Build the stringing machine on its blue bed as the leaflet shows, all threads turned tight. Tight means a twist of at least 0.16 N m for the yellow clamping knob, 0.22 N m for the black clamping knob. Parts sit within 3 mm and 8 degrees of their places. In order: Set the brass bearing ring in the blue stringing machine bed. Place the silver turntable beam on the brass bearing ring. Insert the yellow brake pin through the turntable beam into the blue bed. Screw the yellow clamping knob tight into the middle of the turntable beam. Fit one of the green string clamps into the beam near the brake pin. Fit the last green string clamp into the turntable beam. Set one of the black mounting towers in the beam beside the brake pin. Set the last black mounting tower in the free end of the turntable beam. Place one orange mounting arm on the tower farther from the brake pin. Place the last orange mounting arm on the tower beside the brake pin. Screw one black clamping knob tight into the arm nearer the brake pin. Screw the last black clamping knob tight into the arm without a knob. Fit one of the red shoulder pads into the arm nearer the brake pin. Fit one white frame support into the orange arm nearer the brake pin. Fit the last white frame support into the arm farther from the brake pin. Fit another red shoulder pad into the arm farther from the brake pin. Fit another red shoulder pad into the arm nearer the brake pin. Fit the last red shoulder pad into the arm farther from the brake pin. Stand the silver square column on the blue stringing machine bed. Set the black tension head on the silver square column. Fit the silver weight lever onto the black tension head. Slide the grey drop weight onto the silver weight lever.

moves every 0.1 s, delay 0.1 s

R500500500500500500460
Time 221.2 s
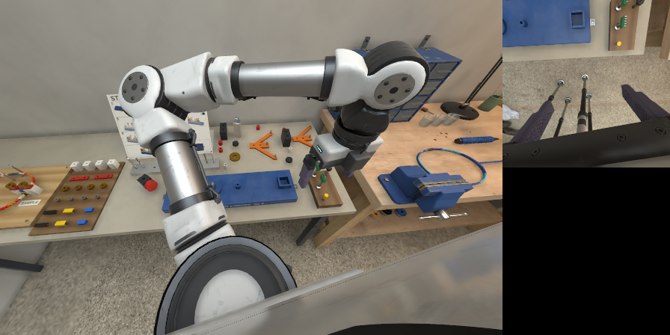C552 R545583306500600501597500526110e458542322 E485552

R498503503
R494507508500499500500
R487513516500498500500
R481519524500497500500
R477524531500497500500
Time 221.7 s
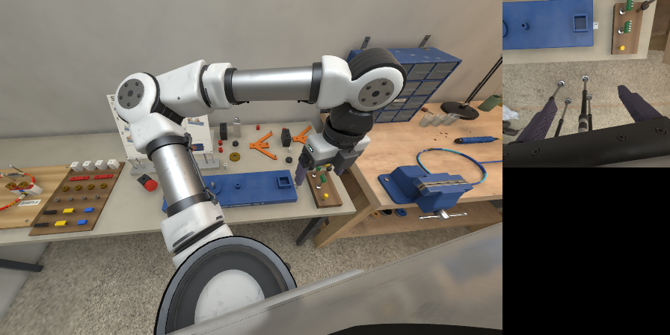C552 R540588312500600501596500528084e452547321 E485552

R474527535500496500500
R472529538500496500500
R471530538500496500500
R471530538501496500500
R472530538501496500500
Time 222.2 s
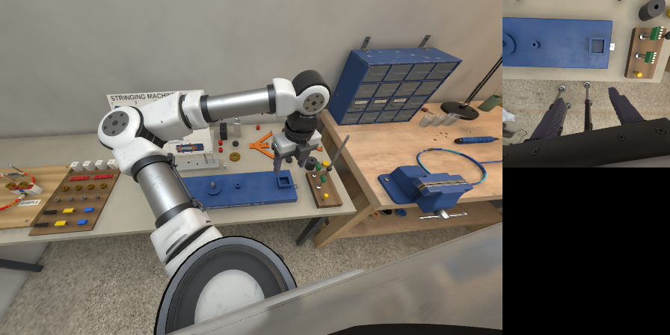C552 R526603332500600500594500535070e438560316 E485552

R472529538500496500500
R472529538500495500500
R471530538501495500500
R471530538501496500500
R472529538501496500500
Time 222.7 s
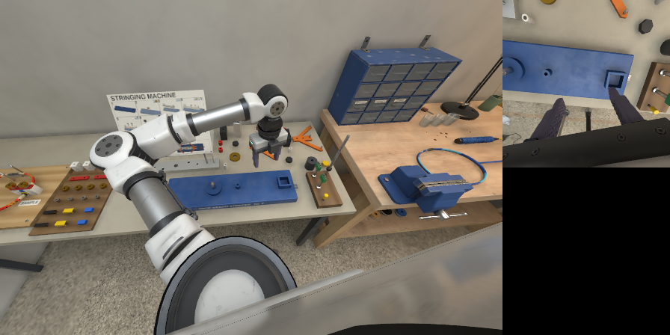C552 R513617349500600500591500541070e432569311 E485552

R472529538500496500500
R472530538500496500500
R472530538501496500500
R472529538501495501500
R472529539501495501500
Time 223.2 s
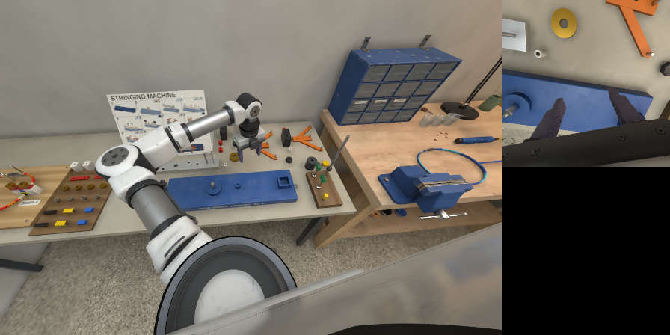C552 R498633369500600500588500548070e430577310 E485552

R472530539501496500500
R472530538501496500500
R474529535500496500500
R478526532500496500500
R484522525501497500500
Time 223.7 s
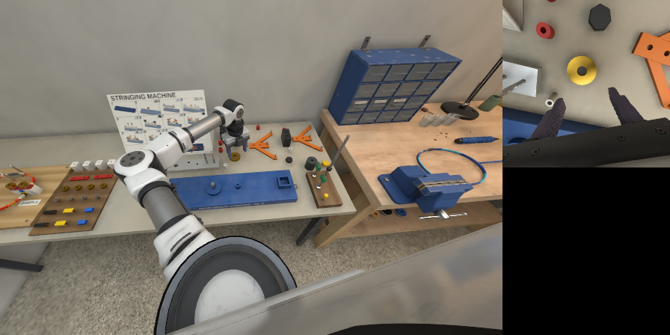C552 R484648388500600499584500554070e433583313 E485552

R489515517
R494509509501499500500
hold
hold
hold
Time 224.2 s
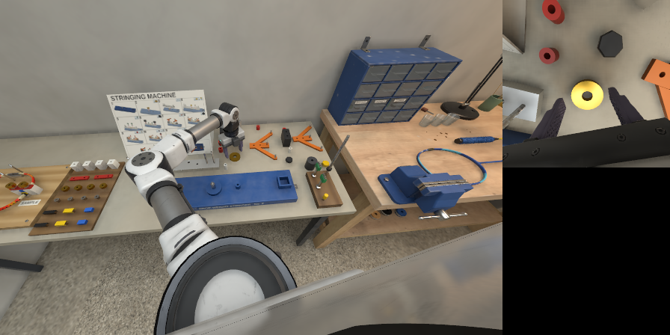C552 R479654394500600500583500556070e437587315 E485552

R501500500
R502506498
R503513497
R502515497
R501513499
R501508500
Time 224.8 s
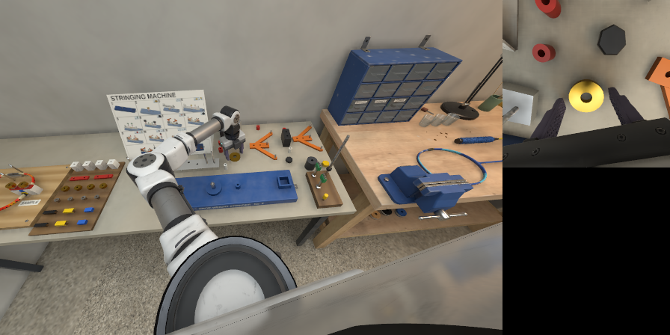C552 R480659393500600500583500556070e437589315 E485552

hold
R500500500
R500500499500500501460
R500500500500500500460
R500500500500500500460
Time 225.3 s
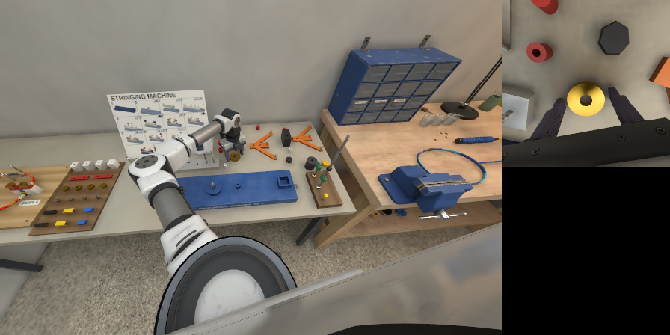C552 R481660393500600500583500556069e437590315 E485552

hold
R500500500500500500460
R500500500500500500490
R500500500500500500490
R500500500500500500490
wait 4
R500493500
R499485498
R497474493e491491493
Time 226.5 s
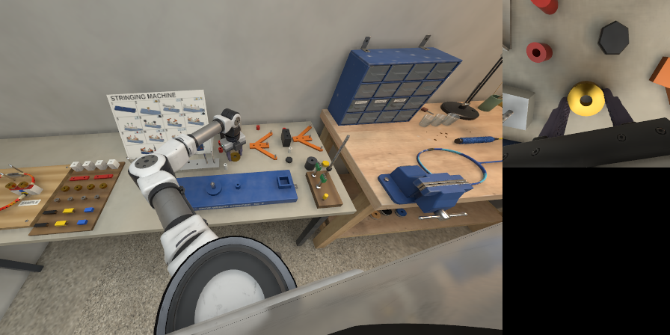C552 R480659393500600500582500557053e436588315 E485552

R495467485
R491464475
R488466465
R486471458499500500490
R485477455499500500490
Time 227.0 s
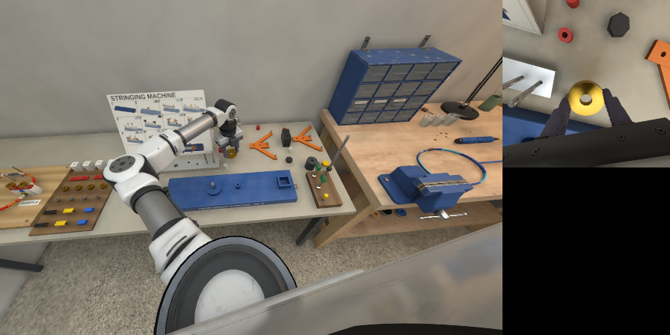C552 R476643381500600501582500557051e425581304 E485552

R484483453499500499490
R484487451
R483490450
R484492451e479498455
R485493455e483502457
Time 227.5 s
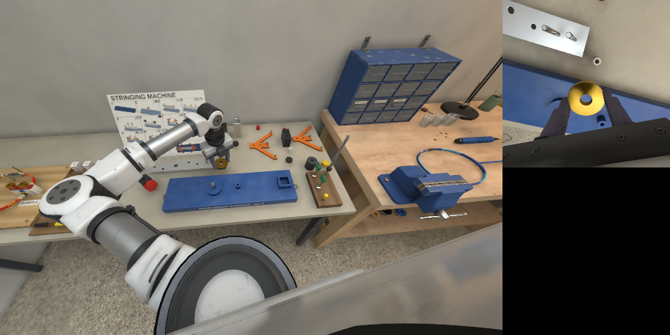C552 R468635357500600500583500556051e412578282 E485552

R487494462e488501464
R491496473e491498472
R494499482
R497498491
hold
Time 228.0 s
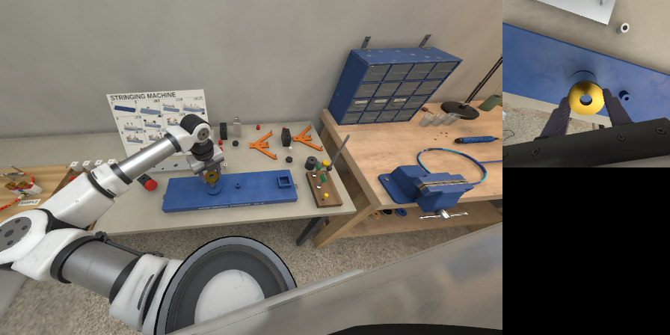C552 R462632342500600500583500556051e408577270 E485552

hold
hold
R500506500
R499511500
R499512500
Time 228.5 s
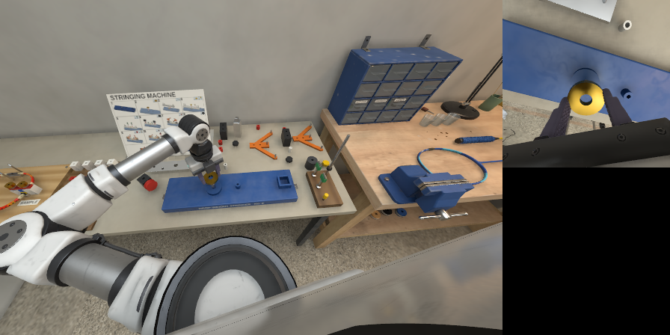C552 R462634341500600500582500557051e408578269 E485552

R499510500
R500508500
R500508500
R500509500
R500511500
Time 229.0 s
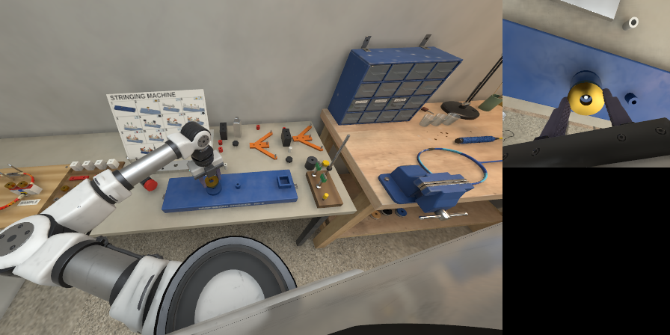C552 R462639341500600500582500557051e408580269 E485552

R500515500
R500519500
R500517500
R500511500
R500505500
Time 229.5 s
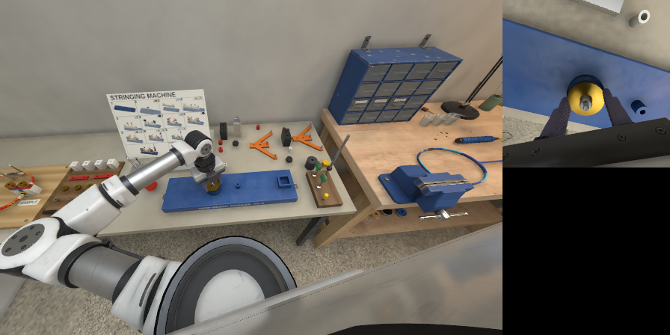C552 R462647341500600500583500557051e408584269 E485552

hold
R500501500
hold
R500501500500500500516
hold
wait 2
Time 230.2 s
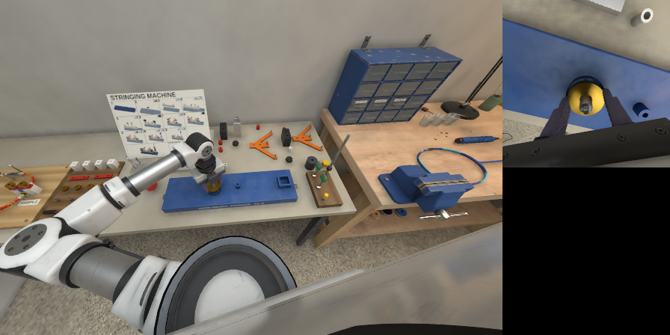C552 R462648341500600500582500557051e408584269 E485552

hold
hold
R500500500
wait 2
R500492500
R499484501
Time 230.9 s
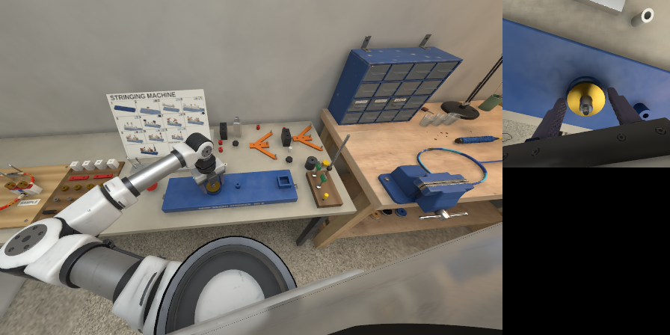C552 R462647341500600500582500557067e408584269 E485552

R494479504
R486481510500498500500
R474489518500487500500e500498500
R464497525500475500500
R457505530500470500500
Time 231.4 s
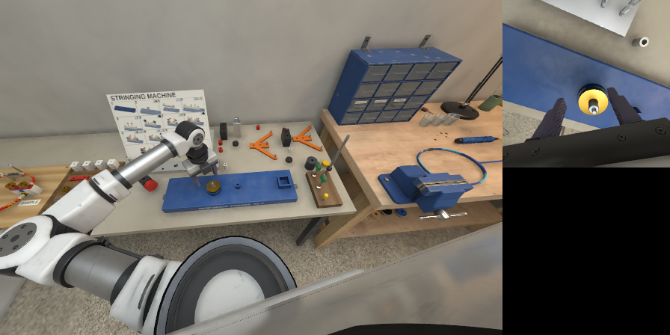C552 R452641348500600500571500570067e408582269 E485552

R454509532500471500505
R453510533500472500500
R452510533500473501500
R452510534500473501500
R453511533501473501500
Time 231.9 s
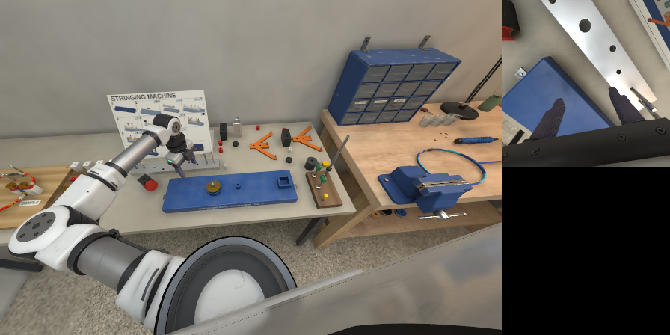C552 R428645365500600499529501596072e410583277 E485552

R456510531501474501500
R461509527501477501500
R471506520500483501500
R481504513500489501500
R491502507
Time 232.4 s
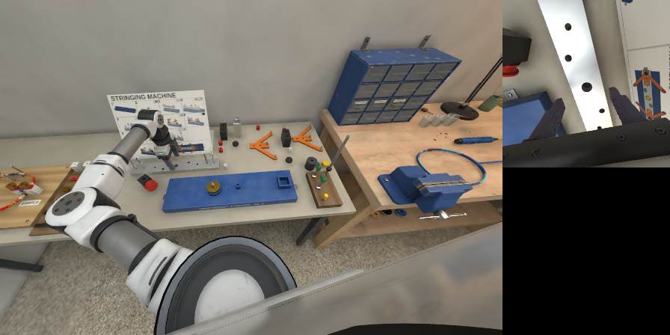C552 R411649377500600499493501600072e415585287 E485552

R497501503
R499500501501500500500
hold
R500501499
R502506498
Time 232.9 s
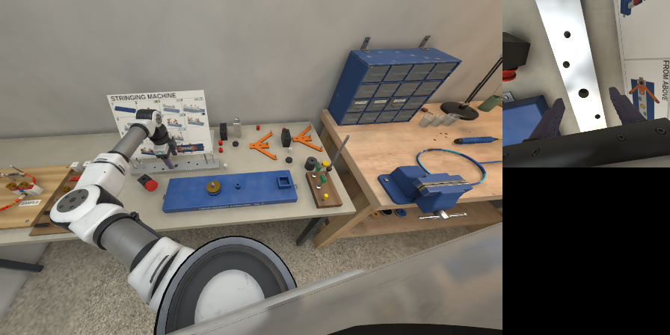C552 R410649378500600500492500600072e415585288 E485552

R502513497
R503520497500499500500
R502523498
R501520499
R500514500
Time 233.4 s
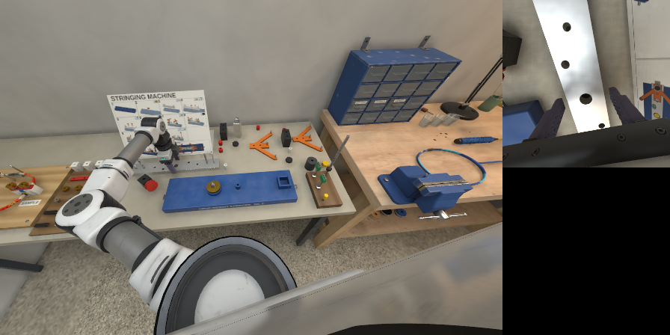C552 R411659377500600500491500600072e415589287 E485552

R501507500
hold
R500500500
R499500500500500500460
R500500500500500500460
R500500500500500500460
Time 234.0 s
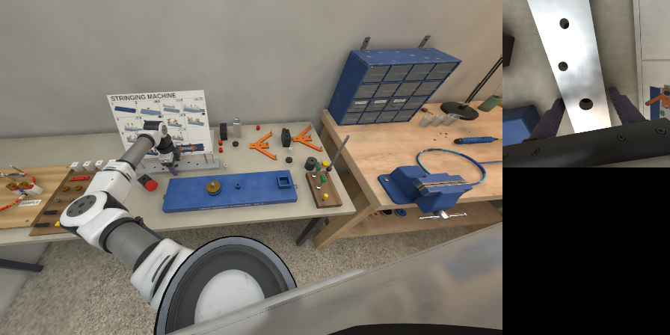C552 R411661377500600500491500600072e415590287 E485552

hold
R500500500500500500460
R500500500500500500490
R500500500500500500490
R500500500500500500490
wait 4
R500492500e499498499
R502482499e498496499
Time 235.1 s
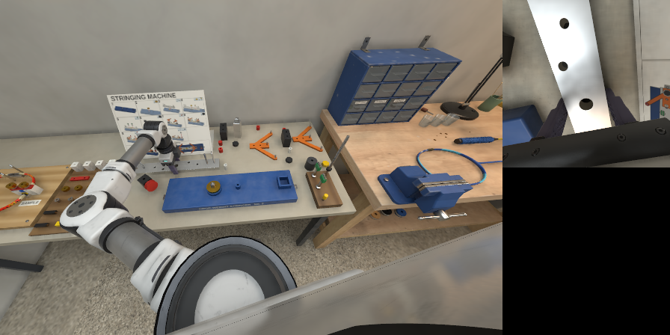C552 R411660376500600500491500600058e415590287 E485552

R510467497
R520456493
R532451489
R541457486
R549466484
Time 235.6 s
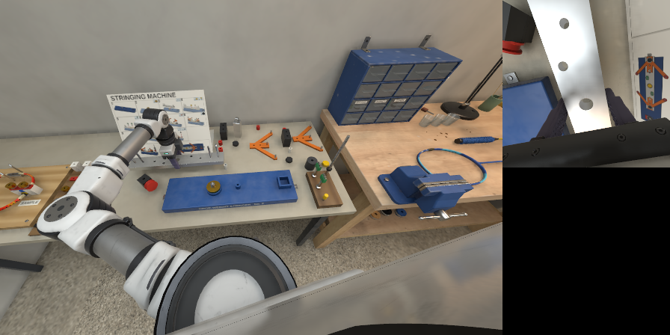C552 R423642372499600501490499600058e412582282 E485552

R553475481
R555480480
R555484481499502499500
R551487482
R546489484500501499500
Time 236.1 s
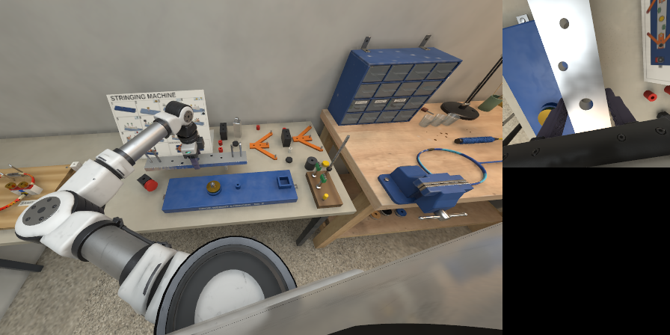C552 R450634363499600500492500600058e412578281 E485552

R534490488e501502503
R523492492e501503503
R511494497e500501504
R504495499e501498502
Re500498500
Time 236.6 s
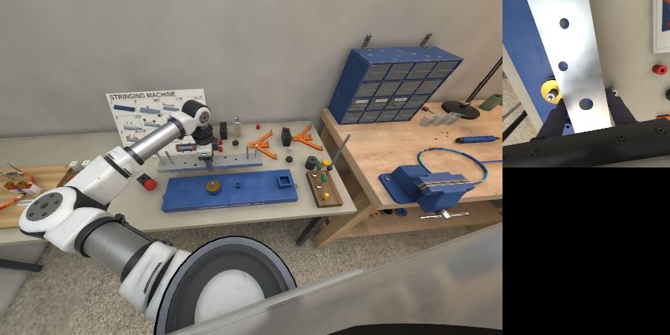C552 R460632359500600500492500600058e412579282 E485552

hold
R500497498
R501496493
R502496485
R503496476
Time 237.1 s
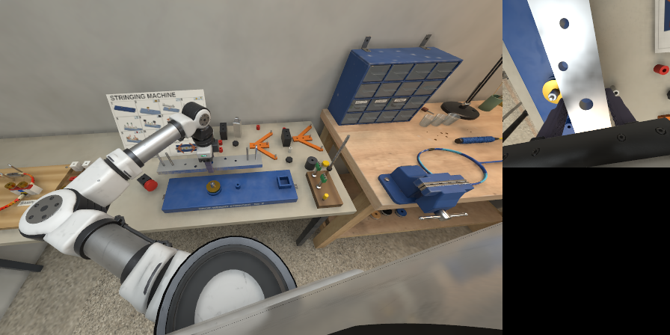C552 R461633356500600500492500600058e411579280 E485552

R503497470
R503498467
R503500468
R502504478
R501508490
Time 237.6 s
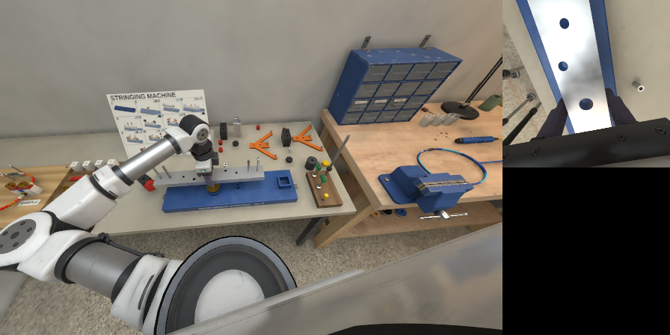C552 R462635342500600501492499600058e408580269 E485552

R501508498
R501505500
R500503500
R500504499
R500508499
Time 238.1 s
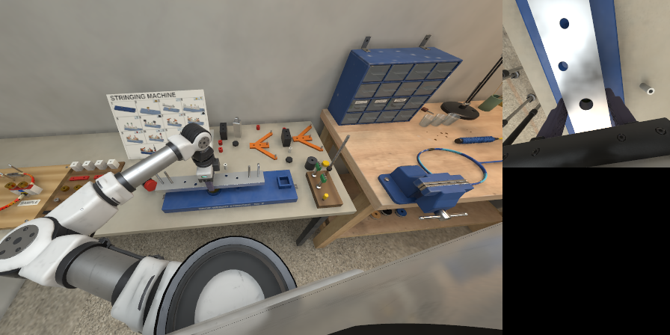C552 R462640341500600500492500600058e408582269 E485552

R500511500
R500510500
R500506500
hold
hold
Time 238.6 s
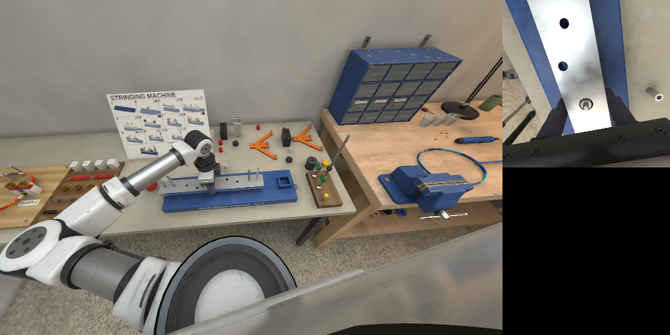C552 R462646341500600501492499600058e408585269 E485552

R501501499500500499511
hold
hold
hold
hold
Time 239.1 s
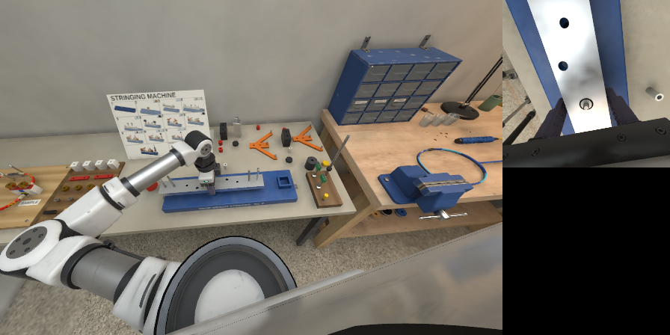C552 R462646341500600501492499600069e408585269 E485552

hold
hold
hold
R499487500
R501474500
R507471497
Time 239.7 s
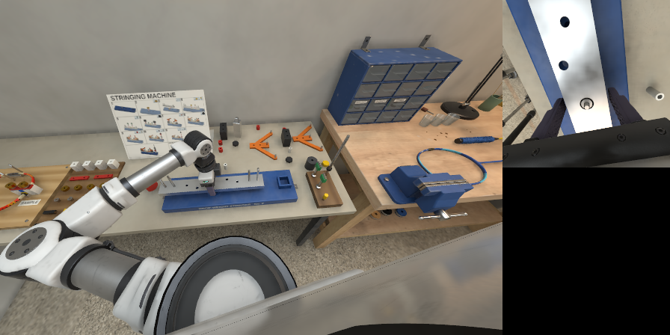C552 R462644341501600500492500600069e408585268 E485552

R517477492e501491506
R530485487e504496513
R541492482499500500461e505499518
R547498479
R549501479
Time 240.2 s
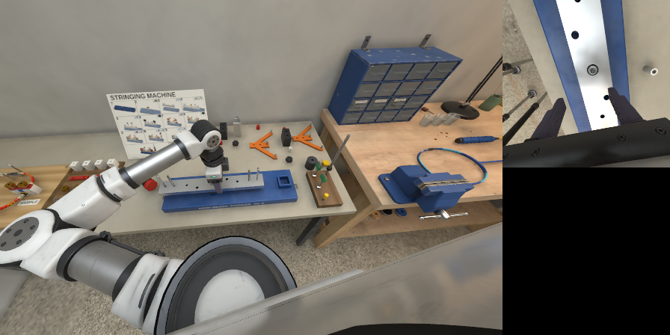C552 R476634335500600500492500600069e410580275 E485552

R550502479
R550502479
R551502481
R551502483e526502546
R552502486e531504549
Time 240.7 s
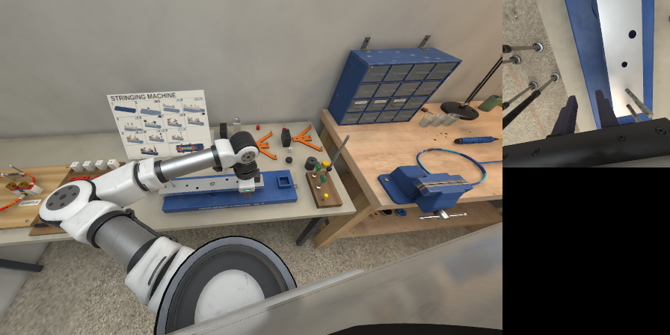C552 R502635325500600500491500600030e419580295 E485552

R552502489500501500500e539505551
R553502493
R554503497500500500500
R554502503
R553501508
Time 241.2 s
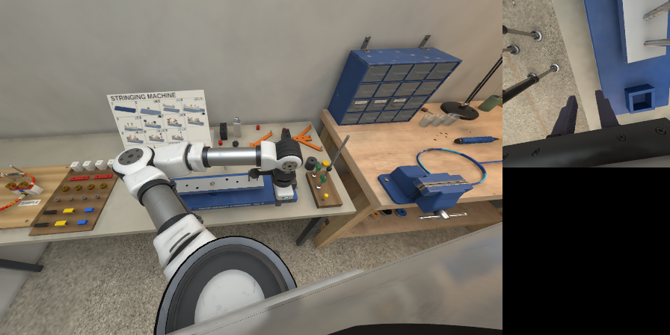C552 R530636320500600500492500600030e442581320 E485552

R553501511500500500500
R553502511
R553502511
R552501511e551502519
R547501510e546504513
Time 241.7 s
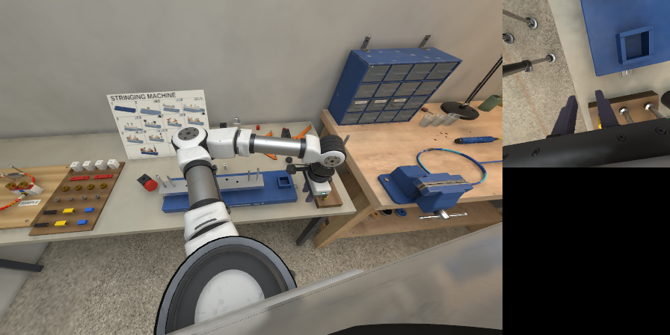C552 R555637325500600500492500600030e465580332 E485552

R540501509
R530500507
R520502504
R509500502
hold
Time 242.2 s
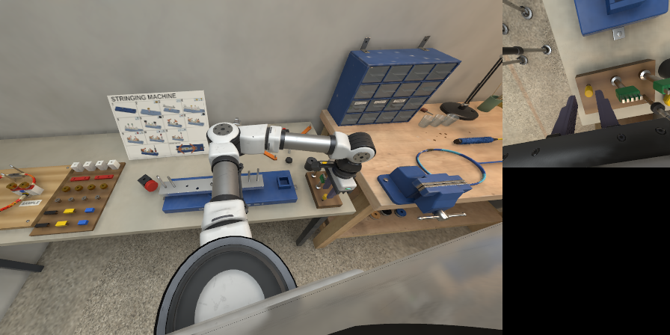C552 R574638329500600500492500600030e484582337 E485552

hold
R500500500
hold
R500504501
R501510501
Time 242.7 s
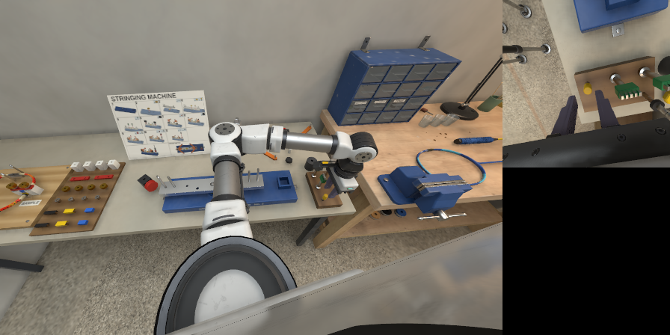C552 R574638329500600500492500600030e484582337 E485552

R501517502
R501524502
R500524501
R500519500
R500511500
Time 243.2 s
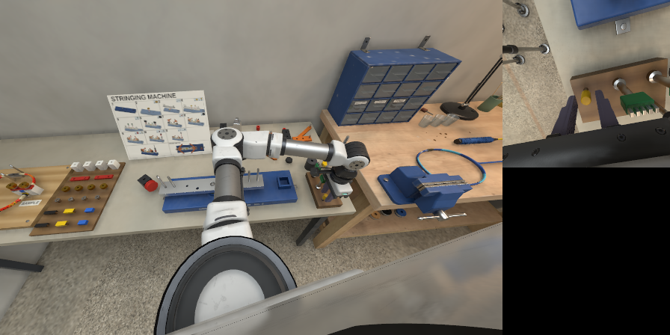C552 R574649329500600500492500600030e485587336 E485552

hold
hold
R500499500500500500470
hold
R500500500
hold
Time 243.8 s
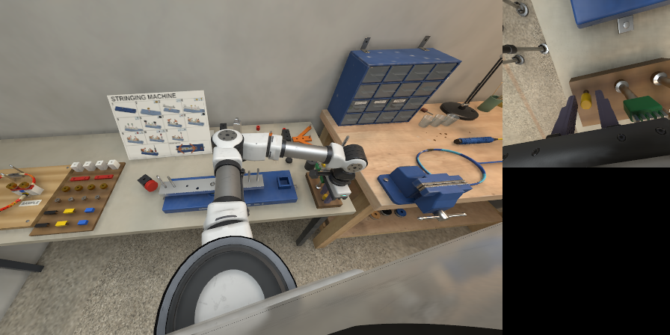C552 R574650329500600500492500600027e485587336 E485552

hold
hold
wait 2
R500487500
R499474501
R491463502
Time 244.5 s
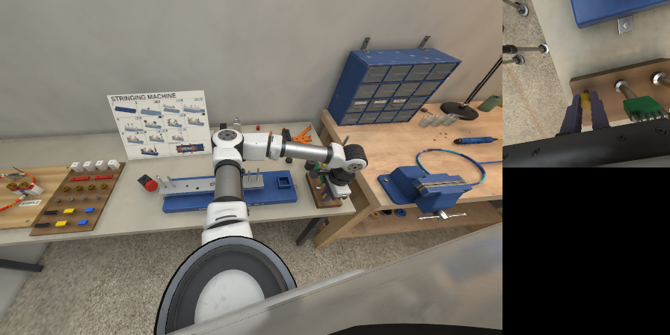C552 R574647329500600500492500600014e484585337 E485552

R480460503e480483498
R468459504
R460462505
R454466503
R451471498
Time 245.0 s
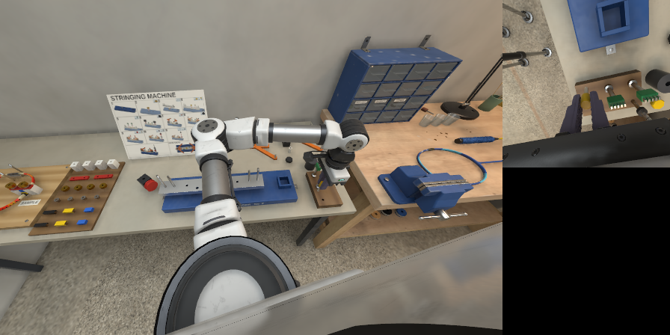C552 R560626332500600501492499600014e468575333 E485552

R449478489
R448486482e452500476
R446493480e448495469
R445498484e445486461
R445501495
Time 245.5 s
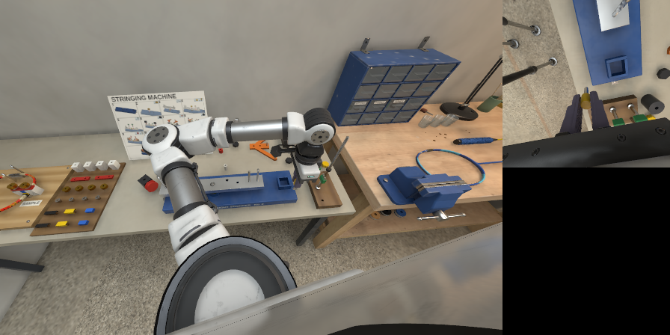C552 R533618325500600501492499600014e441571319 E485552

R445500509
R447501520
R448501527500500500500
R449502529
R451504529e478491466
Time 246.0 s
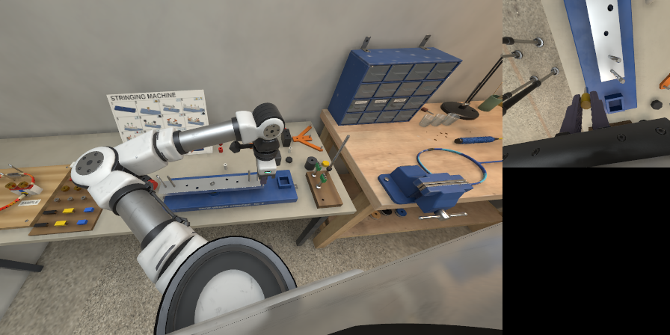C552 R505618333500600500492500600014e421574298 E485552

R456510526e485489473
R463515522
R478518514
R490517507
R498510501
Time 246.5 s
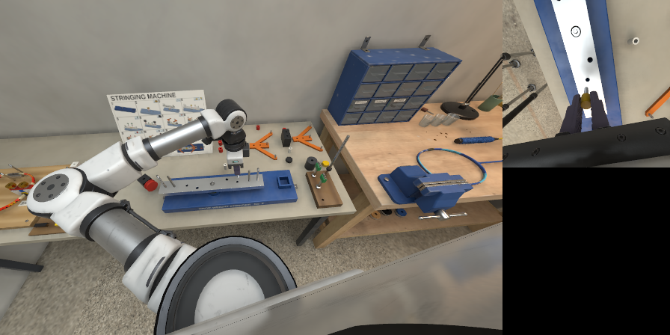C552 R487623343500600500492500600014e416573289 E485552

hold
hold
hold
R500506500
R500511500
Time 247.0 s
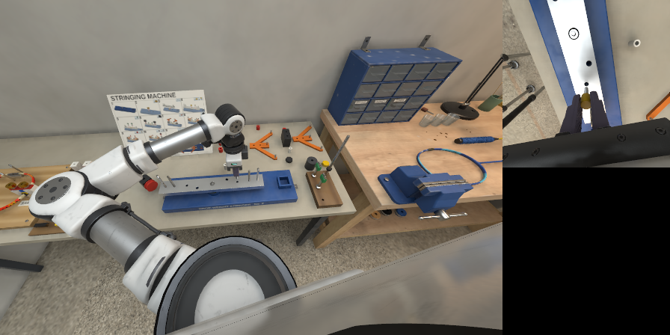C552 R487627344500600500492500600014e415575289 E485552

R500512500
R500510501
R500508500
R500508500
R500509500
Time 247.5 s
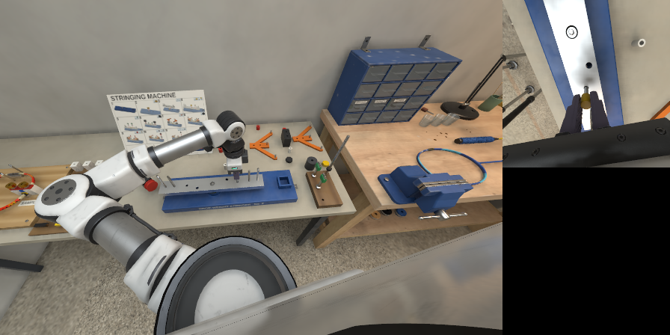C552 R487632344500600500492500600014e415577289 E485552

R500510500
R500515500
R500519500
R500517500
R500511500
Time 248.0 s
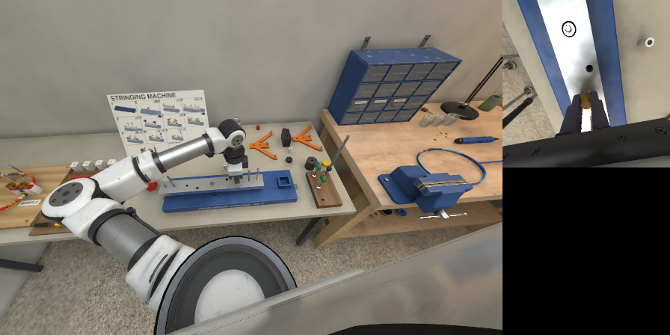C552 R487640344500600500492500600014e415581289 E485552

R500505500
hold
hold
R500501500500500500513
hold
hold
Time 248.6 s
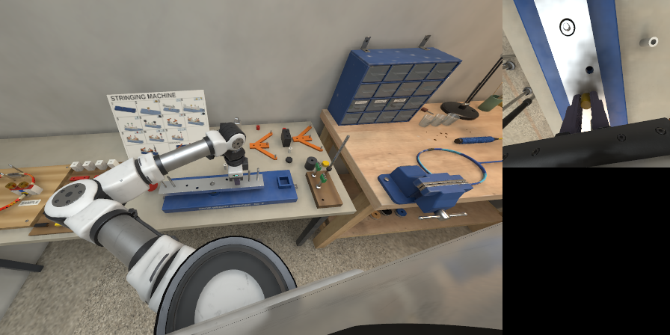C552 R487641344500600500492500600015e415581289 E485552

hold
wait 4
R500495500
R500490500
R500482500
R502476501500499500500
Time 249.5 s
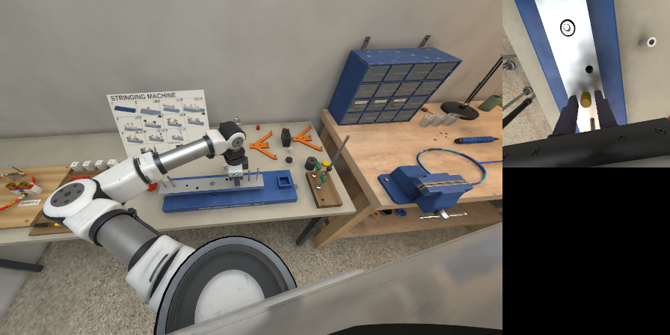C552 R487638344500600500492500600027e415579289 E485552

R509468503500497500500
R518462507500495500500
R529462510500490500500e518481529
R538465513500486500523e525480536
R544471515500484500500e531481540
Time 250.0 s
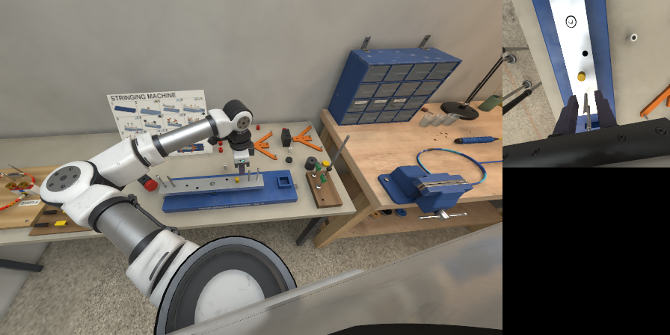C552 R496621347500600500481499598027e422570300 E485552

R547477517500484500500
R550484518500484500500
R552490518500483500500
R552495519500483500500
R552498519500484500500
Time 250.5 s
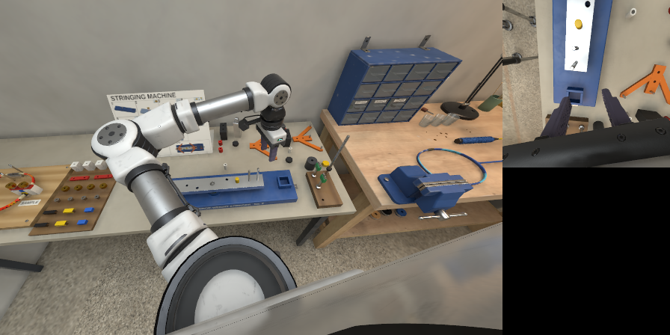C552 R521611355500600500453500588050e443561319 E485552

R553500518500485500500
R553500518501485500500
R553500519501485500500
R553500519501484499500
R553501518500484499500
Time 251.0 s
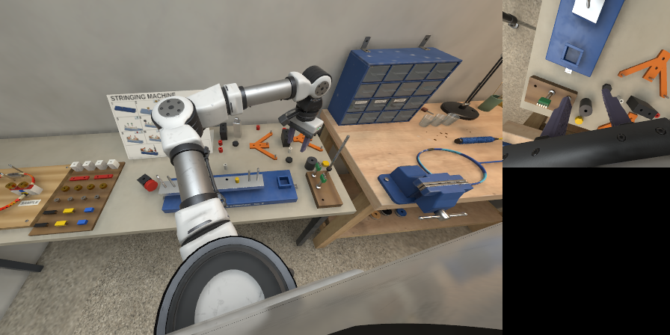C552 R546611364499600500433500574050e463559330 E485552

R553500519500485500500
R553500519501485500500e557503511
R553501519501484500500
R551508518501483500500
R548516518501482500500
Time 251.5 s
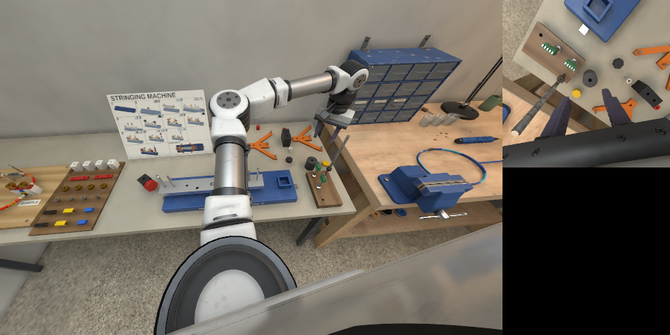C552 R574611373500600499415500552050e492559336 E485552

R538530515501481500500
R527542511501480499500
R514552506501482499500
R505555503501484500500
R500552501500486500500
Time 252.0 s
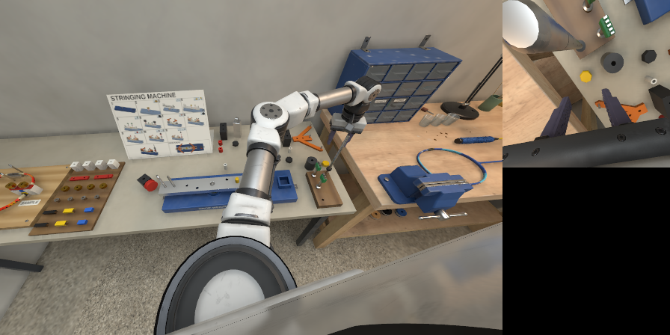C552 R592630379500600500402500519050e513571336 E485552

R499544500500487499500
R499532500500491499500
R499521500500494500500
R500510500
R500504500
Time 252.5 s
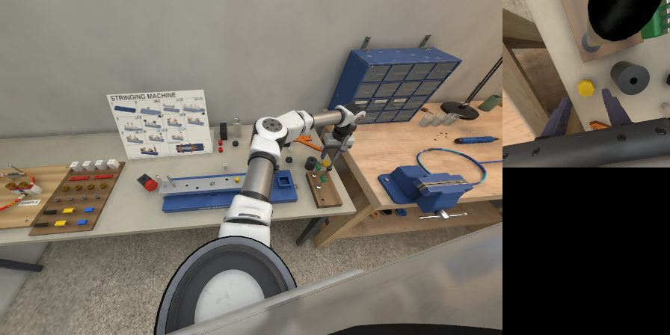C552 R592648379500600500400500501050e513578336 E485552

hold
hold
R500506500
R500513500501500500500
R500520501
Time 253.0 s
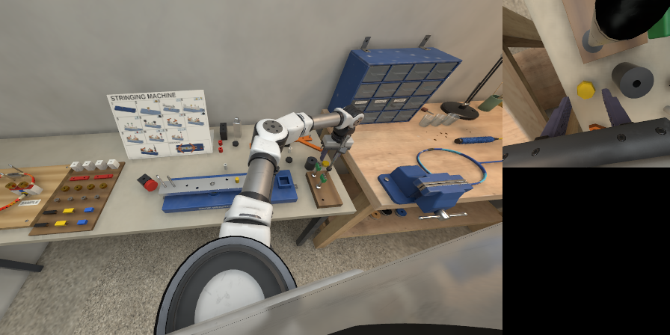C552 R592651379500600500400500501050e513580336 E485552

R500523501
R500520500
R501514500
R500506500
hold
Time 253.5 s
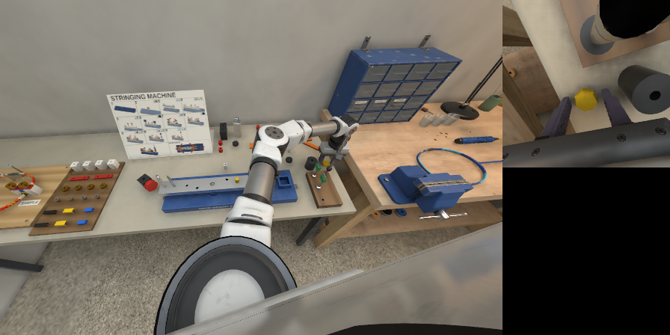C552 R592659379500600501400500501050e515584335 E485552

hold
R500500500500500500460
R500500500500500500460
R500500500500500500460
hold
R500500500500500500464
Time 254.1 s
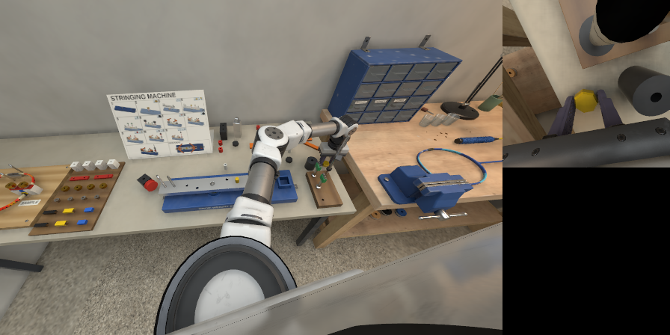C552 R592659379500600501400500501035e514584335 E485552

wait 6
R500492500
R500482500
R500468500
R499459500
R494454500
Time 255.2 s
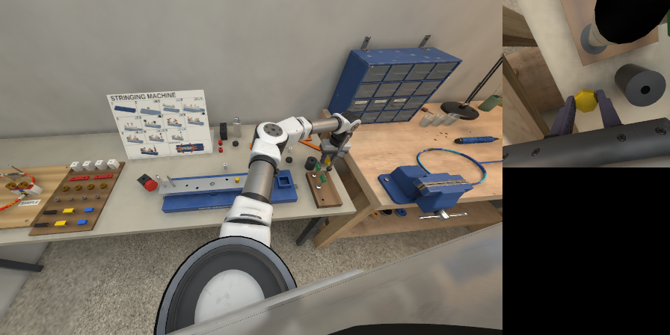C552 R592650379500600501400500501034e513578336 E485552

R486456500500498500500
R470466499499489500500
R455478499499479500500
R445489499499475500500
R443496498499475500500
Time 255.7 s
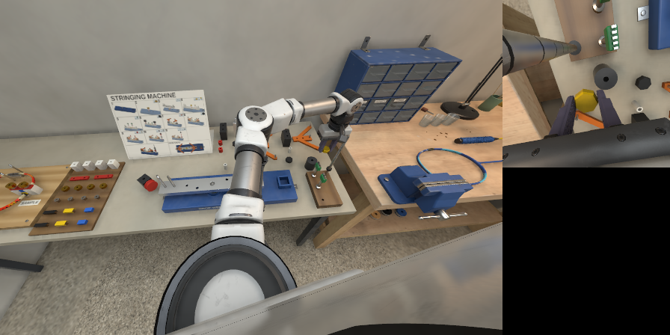C552 R578633379500600501402501482034e494568337 E485552

R442500498499476500500e445498494
R442500498500476501500e448497491
R442500497500476501500e450496488
R443500496499475500500
R443501494499473500500
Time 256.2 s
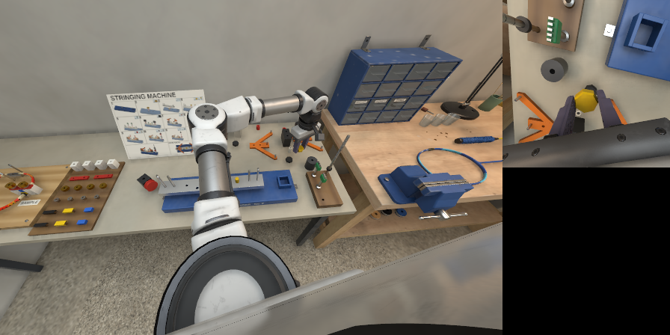C552 R548632378500600501419501442034e467566332 E485552

R443500492499472500500
R443500489500475500500
R444500486500478500500
R446500481499480501500
R448499477499479500500e459495467
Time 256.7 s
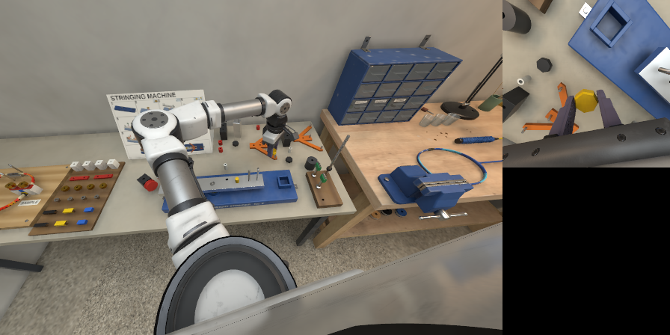C552 R521632374501600501449501414034e447563322 E485552

R449499473499478500500e459496463
R450499471500477500500e460497459
R451500470500477500500e465493457
R451500470499477500500e468494455
R451499470499477500500
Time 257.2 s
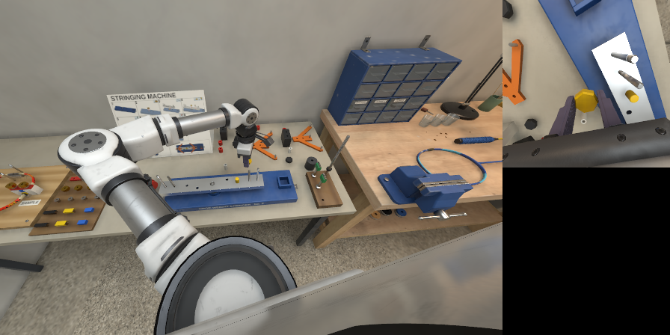C552 R494632360500600501487501401034e426561302 E485552

R452499471500477500500
R456499473500478501500
R461500476499481501500
R471500482499486500500
R481500488499491500500
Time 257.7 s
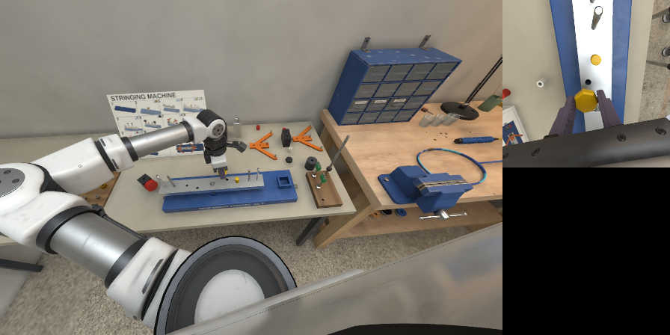C552 R469632345500600501528501404034e412557275 E485552

R491500495500496500500
hold
hold
hold
R496504498
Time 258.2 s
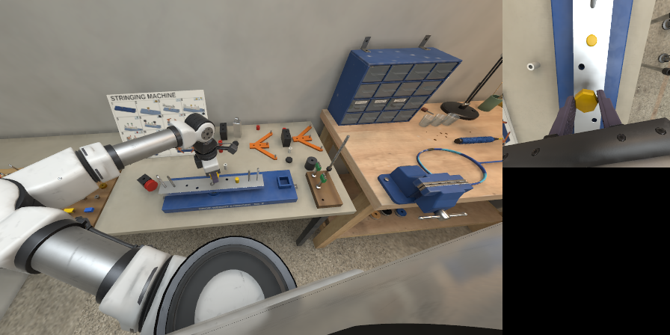C552 R465632343500600501534501406034e411557273 E485552

R492508496
R491510496499500500500
R492510497
R495509498
R498507499
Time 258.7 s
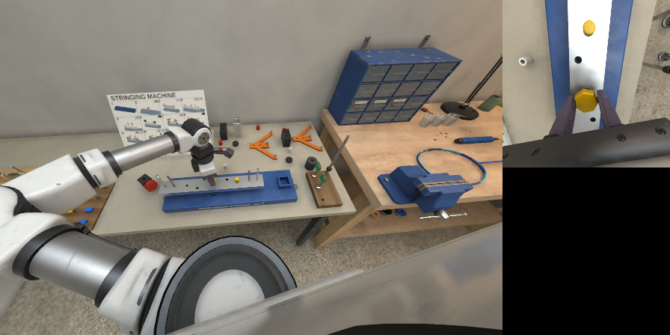C552 R462637342500600500533500406034e410559270 E485552

R500506500
R500506500
R500504500
hold
hold
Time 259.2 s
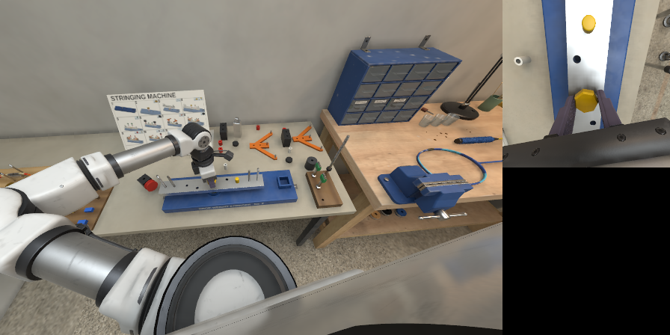C552 R462639342500600500533500406034e410560271 E485552

R500501500500524500500
R500501501500548500500e498508499
R500502501500559500500
R500502501501560499500
R501502500501561499500
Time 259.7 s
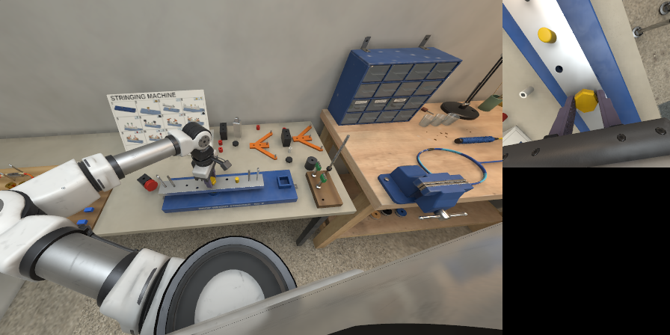C552 R462639342499600500461500408034e409562271 E485552

R501502500501561500500
R501502500501561499500
R501502500501561499500
R501502500501561499500
R501502500500561499500
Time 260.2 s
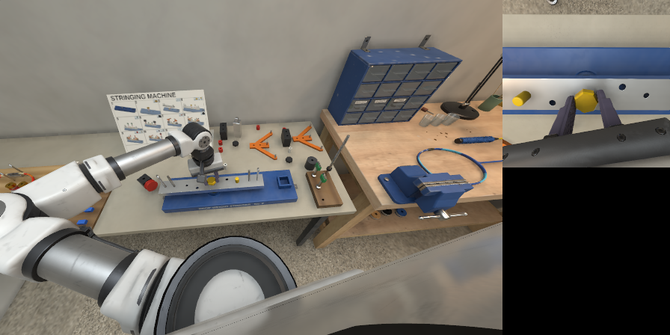C552 R462639342499600501401499490034e409564270 E485552

R501502500500561499500
R501502500500561499500
R501502499500561499500
R501502499500561499500
R500502499500561499500
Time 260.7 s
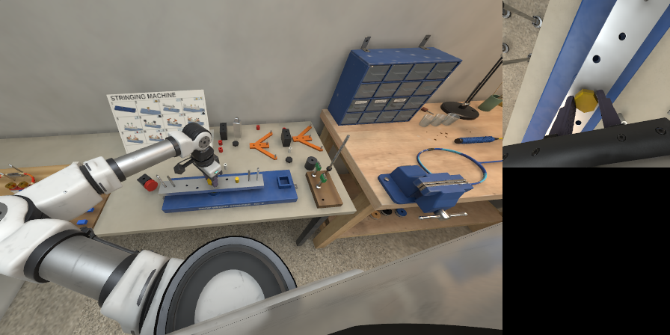C552 R462639342499600501444499583034e409565270 E485552

R500502499500561499500
R500502499500561499500
R500502499500561499500e499508499
R500502500500561499500
R500502500500561499500
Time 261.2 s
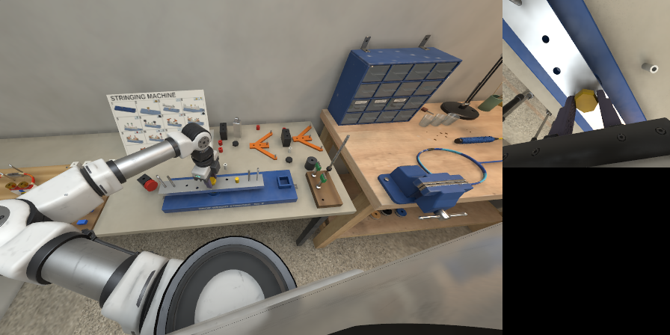C552 R462639342500600500536499593034e408567270 E485552

R500502500500561500500
R500502500500561500500
R500502500500561499500
R500502500500561499500
R500502500501561499500
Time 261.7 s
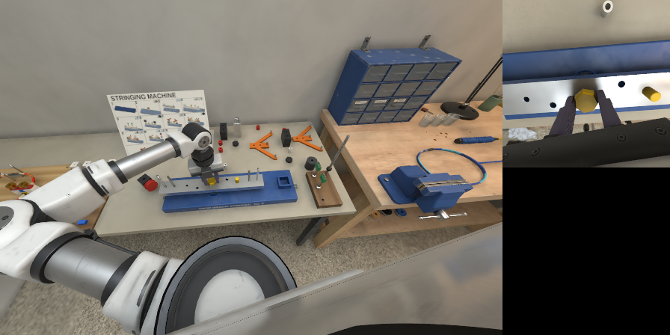C552 R462639341500600500599500513034e408568270 E485552

R500502500501557499500
R500502500500538499500
hold
hold
hold
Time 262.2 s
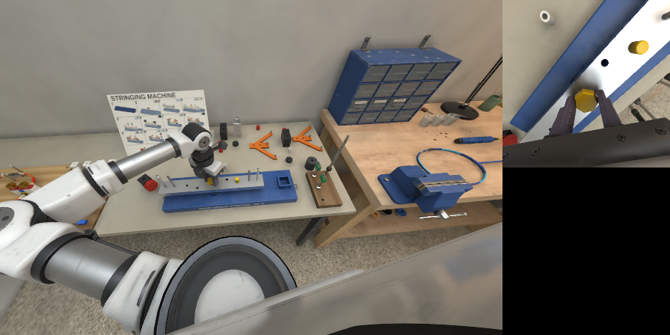C552 R462639342499600500586500450034e408568270 E485552

R500502500500500499512
hold
hold
hold
R500499500500488500500
R500499500500466500500e501501501
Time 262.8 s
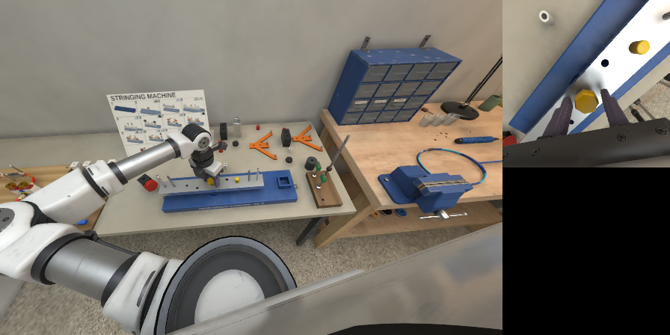C552 R462639341500600500589500455046e408569270 E485552

R500500500500448500500
R500500500499442500500
R500500500499441500500
R500500500499441500500e501500502
R500500500500441500500
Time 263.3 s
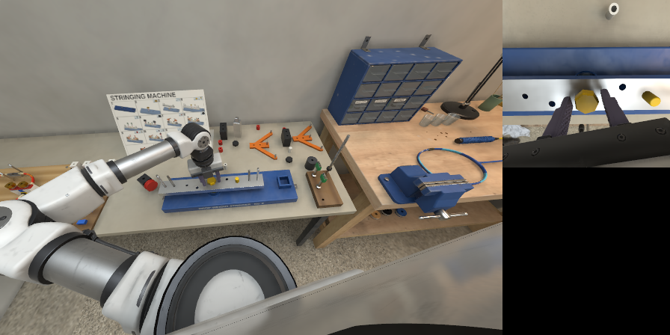C552 R462639341500600500592500540046e408568270 E485552

R500500500500441500500
R500500500499441500500
R500500500499442500500
R500500500499442501500e500500501
R500500500500441501500
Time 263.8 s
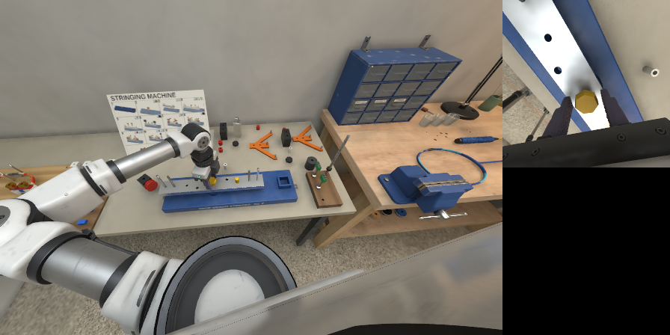C552 R462639341500600500512500599046e408567270 E485552

R500500500500441500500
R500500500500441500500
R500499500499441500500
R501499500499441500500
R500500500500442500500
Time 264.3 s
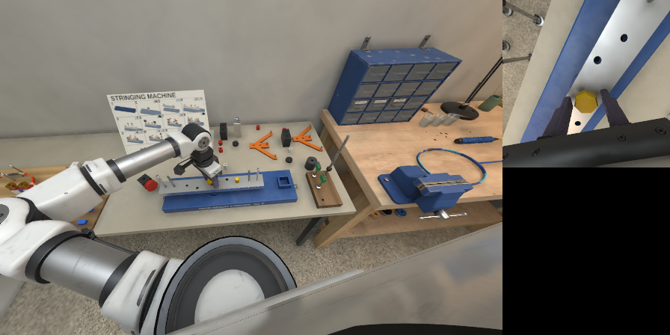C552 R462639341500600500414500550046e409565270 E485552

R500500500500442500500e500499499
R499500500500441500500
R500500500499441500500
R500500500499441501500
R500500500499441501500
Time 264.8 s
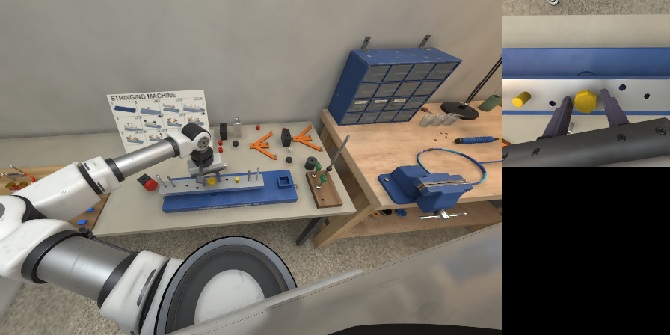C552 R462639342500600500413500451046e409563270 E485552

R500500500500441500500e500498499
R500500500500441500500
R500500500500442500500
R500500500499442500500
R500500500499441500500e501496501
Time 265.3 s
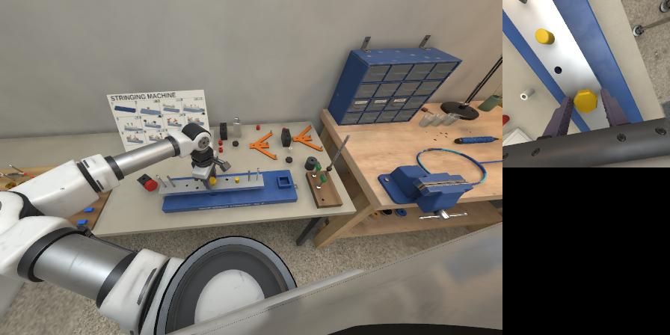C552 R462639341500600500499500400046e409561270 E485552

R500500500499441500500
R500500500500454500460
R500499500500476500460
R500500500500493500460
hold
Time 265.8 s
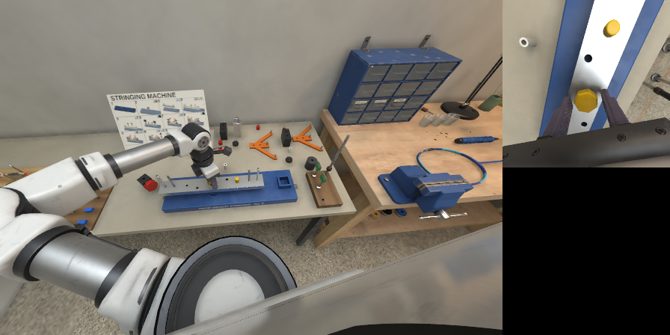C552 R462639342500600500559500419046e410559270 E485552

hold
R500500500500500500465
hold
hold
R500500500500513500500
R500500500500535500500
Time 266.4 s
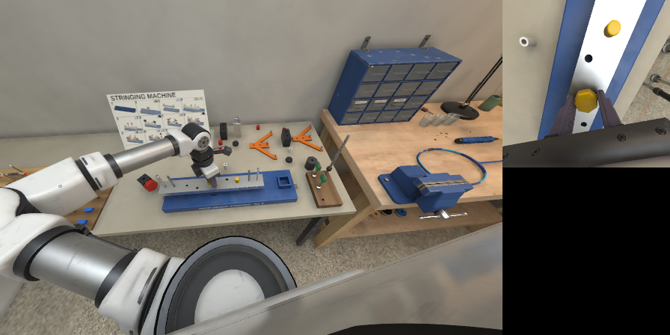C552 R462639341500600500554500416034e410560270 E485552

R500500500501552500500e499508500
R500500500501558500500
R500500500501559500500
R500500500501559500500
R500500500501559500500
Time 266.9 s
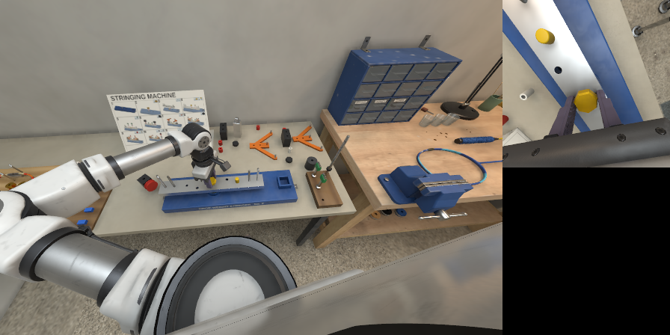C552 R462639342500600500459500409034e409562271 E485552

R500500500501559499500
R500500500501559499500
R500500500501559499500
R500500500501559499500
R500500500501559499500
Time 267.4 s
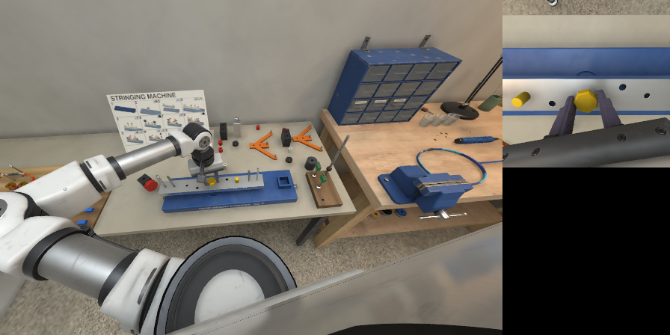C552 R462639342499600500400499490034e409564271 E485552

R500500499501559499500e498508496
R500500499500559499500
R500500499500559499500
R500500499500559499500
R499500500500559499500
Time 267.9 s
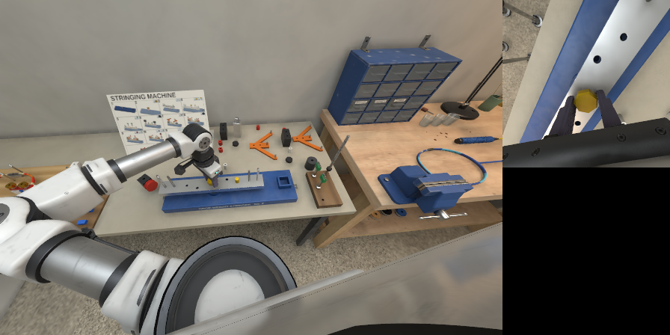C552 R462639342499600501442499581034e409566270 E485552

R499500500500559499500
R499500500500559499500
R499500500500559500500
R499500500500559500500
R499500500500559500500
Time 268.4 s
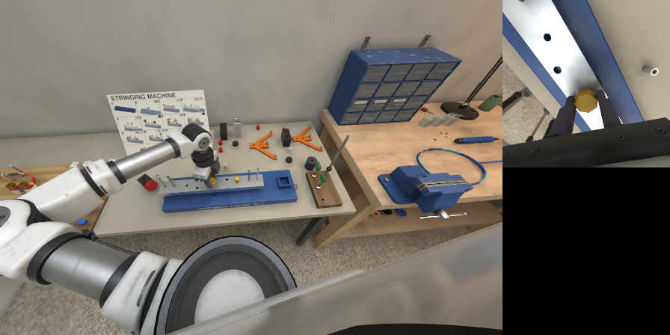C552 R462639341500600500542499591034e408567270 E485552

R499500500500558500500
R499500500500558500500
R499500500501559500500e499504498
R499500501501559500500
R500500501501559500500
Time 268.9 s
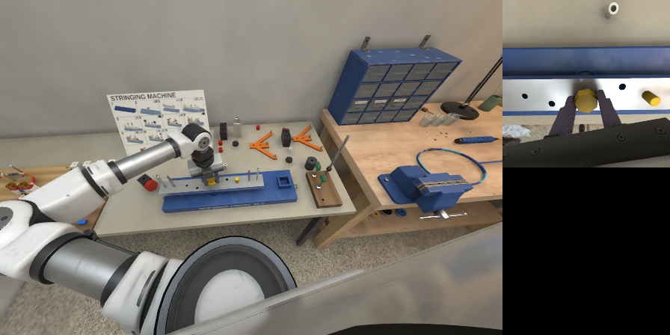C552 R462639341500600500600500509034e408568270 E485552

R500500501501559500500
R500500501501547499500
R500500501500524499500
R500500500500507500500
hold
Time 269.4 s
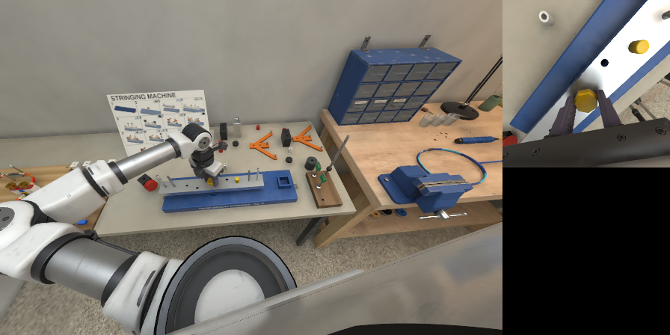C552 R462639341499600500586500448034e408568270 E485552

hold
R500500501500500499512
hold
hold
hold
hold
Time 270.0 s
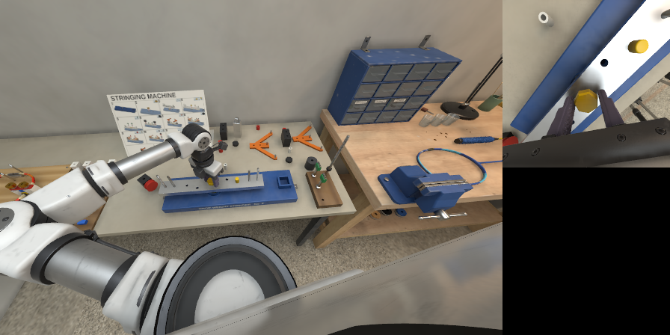C552 R462639342500600500585500448046e408568270 E485552

hold
R500500499500487500500
R500500499500465501500e500501500
R500500500500448501500
R500500500500442500500
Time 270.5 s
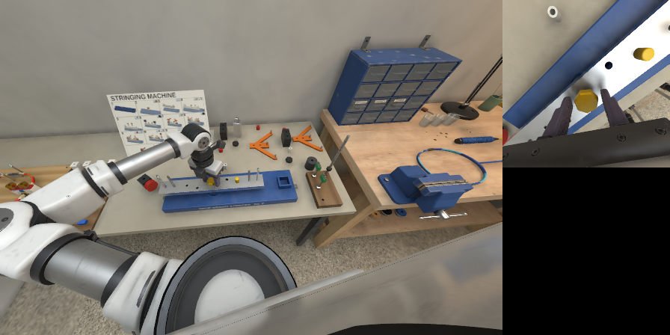C552 R462639341500600500597500477046e408569270 E485552

R500500500499441500500
R500500500499441500500
R500500500500441500500
R500500500500441500500e499501498
R500500500500441500500
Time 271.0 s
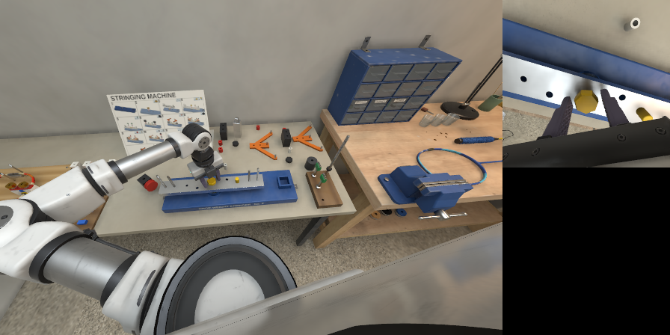C552 R462639342500600500576500566046e408567270 E485552

R500500500499441500500
R500500500499441500500
R500500500500441500500
R500500500500441500500
R500500500500441500500
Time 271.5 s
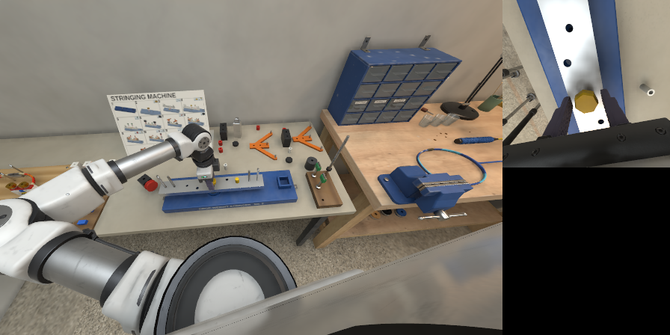C552 R462640342500600500470500595046e408566270 E485552

R500500500499441500500e500500500
R500500500499441500500
R500500500500441500500
R500500500500441500500
R500500500499441500500
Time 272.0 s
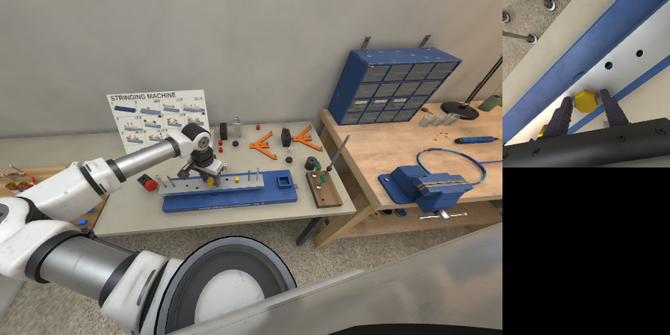C552 R462639342500600501402500521046e409565270 E485552

R500500500499441500500e500498500
R500500500499441501500
R500500500500441501500
R500500500500442500500
R500500500500442500500e500498499
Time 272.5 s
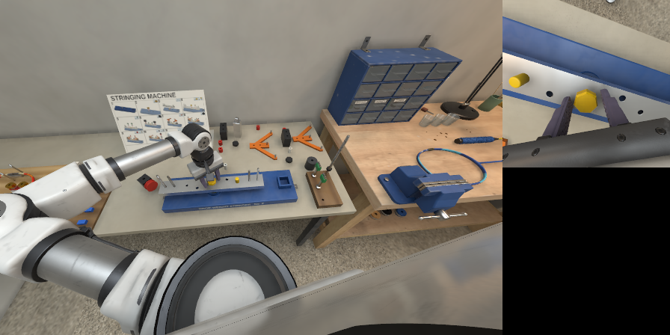C552 R462639342500600500433500426046e409563270 E485552

R500500500499441500500
R500500500499441500500
R500500500499441500500
R500500500500441500500e500497499
R500500500500453500460
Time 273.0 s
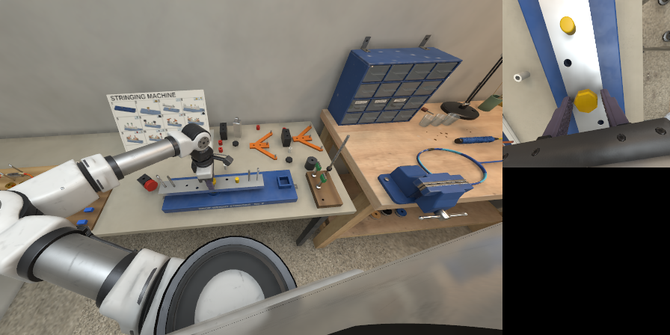C552 R462639342500600500531500405046e409561270 E485552

R500500500500476500460
R500500500499493500460
R500500500500500500460
hold
hold
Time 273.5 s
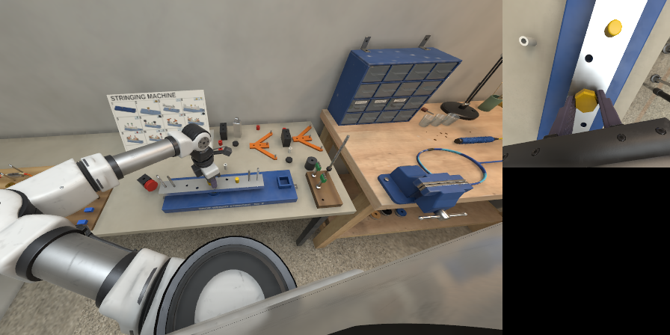C552 R462639341500600501559500419034e409561270 E485552

R500500500500512500500
R500500500500535500500
R500500500500552500500
R500500500500558500500
R500500500501559500500
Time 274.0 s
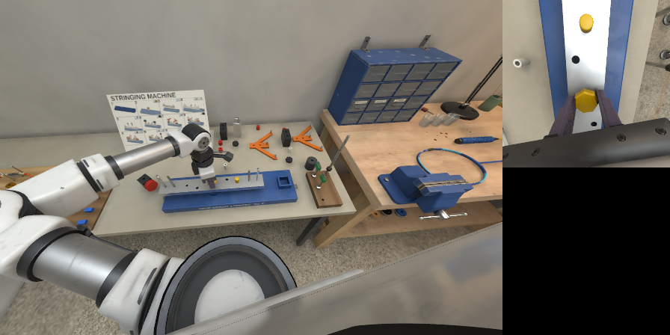C552 R462639341500600500511500401034e409562270 E485552

R500500500501559500500
R500500500501559500500
R500500500501559499500e498507497
R500500500501559499500
R500500499501559499500
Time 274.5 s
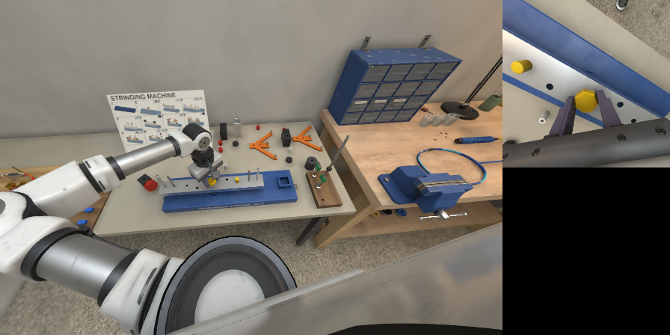C552 R462639342500600500426500433034e409563270 E485552

R500500499501559499500
R500500499501559499500
R500500499500559499500
R500500499500559499500
R500500499500559499500
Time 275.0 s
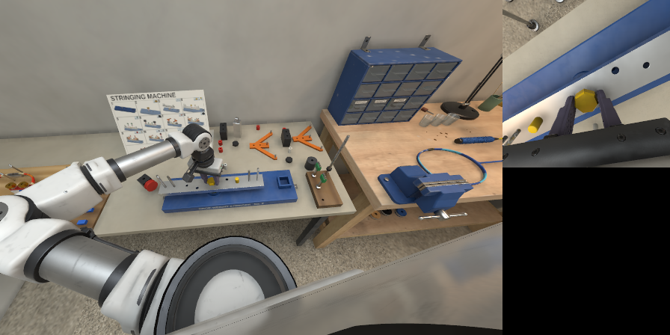C552 R462640342499600501405499531034e409565270 E485552

R499500499500559499500
R499500499500559500500
R499500499500559500500e499507499
R499500500500559500500
R499500500500559500500
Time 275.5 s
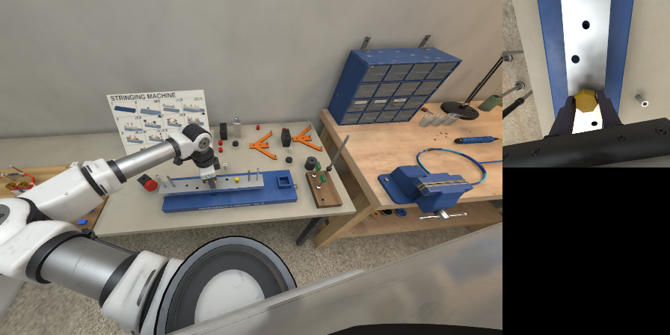C552 R462640341500600500490500600034e408568270 E485552

R499500500500559500500
R499500500501559500500
R499500500501559500500
R499500500501559500500
R499500501501558500500
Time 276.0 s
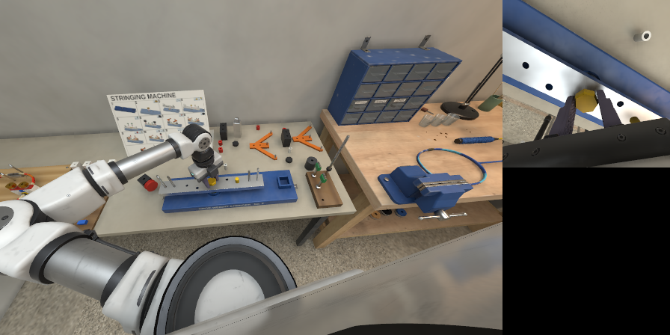C552 R462640341500600500582500558034e408568270 E485552

R499500501501558499500
R500500501501559499500
R500500501501559499500
R500500501500547499500
R500500501500524499500
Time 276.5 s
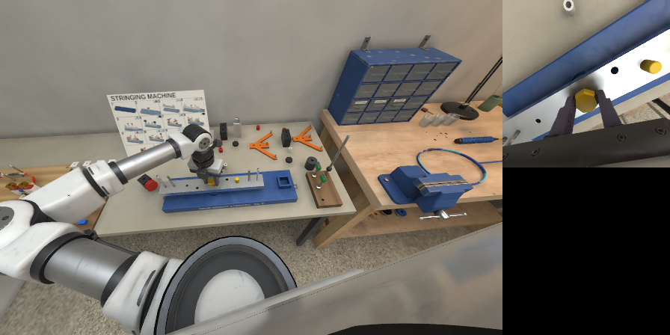C552 R462640341499600500592501460034e408568270 E485552

R500500501500507499500
hold
hold
R500500501500500499512
hold
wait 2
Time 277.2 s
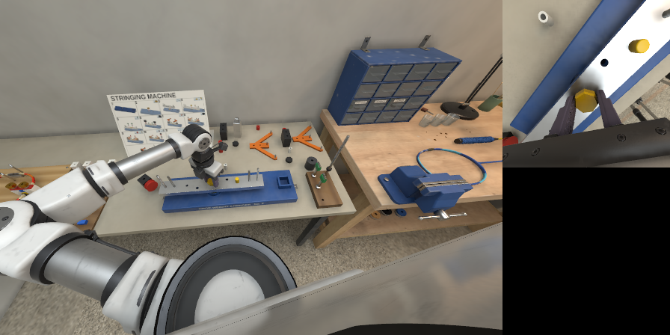C552 R462640341499600500585501448034e408568270 E485552

hold
hold
R500500499500487500500e499503498
R500500500500465500500
R500500500499448500500
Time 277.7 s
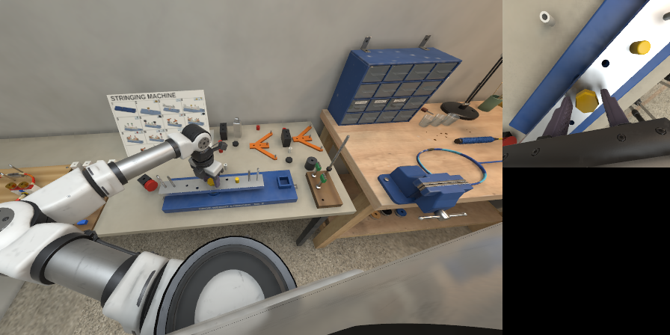C552 R461640342500600500589500453046e408569270 E485552

R501500500499442500500
R501500500500441500500
R500500500500441500500e501500501
R499500500499441500500
R500500500499441500500
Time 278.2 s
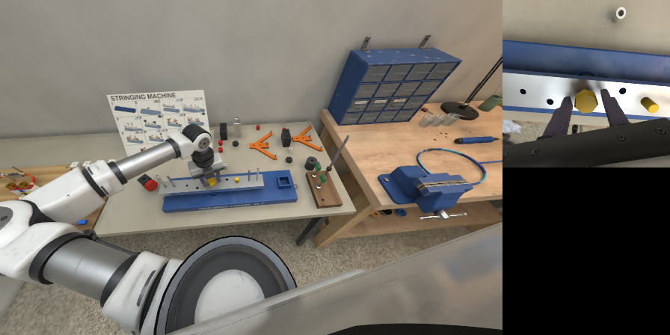C552 R462640342500600500582500557046e408568270 E485552

R500500500499441500500
R500500500500441500500e501500501
R500500500500441500500
R500500499500441500500
R500500500499441500500
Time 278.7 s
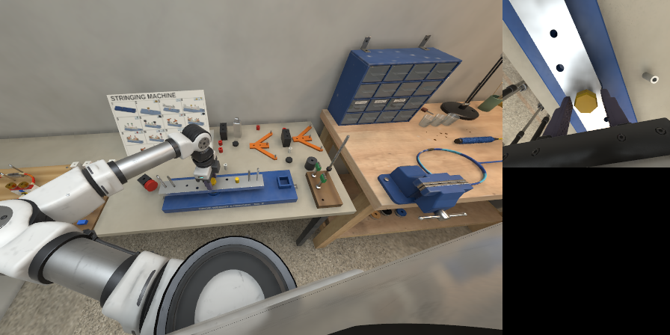C552 R462640342500600500501500600046e408567270 E485552

R500500500499441500500
R500500500499441500500e500500500
R500500500500441500500
R500500500500441500500
R500500500499442500500
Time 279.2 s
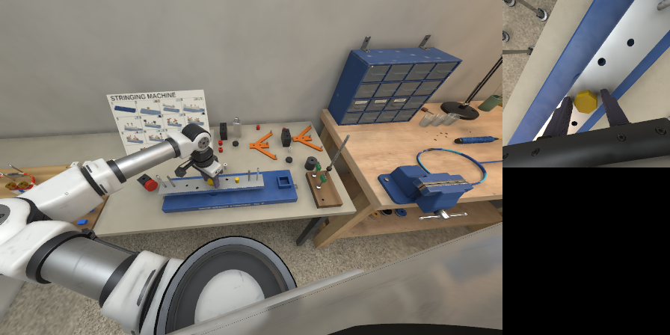C552 R462640342500600501409500541046e409565270 E485552

R500500500499442500500
R500500500499441501500e500498501
R500500500500441501500
R500500500500441500500
R500500500500441500500
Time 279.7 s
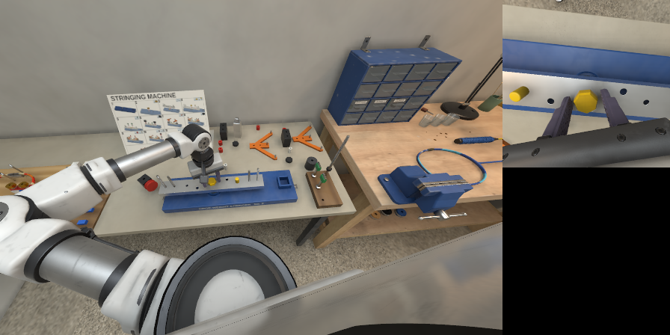C552 R462640342500600500413500451046e409565270 E485552

R500500500499441500500
R500500500499441500500
R500500500499441500500e500499500
R500500500500441500500
R500500500500441500500
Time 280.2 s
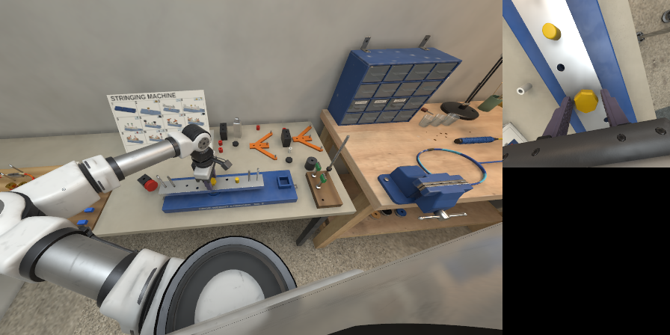C552 R462640342500600500510500401046e409563270 E485552

R500500500499454500460
R500500500499476500460
R500500500500493500460
R500500500500500500461
hold
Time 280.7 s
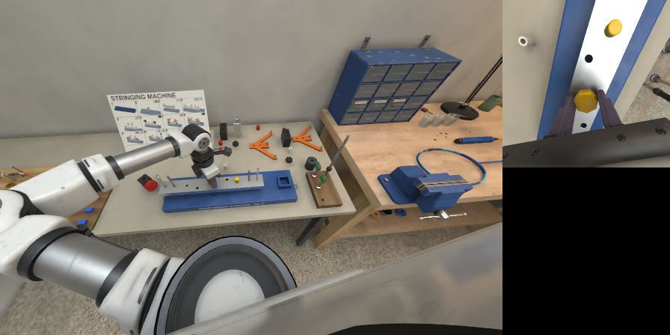C552 R462640341500600500559500419034e409561270 E485552

hold
R500500500500512500500
R500500500501535500500
R500500500501552500500
R500500500501558500500
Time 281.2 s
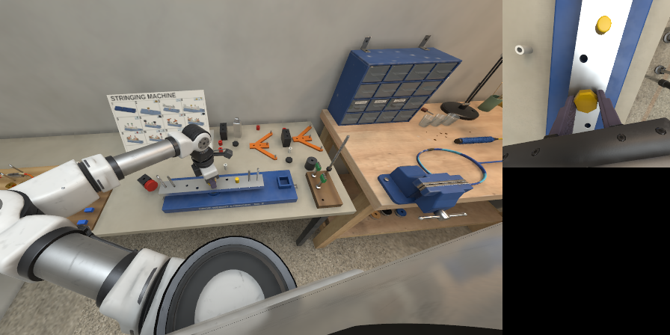C552 R462640341500600500531500405034e409562270 E485552

R500500500501559500500
R500500500501559500500e499507499
R500500500501559500500
R500500500501559499500
R500500500501559499500
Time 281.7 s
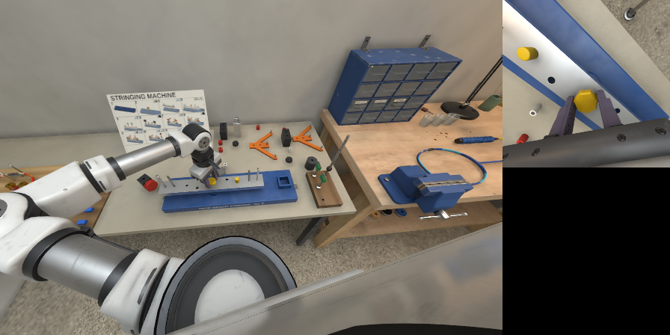C552 R462640342500600499433499426034e409564271 E485552

R500500500501559499500
R500500500501559499500
R500500500501559499500
R500500499501559499500
R500500499501559498500
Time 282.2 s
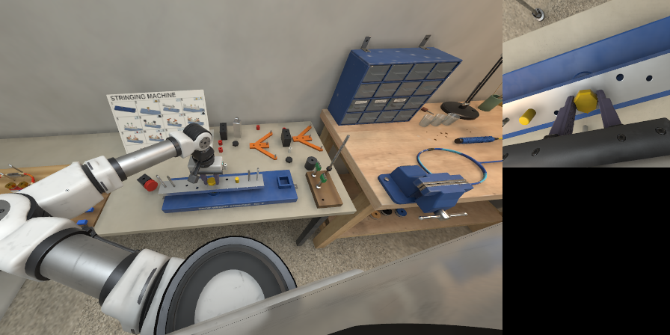C552 R462640342499600500402499521034e409565271 E485552

R500500499500559499500
R500500499500559499500
R499500500500559499500
R499500500500559500500
R499500500500559500500
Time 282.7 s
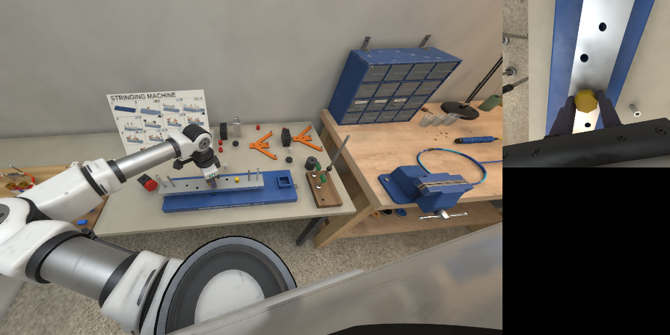C552 R462640342500600501460499592034e408566270 E485552

R499500500500559500500
R499500500500559500500e499504499
R499500500500559500500
R499500500500559500500
R499500500501559500500
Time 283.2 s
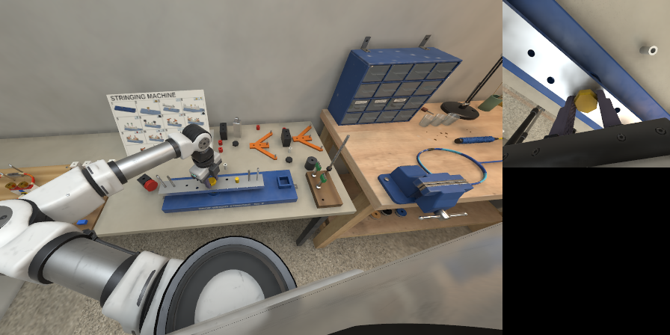C552 R462640341500600500560500580034e408567270 E485552

R499500500501559500500
R499500501501559500500
R500500501501559500500
R500500501501559499500
R500500501501546499500
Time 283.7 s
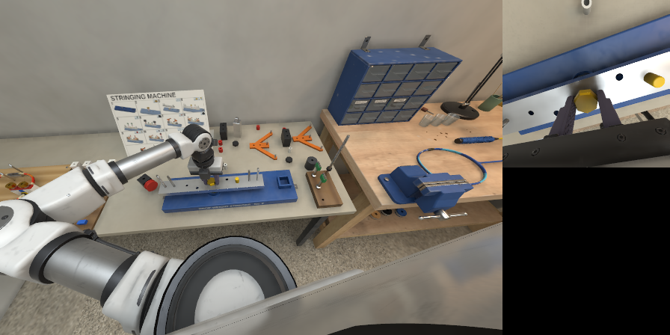C552 R462640341499600500597501478034e408568270 E485552

R500500500500524499500
hold
hold
hold
R500500500500500500512
hold
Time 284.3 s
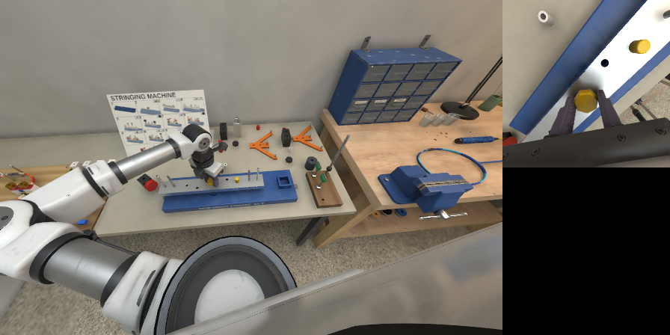C552 R462640341499600500586501448034e408568270 E485552

hold
hold
hold
hold
R500500500500487500500e499505499
R500500500500463500500
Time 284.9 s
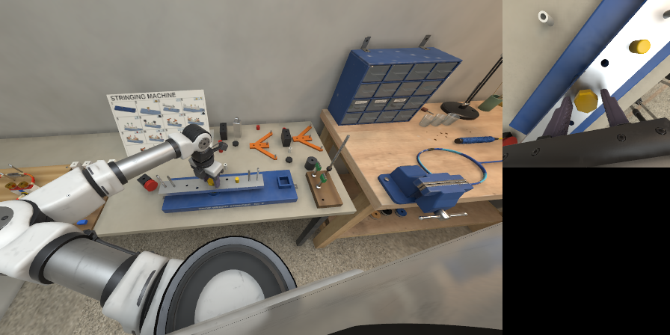C552 R462640341500600500586500450046e408568270 E485552

R500500500500445500500
R500500500499439500500
R501500500499438500500
R500500500500438500500
R500500500500438500500
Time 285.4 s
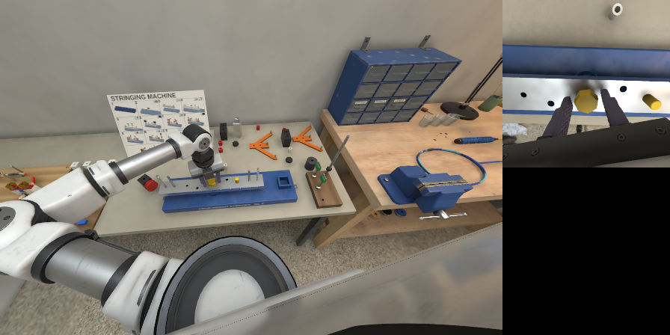C552 R462640341500600500585500553046e408568270 E485552

R500500500500438500500
R500500500500438500500e501501501
R500500500500438500500
R500500500499438500500
R500500500499438500500
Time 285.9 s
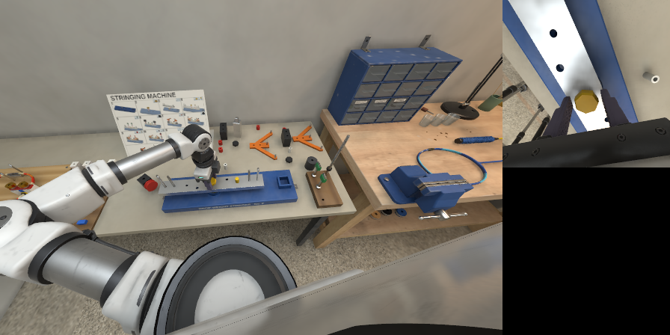C552 R462640341500600500490500600046e408567270 E485552

R500500500500451500460
R500500500500475500460
R500500500500493500460
hold
R500500500500500500461
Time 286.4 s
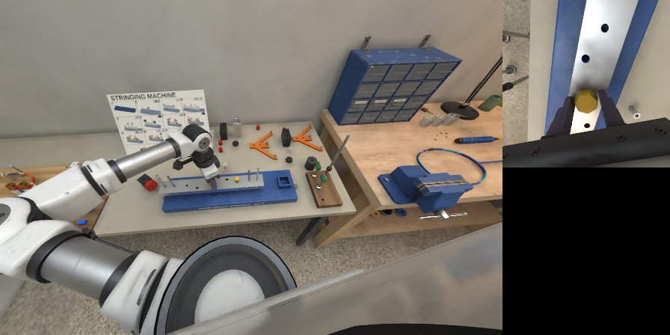C552 R462640342500600500448500586035e409566270 E485552

hold
R500500500500512500500
R500500500500534500500
R500500500501551500500
R500500500501557499500
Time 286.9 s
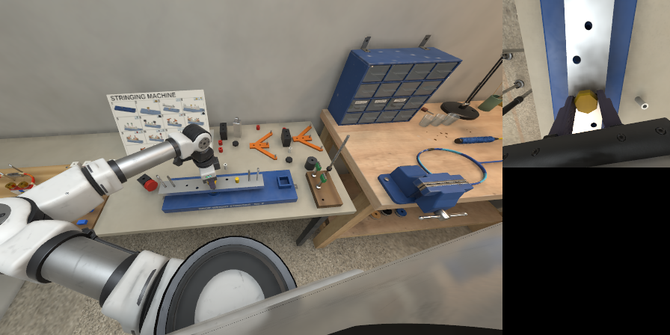C552 R462640341500600500477500597035e409566270 E485552

R500500500500557500500
R500500500501557500500
R500500500501557500500e498506497
R500500500501557500500
R500500500501558499500
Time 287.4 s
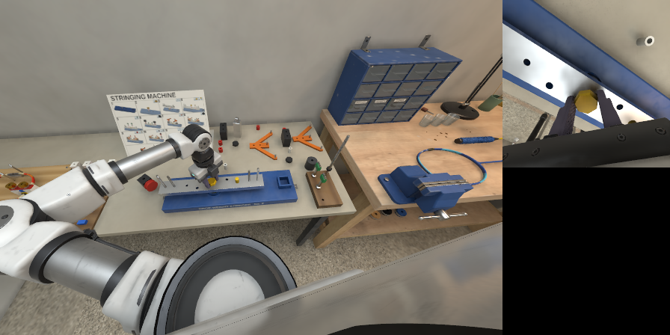C552 R462640341500600500577500564035e408568270 E485552

R500500500501558499500
R500500500501558499500
R500500500501558499500
R500500500500546500500
R500500499500525500500
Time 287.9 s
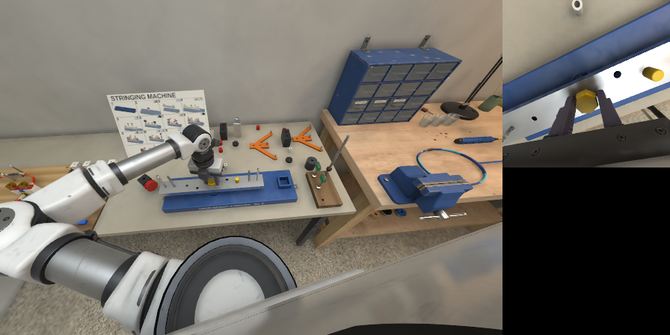C552 R462640342500600501598500479035e408569270 E485552

hold
hold
hold
R500500500500502500513
hold
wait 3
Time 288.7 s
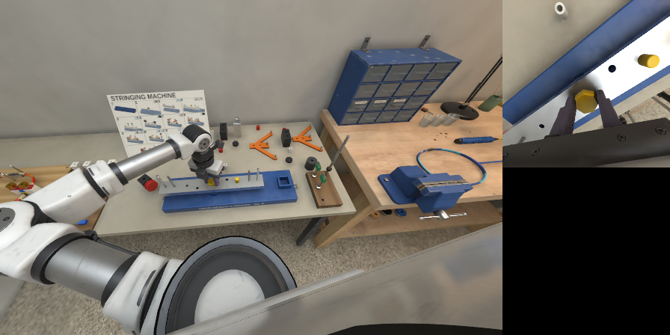C552 R462640342500600500595500468044e408569270 E485552

hold
hold
hold
R500487500
R501474500
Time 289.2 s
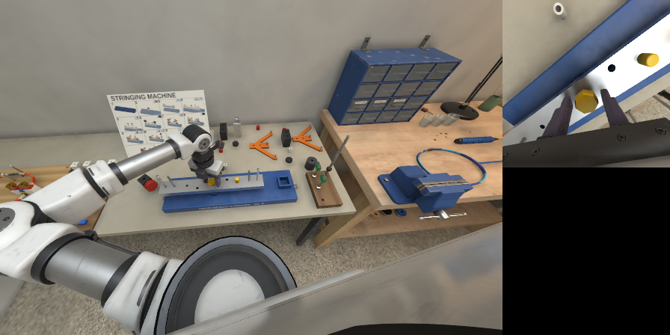C552 R462640342500600500594500467046e408569270 E485552

R508464499500499500500
R518463498500497500500
R531467498500495500500
R541475498499493500481
R548484497499493500500
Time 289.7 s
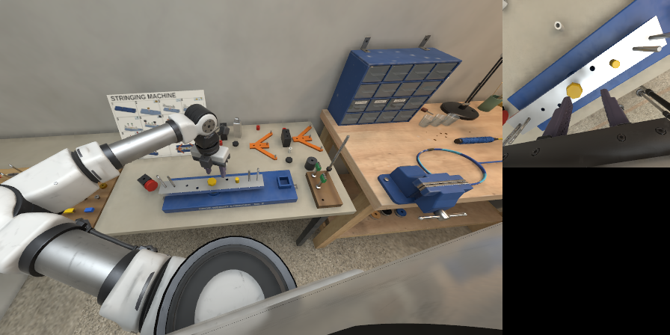C552 R473622341500600501596500473046e411558275 E485552

R551491497500492500500
R553496497500492500500
R553499497500492500500
R553501497500492500500
R553502497500492499500
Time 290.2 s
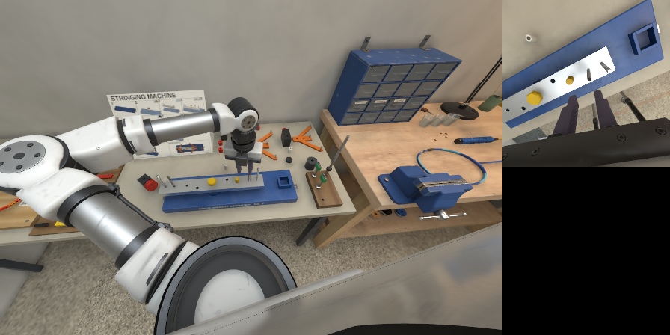C552 R498619339499600501599501486027e419553291 E485552

R553502497500492499500
R552501497500492500500
R552501497500493500500
R551502497500493500500
R547502497500493500500
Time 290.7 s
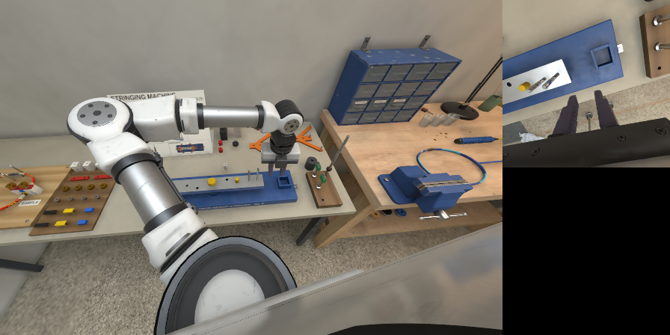C552 R525620337500600501600500499027e437550311 E485552

R540501498500494499500
R529500498500496499500
R518500499500497500500
R509501499
R503501500
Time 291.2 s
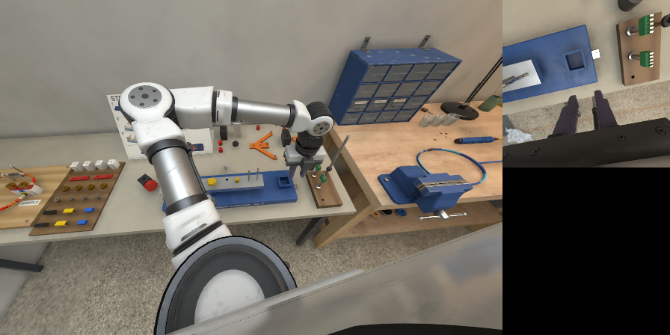C552 R542621336499600500600501508027e454549323 E485552

R500500500500500499500
hold
B501501499
B508505492
B521512480
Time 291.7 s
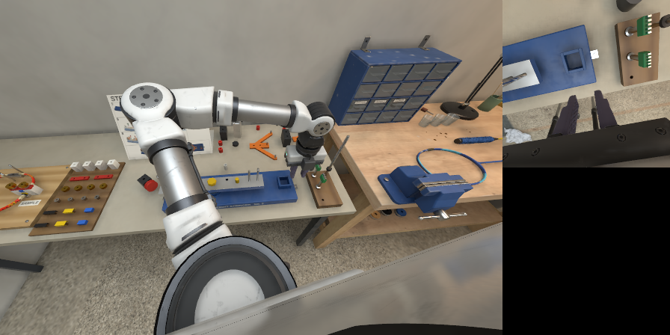C552 R542621336500600501600500508027e453549323 E485552

B535520466
B545525457
B547527455
B542524460
B531518470
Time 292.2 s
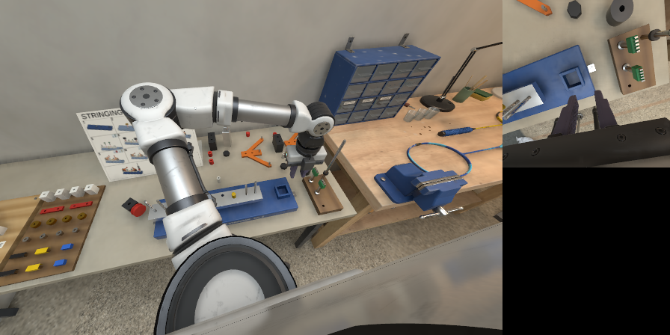C552 R542621336500600500600500508027e454549322 E485552

B517509484
hold
hold
hold
hold
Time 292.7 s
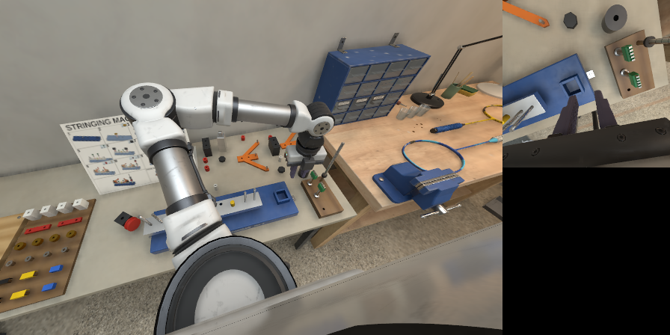C552 R542621336500600501600500508027e453549323 E485552

hold
hold
hold
E511501
E534503
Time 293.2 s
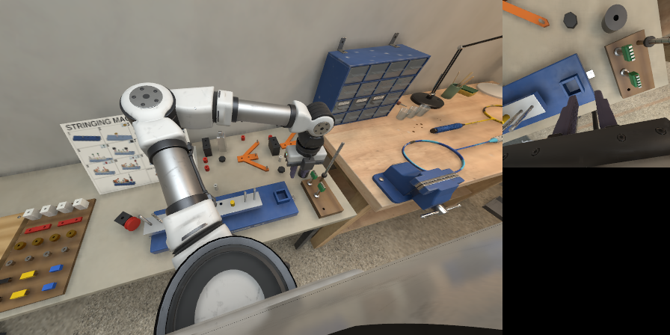C552 R542621336500600500600500507027e454549323 E485552

E556505
E563506
E548504
hold
hold
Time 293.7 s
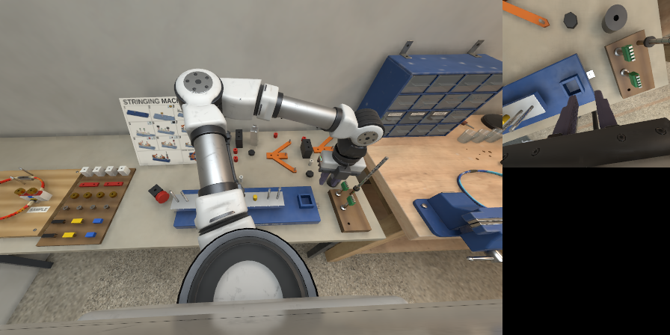C553 R567620322500600500598500482027e478549332 E499553

hold
hold
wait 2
R507502497500498500500
R516504494500496500500
R529507490500494500500
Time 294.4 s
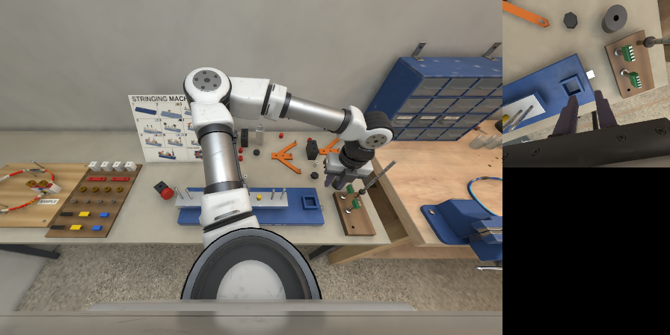C553 R570621320500600500598500483027e483549333 E500553

R538509487500491500500
R542509485500490500500
R539509486500491500500
R531507489500493500500
R520505493500495500500
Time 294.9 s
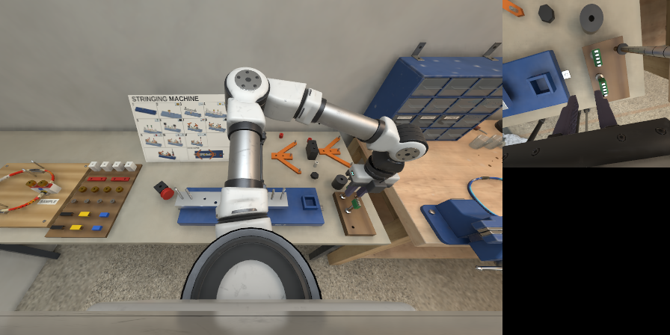C553 R587625314500600500600500496027e501550335 E500553

R510502496
hold
hold
hold
R501505500
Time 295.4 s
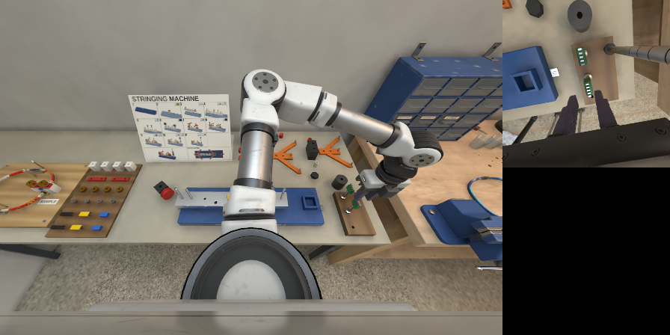C553 R593626312500600500600500501027e507551335 E500553

R502511501501501499500
R503519501
R502524501500502499500
R501526500
R501523500
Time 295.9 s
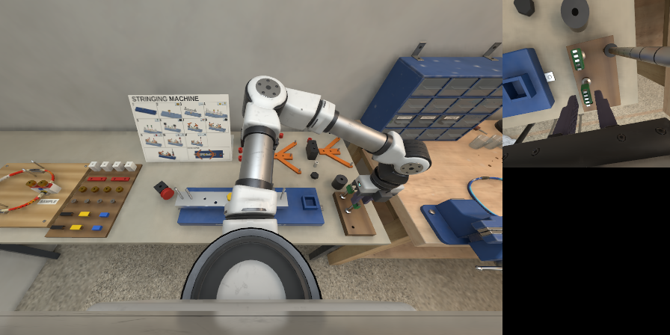C553 R594636313501600500600499499027e508556336 E500553

R500517500
R500511500
R500506500
hold
hold
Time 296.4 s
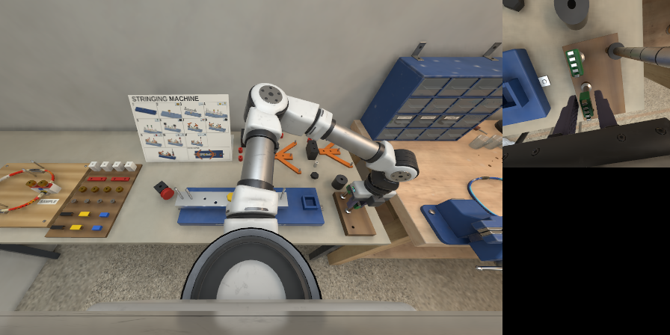C553 R594641313501600501600499499027e509559336 E500553

R500500500500500500473
hold
hold
hold
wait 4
R500488500
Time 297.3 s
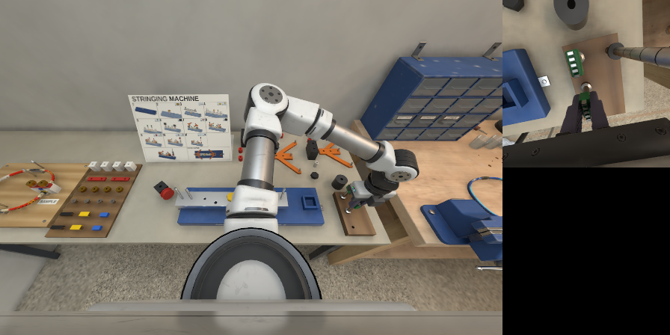C553 R594641313501600501600499499013e510559336 E500553

R498475500500499500500
R492462501501497500500
R484456501500494500500
R474454503500486500500
R467455503500479500500e461487495
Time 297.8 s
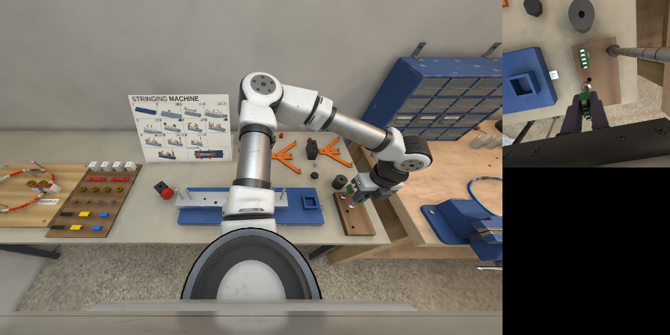C553 R589625313502600501600498505013e500548334 E500553

R462457504500476501500e457494495
R460459504499477501500e457501495
R457462505499477501500e454496490
R454467506499477500500
R449475506500476500500
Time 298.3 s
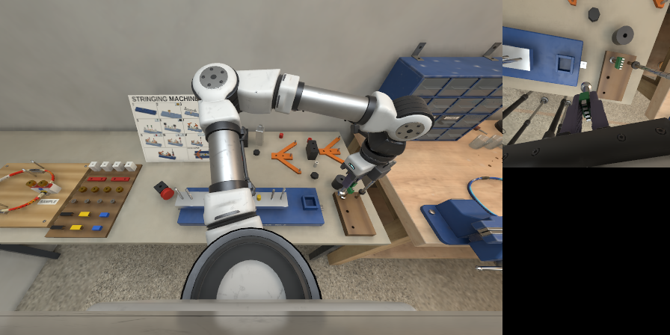C553 R571606315501600501591499541013e482547332 E500553

R446482506500476501500
R444491506499477501500
R443497507499477500500
R443501507499477500500
R443503506500477501500
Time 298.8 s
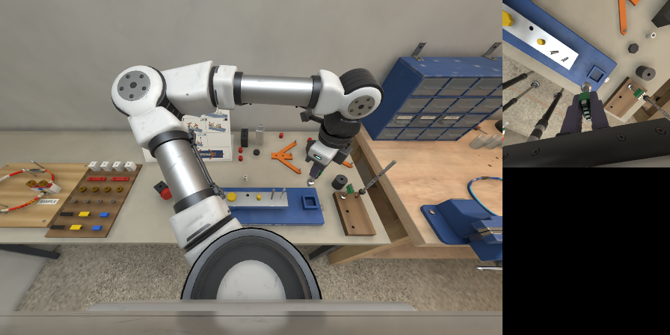C553 R543597318501600501566499575013e453543318 E500553

R444509506500477501500
R446515506500477500500
R449524506499477500500
R453530506499477500500
R460532505500479501500
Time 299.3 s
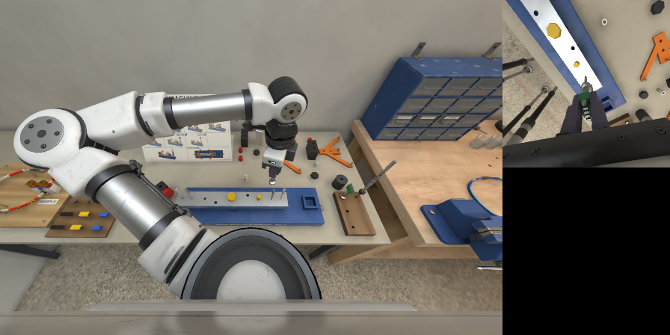C553 R515604322501600501530499595013e428550296 E500553

R467530503500482501500
R477523502500487500500
R485515502500492500500
R493507501
R497502500500499500500
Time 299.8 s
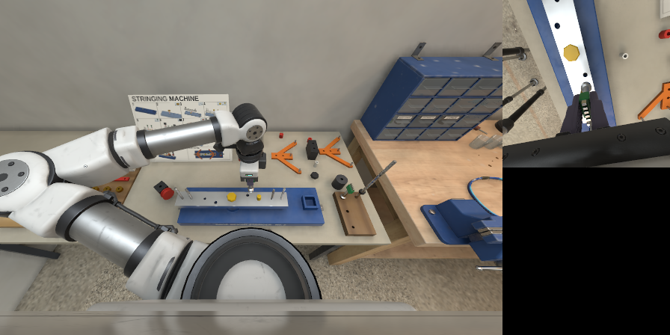C553 R499618324500600500502500600013e419556282 E500553

hold
hold
R499505500500500501500
R497511500
R496512500500500501500
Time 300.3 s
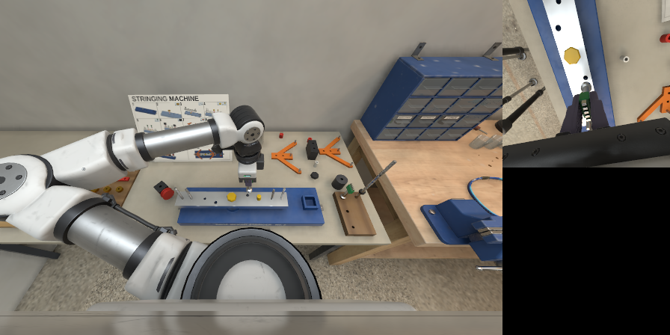C553 R498619324500600500501500600013e418557282 E500553

R497509500
R499508500
R500507500
R500508500
R500509500
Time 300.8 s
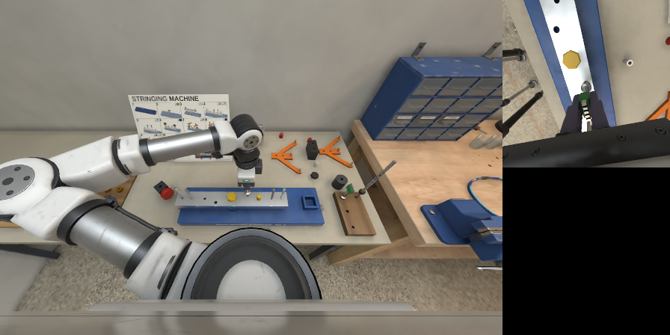C553 R497624324499600500501500600013e418559282 E500553

R501509500
R500508500
hold
R500501500
hold
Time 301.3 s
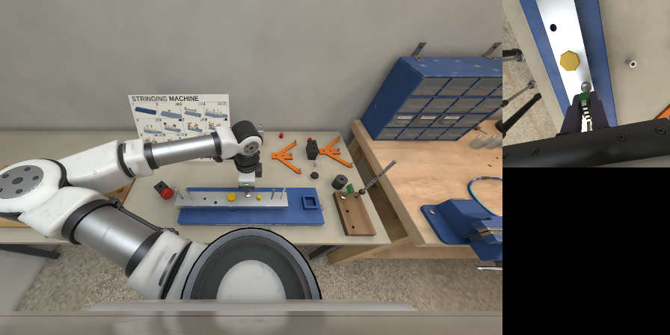C553 R497628324499600500501500600013e418561282 E500553

hold
R500500500500500500511
hold
hold
hold
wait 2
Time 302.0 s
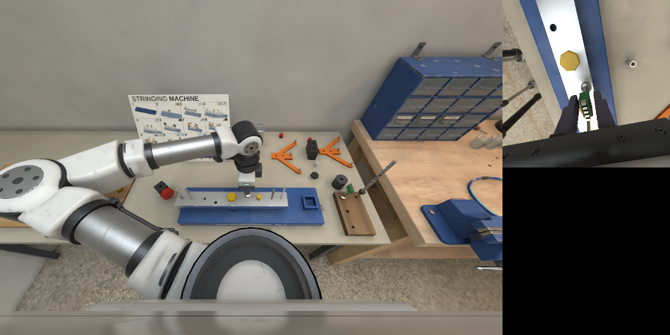C553 R497628324499600500501500600024e418560283 E500553

hold
hold
hold
R500492500
R500484500
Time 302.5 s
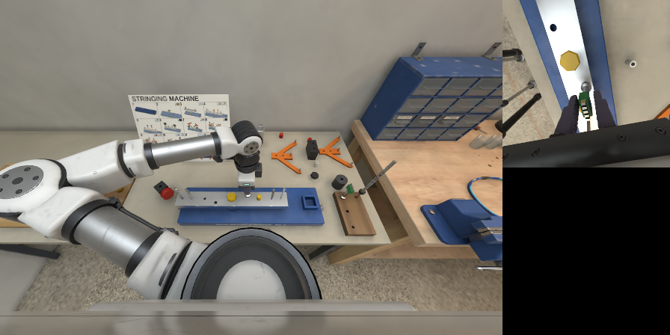C553 R497627324499600500501500600024e418560282 E500553

R500474500
R502469500
R511471501500498501500
R521477501499495502500
R535486502496485504500
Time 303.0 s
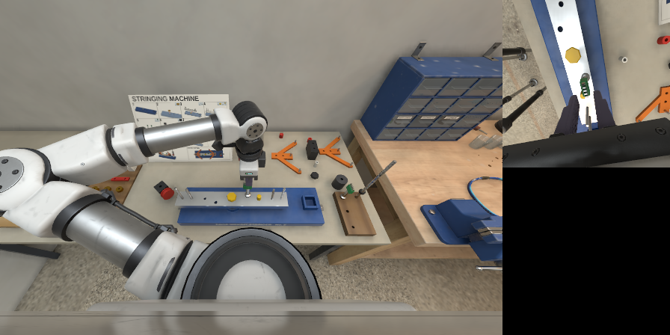C553 R501613324498600500498500600024e421552285 E500553

R545492502494476506500e541478556
R552497502493473508500e550485563
R554499502493474508500e550500561
R555500502494474507500e554503554
R556500502494474506500
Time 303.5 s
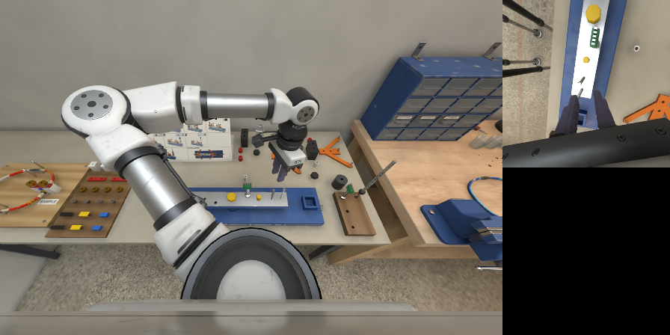C553 R528611325489598486455508589024e446546314 E500553

R556500502494475506500
R556500502494475507500e555509535
R556500502494475507500e554515531
R556501502494475506500e554511524
R556500502495475506500
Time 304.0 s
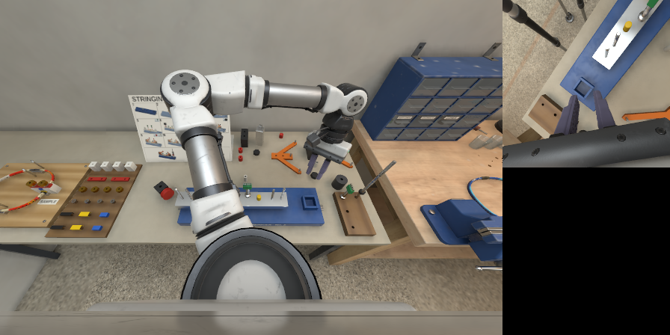C553 R554611325487595471423509563024e470548329 E500553

R557500501494475506500
R557500502494474507500
R556502503494473507500
R552504502494476506500
R544507502495480504500
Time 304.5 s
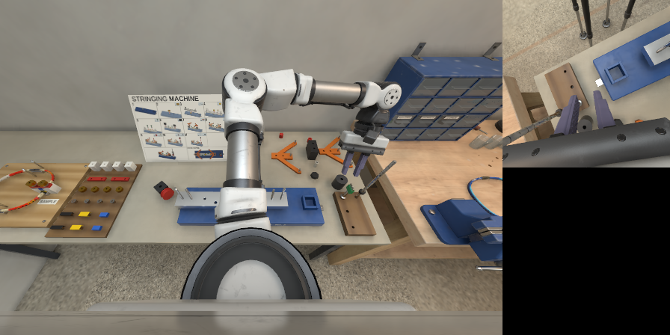C553 R586612326493589454401501517024e501552335 E500553

R531509502497486502500
R519508501498491500500
R509505500
R503502500
hold
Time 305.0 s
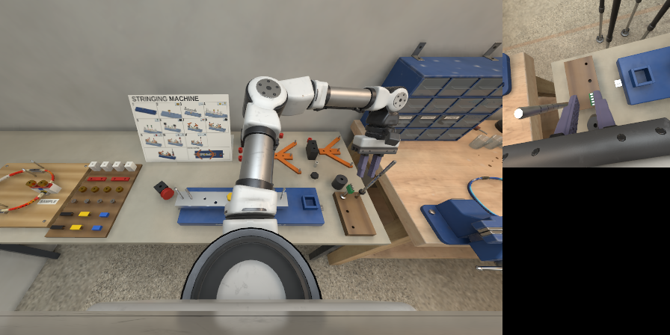C553 R595615326499587450400500502024e508555336 E500553

hold
R498506500500499500500
R496514499
R495523498
R496529498
R498533499501500500500
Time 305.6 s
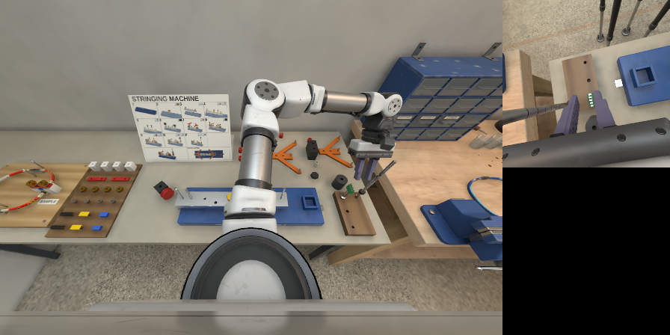C553 R594622326499587450400500502024e507559337 E500553

R500534500
R501532500
R500529500
R500522500
R500515500
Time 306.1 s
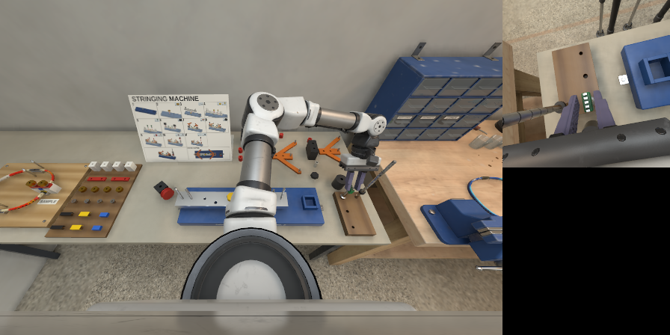C553 R594638326499587451400500502024e508566338 E500553

R500507500
hold
hold
R500500500500500500476
hold
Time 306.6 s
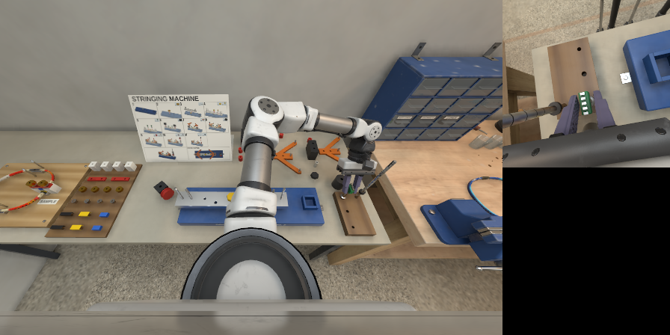C553 R594641326499587451400500502024e508567338 E500553

hold
hold
hold
hold
R500487500
R499476500
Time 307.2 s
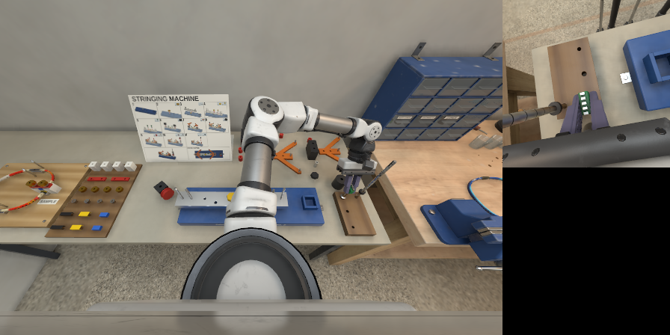C553 R594640326499587451400500502013e508566338 E500553

R492475499
R482481497
R471480496499498500500
R463475495499495500500
R460469495499488500500
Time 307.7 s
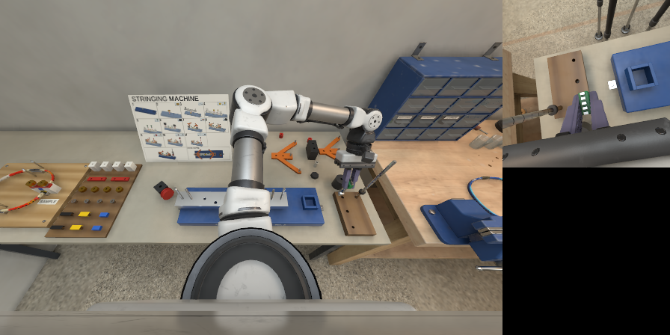C553 R583627324501587451400500498013e495558337 E500553

R461465494500483500500
R460466492500481500500
R458470489499481501500e440484477
R456478485499480500500e438497474
R455485481499480500500
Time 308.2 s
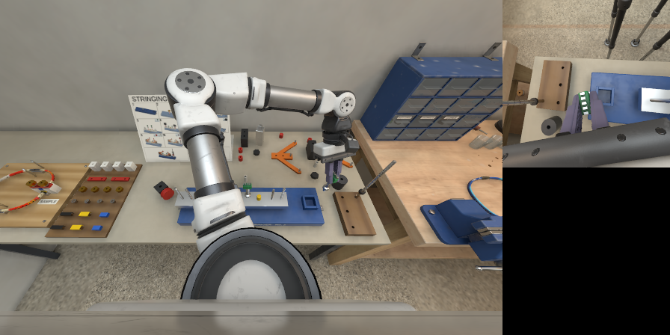C553 R564613321515587454405500469013e471548329 E500553

R454492476499481500500e437500462
R454496475499481500500e440508458
R453499477499481500500e441507450
R452500480499481500500e444501440
R450499484499481500500e451499433
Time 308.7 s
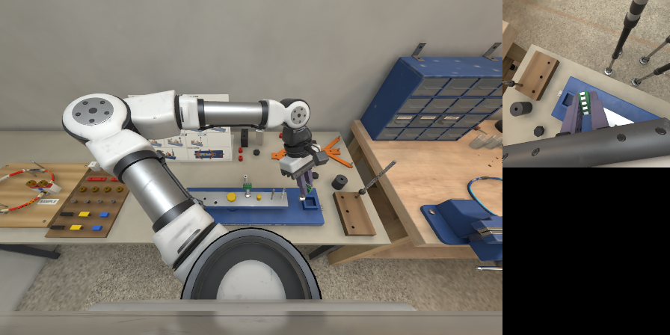C553 R537610308532587463424501435013e433549302 E500553

R449499490499481500500e455502427
R448500498500481500500e465505427
R447501505500481500500
R447500510500482500500
R447500514499482500500
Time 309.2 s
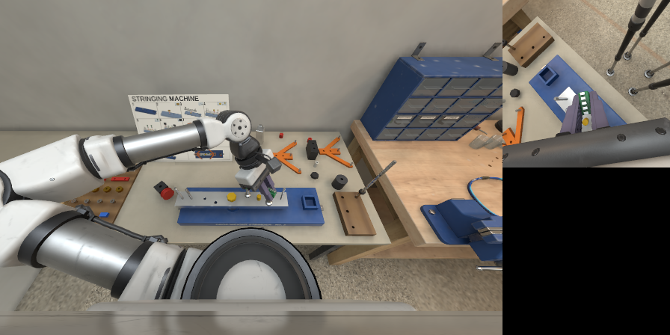C553 R513610307543587474447501415013e417550272 E500553

R447500516500482501500
R447501516500482501500
R447504514500480500500e499508456
R448507513500480500500e500509460
R454512510500482500500e501509466
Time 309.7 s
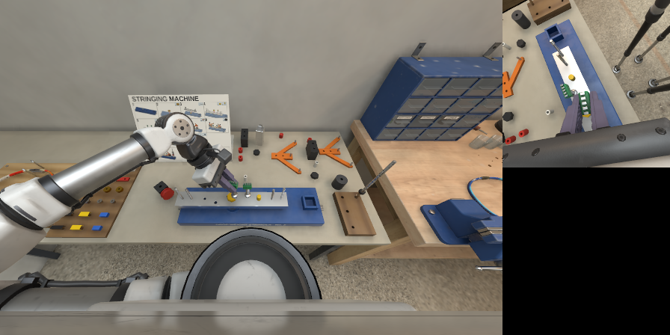C553 R483612315550586491482500402013e413555240 E500553

R461515506500486501500
R473514503500490500500
R484511501500494500500
R493507501500497500500
hold
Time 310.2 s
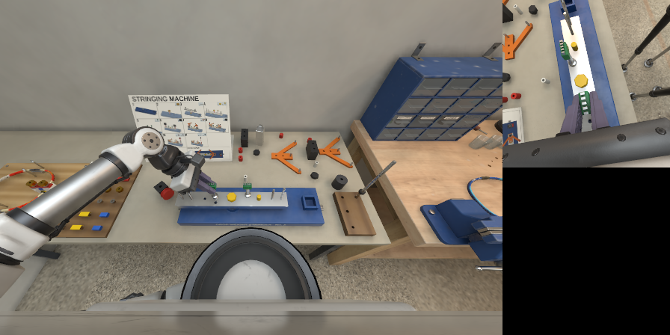C553 R470618317551586499498500400013e413558232 E500553

hold
R500499500
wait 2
R499505499
R498511498500500501500
R498512498
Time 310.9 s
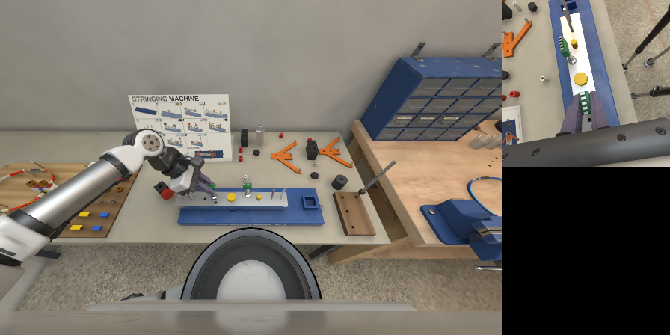C553 R469620317550587500499500400013e413558231 E500553

R498510499
R499508499
R500508500
R500508500
R500509500
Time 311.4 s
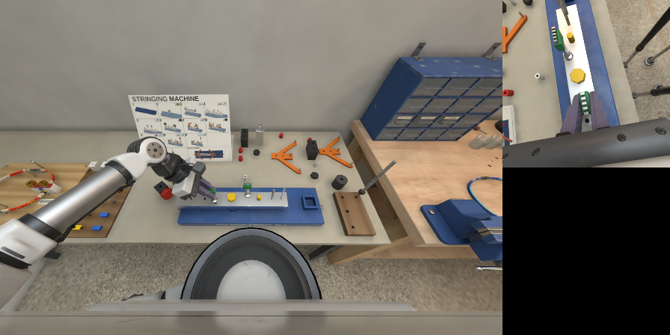C553 R469625316550587500499500400013e413560232 E500553

R500509500
R500508500
R500505500
hold
hold
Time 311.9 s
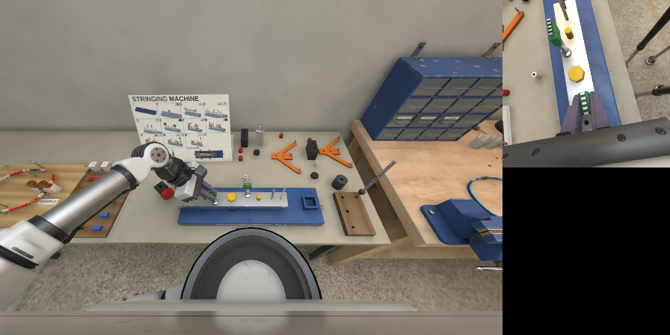C553 R469628316550587500499500400013e412561232 E500553

hold
R500500500500500500511
hold
hold
hold
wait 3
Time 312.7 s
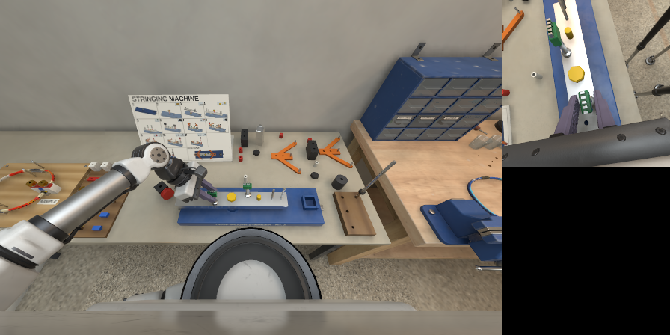C553 R469628316550587500499500400024e412561232 E500553

hold
R500492500
R500483500
R499473500
R501468501e503489498
R508471506500502500500
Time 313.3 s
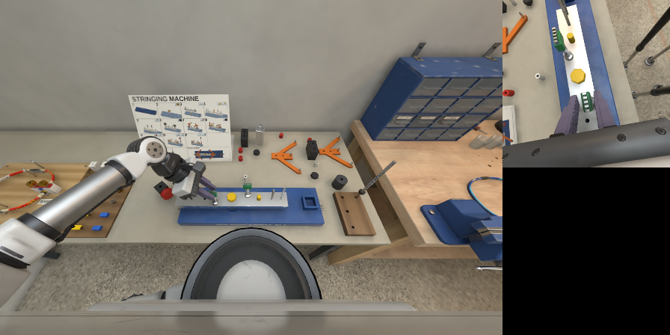C553 R469620316550587500499500400024e413557231 E500553

R518480512501504501500
R530492520503511503500
R539501526504519504526
R544507530505522505500
R545510531505520505500
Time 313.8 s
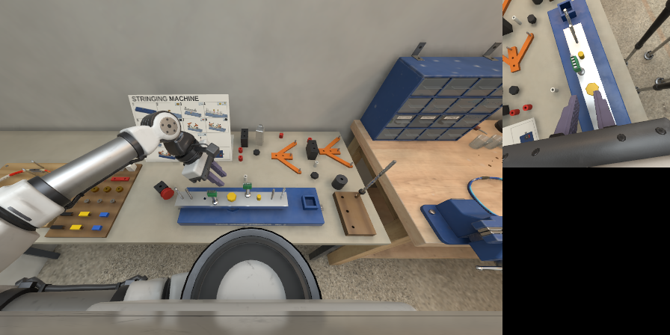C553 R480613324546589495483504401024e413553247 E500553

R545510530505519505500
R545510531506519505500
R544511532506519505500e522502567
R544510532506519505500e527504565
R545510531505518505500
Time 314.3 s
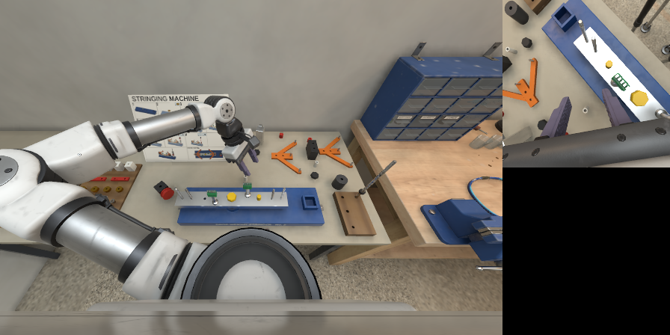C553 R504618340535593489449509414050e420552283 E500553

R545510532505518505500
R545511532505519504500
R544510532506519504500
R544510532506519505500
R545510533506519505500
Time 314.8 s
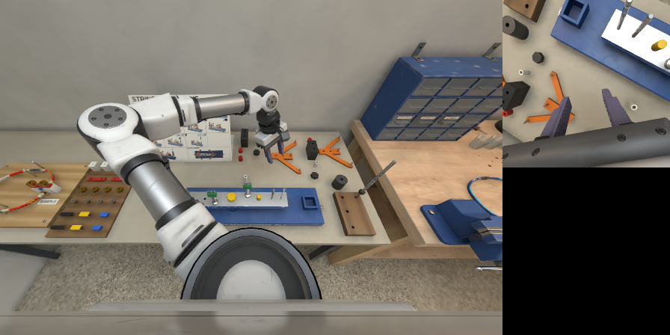C553 R530625358521597488421510440050e446555317 E500553

R545511533505519505500
R544510533505519505500
R544510533506519505500
R545510534506519504500
R545511534506520504500
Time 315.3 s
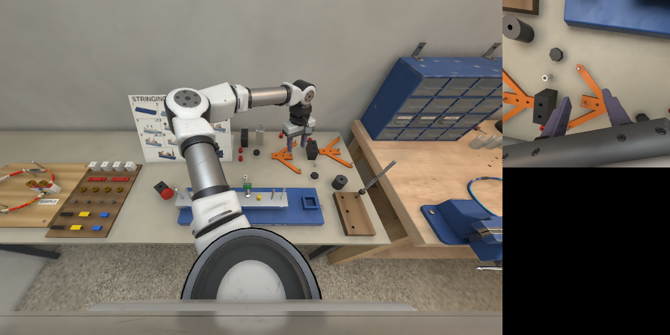C553 R553630375509599491404506471050e476559334 E500553

R543512534506520505500
R540514531506518504500
R534515526505515503500
R524514519504511501500
R514511513503507500500
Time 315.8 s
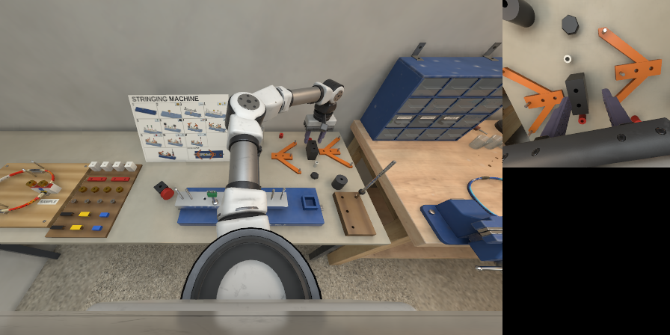C553 R573636388500600497400500501050e500565338 E500553

R505506507
hold
hold
R500500500
R500501500
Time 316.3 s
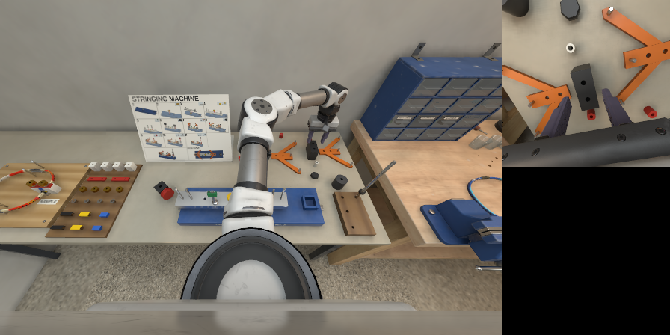C553 R577639392500600500400500507050e505568338 E500553

R500508500
R500517501
R501526501
R501530500
R500527500
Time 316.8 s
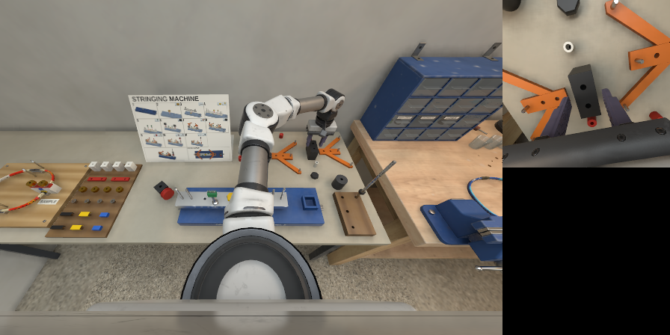C553 R577648392500600500400500507050e506573338 E500553

R500518500501499500500
R500509500
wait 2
R500500500500500500460
R500499500500500500460
R500499500500500500460
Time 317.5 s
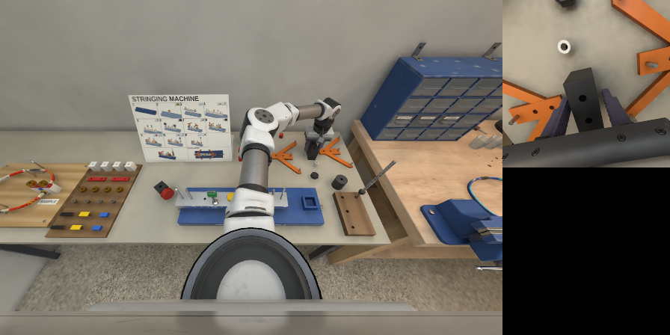C553 R577653392500600501400500506050e506575338 E500553

hold
hold
R500500500500500500464
hold
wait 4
R499493500
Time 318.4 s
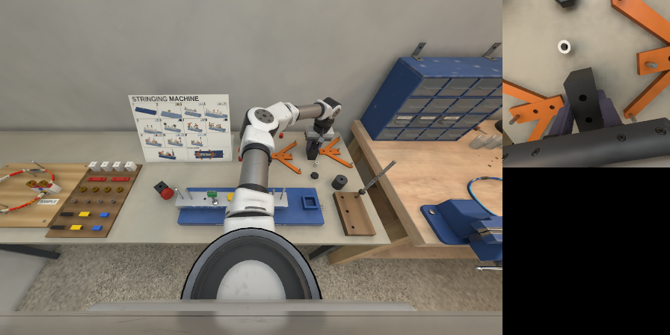C553 R577653392500600501400500506036e506575338 E500553

R498485498500501500500
R492476490500505500500
R484472480500510500500
R475471472499519500500
R470473465499527500500
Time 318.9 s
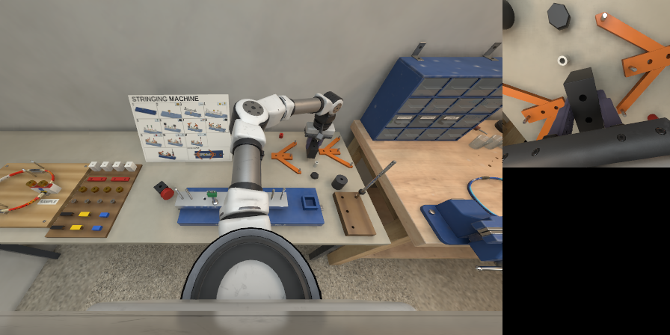C553 R572644386500600501401500516036e500569338 E500553

R467476461499530500500
R466477460500529500500
R466477460499529500500
R467478459499529500500
R467478459499528500500
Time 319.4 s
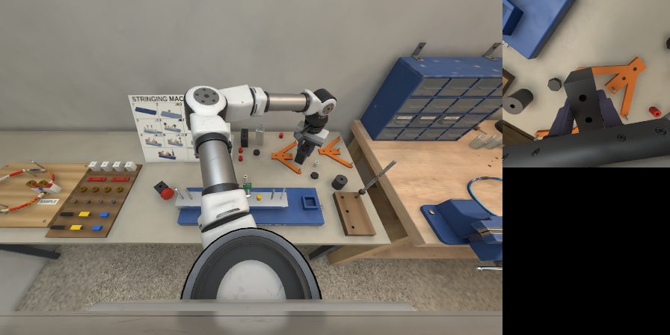C553 R554630365500600501425500566036e471557331 E500553

R466478459500528500500
R466477460500528500500
R466478460499528500500
R466478460499528500500
R467478460499528500500
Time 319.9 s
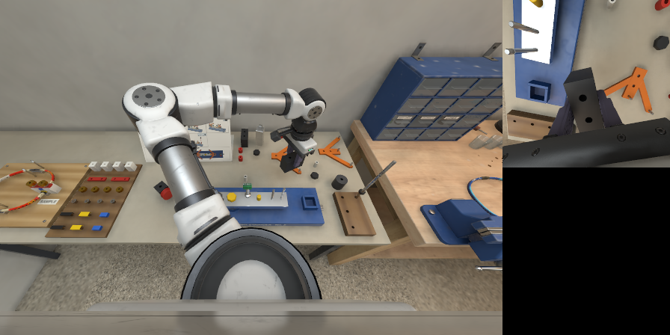C553 R536619344501600501466500594036e450550319 E500553

R470480464500526501500
R474483469500523501500
R480487477500517500500
R487491484499511500500
R493495492
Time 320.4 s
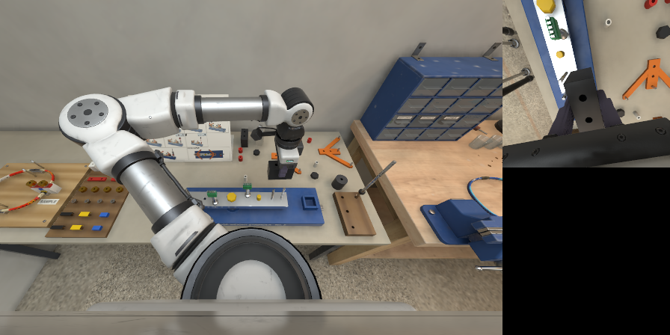C553 R524612330500600501500499600036e437549307 E500553

hold
hold
hold
R501500492
R502501483
R502502476e497502497
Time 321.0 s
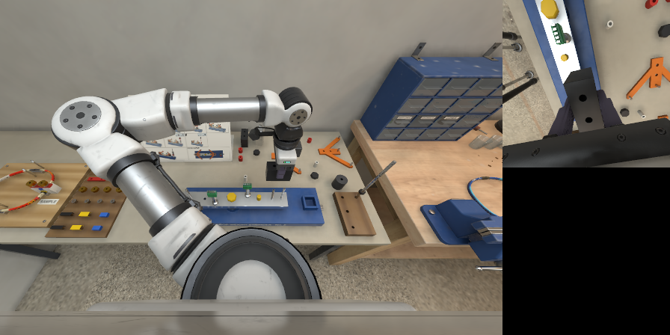C553 R524611328500600500501500600036e436548306 E500553

R502502476
R502505484
R501507494
R500508499
R500509500
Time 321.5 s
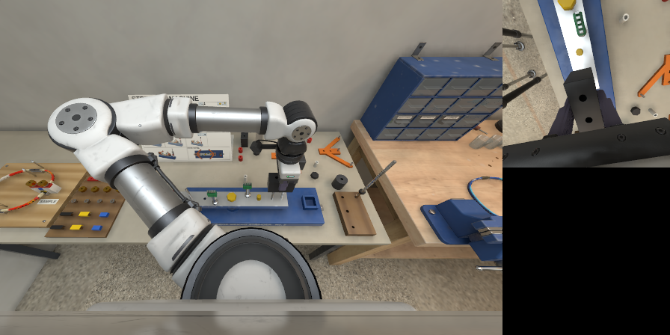C553 R524614320500600501501499600036e435549306 E500553

R500513500
R500518500
R500523500
R500525500
R500525500
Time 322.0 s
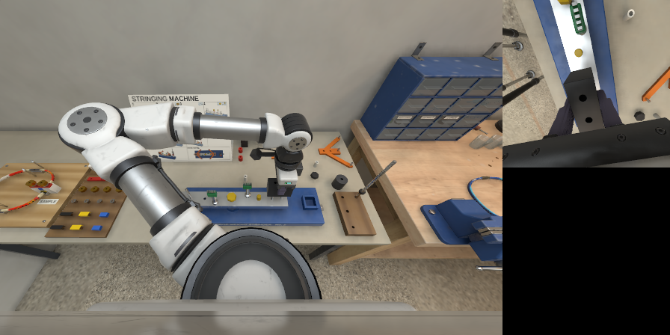C553 R524623320500600500501500600036e436554308 E500553

R500524499
R500520499
R500514500
R500507500
hold
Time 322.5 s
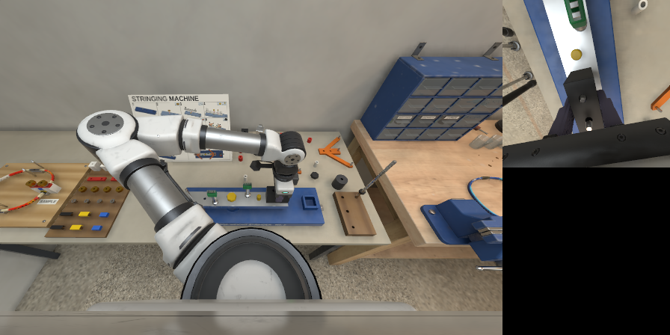C553 R524633320500600500501500600036e436557310 E500553

hold
hold
hold
R500501500500500499511
hold
hold
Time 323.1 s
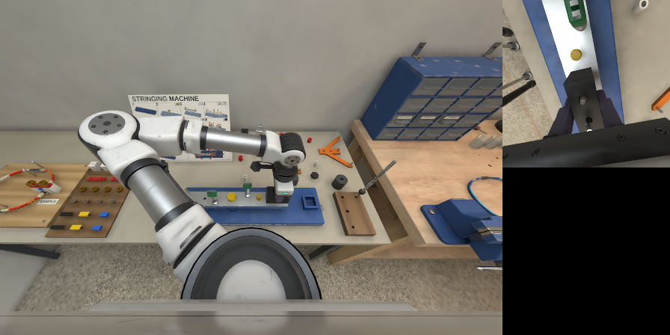C553 R524634320500600501501499600036e436558309 E500553

hold
hold
hold
hold
hold
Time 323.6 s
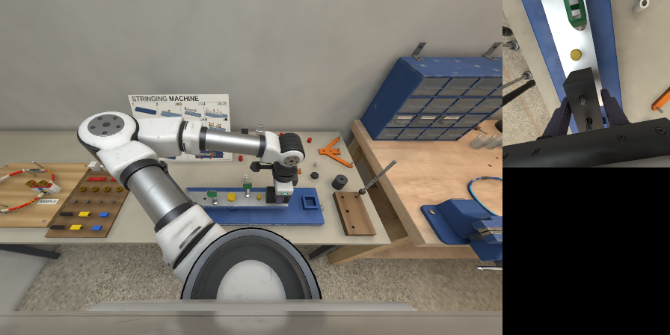C553 R524634320501600501501499600047e436558309 E500553

hold
hold
hold
hold
R500492500
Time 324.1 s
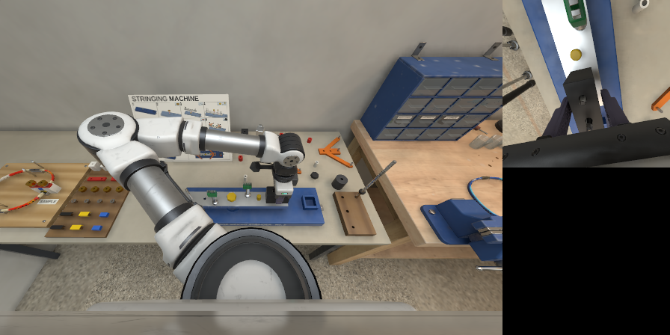C553 R524634320501600501501499600047e436558309 E500553

R500483500
R500474501
R499470503
R496474512500500501500
R492484523
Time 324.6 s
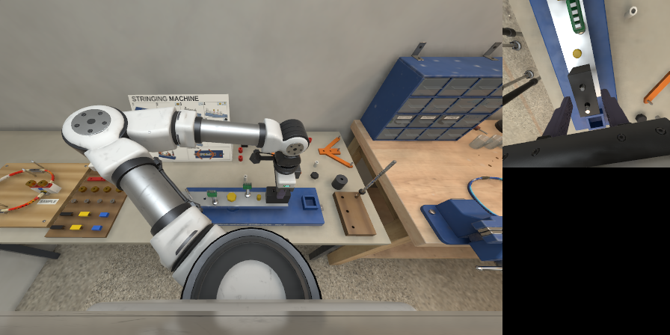C553 R524622322500600501501499600047e435552307 E500553

R488496537500500503500
R484504547500500504540
R482509552500501504540
R482511553500501504540
R481512553500500504540
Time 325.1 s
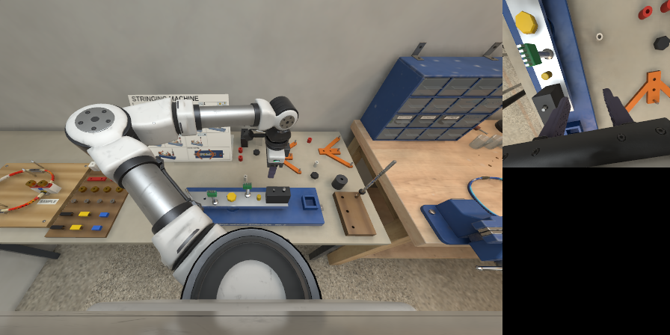C553 R517622342495600500502500600061e436553308 E500553

R482512553501500504500
R482513554501500504500
R482513554501500504500
R481513554501500504500
R482512554501500504500
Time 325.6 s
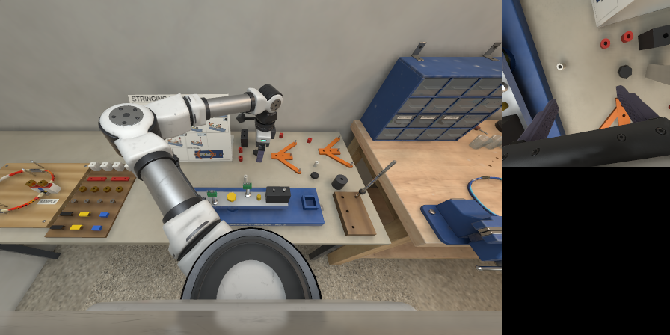C553 R508629370488599500502500600094e442557315 E500553

R482512554501500504500
R482512554501501504500
R482512554501501504500
R482512553501500504500
R483511549501500503500
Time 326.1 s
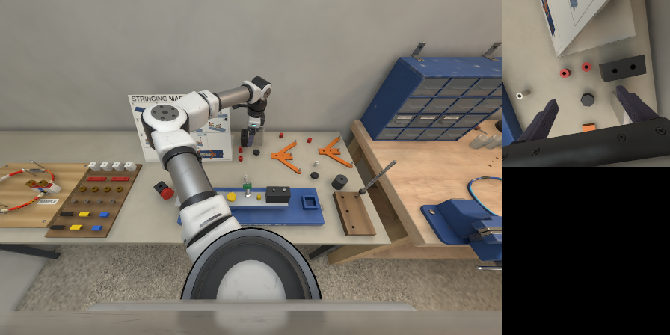C553 R498635400481598500502501600094e457565327 E500553

R486510543501500503500
R490507532
R494505521501501502500
R496502511
R499501504501500501500
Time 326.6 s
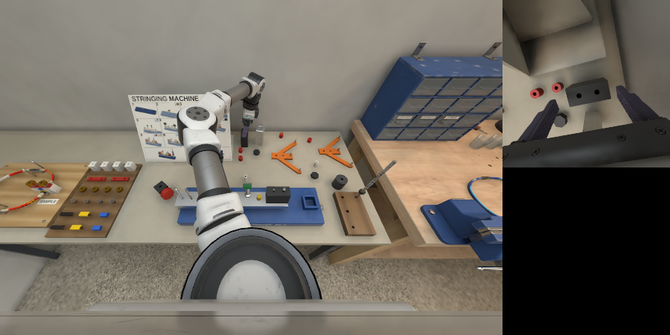C553 R493639414478598500502501600094e469569333 E500553

R500500501
hold
R501501500
R500505499
R499511499
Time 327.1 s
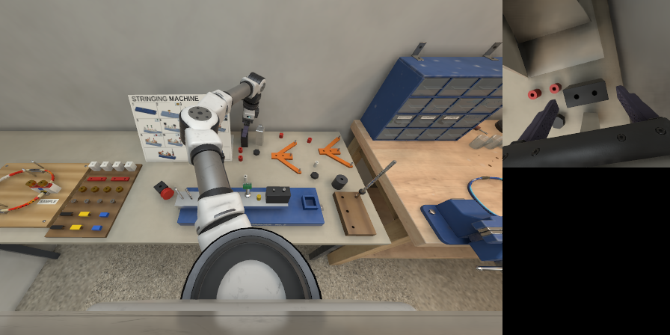C553 R493639414478597501502500600094e469570333 E500553

R498518499
R499524499
R499524499
R500522499
R500516500
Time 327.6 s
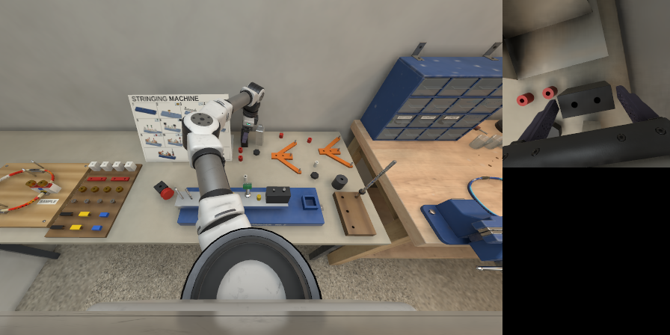C553 R492650414478597500502500600094e469575333 E500553

R500511500
R500506500
R500502500
hold
R500499500501500500460
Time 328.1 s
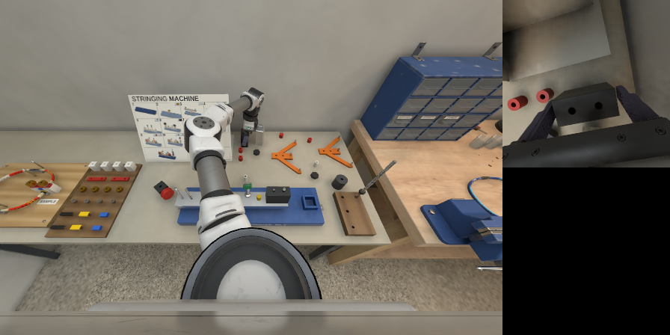C553 R492653414478597501502500600094e469577333 E500553

R500500500501500500460
R500500500500500500460
hold
R500500500500500500460
R500500500500500500490
R500500500500500500490
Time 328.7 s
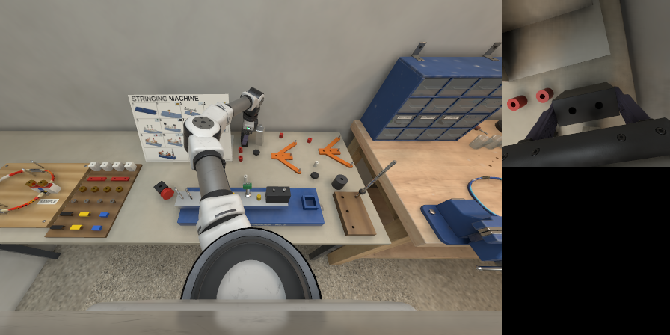C553 R492653414478597501502499600080e469577333 E500553

R500500500500500500490
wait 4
R500492500
R500483500
R500469500
R500458500
R500449500
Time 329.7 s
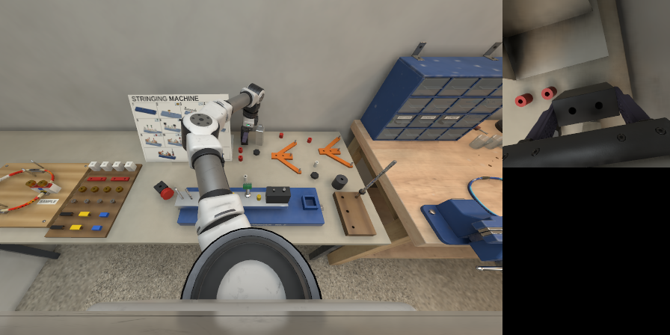C553 R492645414478597501502499600080e468571332 E500553

R500445500
R500443500
R500444498
R498451490500499501500
R496460479500496501500
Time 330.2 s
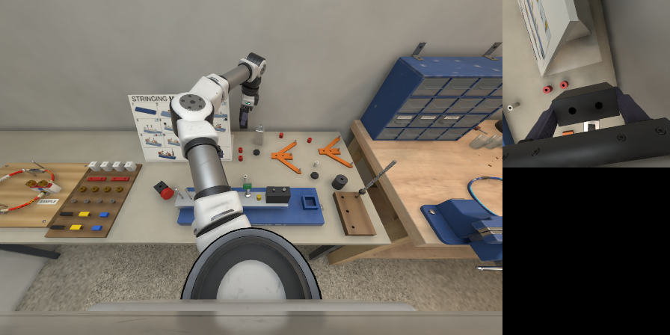C553 R492617413478597501502499600080e467557330 E500553

R493472464499487500500
R491483452499478499500
R490493445499474499500
R489498443499475500500
R489500442499476500500
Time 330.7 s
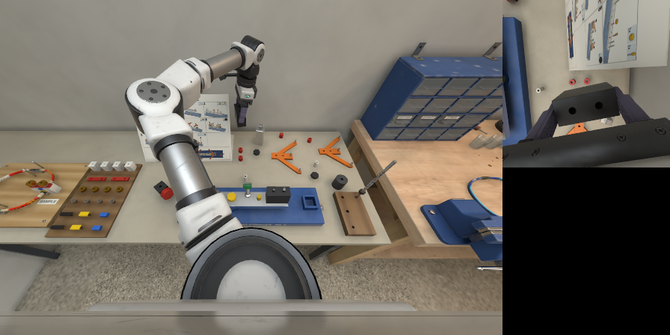C553 R488606392478597495472499596080e450547317 E500553

R488500442499475500500e465492466
R485500443499474499500
R482501445499473499500
R478500447499475499500
R474500449499477500500
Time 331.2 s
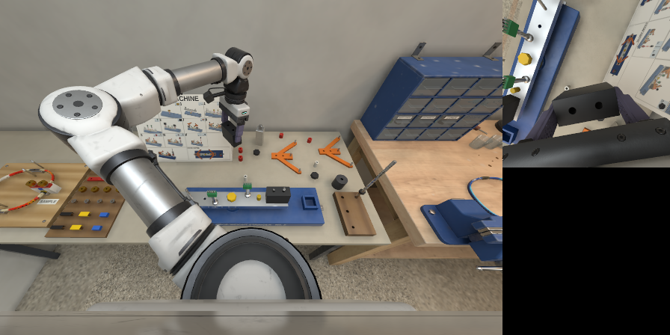C553 R480606363483598486433499575080e433542298 E500553

R469500453499478500500e471501453
R465501457500478500500e470512452
R461501460500477499500
R459501462500477499500
R459501462499476500500
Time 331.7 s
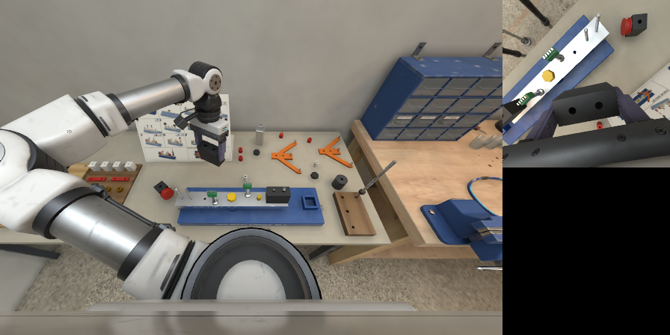C553 R462607340490598481410500543080e419544272 E500553

R461502463499476500500
R465505466500478500500
R471508470500482500500
R480509478500487500500
R489509486499492500500
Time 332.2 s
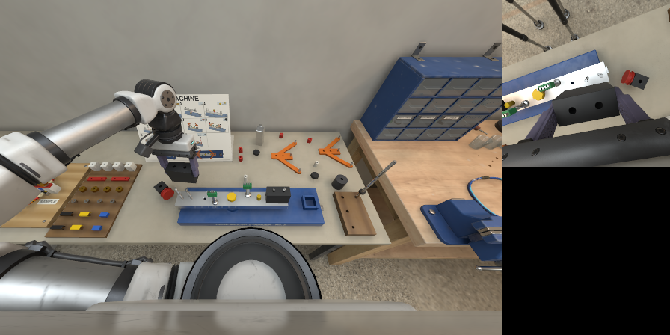C553 R445609324498598479400500509080e416544252 E500553

R495506493500496500500
hold
R500499500500500500500
hold
R500500500
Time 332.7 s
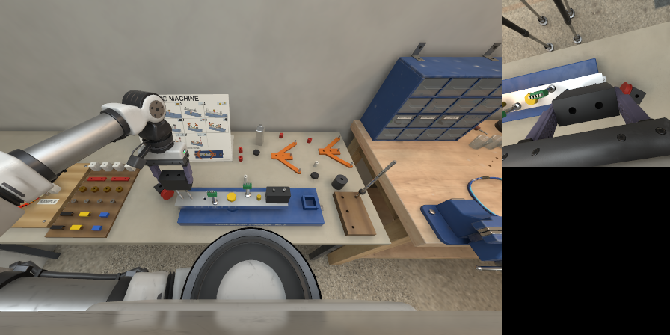C553 R442611320500598478400500501080e415545247 E500553

R498503499
R497505498500499500500
R498507499
R499507500
R500508500
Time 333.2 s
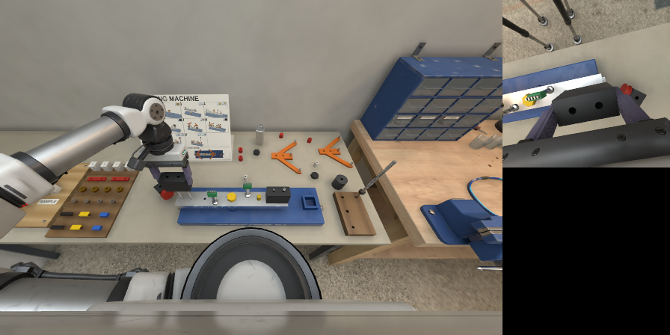C553 R441614320500598478400500501080e415547247 E500553

R500510500
R500515500
R500520500
R501523500
R501523500
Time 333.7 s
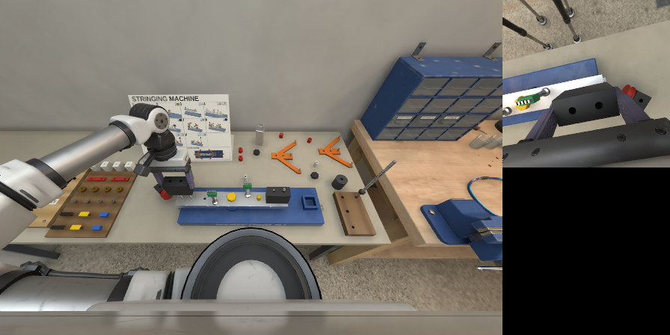C553 R441622320500598478400500501080e413551248 E500553

R500523500
R500523500
R500518500
R500512500
R500505500
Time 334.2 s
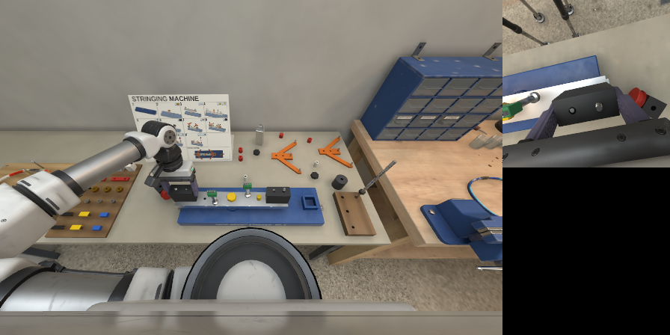C553 R441633320500598478400500501080e412556250 E500553

hold
R500500500
hold
R500500500500500500511
hold
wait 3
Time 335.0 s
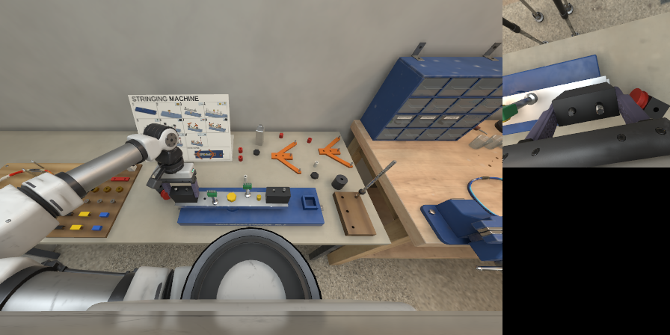C553 R441634320500598478400500501088e412556250 E500553

hold
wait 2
R500492500
R500483500
R500473500
R502469501500501500500
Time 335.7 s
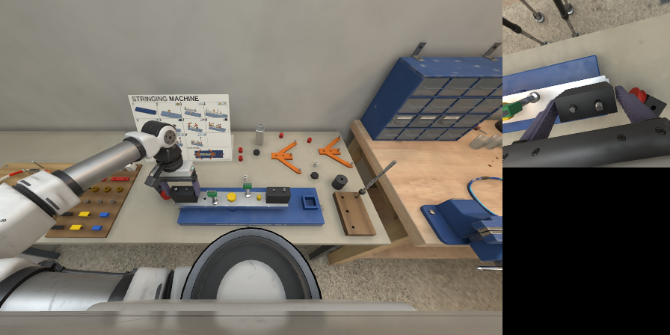C553 R441629320500598478400500501091e413553249 E500553

R511475507500503500500
R522485514500507499500
R535497522501515498500
R543505527502521498460
R548510530503523497460e503514548
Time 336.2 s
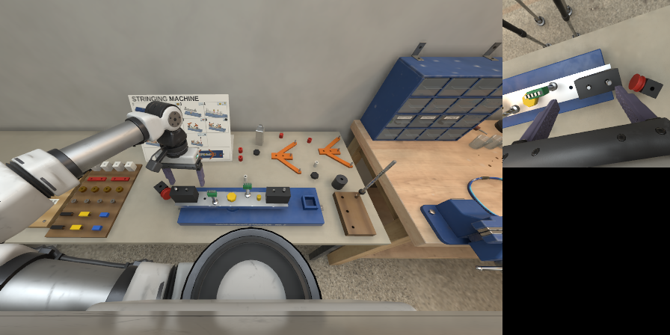C553 R452621327498598479401501516091e414550261 E500553

R548512531503522497460
R548514531502521497500
R548514530502521498464
R549513530503521498500
R549512530503521497500
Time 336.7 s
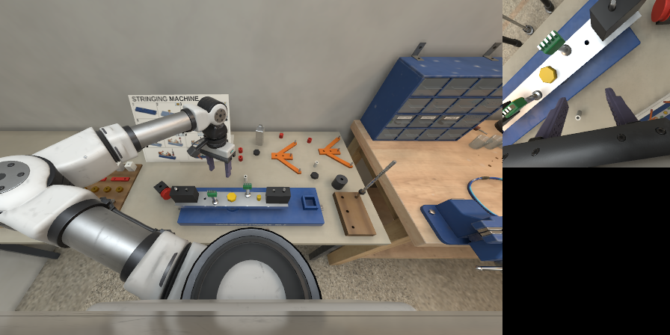C553 R477627342495599484415504553051e421557288 E500553

R548513531503521497500
R548514531503521497500
R549513531503521497500
R549513530503520497500
R549513530503520498500
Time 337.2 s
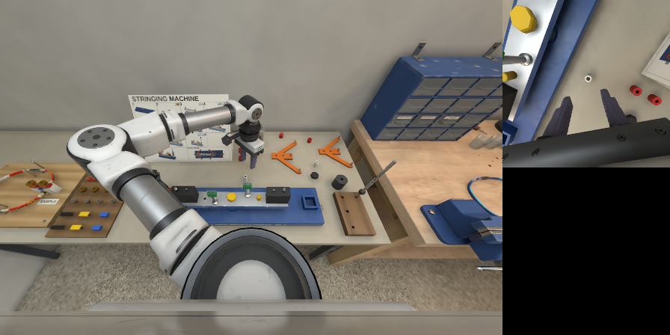C553 R503634358495599491441505581046e437564311 E500553

R548513531503521498500
R549512531503521497500
R549513531503521497500
R549513531503521497500
R548513531503521497500
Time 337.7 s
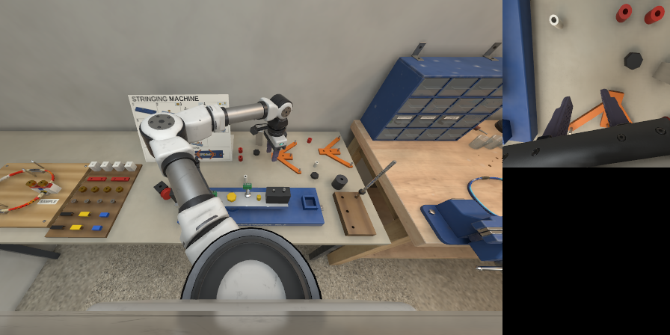C553 R526640372497600496471503596046e453569325 E500553

R544511529503519497500
R539510525502517498500
R529507519502512499500
R519505512502508499500
R509502506501504499500
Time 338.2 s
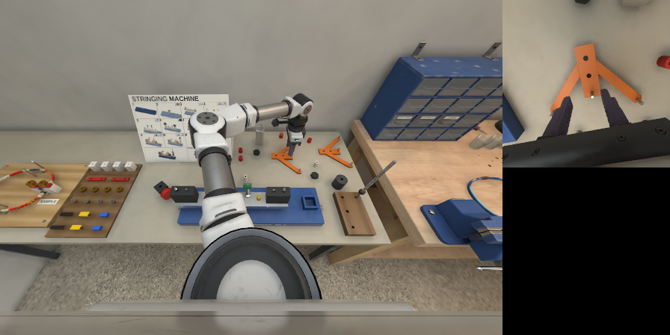C553 R547646385499600499503501600046e474575335 E500553

hold
hold
hold
hold
R499508500
R499517500
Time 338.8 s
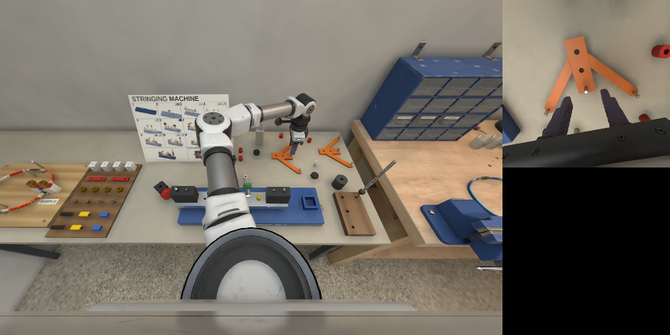C553 R550647387500600500506500600046e477576336 E500553

R499526500
R500529500501500500500
R500525500
R500517500
R500509500
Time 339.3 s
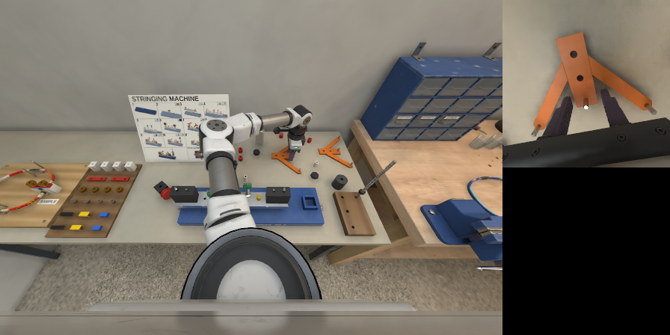C553 R549659387500600501506499600046e477581335 E500553

hold
hold
R500500500500500500460
R500500500500500500460
R500500500500500500460
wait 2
R500500500500500500464
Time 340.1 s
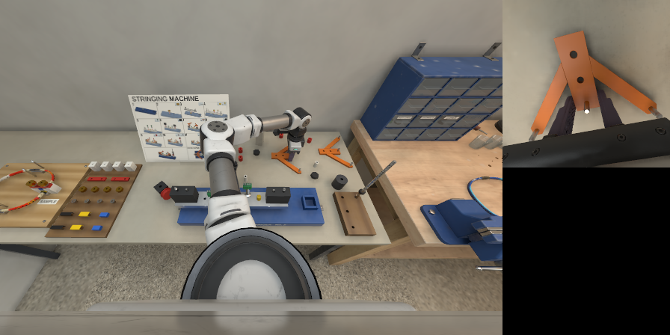C553 R550660387500600501506499600036e477582336 E500553

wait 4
R500492500
R498483499
R492471496
R485463491500499500500
R477457487
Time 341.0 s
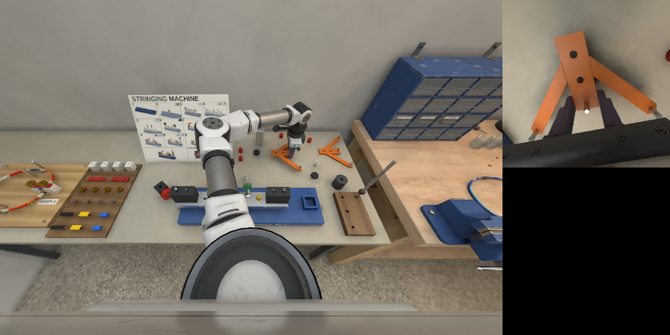C553 R547652386500600501506499600035e475579335 E500553

R471456484
R468457482e466479484
R467457481499499500500
R466459480
R464461479
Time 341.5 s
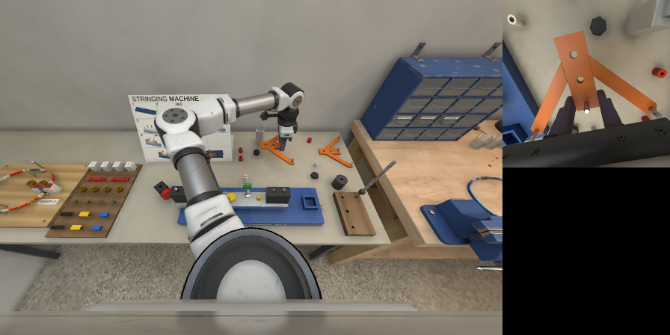C553 R530628376500600501504499600035e455565326 E500553

R461466477
R458473475
R455482474499499500500
R452489473
R451494472
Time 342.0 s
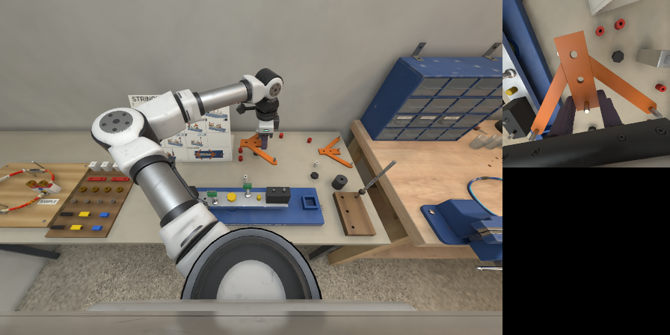C553 R511616365501600501504499600035e440558313 E500553

R451498471500499500500
R451500471
R451500472
R451500472
R452500472499499501500
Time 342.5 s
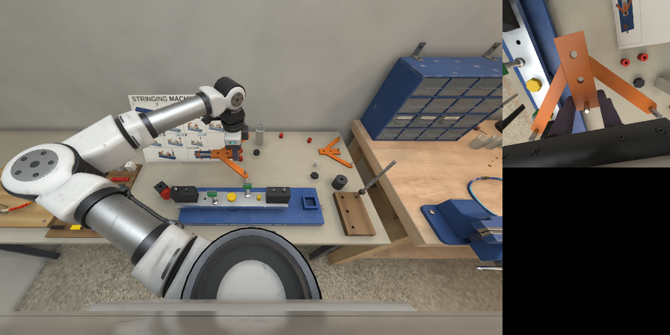C553 R483615349501600501503499600035e419559284 E500553

R452500472
R452499472
R455499475500499500500
R462499478
R472500484
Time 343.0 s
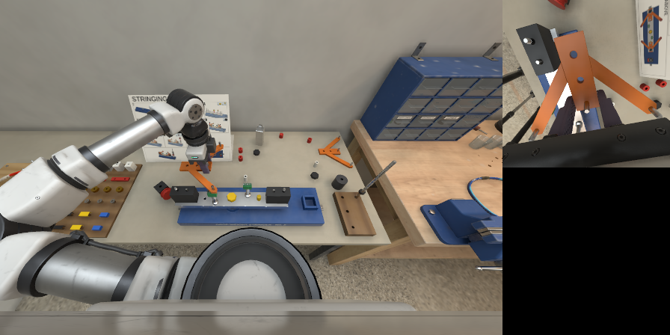C553 R459615336500600501501499600035e412561259 E500553

R482500489
R491500495
hold
hold
hold
R500500492
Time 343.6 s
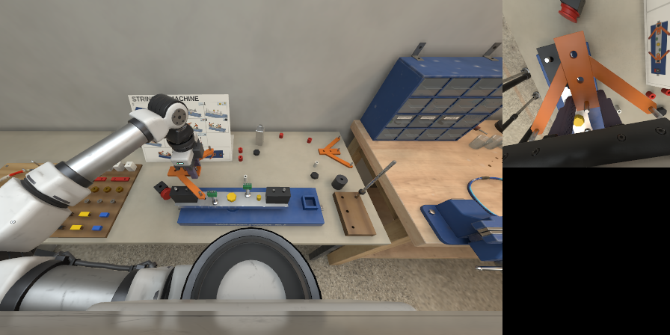C553 R454616333500600500501500600035e411562253 E500553

R500500483
R500501474500501500500e499506475
R500504470
R500508478
R500511490
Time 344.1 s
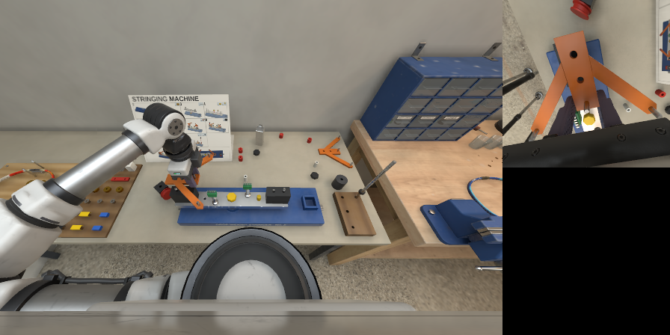C553 R454617322500600501502499600035e411565242 E500553

R500511498
R500510500
R500508500
R500509500
R500510500
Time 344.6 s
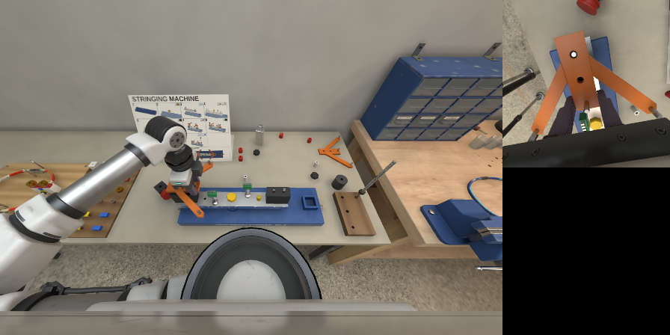C553 R454622321500600500502500600035e410567242 E500553

R500510500
R500506500
hold
hold
hold
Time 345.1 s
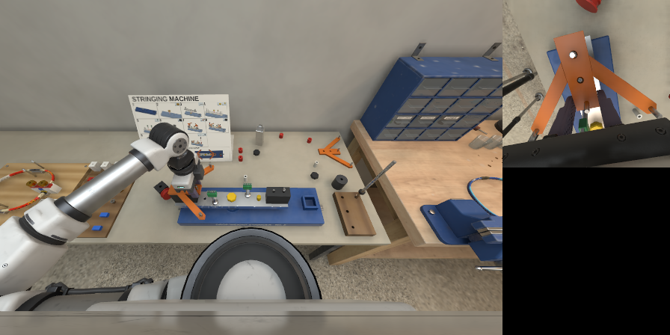C553 R454626321500600500502500600035e410569242 E500553

R500500500500500500512
hold
hold
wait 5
R500492500
R500483500
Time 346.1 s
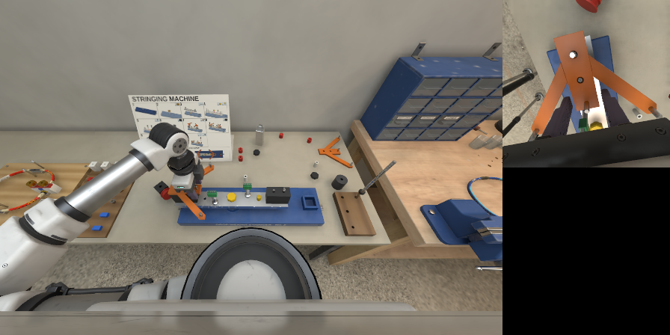C553 R454626321500600500502500600047e410568242 E500553

R500474500
R502471501
R510476506500497500500
R520486511499491500500
R531496517499480500500
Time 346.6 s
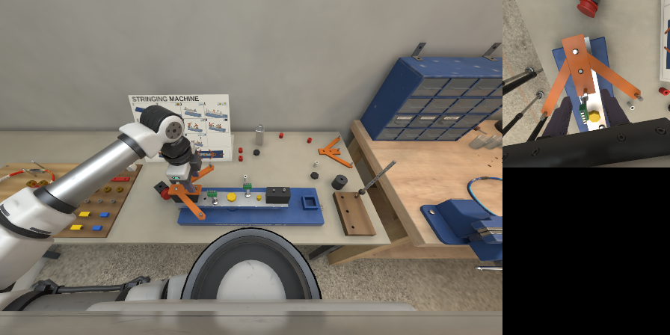C553 R455614322500600501500499600047e411562243 E500553

R539503522500470500500
R545509525500466500500
R548512526500467500500
R549513527500467500500
R549513526500467500500
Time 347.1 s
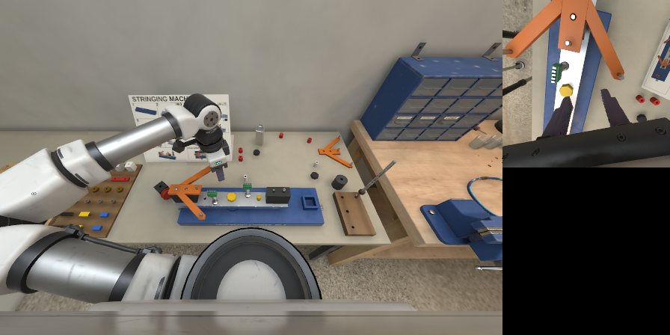C553 R478617334500600500449500586047e416553273 E500553

R549513527500467500500
R549513527500467500500
R549512527501467500500
R549512527501467500500
R549512527501468500500
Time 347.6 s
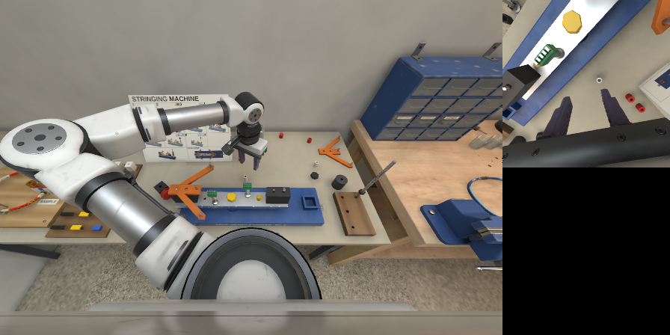C553 R504623348500600500410500543047e432550301 E500553

R548513527500468500500
R548513527500467500500e540507541
R549513527500467500500
R549513527501467500500
R549513527501467500500
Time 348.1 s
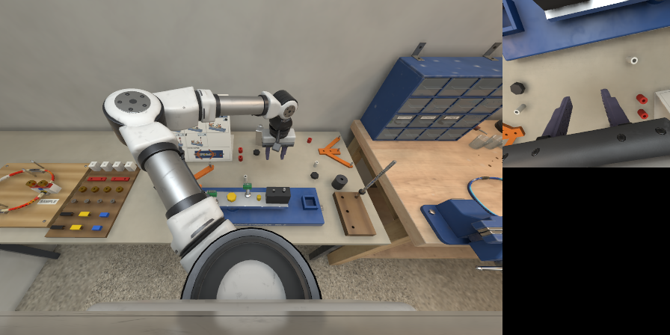C553 R527629360500600499400500492047e450552319 E500553

R549513527501467500500
R549513527500468500500
R549513527500468500500
R549513527501468500500
R549512528501467500500
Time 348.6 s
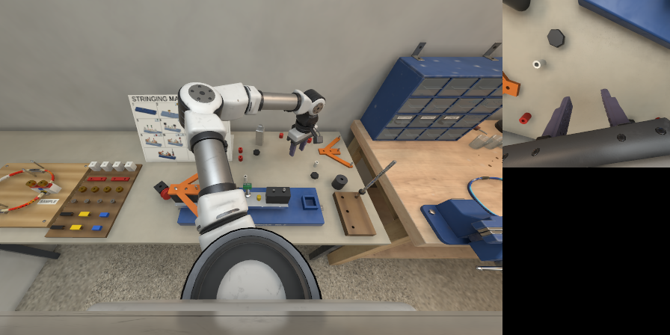C553 R556637375500600499425499434047e481558335 E500553

R548512528501467500500
R548513528501467500500
R548513527501468500500
R545512526501471500500
R539510523501474499500
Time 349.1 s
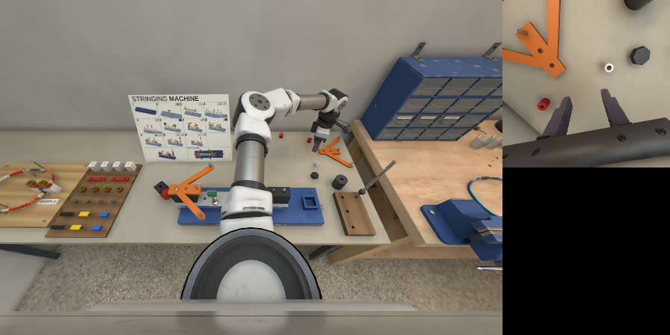C553 R579643387500600500468500405047e506565338 E500553

R528507517501480499500
R518505511501487500500
R508502506500494500500
hold
R499500501
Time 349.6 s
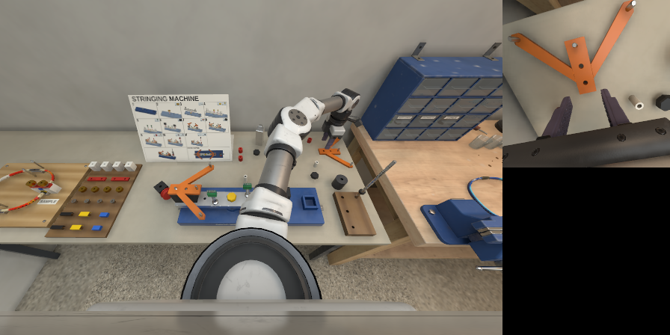C553 R592646395500600500498500400047e526573335 E500553

hold
R500502500
R499508500
R498516499501500500500
R498525499
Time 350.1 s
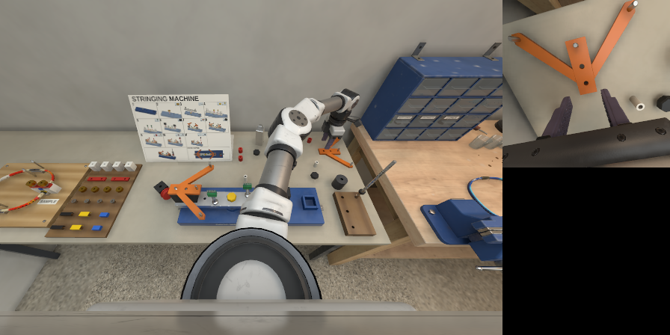C553 R592647395500600500498500400047e526574335 E500553

R499530499
R500526500
R500518500
R500508500
R500503500
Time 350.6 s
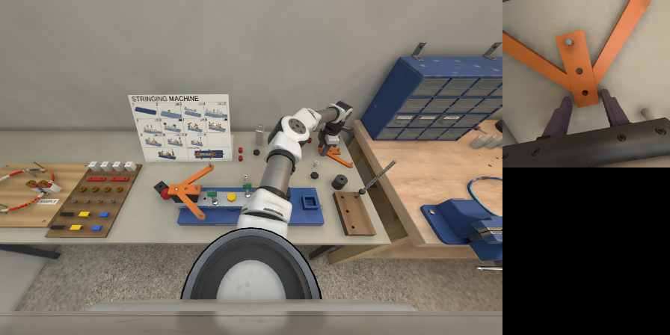C553 R591660394500600501498501400047e527580335 E500553

hold
R500500500500499500460
R500500500500499500460
R500500500500500500460
R500500500500500500460
hold
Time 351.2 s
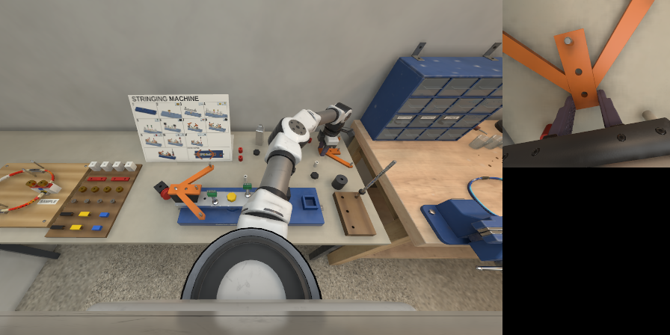C553 R591660394500600501499501400036e527580334 E500553

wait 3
R499492500
R498483499500501500500
R495472495500505500500
R491467490500511500500
R488466487500522499500
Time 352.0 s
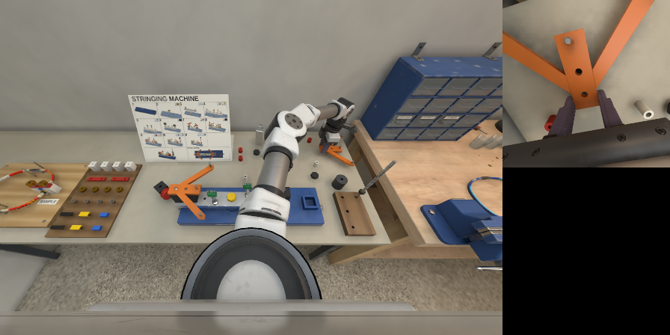C553 R590653393500600501494501400036e524576335 E500553

R487469485499532499500
R485470483499537500500
R483469482500538500500
R481468481500538500500
R480468479499538500500
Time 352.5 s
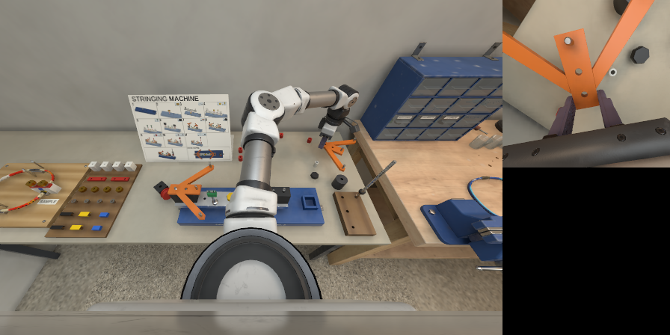C553 R581635384500600501434501425036e505561337 E500553

R480471477499538500500
R479474476499538500500
R477478475499538500500
R475481474499538500500
R474486473499539499500
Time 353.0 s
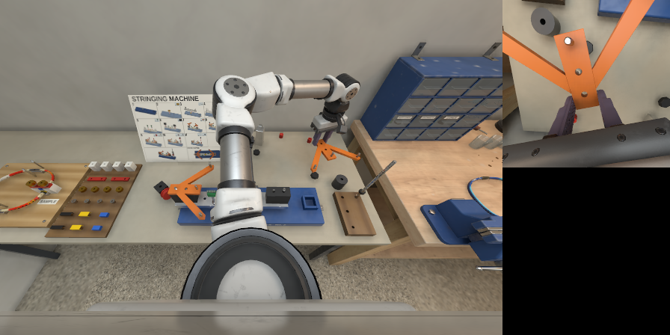C553 R569622372500600501401500484036e488553335 E500553

R473489471499539499500
R472493470499538500500
R471494469499538500500
R471495468499538500500
R470496468499538500500
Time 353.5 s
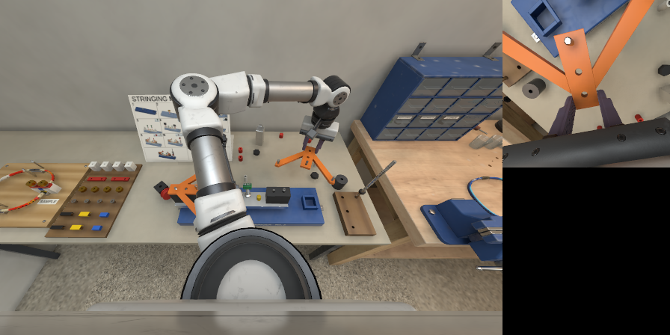C553 R555618356501600501414500551036e469551329 E500553

R470496468499538500500
R470496468499538500500
R471496468499538500500
R471496469499538500500e470510483
R473496472499535500500
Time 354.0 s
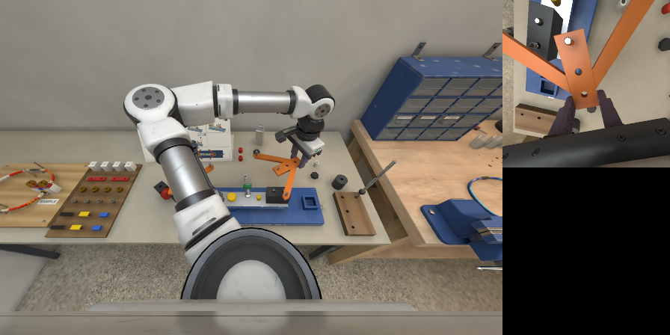C553 R539616340501600501466500594036e451553320 E500553

R476496475500530501500
R483497481500522501500
R489498488500515501500
R495499494499508500500
R498499498
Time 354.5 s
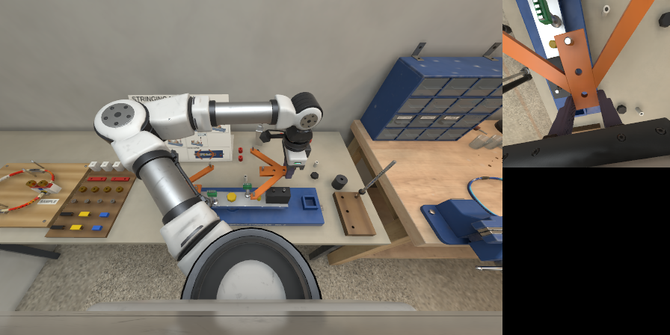C553 R531615332500600501501499600036e442555315 E500553

hold
hold
R500500492
R501501483500500501500
R502502474
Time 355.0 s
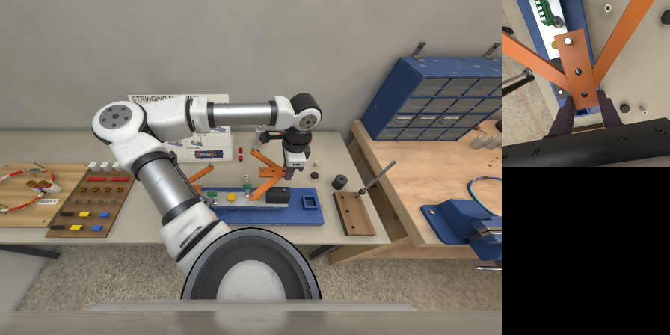C553 R531615328501600500502500600036e442555314 E500553

R502504470500499501500
R501508478
R500511489
R500511497
R500509499
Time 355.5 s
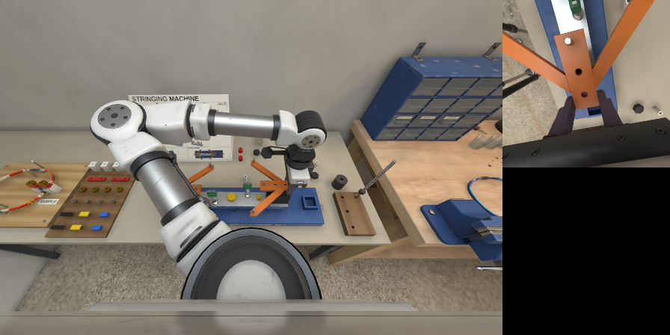C553 R532620320500600500501500600036e442556314 E500553

R500508500
R500508500
R500509500
R500510500
R500507500
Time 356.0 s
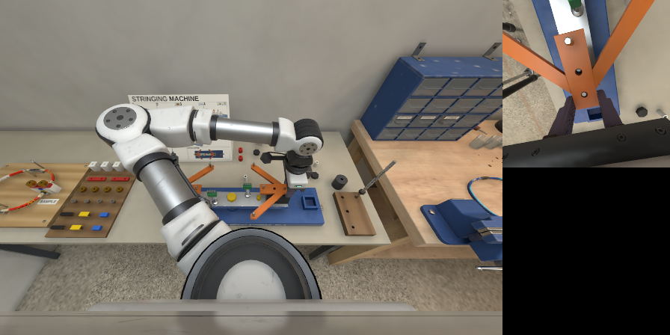C553 R531625319500600500501500600036e442558315 E500553

hold
hold
hold
R500499500500500500511
hold
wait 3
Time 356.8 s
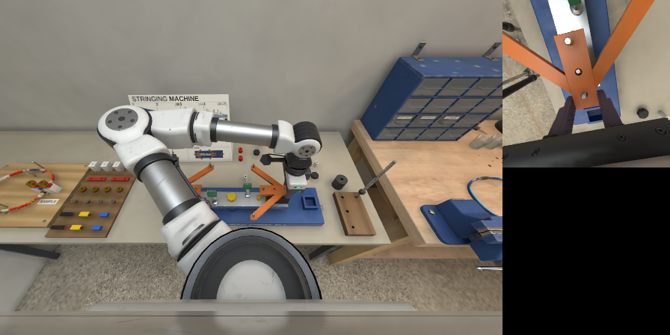C553 R532625320500600500501500600047e442558315 E500553

hold
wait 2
R500493500
R500486500
R500477500
R500473501
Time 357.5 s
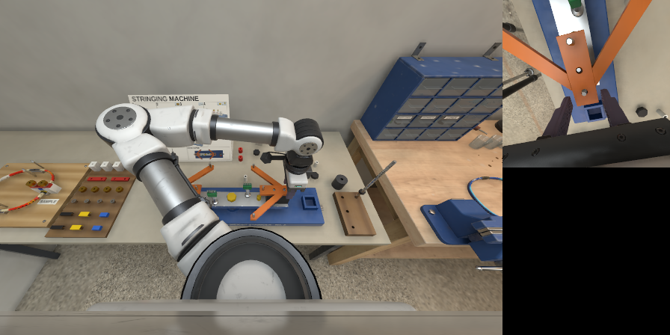C553 R532622319500600500501500600047e442556314 E500553

R505478505
R510489510500498500500
R516502515500489500500
R520511519500479500503
R526520524500473500500
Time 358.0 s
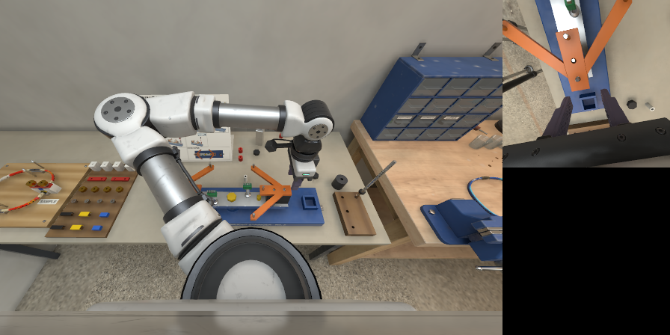C553 R536615324500600500491500600047e448552318 E500553

R531527528500471500500
R533530529500471500500e535511525
R532531529501471500500e535515523
R532531530501472500500
R532531530501472500500
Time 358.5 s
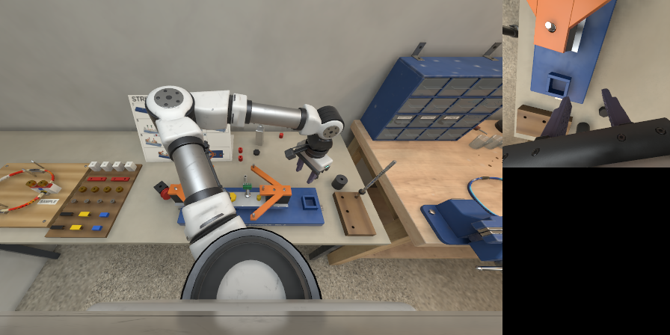C553 R551628337500600500447500585050e462556328 E500553

R533531530500472500500
R532530529500473500500
R529527527501476499500
R525523523501479499500
R518517516501484500500
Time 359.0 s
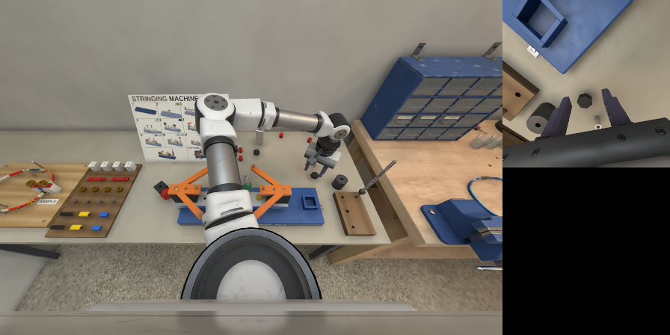C553 R567643351500600500414500551050e481564336 E500553

R512511511501490500500
R506506505
R502502502500499499500
hold
hold
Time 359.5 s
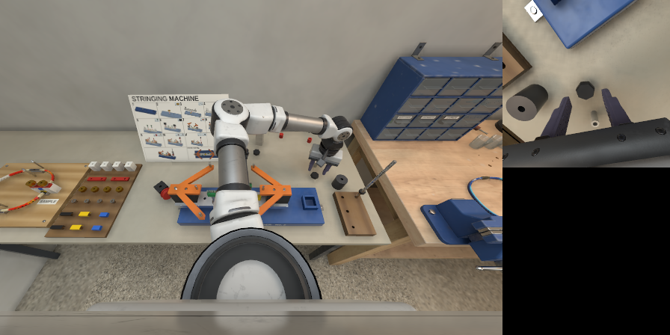C553 R573649357500600500407500536050e487568337 E500553

R501506500
R501512500
R501519500500500501500
R501522500
R501520500
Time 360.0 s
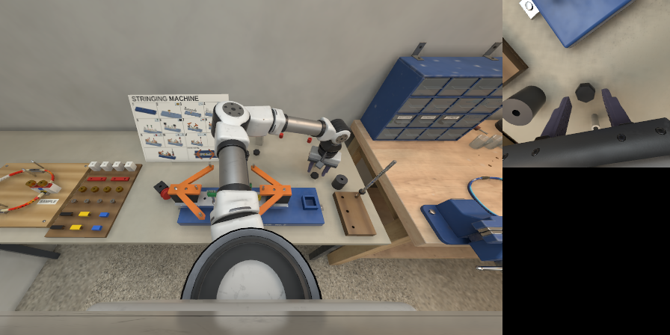C553 R573654357500600500407499536050e489572338 E500553

R501513500
R500507500
hold
hold
R500499500500499500460
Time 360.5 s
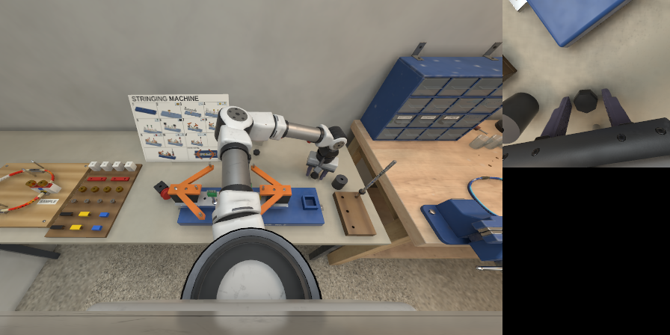C553 R573659357499600500407499536050e489574338 E500553

R500499500500499500460
R500500500500500500460
R500500500
R500500500500500500460
hold
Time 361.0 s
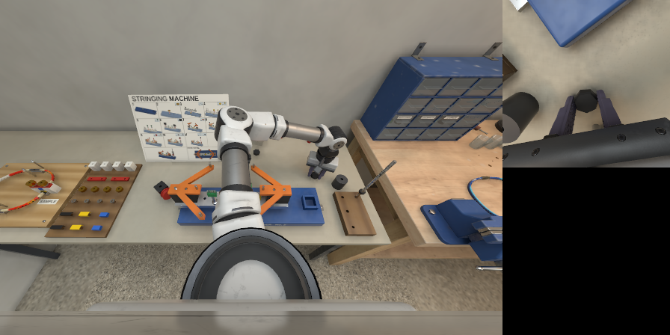C553 R573659357499600500407499536034e489574338 E500553

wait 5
R500492500
R498482499500499500500
R493471494500494500500
R487464487500487500500
R480459481500477500500
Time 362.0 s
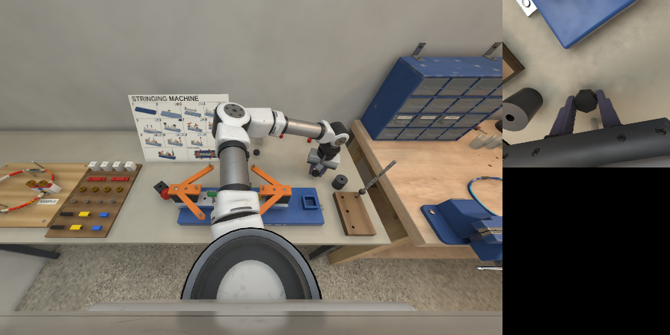C553 R572653356500600500405499533033e487570337 E500553

R474458475500469500500
R469460471499466500500
R467464468499465500500
R465468465499465501500e463473479
R463472463499464501500e461477476
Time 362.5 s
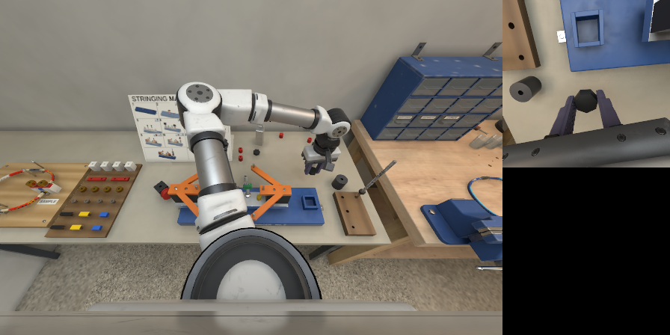C553 R557630341501600501403501475033e467551329 E500553

R462474463499464500500e458490475
R461476463499465500500e458492472
R464478466499468501500e463488471
R468480470499472501500e469485470
R477485477499479501500e475497479
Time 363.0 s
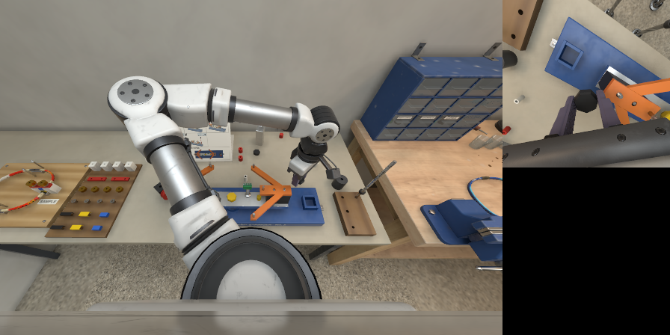C553 R539619325500600501431501428033e450546317 E500553

R484491485499486500500e482511489
R493496493500493500500e490511497
hold
hold
R500500500
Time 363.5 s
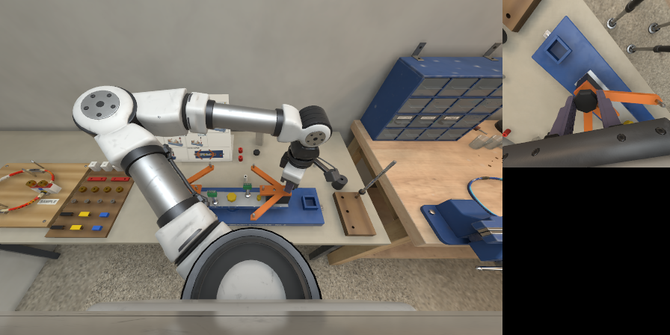C553 R532614318500600501449501414033e442547312 E500553

R499501500
R496504502
R493508504499500500500
R492510504
R493510504
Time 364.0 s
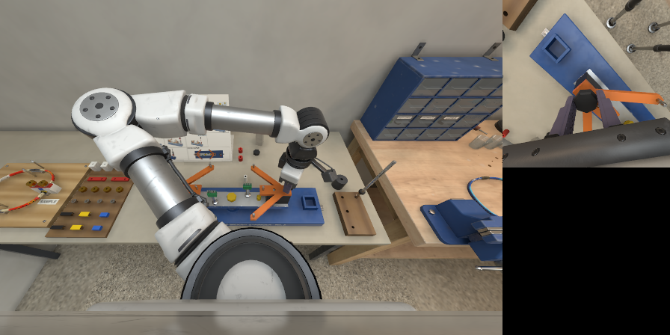C553 R530617319500600500448500414033e440549310 E500553

R495509502500500499500
R498508501
R500507500
R500506500
R500504500
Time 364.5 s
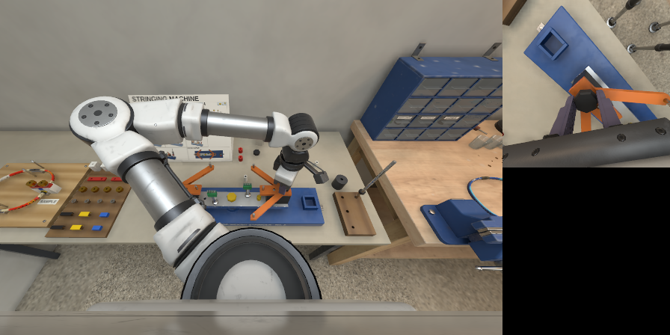C553 R528621320501600500448500414033e439551310 E500553

hold
hold
R500501500500524500500
R500501500500548500500
R500502500500559500500e500519506
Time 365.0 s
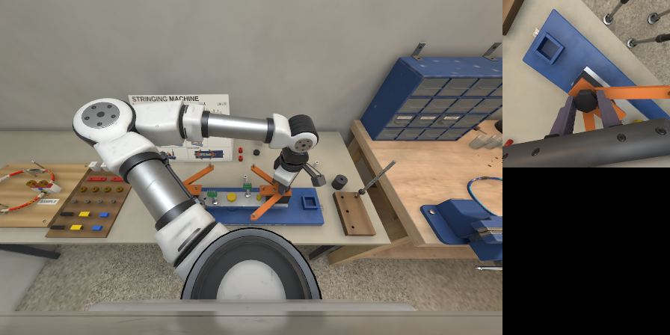C553 R528621320500600500432500427033e439552310 E500553

R500502500500560500500
R499501500500560500500
R499501501500560499500
R500502501500560499500
R500502501500560500500e499517504
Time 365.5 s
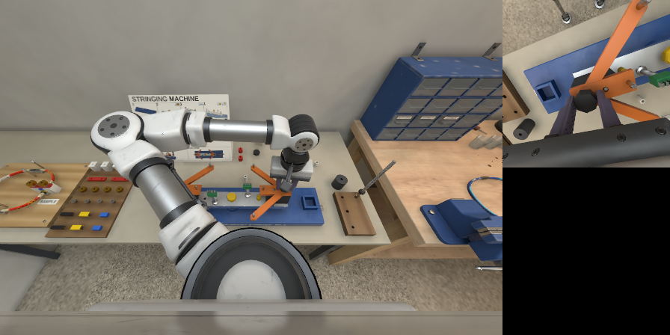C553 R528621320499600500403500524033e439560313 E500553

R500502500500561499500
R500502500500561499500
R500502500500560499500
R500502500500560499500
R500502500500560499500
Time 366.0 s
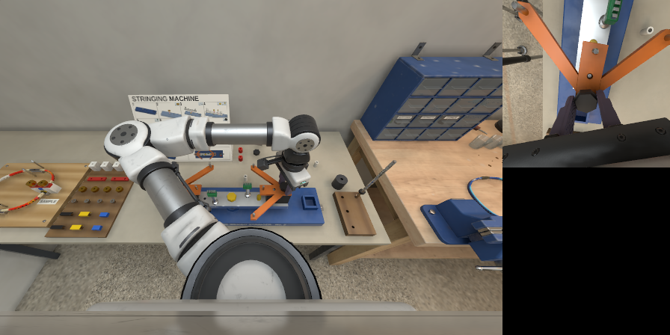C553 R529621320499600501484499599033e439568315 E500553

R500502500499560500500
R500502500499561500500e500515502
R500502500500561500500
R500501500500560499500
R500501500500560499500
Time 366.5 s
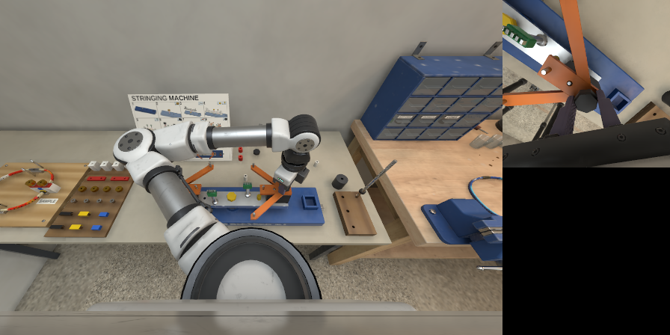C553 R529621320499600501572500570033e439573315 E500553

R500501500500560500500e500503500
R500502500500560500500e497493498
R500502500500560499500
R500501500499560499500
R500501500499560499500
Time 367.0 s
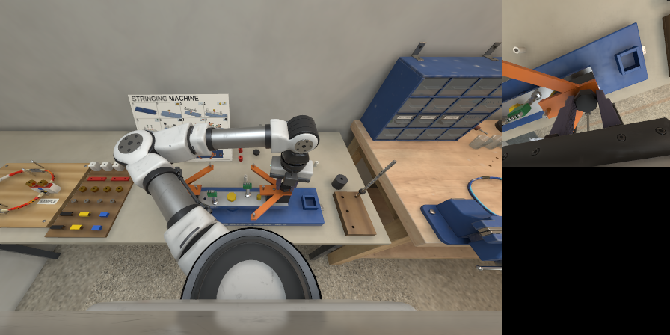C553 R528621320500600501592500462033e439575315 E500553

R501502499500560499500
R501502499500560499500
R501501500500556499500
R500501500499537499500
hold
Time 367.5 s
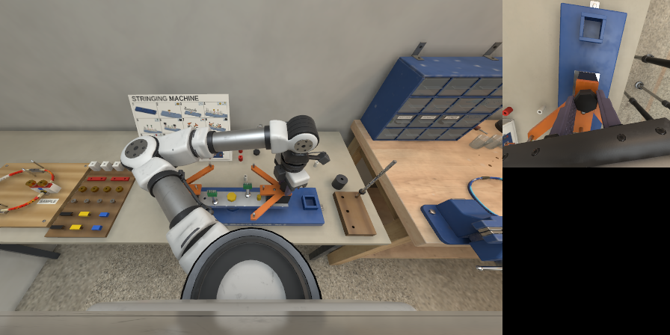C553 R528621320500600500523500403033e440579315 E500553

hold
hold
R501501500500500500513
hold
hold
hold
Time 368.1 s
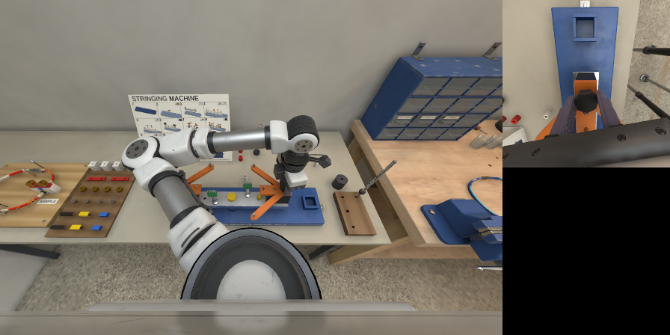C553 R528621320500600501521501402033e440579316 E500553

R500501500
hold
R500500500500486500500
R500500500500463500500
R500500500500445500500
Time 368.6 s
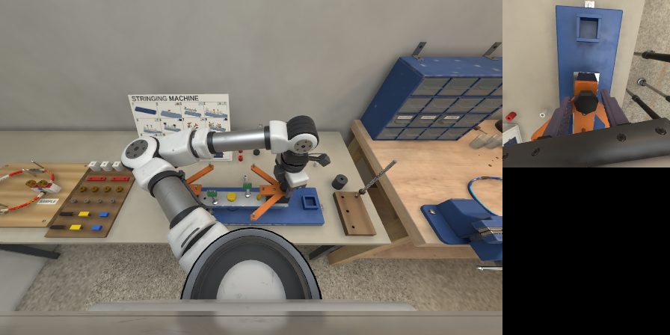C553 R529622319500600501543500410046e439578315 E500553

R500500500500438500500
R500500500500437500500
R499500500499437500500e499491498
R500500500499437500500
R500500500500437500500
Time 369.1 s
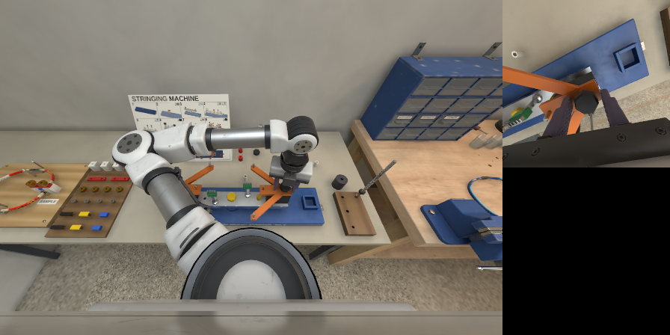C553 R528622320500600500600500498046e439573314 E500553

R500499500500437501500
R500499500500438500500e501491499
R500500500500438500500
R500501500500437500500
R500500500499437500500
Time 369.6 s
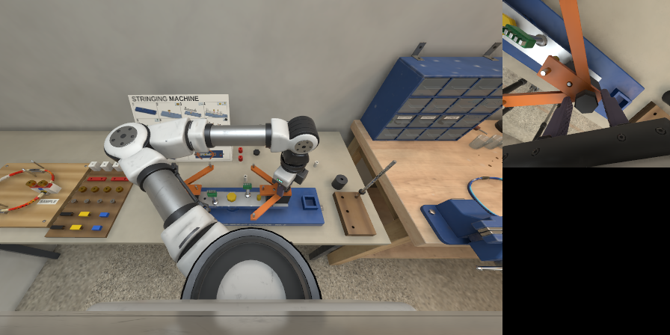C553 R528622320500600501545499589046e439566314 E500553

R500499500499437500500
R500499500500437500500
R500500500500437501500
R500500499500437501500e501486498
R500500500500437500500
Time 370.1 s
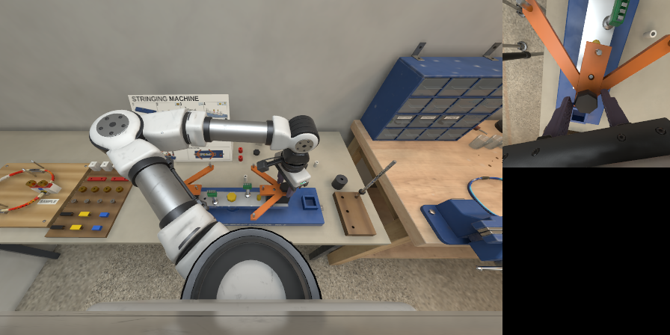C553 R528622319499600500439500580046e439558312 E500553

R500500500500437500500
R499500500500437500500
R500500500500438500500
R500500500500438501500
R500500500500437501500e503487497
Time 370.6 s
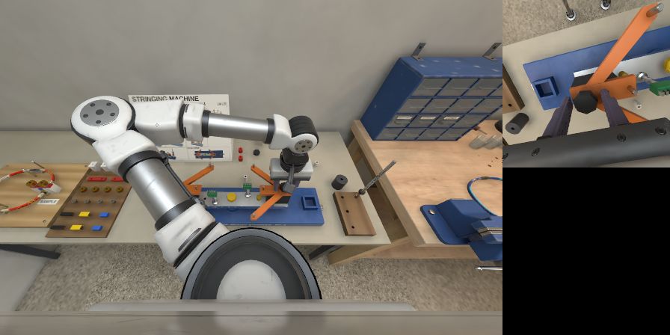C553 R528622319500600500400500492046e439551310 E500553

R500500500500437501500e500502501
R500500500500437500500
R500499500500437500500e502489497
R500500500500451501460
R500500500500475500460
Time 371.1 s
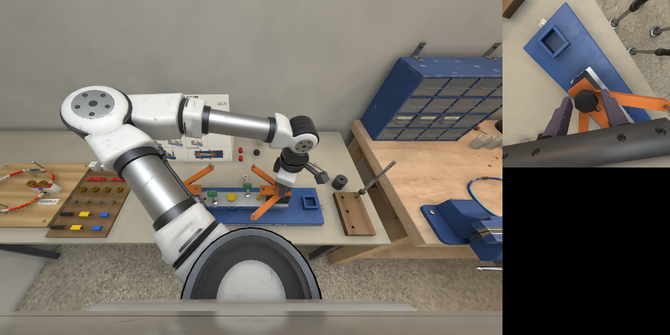C553 R528622320500600500469500405046e441545309 E500553

R500500500500493500460
R500500500500499500500
hold
R500500500500500500490
R500500500500513500490
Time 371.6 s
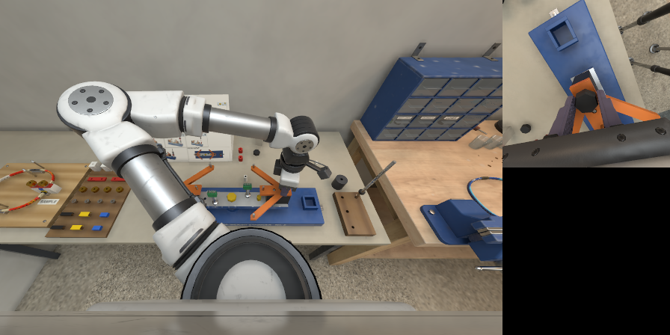C553 R528622319500600500475500403035e441544309 E500553

R500500500500535500490
R500500500500552500500
R500500500500558499500e496520504
R500500500500559499500
R500500500500559499500
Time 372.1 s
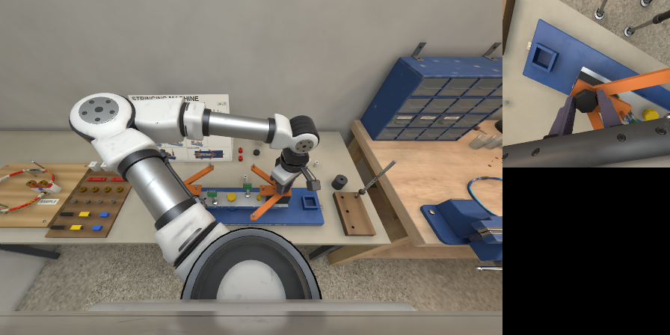C553 R528621319500600500411500454035e439551310 E500553

R500500500500559499500
R500500500500559499500e498520504
R500500500500559499500
R500500500500559499500
R500500500500559499500
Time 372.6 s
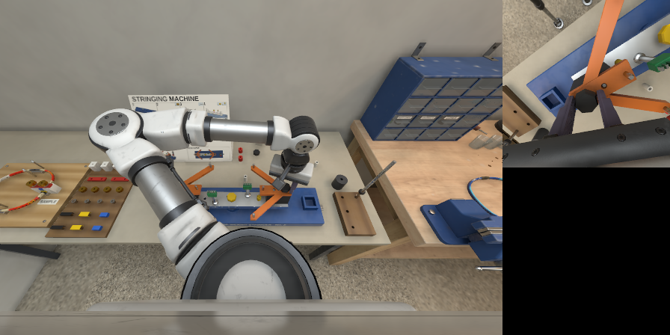C553 R528622320499600501416499554035e439560313 E500553

R500500500499559499500
R500500500499559499500
R500500500499559499500
R500500499499559499500e500518502
R499500499499559499500
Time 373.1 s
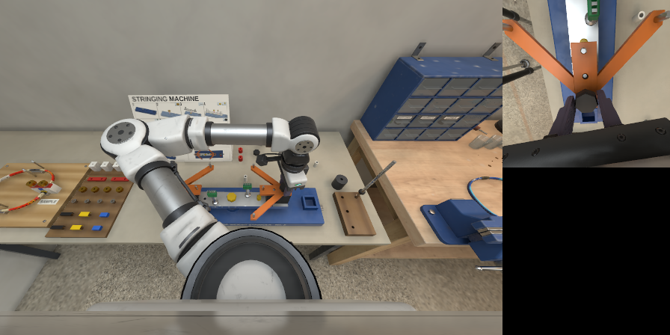C553 R528622320500600501505499600035e439567314 E500553

R499500500499559499500
R499500500499559500500
R500500500500559500500
R500500500500559500500
R500500500500559500500
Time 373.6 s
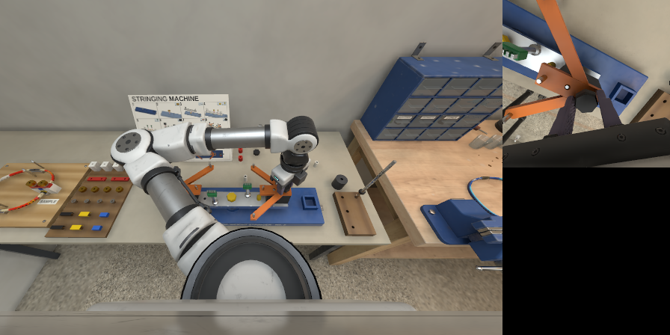C553 R529622319500600501589499546035e439573315 E500553

R500500500500559500500
R500500500500559500500
R500500500500559500500e498492499
R500500500500559500500
R500500500500559500500
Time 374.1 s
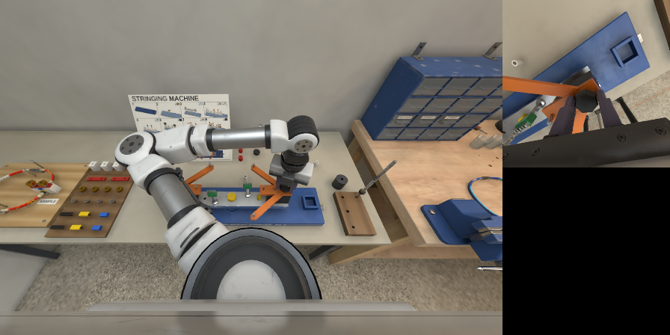C553 R528621319500600500584500446035e439573315 E500553

R500500500500559500500
R500500500500559499500
R500500500500546499500
R500500500500524500500
hold
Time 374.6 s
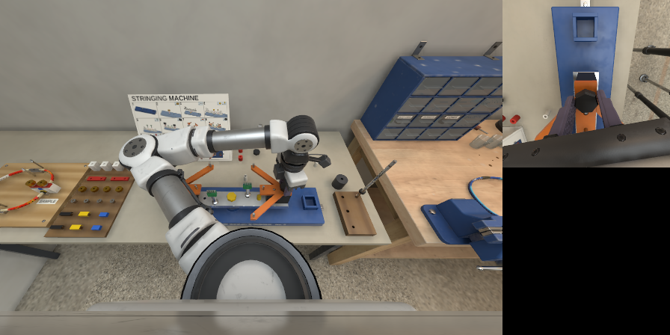C553 R528621319500600500516501401035e440577315 E500553

hold
R501500500500500500511
hold
hold
hold
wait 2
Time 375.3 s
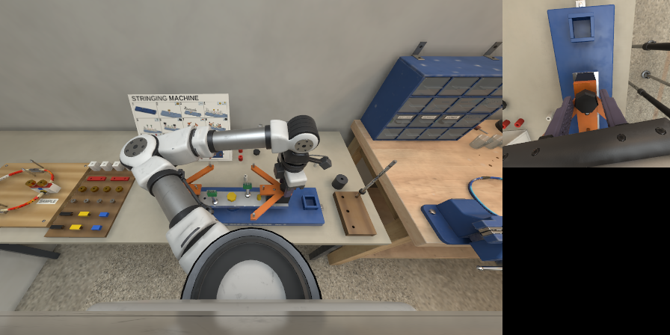C553 R528621319500600500515500401046e440577316 E500553

R499500500500496500500
R499500500500477500500
R500500500500455500500
R500500500500444500500
R500500500500442500500
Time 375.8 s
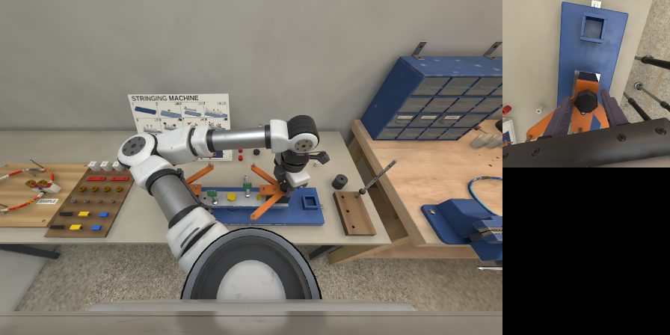C553 R528621320500600501554501416046e439574315 E500553

R500500500500441500500
R500500500500441500500
R500500500499441500500e498491498
R500500500499441500500
R500500500500441501500
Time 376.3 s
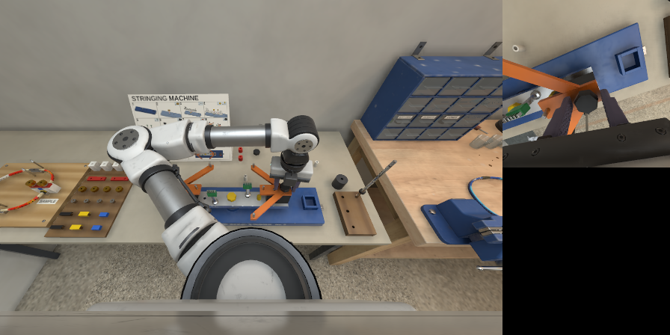C553 R528622319500600500600500494046e438570314 E500553

R500500500500441501500
R500500500500441500500e498490497
R500500500500441500500
R500500500500441500500
R500500500500441500500
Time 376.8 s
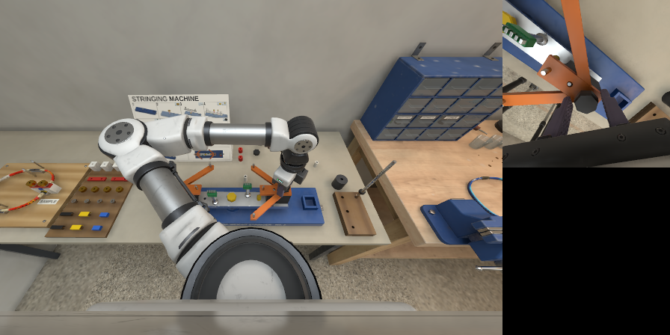C553 R528622319500600500555500584046e438564313 E500553

R500500500500441500500
R500500500500442500500
R500500500500442501500e501487498
R500500500500441501500
R500500500500441500500
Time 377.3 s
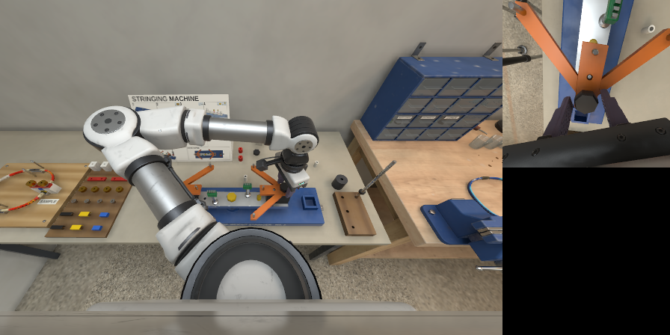C553 R528622319500600500446499584046e439555311 E500553

R500500500500441500500
R500500499500441500500
R500500500500441500500e503484496
R500500500500441500500e499501500
R500500500500441500500e499504501
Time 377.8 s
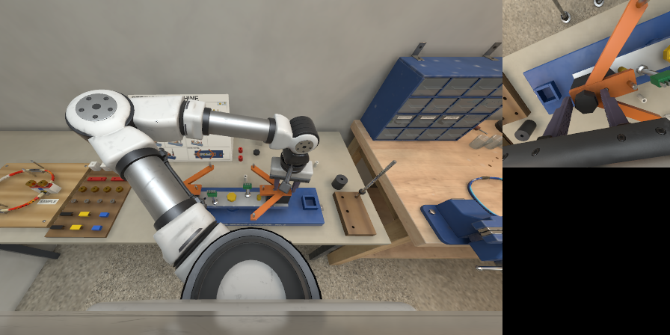C553 R528622319500600501400500505046e440547309 E500553

R500500500500441500500
R500500500500442501500e502496500
R500500500499442501500e499502501
R500500501499445500460e501500500
R500500501500464500460
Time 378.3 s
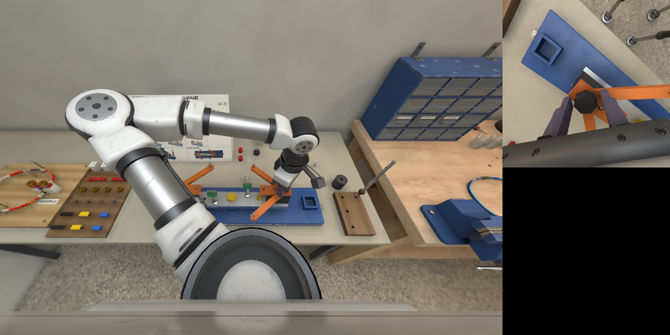C553 R528622320500600500454500411046e440547309 E500553

R500500499500486500460
R500500499500498500463
R500500500500504500500
R500500500500523500500
R500500500500545500500
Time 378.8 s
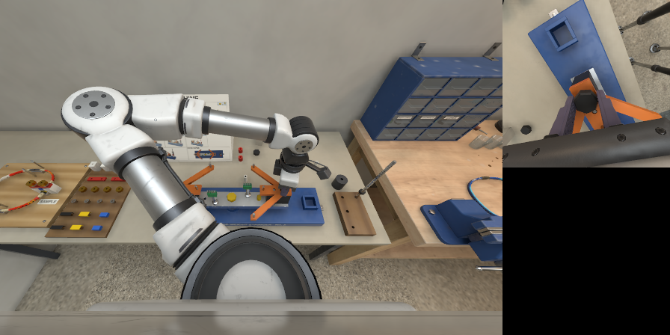C553 R528622320500600500470500405034e440547309 E500553

R500500500500557500500
R500500500500559500500
R500500500500559499500e497520504
R500500500500559499500
R500500500500559499500
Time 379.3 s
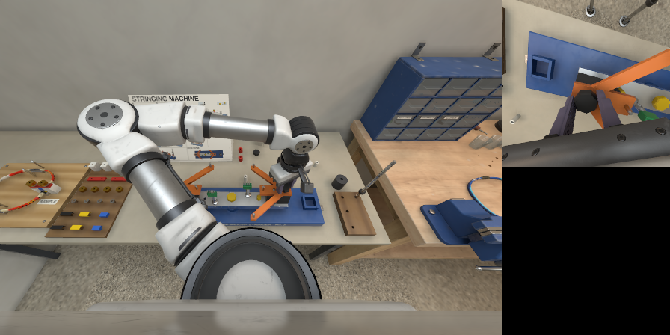C553 R528622320500600500404500474034e439556312 E500553

R500500500500559499500
R500500500500559499500
R500500500500559499500
R500500500500559499500e498518502
R500500500499559499500
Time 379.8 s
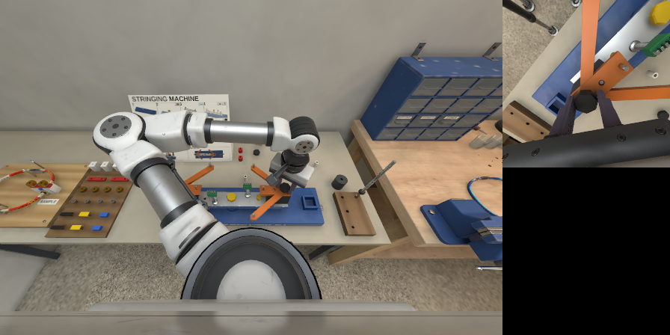C553 R528622320499600501429499571034e439563313 E500553

R499500500499559499500
R499500500499559499500
R499500499499559499500
R499500499499559500500
R499500500499559500500
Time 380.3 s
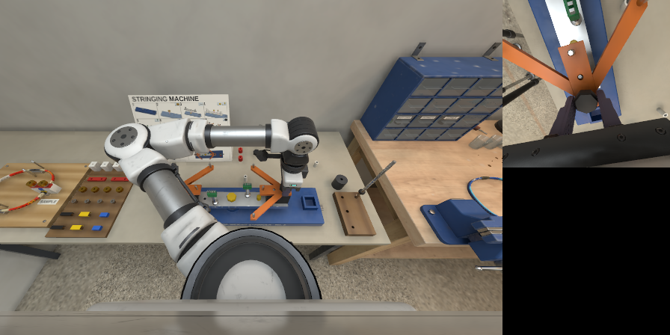C553 R528622320500600501526499597034e438570314 E500553

R500500500499559500500
R499500500499559500500e502513502
R499500500500559500500
R499500500500559500500
R500500500500559500500
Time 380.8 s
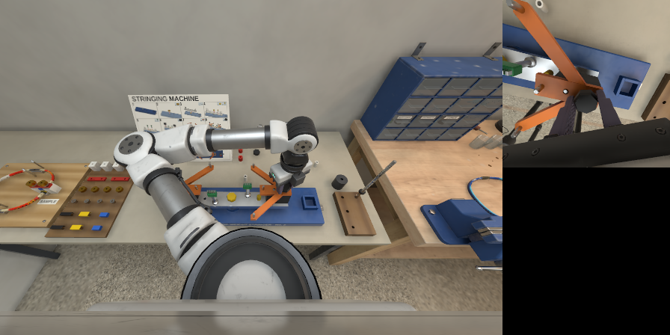C553 R528622320500600500597500525034e439576315 E500553

R500500500500559500500e500493500
R500500500500559500500
R500500500500559500500
R500500500500559499500
R500500500500559499500
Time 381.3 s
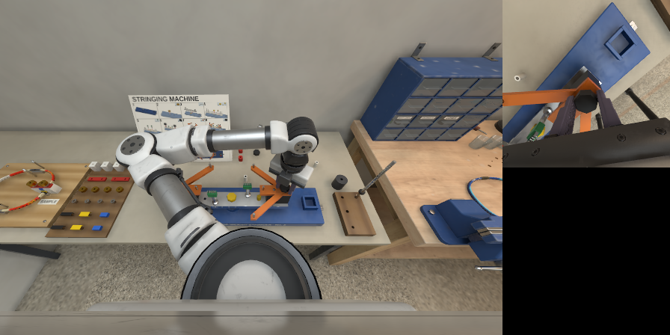C553 R528622320500600500570501429034e439577315 E500553

R500500500500555499500
R501500500500535499500
R501500499500514500500
hold
hold
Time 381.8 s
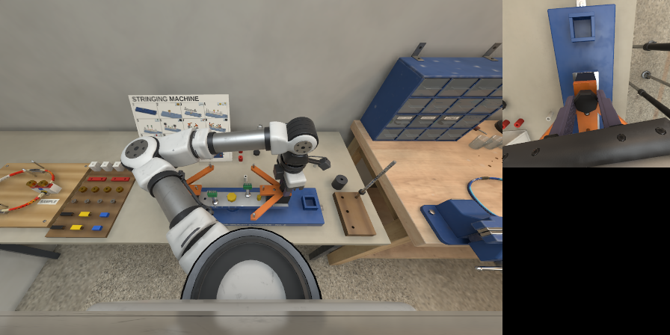C553 R528623320500600501515501401034e440579315 E500553

hold
R500500500500500500512
hold
hold
hold
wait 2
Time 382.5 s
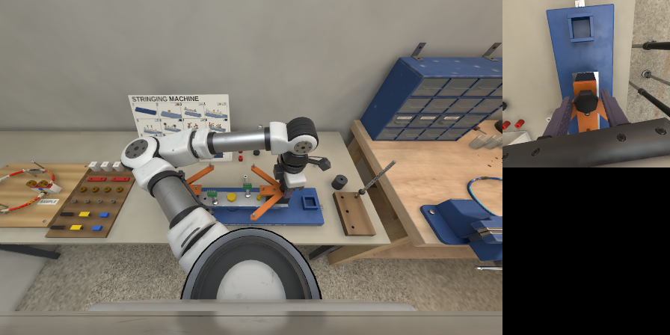C553 R528623319500600500514501401046e439579315 E500553

R500500500500496500500
R500500500500476500500
R500500500500455500500
R500500500500444500500
R500500500500441500500
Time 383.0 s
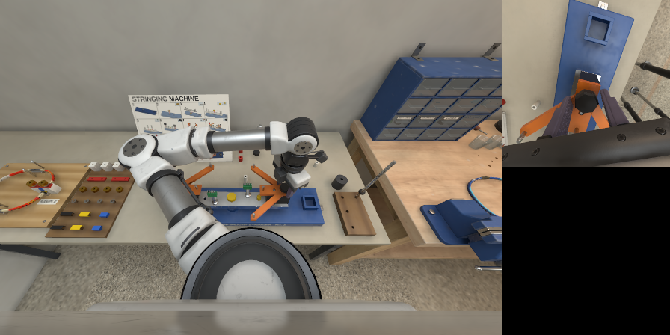C553 R528623319500600501562501421046e439576315 E500553

R500500500500441500500
R500500500500441500500
R500500500499441500500
R500500500499441500500
R500500500500441500500
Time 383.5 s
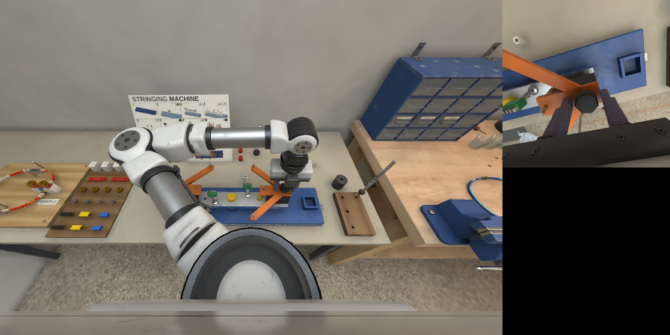C553 R528623319500600500599500515046e438570314 E500553

R500500500500441501500
R500500500500441500500e500491498
R500500500500441500500
R500500500500441500500
R500499500500441500500
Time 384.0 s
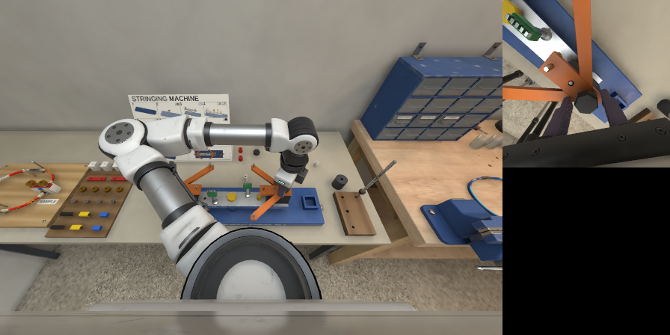C553 R528622319500600500536500593046e438563313 E500553

R500500500500441500500
R500500500500441500500
R500500500499441500500e500488497
R500500500499441500500
R500500500500441501500
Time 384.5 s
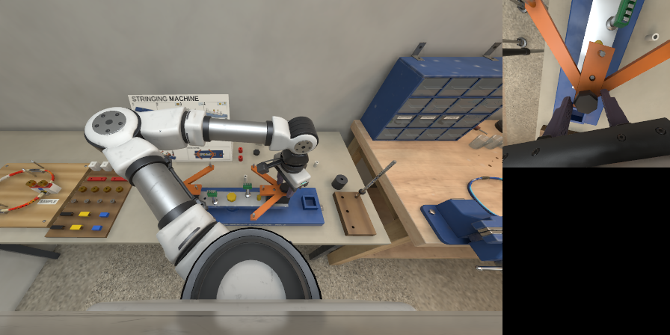C553 R528622319500600500437500578046e439556311 E500553

R500500500500442501500
R500500500500442501500e502485497
R500500500500441500500
R500500500500441500500e502487496
R500500500500441500500e500501500
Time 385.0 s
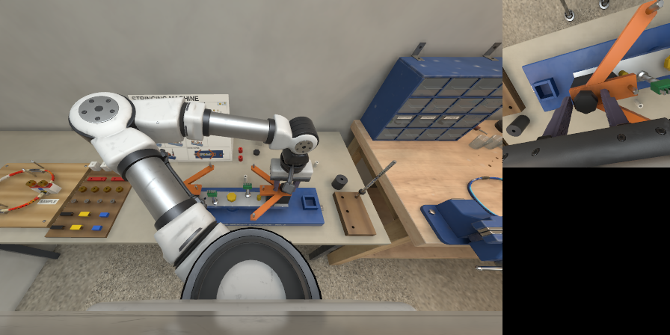C553 R528622319500600500401500484046e440548309 E500553

R500500500500441501500e500502501
R500500500500441501500
R500500500500441501500
R500499500500445500460
R500500500500464500460e503491498
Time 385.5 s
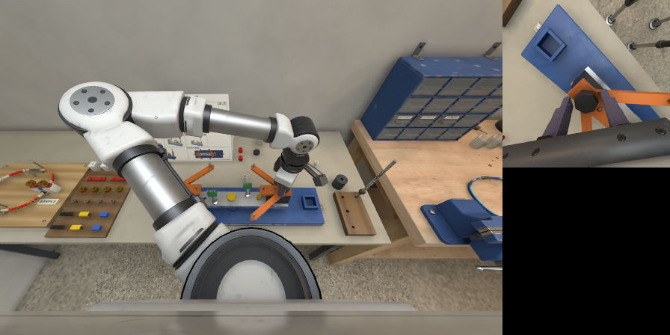C553 R528622319500600500463500407046e441542308 E500553

R500500500500486500460
hold
R500500500500500500460
hold
R500500500500504500500
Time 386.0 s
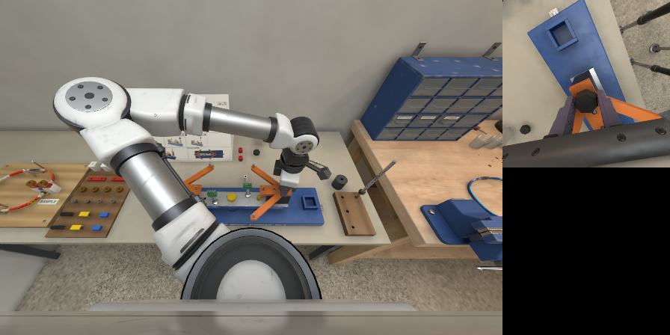C553 R528622319500600500475500403035e441542308 E500553

R500500500500524500500
R500500500500545500500
R500500500500556499500
R500500500500558499500
R500500500500559499500
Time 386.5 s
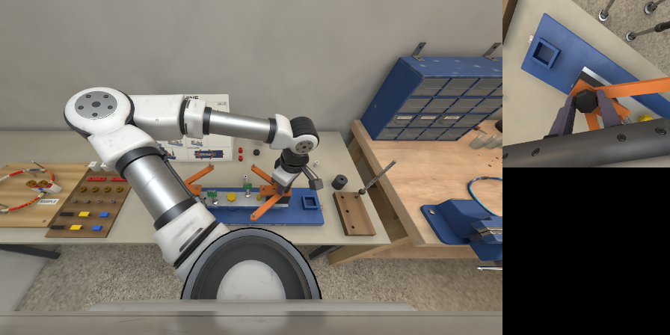C553 R528622319500600500417500444035e440549310 E500553

R500500500500559499500
R500500500500559499500e497520504
R500500500500559499500
R500500500500559499500
R500500500500559499500
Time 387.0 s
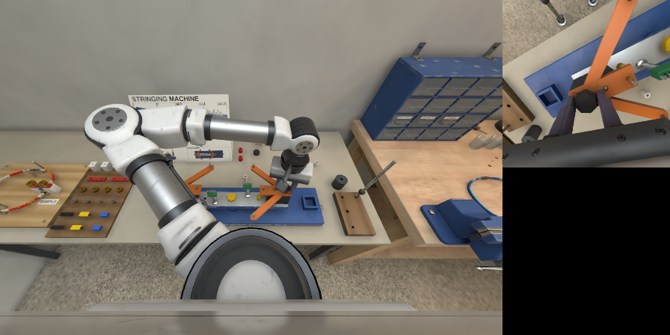C553 R528623320499600501406499535035e439556312 E500553

R499500500499559499500
R499500500499559499500
R499500500499559499500
R500500500499559499500
R500501500499559499500e499519502
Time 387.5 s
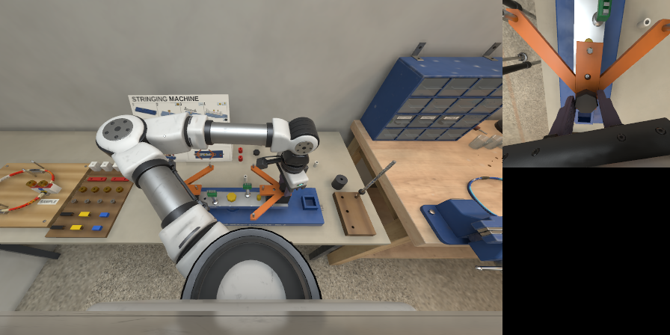C553 R528622320500600501494499600035e439564313 E500553

R499501499499559499500
R499500499499559500500
R499500500499559500500
R499500500500559500500
R499500500500559500500
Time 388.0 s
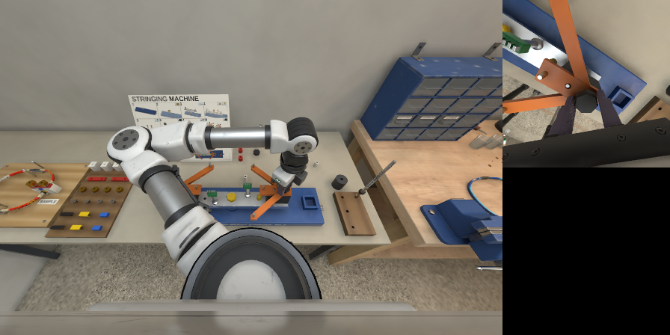C553 R529623320501600501578499563035e438570314 E500553

R499500500500559500500
R500500500500559500500
R500500500500559500500
R500500500500559500500
R500500500500559500500
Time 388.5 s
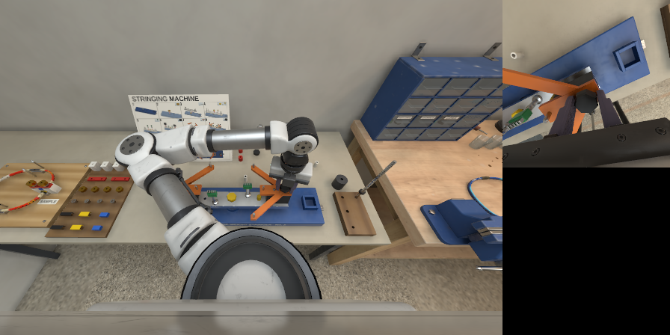C553 R528623319500600500589500455035e439576315 E500553

R500500500500559499500e502513501
R500500500500559499500
R500500500500555499500
R500500500500536499500
hold
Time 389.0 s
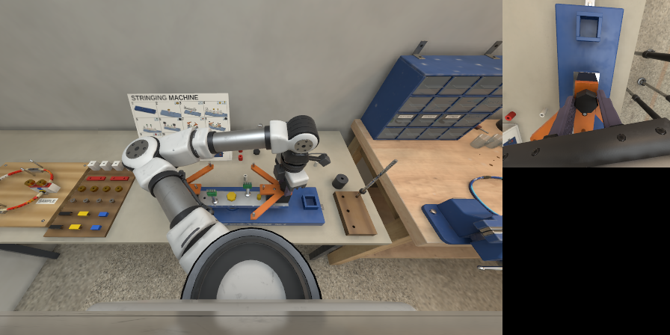C553 R528621320500600500517501401035e440579315 E500553

R501500500500503500500
hold
hold
R500500500500500500511
hold
hold
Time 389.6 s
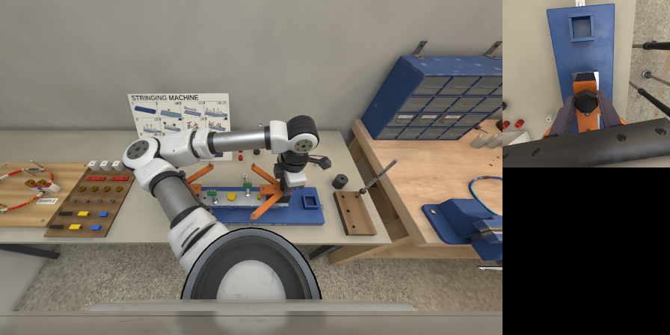C553 R528622320500600500514501401035e440580316 E500553

hold
R500500500500496500500
R500500500500478500500
R500500500500459500500
R500500500500448500500
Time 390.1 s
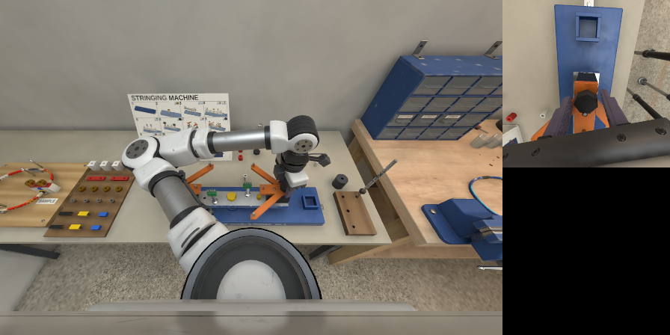C553 R528622320500600500542500409046e440578315 E500553

R500500500500446500500
R500500500500446500500
R500500500500446500500e499493499
R500500499499445500500
R500500500499445500500
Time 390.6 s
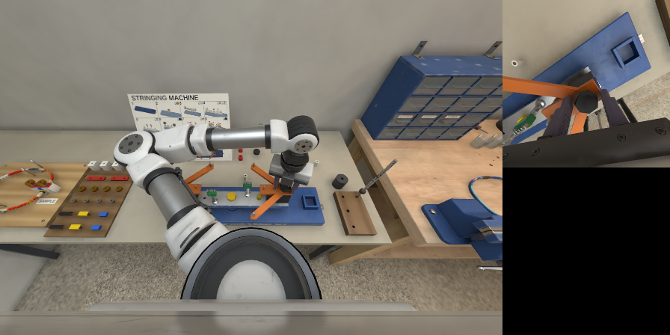C553 R528622319500600500599500484046e439574315 E500553

R500500500500446500500
R500500500500446501500
R500500500500446500500
R500500500500446500500
R500500500500446500500e499491498
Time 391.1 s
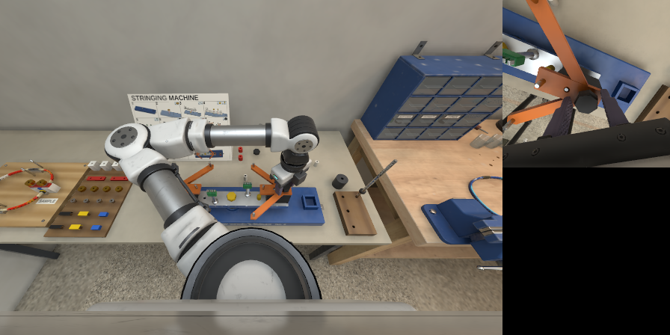C553 R528622320500600501570499572046e438567314 E500553

R500500500500449500460
R500500500500467500460
R500500500500487500460
R500500500500498500461
hold
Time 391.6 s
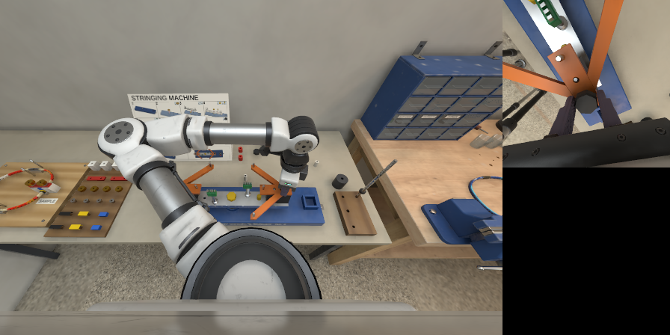C553 R528622319500600501528499596034e438564313 E500553

hold
R500500500500504500500
R500500500500523500500
R500500500500545500500
R500500500500556500500
R500500500500558500500
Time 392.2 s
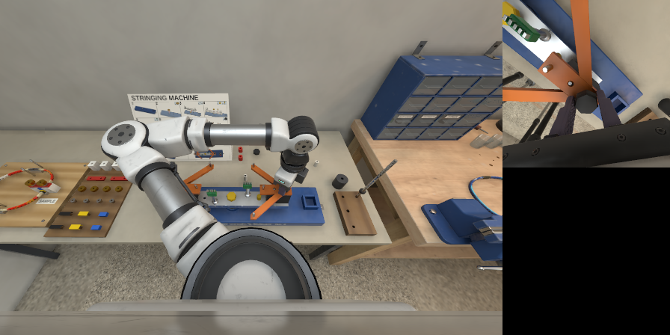C553 R528622319500600501572500570034e438567314 E500553

R500500500500559500500
R500500500500559499500
R500500500500559499500e501514501
R500500500500559499500
R500500500500559499500
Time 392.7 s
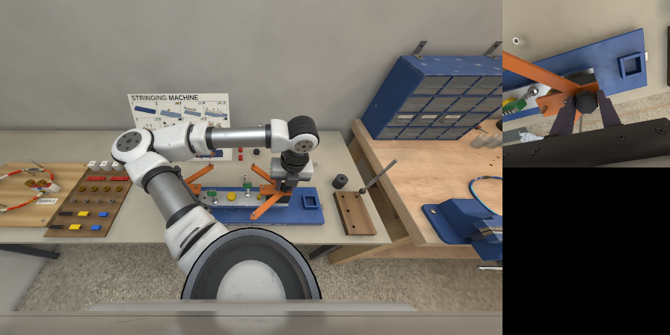C553 R528621319500600501596501473034e439573315 E500553

R500500500500559499500
R500500500500559499500
R500500500499555499500
R500500500499536500500
R500500500500515500500
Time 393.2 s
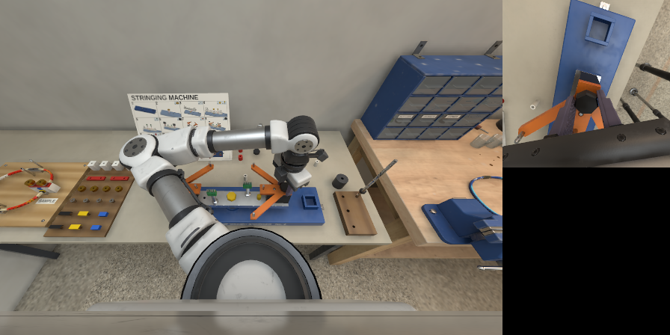C553 R529622319500600500538500407035e440578316 E500553

hold
hold
R499500501500502500512
hold
hold
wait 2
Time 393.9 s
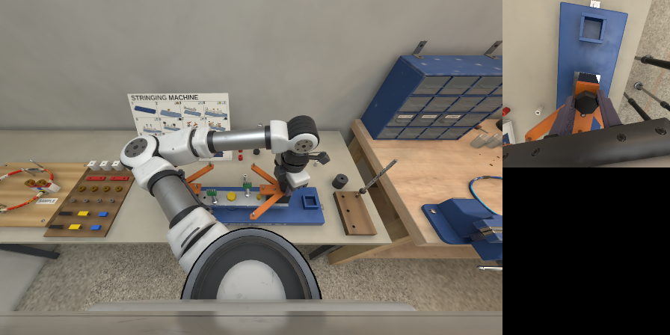C553 R528622319500600500535500406044e440578315 E500553

hold
hold
hold
R500487500
R500475501e500471499
R498475507e499469497
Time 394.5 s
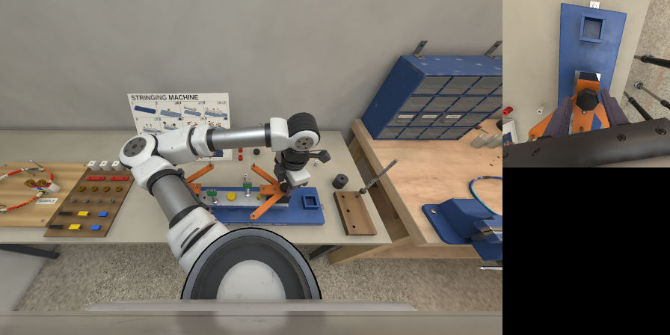C553 R528617319500600500534500406046e440573315 E500553

R495484515500498500500e496482495
R492498528500490500500
R490509539500482500500
R488518545500479500500
R487522548500480500504
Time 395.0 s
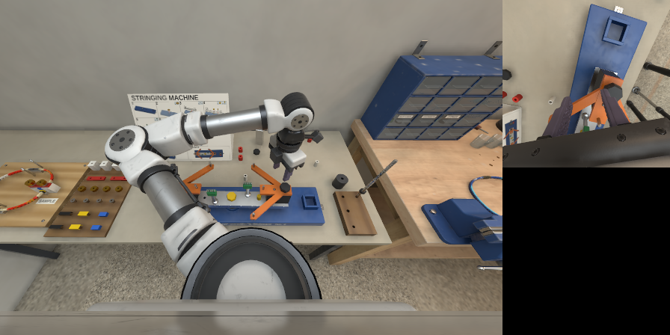C553 R524616335500600500552500415046e438570313 E500553

R486524549500480500500
R486524549501481500500
R486524549501481500500
R486524549501481500500
R486525550501481500500
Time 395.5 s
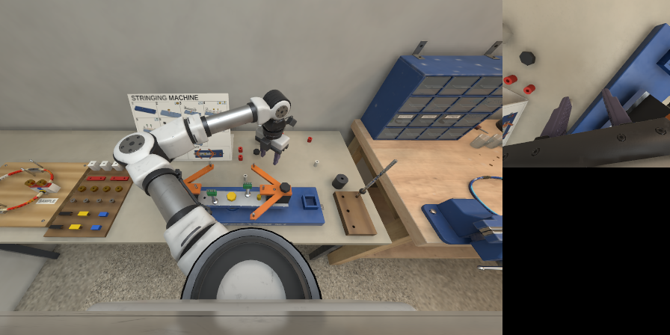C553 R518627358500600500576500435050e438575314 E500553

R486525550501481500500
R487525549501480500500
R487525548501479500500
R489525543501482500500e516514512
R490523537501485500500e516515511
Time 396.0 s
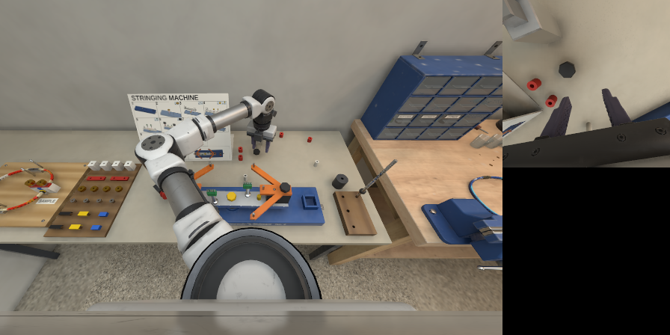C553 R511640383500600500594500466050e445580320 E500553

R494518527500490500500
R496513517501494500500
R498507508501497500500
R500502502
R501500500
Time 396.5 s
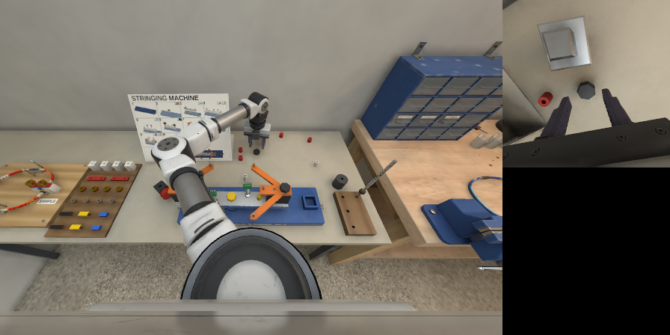C553 R508648393500600500598500479050e450585323 E500553

hold
R500501500
R500506499
R500512498500500501500
R499519498
R499523499
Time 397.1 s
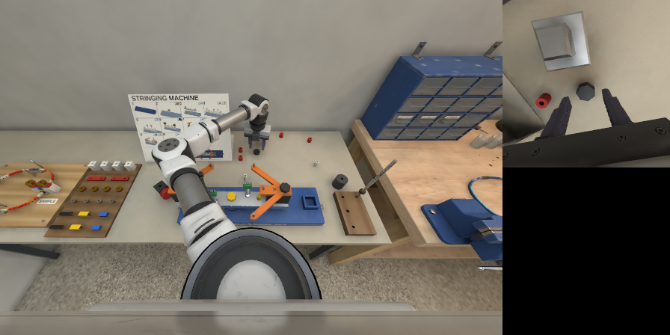C553 R508651392500600500598500479050e450587323 E500553

R499520499
R500514500
R500507500
hold
hold
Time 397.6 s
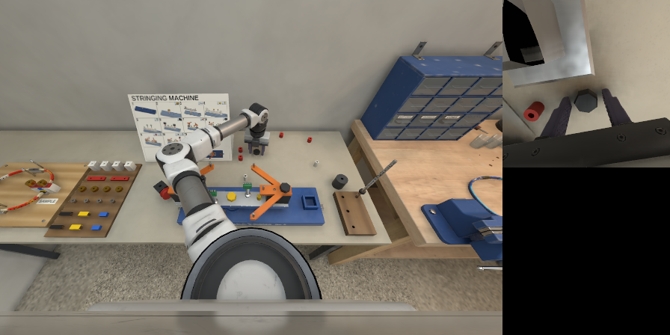C553 R508659392499600500598501479050e451590323 E500553

R500499500500500500460
R500499500500500500460
R500500500500500500460
R500500500500500500460
R500500500500500500490
R500500500500500500490
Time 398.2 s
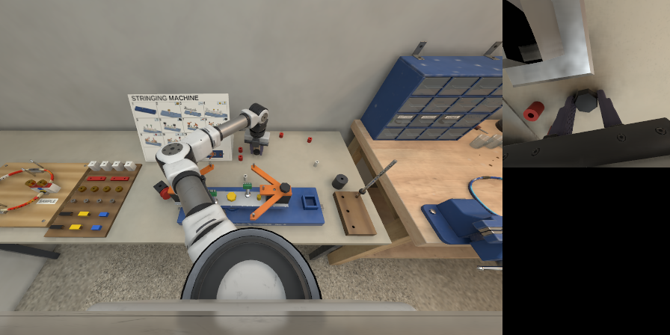C553 R508659392500600500598501479035e451590323 E500553

R500500500500500500490
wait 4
R500492500
R499483499
R495473495500496500500
R490467490500490500500
R485463485499479500500
R482461482499469500500
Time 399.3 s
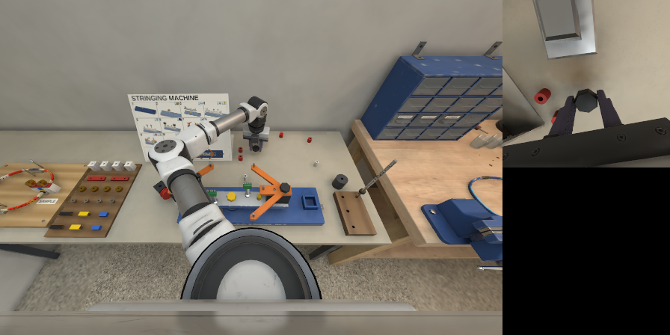C553 R506649390499600501599501485035e447585321 E500553

R479459478499463500500e477486481
R477457476500462500500e476485479
R476457475500462500500
R474459474499462500500
R473462472499462499500
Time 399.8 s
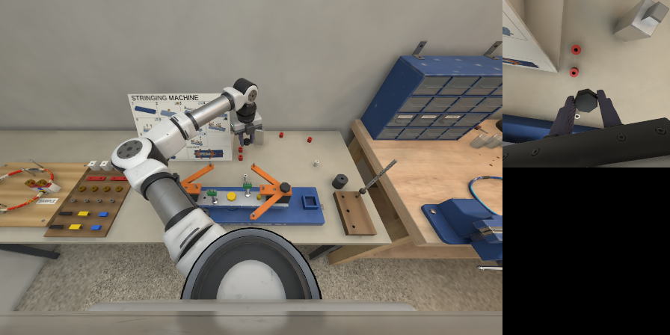C553 R494624377499600501586500551035e433573309 E500553

R471470470499462500500
R468478468499463500500
R466485465499463500500
R464492462500462500500
R462497461500462500500
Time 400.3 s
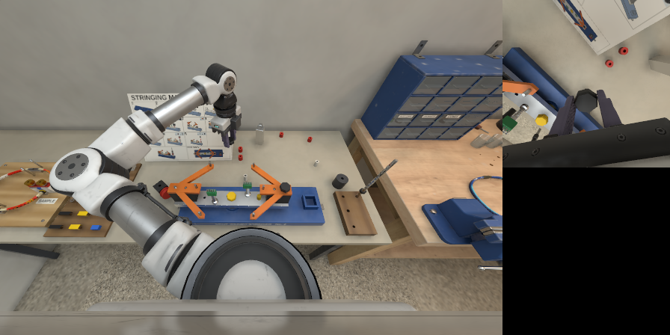C553 R479612363500600500542500591035e422568294 E500553

R461500460499462500500e479502448
R461502460499462500500e482504446
R461502460499462500500
R461502460499462500500
R461501460499463500500
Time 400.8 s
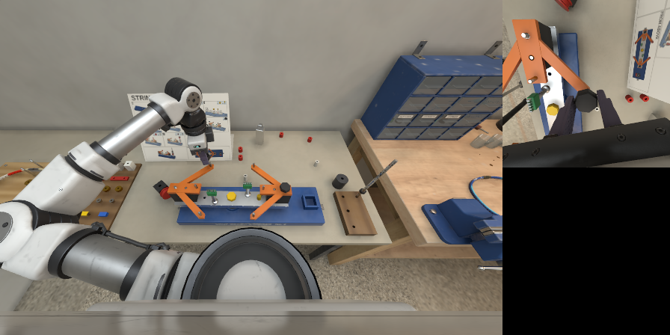C553 R459612342500600501475499597035e412569266 E500553

R461502460500463500500
R464502463500466500500
R469501468500470500500
R477500477499478500500
R485500485499486500500
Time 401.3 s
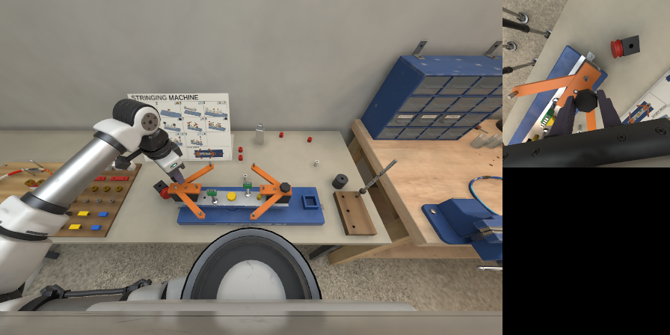C553 R438613322500600501420500560035e411569235 E500553

R493501493499493500500
hold
R499500500
hold
R500501500
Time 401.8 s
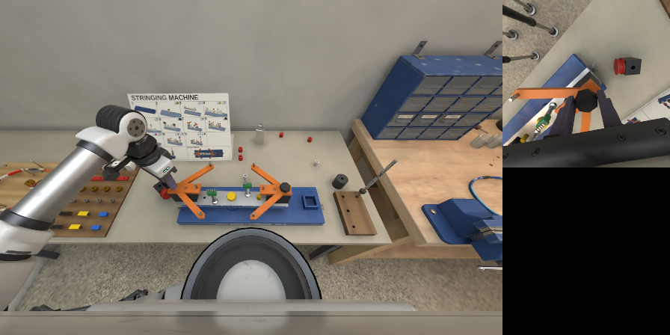C553 R436613319500600500415500552035e411568233 E500553

R502504503
R503508506501500501500
R503510506
R503510505
R501509503
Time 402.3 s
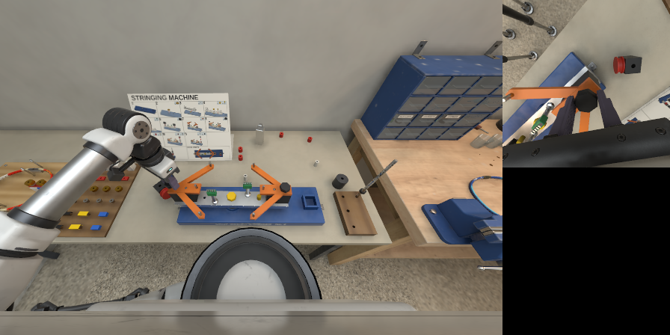C553 R437616321499600501415499552035e411570235 E500553

R500507501
R500506500
R500506500
R500504500
hold
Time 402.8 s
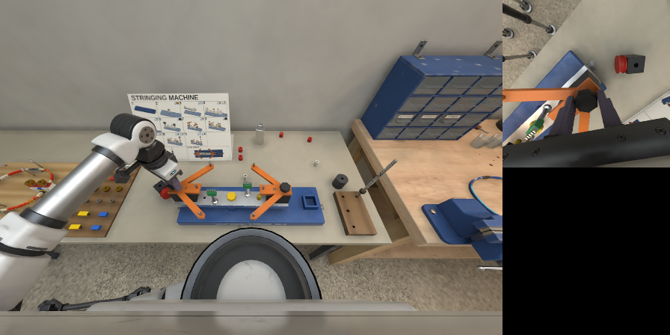C553 R437620321500600501415499552035e411571235 E500553

hold
R500501500500522500500
R500501500500544500500e499511500
R500502500500555500500
R500502500500556500500
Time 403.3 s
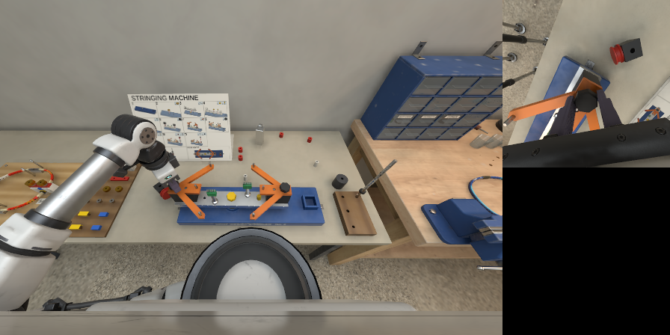C553 R437621321500600501449499586035e411575236 E500553

R500502500500557500500
R500501500501557500500
R500501500501557500500e501496498
R500501499501556500500e501489496
R500501499501556500500
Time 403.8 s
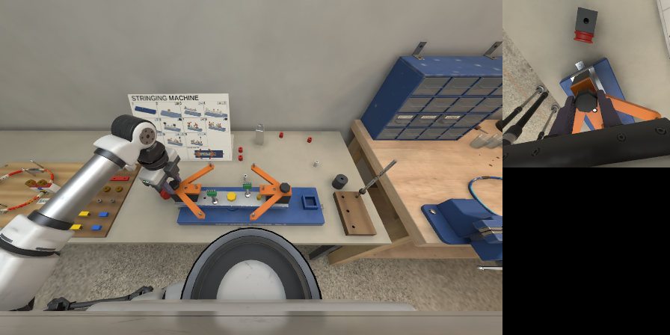C553 R437620321500600500536500593035e411575236 E500553

R500501500501556500500
R500501500501556500500
R500501500501556500500
R500501500501557500500
R500501500501553500500
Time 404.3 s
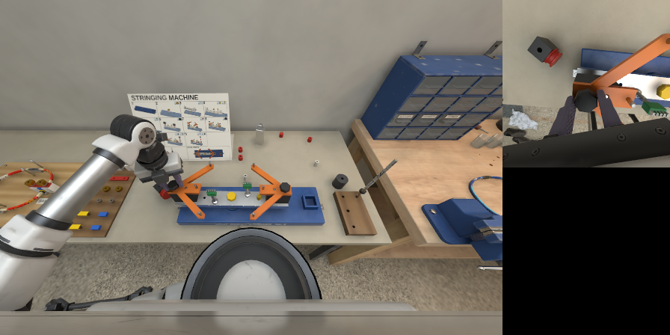C553 R437620321500600500598500521035e411575235 E500553

R500501500500534500500
R500502500500514500500
hold
hold
R500501500500500500511
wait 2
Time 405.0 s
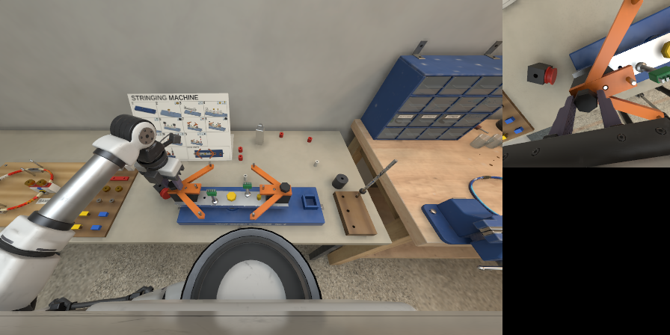C553 R437620321500600501598501480035e411576236 E500553

R500502500
hold
hold
R500499500500496500500
R500500500500476500500
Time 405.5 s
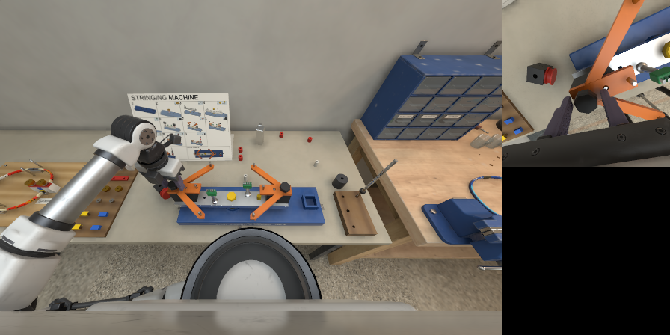C553 R437620321500600501598500482046e411576236 E500553

R500500500500455500500
R500500500500444500500
R500500500500441500500
R500500500499441499500
R500500500499441499500
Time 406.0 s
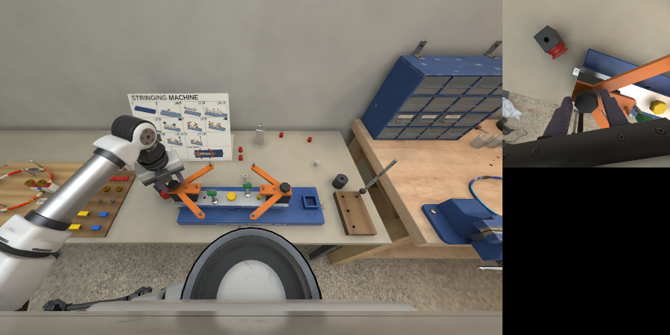C553 R437620321499600500573500568046e411573235 E500553

R500500500500441500500e500496499
R500500500500441500500
R500500500500441500500
R500500500499441500500
R500500500499441500500
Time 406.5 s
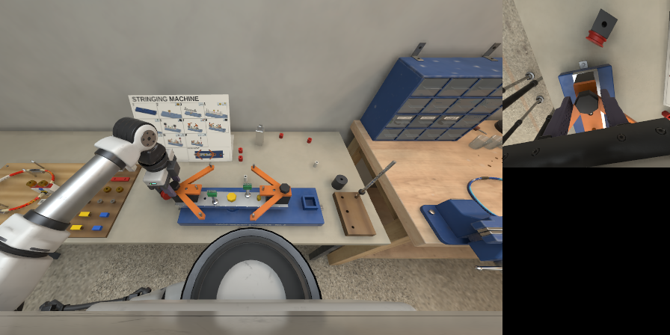C553 R437622321499600500477500597046e411571235 E500553

R500500500500441500500
R500500499500441500500
R500500500500441500500
R500500500500441500500
R500500500500441500500
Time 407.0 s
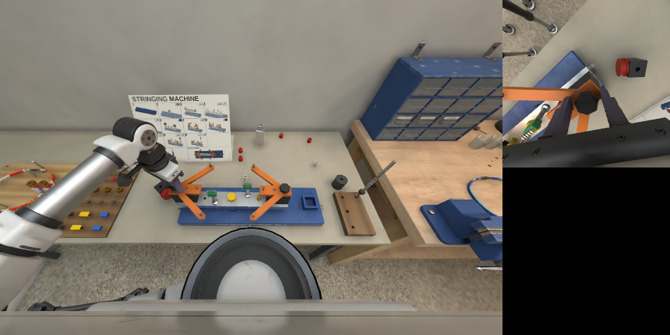C553 R437622321500600500408500538046e411567234 E500553

R500499500500441500500
R500499500499441500500
R500500500500441500500
R500500500500441500500
R500500500500441500500
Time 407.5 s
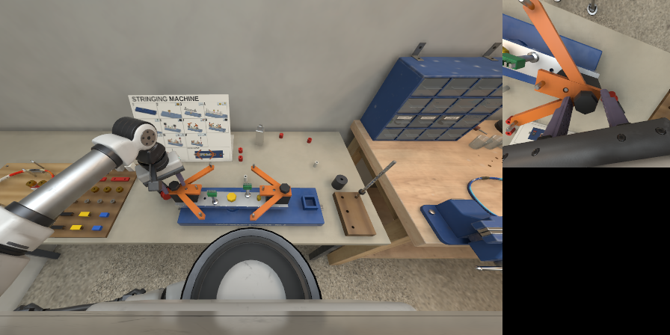C553 R437622321500600500428500431046e412559234 E500553

R500500500499441500500
R500500500500442500500
R500500500500442500500
R500500500500441500500
R500500500500441500500e505488500
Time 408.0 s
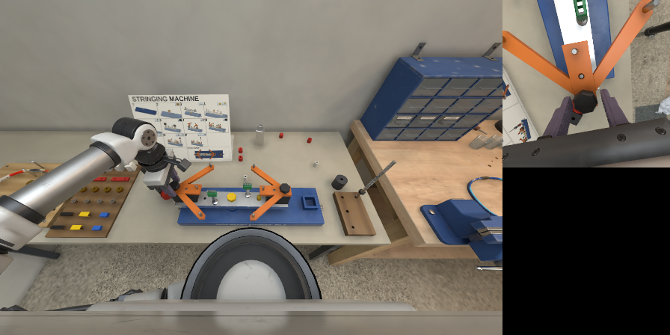C553 R437622321500600501524501403046e414551234 E500553

R500500500499441500500
R500500500499445500460
R500499500500464500460
R500500500500486500460
hold
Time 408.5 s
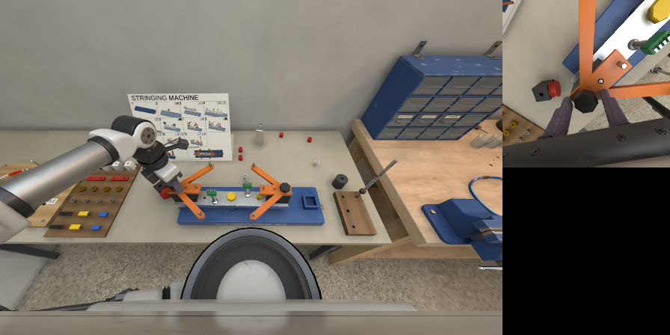C553 R437620321499600500583501444046e416544235 E500553

R500500500500500500460
R500500500500500500490
R500500500500504500490
R500500500500523500490
R500500500501545500500
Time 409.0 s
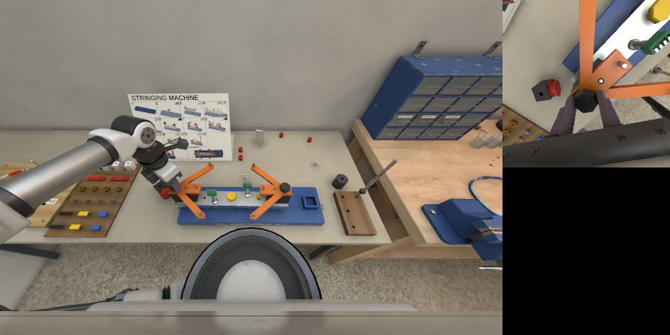C553 R437620321500600500580501440033e417544235 E500553

R500500500501557500500
R501500500500559500500
R501500500501559500500e495519499
R501500500501559500500
R501501500501559500500
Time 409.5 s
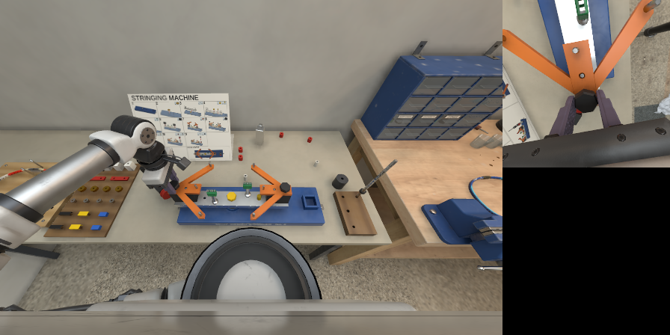C553 R437620321500600500483500402033e414554234 E500553

R501500500501559500500
R501500500501559500500
R501500500501559500500
R501500500501559499500
R501500500501559499500
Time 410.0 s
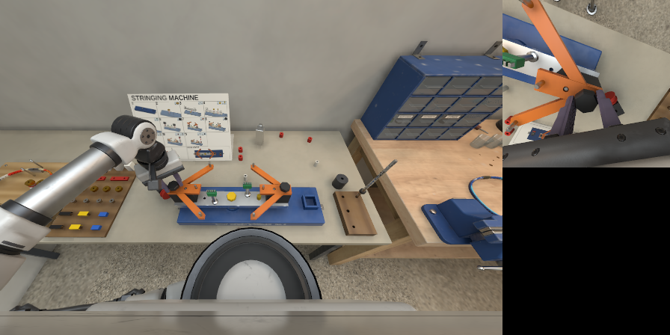C553 R437621321499600500406499466033e412560234 E500553

R500500501501559499500
R500500501501559499500
R500500500501559499500
R500500500500559499500
R500500500500559500500
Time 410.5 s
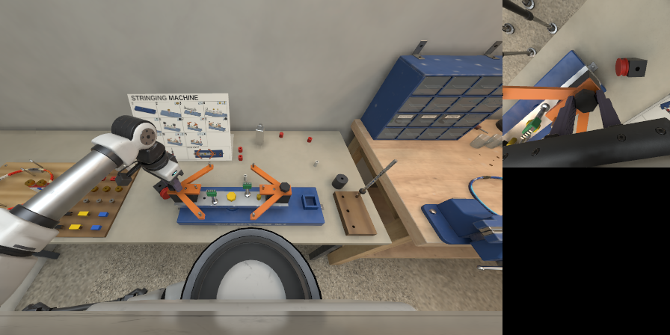C553 R437621321499600500417499556033e411564234 E500553

R499500500500559500500e498515500
R499500500500559500500
R499500500500559500500
R499500501501559500500
R499500501501559500500
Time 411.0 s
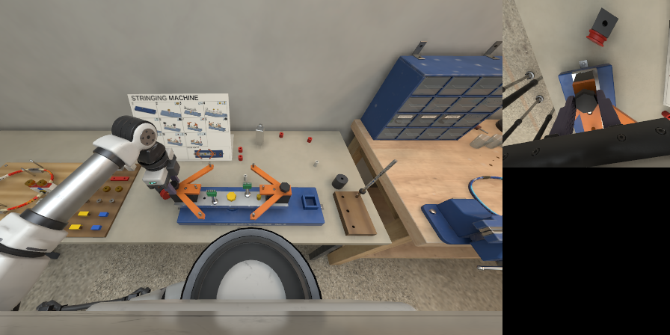C553 R437621321500600500518500598033e411571235 E500553

R499500501500559500500
R499500500501559500500
R499500501501559500500
R499500500501559500500
R499500500501559500500
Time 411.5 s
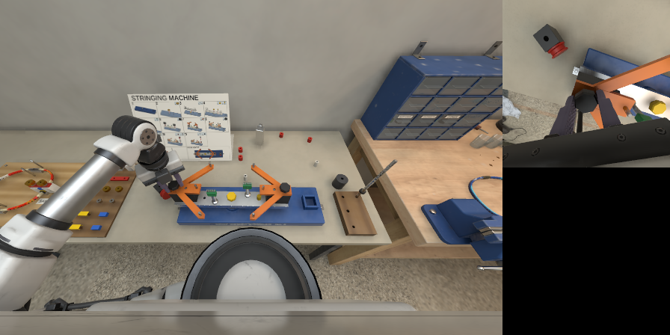C553 R437621321500600500590500543033e411574235 E500553

R500500500501555500500
R500500501501536500500
hold
hold
hold
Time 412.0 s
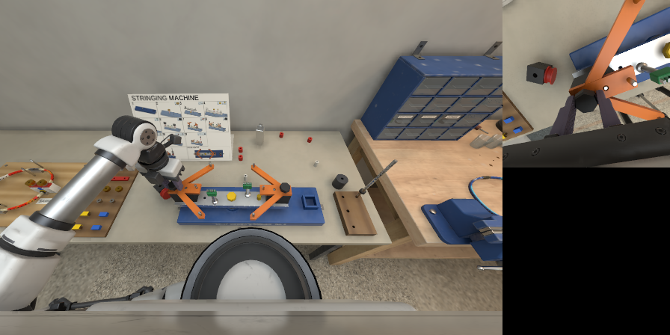C553 R437621321499600500598501481033e411576236 E500553

R500500500500500500513
hold
hold
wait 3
R500500500500488500500
R500500500500465500500
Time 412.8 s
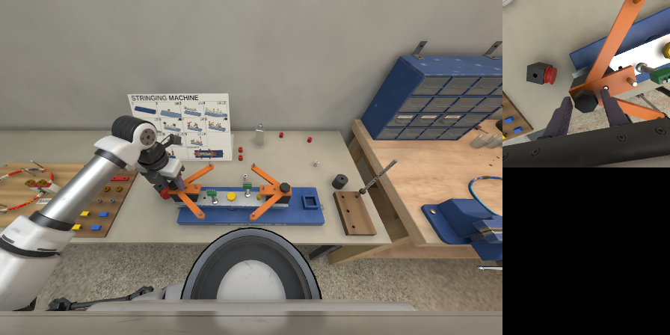C553 R437621321499600500598501482046e411576236 E500553

R500500500500448500500
R500500500500442500500
R500500500500441500500e500498499
R500500500500441500500
R500500500500441499500
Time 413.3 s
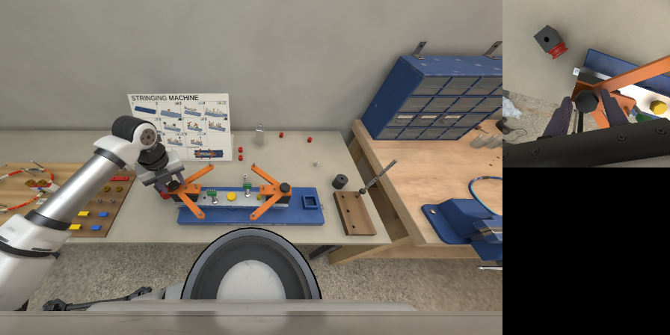C553 R437621321499600500573500568046e411573235 E500553

R500500500499441499500
R500500500499441500500
R500500500499442500500
R500500500500441500500
R500500500500441500500
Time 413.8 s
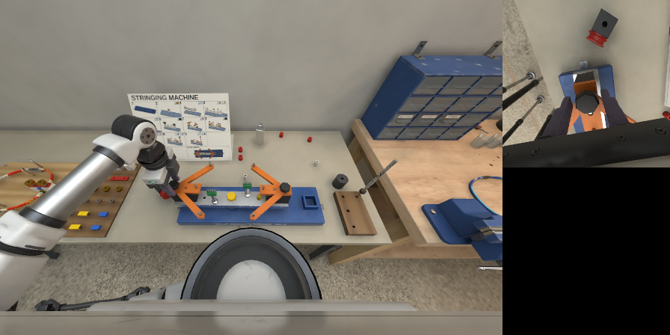C553 R437621321500600500478500597046e411568235 E500553

R500500500500441500500e501493499
R500500500500441500500
R500500500500441500500
R500500500499441500500
R500500500500441500500
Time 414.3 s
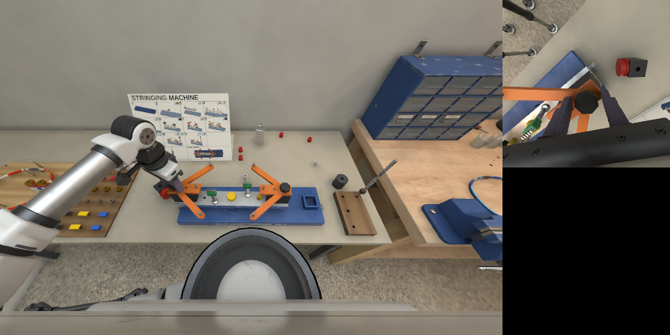C553 R437621321500600500408500538046e412565234 E500553

R500500500500442500500
R500500499500442500500e502491499
R500500500499441500500
R500500500500441500500
R500500500500441500500
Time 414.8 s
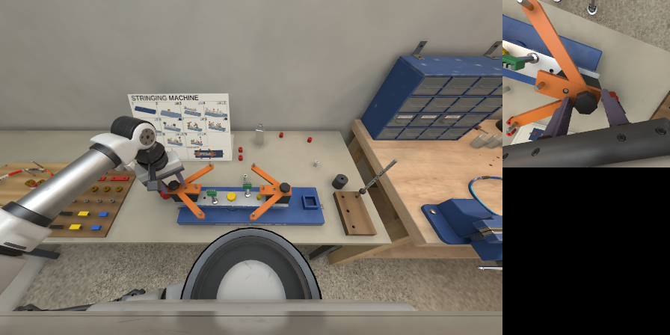C553 R437621321500600500420500439046e412559234 E500553

R500500499500441500500
R500500500499441500500e503488501
R500500500499441500500
R500500500500441500500
R500500500500441500500
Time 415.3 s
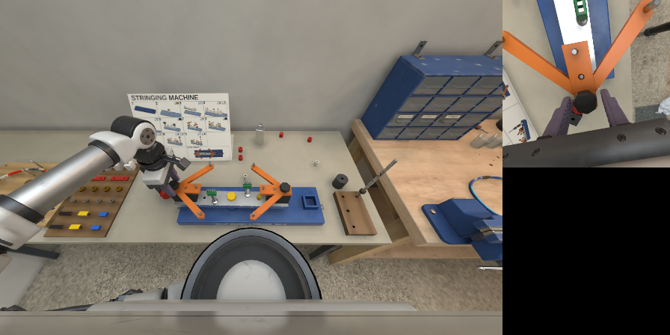C553 R437621321500600500523500403046e415550234 E500553

R500500500500441500500
R500500500500454500460e504488502
R500500500500476500460
R500500500500493500460
hold
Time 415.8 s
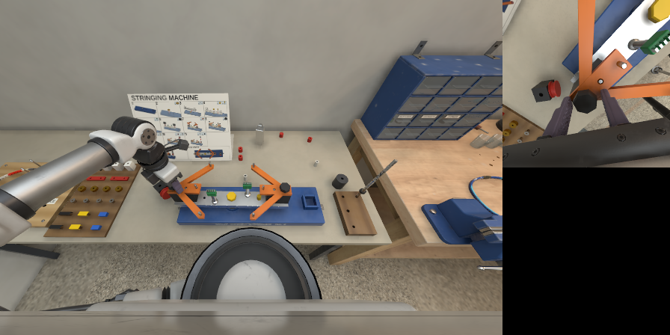C553 R437621321499600501583501444045e416545234 E500553

R500500500500501500462
hold
R500500500500513500500
R500500500500535500500
R501500500500552500500
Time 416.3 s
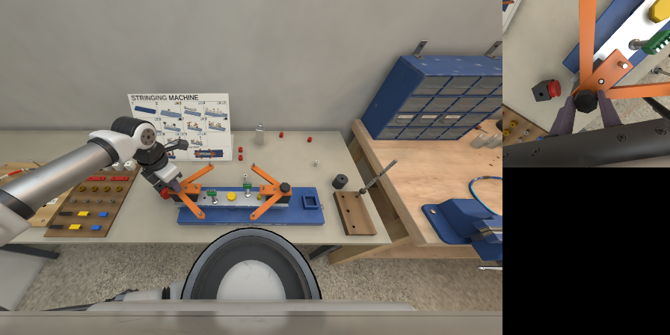C553 R437621321499600501575501434035e416547234 E500553

R501500500500558500500
R501500500500559500500
R501500500500559500500e495518500
R501500500500559500500
R501500500500559500500
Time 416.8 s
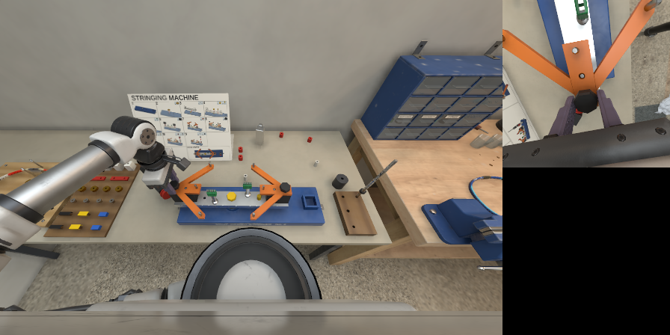C553 R436621321500600500482500402035e413555234 E500553

R501500500501559500500
R501500500501559500500
R501500500501559500500
R501500500501559500500
R501500500501559500500
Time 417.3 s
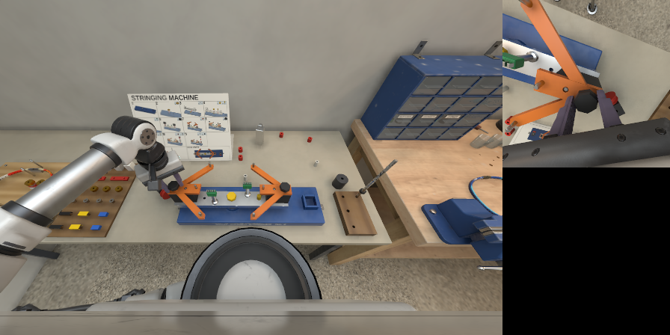C553 R437621321500600500406500466035e412561234 E500553

R500500500500559500500
R500500500500559500500
R500500500500559500500
R500500500501559500500
R499500500501559500500e499512500
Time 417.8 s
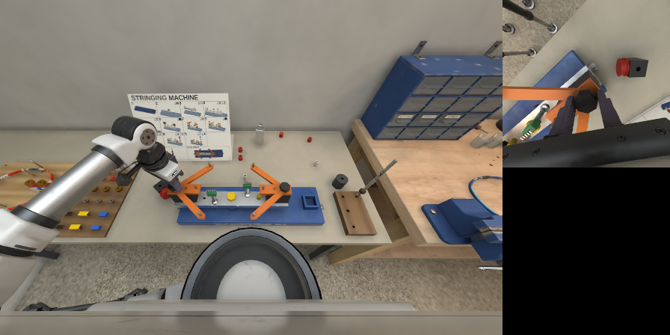C553 R437621321500600500424500565035e411566234 E500553

R499500500500559500500
R499500501501559500500
R499500501501559500500
R499500501501559500500
R499500501501559500500
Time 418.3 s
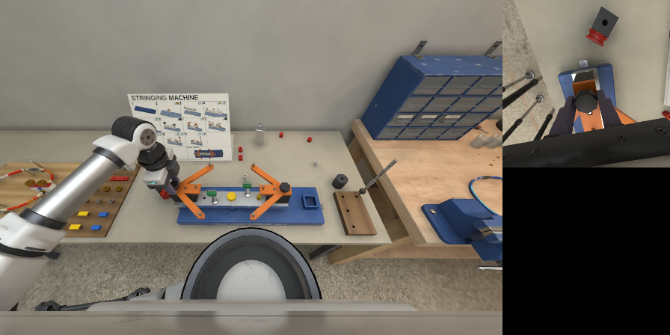C553 R437621321500600500519500598035e411571235 E500553

R499500501501559500500
R499500501501559500500
R499500501502559500500
R499500501502559500500
R499500501501559499500
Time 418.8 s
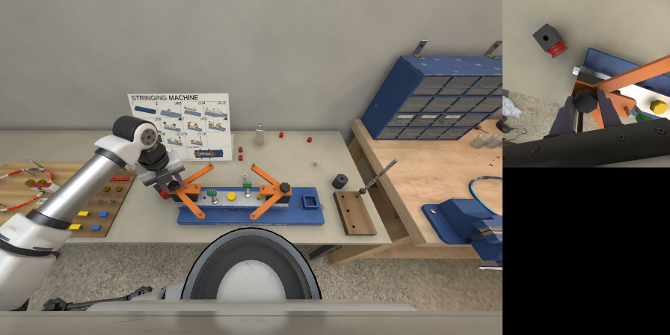C553 R437621321499600500595501533035e411574235 E500553

R500500501500546499500
R500500501500524499500
hold
hold
hold
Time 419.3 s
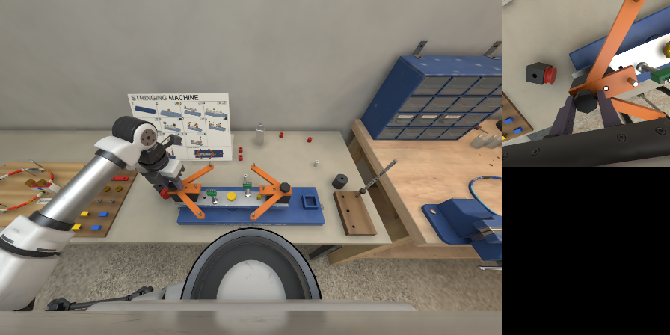C553 R437621321499600500598501480035e411575236 E500553

R500500501500500500511
hold
hold
hold
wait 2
R500500499500487500500
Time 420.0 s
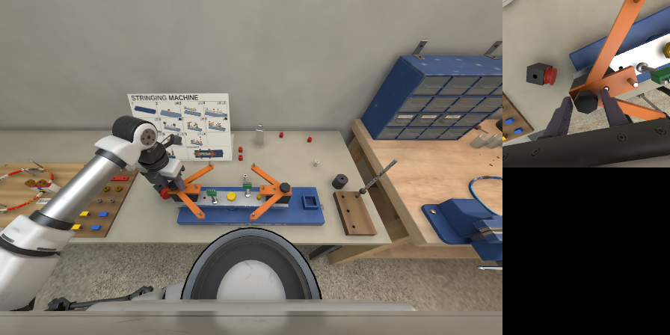C553 R437621321499600500598501480046e411575236 E500553

R500500499500465500500e500502499
R500500500500448500500
R500500500500442500500
R500500500500441500500
R500500500500441500500
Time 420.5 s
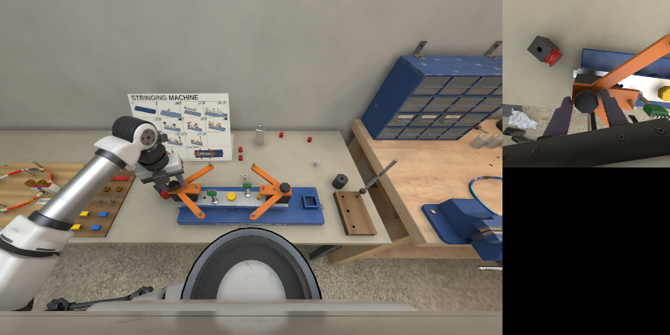C553 R437621321499600500591501542046e411575235 E500553

R500500500500441500500
R500500500500441499500
R500500500500441499500
R500500500499441500500
R500500500499441500500
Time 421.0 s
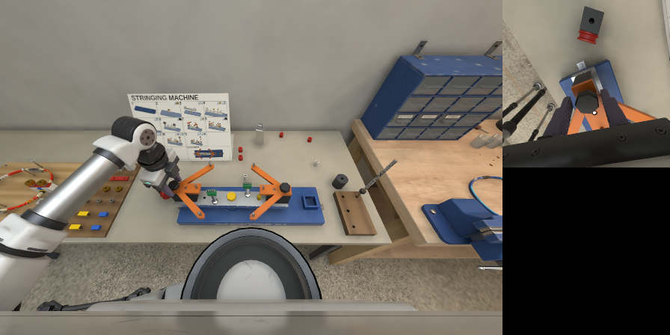C553 R437621321500600500509500600046e411571235 E500553

R501500500500441500500
R500500500500441500500e501493499
R500500500500441500500
R500500500500441500500
R500499500500441500500
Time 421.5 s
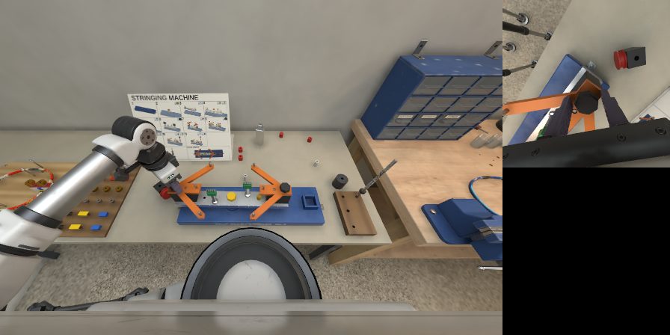C553 R437621321500600500418500557046e411566235 E500553

R500499500500441500500e501493498
R500500500499441500500
R500501500499441499500
R500500500500441500500
R500500499500441500500
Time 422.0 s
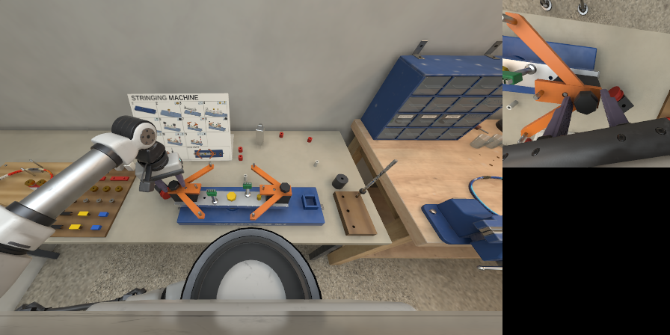C553 R437621321501600500415500448046e412559234 E500553

R500500500500442500500
R500500500499441500500
R500500500499441500500e503487501
R500500500500441500500
R500500500500441500500
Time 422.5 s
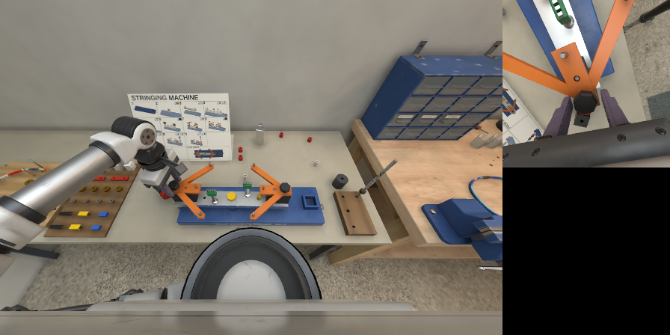C553 R437621321500600500492500400046e414553234 E500553

R500500500499441500500
R500500500499441500500e504485502
R500500500500454500460
R500500500500476500460
R500500500500493500460
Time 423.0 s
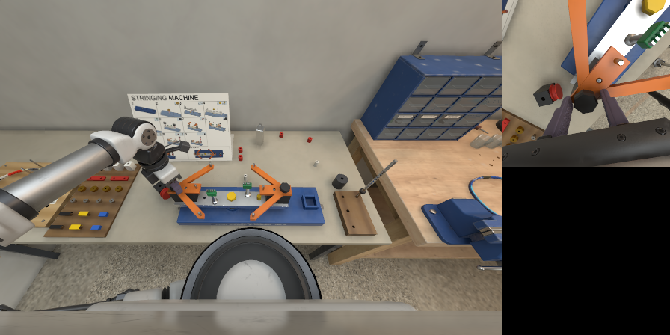C553 R437621321500600501582501442046e416546235 E500553

hold
hold
R500499500500501500490
R500499500500513500490
R500500499500535500490
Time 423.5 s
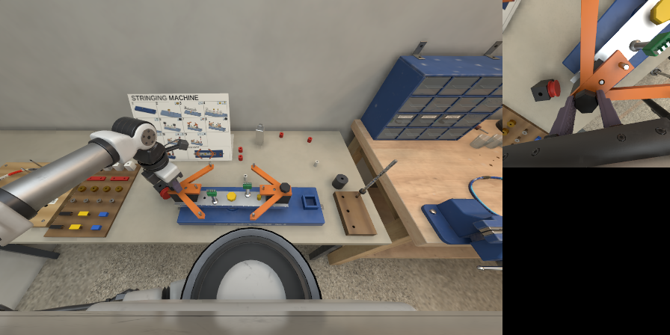C553 R437621321500600501582501443034e416546234 E500553

R500500499500552500500
R500500500500558500500
R501500500500559500500
R501500500501559500500e496517499
R501500499501559500500
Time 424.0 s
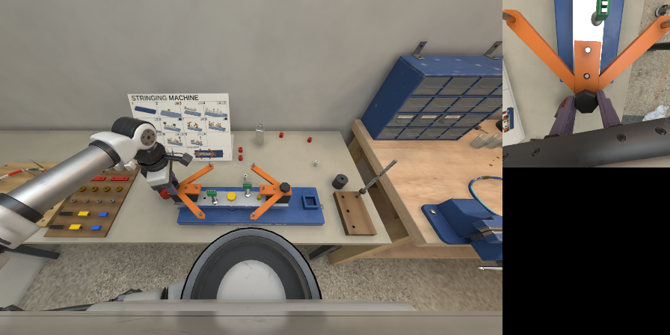C553 R437621321500600500503500400034e414553234 E500553

R501500500501559500500
R501500500501559500500
R501500500501559500500
R501500500501559500500
R501500500501559499500e497517498
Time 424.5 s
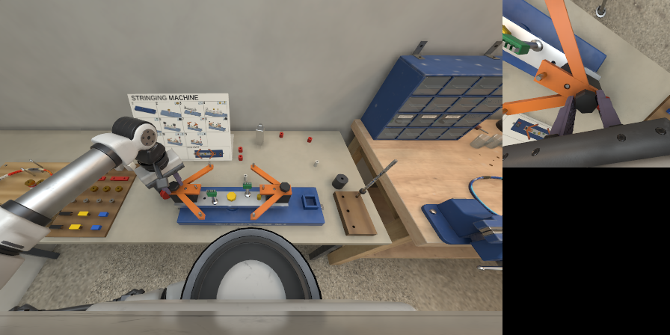C553 R437621321499600500415499447034e412560234 E500553

R501500500501559499500
R500500500501559499500
R500500499501559499500
R500500499500559499500
R500500500500559500500
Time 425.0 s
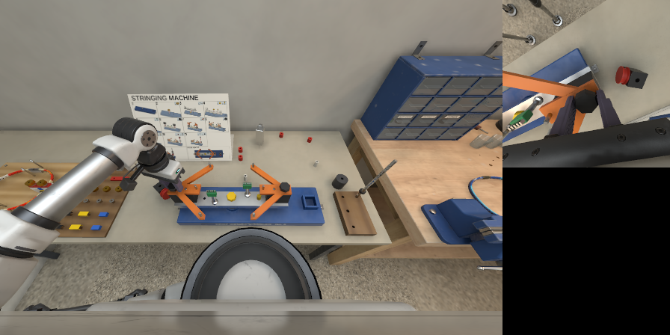C553 R437622320499600501412499547034e411566234 E500553

R500500500500559500500
R500500500500559500500
R499500500500559500500
R499500500500559500500
R499500500500559500500
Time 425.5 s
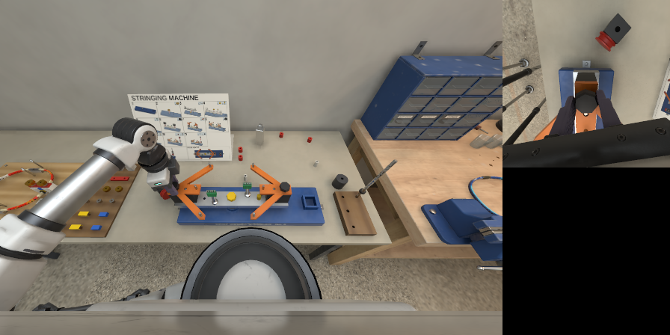C553 R437622320500600500497500600034e411570234 E500553

R499500500501559500500
R499500500501559500500
R499500500501559500500e500510501
R499500500501559500500
R500500500501559500500
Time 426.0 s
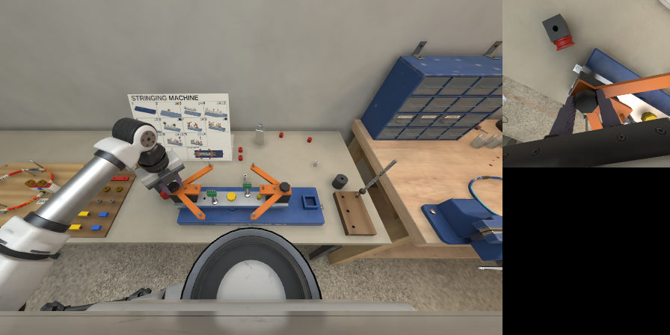C553 R437622320500600500580500561034e411573234 E500553

R500500500501559500500
R500500500501547500500
R500499500500524500500
R500499500500507499500
hold
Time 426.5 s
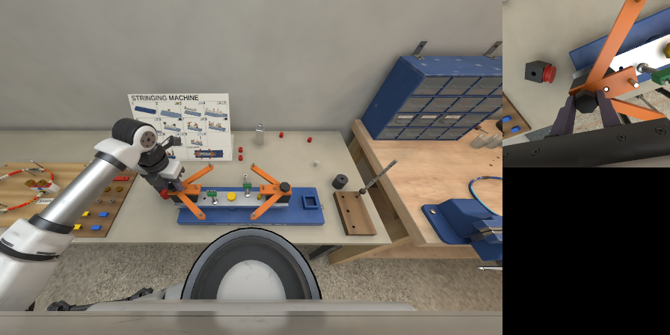C553 R437622320499600500598501481034e411576234 E500553

hold
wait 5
R501498499500500500512
hold
R500499500
R500500500500500499500
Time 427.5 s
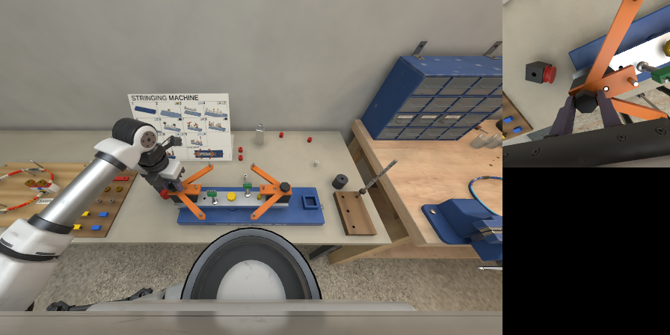C553 R437621320499600501598501481042e411576234 E500553

hold
R500500500
R500500500500488500500
R500500500500465500500
R500500500499448500500
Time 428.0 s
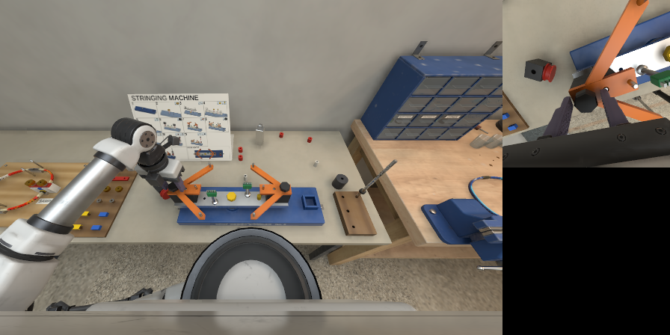C553 R437621320500600501600500502046e411575234 E500553

R500500500499442500500e500495501
R500500500500442500500
R500500500500442500500
R500499500500442500500
R500500500500441500500e500495499
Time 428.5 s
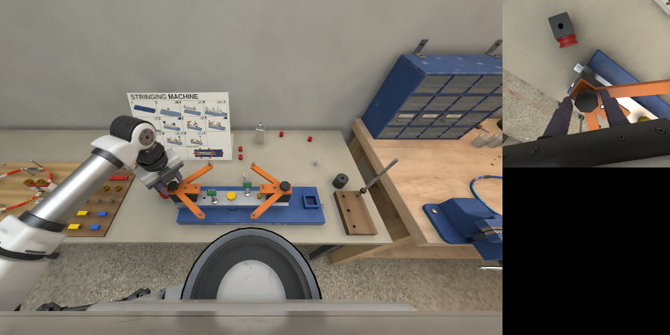C553 R437620320499600500558500581046e411571234 E500553

R500500500500441500500
R500500500500441499500
R500500499499442499500
R500500500499442500500
R500500500500442500500
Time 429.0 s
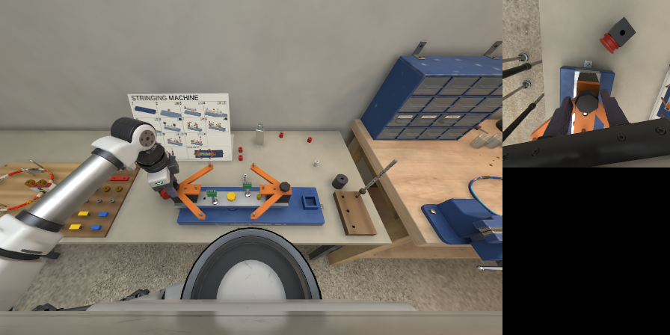C553 R437621320500600500450500587046e411568234 E500553

R500500500500441500500
R500500499500441500500
R500500500500441500500e501494498
R500500500500442500500
R500500500499442500500
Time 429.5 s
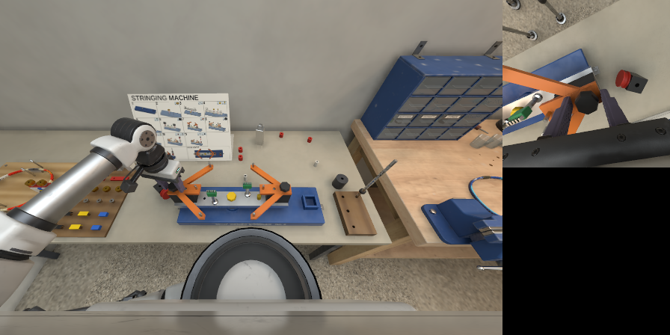C553 R437621320500600500400500500046e412563233 E500553

R500500500499442500500
R500500500500441500500
R500500500500441500500
R500500500500442500500
R500500500500442500500
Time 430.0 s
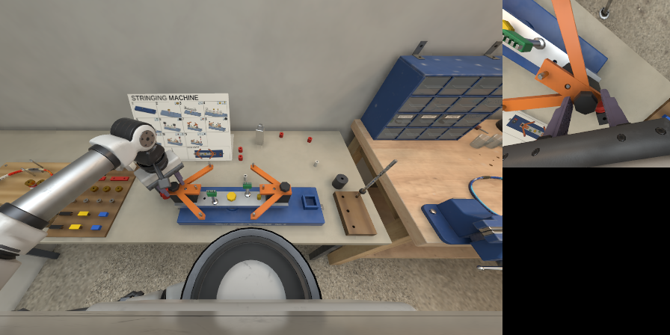C553 R437621320500600501449500414046e413556233 E500553

R500500500499441500500e502490500
R500500500499441500500
R500500500500442500500
R500500500500454500460
R500500500500476500460
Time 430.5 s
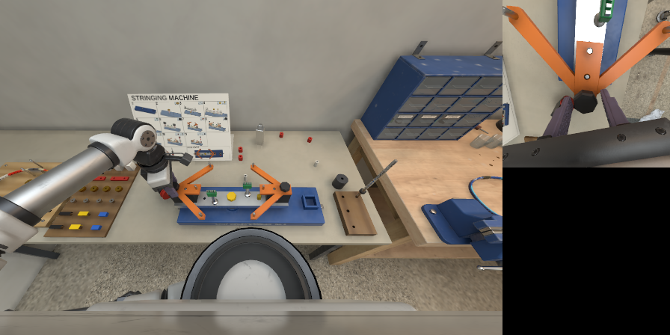C553 R437621320500600501544501410046e415549233 E500553

R500500501500493500460
R500500500
R500500500500500500461
hold
R500500500500514500500
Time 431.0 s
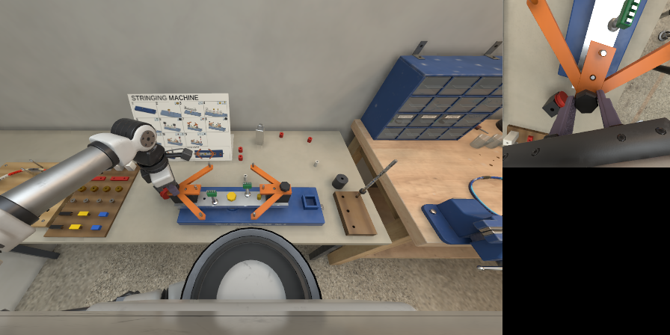C553 R437621320500600501550501413034e415549233 E500553

R500500500500537500500
R500500500500554500500
R500500500500560500500
R500500500500561500500
R500500499501561500500
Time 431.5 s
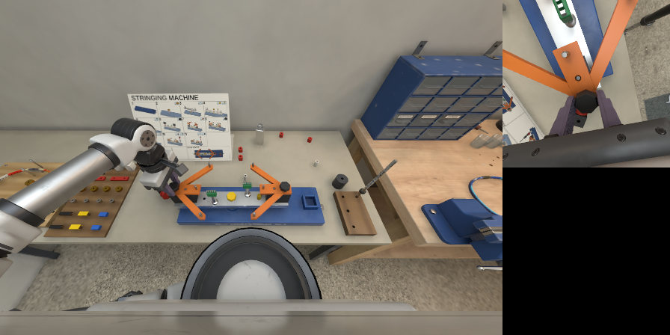C553 R437621320500600500466500406034e414555233 E500553

R500500499501561500500
R500500500501561500500e497517499
R500500500501561500500
R500500500501561500500
R500500500501561500500
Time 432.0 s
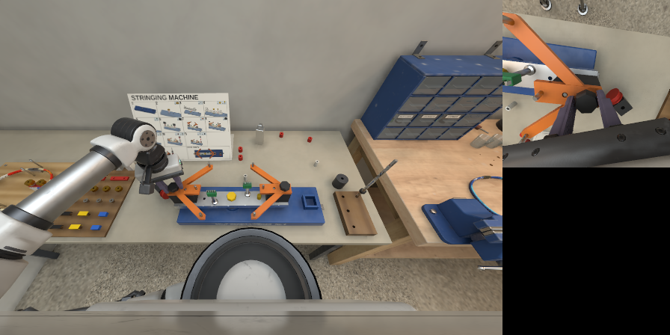C553 R437621320499600500401499487034e412562233 E500553

R500500500501561500500
R500500500501561500500
R500500500500561500500
R500500500500561500500
R500500500500561500500
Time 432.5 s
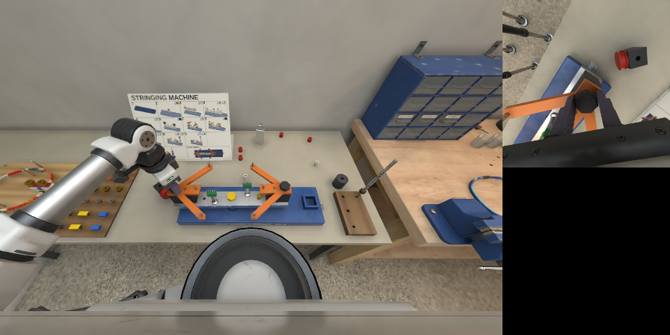C553 R437621320500600500433499575034e412566233 E500553

R500500500500562500500
R500500500501562500500
R500500500501561500500
R500500500501561500500
R500500500501561500500
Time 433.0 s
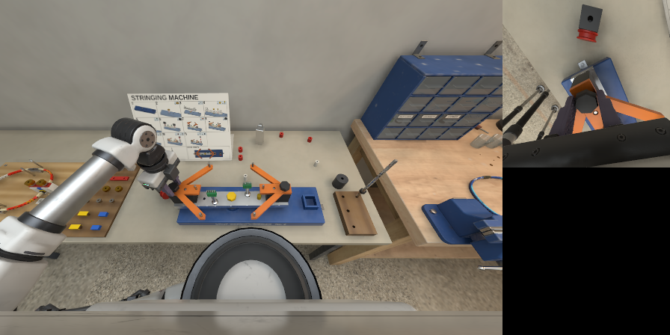C553 R437621320499600500546500589034e411571233 E500553

R500500500501561500500
R500500500501561500500
R500500500501561499500
R500500499501549499500
R500500499500526499500
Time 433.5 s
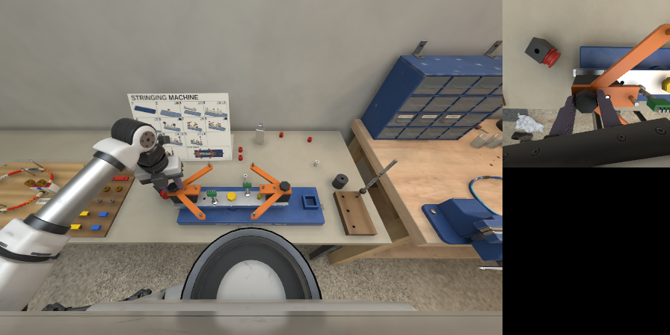C553 R437621320499600500599501515034e411574234 E500553

R500500499500509500500
R500500499500503500500
Re500504500
hold
hold
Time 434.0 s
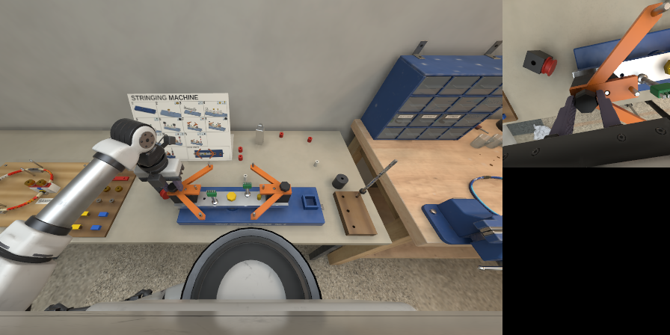C553 R437622320500600501600500502034e411576234 E500553

hold
R500500499500502500513
hold
hold
hold
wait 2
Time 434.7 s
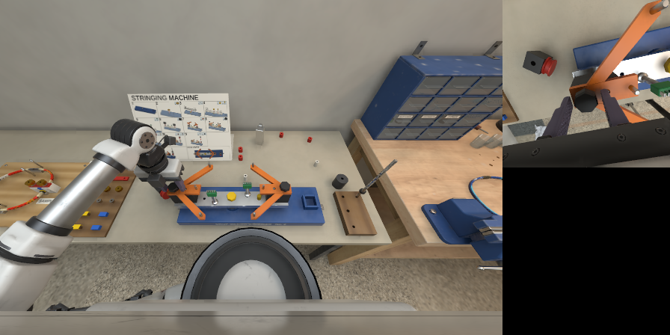C553 R437622319500600501600500500047e411576233 E500553

hold
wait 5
R500488500
R500476501
R502475508
R504484516499499500500
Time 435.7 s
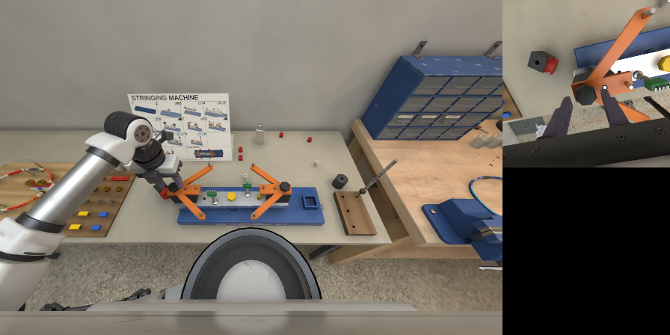C553 R437615320500600501600500501047e411573234 E500553

R508497528499496500500
R511507538500492500500
R513516545500491500500
R514521548500491500489
R515523549500491500500
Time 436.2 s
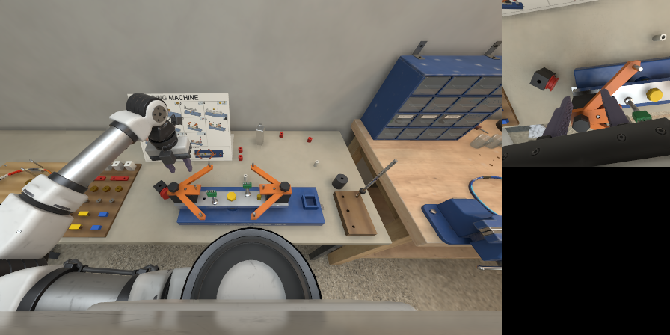C553 R442617337500600500599500511047e410570251 E500553

R517523548501491500500
R521523546501491500500
R526523543501491500500
R531524540500491500500
R535523536500492500500
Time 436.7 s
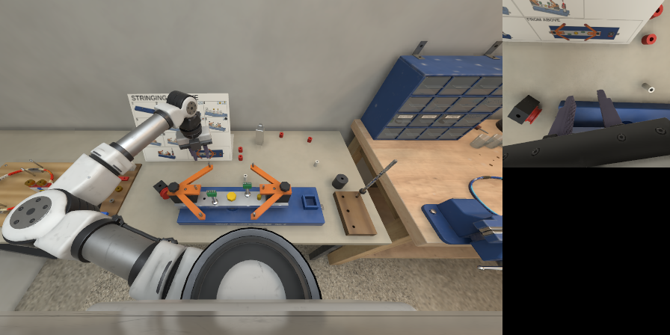C553 R453629361500600500596500527036e414574277 E500553

R539523531501492500500
R542522527501492500500e520513538
R544521525501492500500e522513537
R545521524500492500500e525513537
R541519522500493500500e524512532
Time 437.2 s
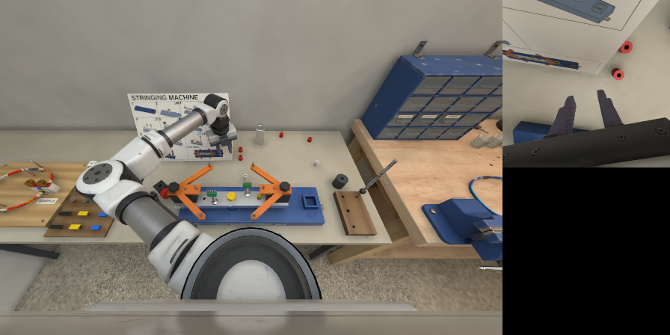C553 R477642377500600500591500542036e427581302 E500553

R535516519500494500500
R525512514501495500500
R517508509501497500500
R508504504
R503501501500500500500
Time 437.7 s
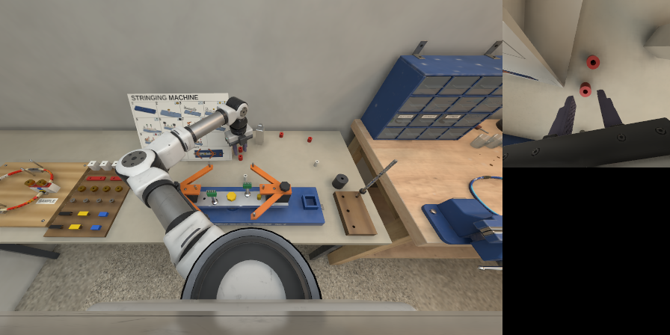C553 R489647384500600500587500549036e436584311 E500553

hold
hold
R498506499
R497513498
R497521498
R498523498
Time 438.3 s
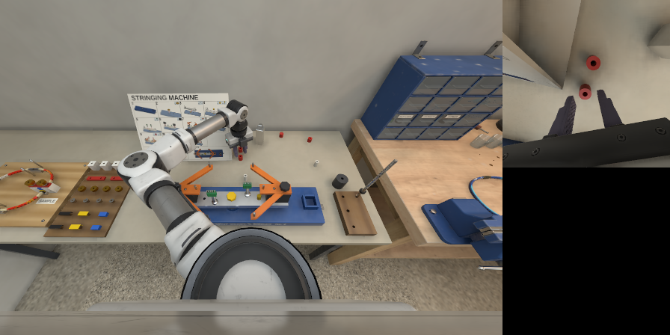C553 R488652383500600500587500549036e435587310 E500553

R499520499
R500514500
hold
hold
R500500500
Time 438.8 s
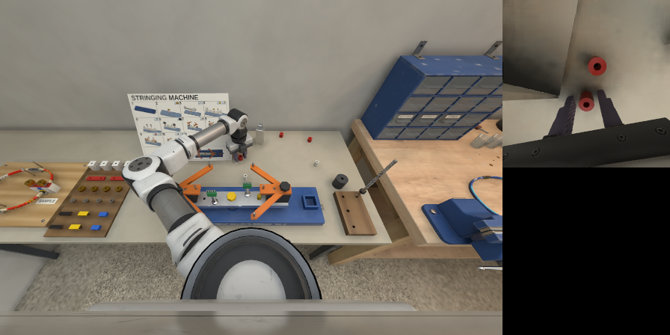C553 R488658383500600500587500549036e435589310 E500553

R500500500500500500464
hold
hold
hold
hold
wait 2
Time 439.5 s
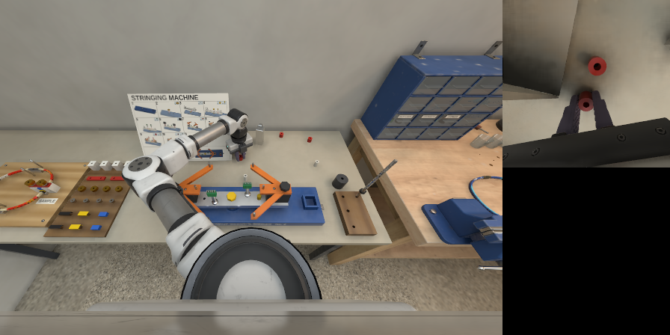C553 R488658383500600500587500549020e435589310 E500553

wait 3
R500493500
R500485499
R501474496
R503466492
R505458487
R506454481e493481494
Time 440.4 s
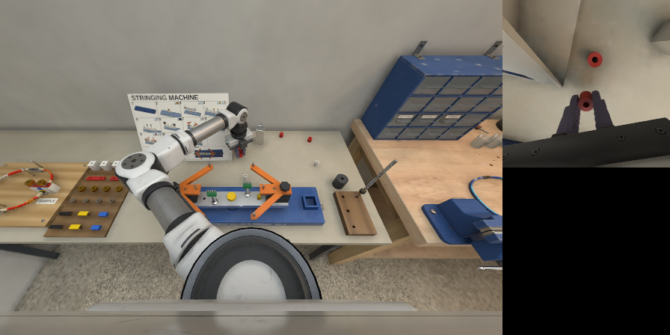C553 R489647381500600500587500549020e433582309 E500553

R509454476
R511457472
R512461468
R513465464
R514470460
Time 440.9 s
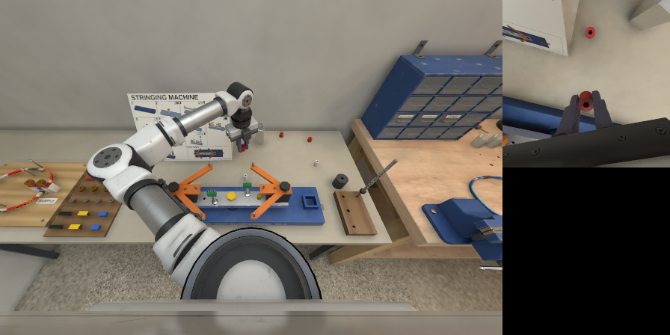C553 R494624367500600501587500549020e428572303 E500553

R516474459
R515478462
R512482467499501500500
R509487475
R506492484
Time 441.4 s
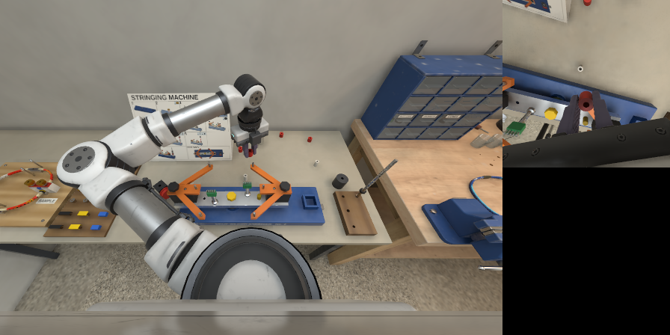C553 R501612347500600501588500548020e426566298 E500553

R503497492
hold
hold
hold
R501505499
R502511497
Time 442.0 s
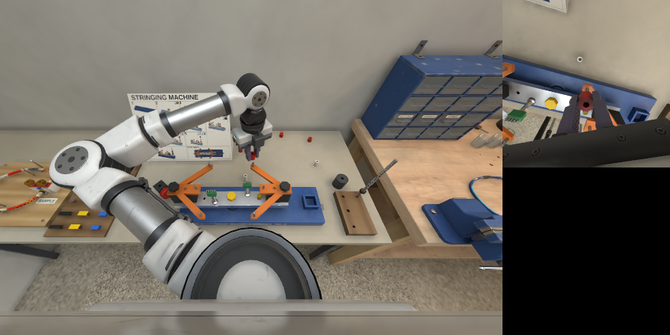C553 R502611344500600500588500548020e425565298 E500553

R502512497
R502510498
R501508499
R500508500
R500509500
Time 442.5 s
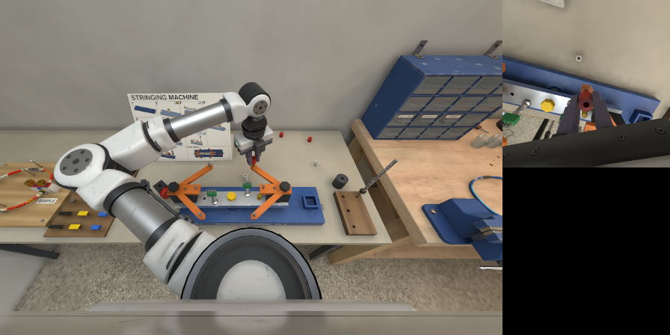C553 R503616343500600500588500548020e425568298 E500553

R500510500
R500510500
R500509500
R500506500
hold
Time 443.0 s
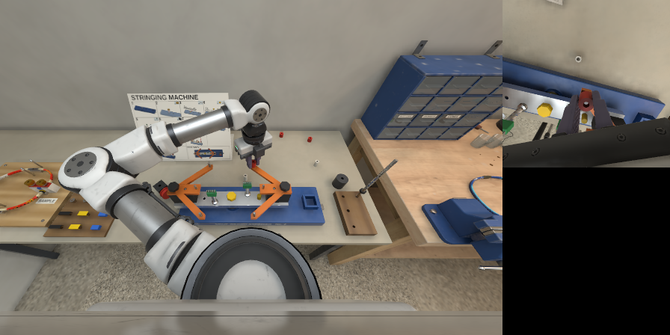C553 R503621343500600500588500548020e425570298 E500553

hold
R500500500499500500513
hold
hold
hold
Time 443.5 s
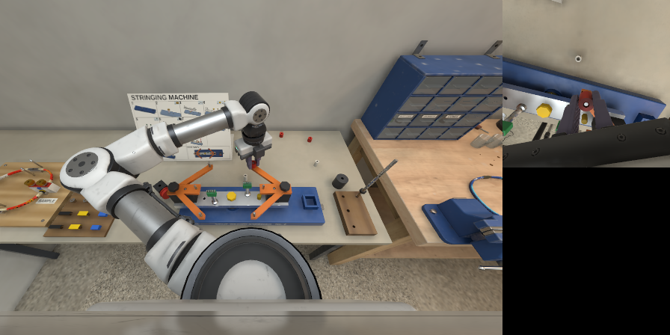C553 R503621343500600499588501548030e425570298 E500553

hold
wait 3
R500495500
R500490500
R500484500
R501481501e500494501
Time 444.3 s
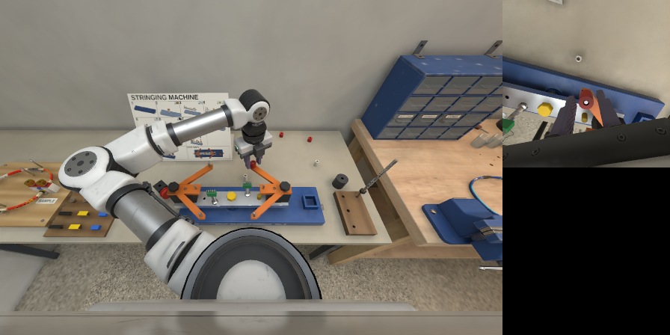C553 R503619343500600499588500548033e425569298 E500553

R507481503
R516487506
R528498511
R538509515500499500497
R545518518
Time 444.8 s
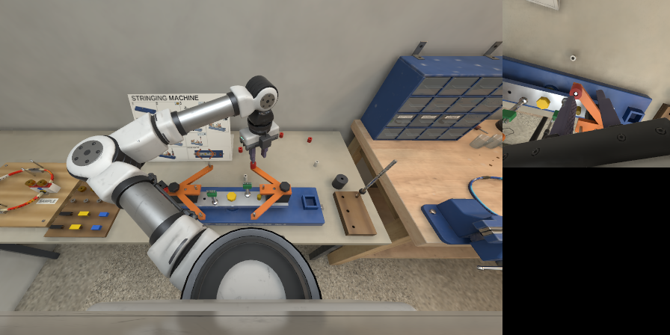C553 R509613346500600499588501548033e430566304 E500553

R548522519
R549524519
R549524519
R549524519
R549524519
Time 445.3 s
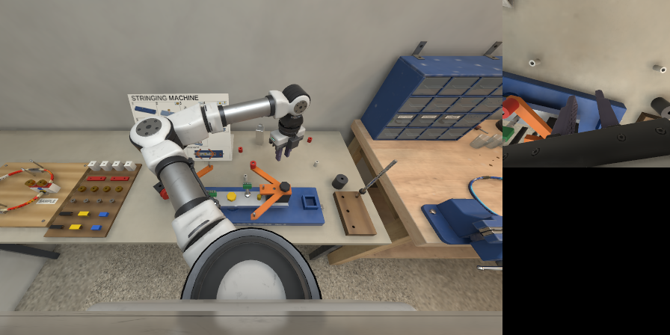C553 R536625356500600499587501548030e454570326 E500553

R549524519501500500500
R549524519
R548524520
R547524519501500499500
R544522518e545516511
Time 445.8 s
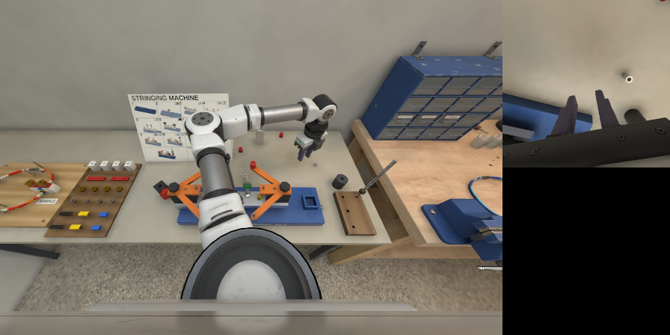C553 R561637366499600499587501549030e479576336 E500553

R539519515
R529514512501499500500
R519509508
R509504504
hold
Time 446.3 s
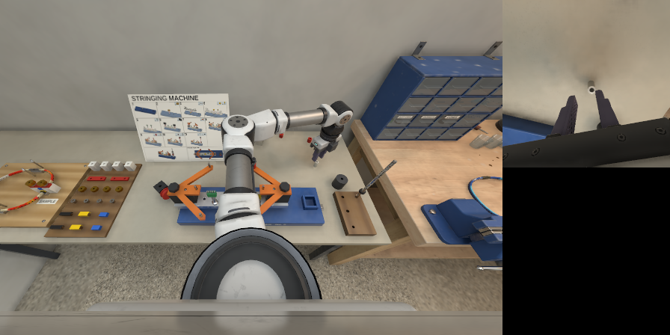C553 R577645371499600500587501549030e494581338 E500553

hold
hold
R500500501
R500501501
R501507501
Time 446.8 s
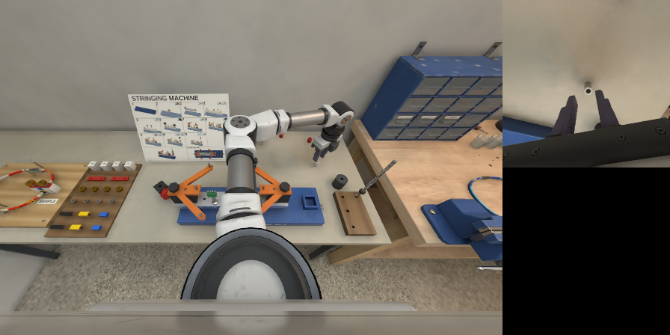C553 R577645372500600500587500549030e494581338 E500553

R502514500
R502522500
R502525500500501499500
R502522500
R501515500
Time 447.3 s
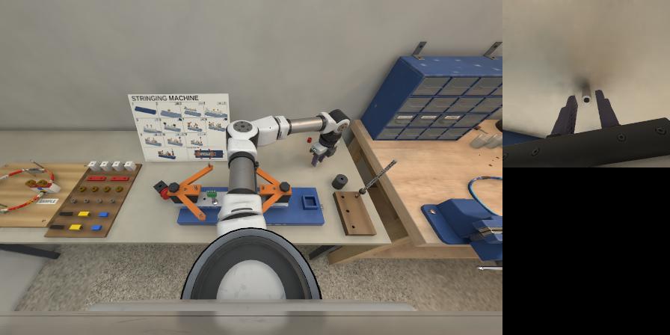C553 R578654372500600500587500549030e495585338 E500553

R500508500
hold
hold
R500500500500500500470
hold
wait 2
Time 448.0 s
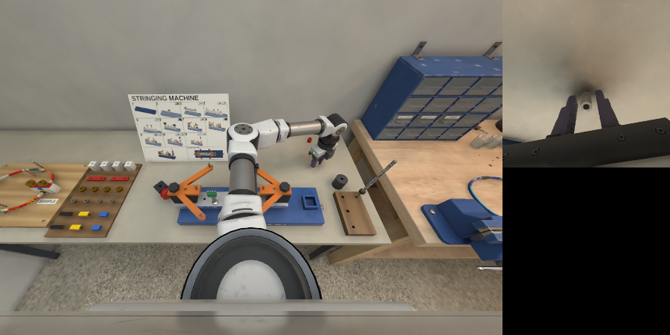C553 R578657372500600500587500549030e495587338 E500553

hold
hold
hold
hold
R499491500
R498482498
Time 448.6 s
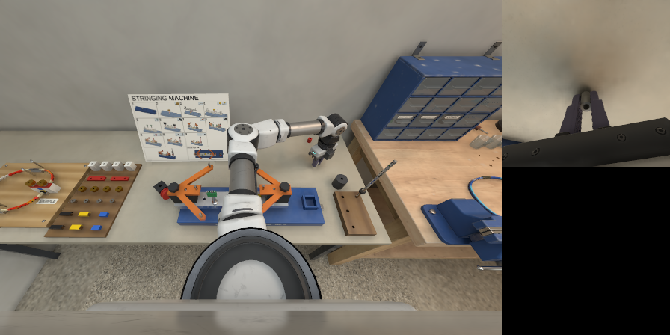C553 R578656372500600500587500549015e495586338 E500553

R490472492
R481467485
R471464479
R464466473499499501500
R460469470
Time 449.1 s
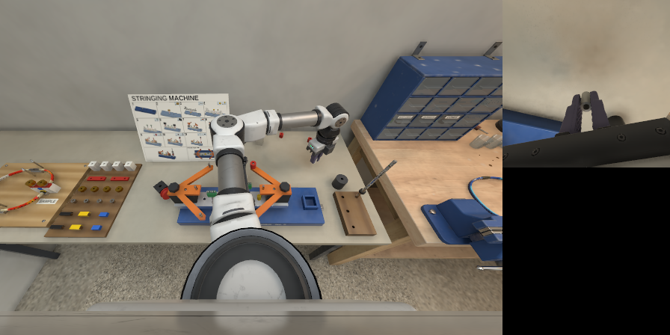C553 R569642365501600501587499549015e485579337 E500553

R459472468e454489486
R457475467
R457477467
R456478467
R456478466
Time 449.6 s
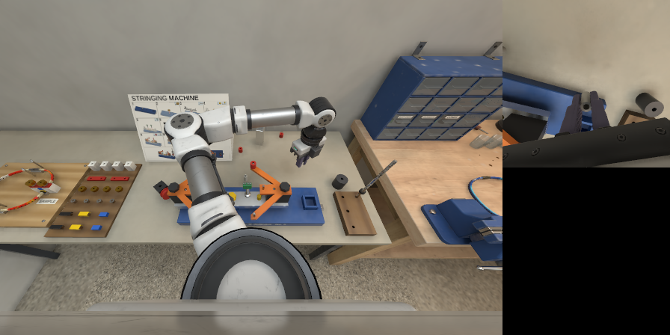C553 R545627347500600501587500549015e457571328 E500553

R456478466
R456479466499499500500
R457479467
R457479467
R460480469
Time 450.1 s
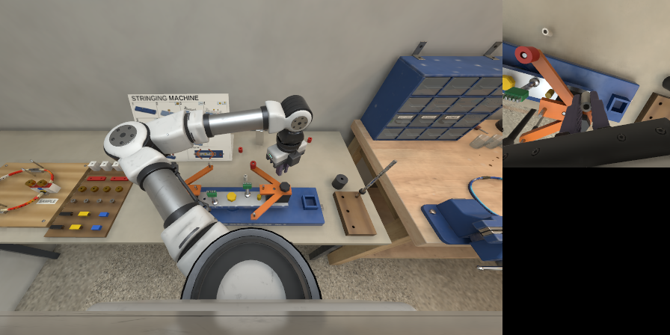C553 R525617332500600501587499550015e439567314 E500553

R465483473
R474487480
R483491487
R491496494
hold
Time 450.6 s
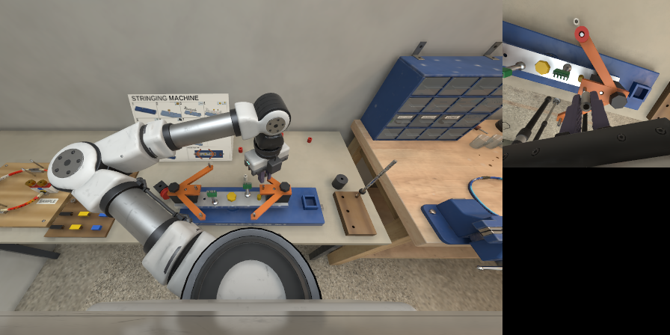C553 R510610321500600500587500550015e424565297 E500553

hold
hold
R501505499
R502511498
R502513498
R501510499
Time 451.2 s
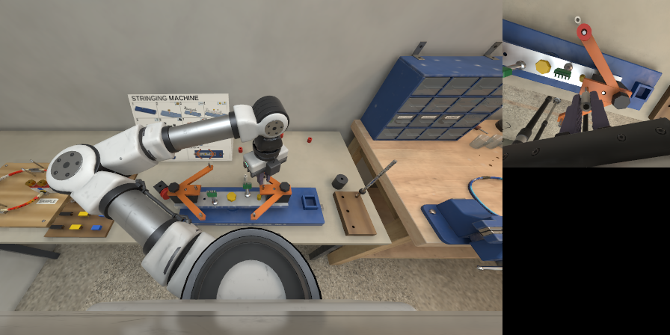C553 R510613321500600500587500550015e424567297 E500553

R500508500
R500508500
R500509500
R500510500
R500511500e499509500
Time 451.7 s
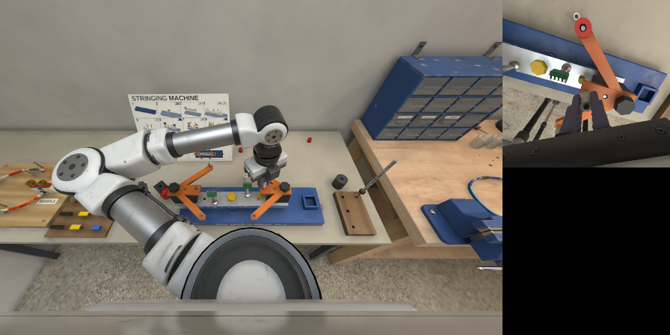C553 R511617320500600500587500550015e424569297 E500553

R500509500
R500506500
hold
hold
R500500500500500500512
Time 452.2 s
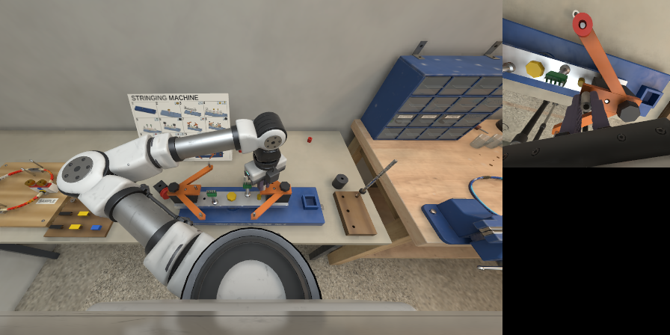C553 R511620320500600500587500550015e424571297 E500553

hold
hold
hold
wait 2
R500495500
R500489500
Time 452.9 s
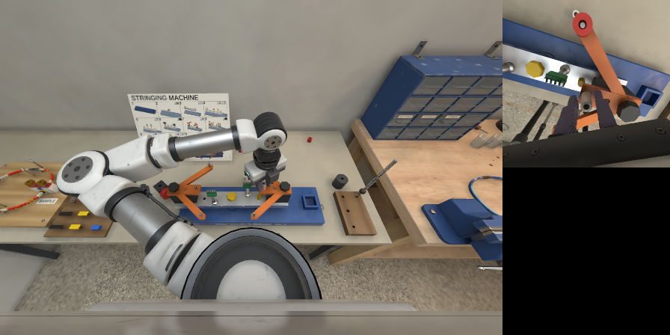C553 R511620320500600500587500550027e424571297 E500553

R500481500
R500477501
R497476507
R493480516499501500500e500482496
R487486528497505499500e500480494
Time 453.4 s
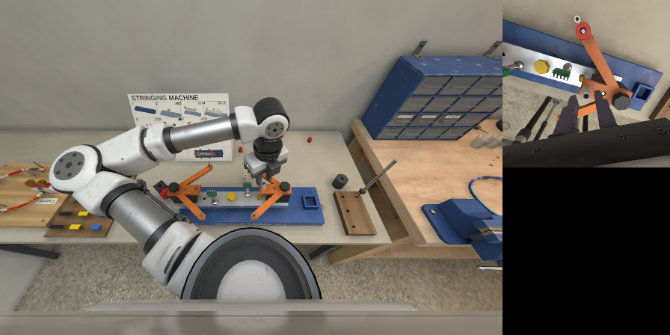C553 R510610322500600500587500550027e424564296 E500553

R483492538496510498500
R480498544496512498500
R480504546496512498503e504498506
R481513543495513498500e506496508
R482522538495514498500
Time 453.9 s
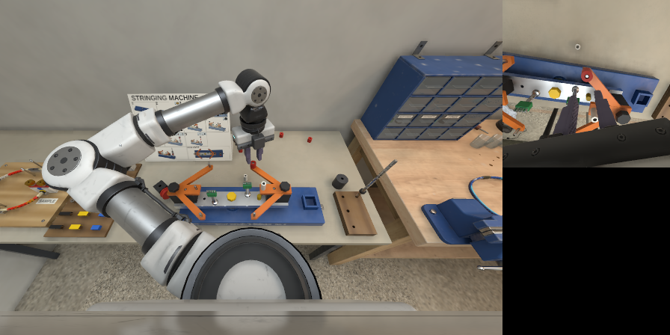C553 R501608343502600492594501534027e426562298 E500553

R487536528495514498500
R492546518496513499500
R496551508496512500500
R499550502496511500500
R500546499497510500500
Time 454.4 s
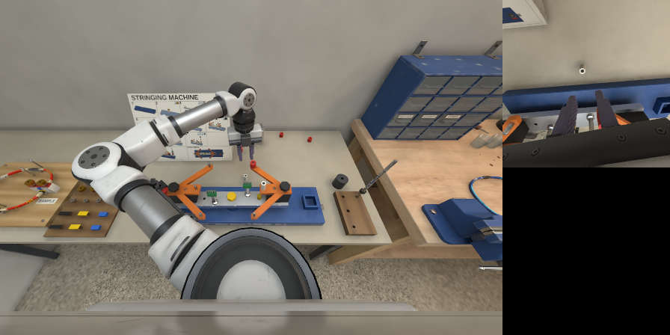C553 R496626353502598483599500513030e428572303 E500553

R500539498497508499500
R500528499498506499500
R500518499499504500500
R500509500
hold
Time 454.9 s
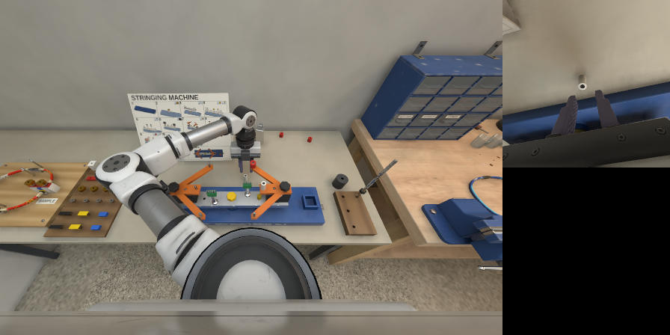C553 R496644353500597478600500499030e430581305 E500553

hold
hold
R498506499
R497514498
R497522498
R497526499
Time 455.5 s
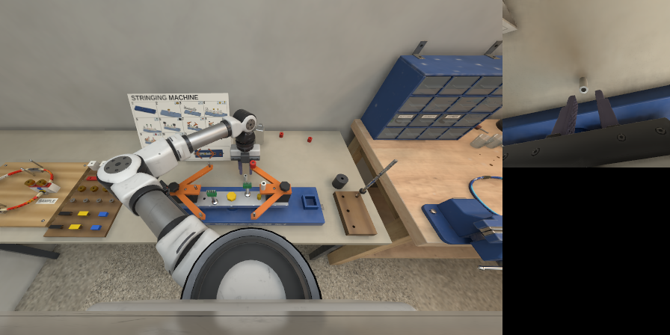C553 R495648352500598478600500499030e429584304 E500553

R499522500
R499515500
R500507500
R500503500
hold
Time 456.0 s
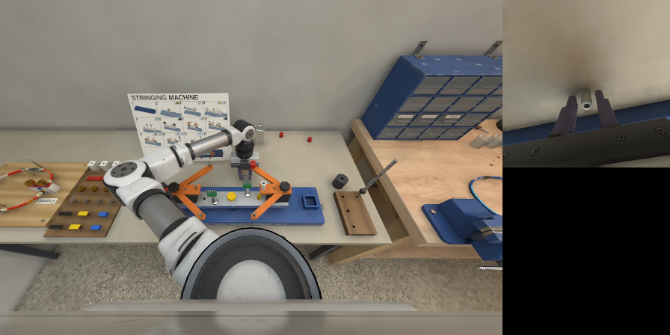C553 R494656352500597478600500499030e430587304 E500553

R500500500500500500470
hold
hold
hold
hold
hold
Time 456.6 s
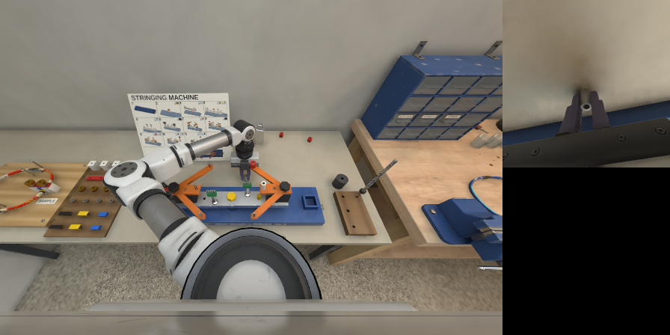C553 R494656352500597478600500499015e430587304 E500553

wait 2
R500492500
R500482500
R499468500
R497458498500499500500
R489452491500497500500
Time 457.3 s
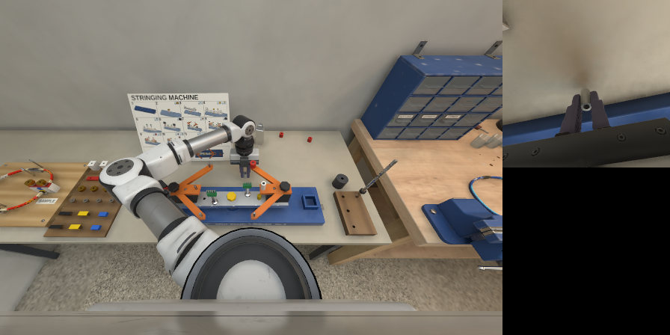C553 R494647352500598478600500499015e428581303 E500553

R480453484499493500500
R470459477499489500500
R464465472499485500500
R461470469500484500500
R460473469500484500500e480475445
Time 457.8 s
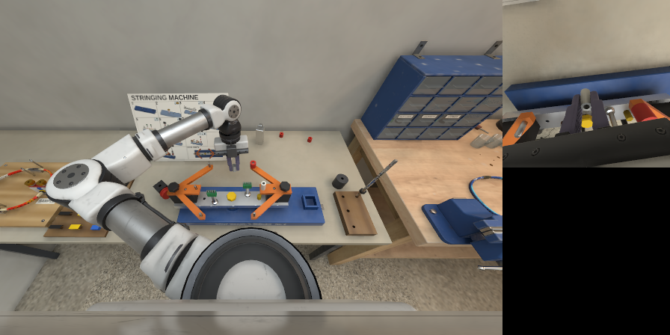C553 R481625342504598478599500517015e417570284 E500553

R460475469499484500500e484472443
R460474469499484500500e489478445
R463476471499486500500e492487448
R467479475499488500500
R475485482499491500500
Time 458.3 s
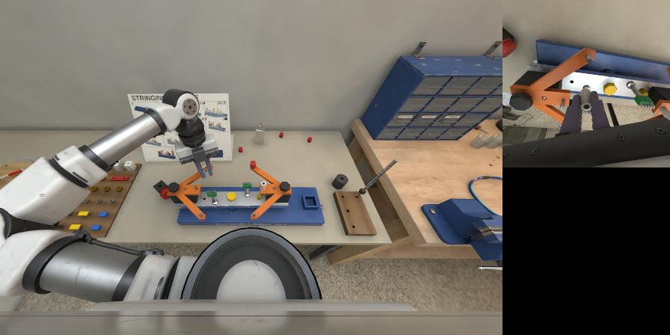C553 R460613326509598480590500543015e412560257 E500553

R484490488500493500500e501488477
R492495494e502488487
hold
hold
hold
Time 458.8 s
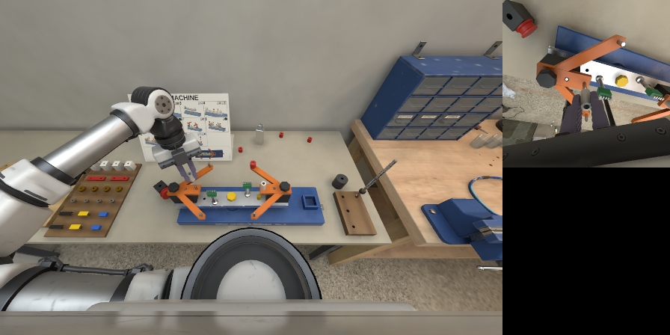C553 R454609322511598481587500550015e412557250 E500553

R501506497
R502511494499500500500
R502512494
R501510496
R501509498
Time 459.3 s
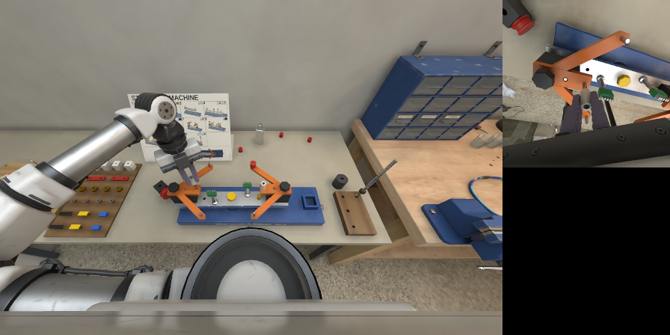C553 R455612320511597480587500550015e411559249 E500553

R500508499
R500509500
R500510500
R500511500
R500510500
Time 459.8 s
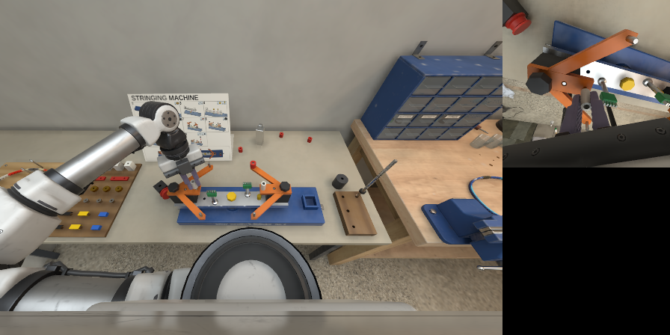C553 R455618319511597480587501550015e411562249 E500553

R500506500
hold
R500501500
hold
R500501500500500500512
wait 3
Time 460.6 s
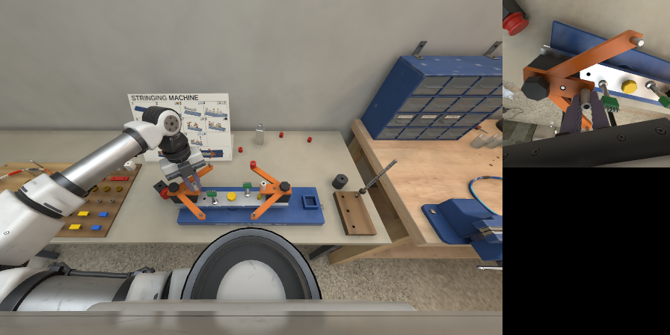C553 R455620319511597480587500550015e411563249 E500553

hold
hold
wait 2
R500495501
R500488500
R500481500
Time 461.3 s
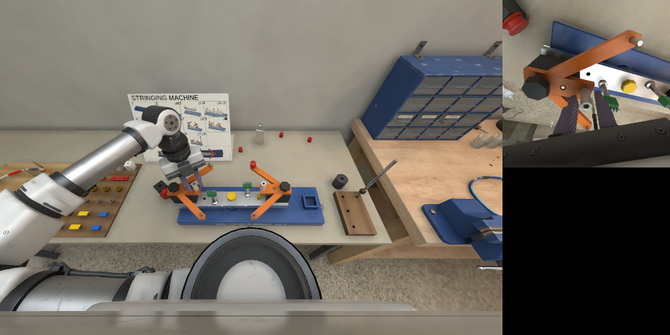C553 R455618319511597480587500550027e411562249 E500553

R501477501
R504477508
R508482517501499500500
R514493531503495503500
R520502543506491505509e506488538
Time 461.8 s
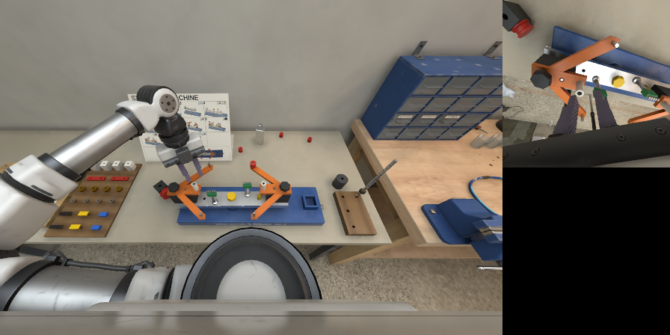C553 R458608326510598482585501552027e412556256 E500553

R523509550507490506500
R523512551507490506500
R523513552507490506500
R523514552507490506500
R524514552507491506500
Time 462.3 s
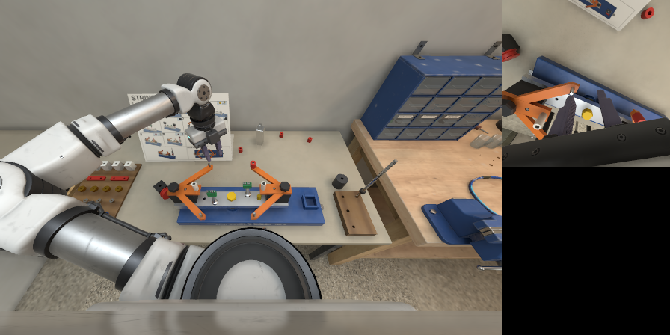C553 R469613350503600494575502566036e417553276 E500553

R524514552507491506500
R523515552507490506500
R523517551507490506500
R522521550507490506500
R521526548507491507500
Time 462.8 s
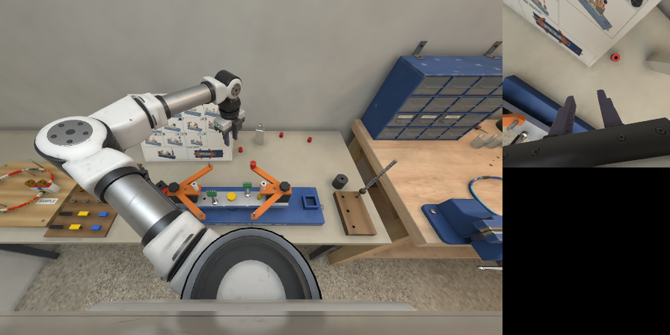C553 R483622379492599506562501579036e433555305 E500553

R517533543506491507500
R513539537505491507500
R504542528504493505500
R498541520503496503500
R493533511
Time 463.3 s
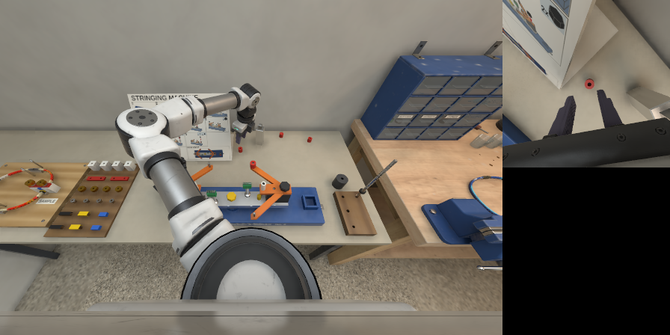C553 R488641396481598511551500586036e446564319 E500553

R494522505
R496511501
hold
hold
hold
R500507500
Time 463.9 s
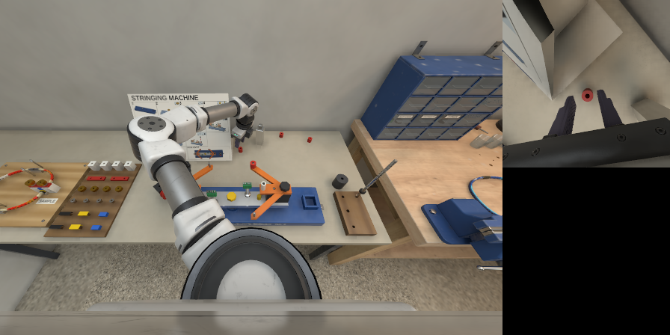C553 R487647397481597512551500586036e446567320 E500553

R501514500
R501522499
R501524499
R501521500
R501515500
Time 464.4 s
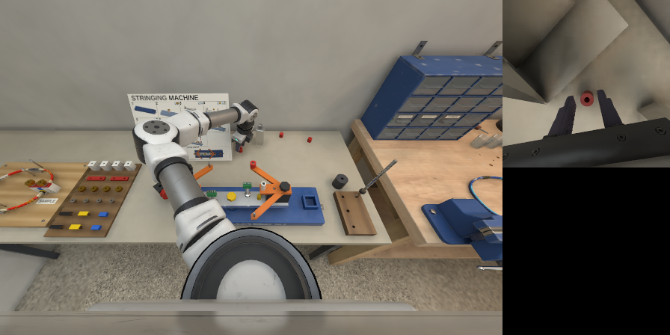C553 R487656397481597511550500586036e447572321 E500553

R500507500
hold
hold
R500500500500500500464
hold
hold
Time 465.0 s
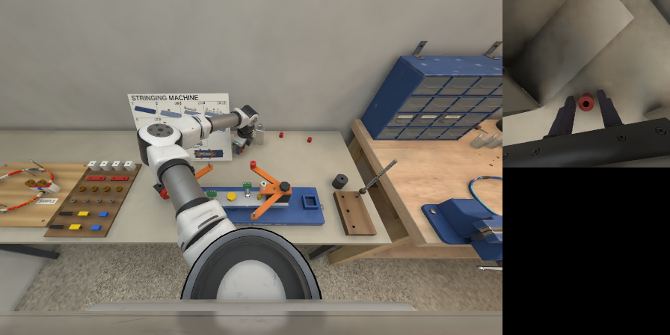C553 R487658397481597511550500586036e447573321 E500553

hold
hold
hold
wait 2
R500493500
R499484499
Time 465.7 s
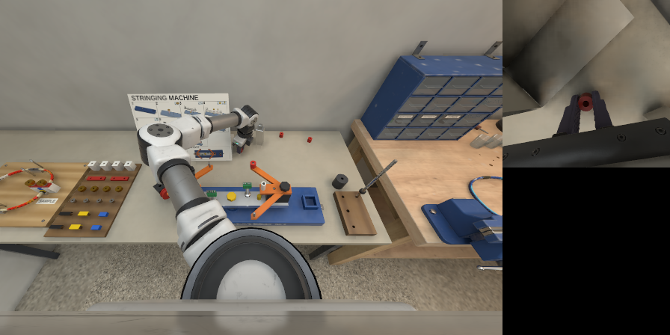C553 R487658397481597511550500586019e447573321 E500553

R497472494
R494464488
R491458481
R489456476
R487457471
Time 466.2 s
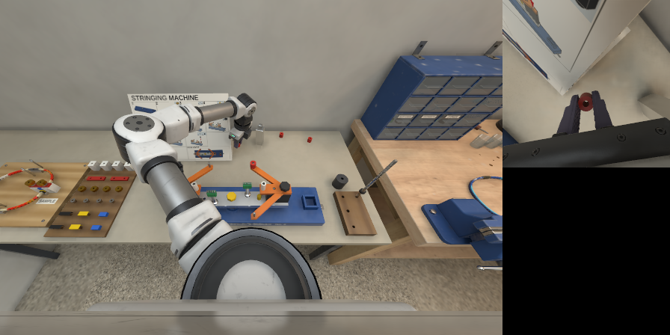C553 R484641391481597512551499586019e442564317 E500553

R485460467
R483465463
R481469460499499500500
R480474456
R479478454e475494456
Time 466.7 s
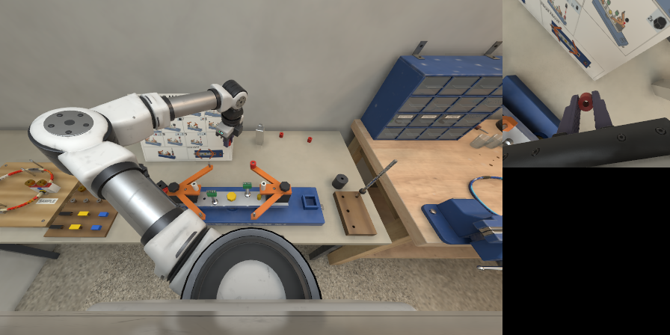C553 R475621370480597512550500587019e429547296 E500553

R479480454e473506454
R479482455e477503453
R480484458e484495455
R483486464e489493460
R488490473
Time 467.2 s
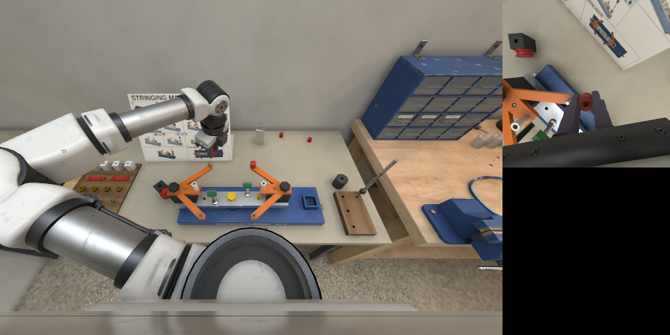C553 R464612348480597512550500587019e418547273 E500553

R492494483
R496497492
R499499498500499500500
R500500500
hold
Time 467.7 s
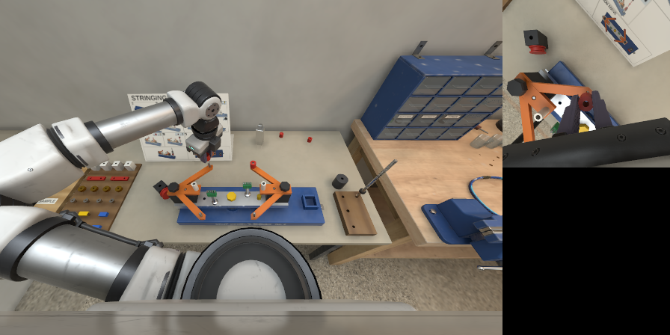C553 R462610344480597511549500587019e417546267 E500553

R500501500
R500506500
R501511500
R501512500
R500511500
R500509500500501499500
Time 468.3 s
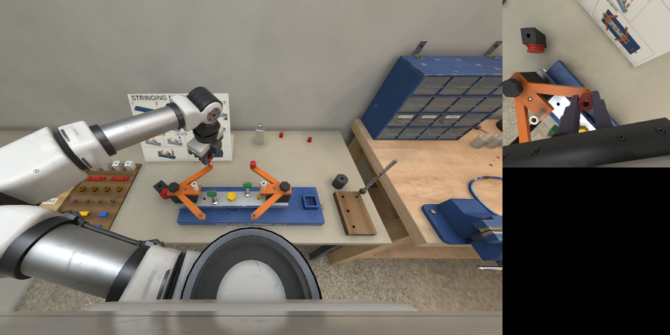C553 R462614344480597511549500587019e417547268 E500553

R500508500
R500508500
R500509500
R500510500
R500510500
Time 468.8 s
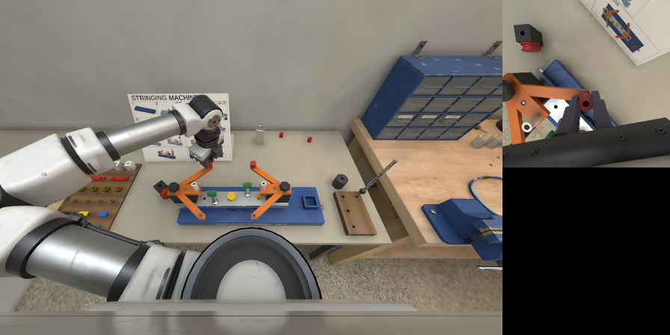C553 R462619344481598511550500587019e416550269 E500553

R500506500
R500502500
hold
hold
R500500500500499500514
hold
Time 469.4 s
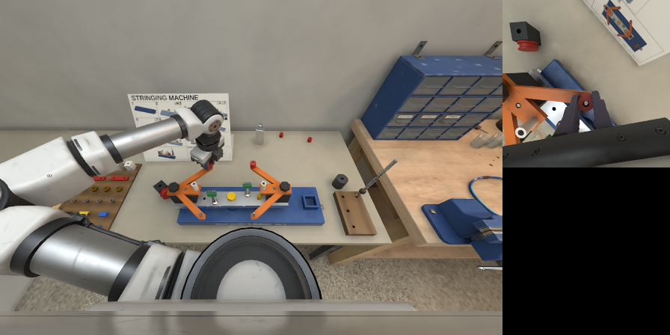C553 R462621344481598511550500587019e416551269 E500553

hold
hold
hold
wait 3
R500496500
R500490500
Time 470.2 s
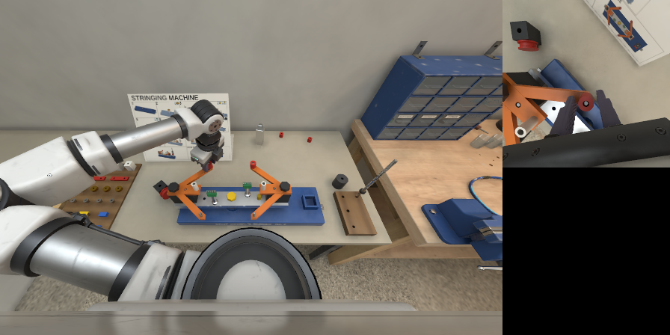C553 R462621344481598511549500587033e416551269 E500553

R500483500
R501479501
R506480506
R512485512
R521494522500501501500
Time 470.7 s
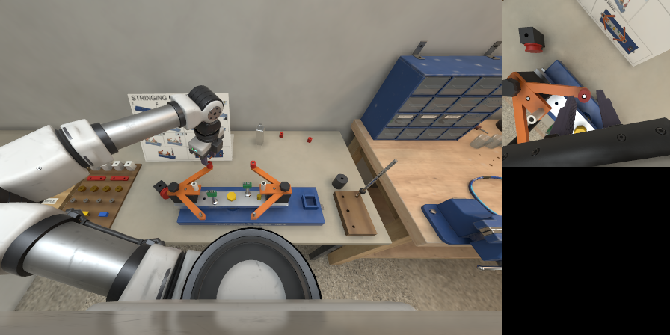C553 R465612346481598511549499587033e418546271 E500553

R529503530501501503500
R535511536501500503500
R537515538502500503503
R537517538502500502500
R537517538502500502500
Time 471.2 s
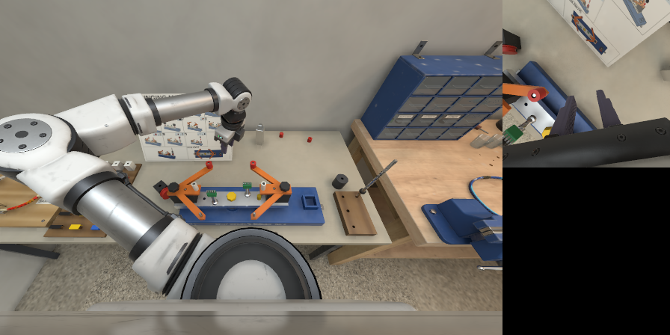C553 R482617364477596513550500587033e429547296 E500553

R537516538502500502500
R537516538502501502500
R537517538502501502500
R537517538502500502500
R537516538502500503500
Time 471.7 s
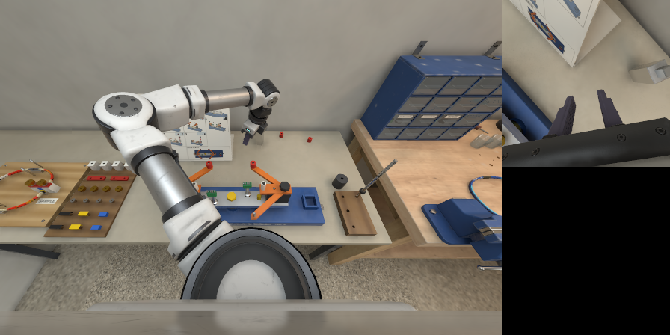C553 R502625383473595516550500587036e448553319 E500553

R537516538
R537516538502501502500
R536517539502501502500
R537516539502500502500
R537517539502500502500
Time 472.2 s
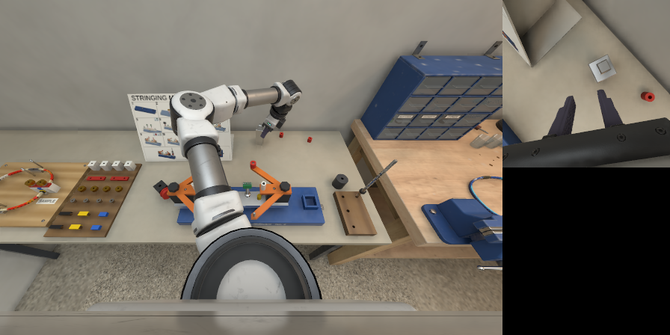C553 R521634403469594517550500587036e473562333 E500553

R537517539502501503500
R535518538502501503500
R532518534
R527519529502500501500
R519516521502500501500
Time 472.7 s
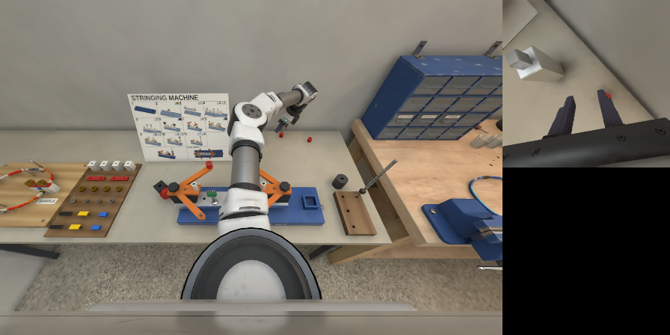C553 R539643420465592519550501587036e504574338 E500553

R511512513502501501500
R504506507
hold
hold
hold
R500506500
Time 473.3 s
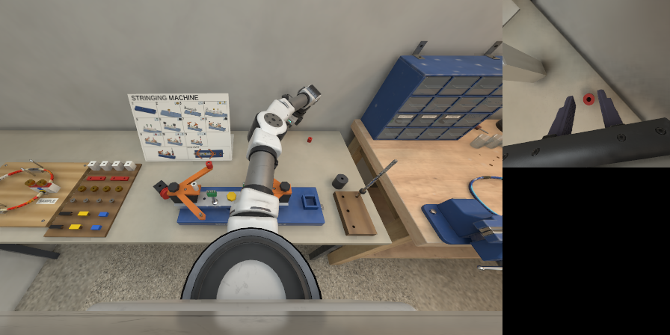C553 R542646423465591521551500586036e512578338 E500553

R501514500
R502522500
R501525500
R500521500
R500515500
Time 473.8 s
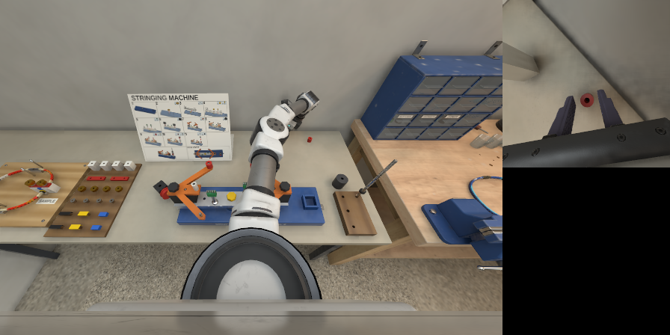C553 R542655423465591521551500586036e515583337 E500553

R500507500
hold
hold
R500500500500500500464
hold
hold
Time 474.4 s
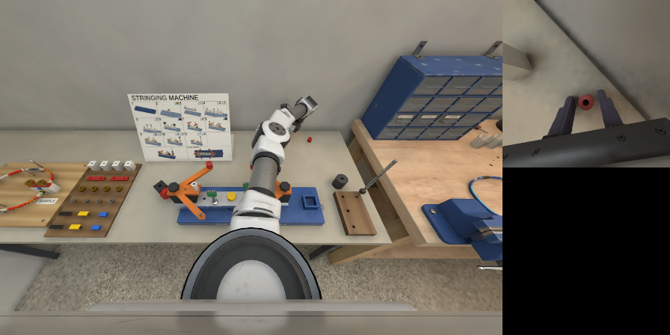C553 R542658423465591521551500586034e515585337 E500553

hold
hold
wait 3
R500492500
R499483498500499500500
R497471491500496500500
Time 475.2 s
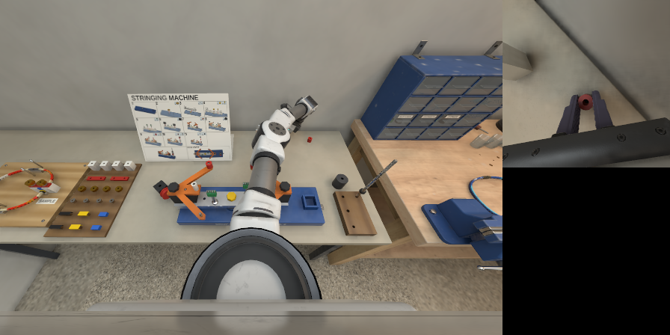C553 R542656423465591521551500586020e514582337 E500553

R494463483500493500500
R490457474499486500500
R488455467499481500500
R488455463499479500500
R488455462499479500500
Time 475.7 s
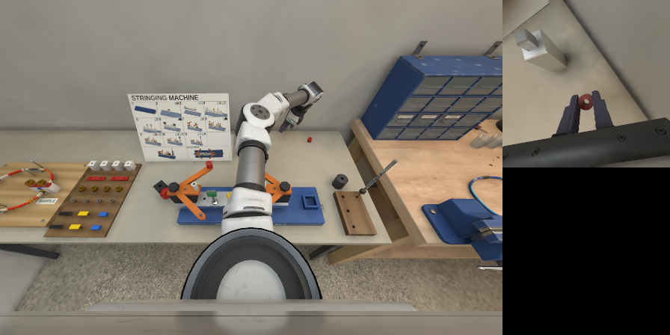C553 R538636412461591513531499595020e499567338 E500553

R488455462499479500500
R488456462499479500500
R487458460499479500500
R486461457499479500500e476467488
R485467453499478500500
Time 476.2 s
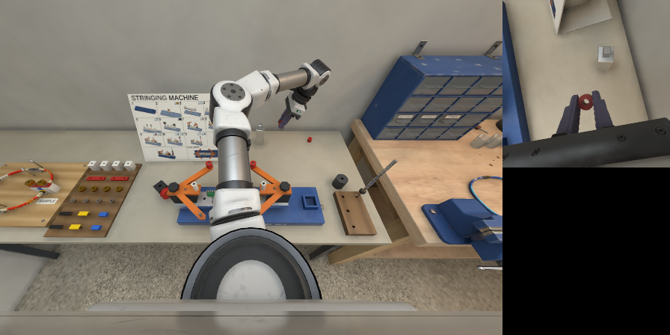C553 R531614392460592499496499600020e485552334 E500553

R485474449499477500500
R484483446499478500500
R483490443499478500500
R483496442499479500500
R483499442499479500500e464494481
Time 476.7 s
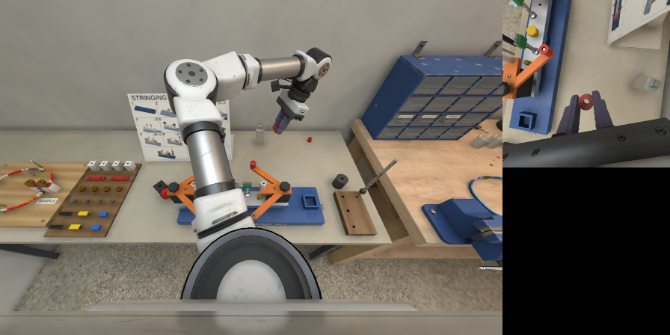C553 R524604368463592486462499593020e471543327 E500553

R483500443499479500500e464496479
R483500443498479500500
R484499443498480500500
R484499443499480500500e466492470
R484500443499479500500e464498469
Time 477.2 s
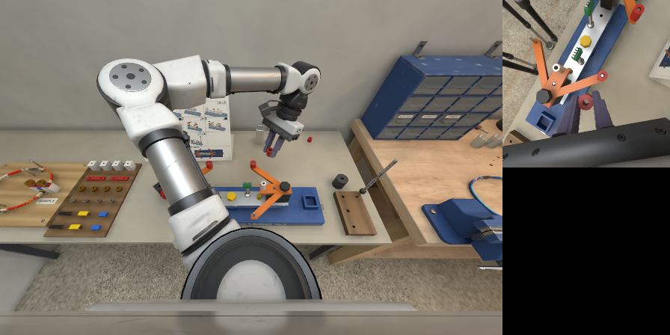C553 R514604336471591472430500571020e449538312 E500553

R484500443499479500500e461509469
R484501443499478500500e461515467
R485504444499478500500e464509462
R487508450499480500500
R489512457499483500500
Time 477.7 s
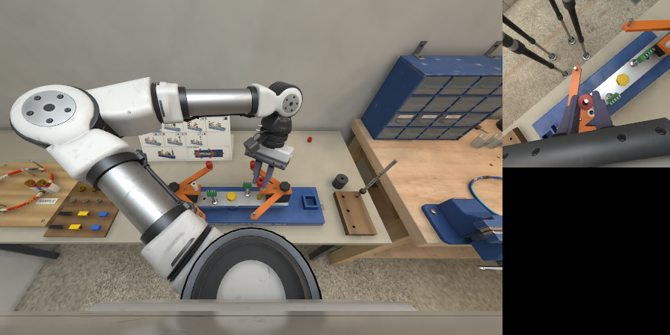C553 R505605307483591463409499541020e431541294 E500553

R492513470500488499500e480515476
R495511482500492499500e485524489
R498506492e492519498
hold
hold
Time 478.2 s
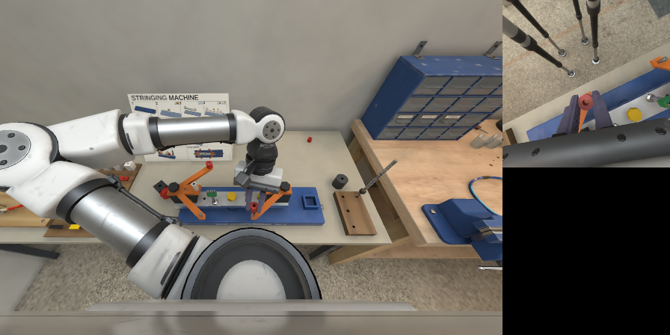C553 R502610296490591461403500526020e424548288 E500553

hold
R500506500
R500512500
R500513500
R501511500
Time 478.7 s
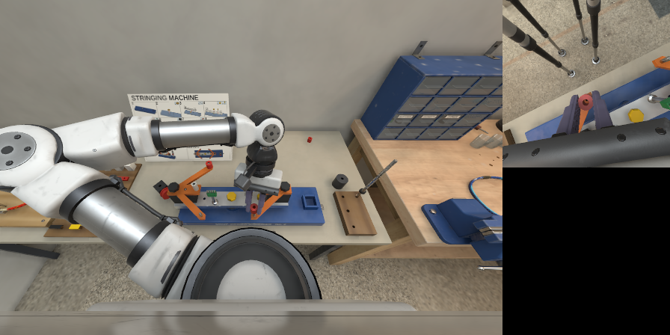C553 R502613296490591461403500526020e424549289 E500553

R500509500
R500508500
R500508500
R500509500
R500511500
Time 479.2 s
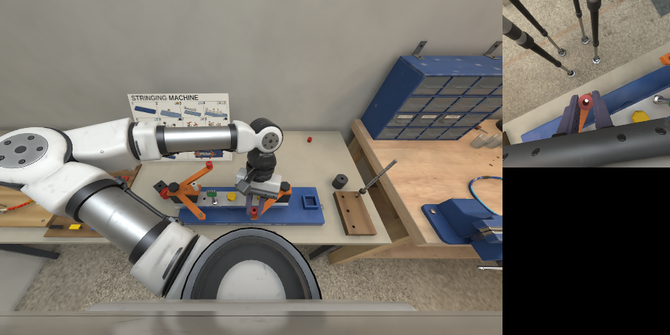C553 R502617296490591461403500526020e424551290 E500553

R500510500
R500506500
hold
hold
hold
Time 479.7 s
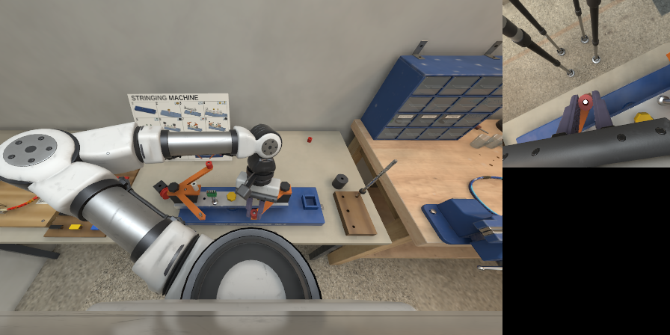C553 R502621296490591461403500526020e424552291 E500553

R500500500500500500513
hold
hold
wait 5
R500495500
R500490500
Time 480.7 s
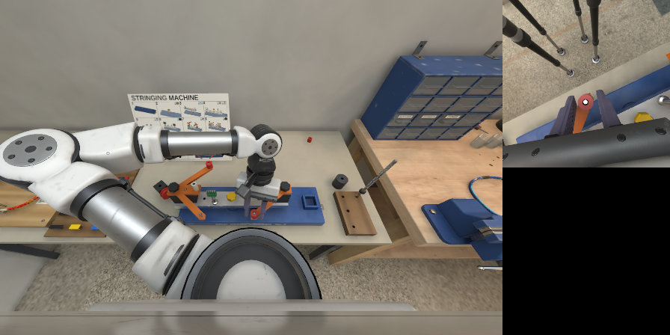C553 R502621296490591461403500526033e424552291 E500553

R500484500
R500479501
R504478508
R511480517500497501500
R520487530501487501500
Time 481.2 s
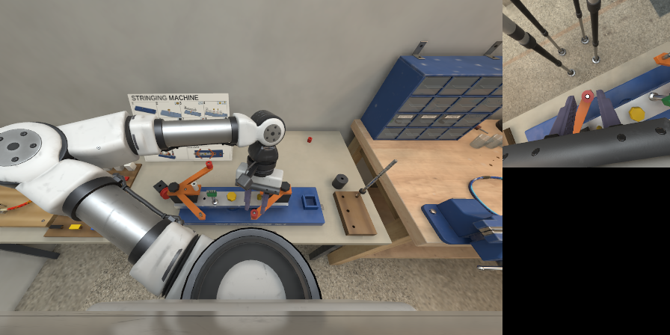C553 R504611299490592461403500525033e426547291 E500553

R528494540502477501503
R532500546502474501500e519505530
R533504548502475502500e519516535
R534506549502476501500e522512533
R533505550503477501500e524502528
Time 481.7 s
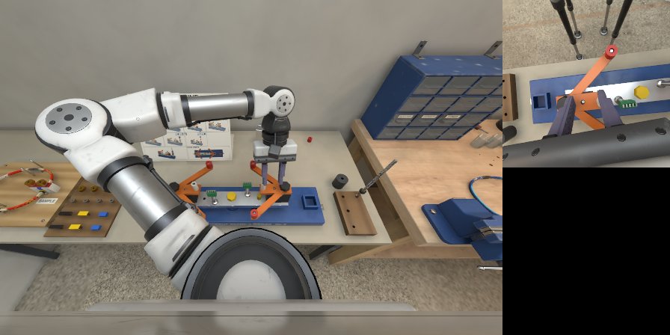C553 R520610322504593463401498483036e436548306 E500553

R533505550503477501500
R533505550503477501500
R533506550503476501500
R533505551503476501500
R533505551503477501500
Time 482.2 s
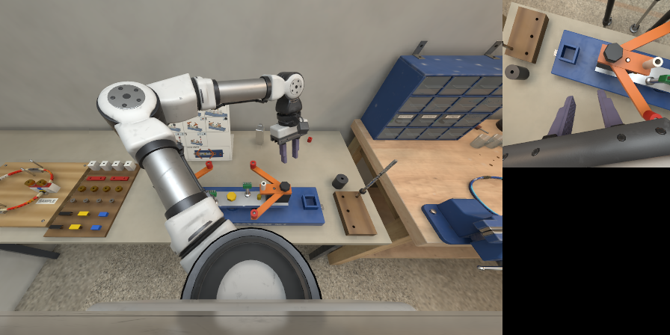C553 R538612347516594471417497445036e451548319 E500553

R533505551503477501500
R532506551503476501500
R532506551503476501500
R532508550503476501500
R531511550502476501500
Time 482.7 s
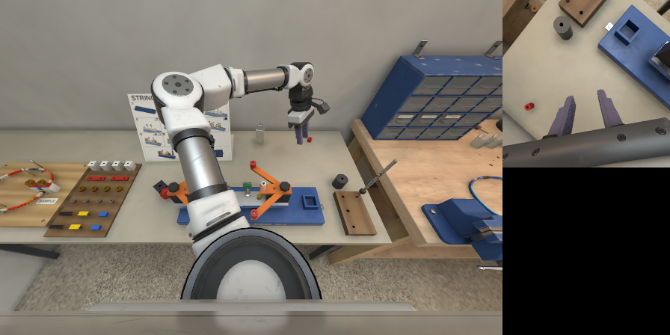C553 R553614371524595481443498418036e465548327 E500553

R530517549502476502500
R529523547502476502500
R527531543502475502500
R524536541502475502500
R522540539501476503500
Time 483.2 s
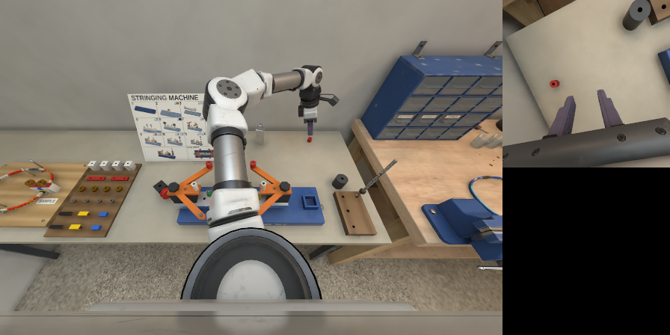C553 R569627396526596496487499401036e490557336 E500553

R521541537501477503500
R520539533501479502500
R517534529501481502500
R513526522501486501500
R508518514501491501500
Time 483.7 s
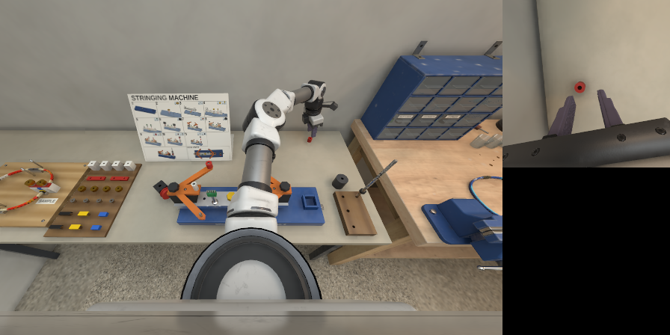C553 R579645412523597504521499402036e513572338 E500553

R503509507501495501500
hold
hold
hold
R501507501
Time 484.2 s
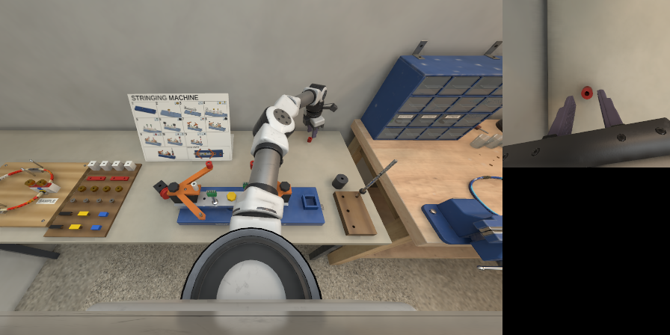C553 R580647413522597506525500403036e516574337 E500553

R501514501
R501522500
R501525500
R501522500
R500515500
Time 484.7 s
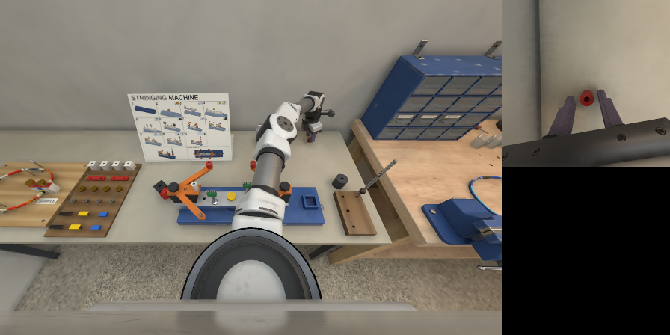C553 R580657413521598506525500403036e519580336 E500553

hold
R500502500
hold
R501500499500500500464
hold
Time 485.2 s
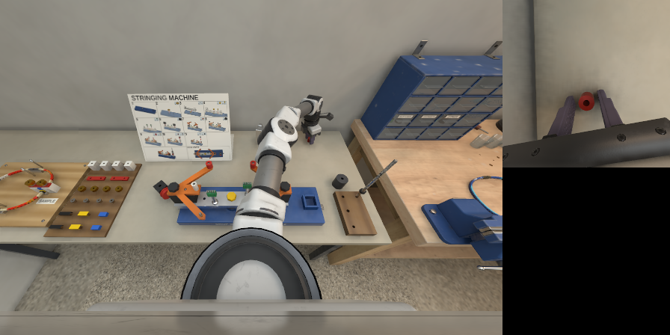C553 R580659413522597506525500403036e519581336 E500553

hold
hold
hold
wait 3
R499492500
R498483498
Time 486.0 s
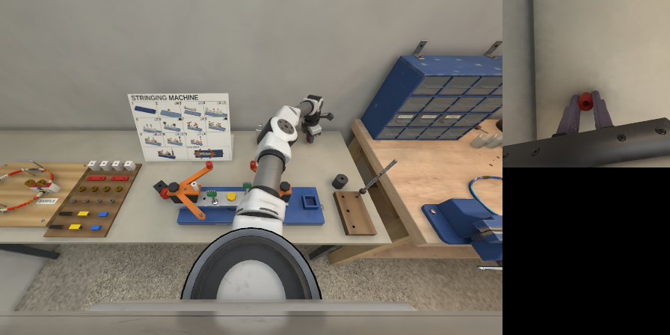C553 R580658413521597506525500403020e519581336 E500553

R491471492500502500500
R484465485500503500500
R476461477500505499500
R472460471499507500500
R469460468499508500500
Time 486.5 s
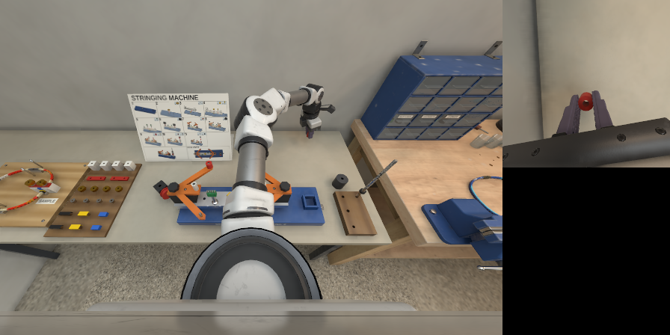C553 R572640405522597505519501402020e498563338 E500553

R469461468499508500500
R469462468499508500500
R469462467499508500500
R468464466499508500500e457474479
R466468465499508500500e453487479
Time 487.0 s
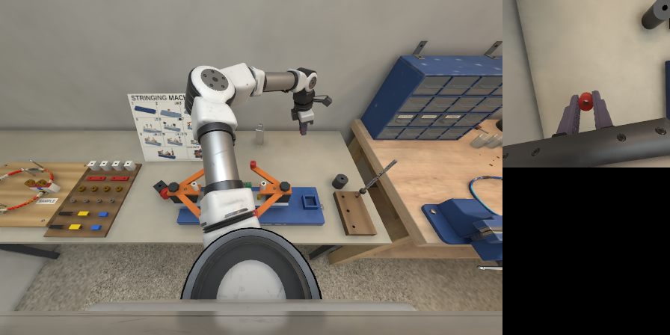C553 R557622390522597503506501400020e480548332 E500553

R464474463499508500500e450497478
R462480461499508500500e449502476
R460488459499508500500e451502472
R459493458499508500500e451510471
R459497458499507500500e453511468
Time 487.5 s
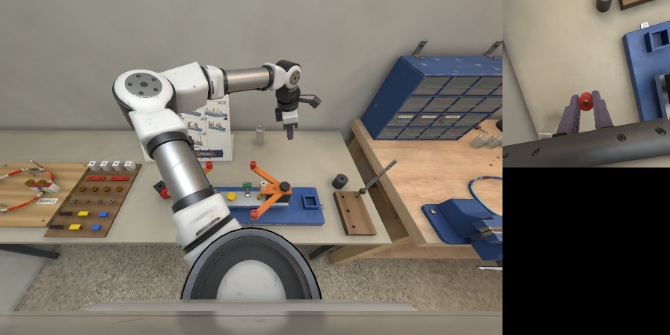C553 R535612368522598499491501400020e449545317 E500553

R459498458499507500500
R459499458499508500500
R459499458499508499500
R459500458499508499500
R459500458500508500500
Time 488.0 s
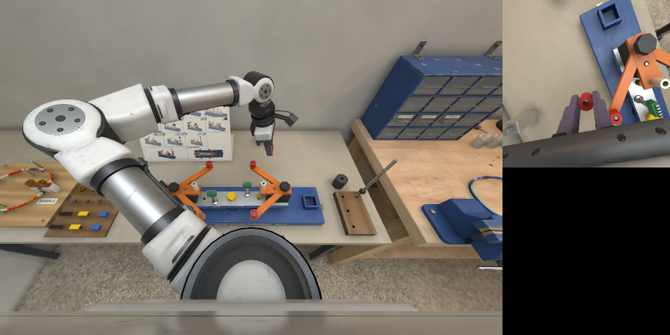C553 R516611349522597496480500402020e432547301 E500553

R459499458500507500500
R459499458499507500500e473509446
R459499458499508500500e476513444
R459500459500508500500
R459499459500508500500
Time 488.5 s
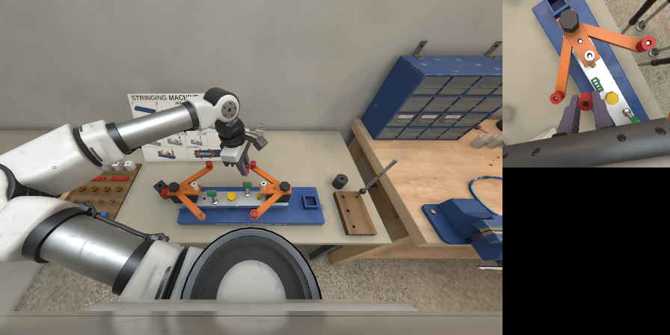C553 R492611326521598493466501406020e415551267 E500553

R458499458499508500500
R458499458499507500500e496507433
R459500459500507500500e502507433
R463499463500507500500
R467499467500506500500
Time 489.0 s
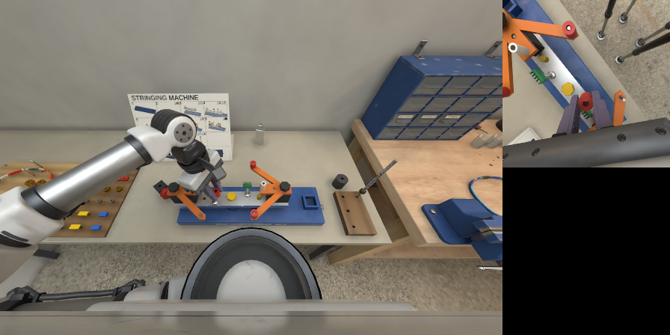C553 R471611305520598490454501411020e413556233 E500553

R475500476499505500500
R484500484
R492500493500502500500
hold
R499500500
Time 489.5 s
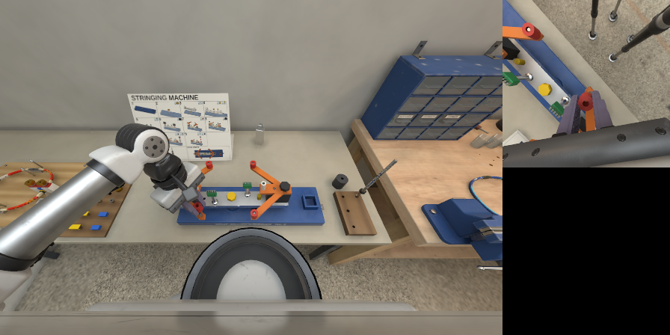C553 R464611297520597489450500414020e415560221 E500553

hold
R500501500
R499506499
R498511499
R498512499
R499510499
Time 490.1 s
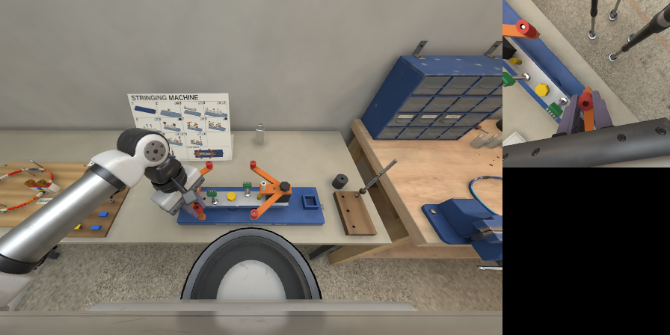C553 R463614297520597489450500414020e415561221 E500553

R499508499
R500508500
R500508500500499500500
R500509500
R500510500
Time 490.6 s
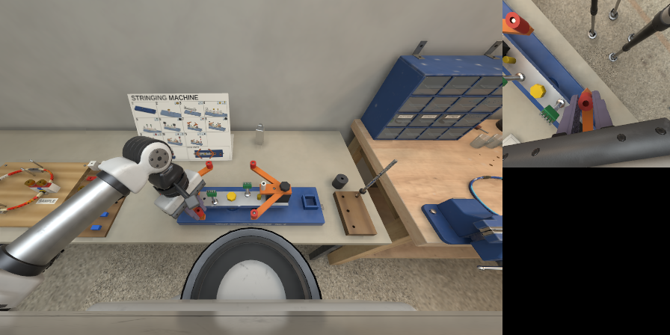C553 R463619297520597489450500413020e415563220 E500553

R500510500
R500507500
hold
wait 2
R500499500500500500513
hold
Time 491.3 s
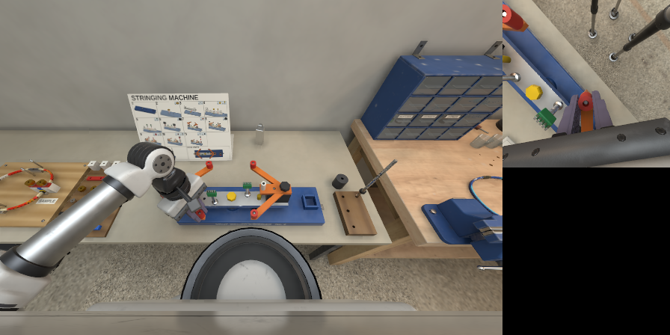C553 R463621297520597489450500413020e415565220 E500553

R500500500
hold
hold
hold
hold
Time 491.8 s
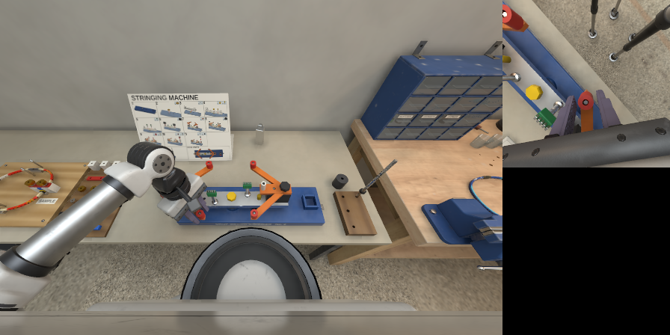C553 R463621297520597489450500413033e415565220 E500553

hold
R500495500
R500490500
R500483500
R501479501
R503478508500501500500
R507481519500503500500
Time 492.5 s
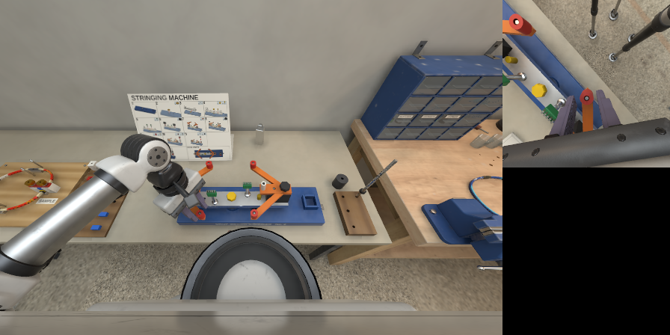C553 R463614297520597489450500413033e415560222 E500553

R514489533501510501500e489493549
R519497544503517501517
R521503550504520501500
R522505552503519501500
R522506553503518502500
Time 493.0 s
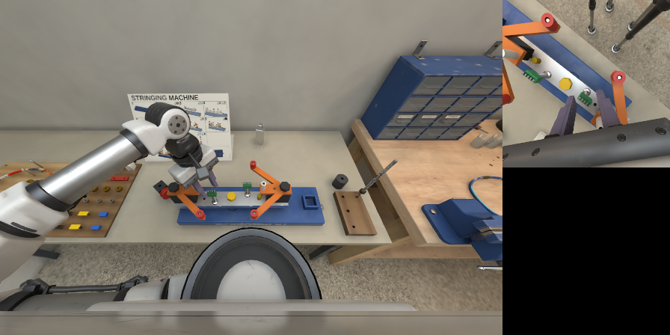C553 R472611317515598488431502428033e412558253 E500553

R522507554504518501500
R522507554504517501500
R523507554504517501500
R522507553504518501500
R522507553504518501500
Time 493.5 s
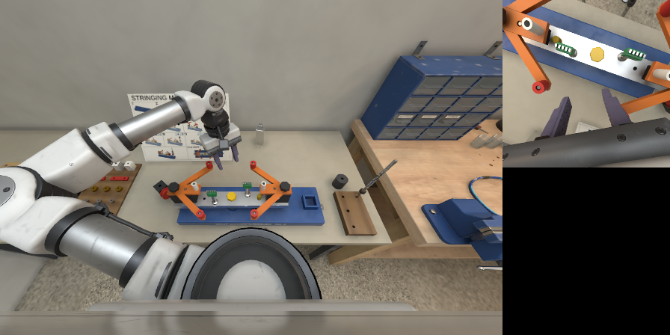C553 R483613342510599489414503450050e417558280 E500553

R522507554504518501500
R522507554504517501500
R522507554504517501500
R522507554504518502500
R522507555504518502500
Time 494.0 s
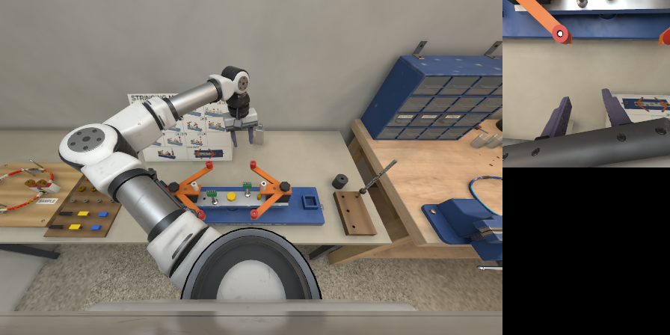C553 R496617372505600492402504483050e436561310 E500553

R521507555504518501500
R521507555504518501500
R521507554505517501500
R520506550504516501500
R516505544504514501500
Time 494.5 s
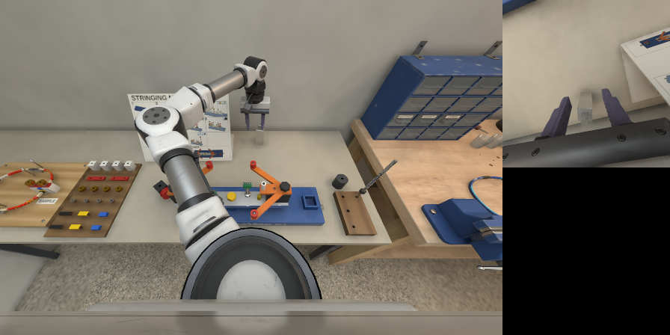C553 R507620397502600496401502512050e454564325 E500553

R512504533503511501500
R507504522502507501500
R503502511
R500501504501501500500
hold
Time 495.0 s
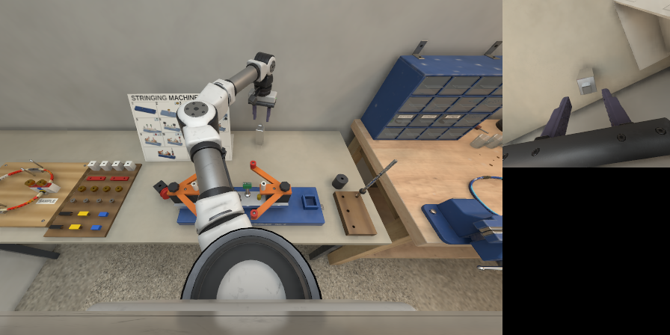C553 R513622412500600499404500528050e470566333 E500553

hold
R499507500
R498515499500499500500
R498524499
R499530499
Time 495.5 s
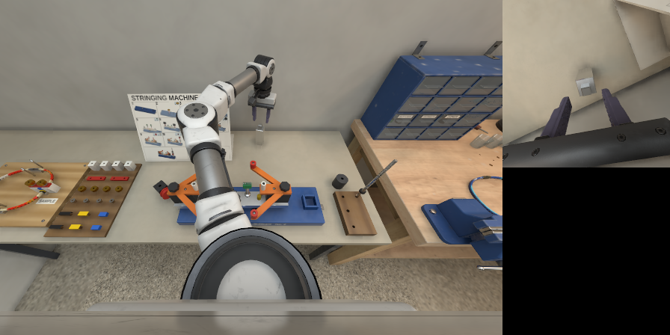C553 R513626412500600500404500528050e469569333 E500553

R500533499
R500530500
R500523500
R500515500
R500508500
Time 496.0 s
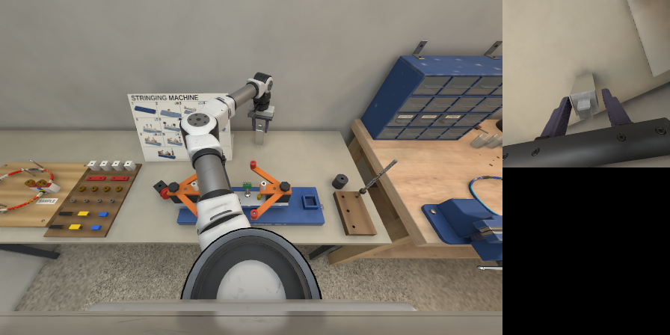C553 R512640411500600500404500528050e469575333 E500553

R500502500
hold
R500499500500500500460
R500500500500500500460
R500500500500500500460
hold
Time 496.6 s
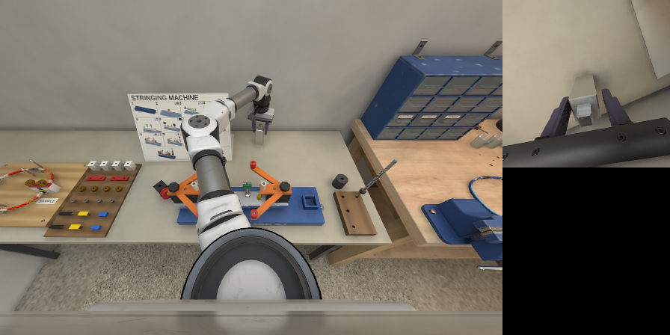C553 R513642411500600500404500528050e469576333 E500553

hold
R500500500500500500463
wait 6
R500492500
R501485497
R507478485501499500500
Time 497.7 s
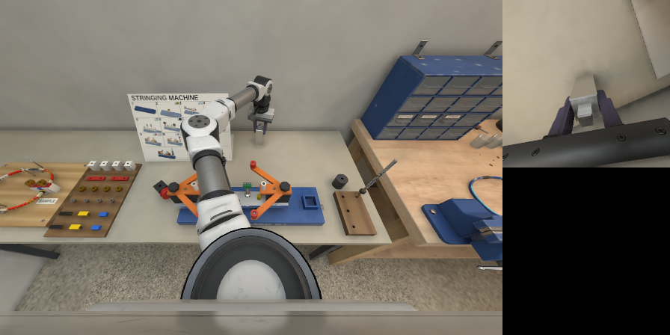C553 R512640411500600500404500528036e468574333 E500553

R514476472500498500500
R520480460500497500500e479489490
R523485453499495500500e479493489
R524490449499495500500
R525491449499495500500
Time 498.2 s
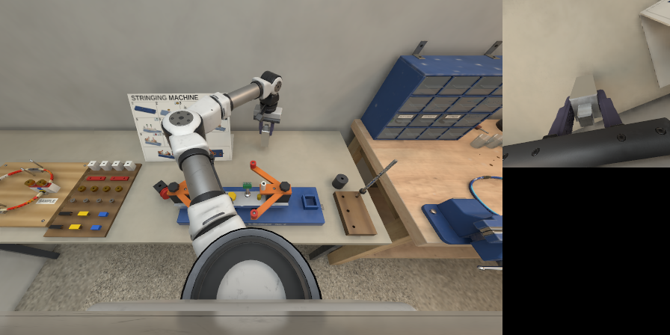C553 R520631396500600501403499523036e460570329 E500553

R525492449500496500500
R525492449500496500500
R524492449499495499500
R525491449499495499500
R525491449499496500500
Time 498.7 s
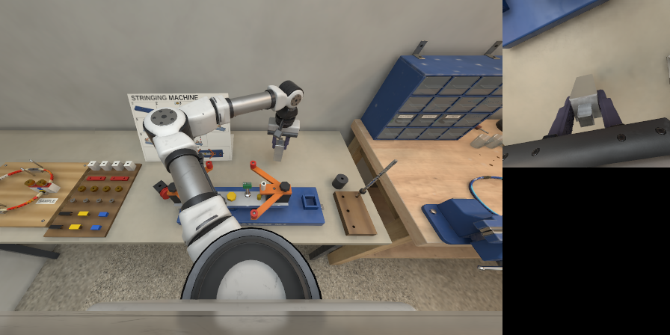C553 R532628370500600501401500516036e454565325 E500553

R525491449499496500500
R525492449500495500500
R525492449500495500500
R525492449499496500500e514495507
R525492450499496500500
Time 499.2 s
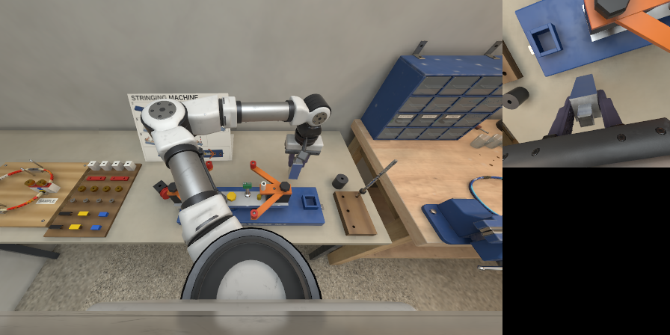C553 R546624341500600501400500507036e458560326 E500553

R522493454499496500500
R519493461500497500500
R514494471500498500500
R510496481500498500500
R505497491
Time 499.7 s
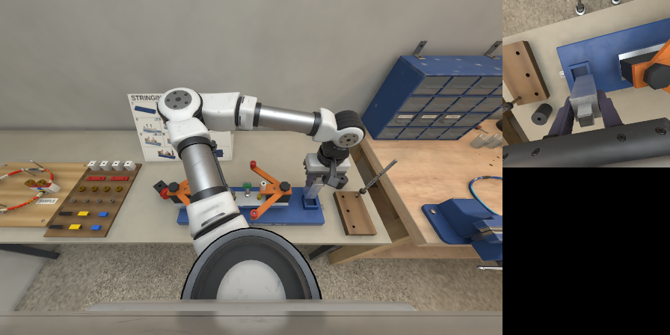C553 R555621321500600500400500501036e466556330 E500553

hold
R500499500
hold
R500500500
R502505500
R503511499
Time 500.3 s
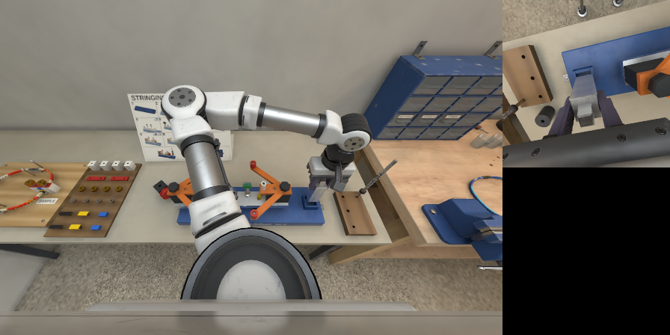C553 R556621320500600500400500500036e467557330 E500553

R502512500
R501509500500501500500
R500507500
R500508499
R500510500
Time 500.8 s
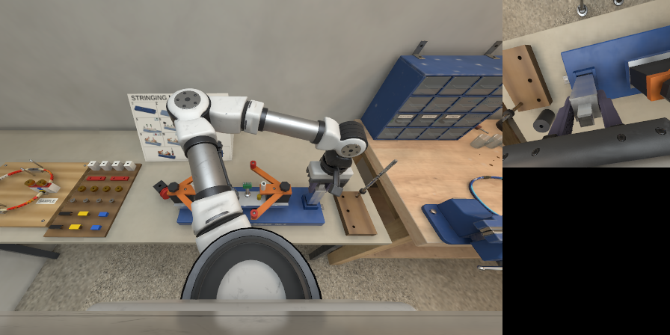C553 R557627320500600500400500501036e468559331 E500553

R500513500
R500513500
R500510500
R500505500
hold
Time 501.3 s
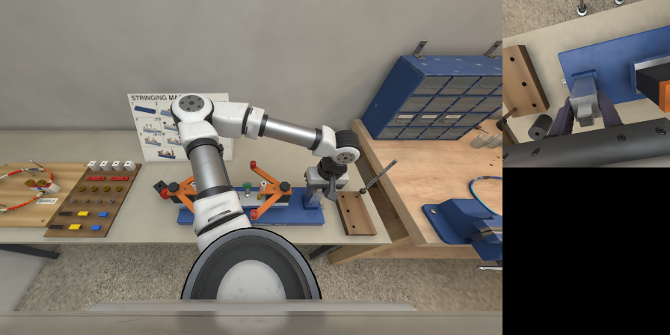C553 R557633320500600500400500501036e469562332 E500553

hold
R500501500500500500511
hold
hold
R500501500
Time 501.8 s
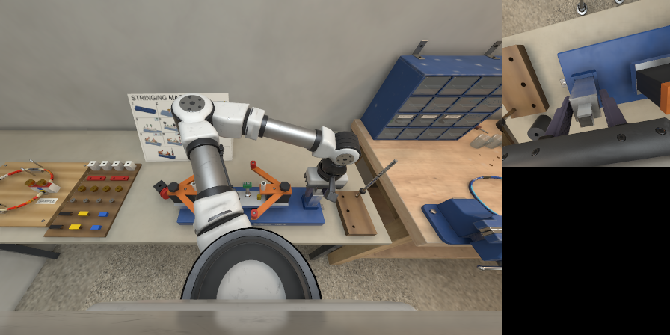C553 R557633320500600501400500501047e469562332 E500553

hold
hold
R500490500
R500478500
R500464501e497486496
R499458500500500500503
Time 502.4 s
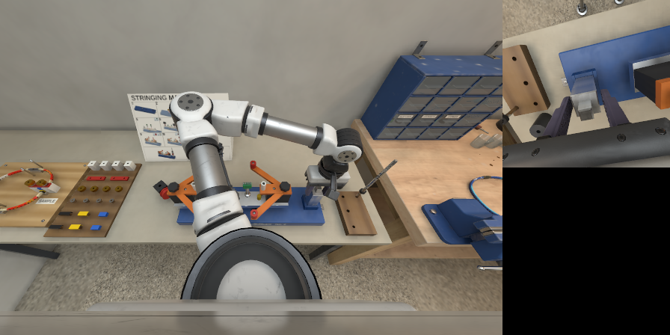C553 R557629320500600500400500501047e468560331 E500553

R491462500
R480472500
R465482501
R454489501
R451494501e451507470
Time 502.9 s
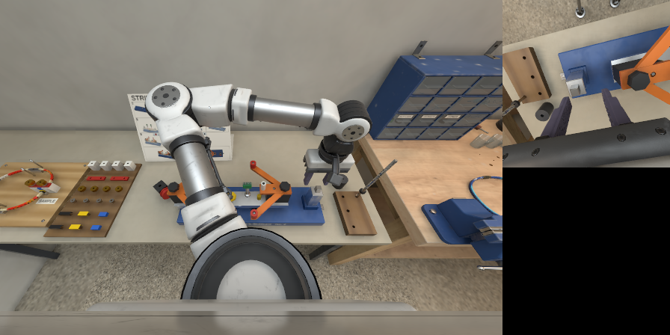C553 R547612320500600501400500501050e454553322 E500553

R456497501e457510471
R467499501
R478499500
R490499500
R497500500
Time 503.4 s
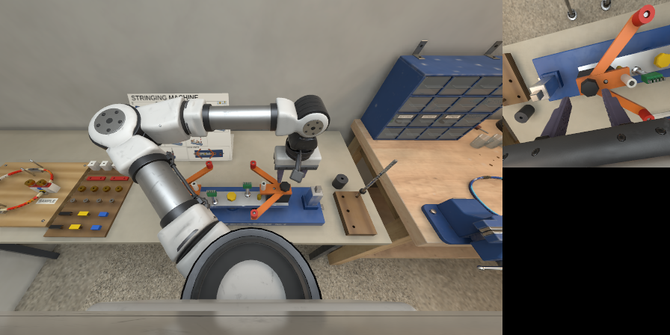C553 R529610320500600501400500501050e439557312 E500553

hold
hold
R500506500
R500513500
R500520499
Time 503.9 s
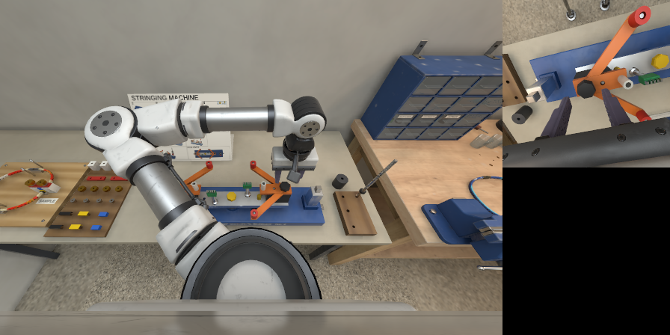C553 R528612321500600500400500501050e439557312 E500553

R500522499499500499500
R499519499
R499514500
R500507500
hold
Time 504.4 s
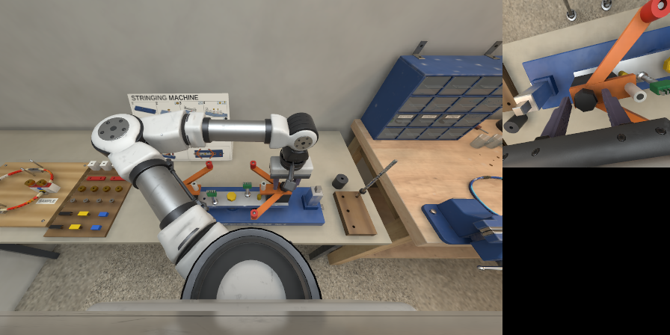C553 R528621320500600499400500501050e438561312 E500553

hold
R500500500500500500460
R500500500500500500460
R500500500500500500460
R500500500500500500460
R500500500500500500465
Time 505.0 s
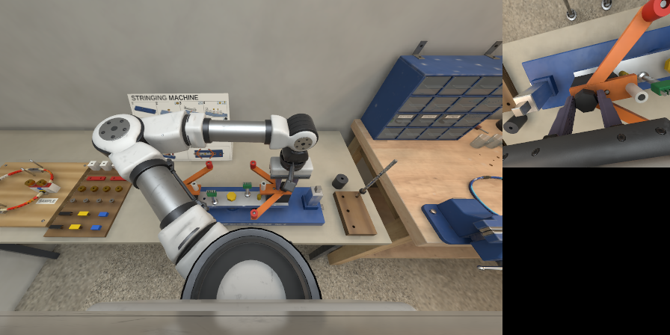C553 R528621320501600500400501501034e438562312 E500553

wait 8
R500500498
R500500497500499500513
hold
R500500499500499500500
hold
hold
hold
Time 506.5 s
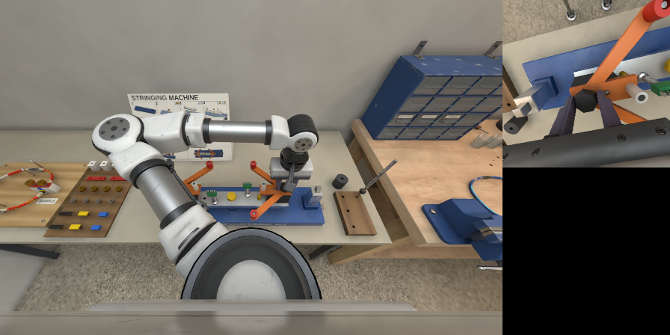C553 R528621320500600500400500501034e438561312 E500553

hold
hold
hold
hold
R500486500
R498473500
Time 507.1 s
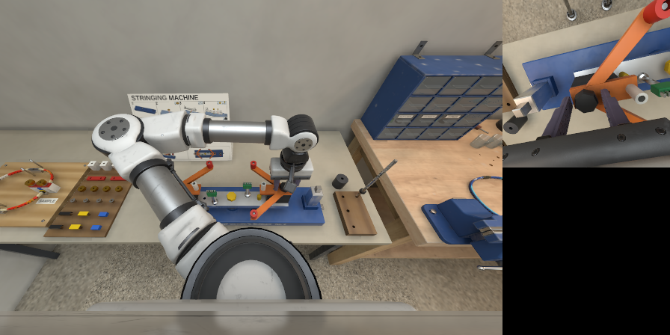C553 R528621320500600500400500501047e438560312 E500553

R491470501
R482477503500499500500e485496483
R468486505500494500500e476503472
R456493506500490500507e468507460
R449498507500488500500e467509453
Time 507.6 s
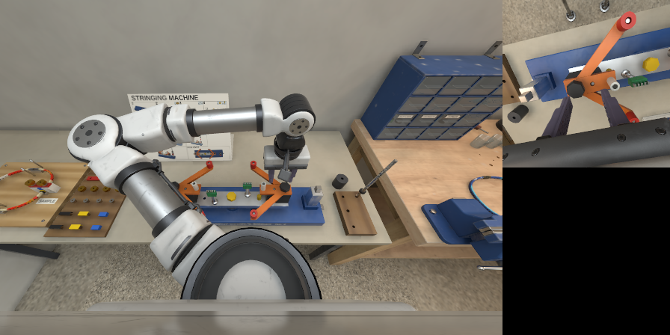C553 R521609321501600500400501497047e432558305 E500553

R447500508500488500500e469510450
R446502508500489501500e473512451
R446503508500490501500
R446503507500489501500
R447502508500489500500
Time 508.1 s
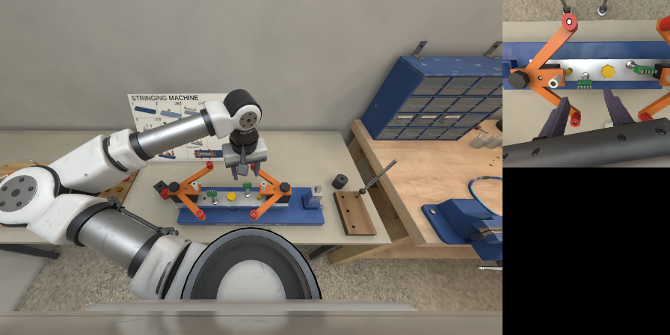C553 R491610325500600500403500476054e414565275 E500553

R447502508500489500500e490499456
R446503508500490500500e495489459
R446502507500490501500
R446502508500489501500
R446503508500489501500
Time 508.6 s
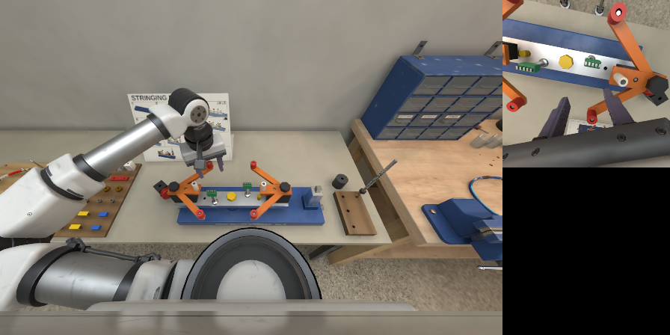C553 R466611329501600500409500459054e411564258 E500553

R447505508500489500500
R448509508501489500500
R448514508501489501500
R451520507500489501500
R454526507500489501500
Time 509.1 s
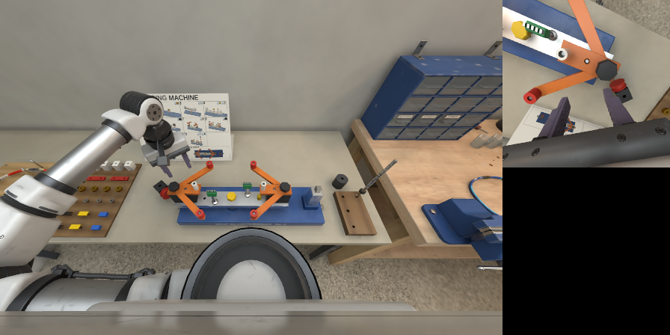C553 R435616333501600500420500440054e410568247 E500553

R457532507500489501500
R460535506500489501500
R466534505500490500500e499521500
R471529505501492500500
R479522504501494501500
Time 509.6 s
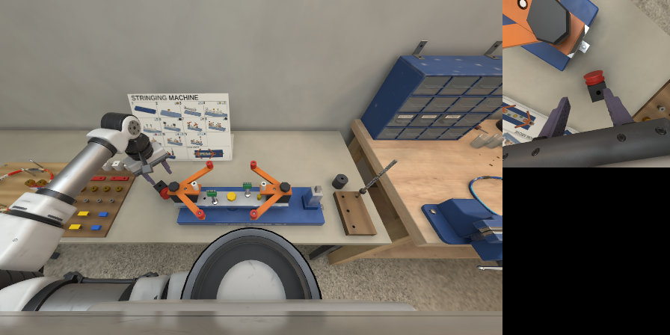C553 R415632336501600499433500426054e410577247 E500553

R486514502500496501500
R494506501
R498502500
hold
R500500500
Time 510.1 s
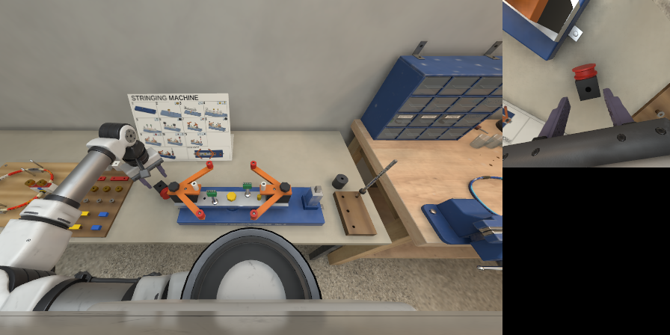C553 R410637337500600500436500423054e410579247 E500553

R501501500
R500505499
R500511498
R499519497
R499524497501500501500
R500525498
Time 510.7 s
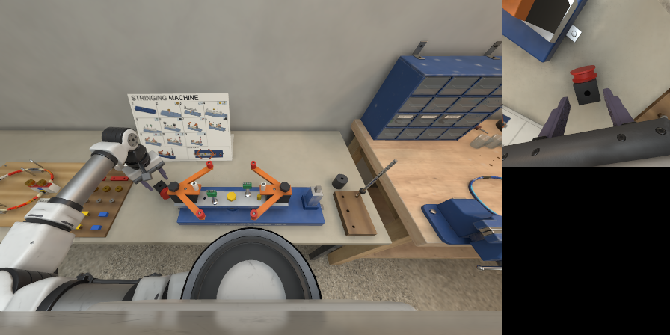C553 R409643336500600500436500423054e410582246 E500553

R501523499
R501518500
R500511500
R500505501
hold
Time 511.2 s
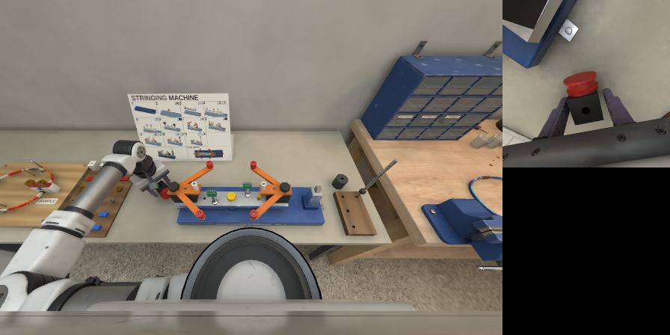C553 R410652336499600500436500423054e410585246 E500553

hold
R500500500500500500460
R500500499500500500460
R500500500500500500460
R500500500
hold
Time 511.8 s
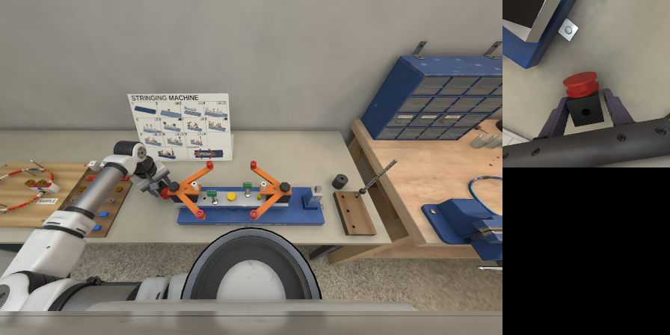C553 R410652336499600501436500423050e410586246 E500553

R500500500500500500460
R500500500500500500490
R500500500500500500490
R500500500500500500490
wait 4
R500492500
R500482500
R499467500
R499455500
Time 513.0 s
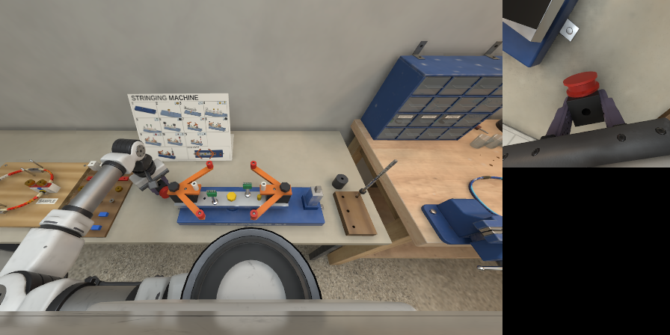C553 R410648336499600501436500423040e410582246 E500553

R500447500
R500443500e500475501
R500441500
R501442500
R507446499
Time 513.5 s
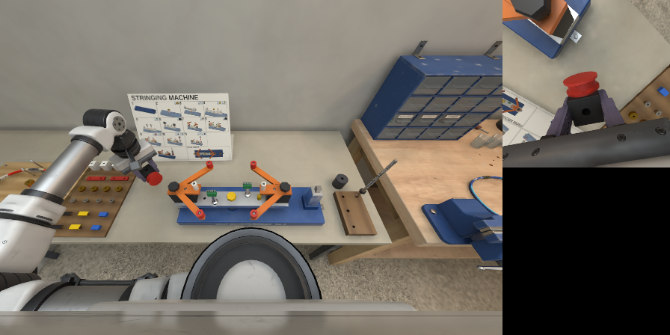C553 R410619336499600501436500423040e410568246 E500553

R515453498
R530466497499504500500
R545478496499509500500e505473499
R555490494500511500500e505476499
R558496493500510499500
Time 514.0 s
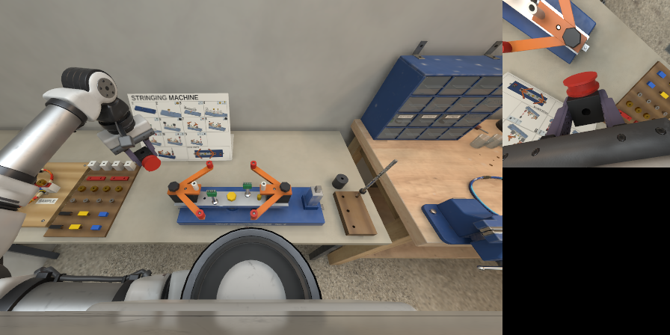C553 R421601335499600500432500427040e412558246 E500553

R559500494500510499500
R558500495500510499500
R559500494500510499500
R559500493499510499500
R559500494499510499500
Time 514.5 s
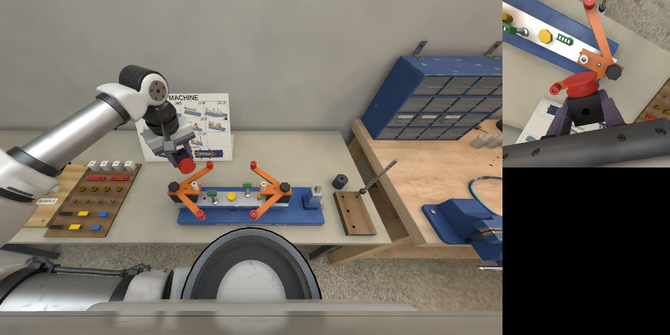C553 R454600331499600501418500442040e413552253 E500553

R559500494500510499500
R558500494500510500500e506496536
R558500494500510500500e507501542
R558500494500510499500e511499545
R558499494500510499500
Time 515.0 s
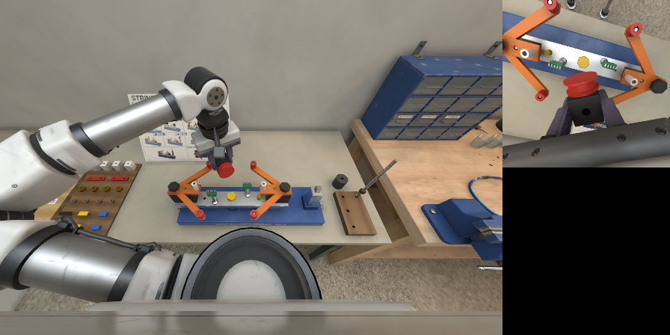C553 R485600328499600500409499458040e417549272 E500553

R559499494500510499500
R558500494500510500500
R558500494500510500500e530493553
R558499494500510499500e535498554
R559499495500510499500e539505556
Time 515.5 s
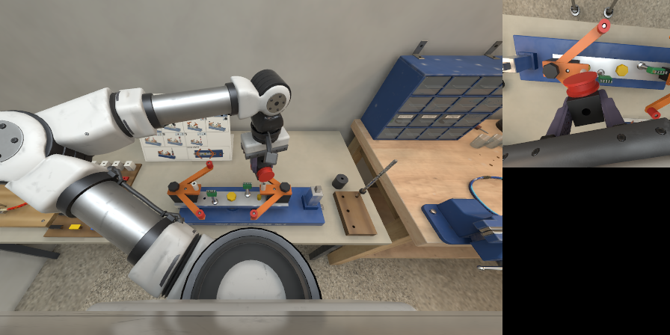C553 R512601325499600501404499473040e428544292 E500553

R558500495500510500500e545507555
R558502494500511500500e548503549
R557504494500511499500e551497540
R552507495500509499500e549498533
R544511496500508500500e544500526
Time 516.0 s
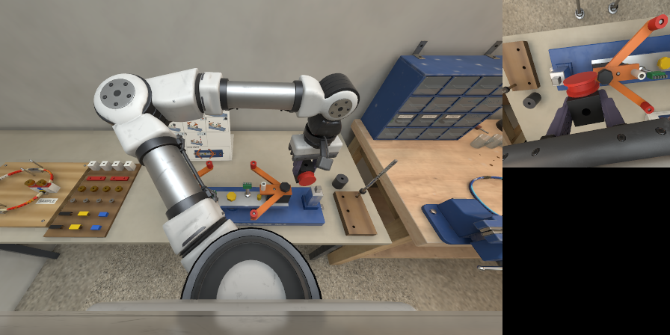C553 R545602321500600500400500493040e457544321 E500553

R531513497500506500500
R519511499500504499500
R509506499
hold
hold
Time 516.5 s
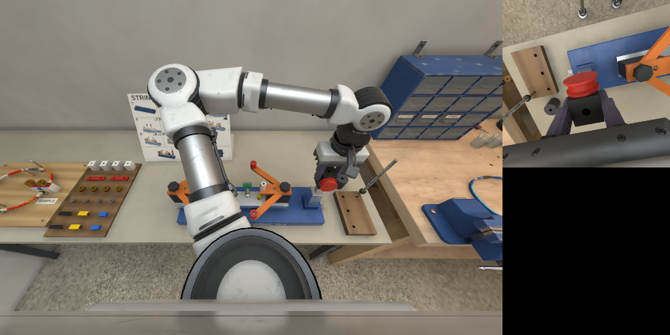C553 R557606320500600500400500501040e467545327 E500553

hold
R499505500
R499511499
R499513499
R500510499500501500500
R500508500
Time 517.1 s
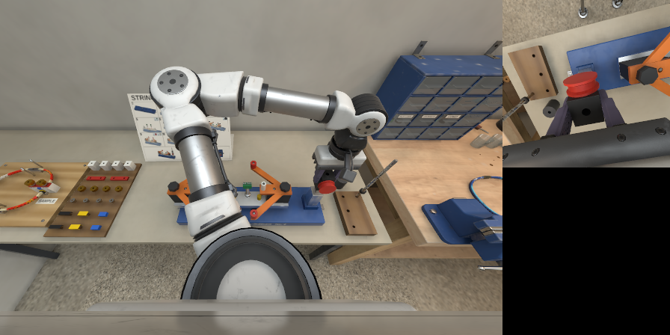C553 R557611320500600500400500501040e467547327 E500553

R500508500
R500510500
R500511500
R500511500
R500509500
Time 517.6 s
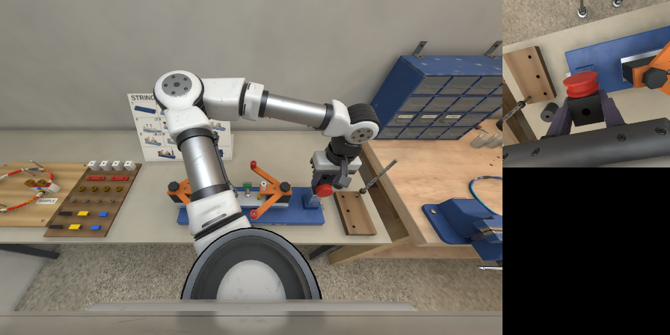C553 R557616320500600500400500502040e467549328 E500553

R500505500
hold
hold
R500500500500500500511
hold
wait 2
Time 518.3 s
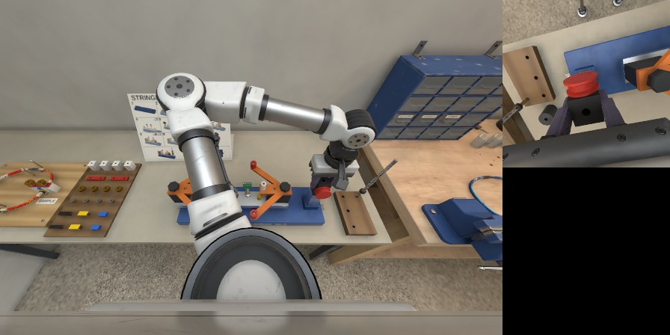C553 R557618320500600500400500502040e468550328 E500553

hold
hold
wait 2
R499492500
R500483500
R500474501
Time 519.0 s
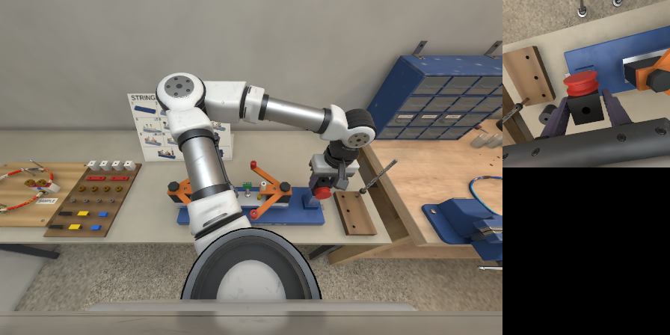C553 R557616319500600500400500502051e467548328 E500553

R501470502
R505476508498499500500
R511487515496498500500
R519501524488496499500
R525512531480494499473
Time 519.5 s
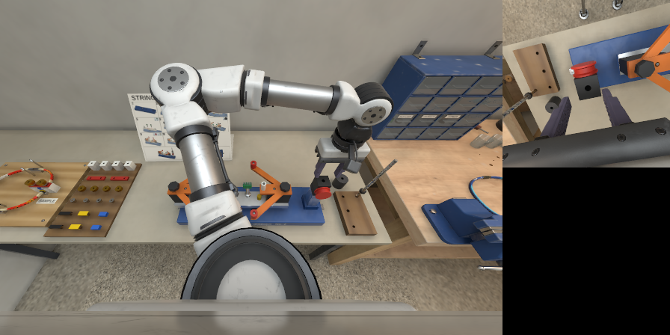C553 R560605324501600496400501500051e471547329 E500553

R530521533477493499500
R535524531478493499500
R542525523478493497500e544542518
R547525514478493496500e546544514
R551525502479493496500
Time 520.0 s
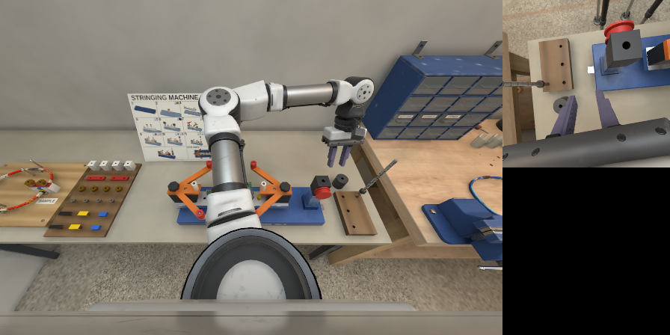C553 R578616338506590457401501487024e491567338 E500553

R552522494480493496500
R549519489482494496500
R543517489485495497500
R532512491489496498500
R521507494493497498500
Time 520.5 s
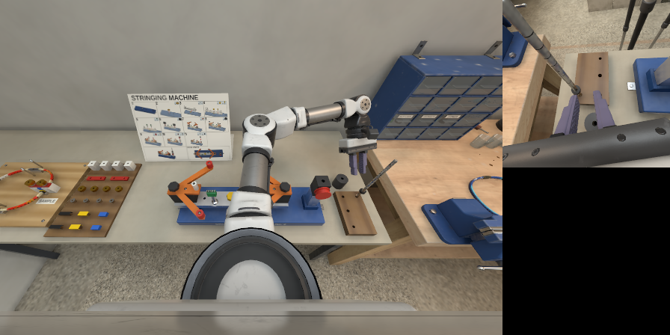C553 R602626334516571431403500477024e512583338 E500553

R510503497496498498500
R504501499
hold
R500500500
R500501499
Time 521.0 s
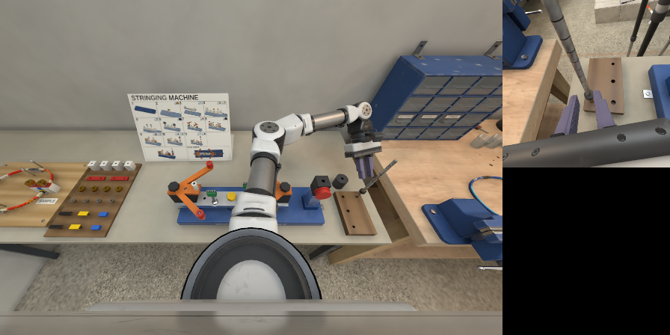C553 R606628333519567428403500475024e513585337 E500553

R501505495
R502511489
R504517483501500501500
R505520480
R504517482
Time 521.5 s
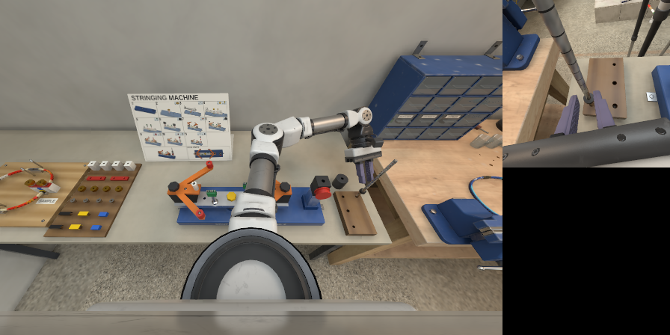C553 R607633328518567428403500475024e513588337 E500553

R503512487
hold
hold
R500500500
R500500500499500500476
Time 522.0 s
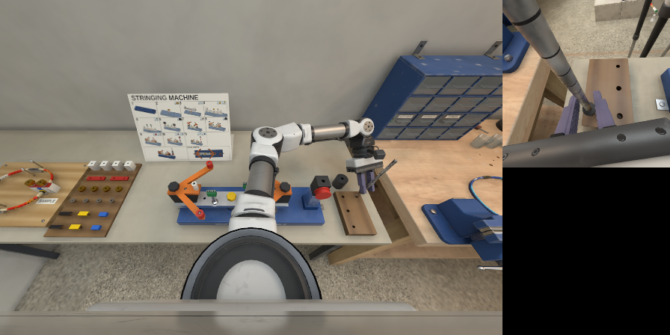C553 R608637324518568429403500475024e512589337 E500553

hold
R500500500500500500500
hold
hold
hold
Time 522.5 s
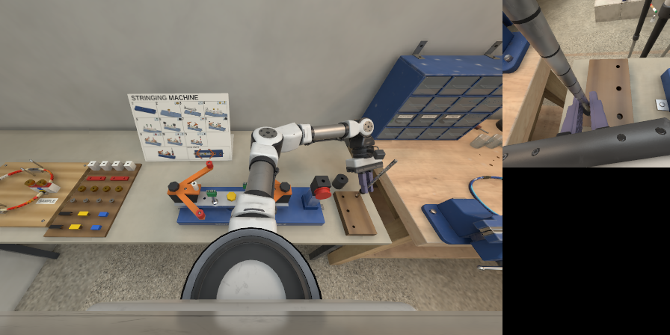C553 R608637324518567428403500475009e512590337 E500553

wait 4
R500492500
R500483500
R498469500
R495459499
R489450498
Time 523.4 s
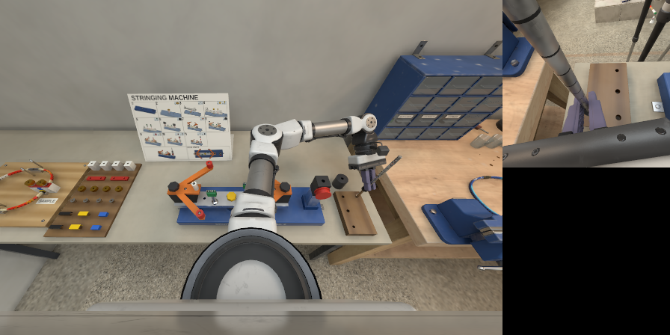C553 R608628324518567428403500475009e511584338 E500553

R484447498
R481445497
R480446497
R475449496
R469453496
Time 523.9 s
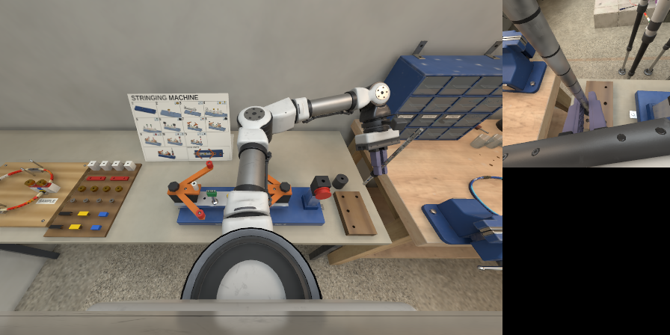C553 R600604322518568429403500475009e503573339 E500553

R461462494
R454472493e458493495
R448484492
R445492492
R449498492
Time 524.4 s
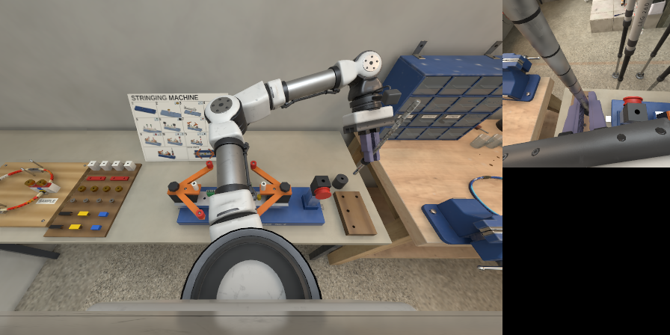C553 R576586319519568429403500475009e478566335 E500553

R455500493499501500500
R467500495
R478500498
R489500499
hold
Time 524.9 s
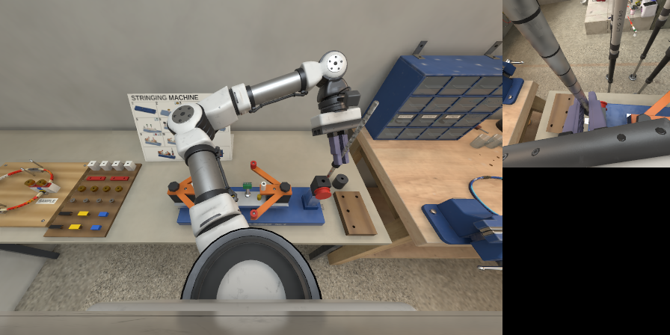C553 R558586317518567428403500475009e464567331 E500553

hold
hold
R500505500
R500509499499500500500
R499510499
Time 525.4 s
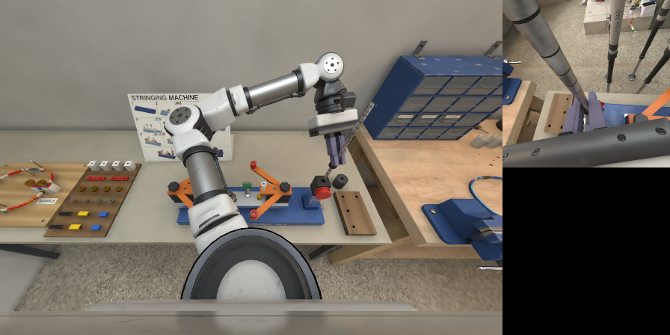C553 R558588316518567428403500476009e464569331 E500553

R499508500
R500507501
R500509500
R500514500
R500517500
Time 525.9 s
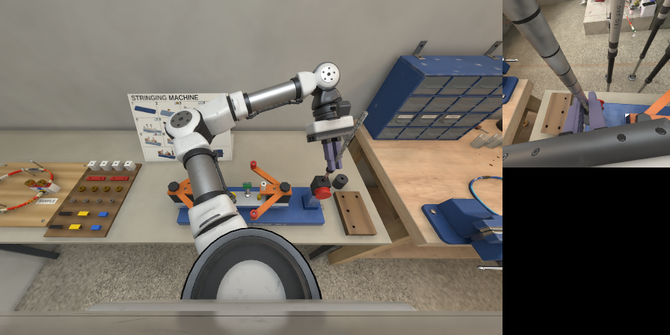C553 R557593316518567428403500476009e463571331 E500553

R500516500
R500511500
R500506500
hold
hold
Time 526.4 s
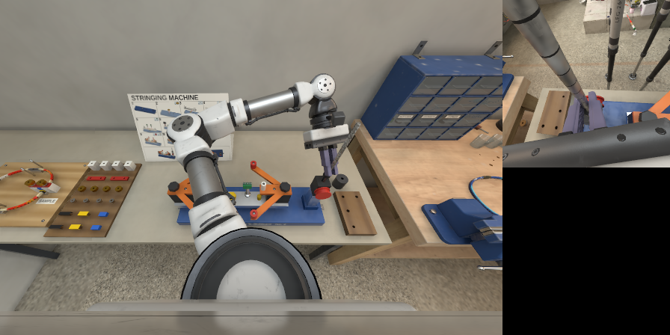C553 R558598316518567428403500475009e463574331 E500553

R500501500500500500512
hold
hold
hold
hold
hold
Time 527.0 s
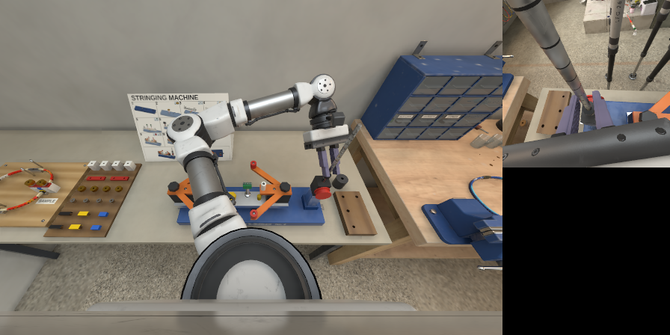C553 R558598316518567428403500475021e463574330 E500553

hold
hold
hold
hold
hold
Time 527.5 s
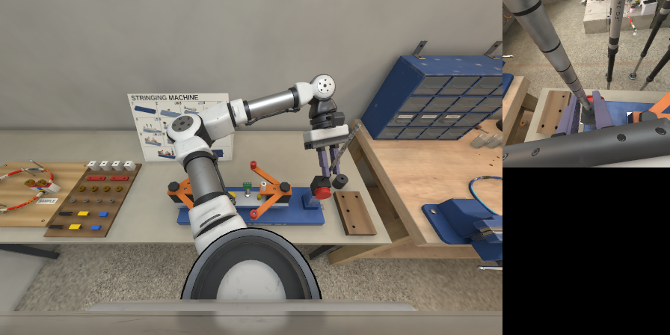C553 R558598316518567428403500475021e463574330 E500553

R499495506
R497488513
R495481520
R494479525
R498485526
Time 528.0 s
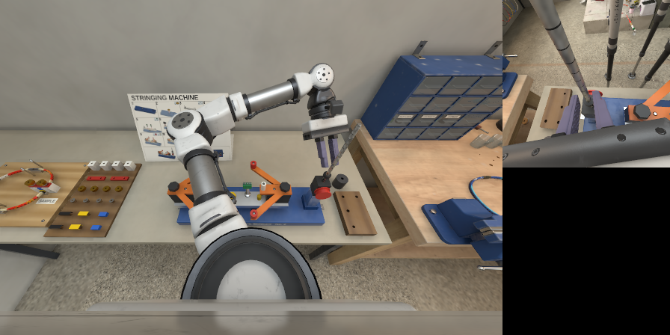C553 R556592322518567428403500475021e463572331 E500553

R505497524
R516514521501502500500
R524529521503505500500
R529539519503507500500
R531543518503506500537
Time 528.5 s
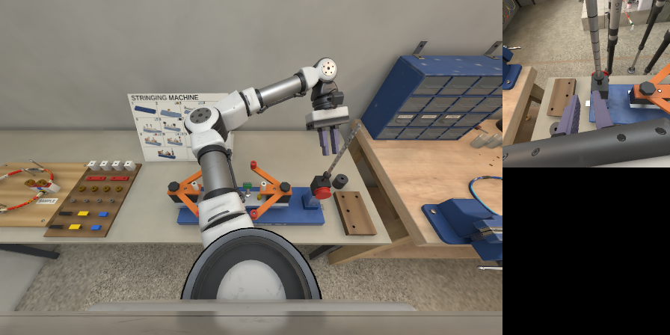C553 R563597334515568428402500480021e473571334 E500553

R532545518503506500500
R532546518503506500500
R533546518503505500500
R533546518503505500500
R533546518504506501500
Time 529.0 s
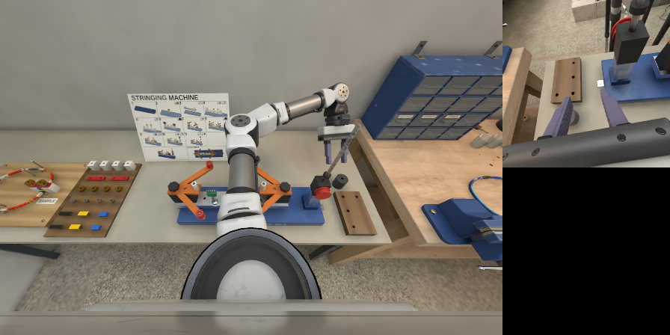C553 R581623344506571430400501491058e500581338 E500553

R532545517504506501500
R530542516503505500500
R526537515503504500500
R520527511502503500500
R513517507502502500500
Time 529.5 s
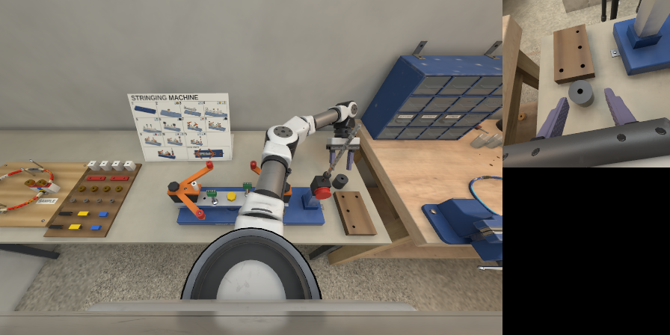C553 R595642352500573432400500500058e526588334 E500553

R506509504
hold
hold
hold
R500504496
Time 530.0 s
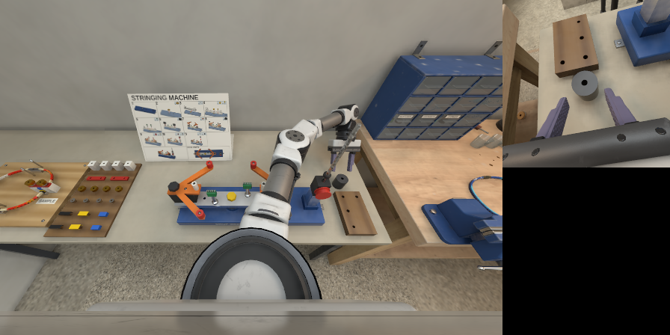C553 R597644353499574433400500501058e530589333 E500553

R500510491
R499516485
R500519482
R500521481
R500520482
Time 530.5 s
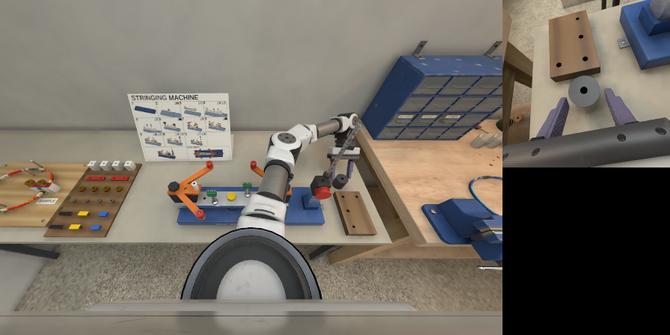C553 R597652345499574433400500501058e524593334 E500553

R499515487
R500509491
R500504496
hold
hold
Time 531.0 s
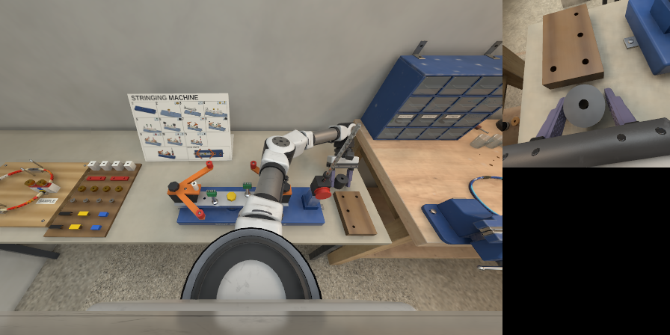C553 R596657341499575433400500501058e521596334 E500553

R500500500500500499460
R500500500500500499460
R500500500500500500460
hold
R500500500500500500460
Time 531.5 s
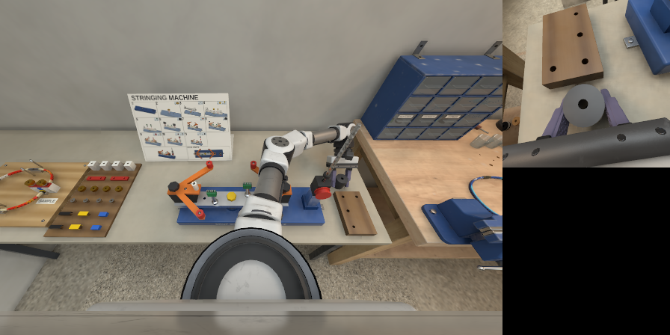C553 R596657341500575433400500501047e521596334 E500553

R500500500500500500490
R500500500500500500490
R500500500500500500490
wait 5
Re502489502
Re503480503
Re506477503
Re507478502
Re508478501
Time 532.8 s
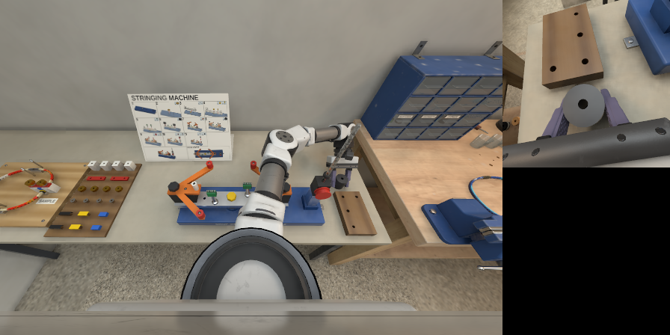C553 R596657341500574433400500501047e523587335 E500553

Re508479500
hold
hold
hold
R499493501
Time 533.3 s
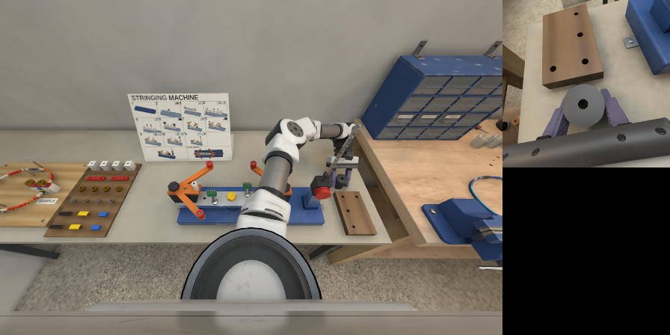C553 R596657341500574433400500501047e525582335 E500553

R499483501
R498467500
R497454499
R495446498
R494443497
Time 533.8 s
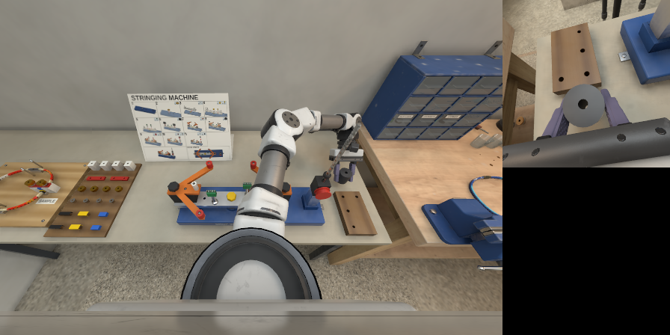C553 R595643341500575434400500501047e521575336 E500553

R494442496e486465499
R494442496e489464497
R494442495
R493442496
R493442496
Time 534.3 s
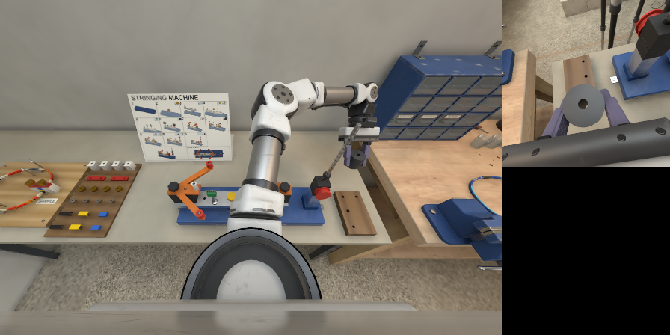C553 R592611338500575434400500501047e513554335 E500553

R493442496
R494442496
R494442496
R493442496
R493442495e497482493
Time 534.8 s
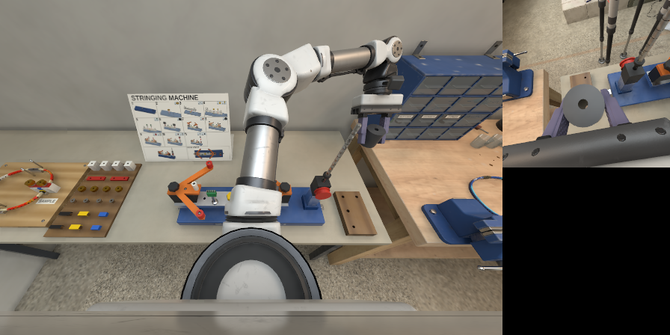C553 R588582336499575434400500501047e510541331 E500553

R494442495e499485493
R495444492e501488494
R499448483e501490494
R503454472e501494497
R509467460e500499500
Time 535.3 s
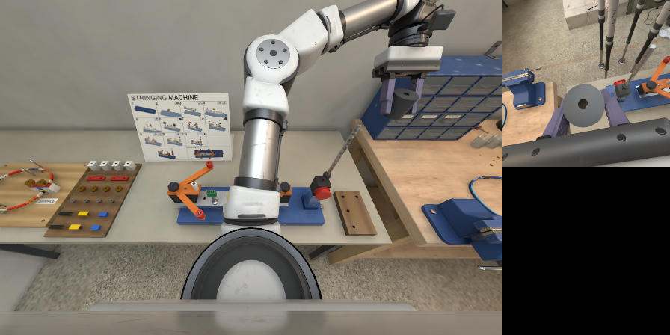C553 R587555329500575434400500501047e509535328 E500553

R513480452e499502501
R514492449e500509504
R510496452499500500500e498507503
R499499463e490503502
R486499476e482506504
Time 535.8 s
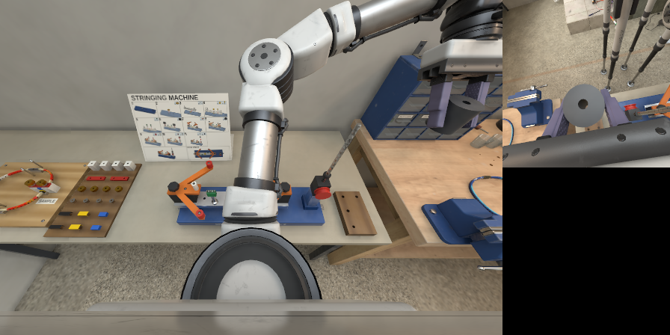C553 R591550307499575434400500501047e509537329 E500553

R471499494e473514507
R459499509e465513506
R452499520
R449498523
R452499522
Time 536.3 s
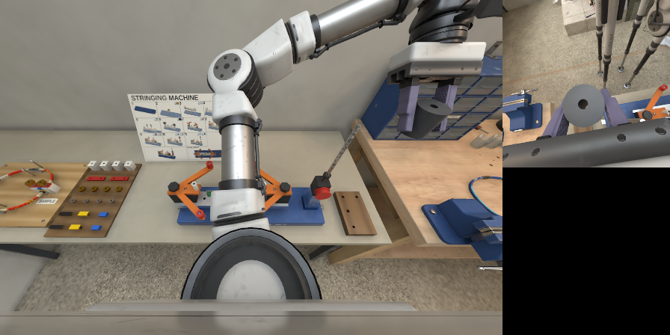C553 R573550308500575434400500501047e494541331 E500553

R458499520e466502494
R470499515e474499493
R480499510
R490500505
hold
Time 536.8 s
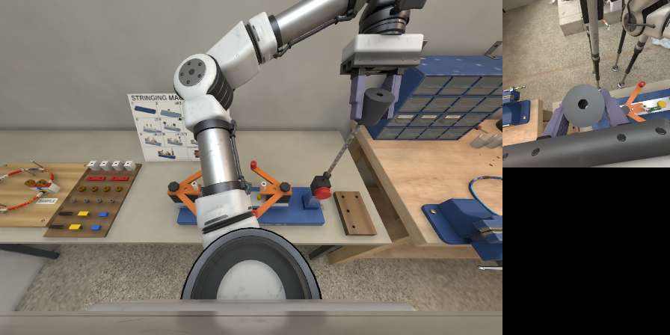C553 R557550316500575433400500501047e478542329 E500553

hold
R500498501
R500499500
R500502499
R500505497
R499507498
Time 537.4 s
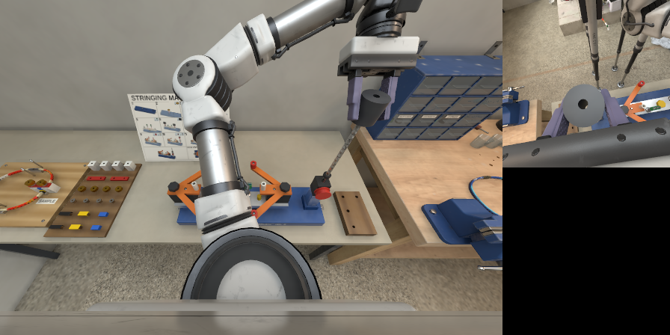C553 R557551315499575433400500501047e478543329 E500553

R499507499
R500508500
R500509500
R500517501
R500525501
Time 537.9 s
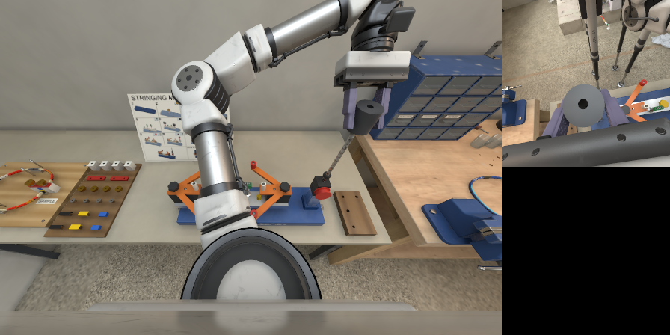C553 R557558315500575433400500501047e476546330 E500553

R500533501
R500537500
R499540500
R500543500
R500544501
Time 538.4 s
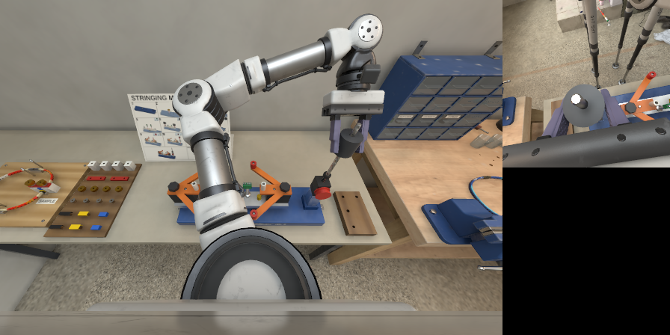C553 R557578315500575433400500501047e472557332 E500553

R500543501
R500538501
R499532500
R499522500
R500512500
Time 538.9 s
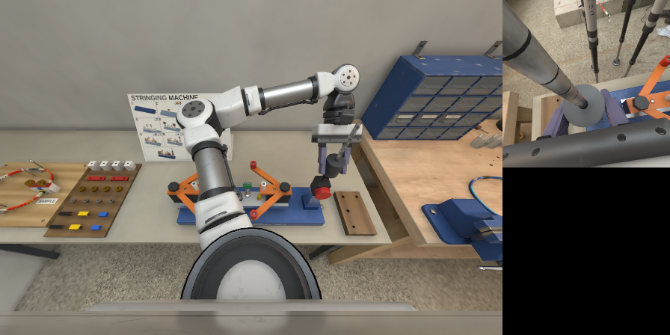C553 R556597315499574433400500501047e470565333 E500553

R501504500
R500500500
hold
hold
R500500500500500500512
hold
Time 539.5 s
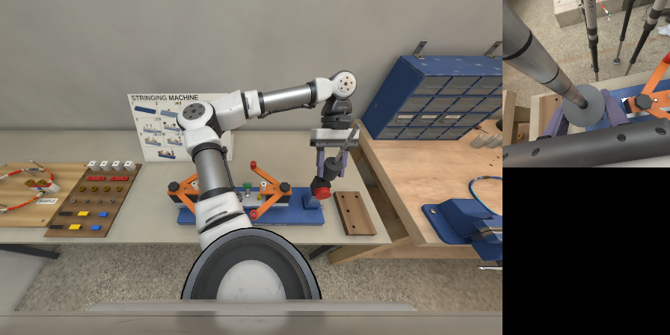C553 R557599316500575433400500501047e470567333 E500553

hold
hold
hold
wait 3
R500496504
R500490510500500500521
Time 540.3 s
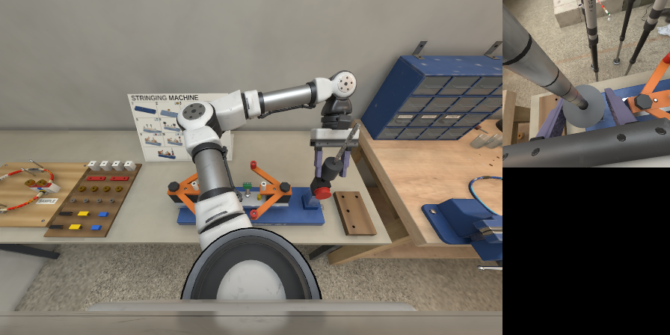C553 R557599316499575433400500501059e470567333 E500553

R500481517
R500474523e508480500
R500468529e511468498
R500465532e513459495
R500467530e514467496
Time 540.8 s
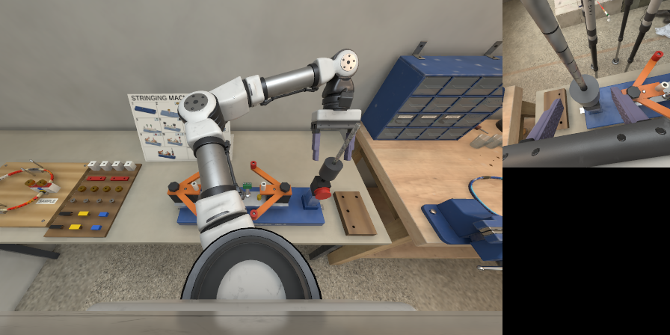C553 R557586327500575433400500501080e475555332 E500553

R500471526e514480498
R500480518
R500487512
R500493506
hold
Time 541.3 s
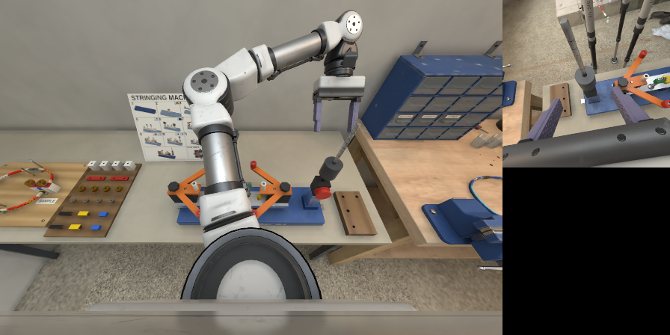C553 R557575337500574433400500501080e480549332 E500553

hold
hold
hold
hold
hold
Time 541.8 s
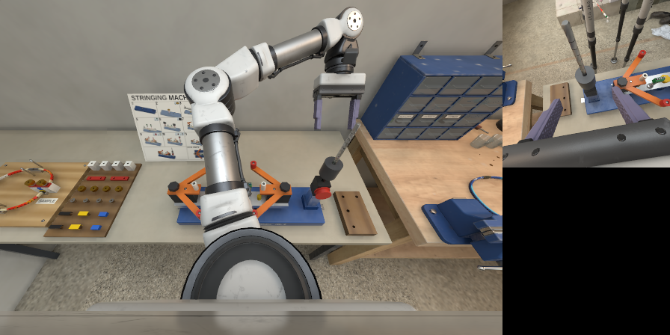C553 R557574337499575433400500501080e480548332 E500553

hold
hold
hold
hold
hold
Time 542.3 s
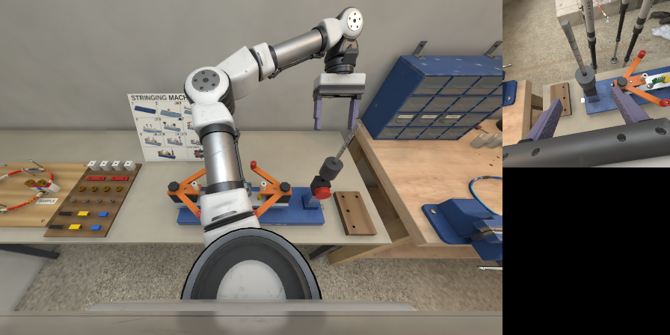C553 R557574337499575433400500501080e480548332 E500553

done
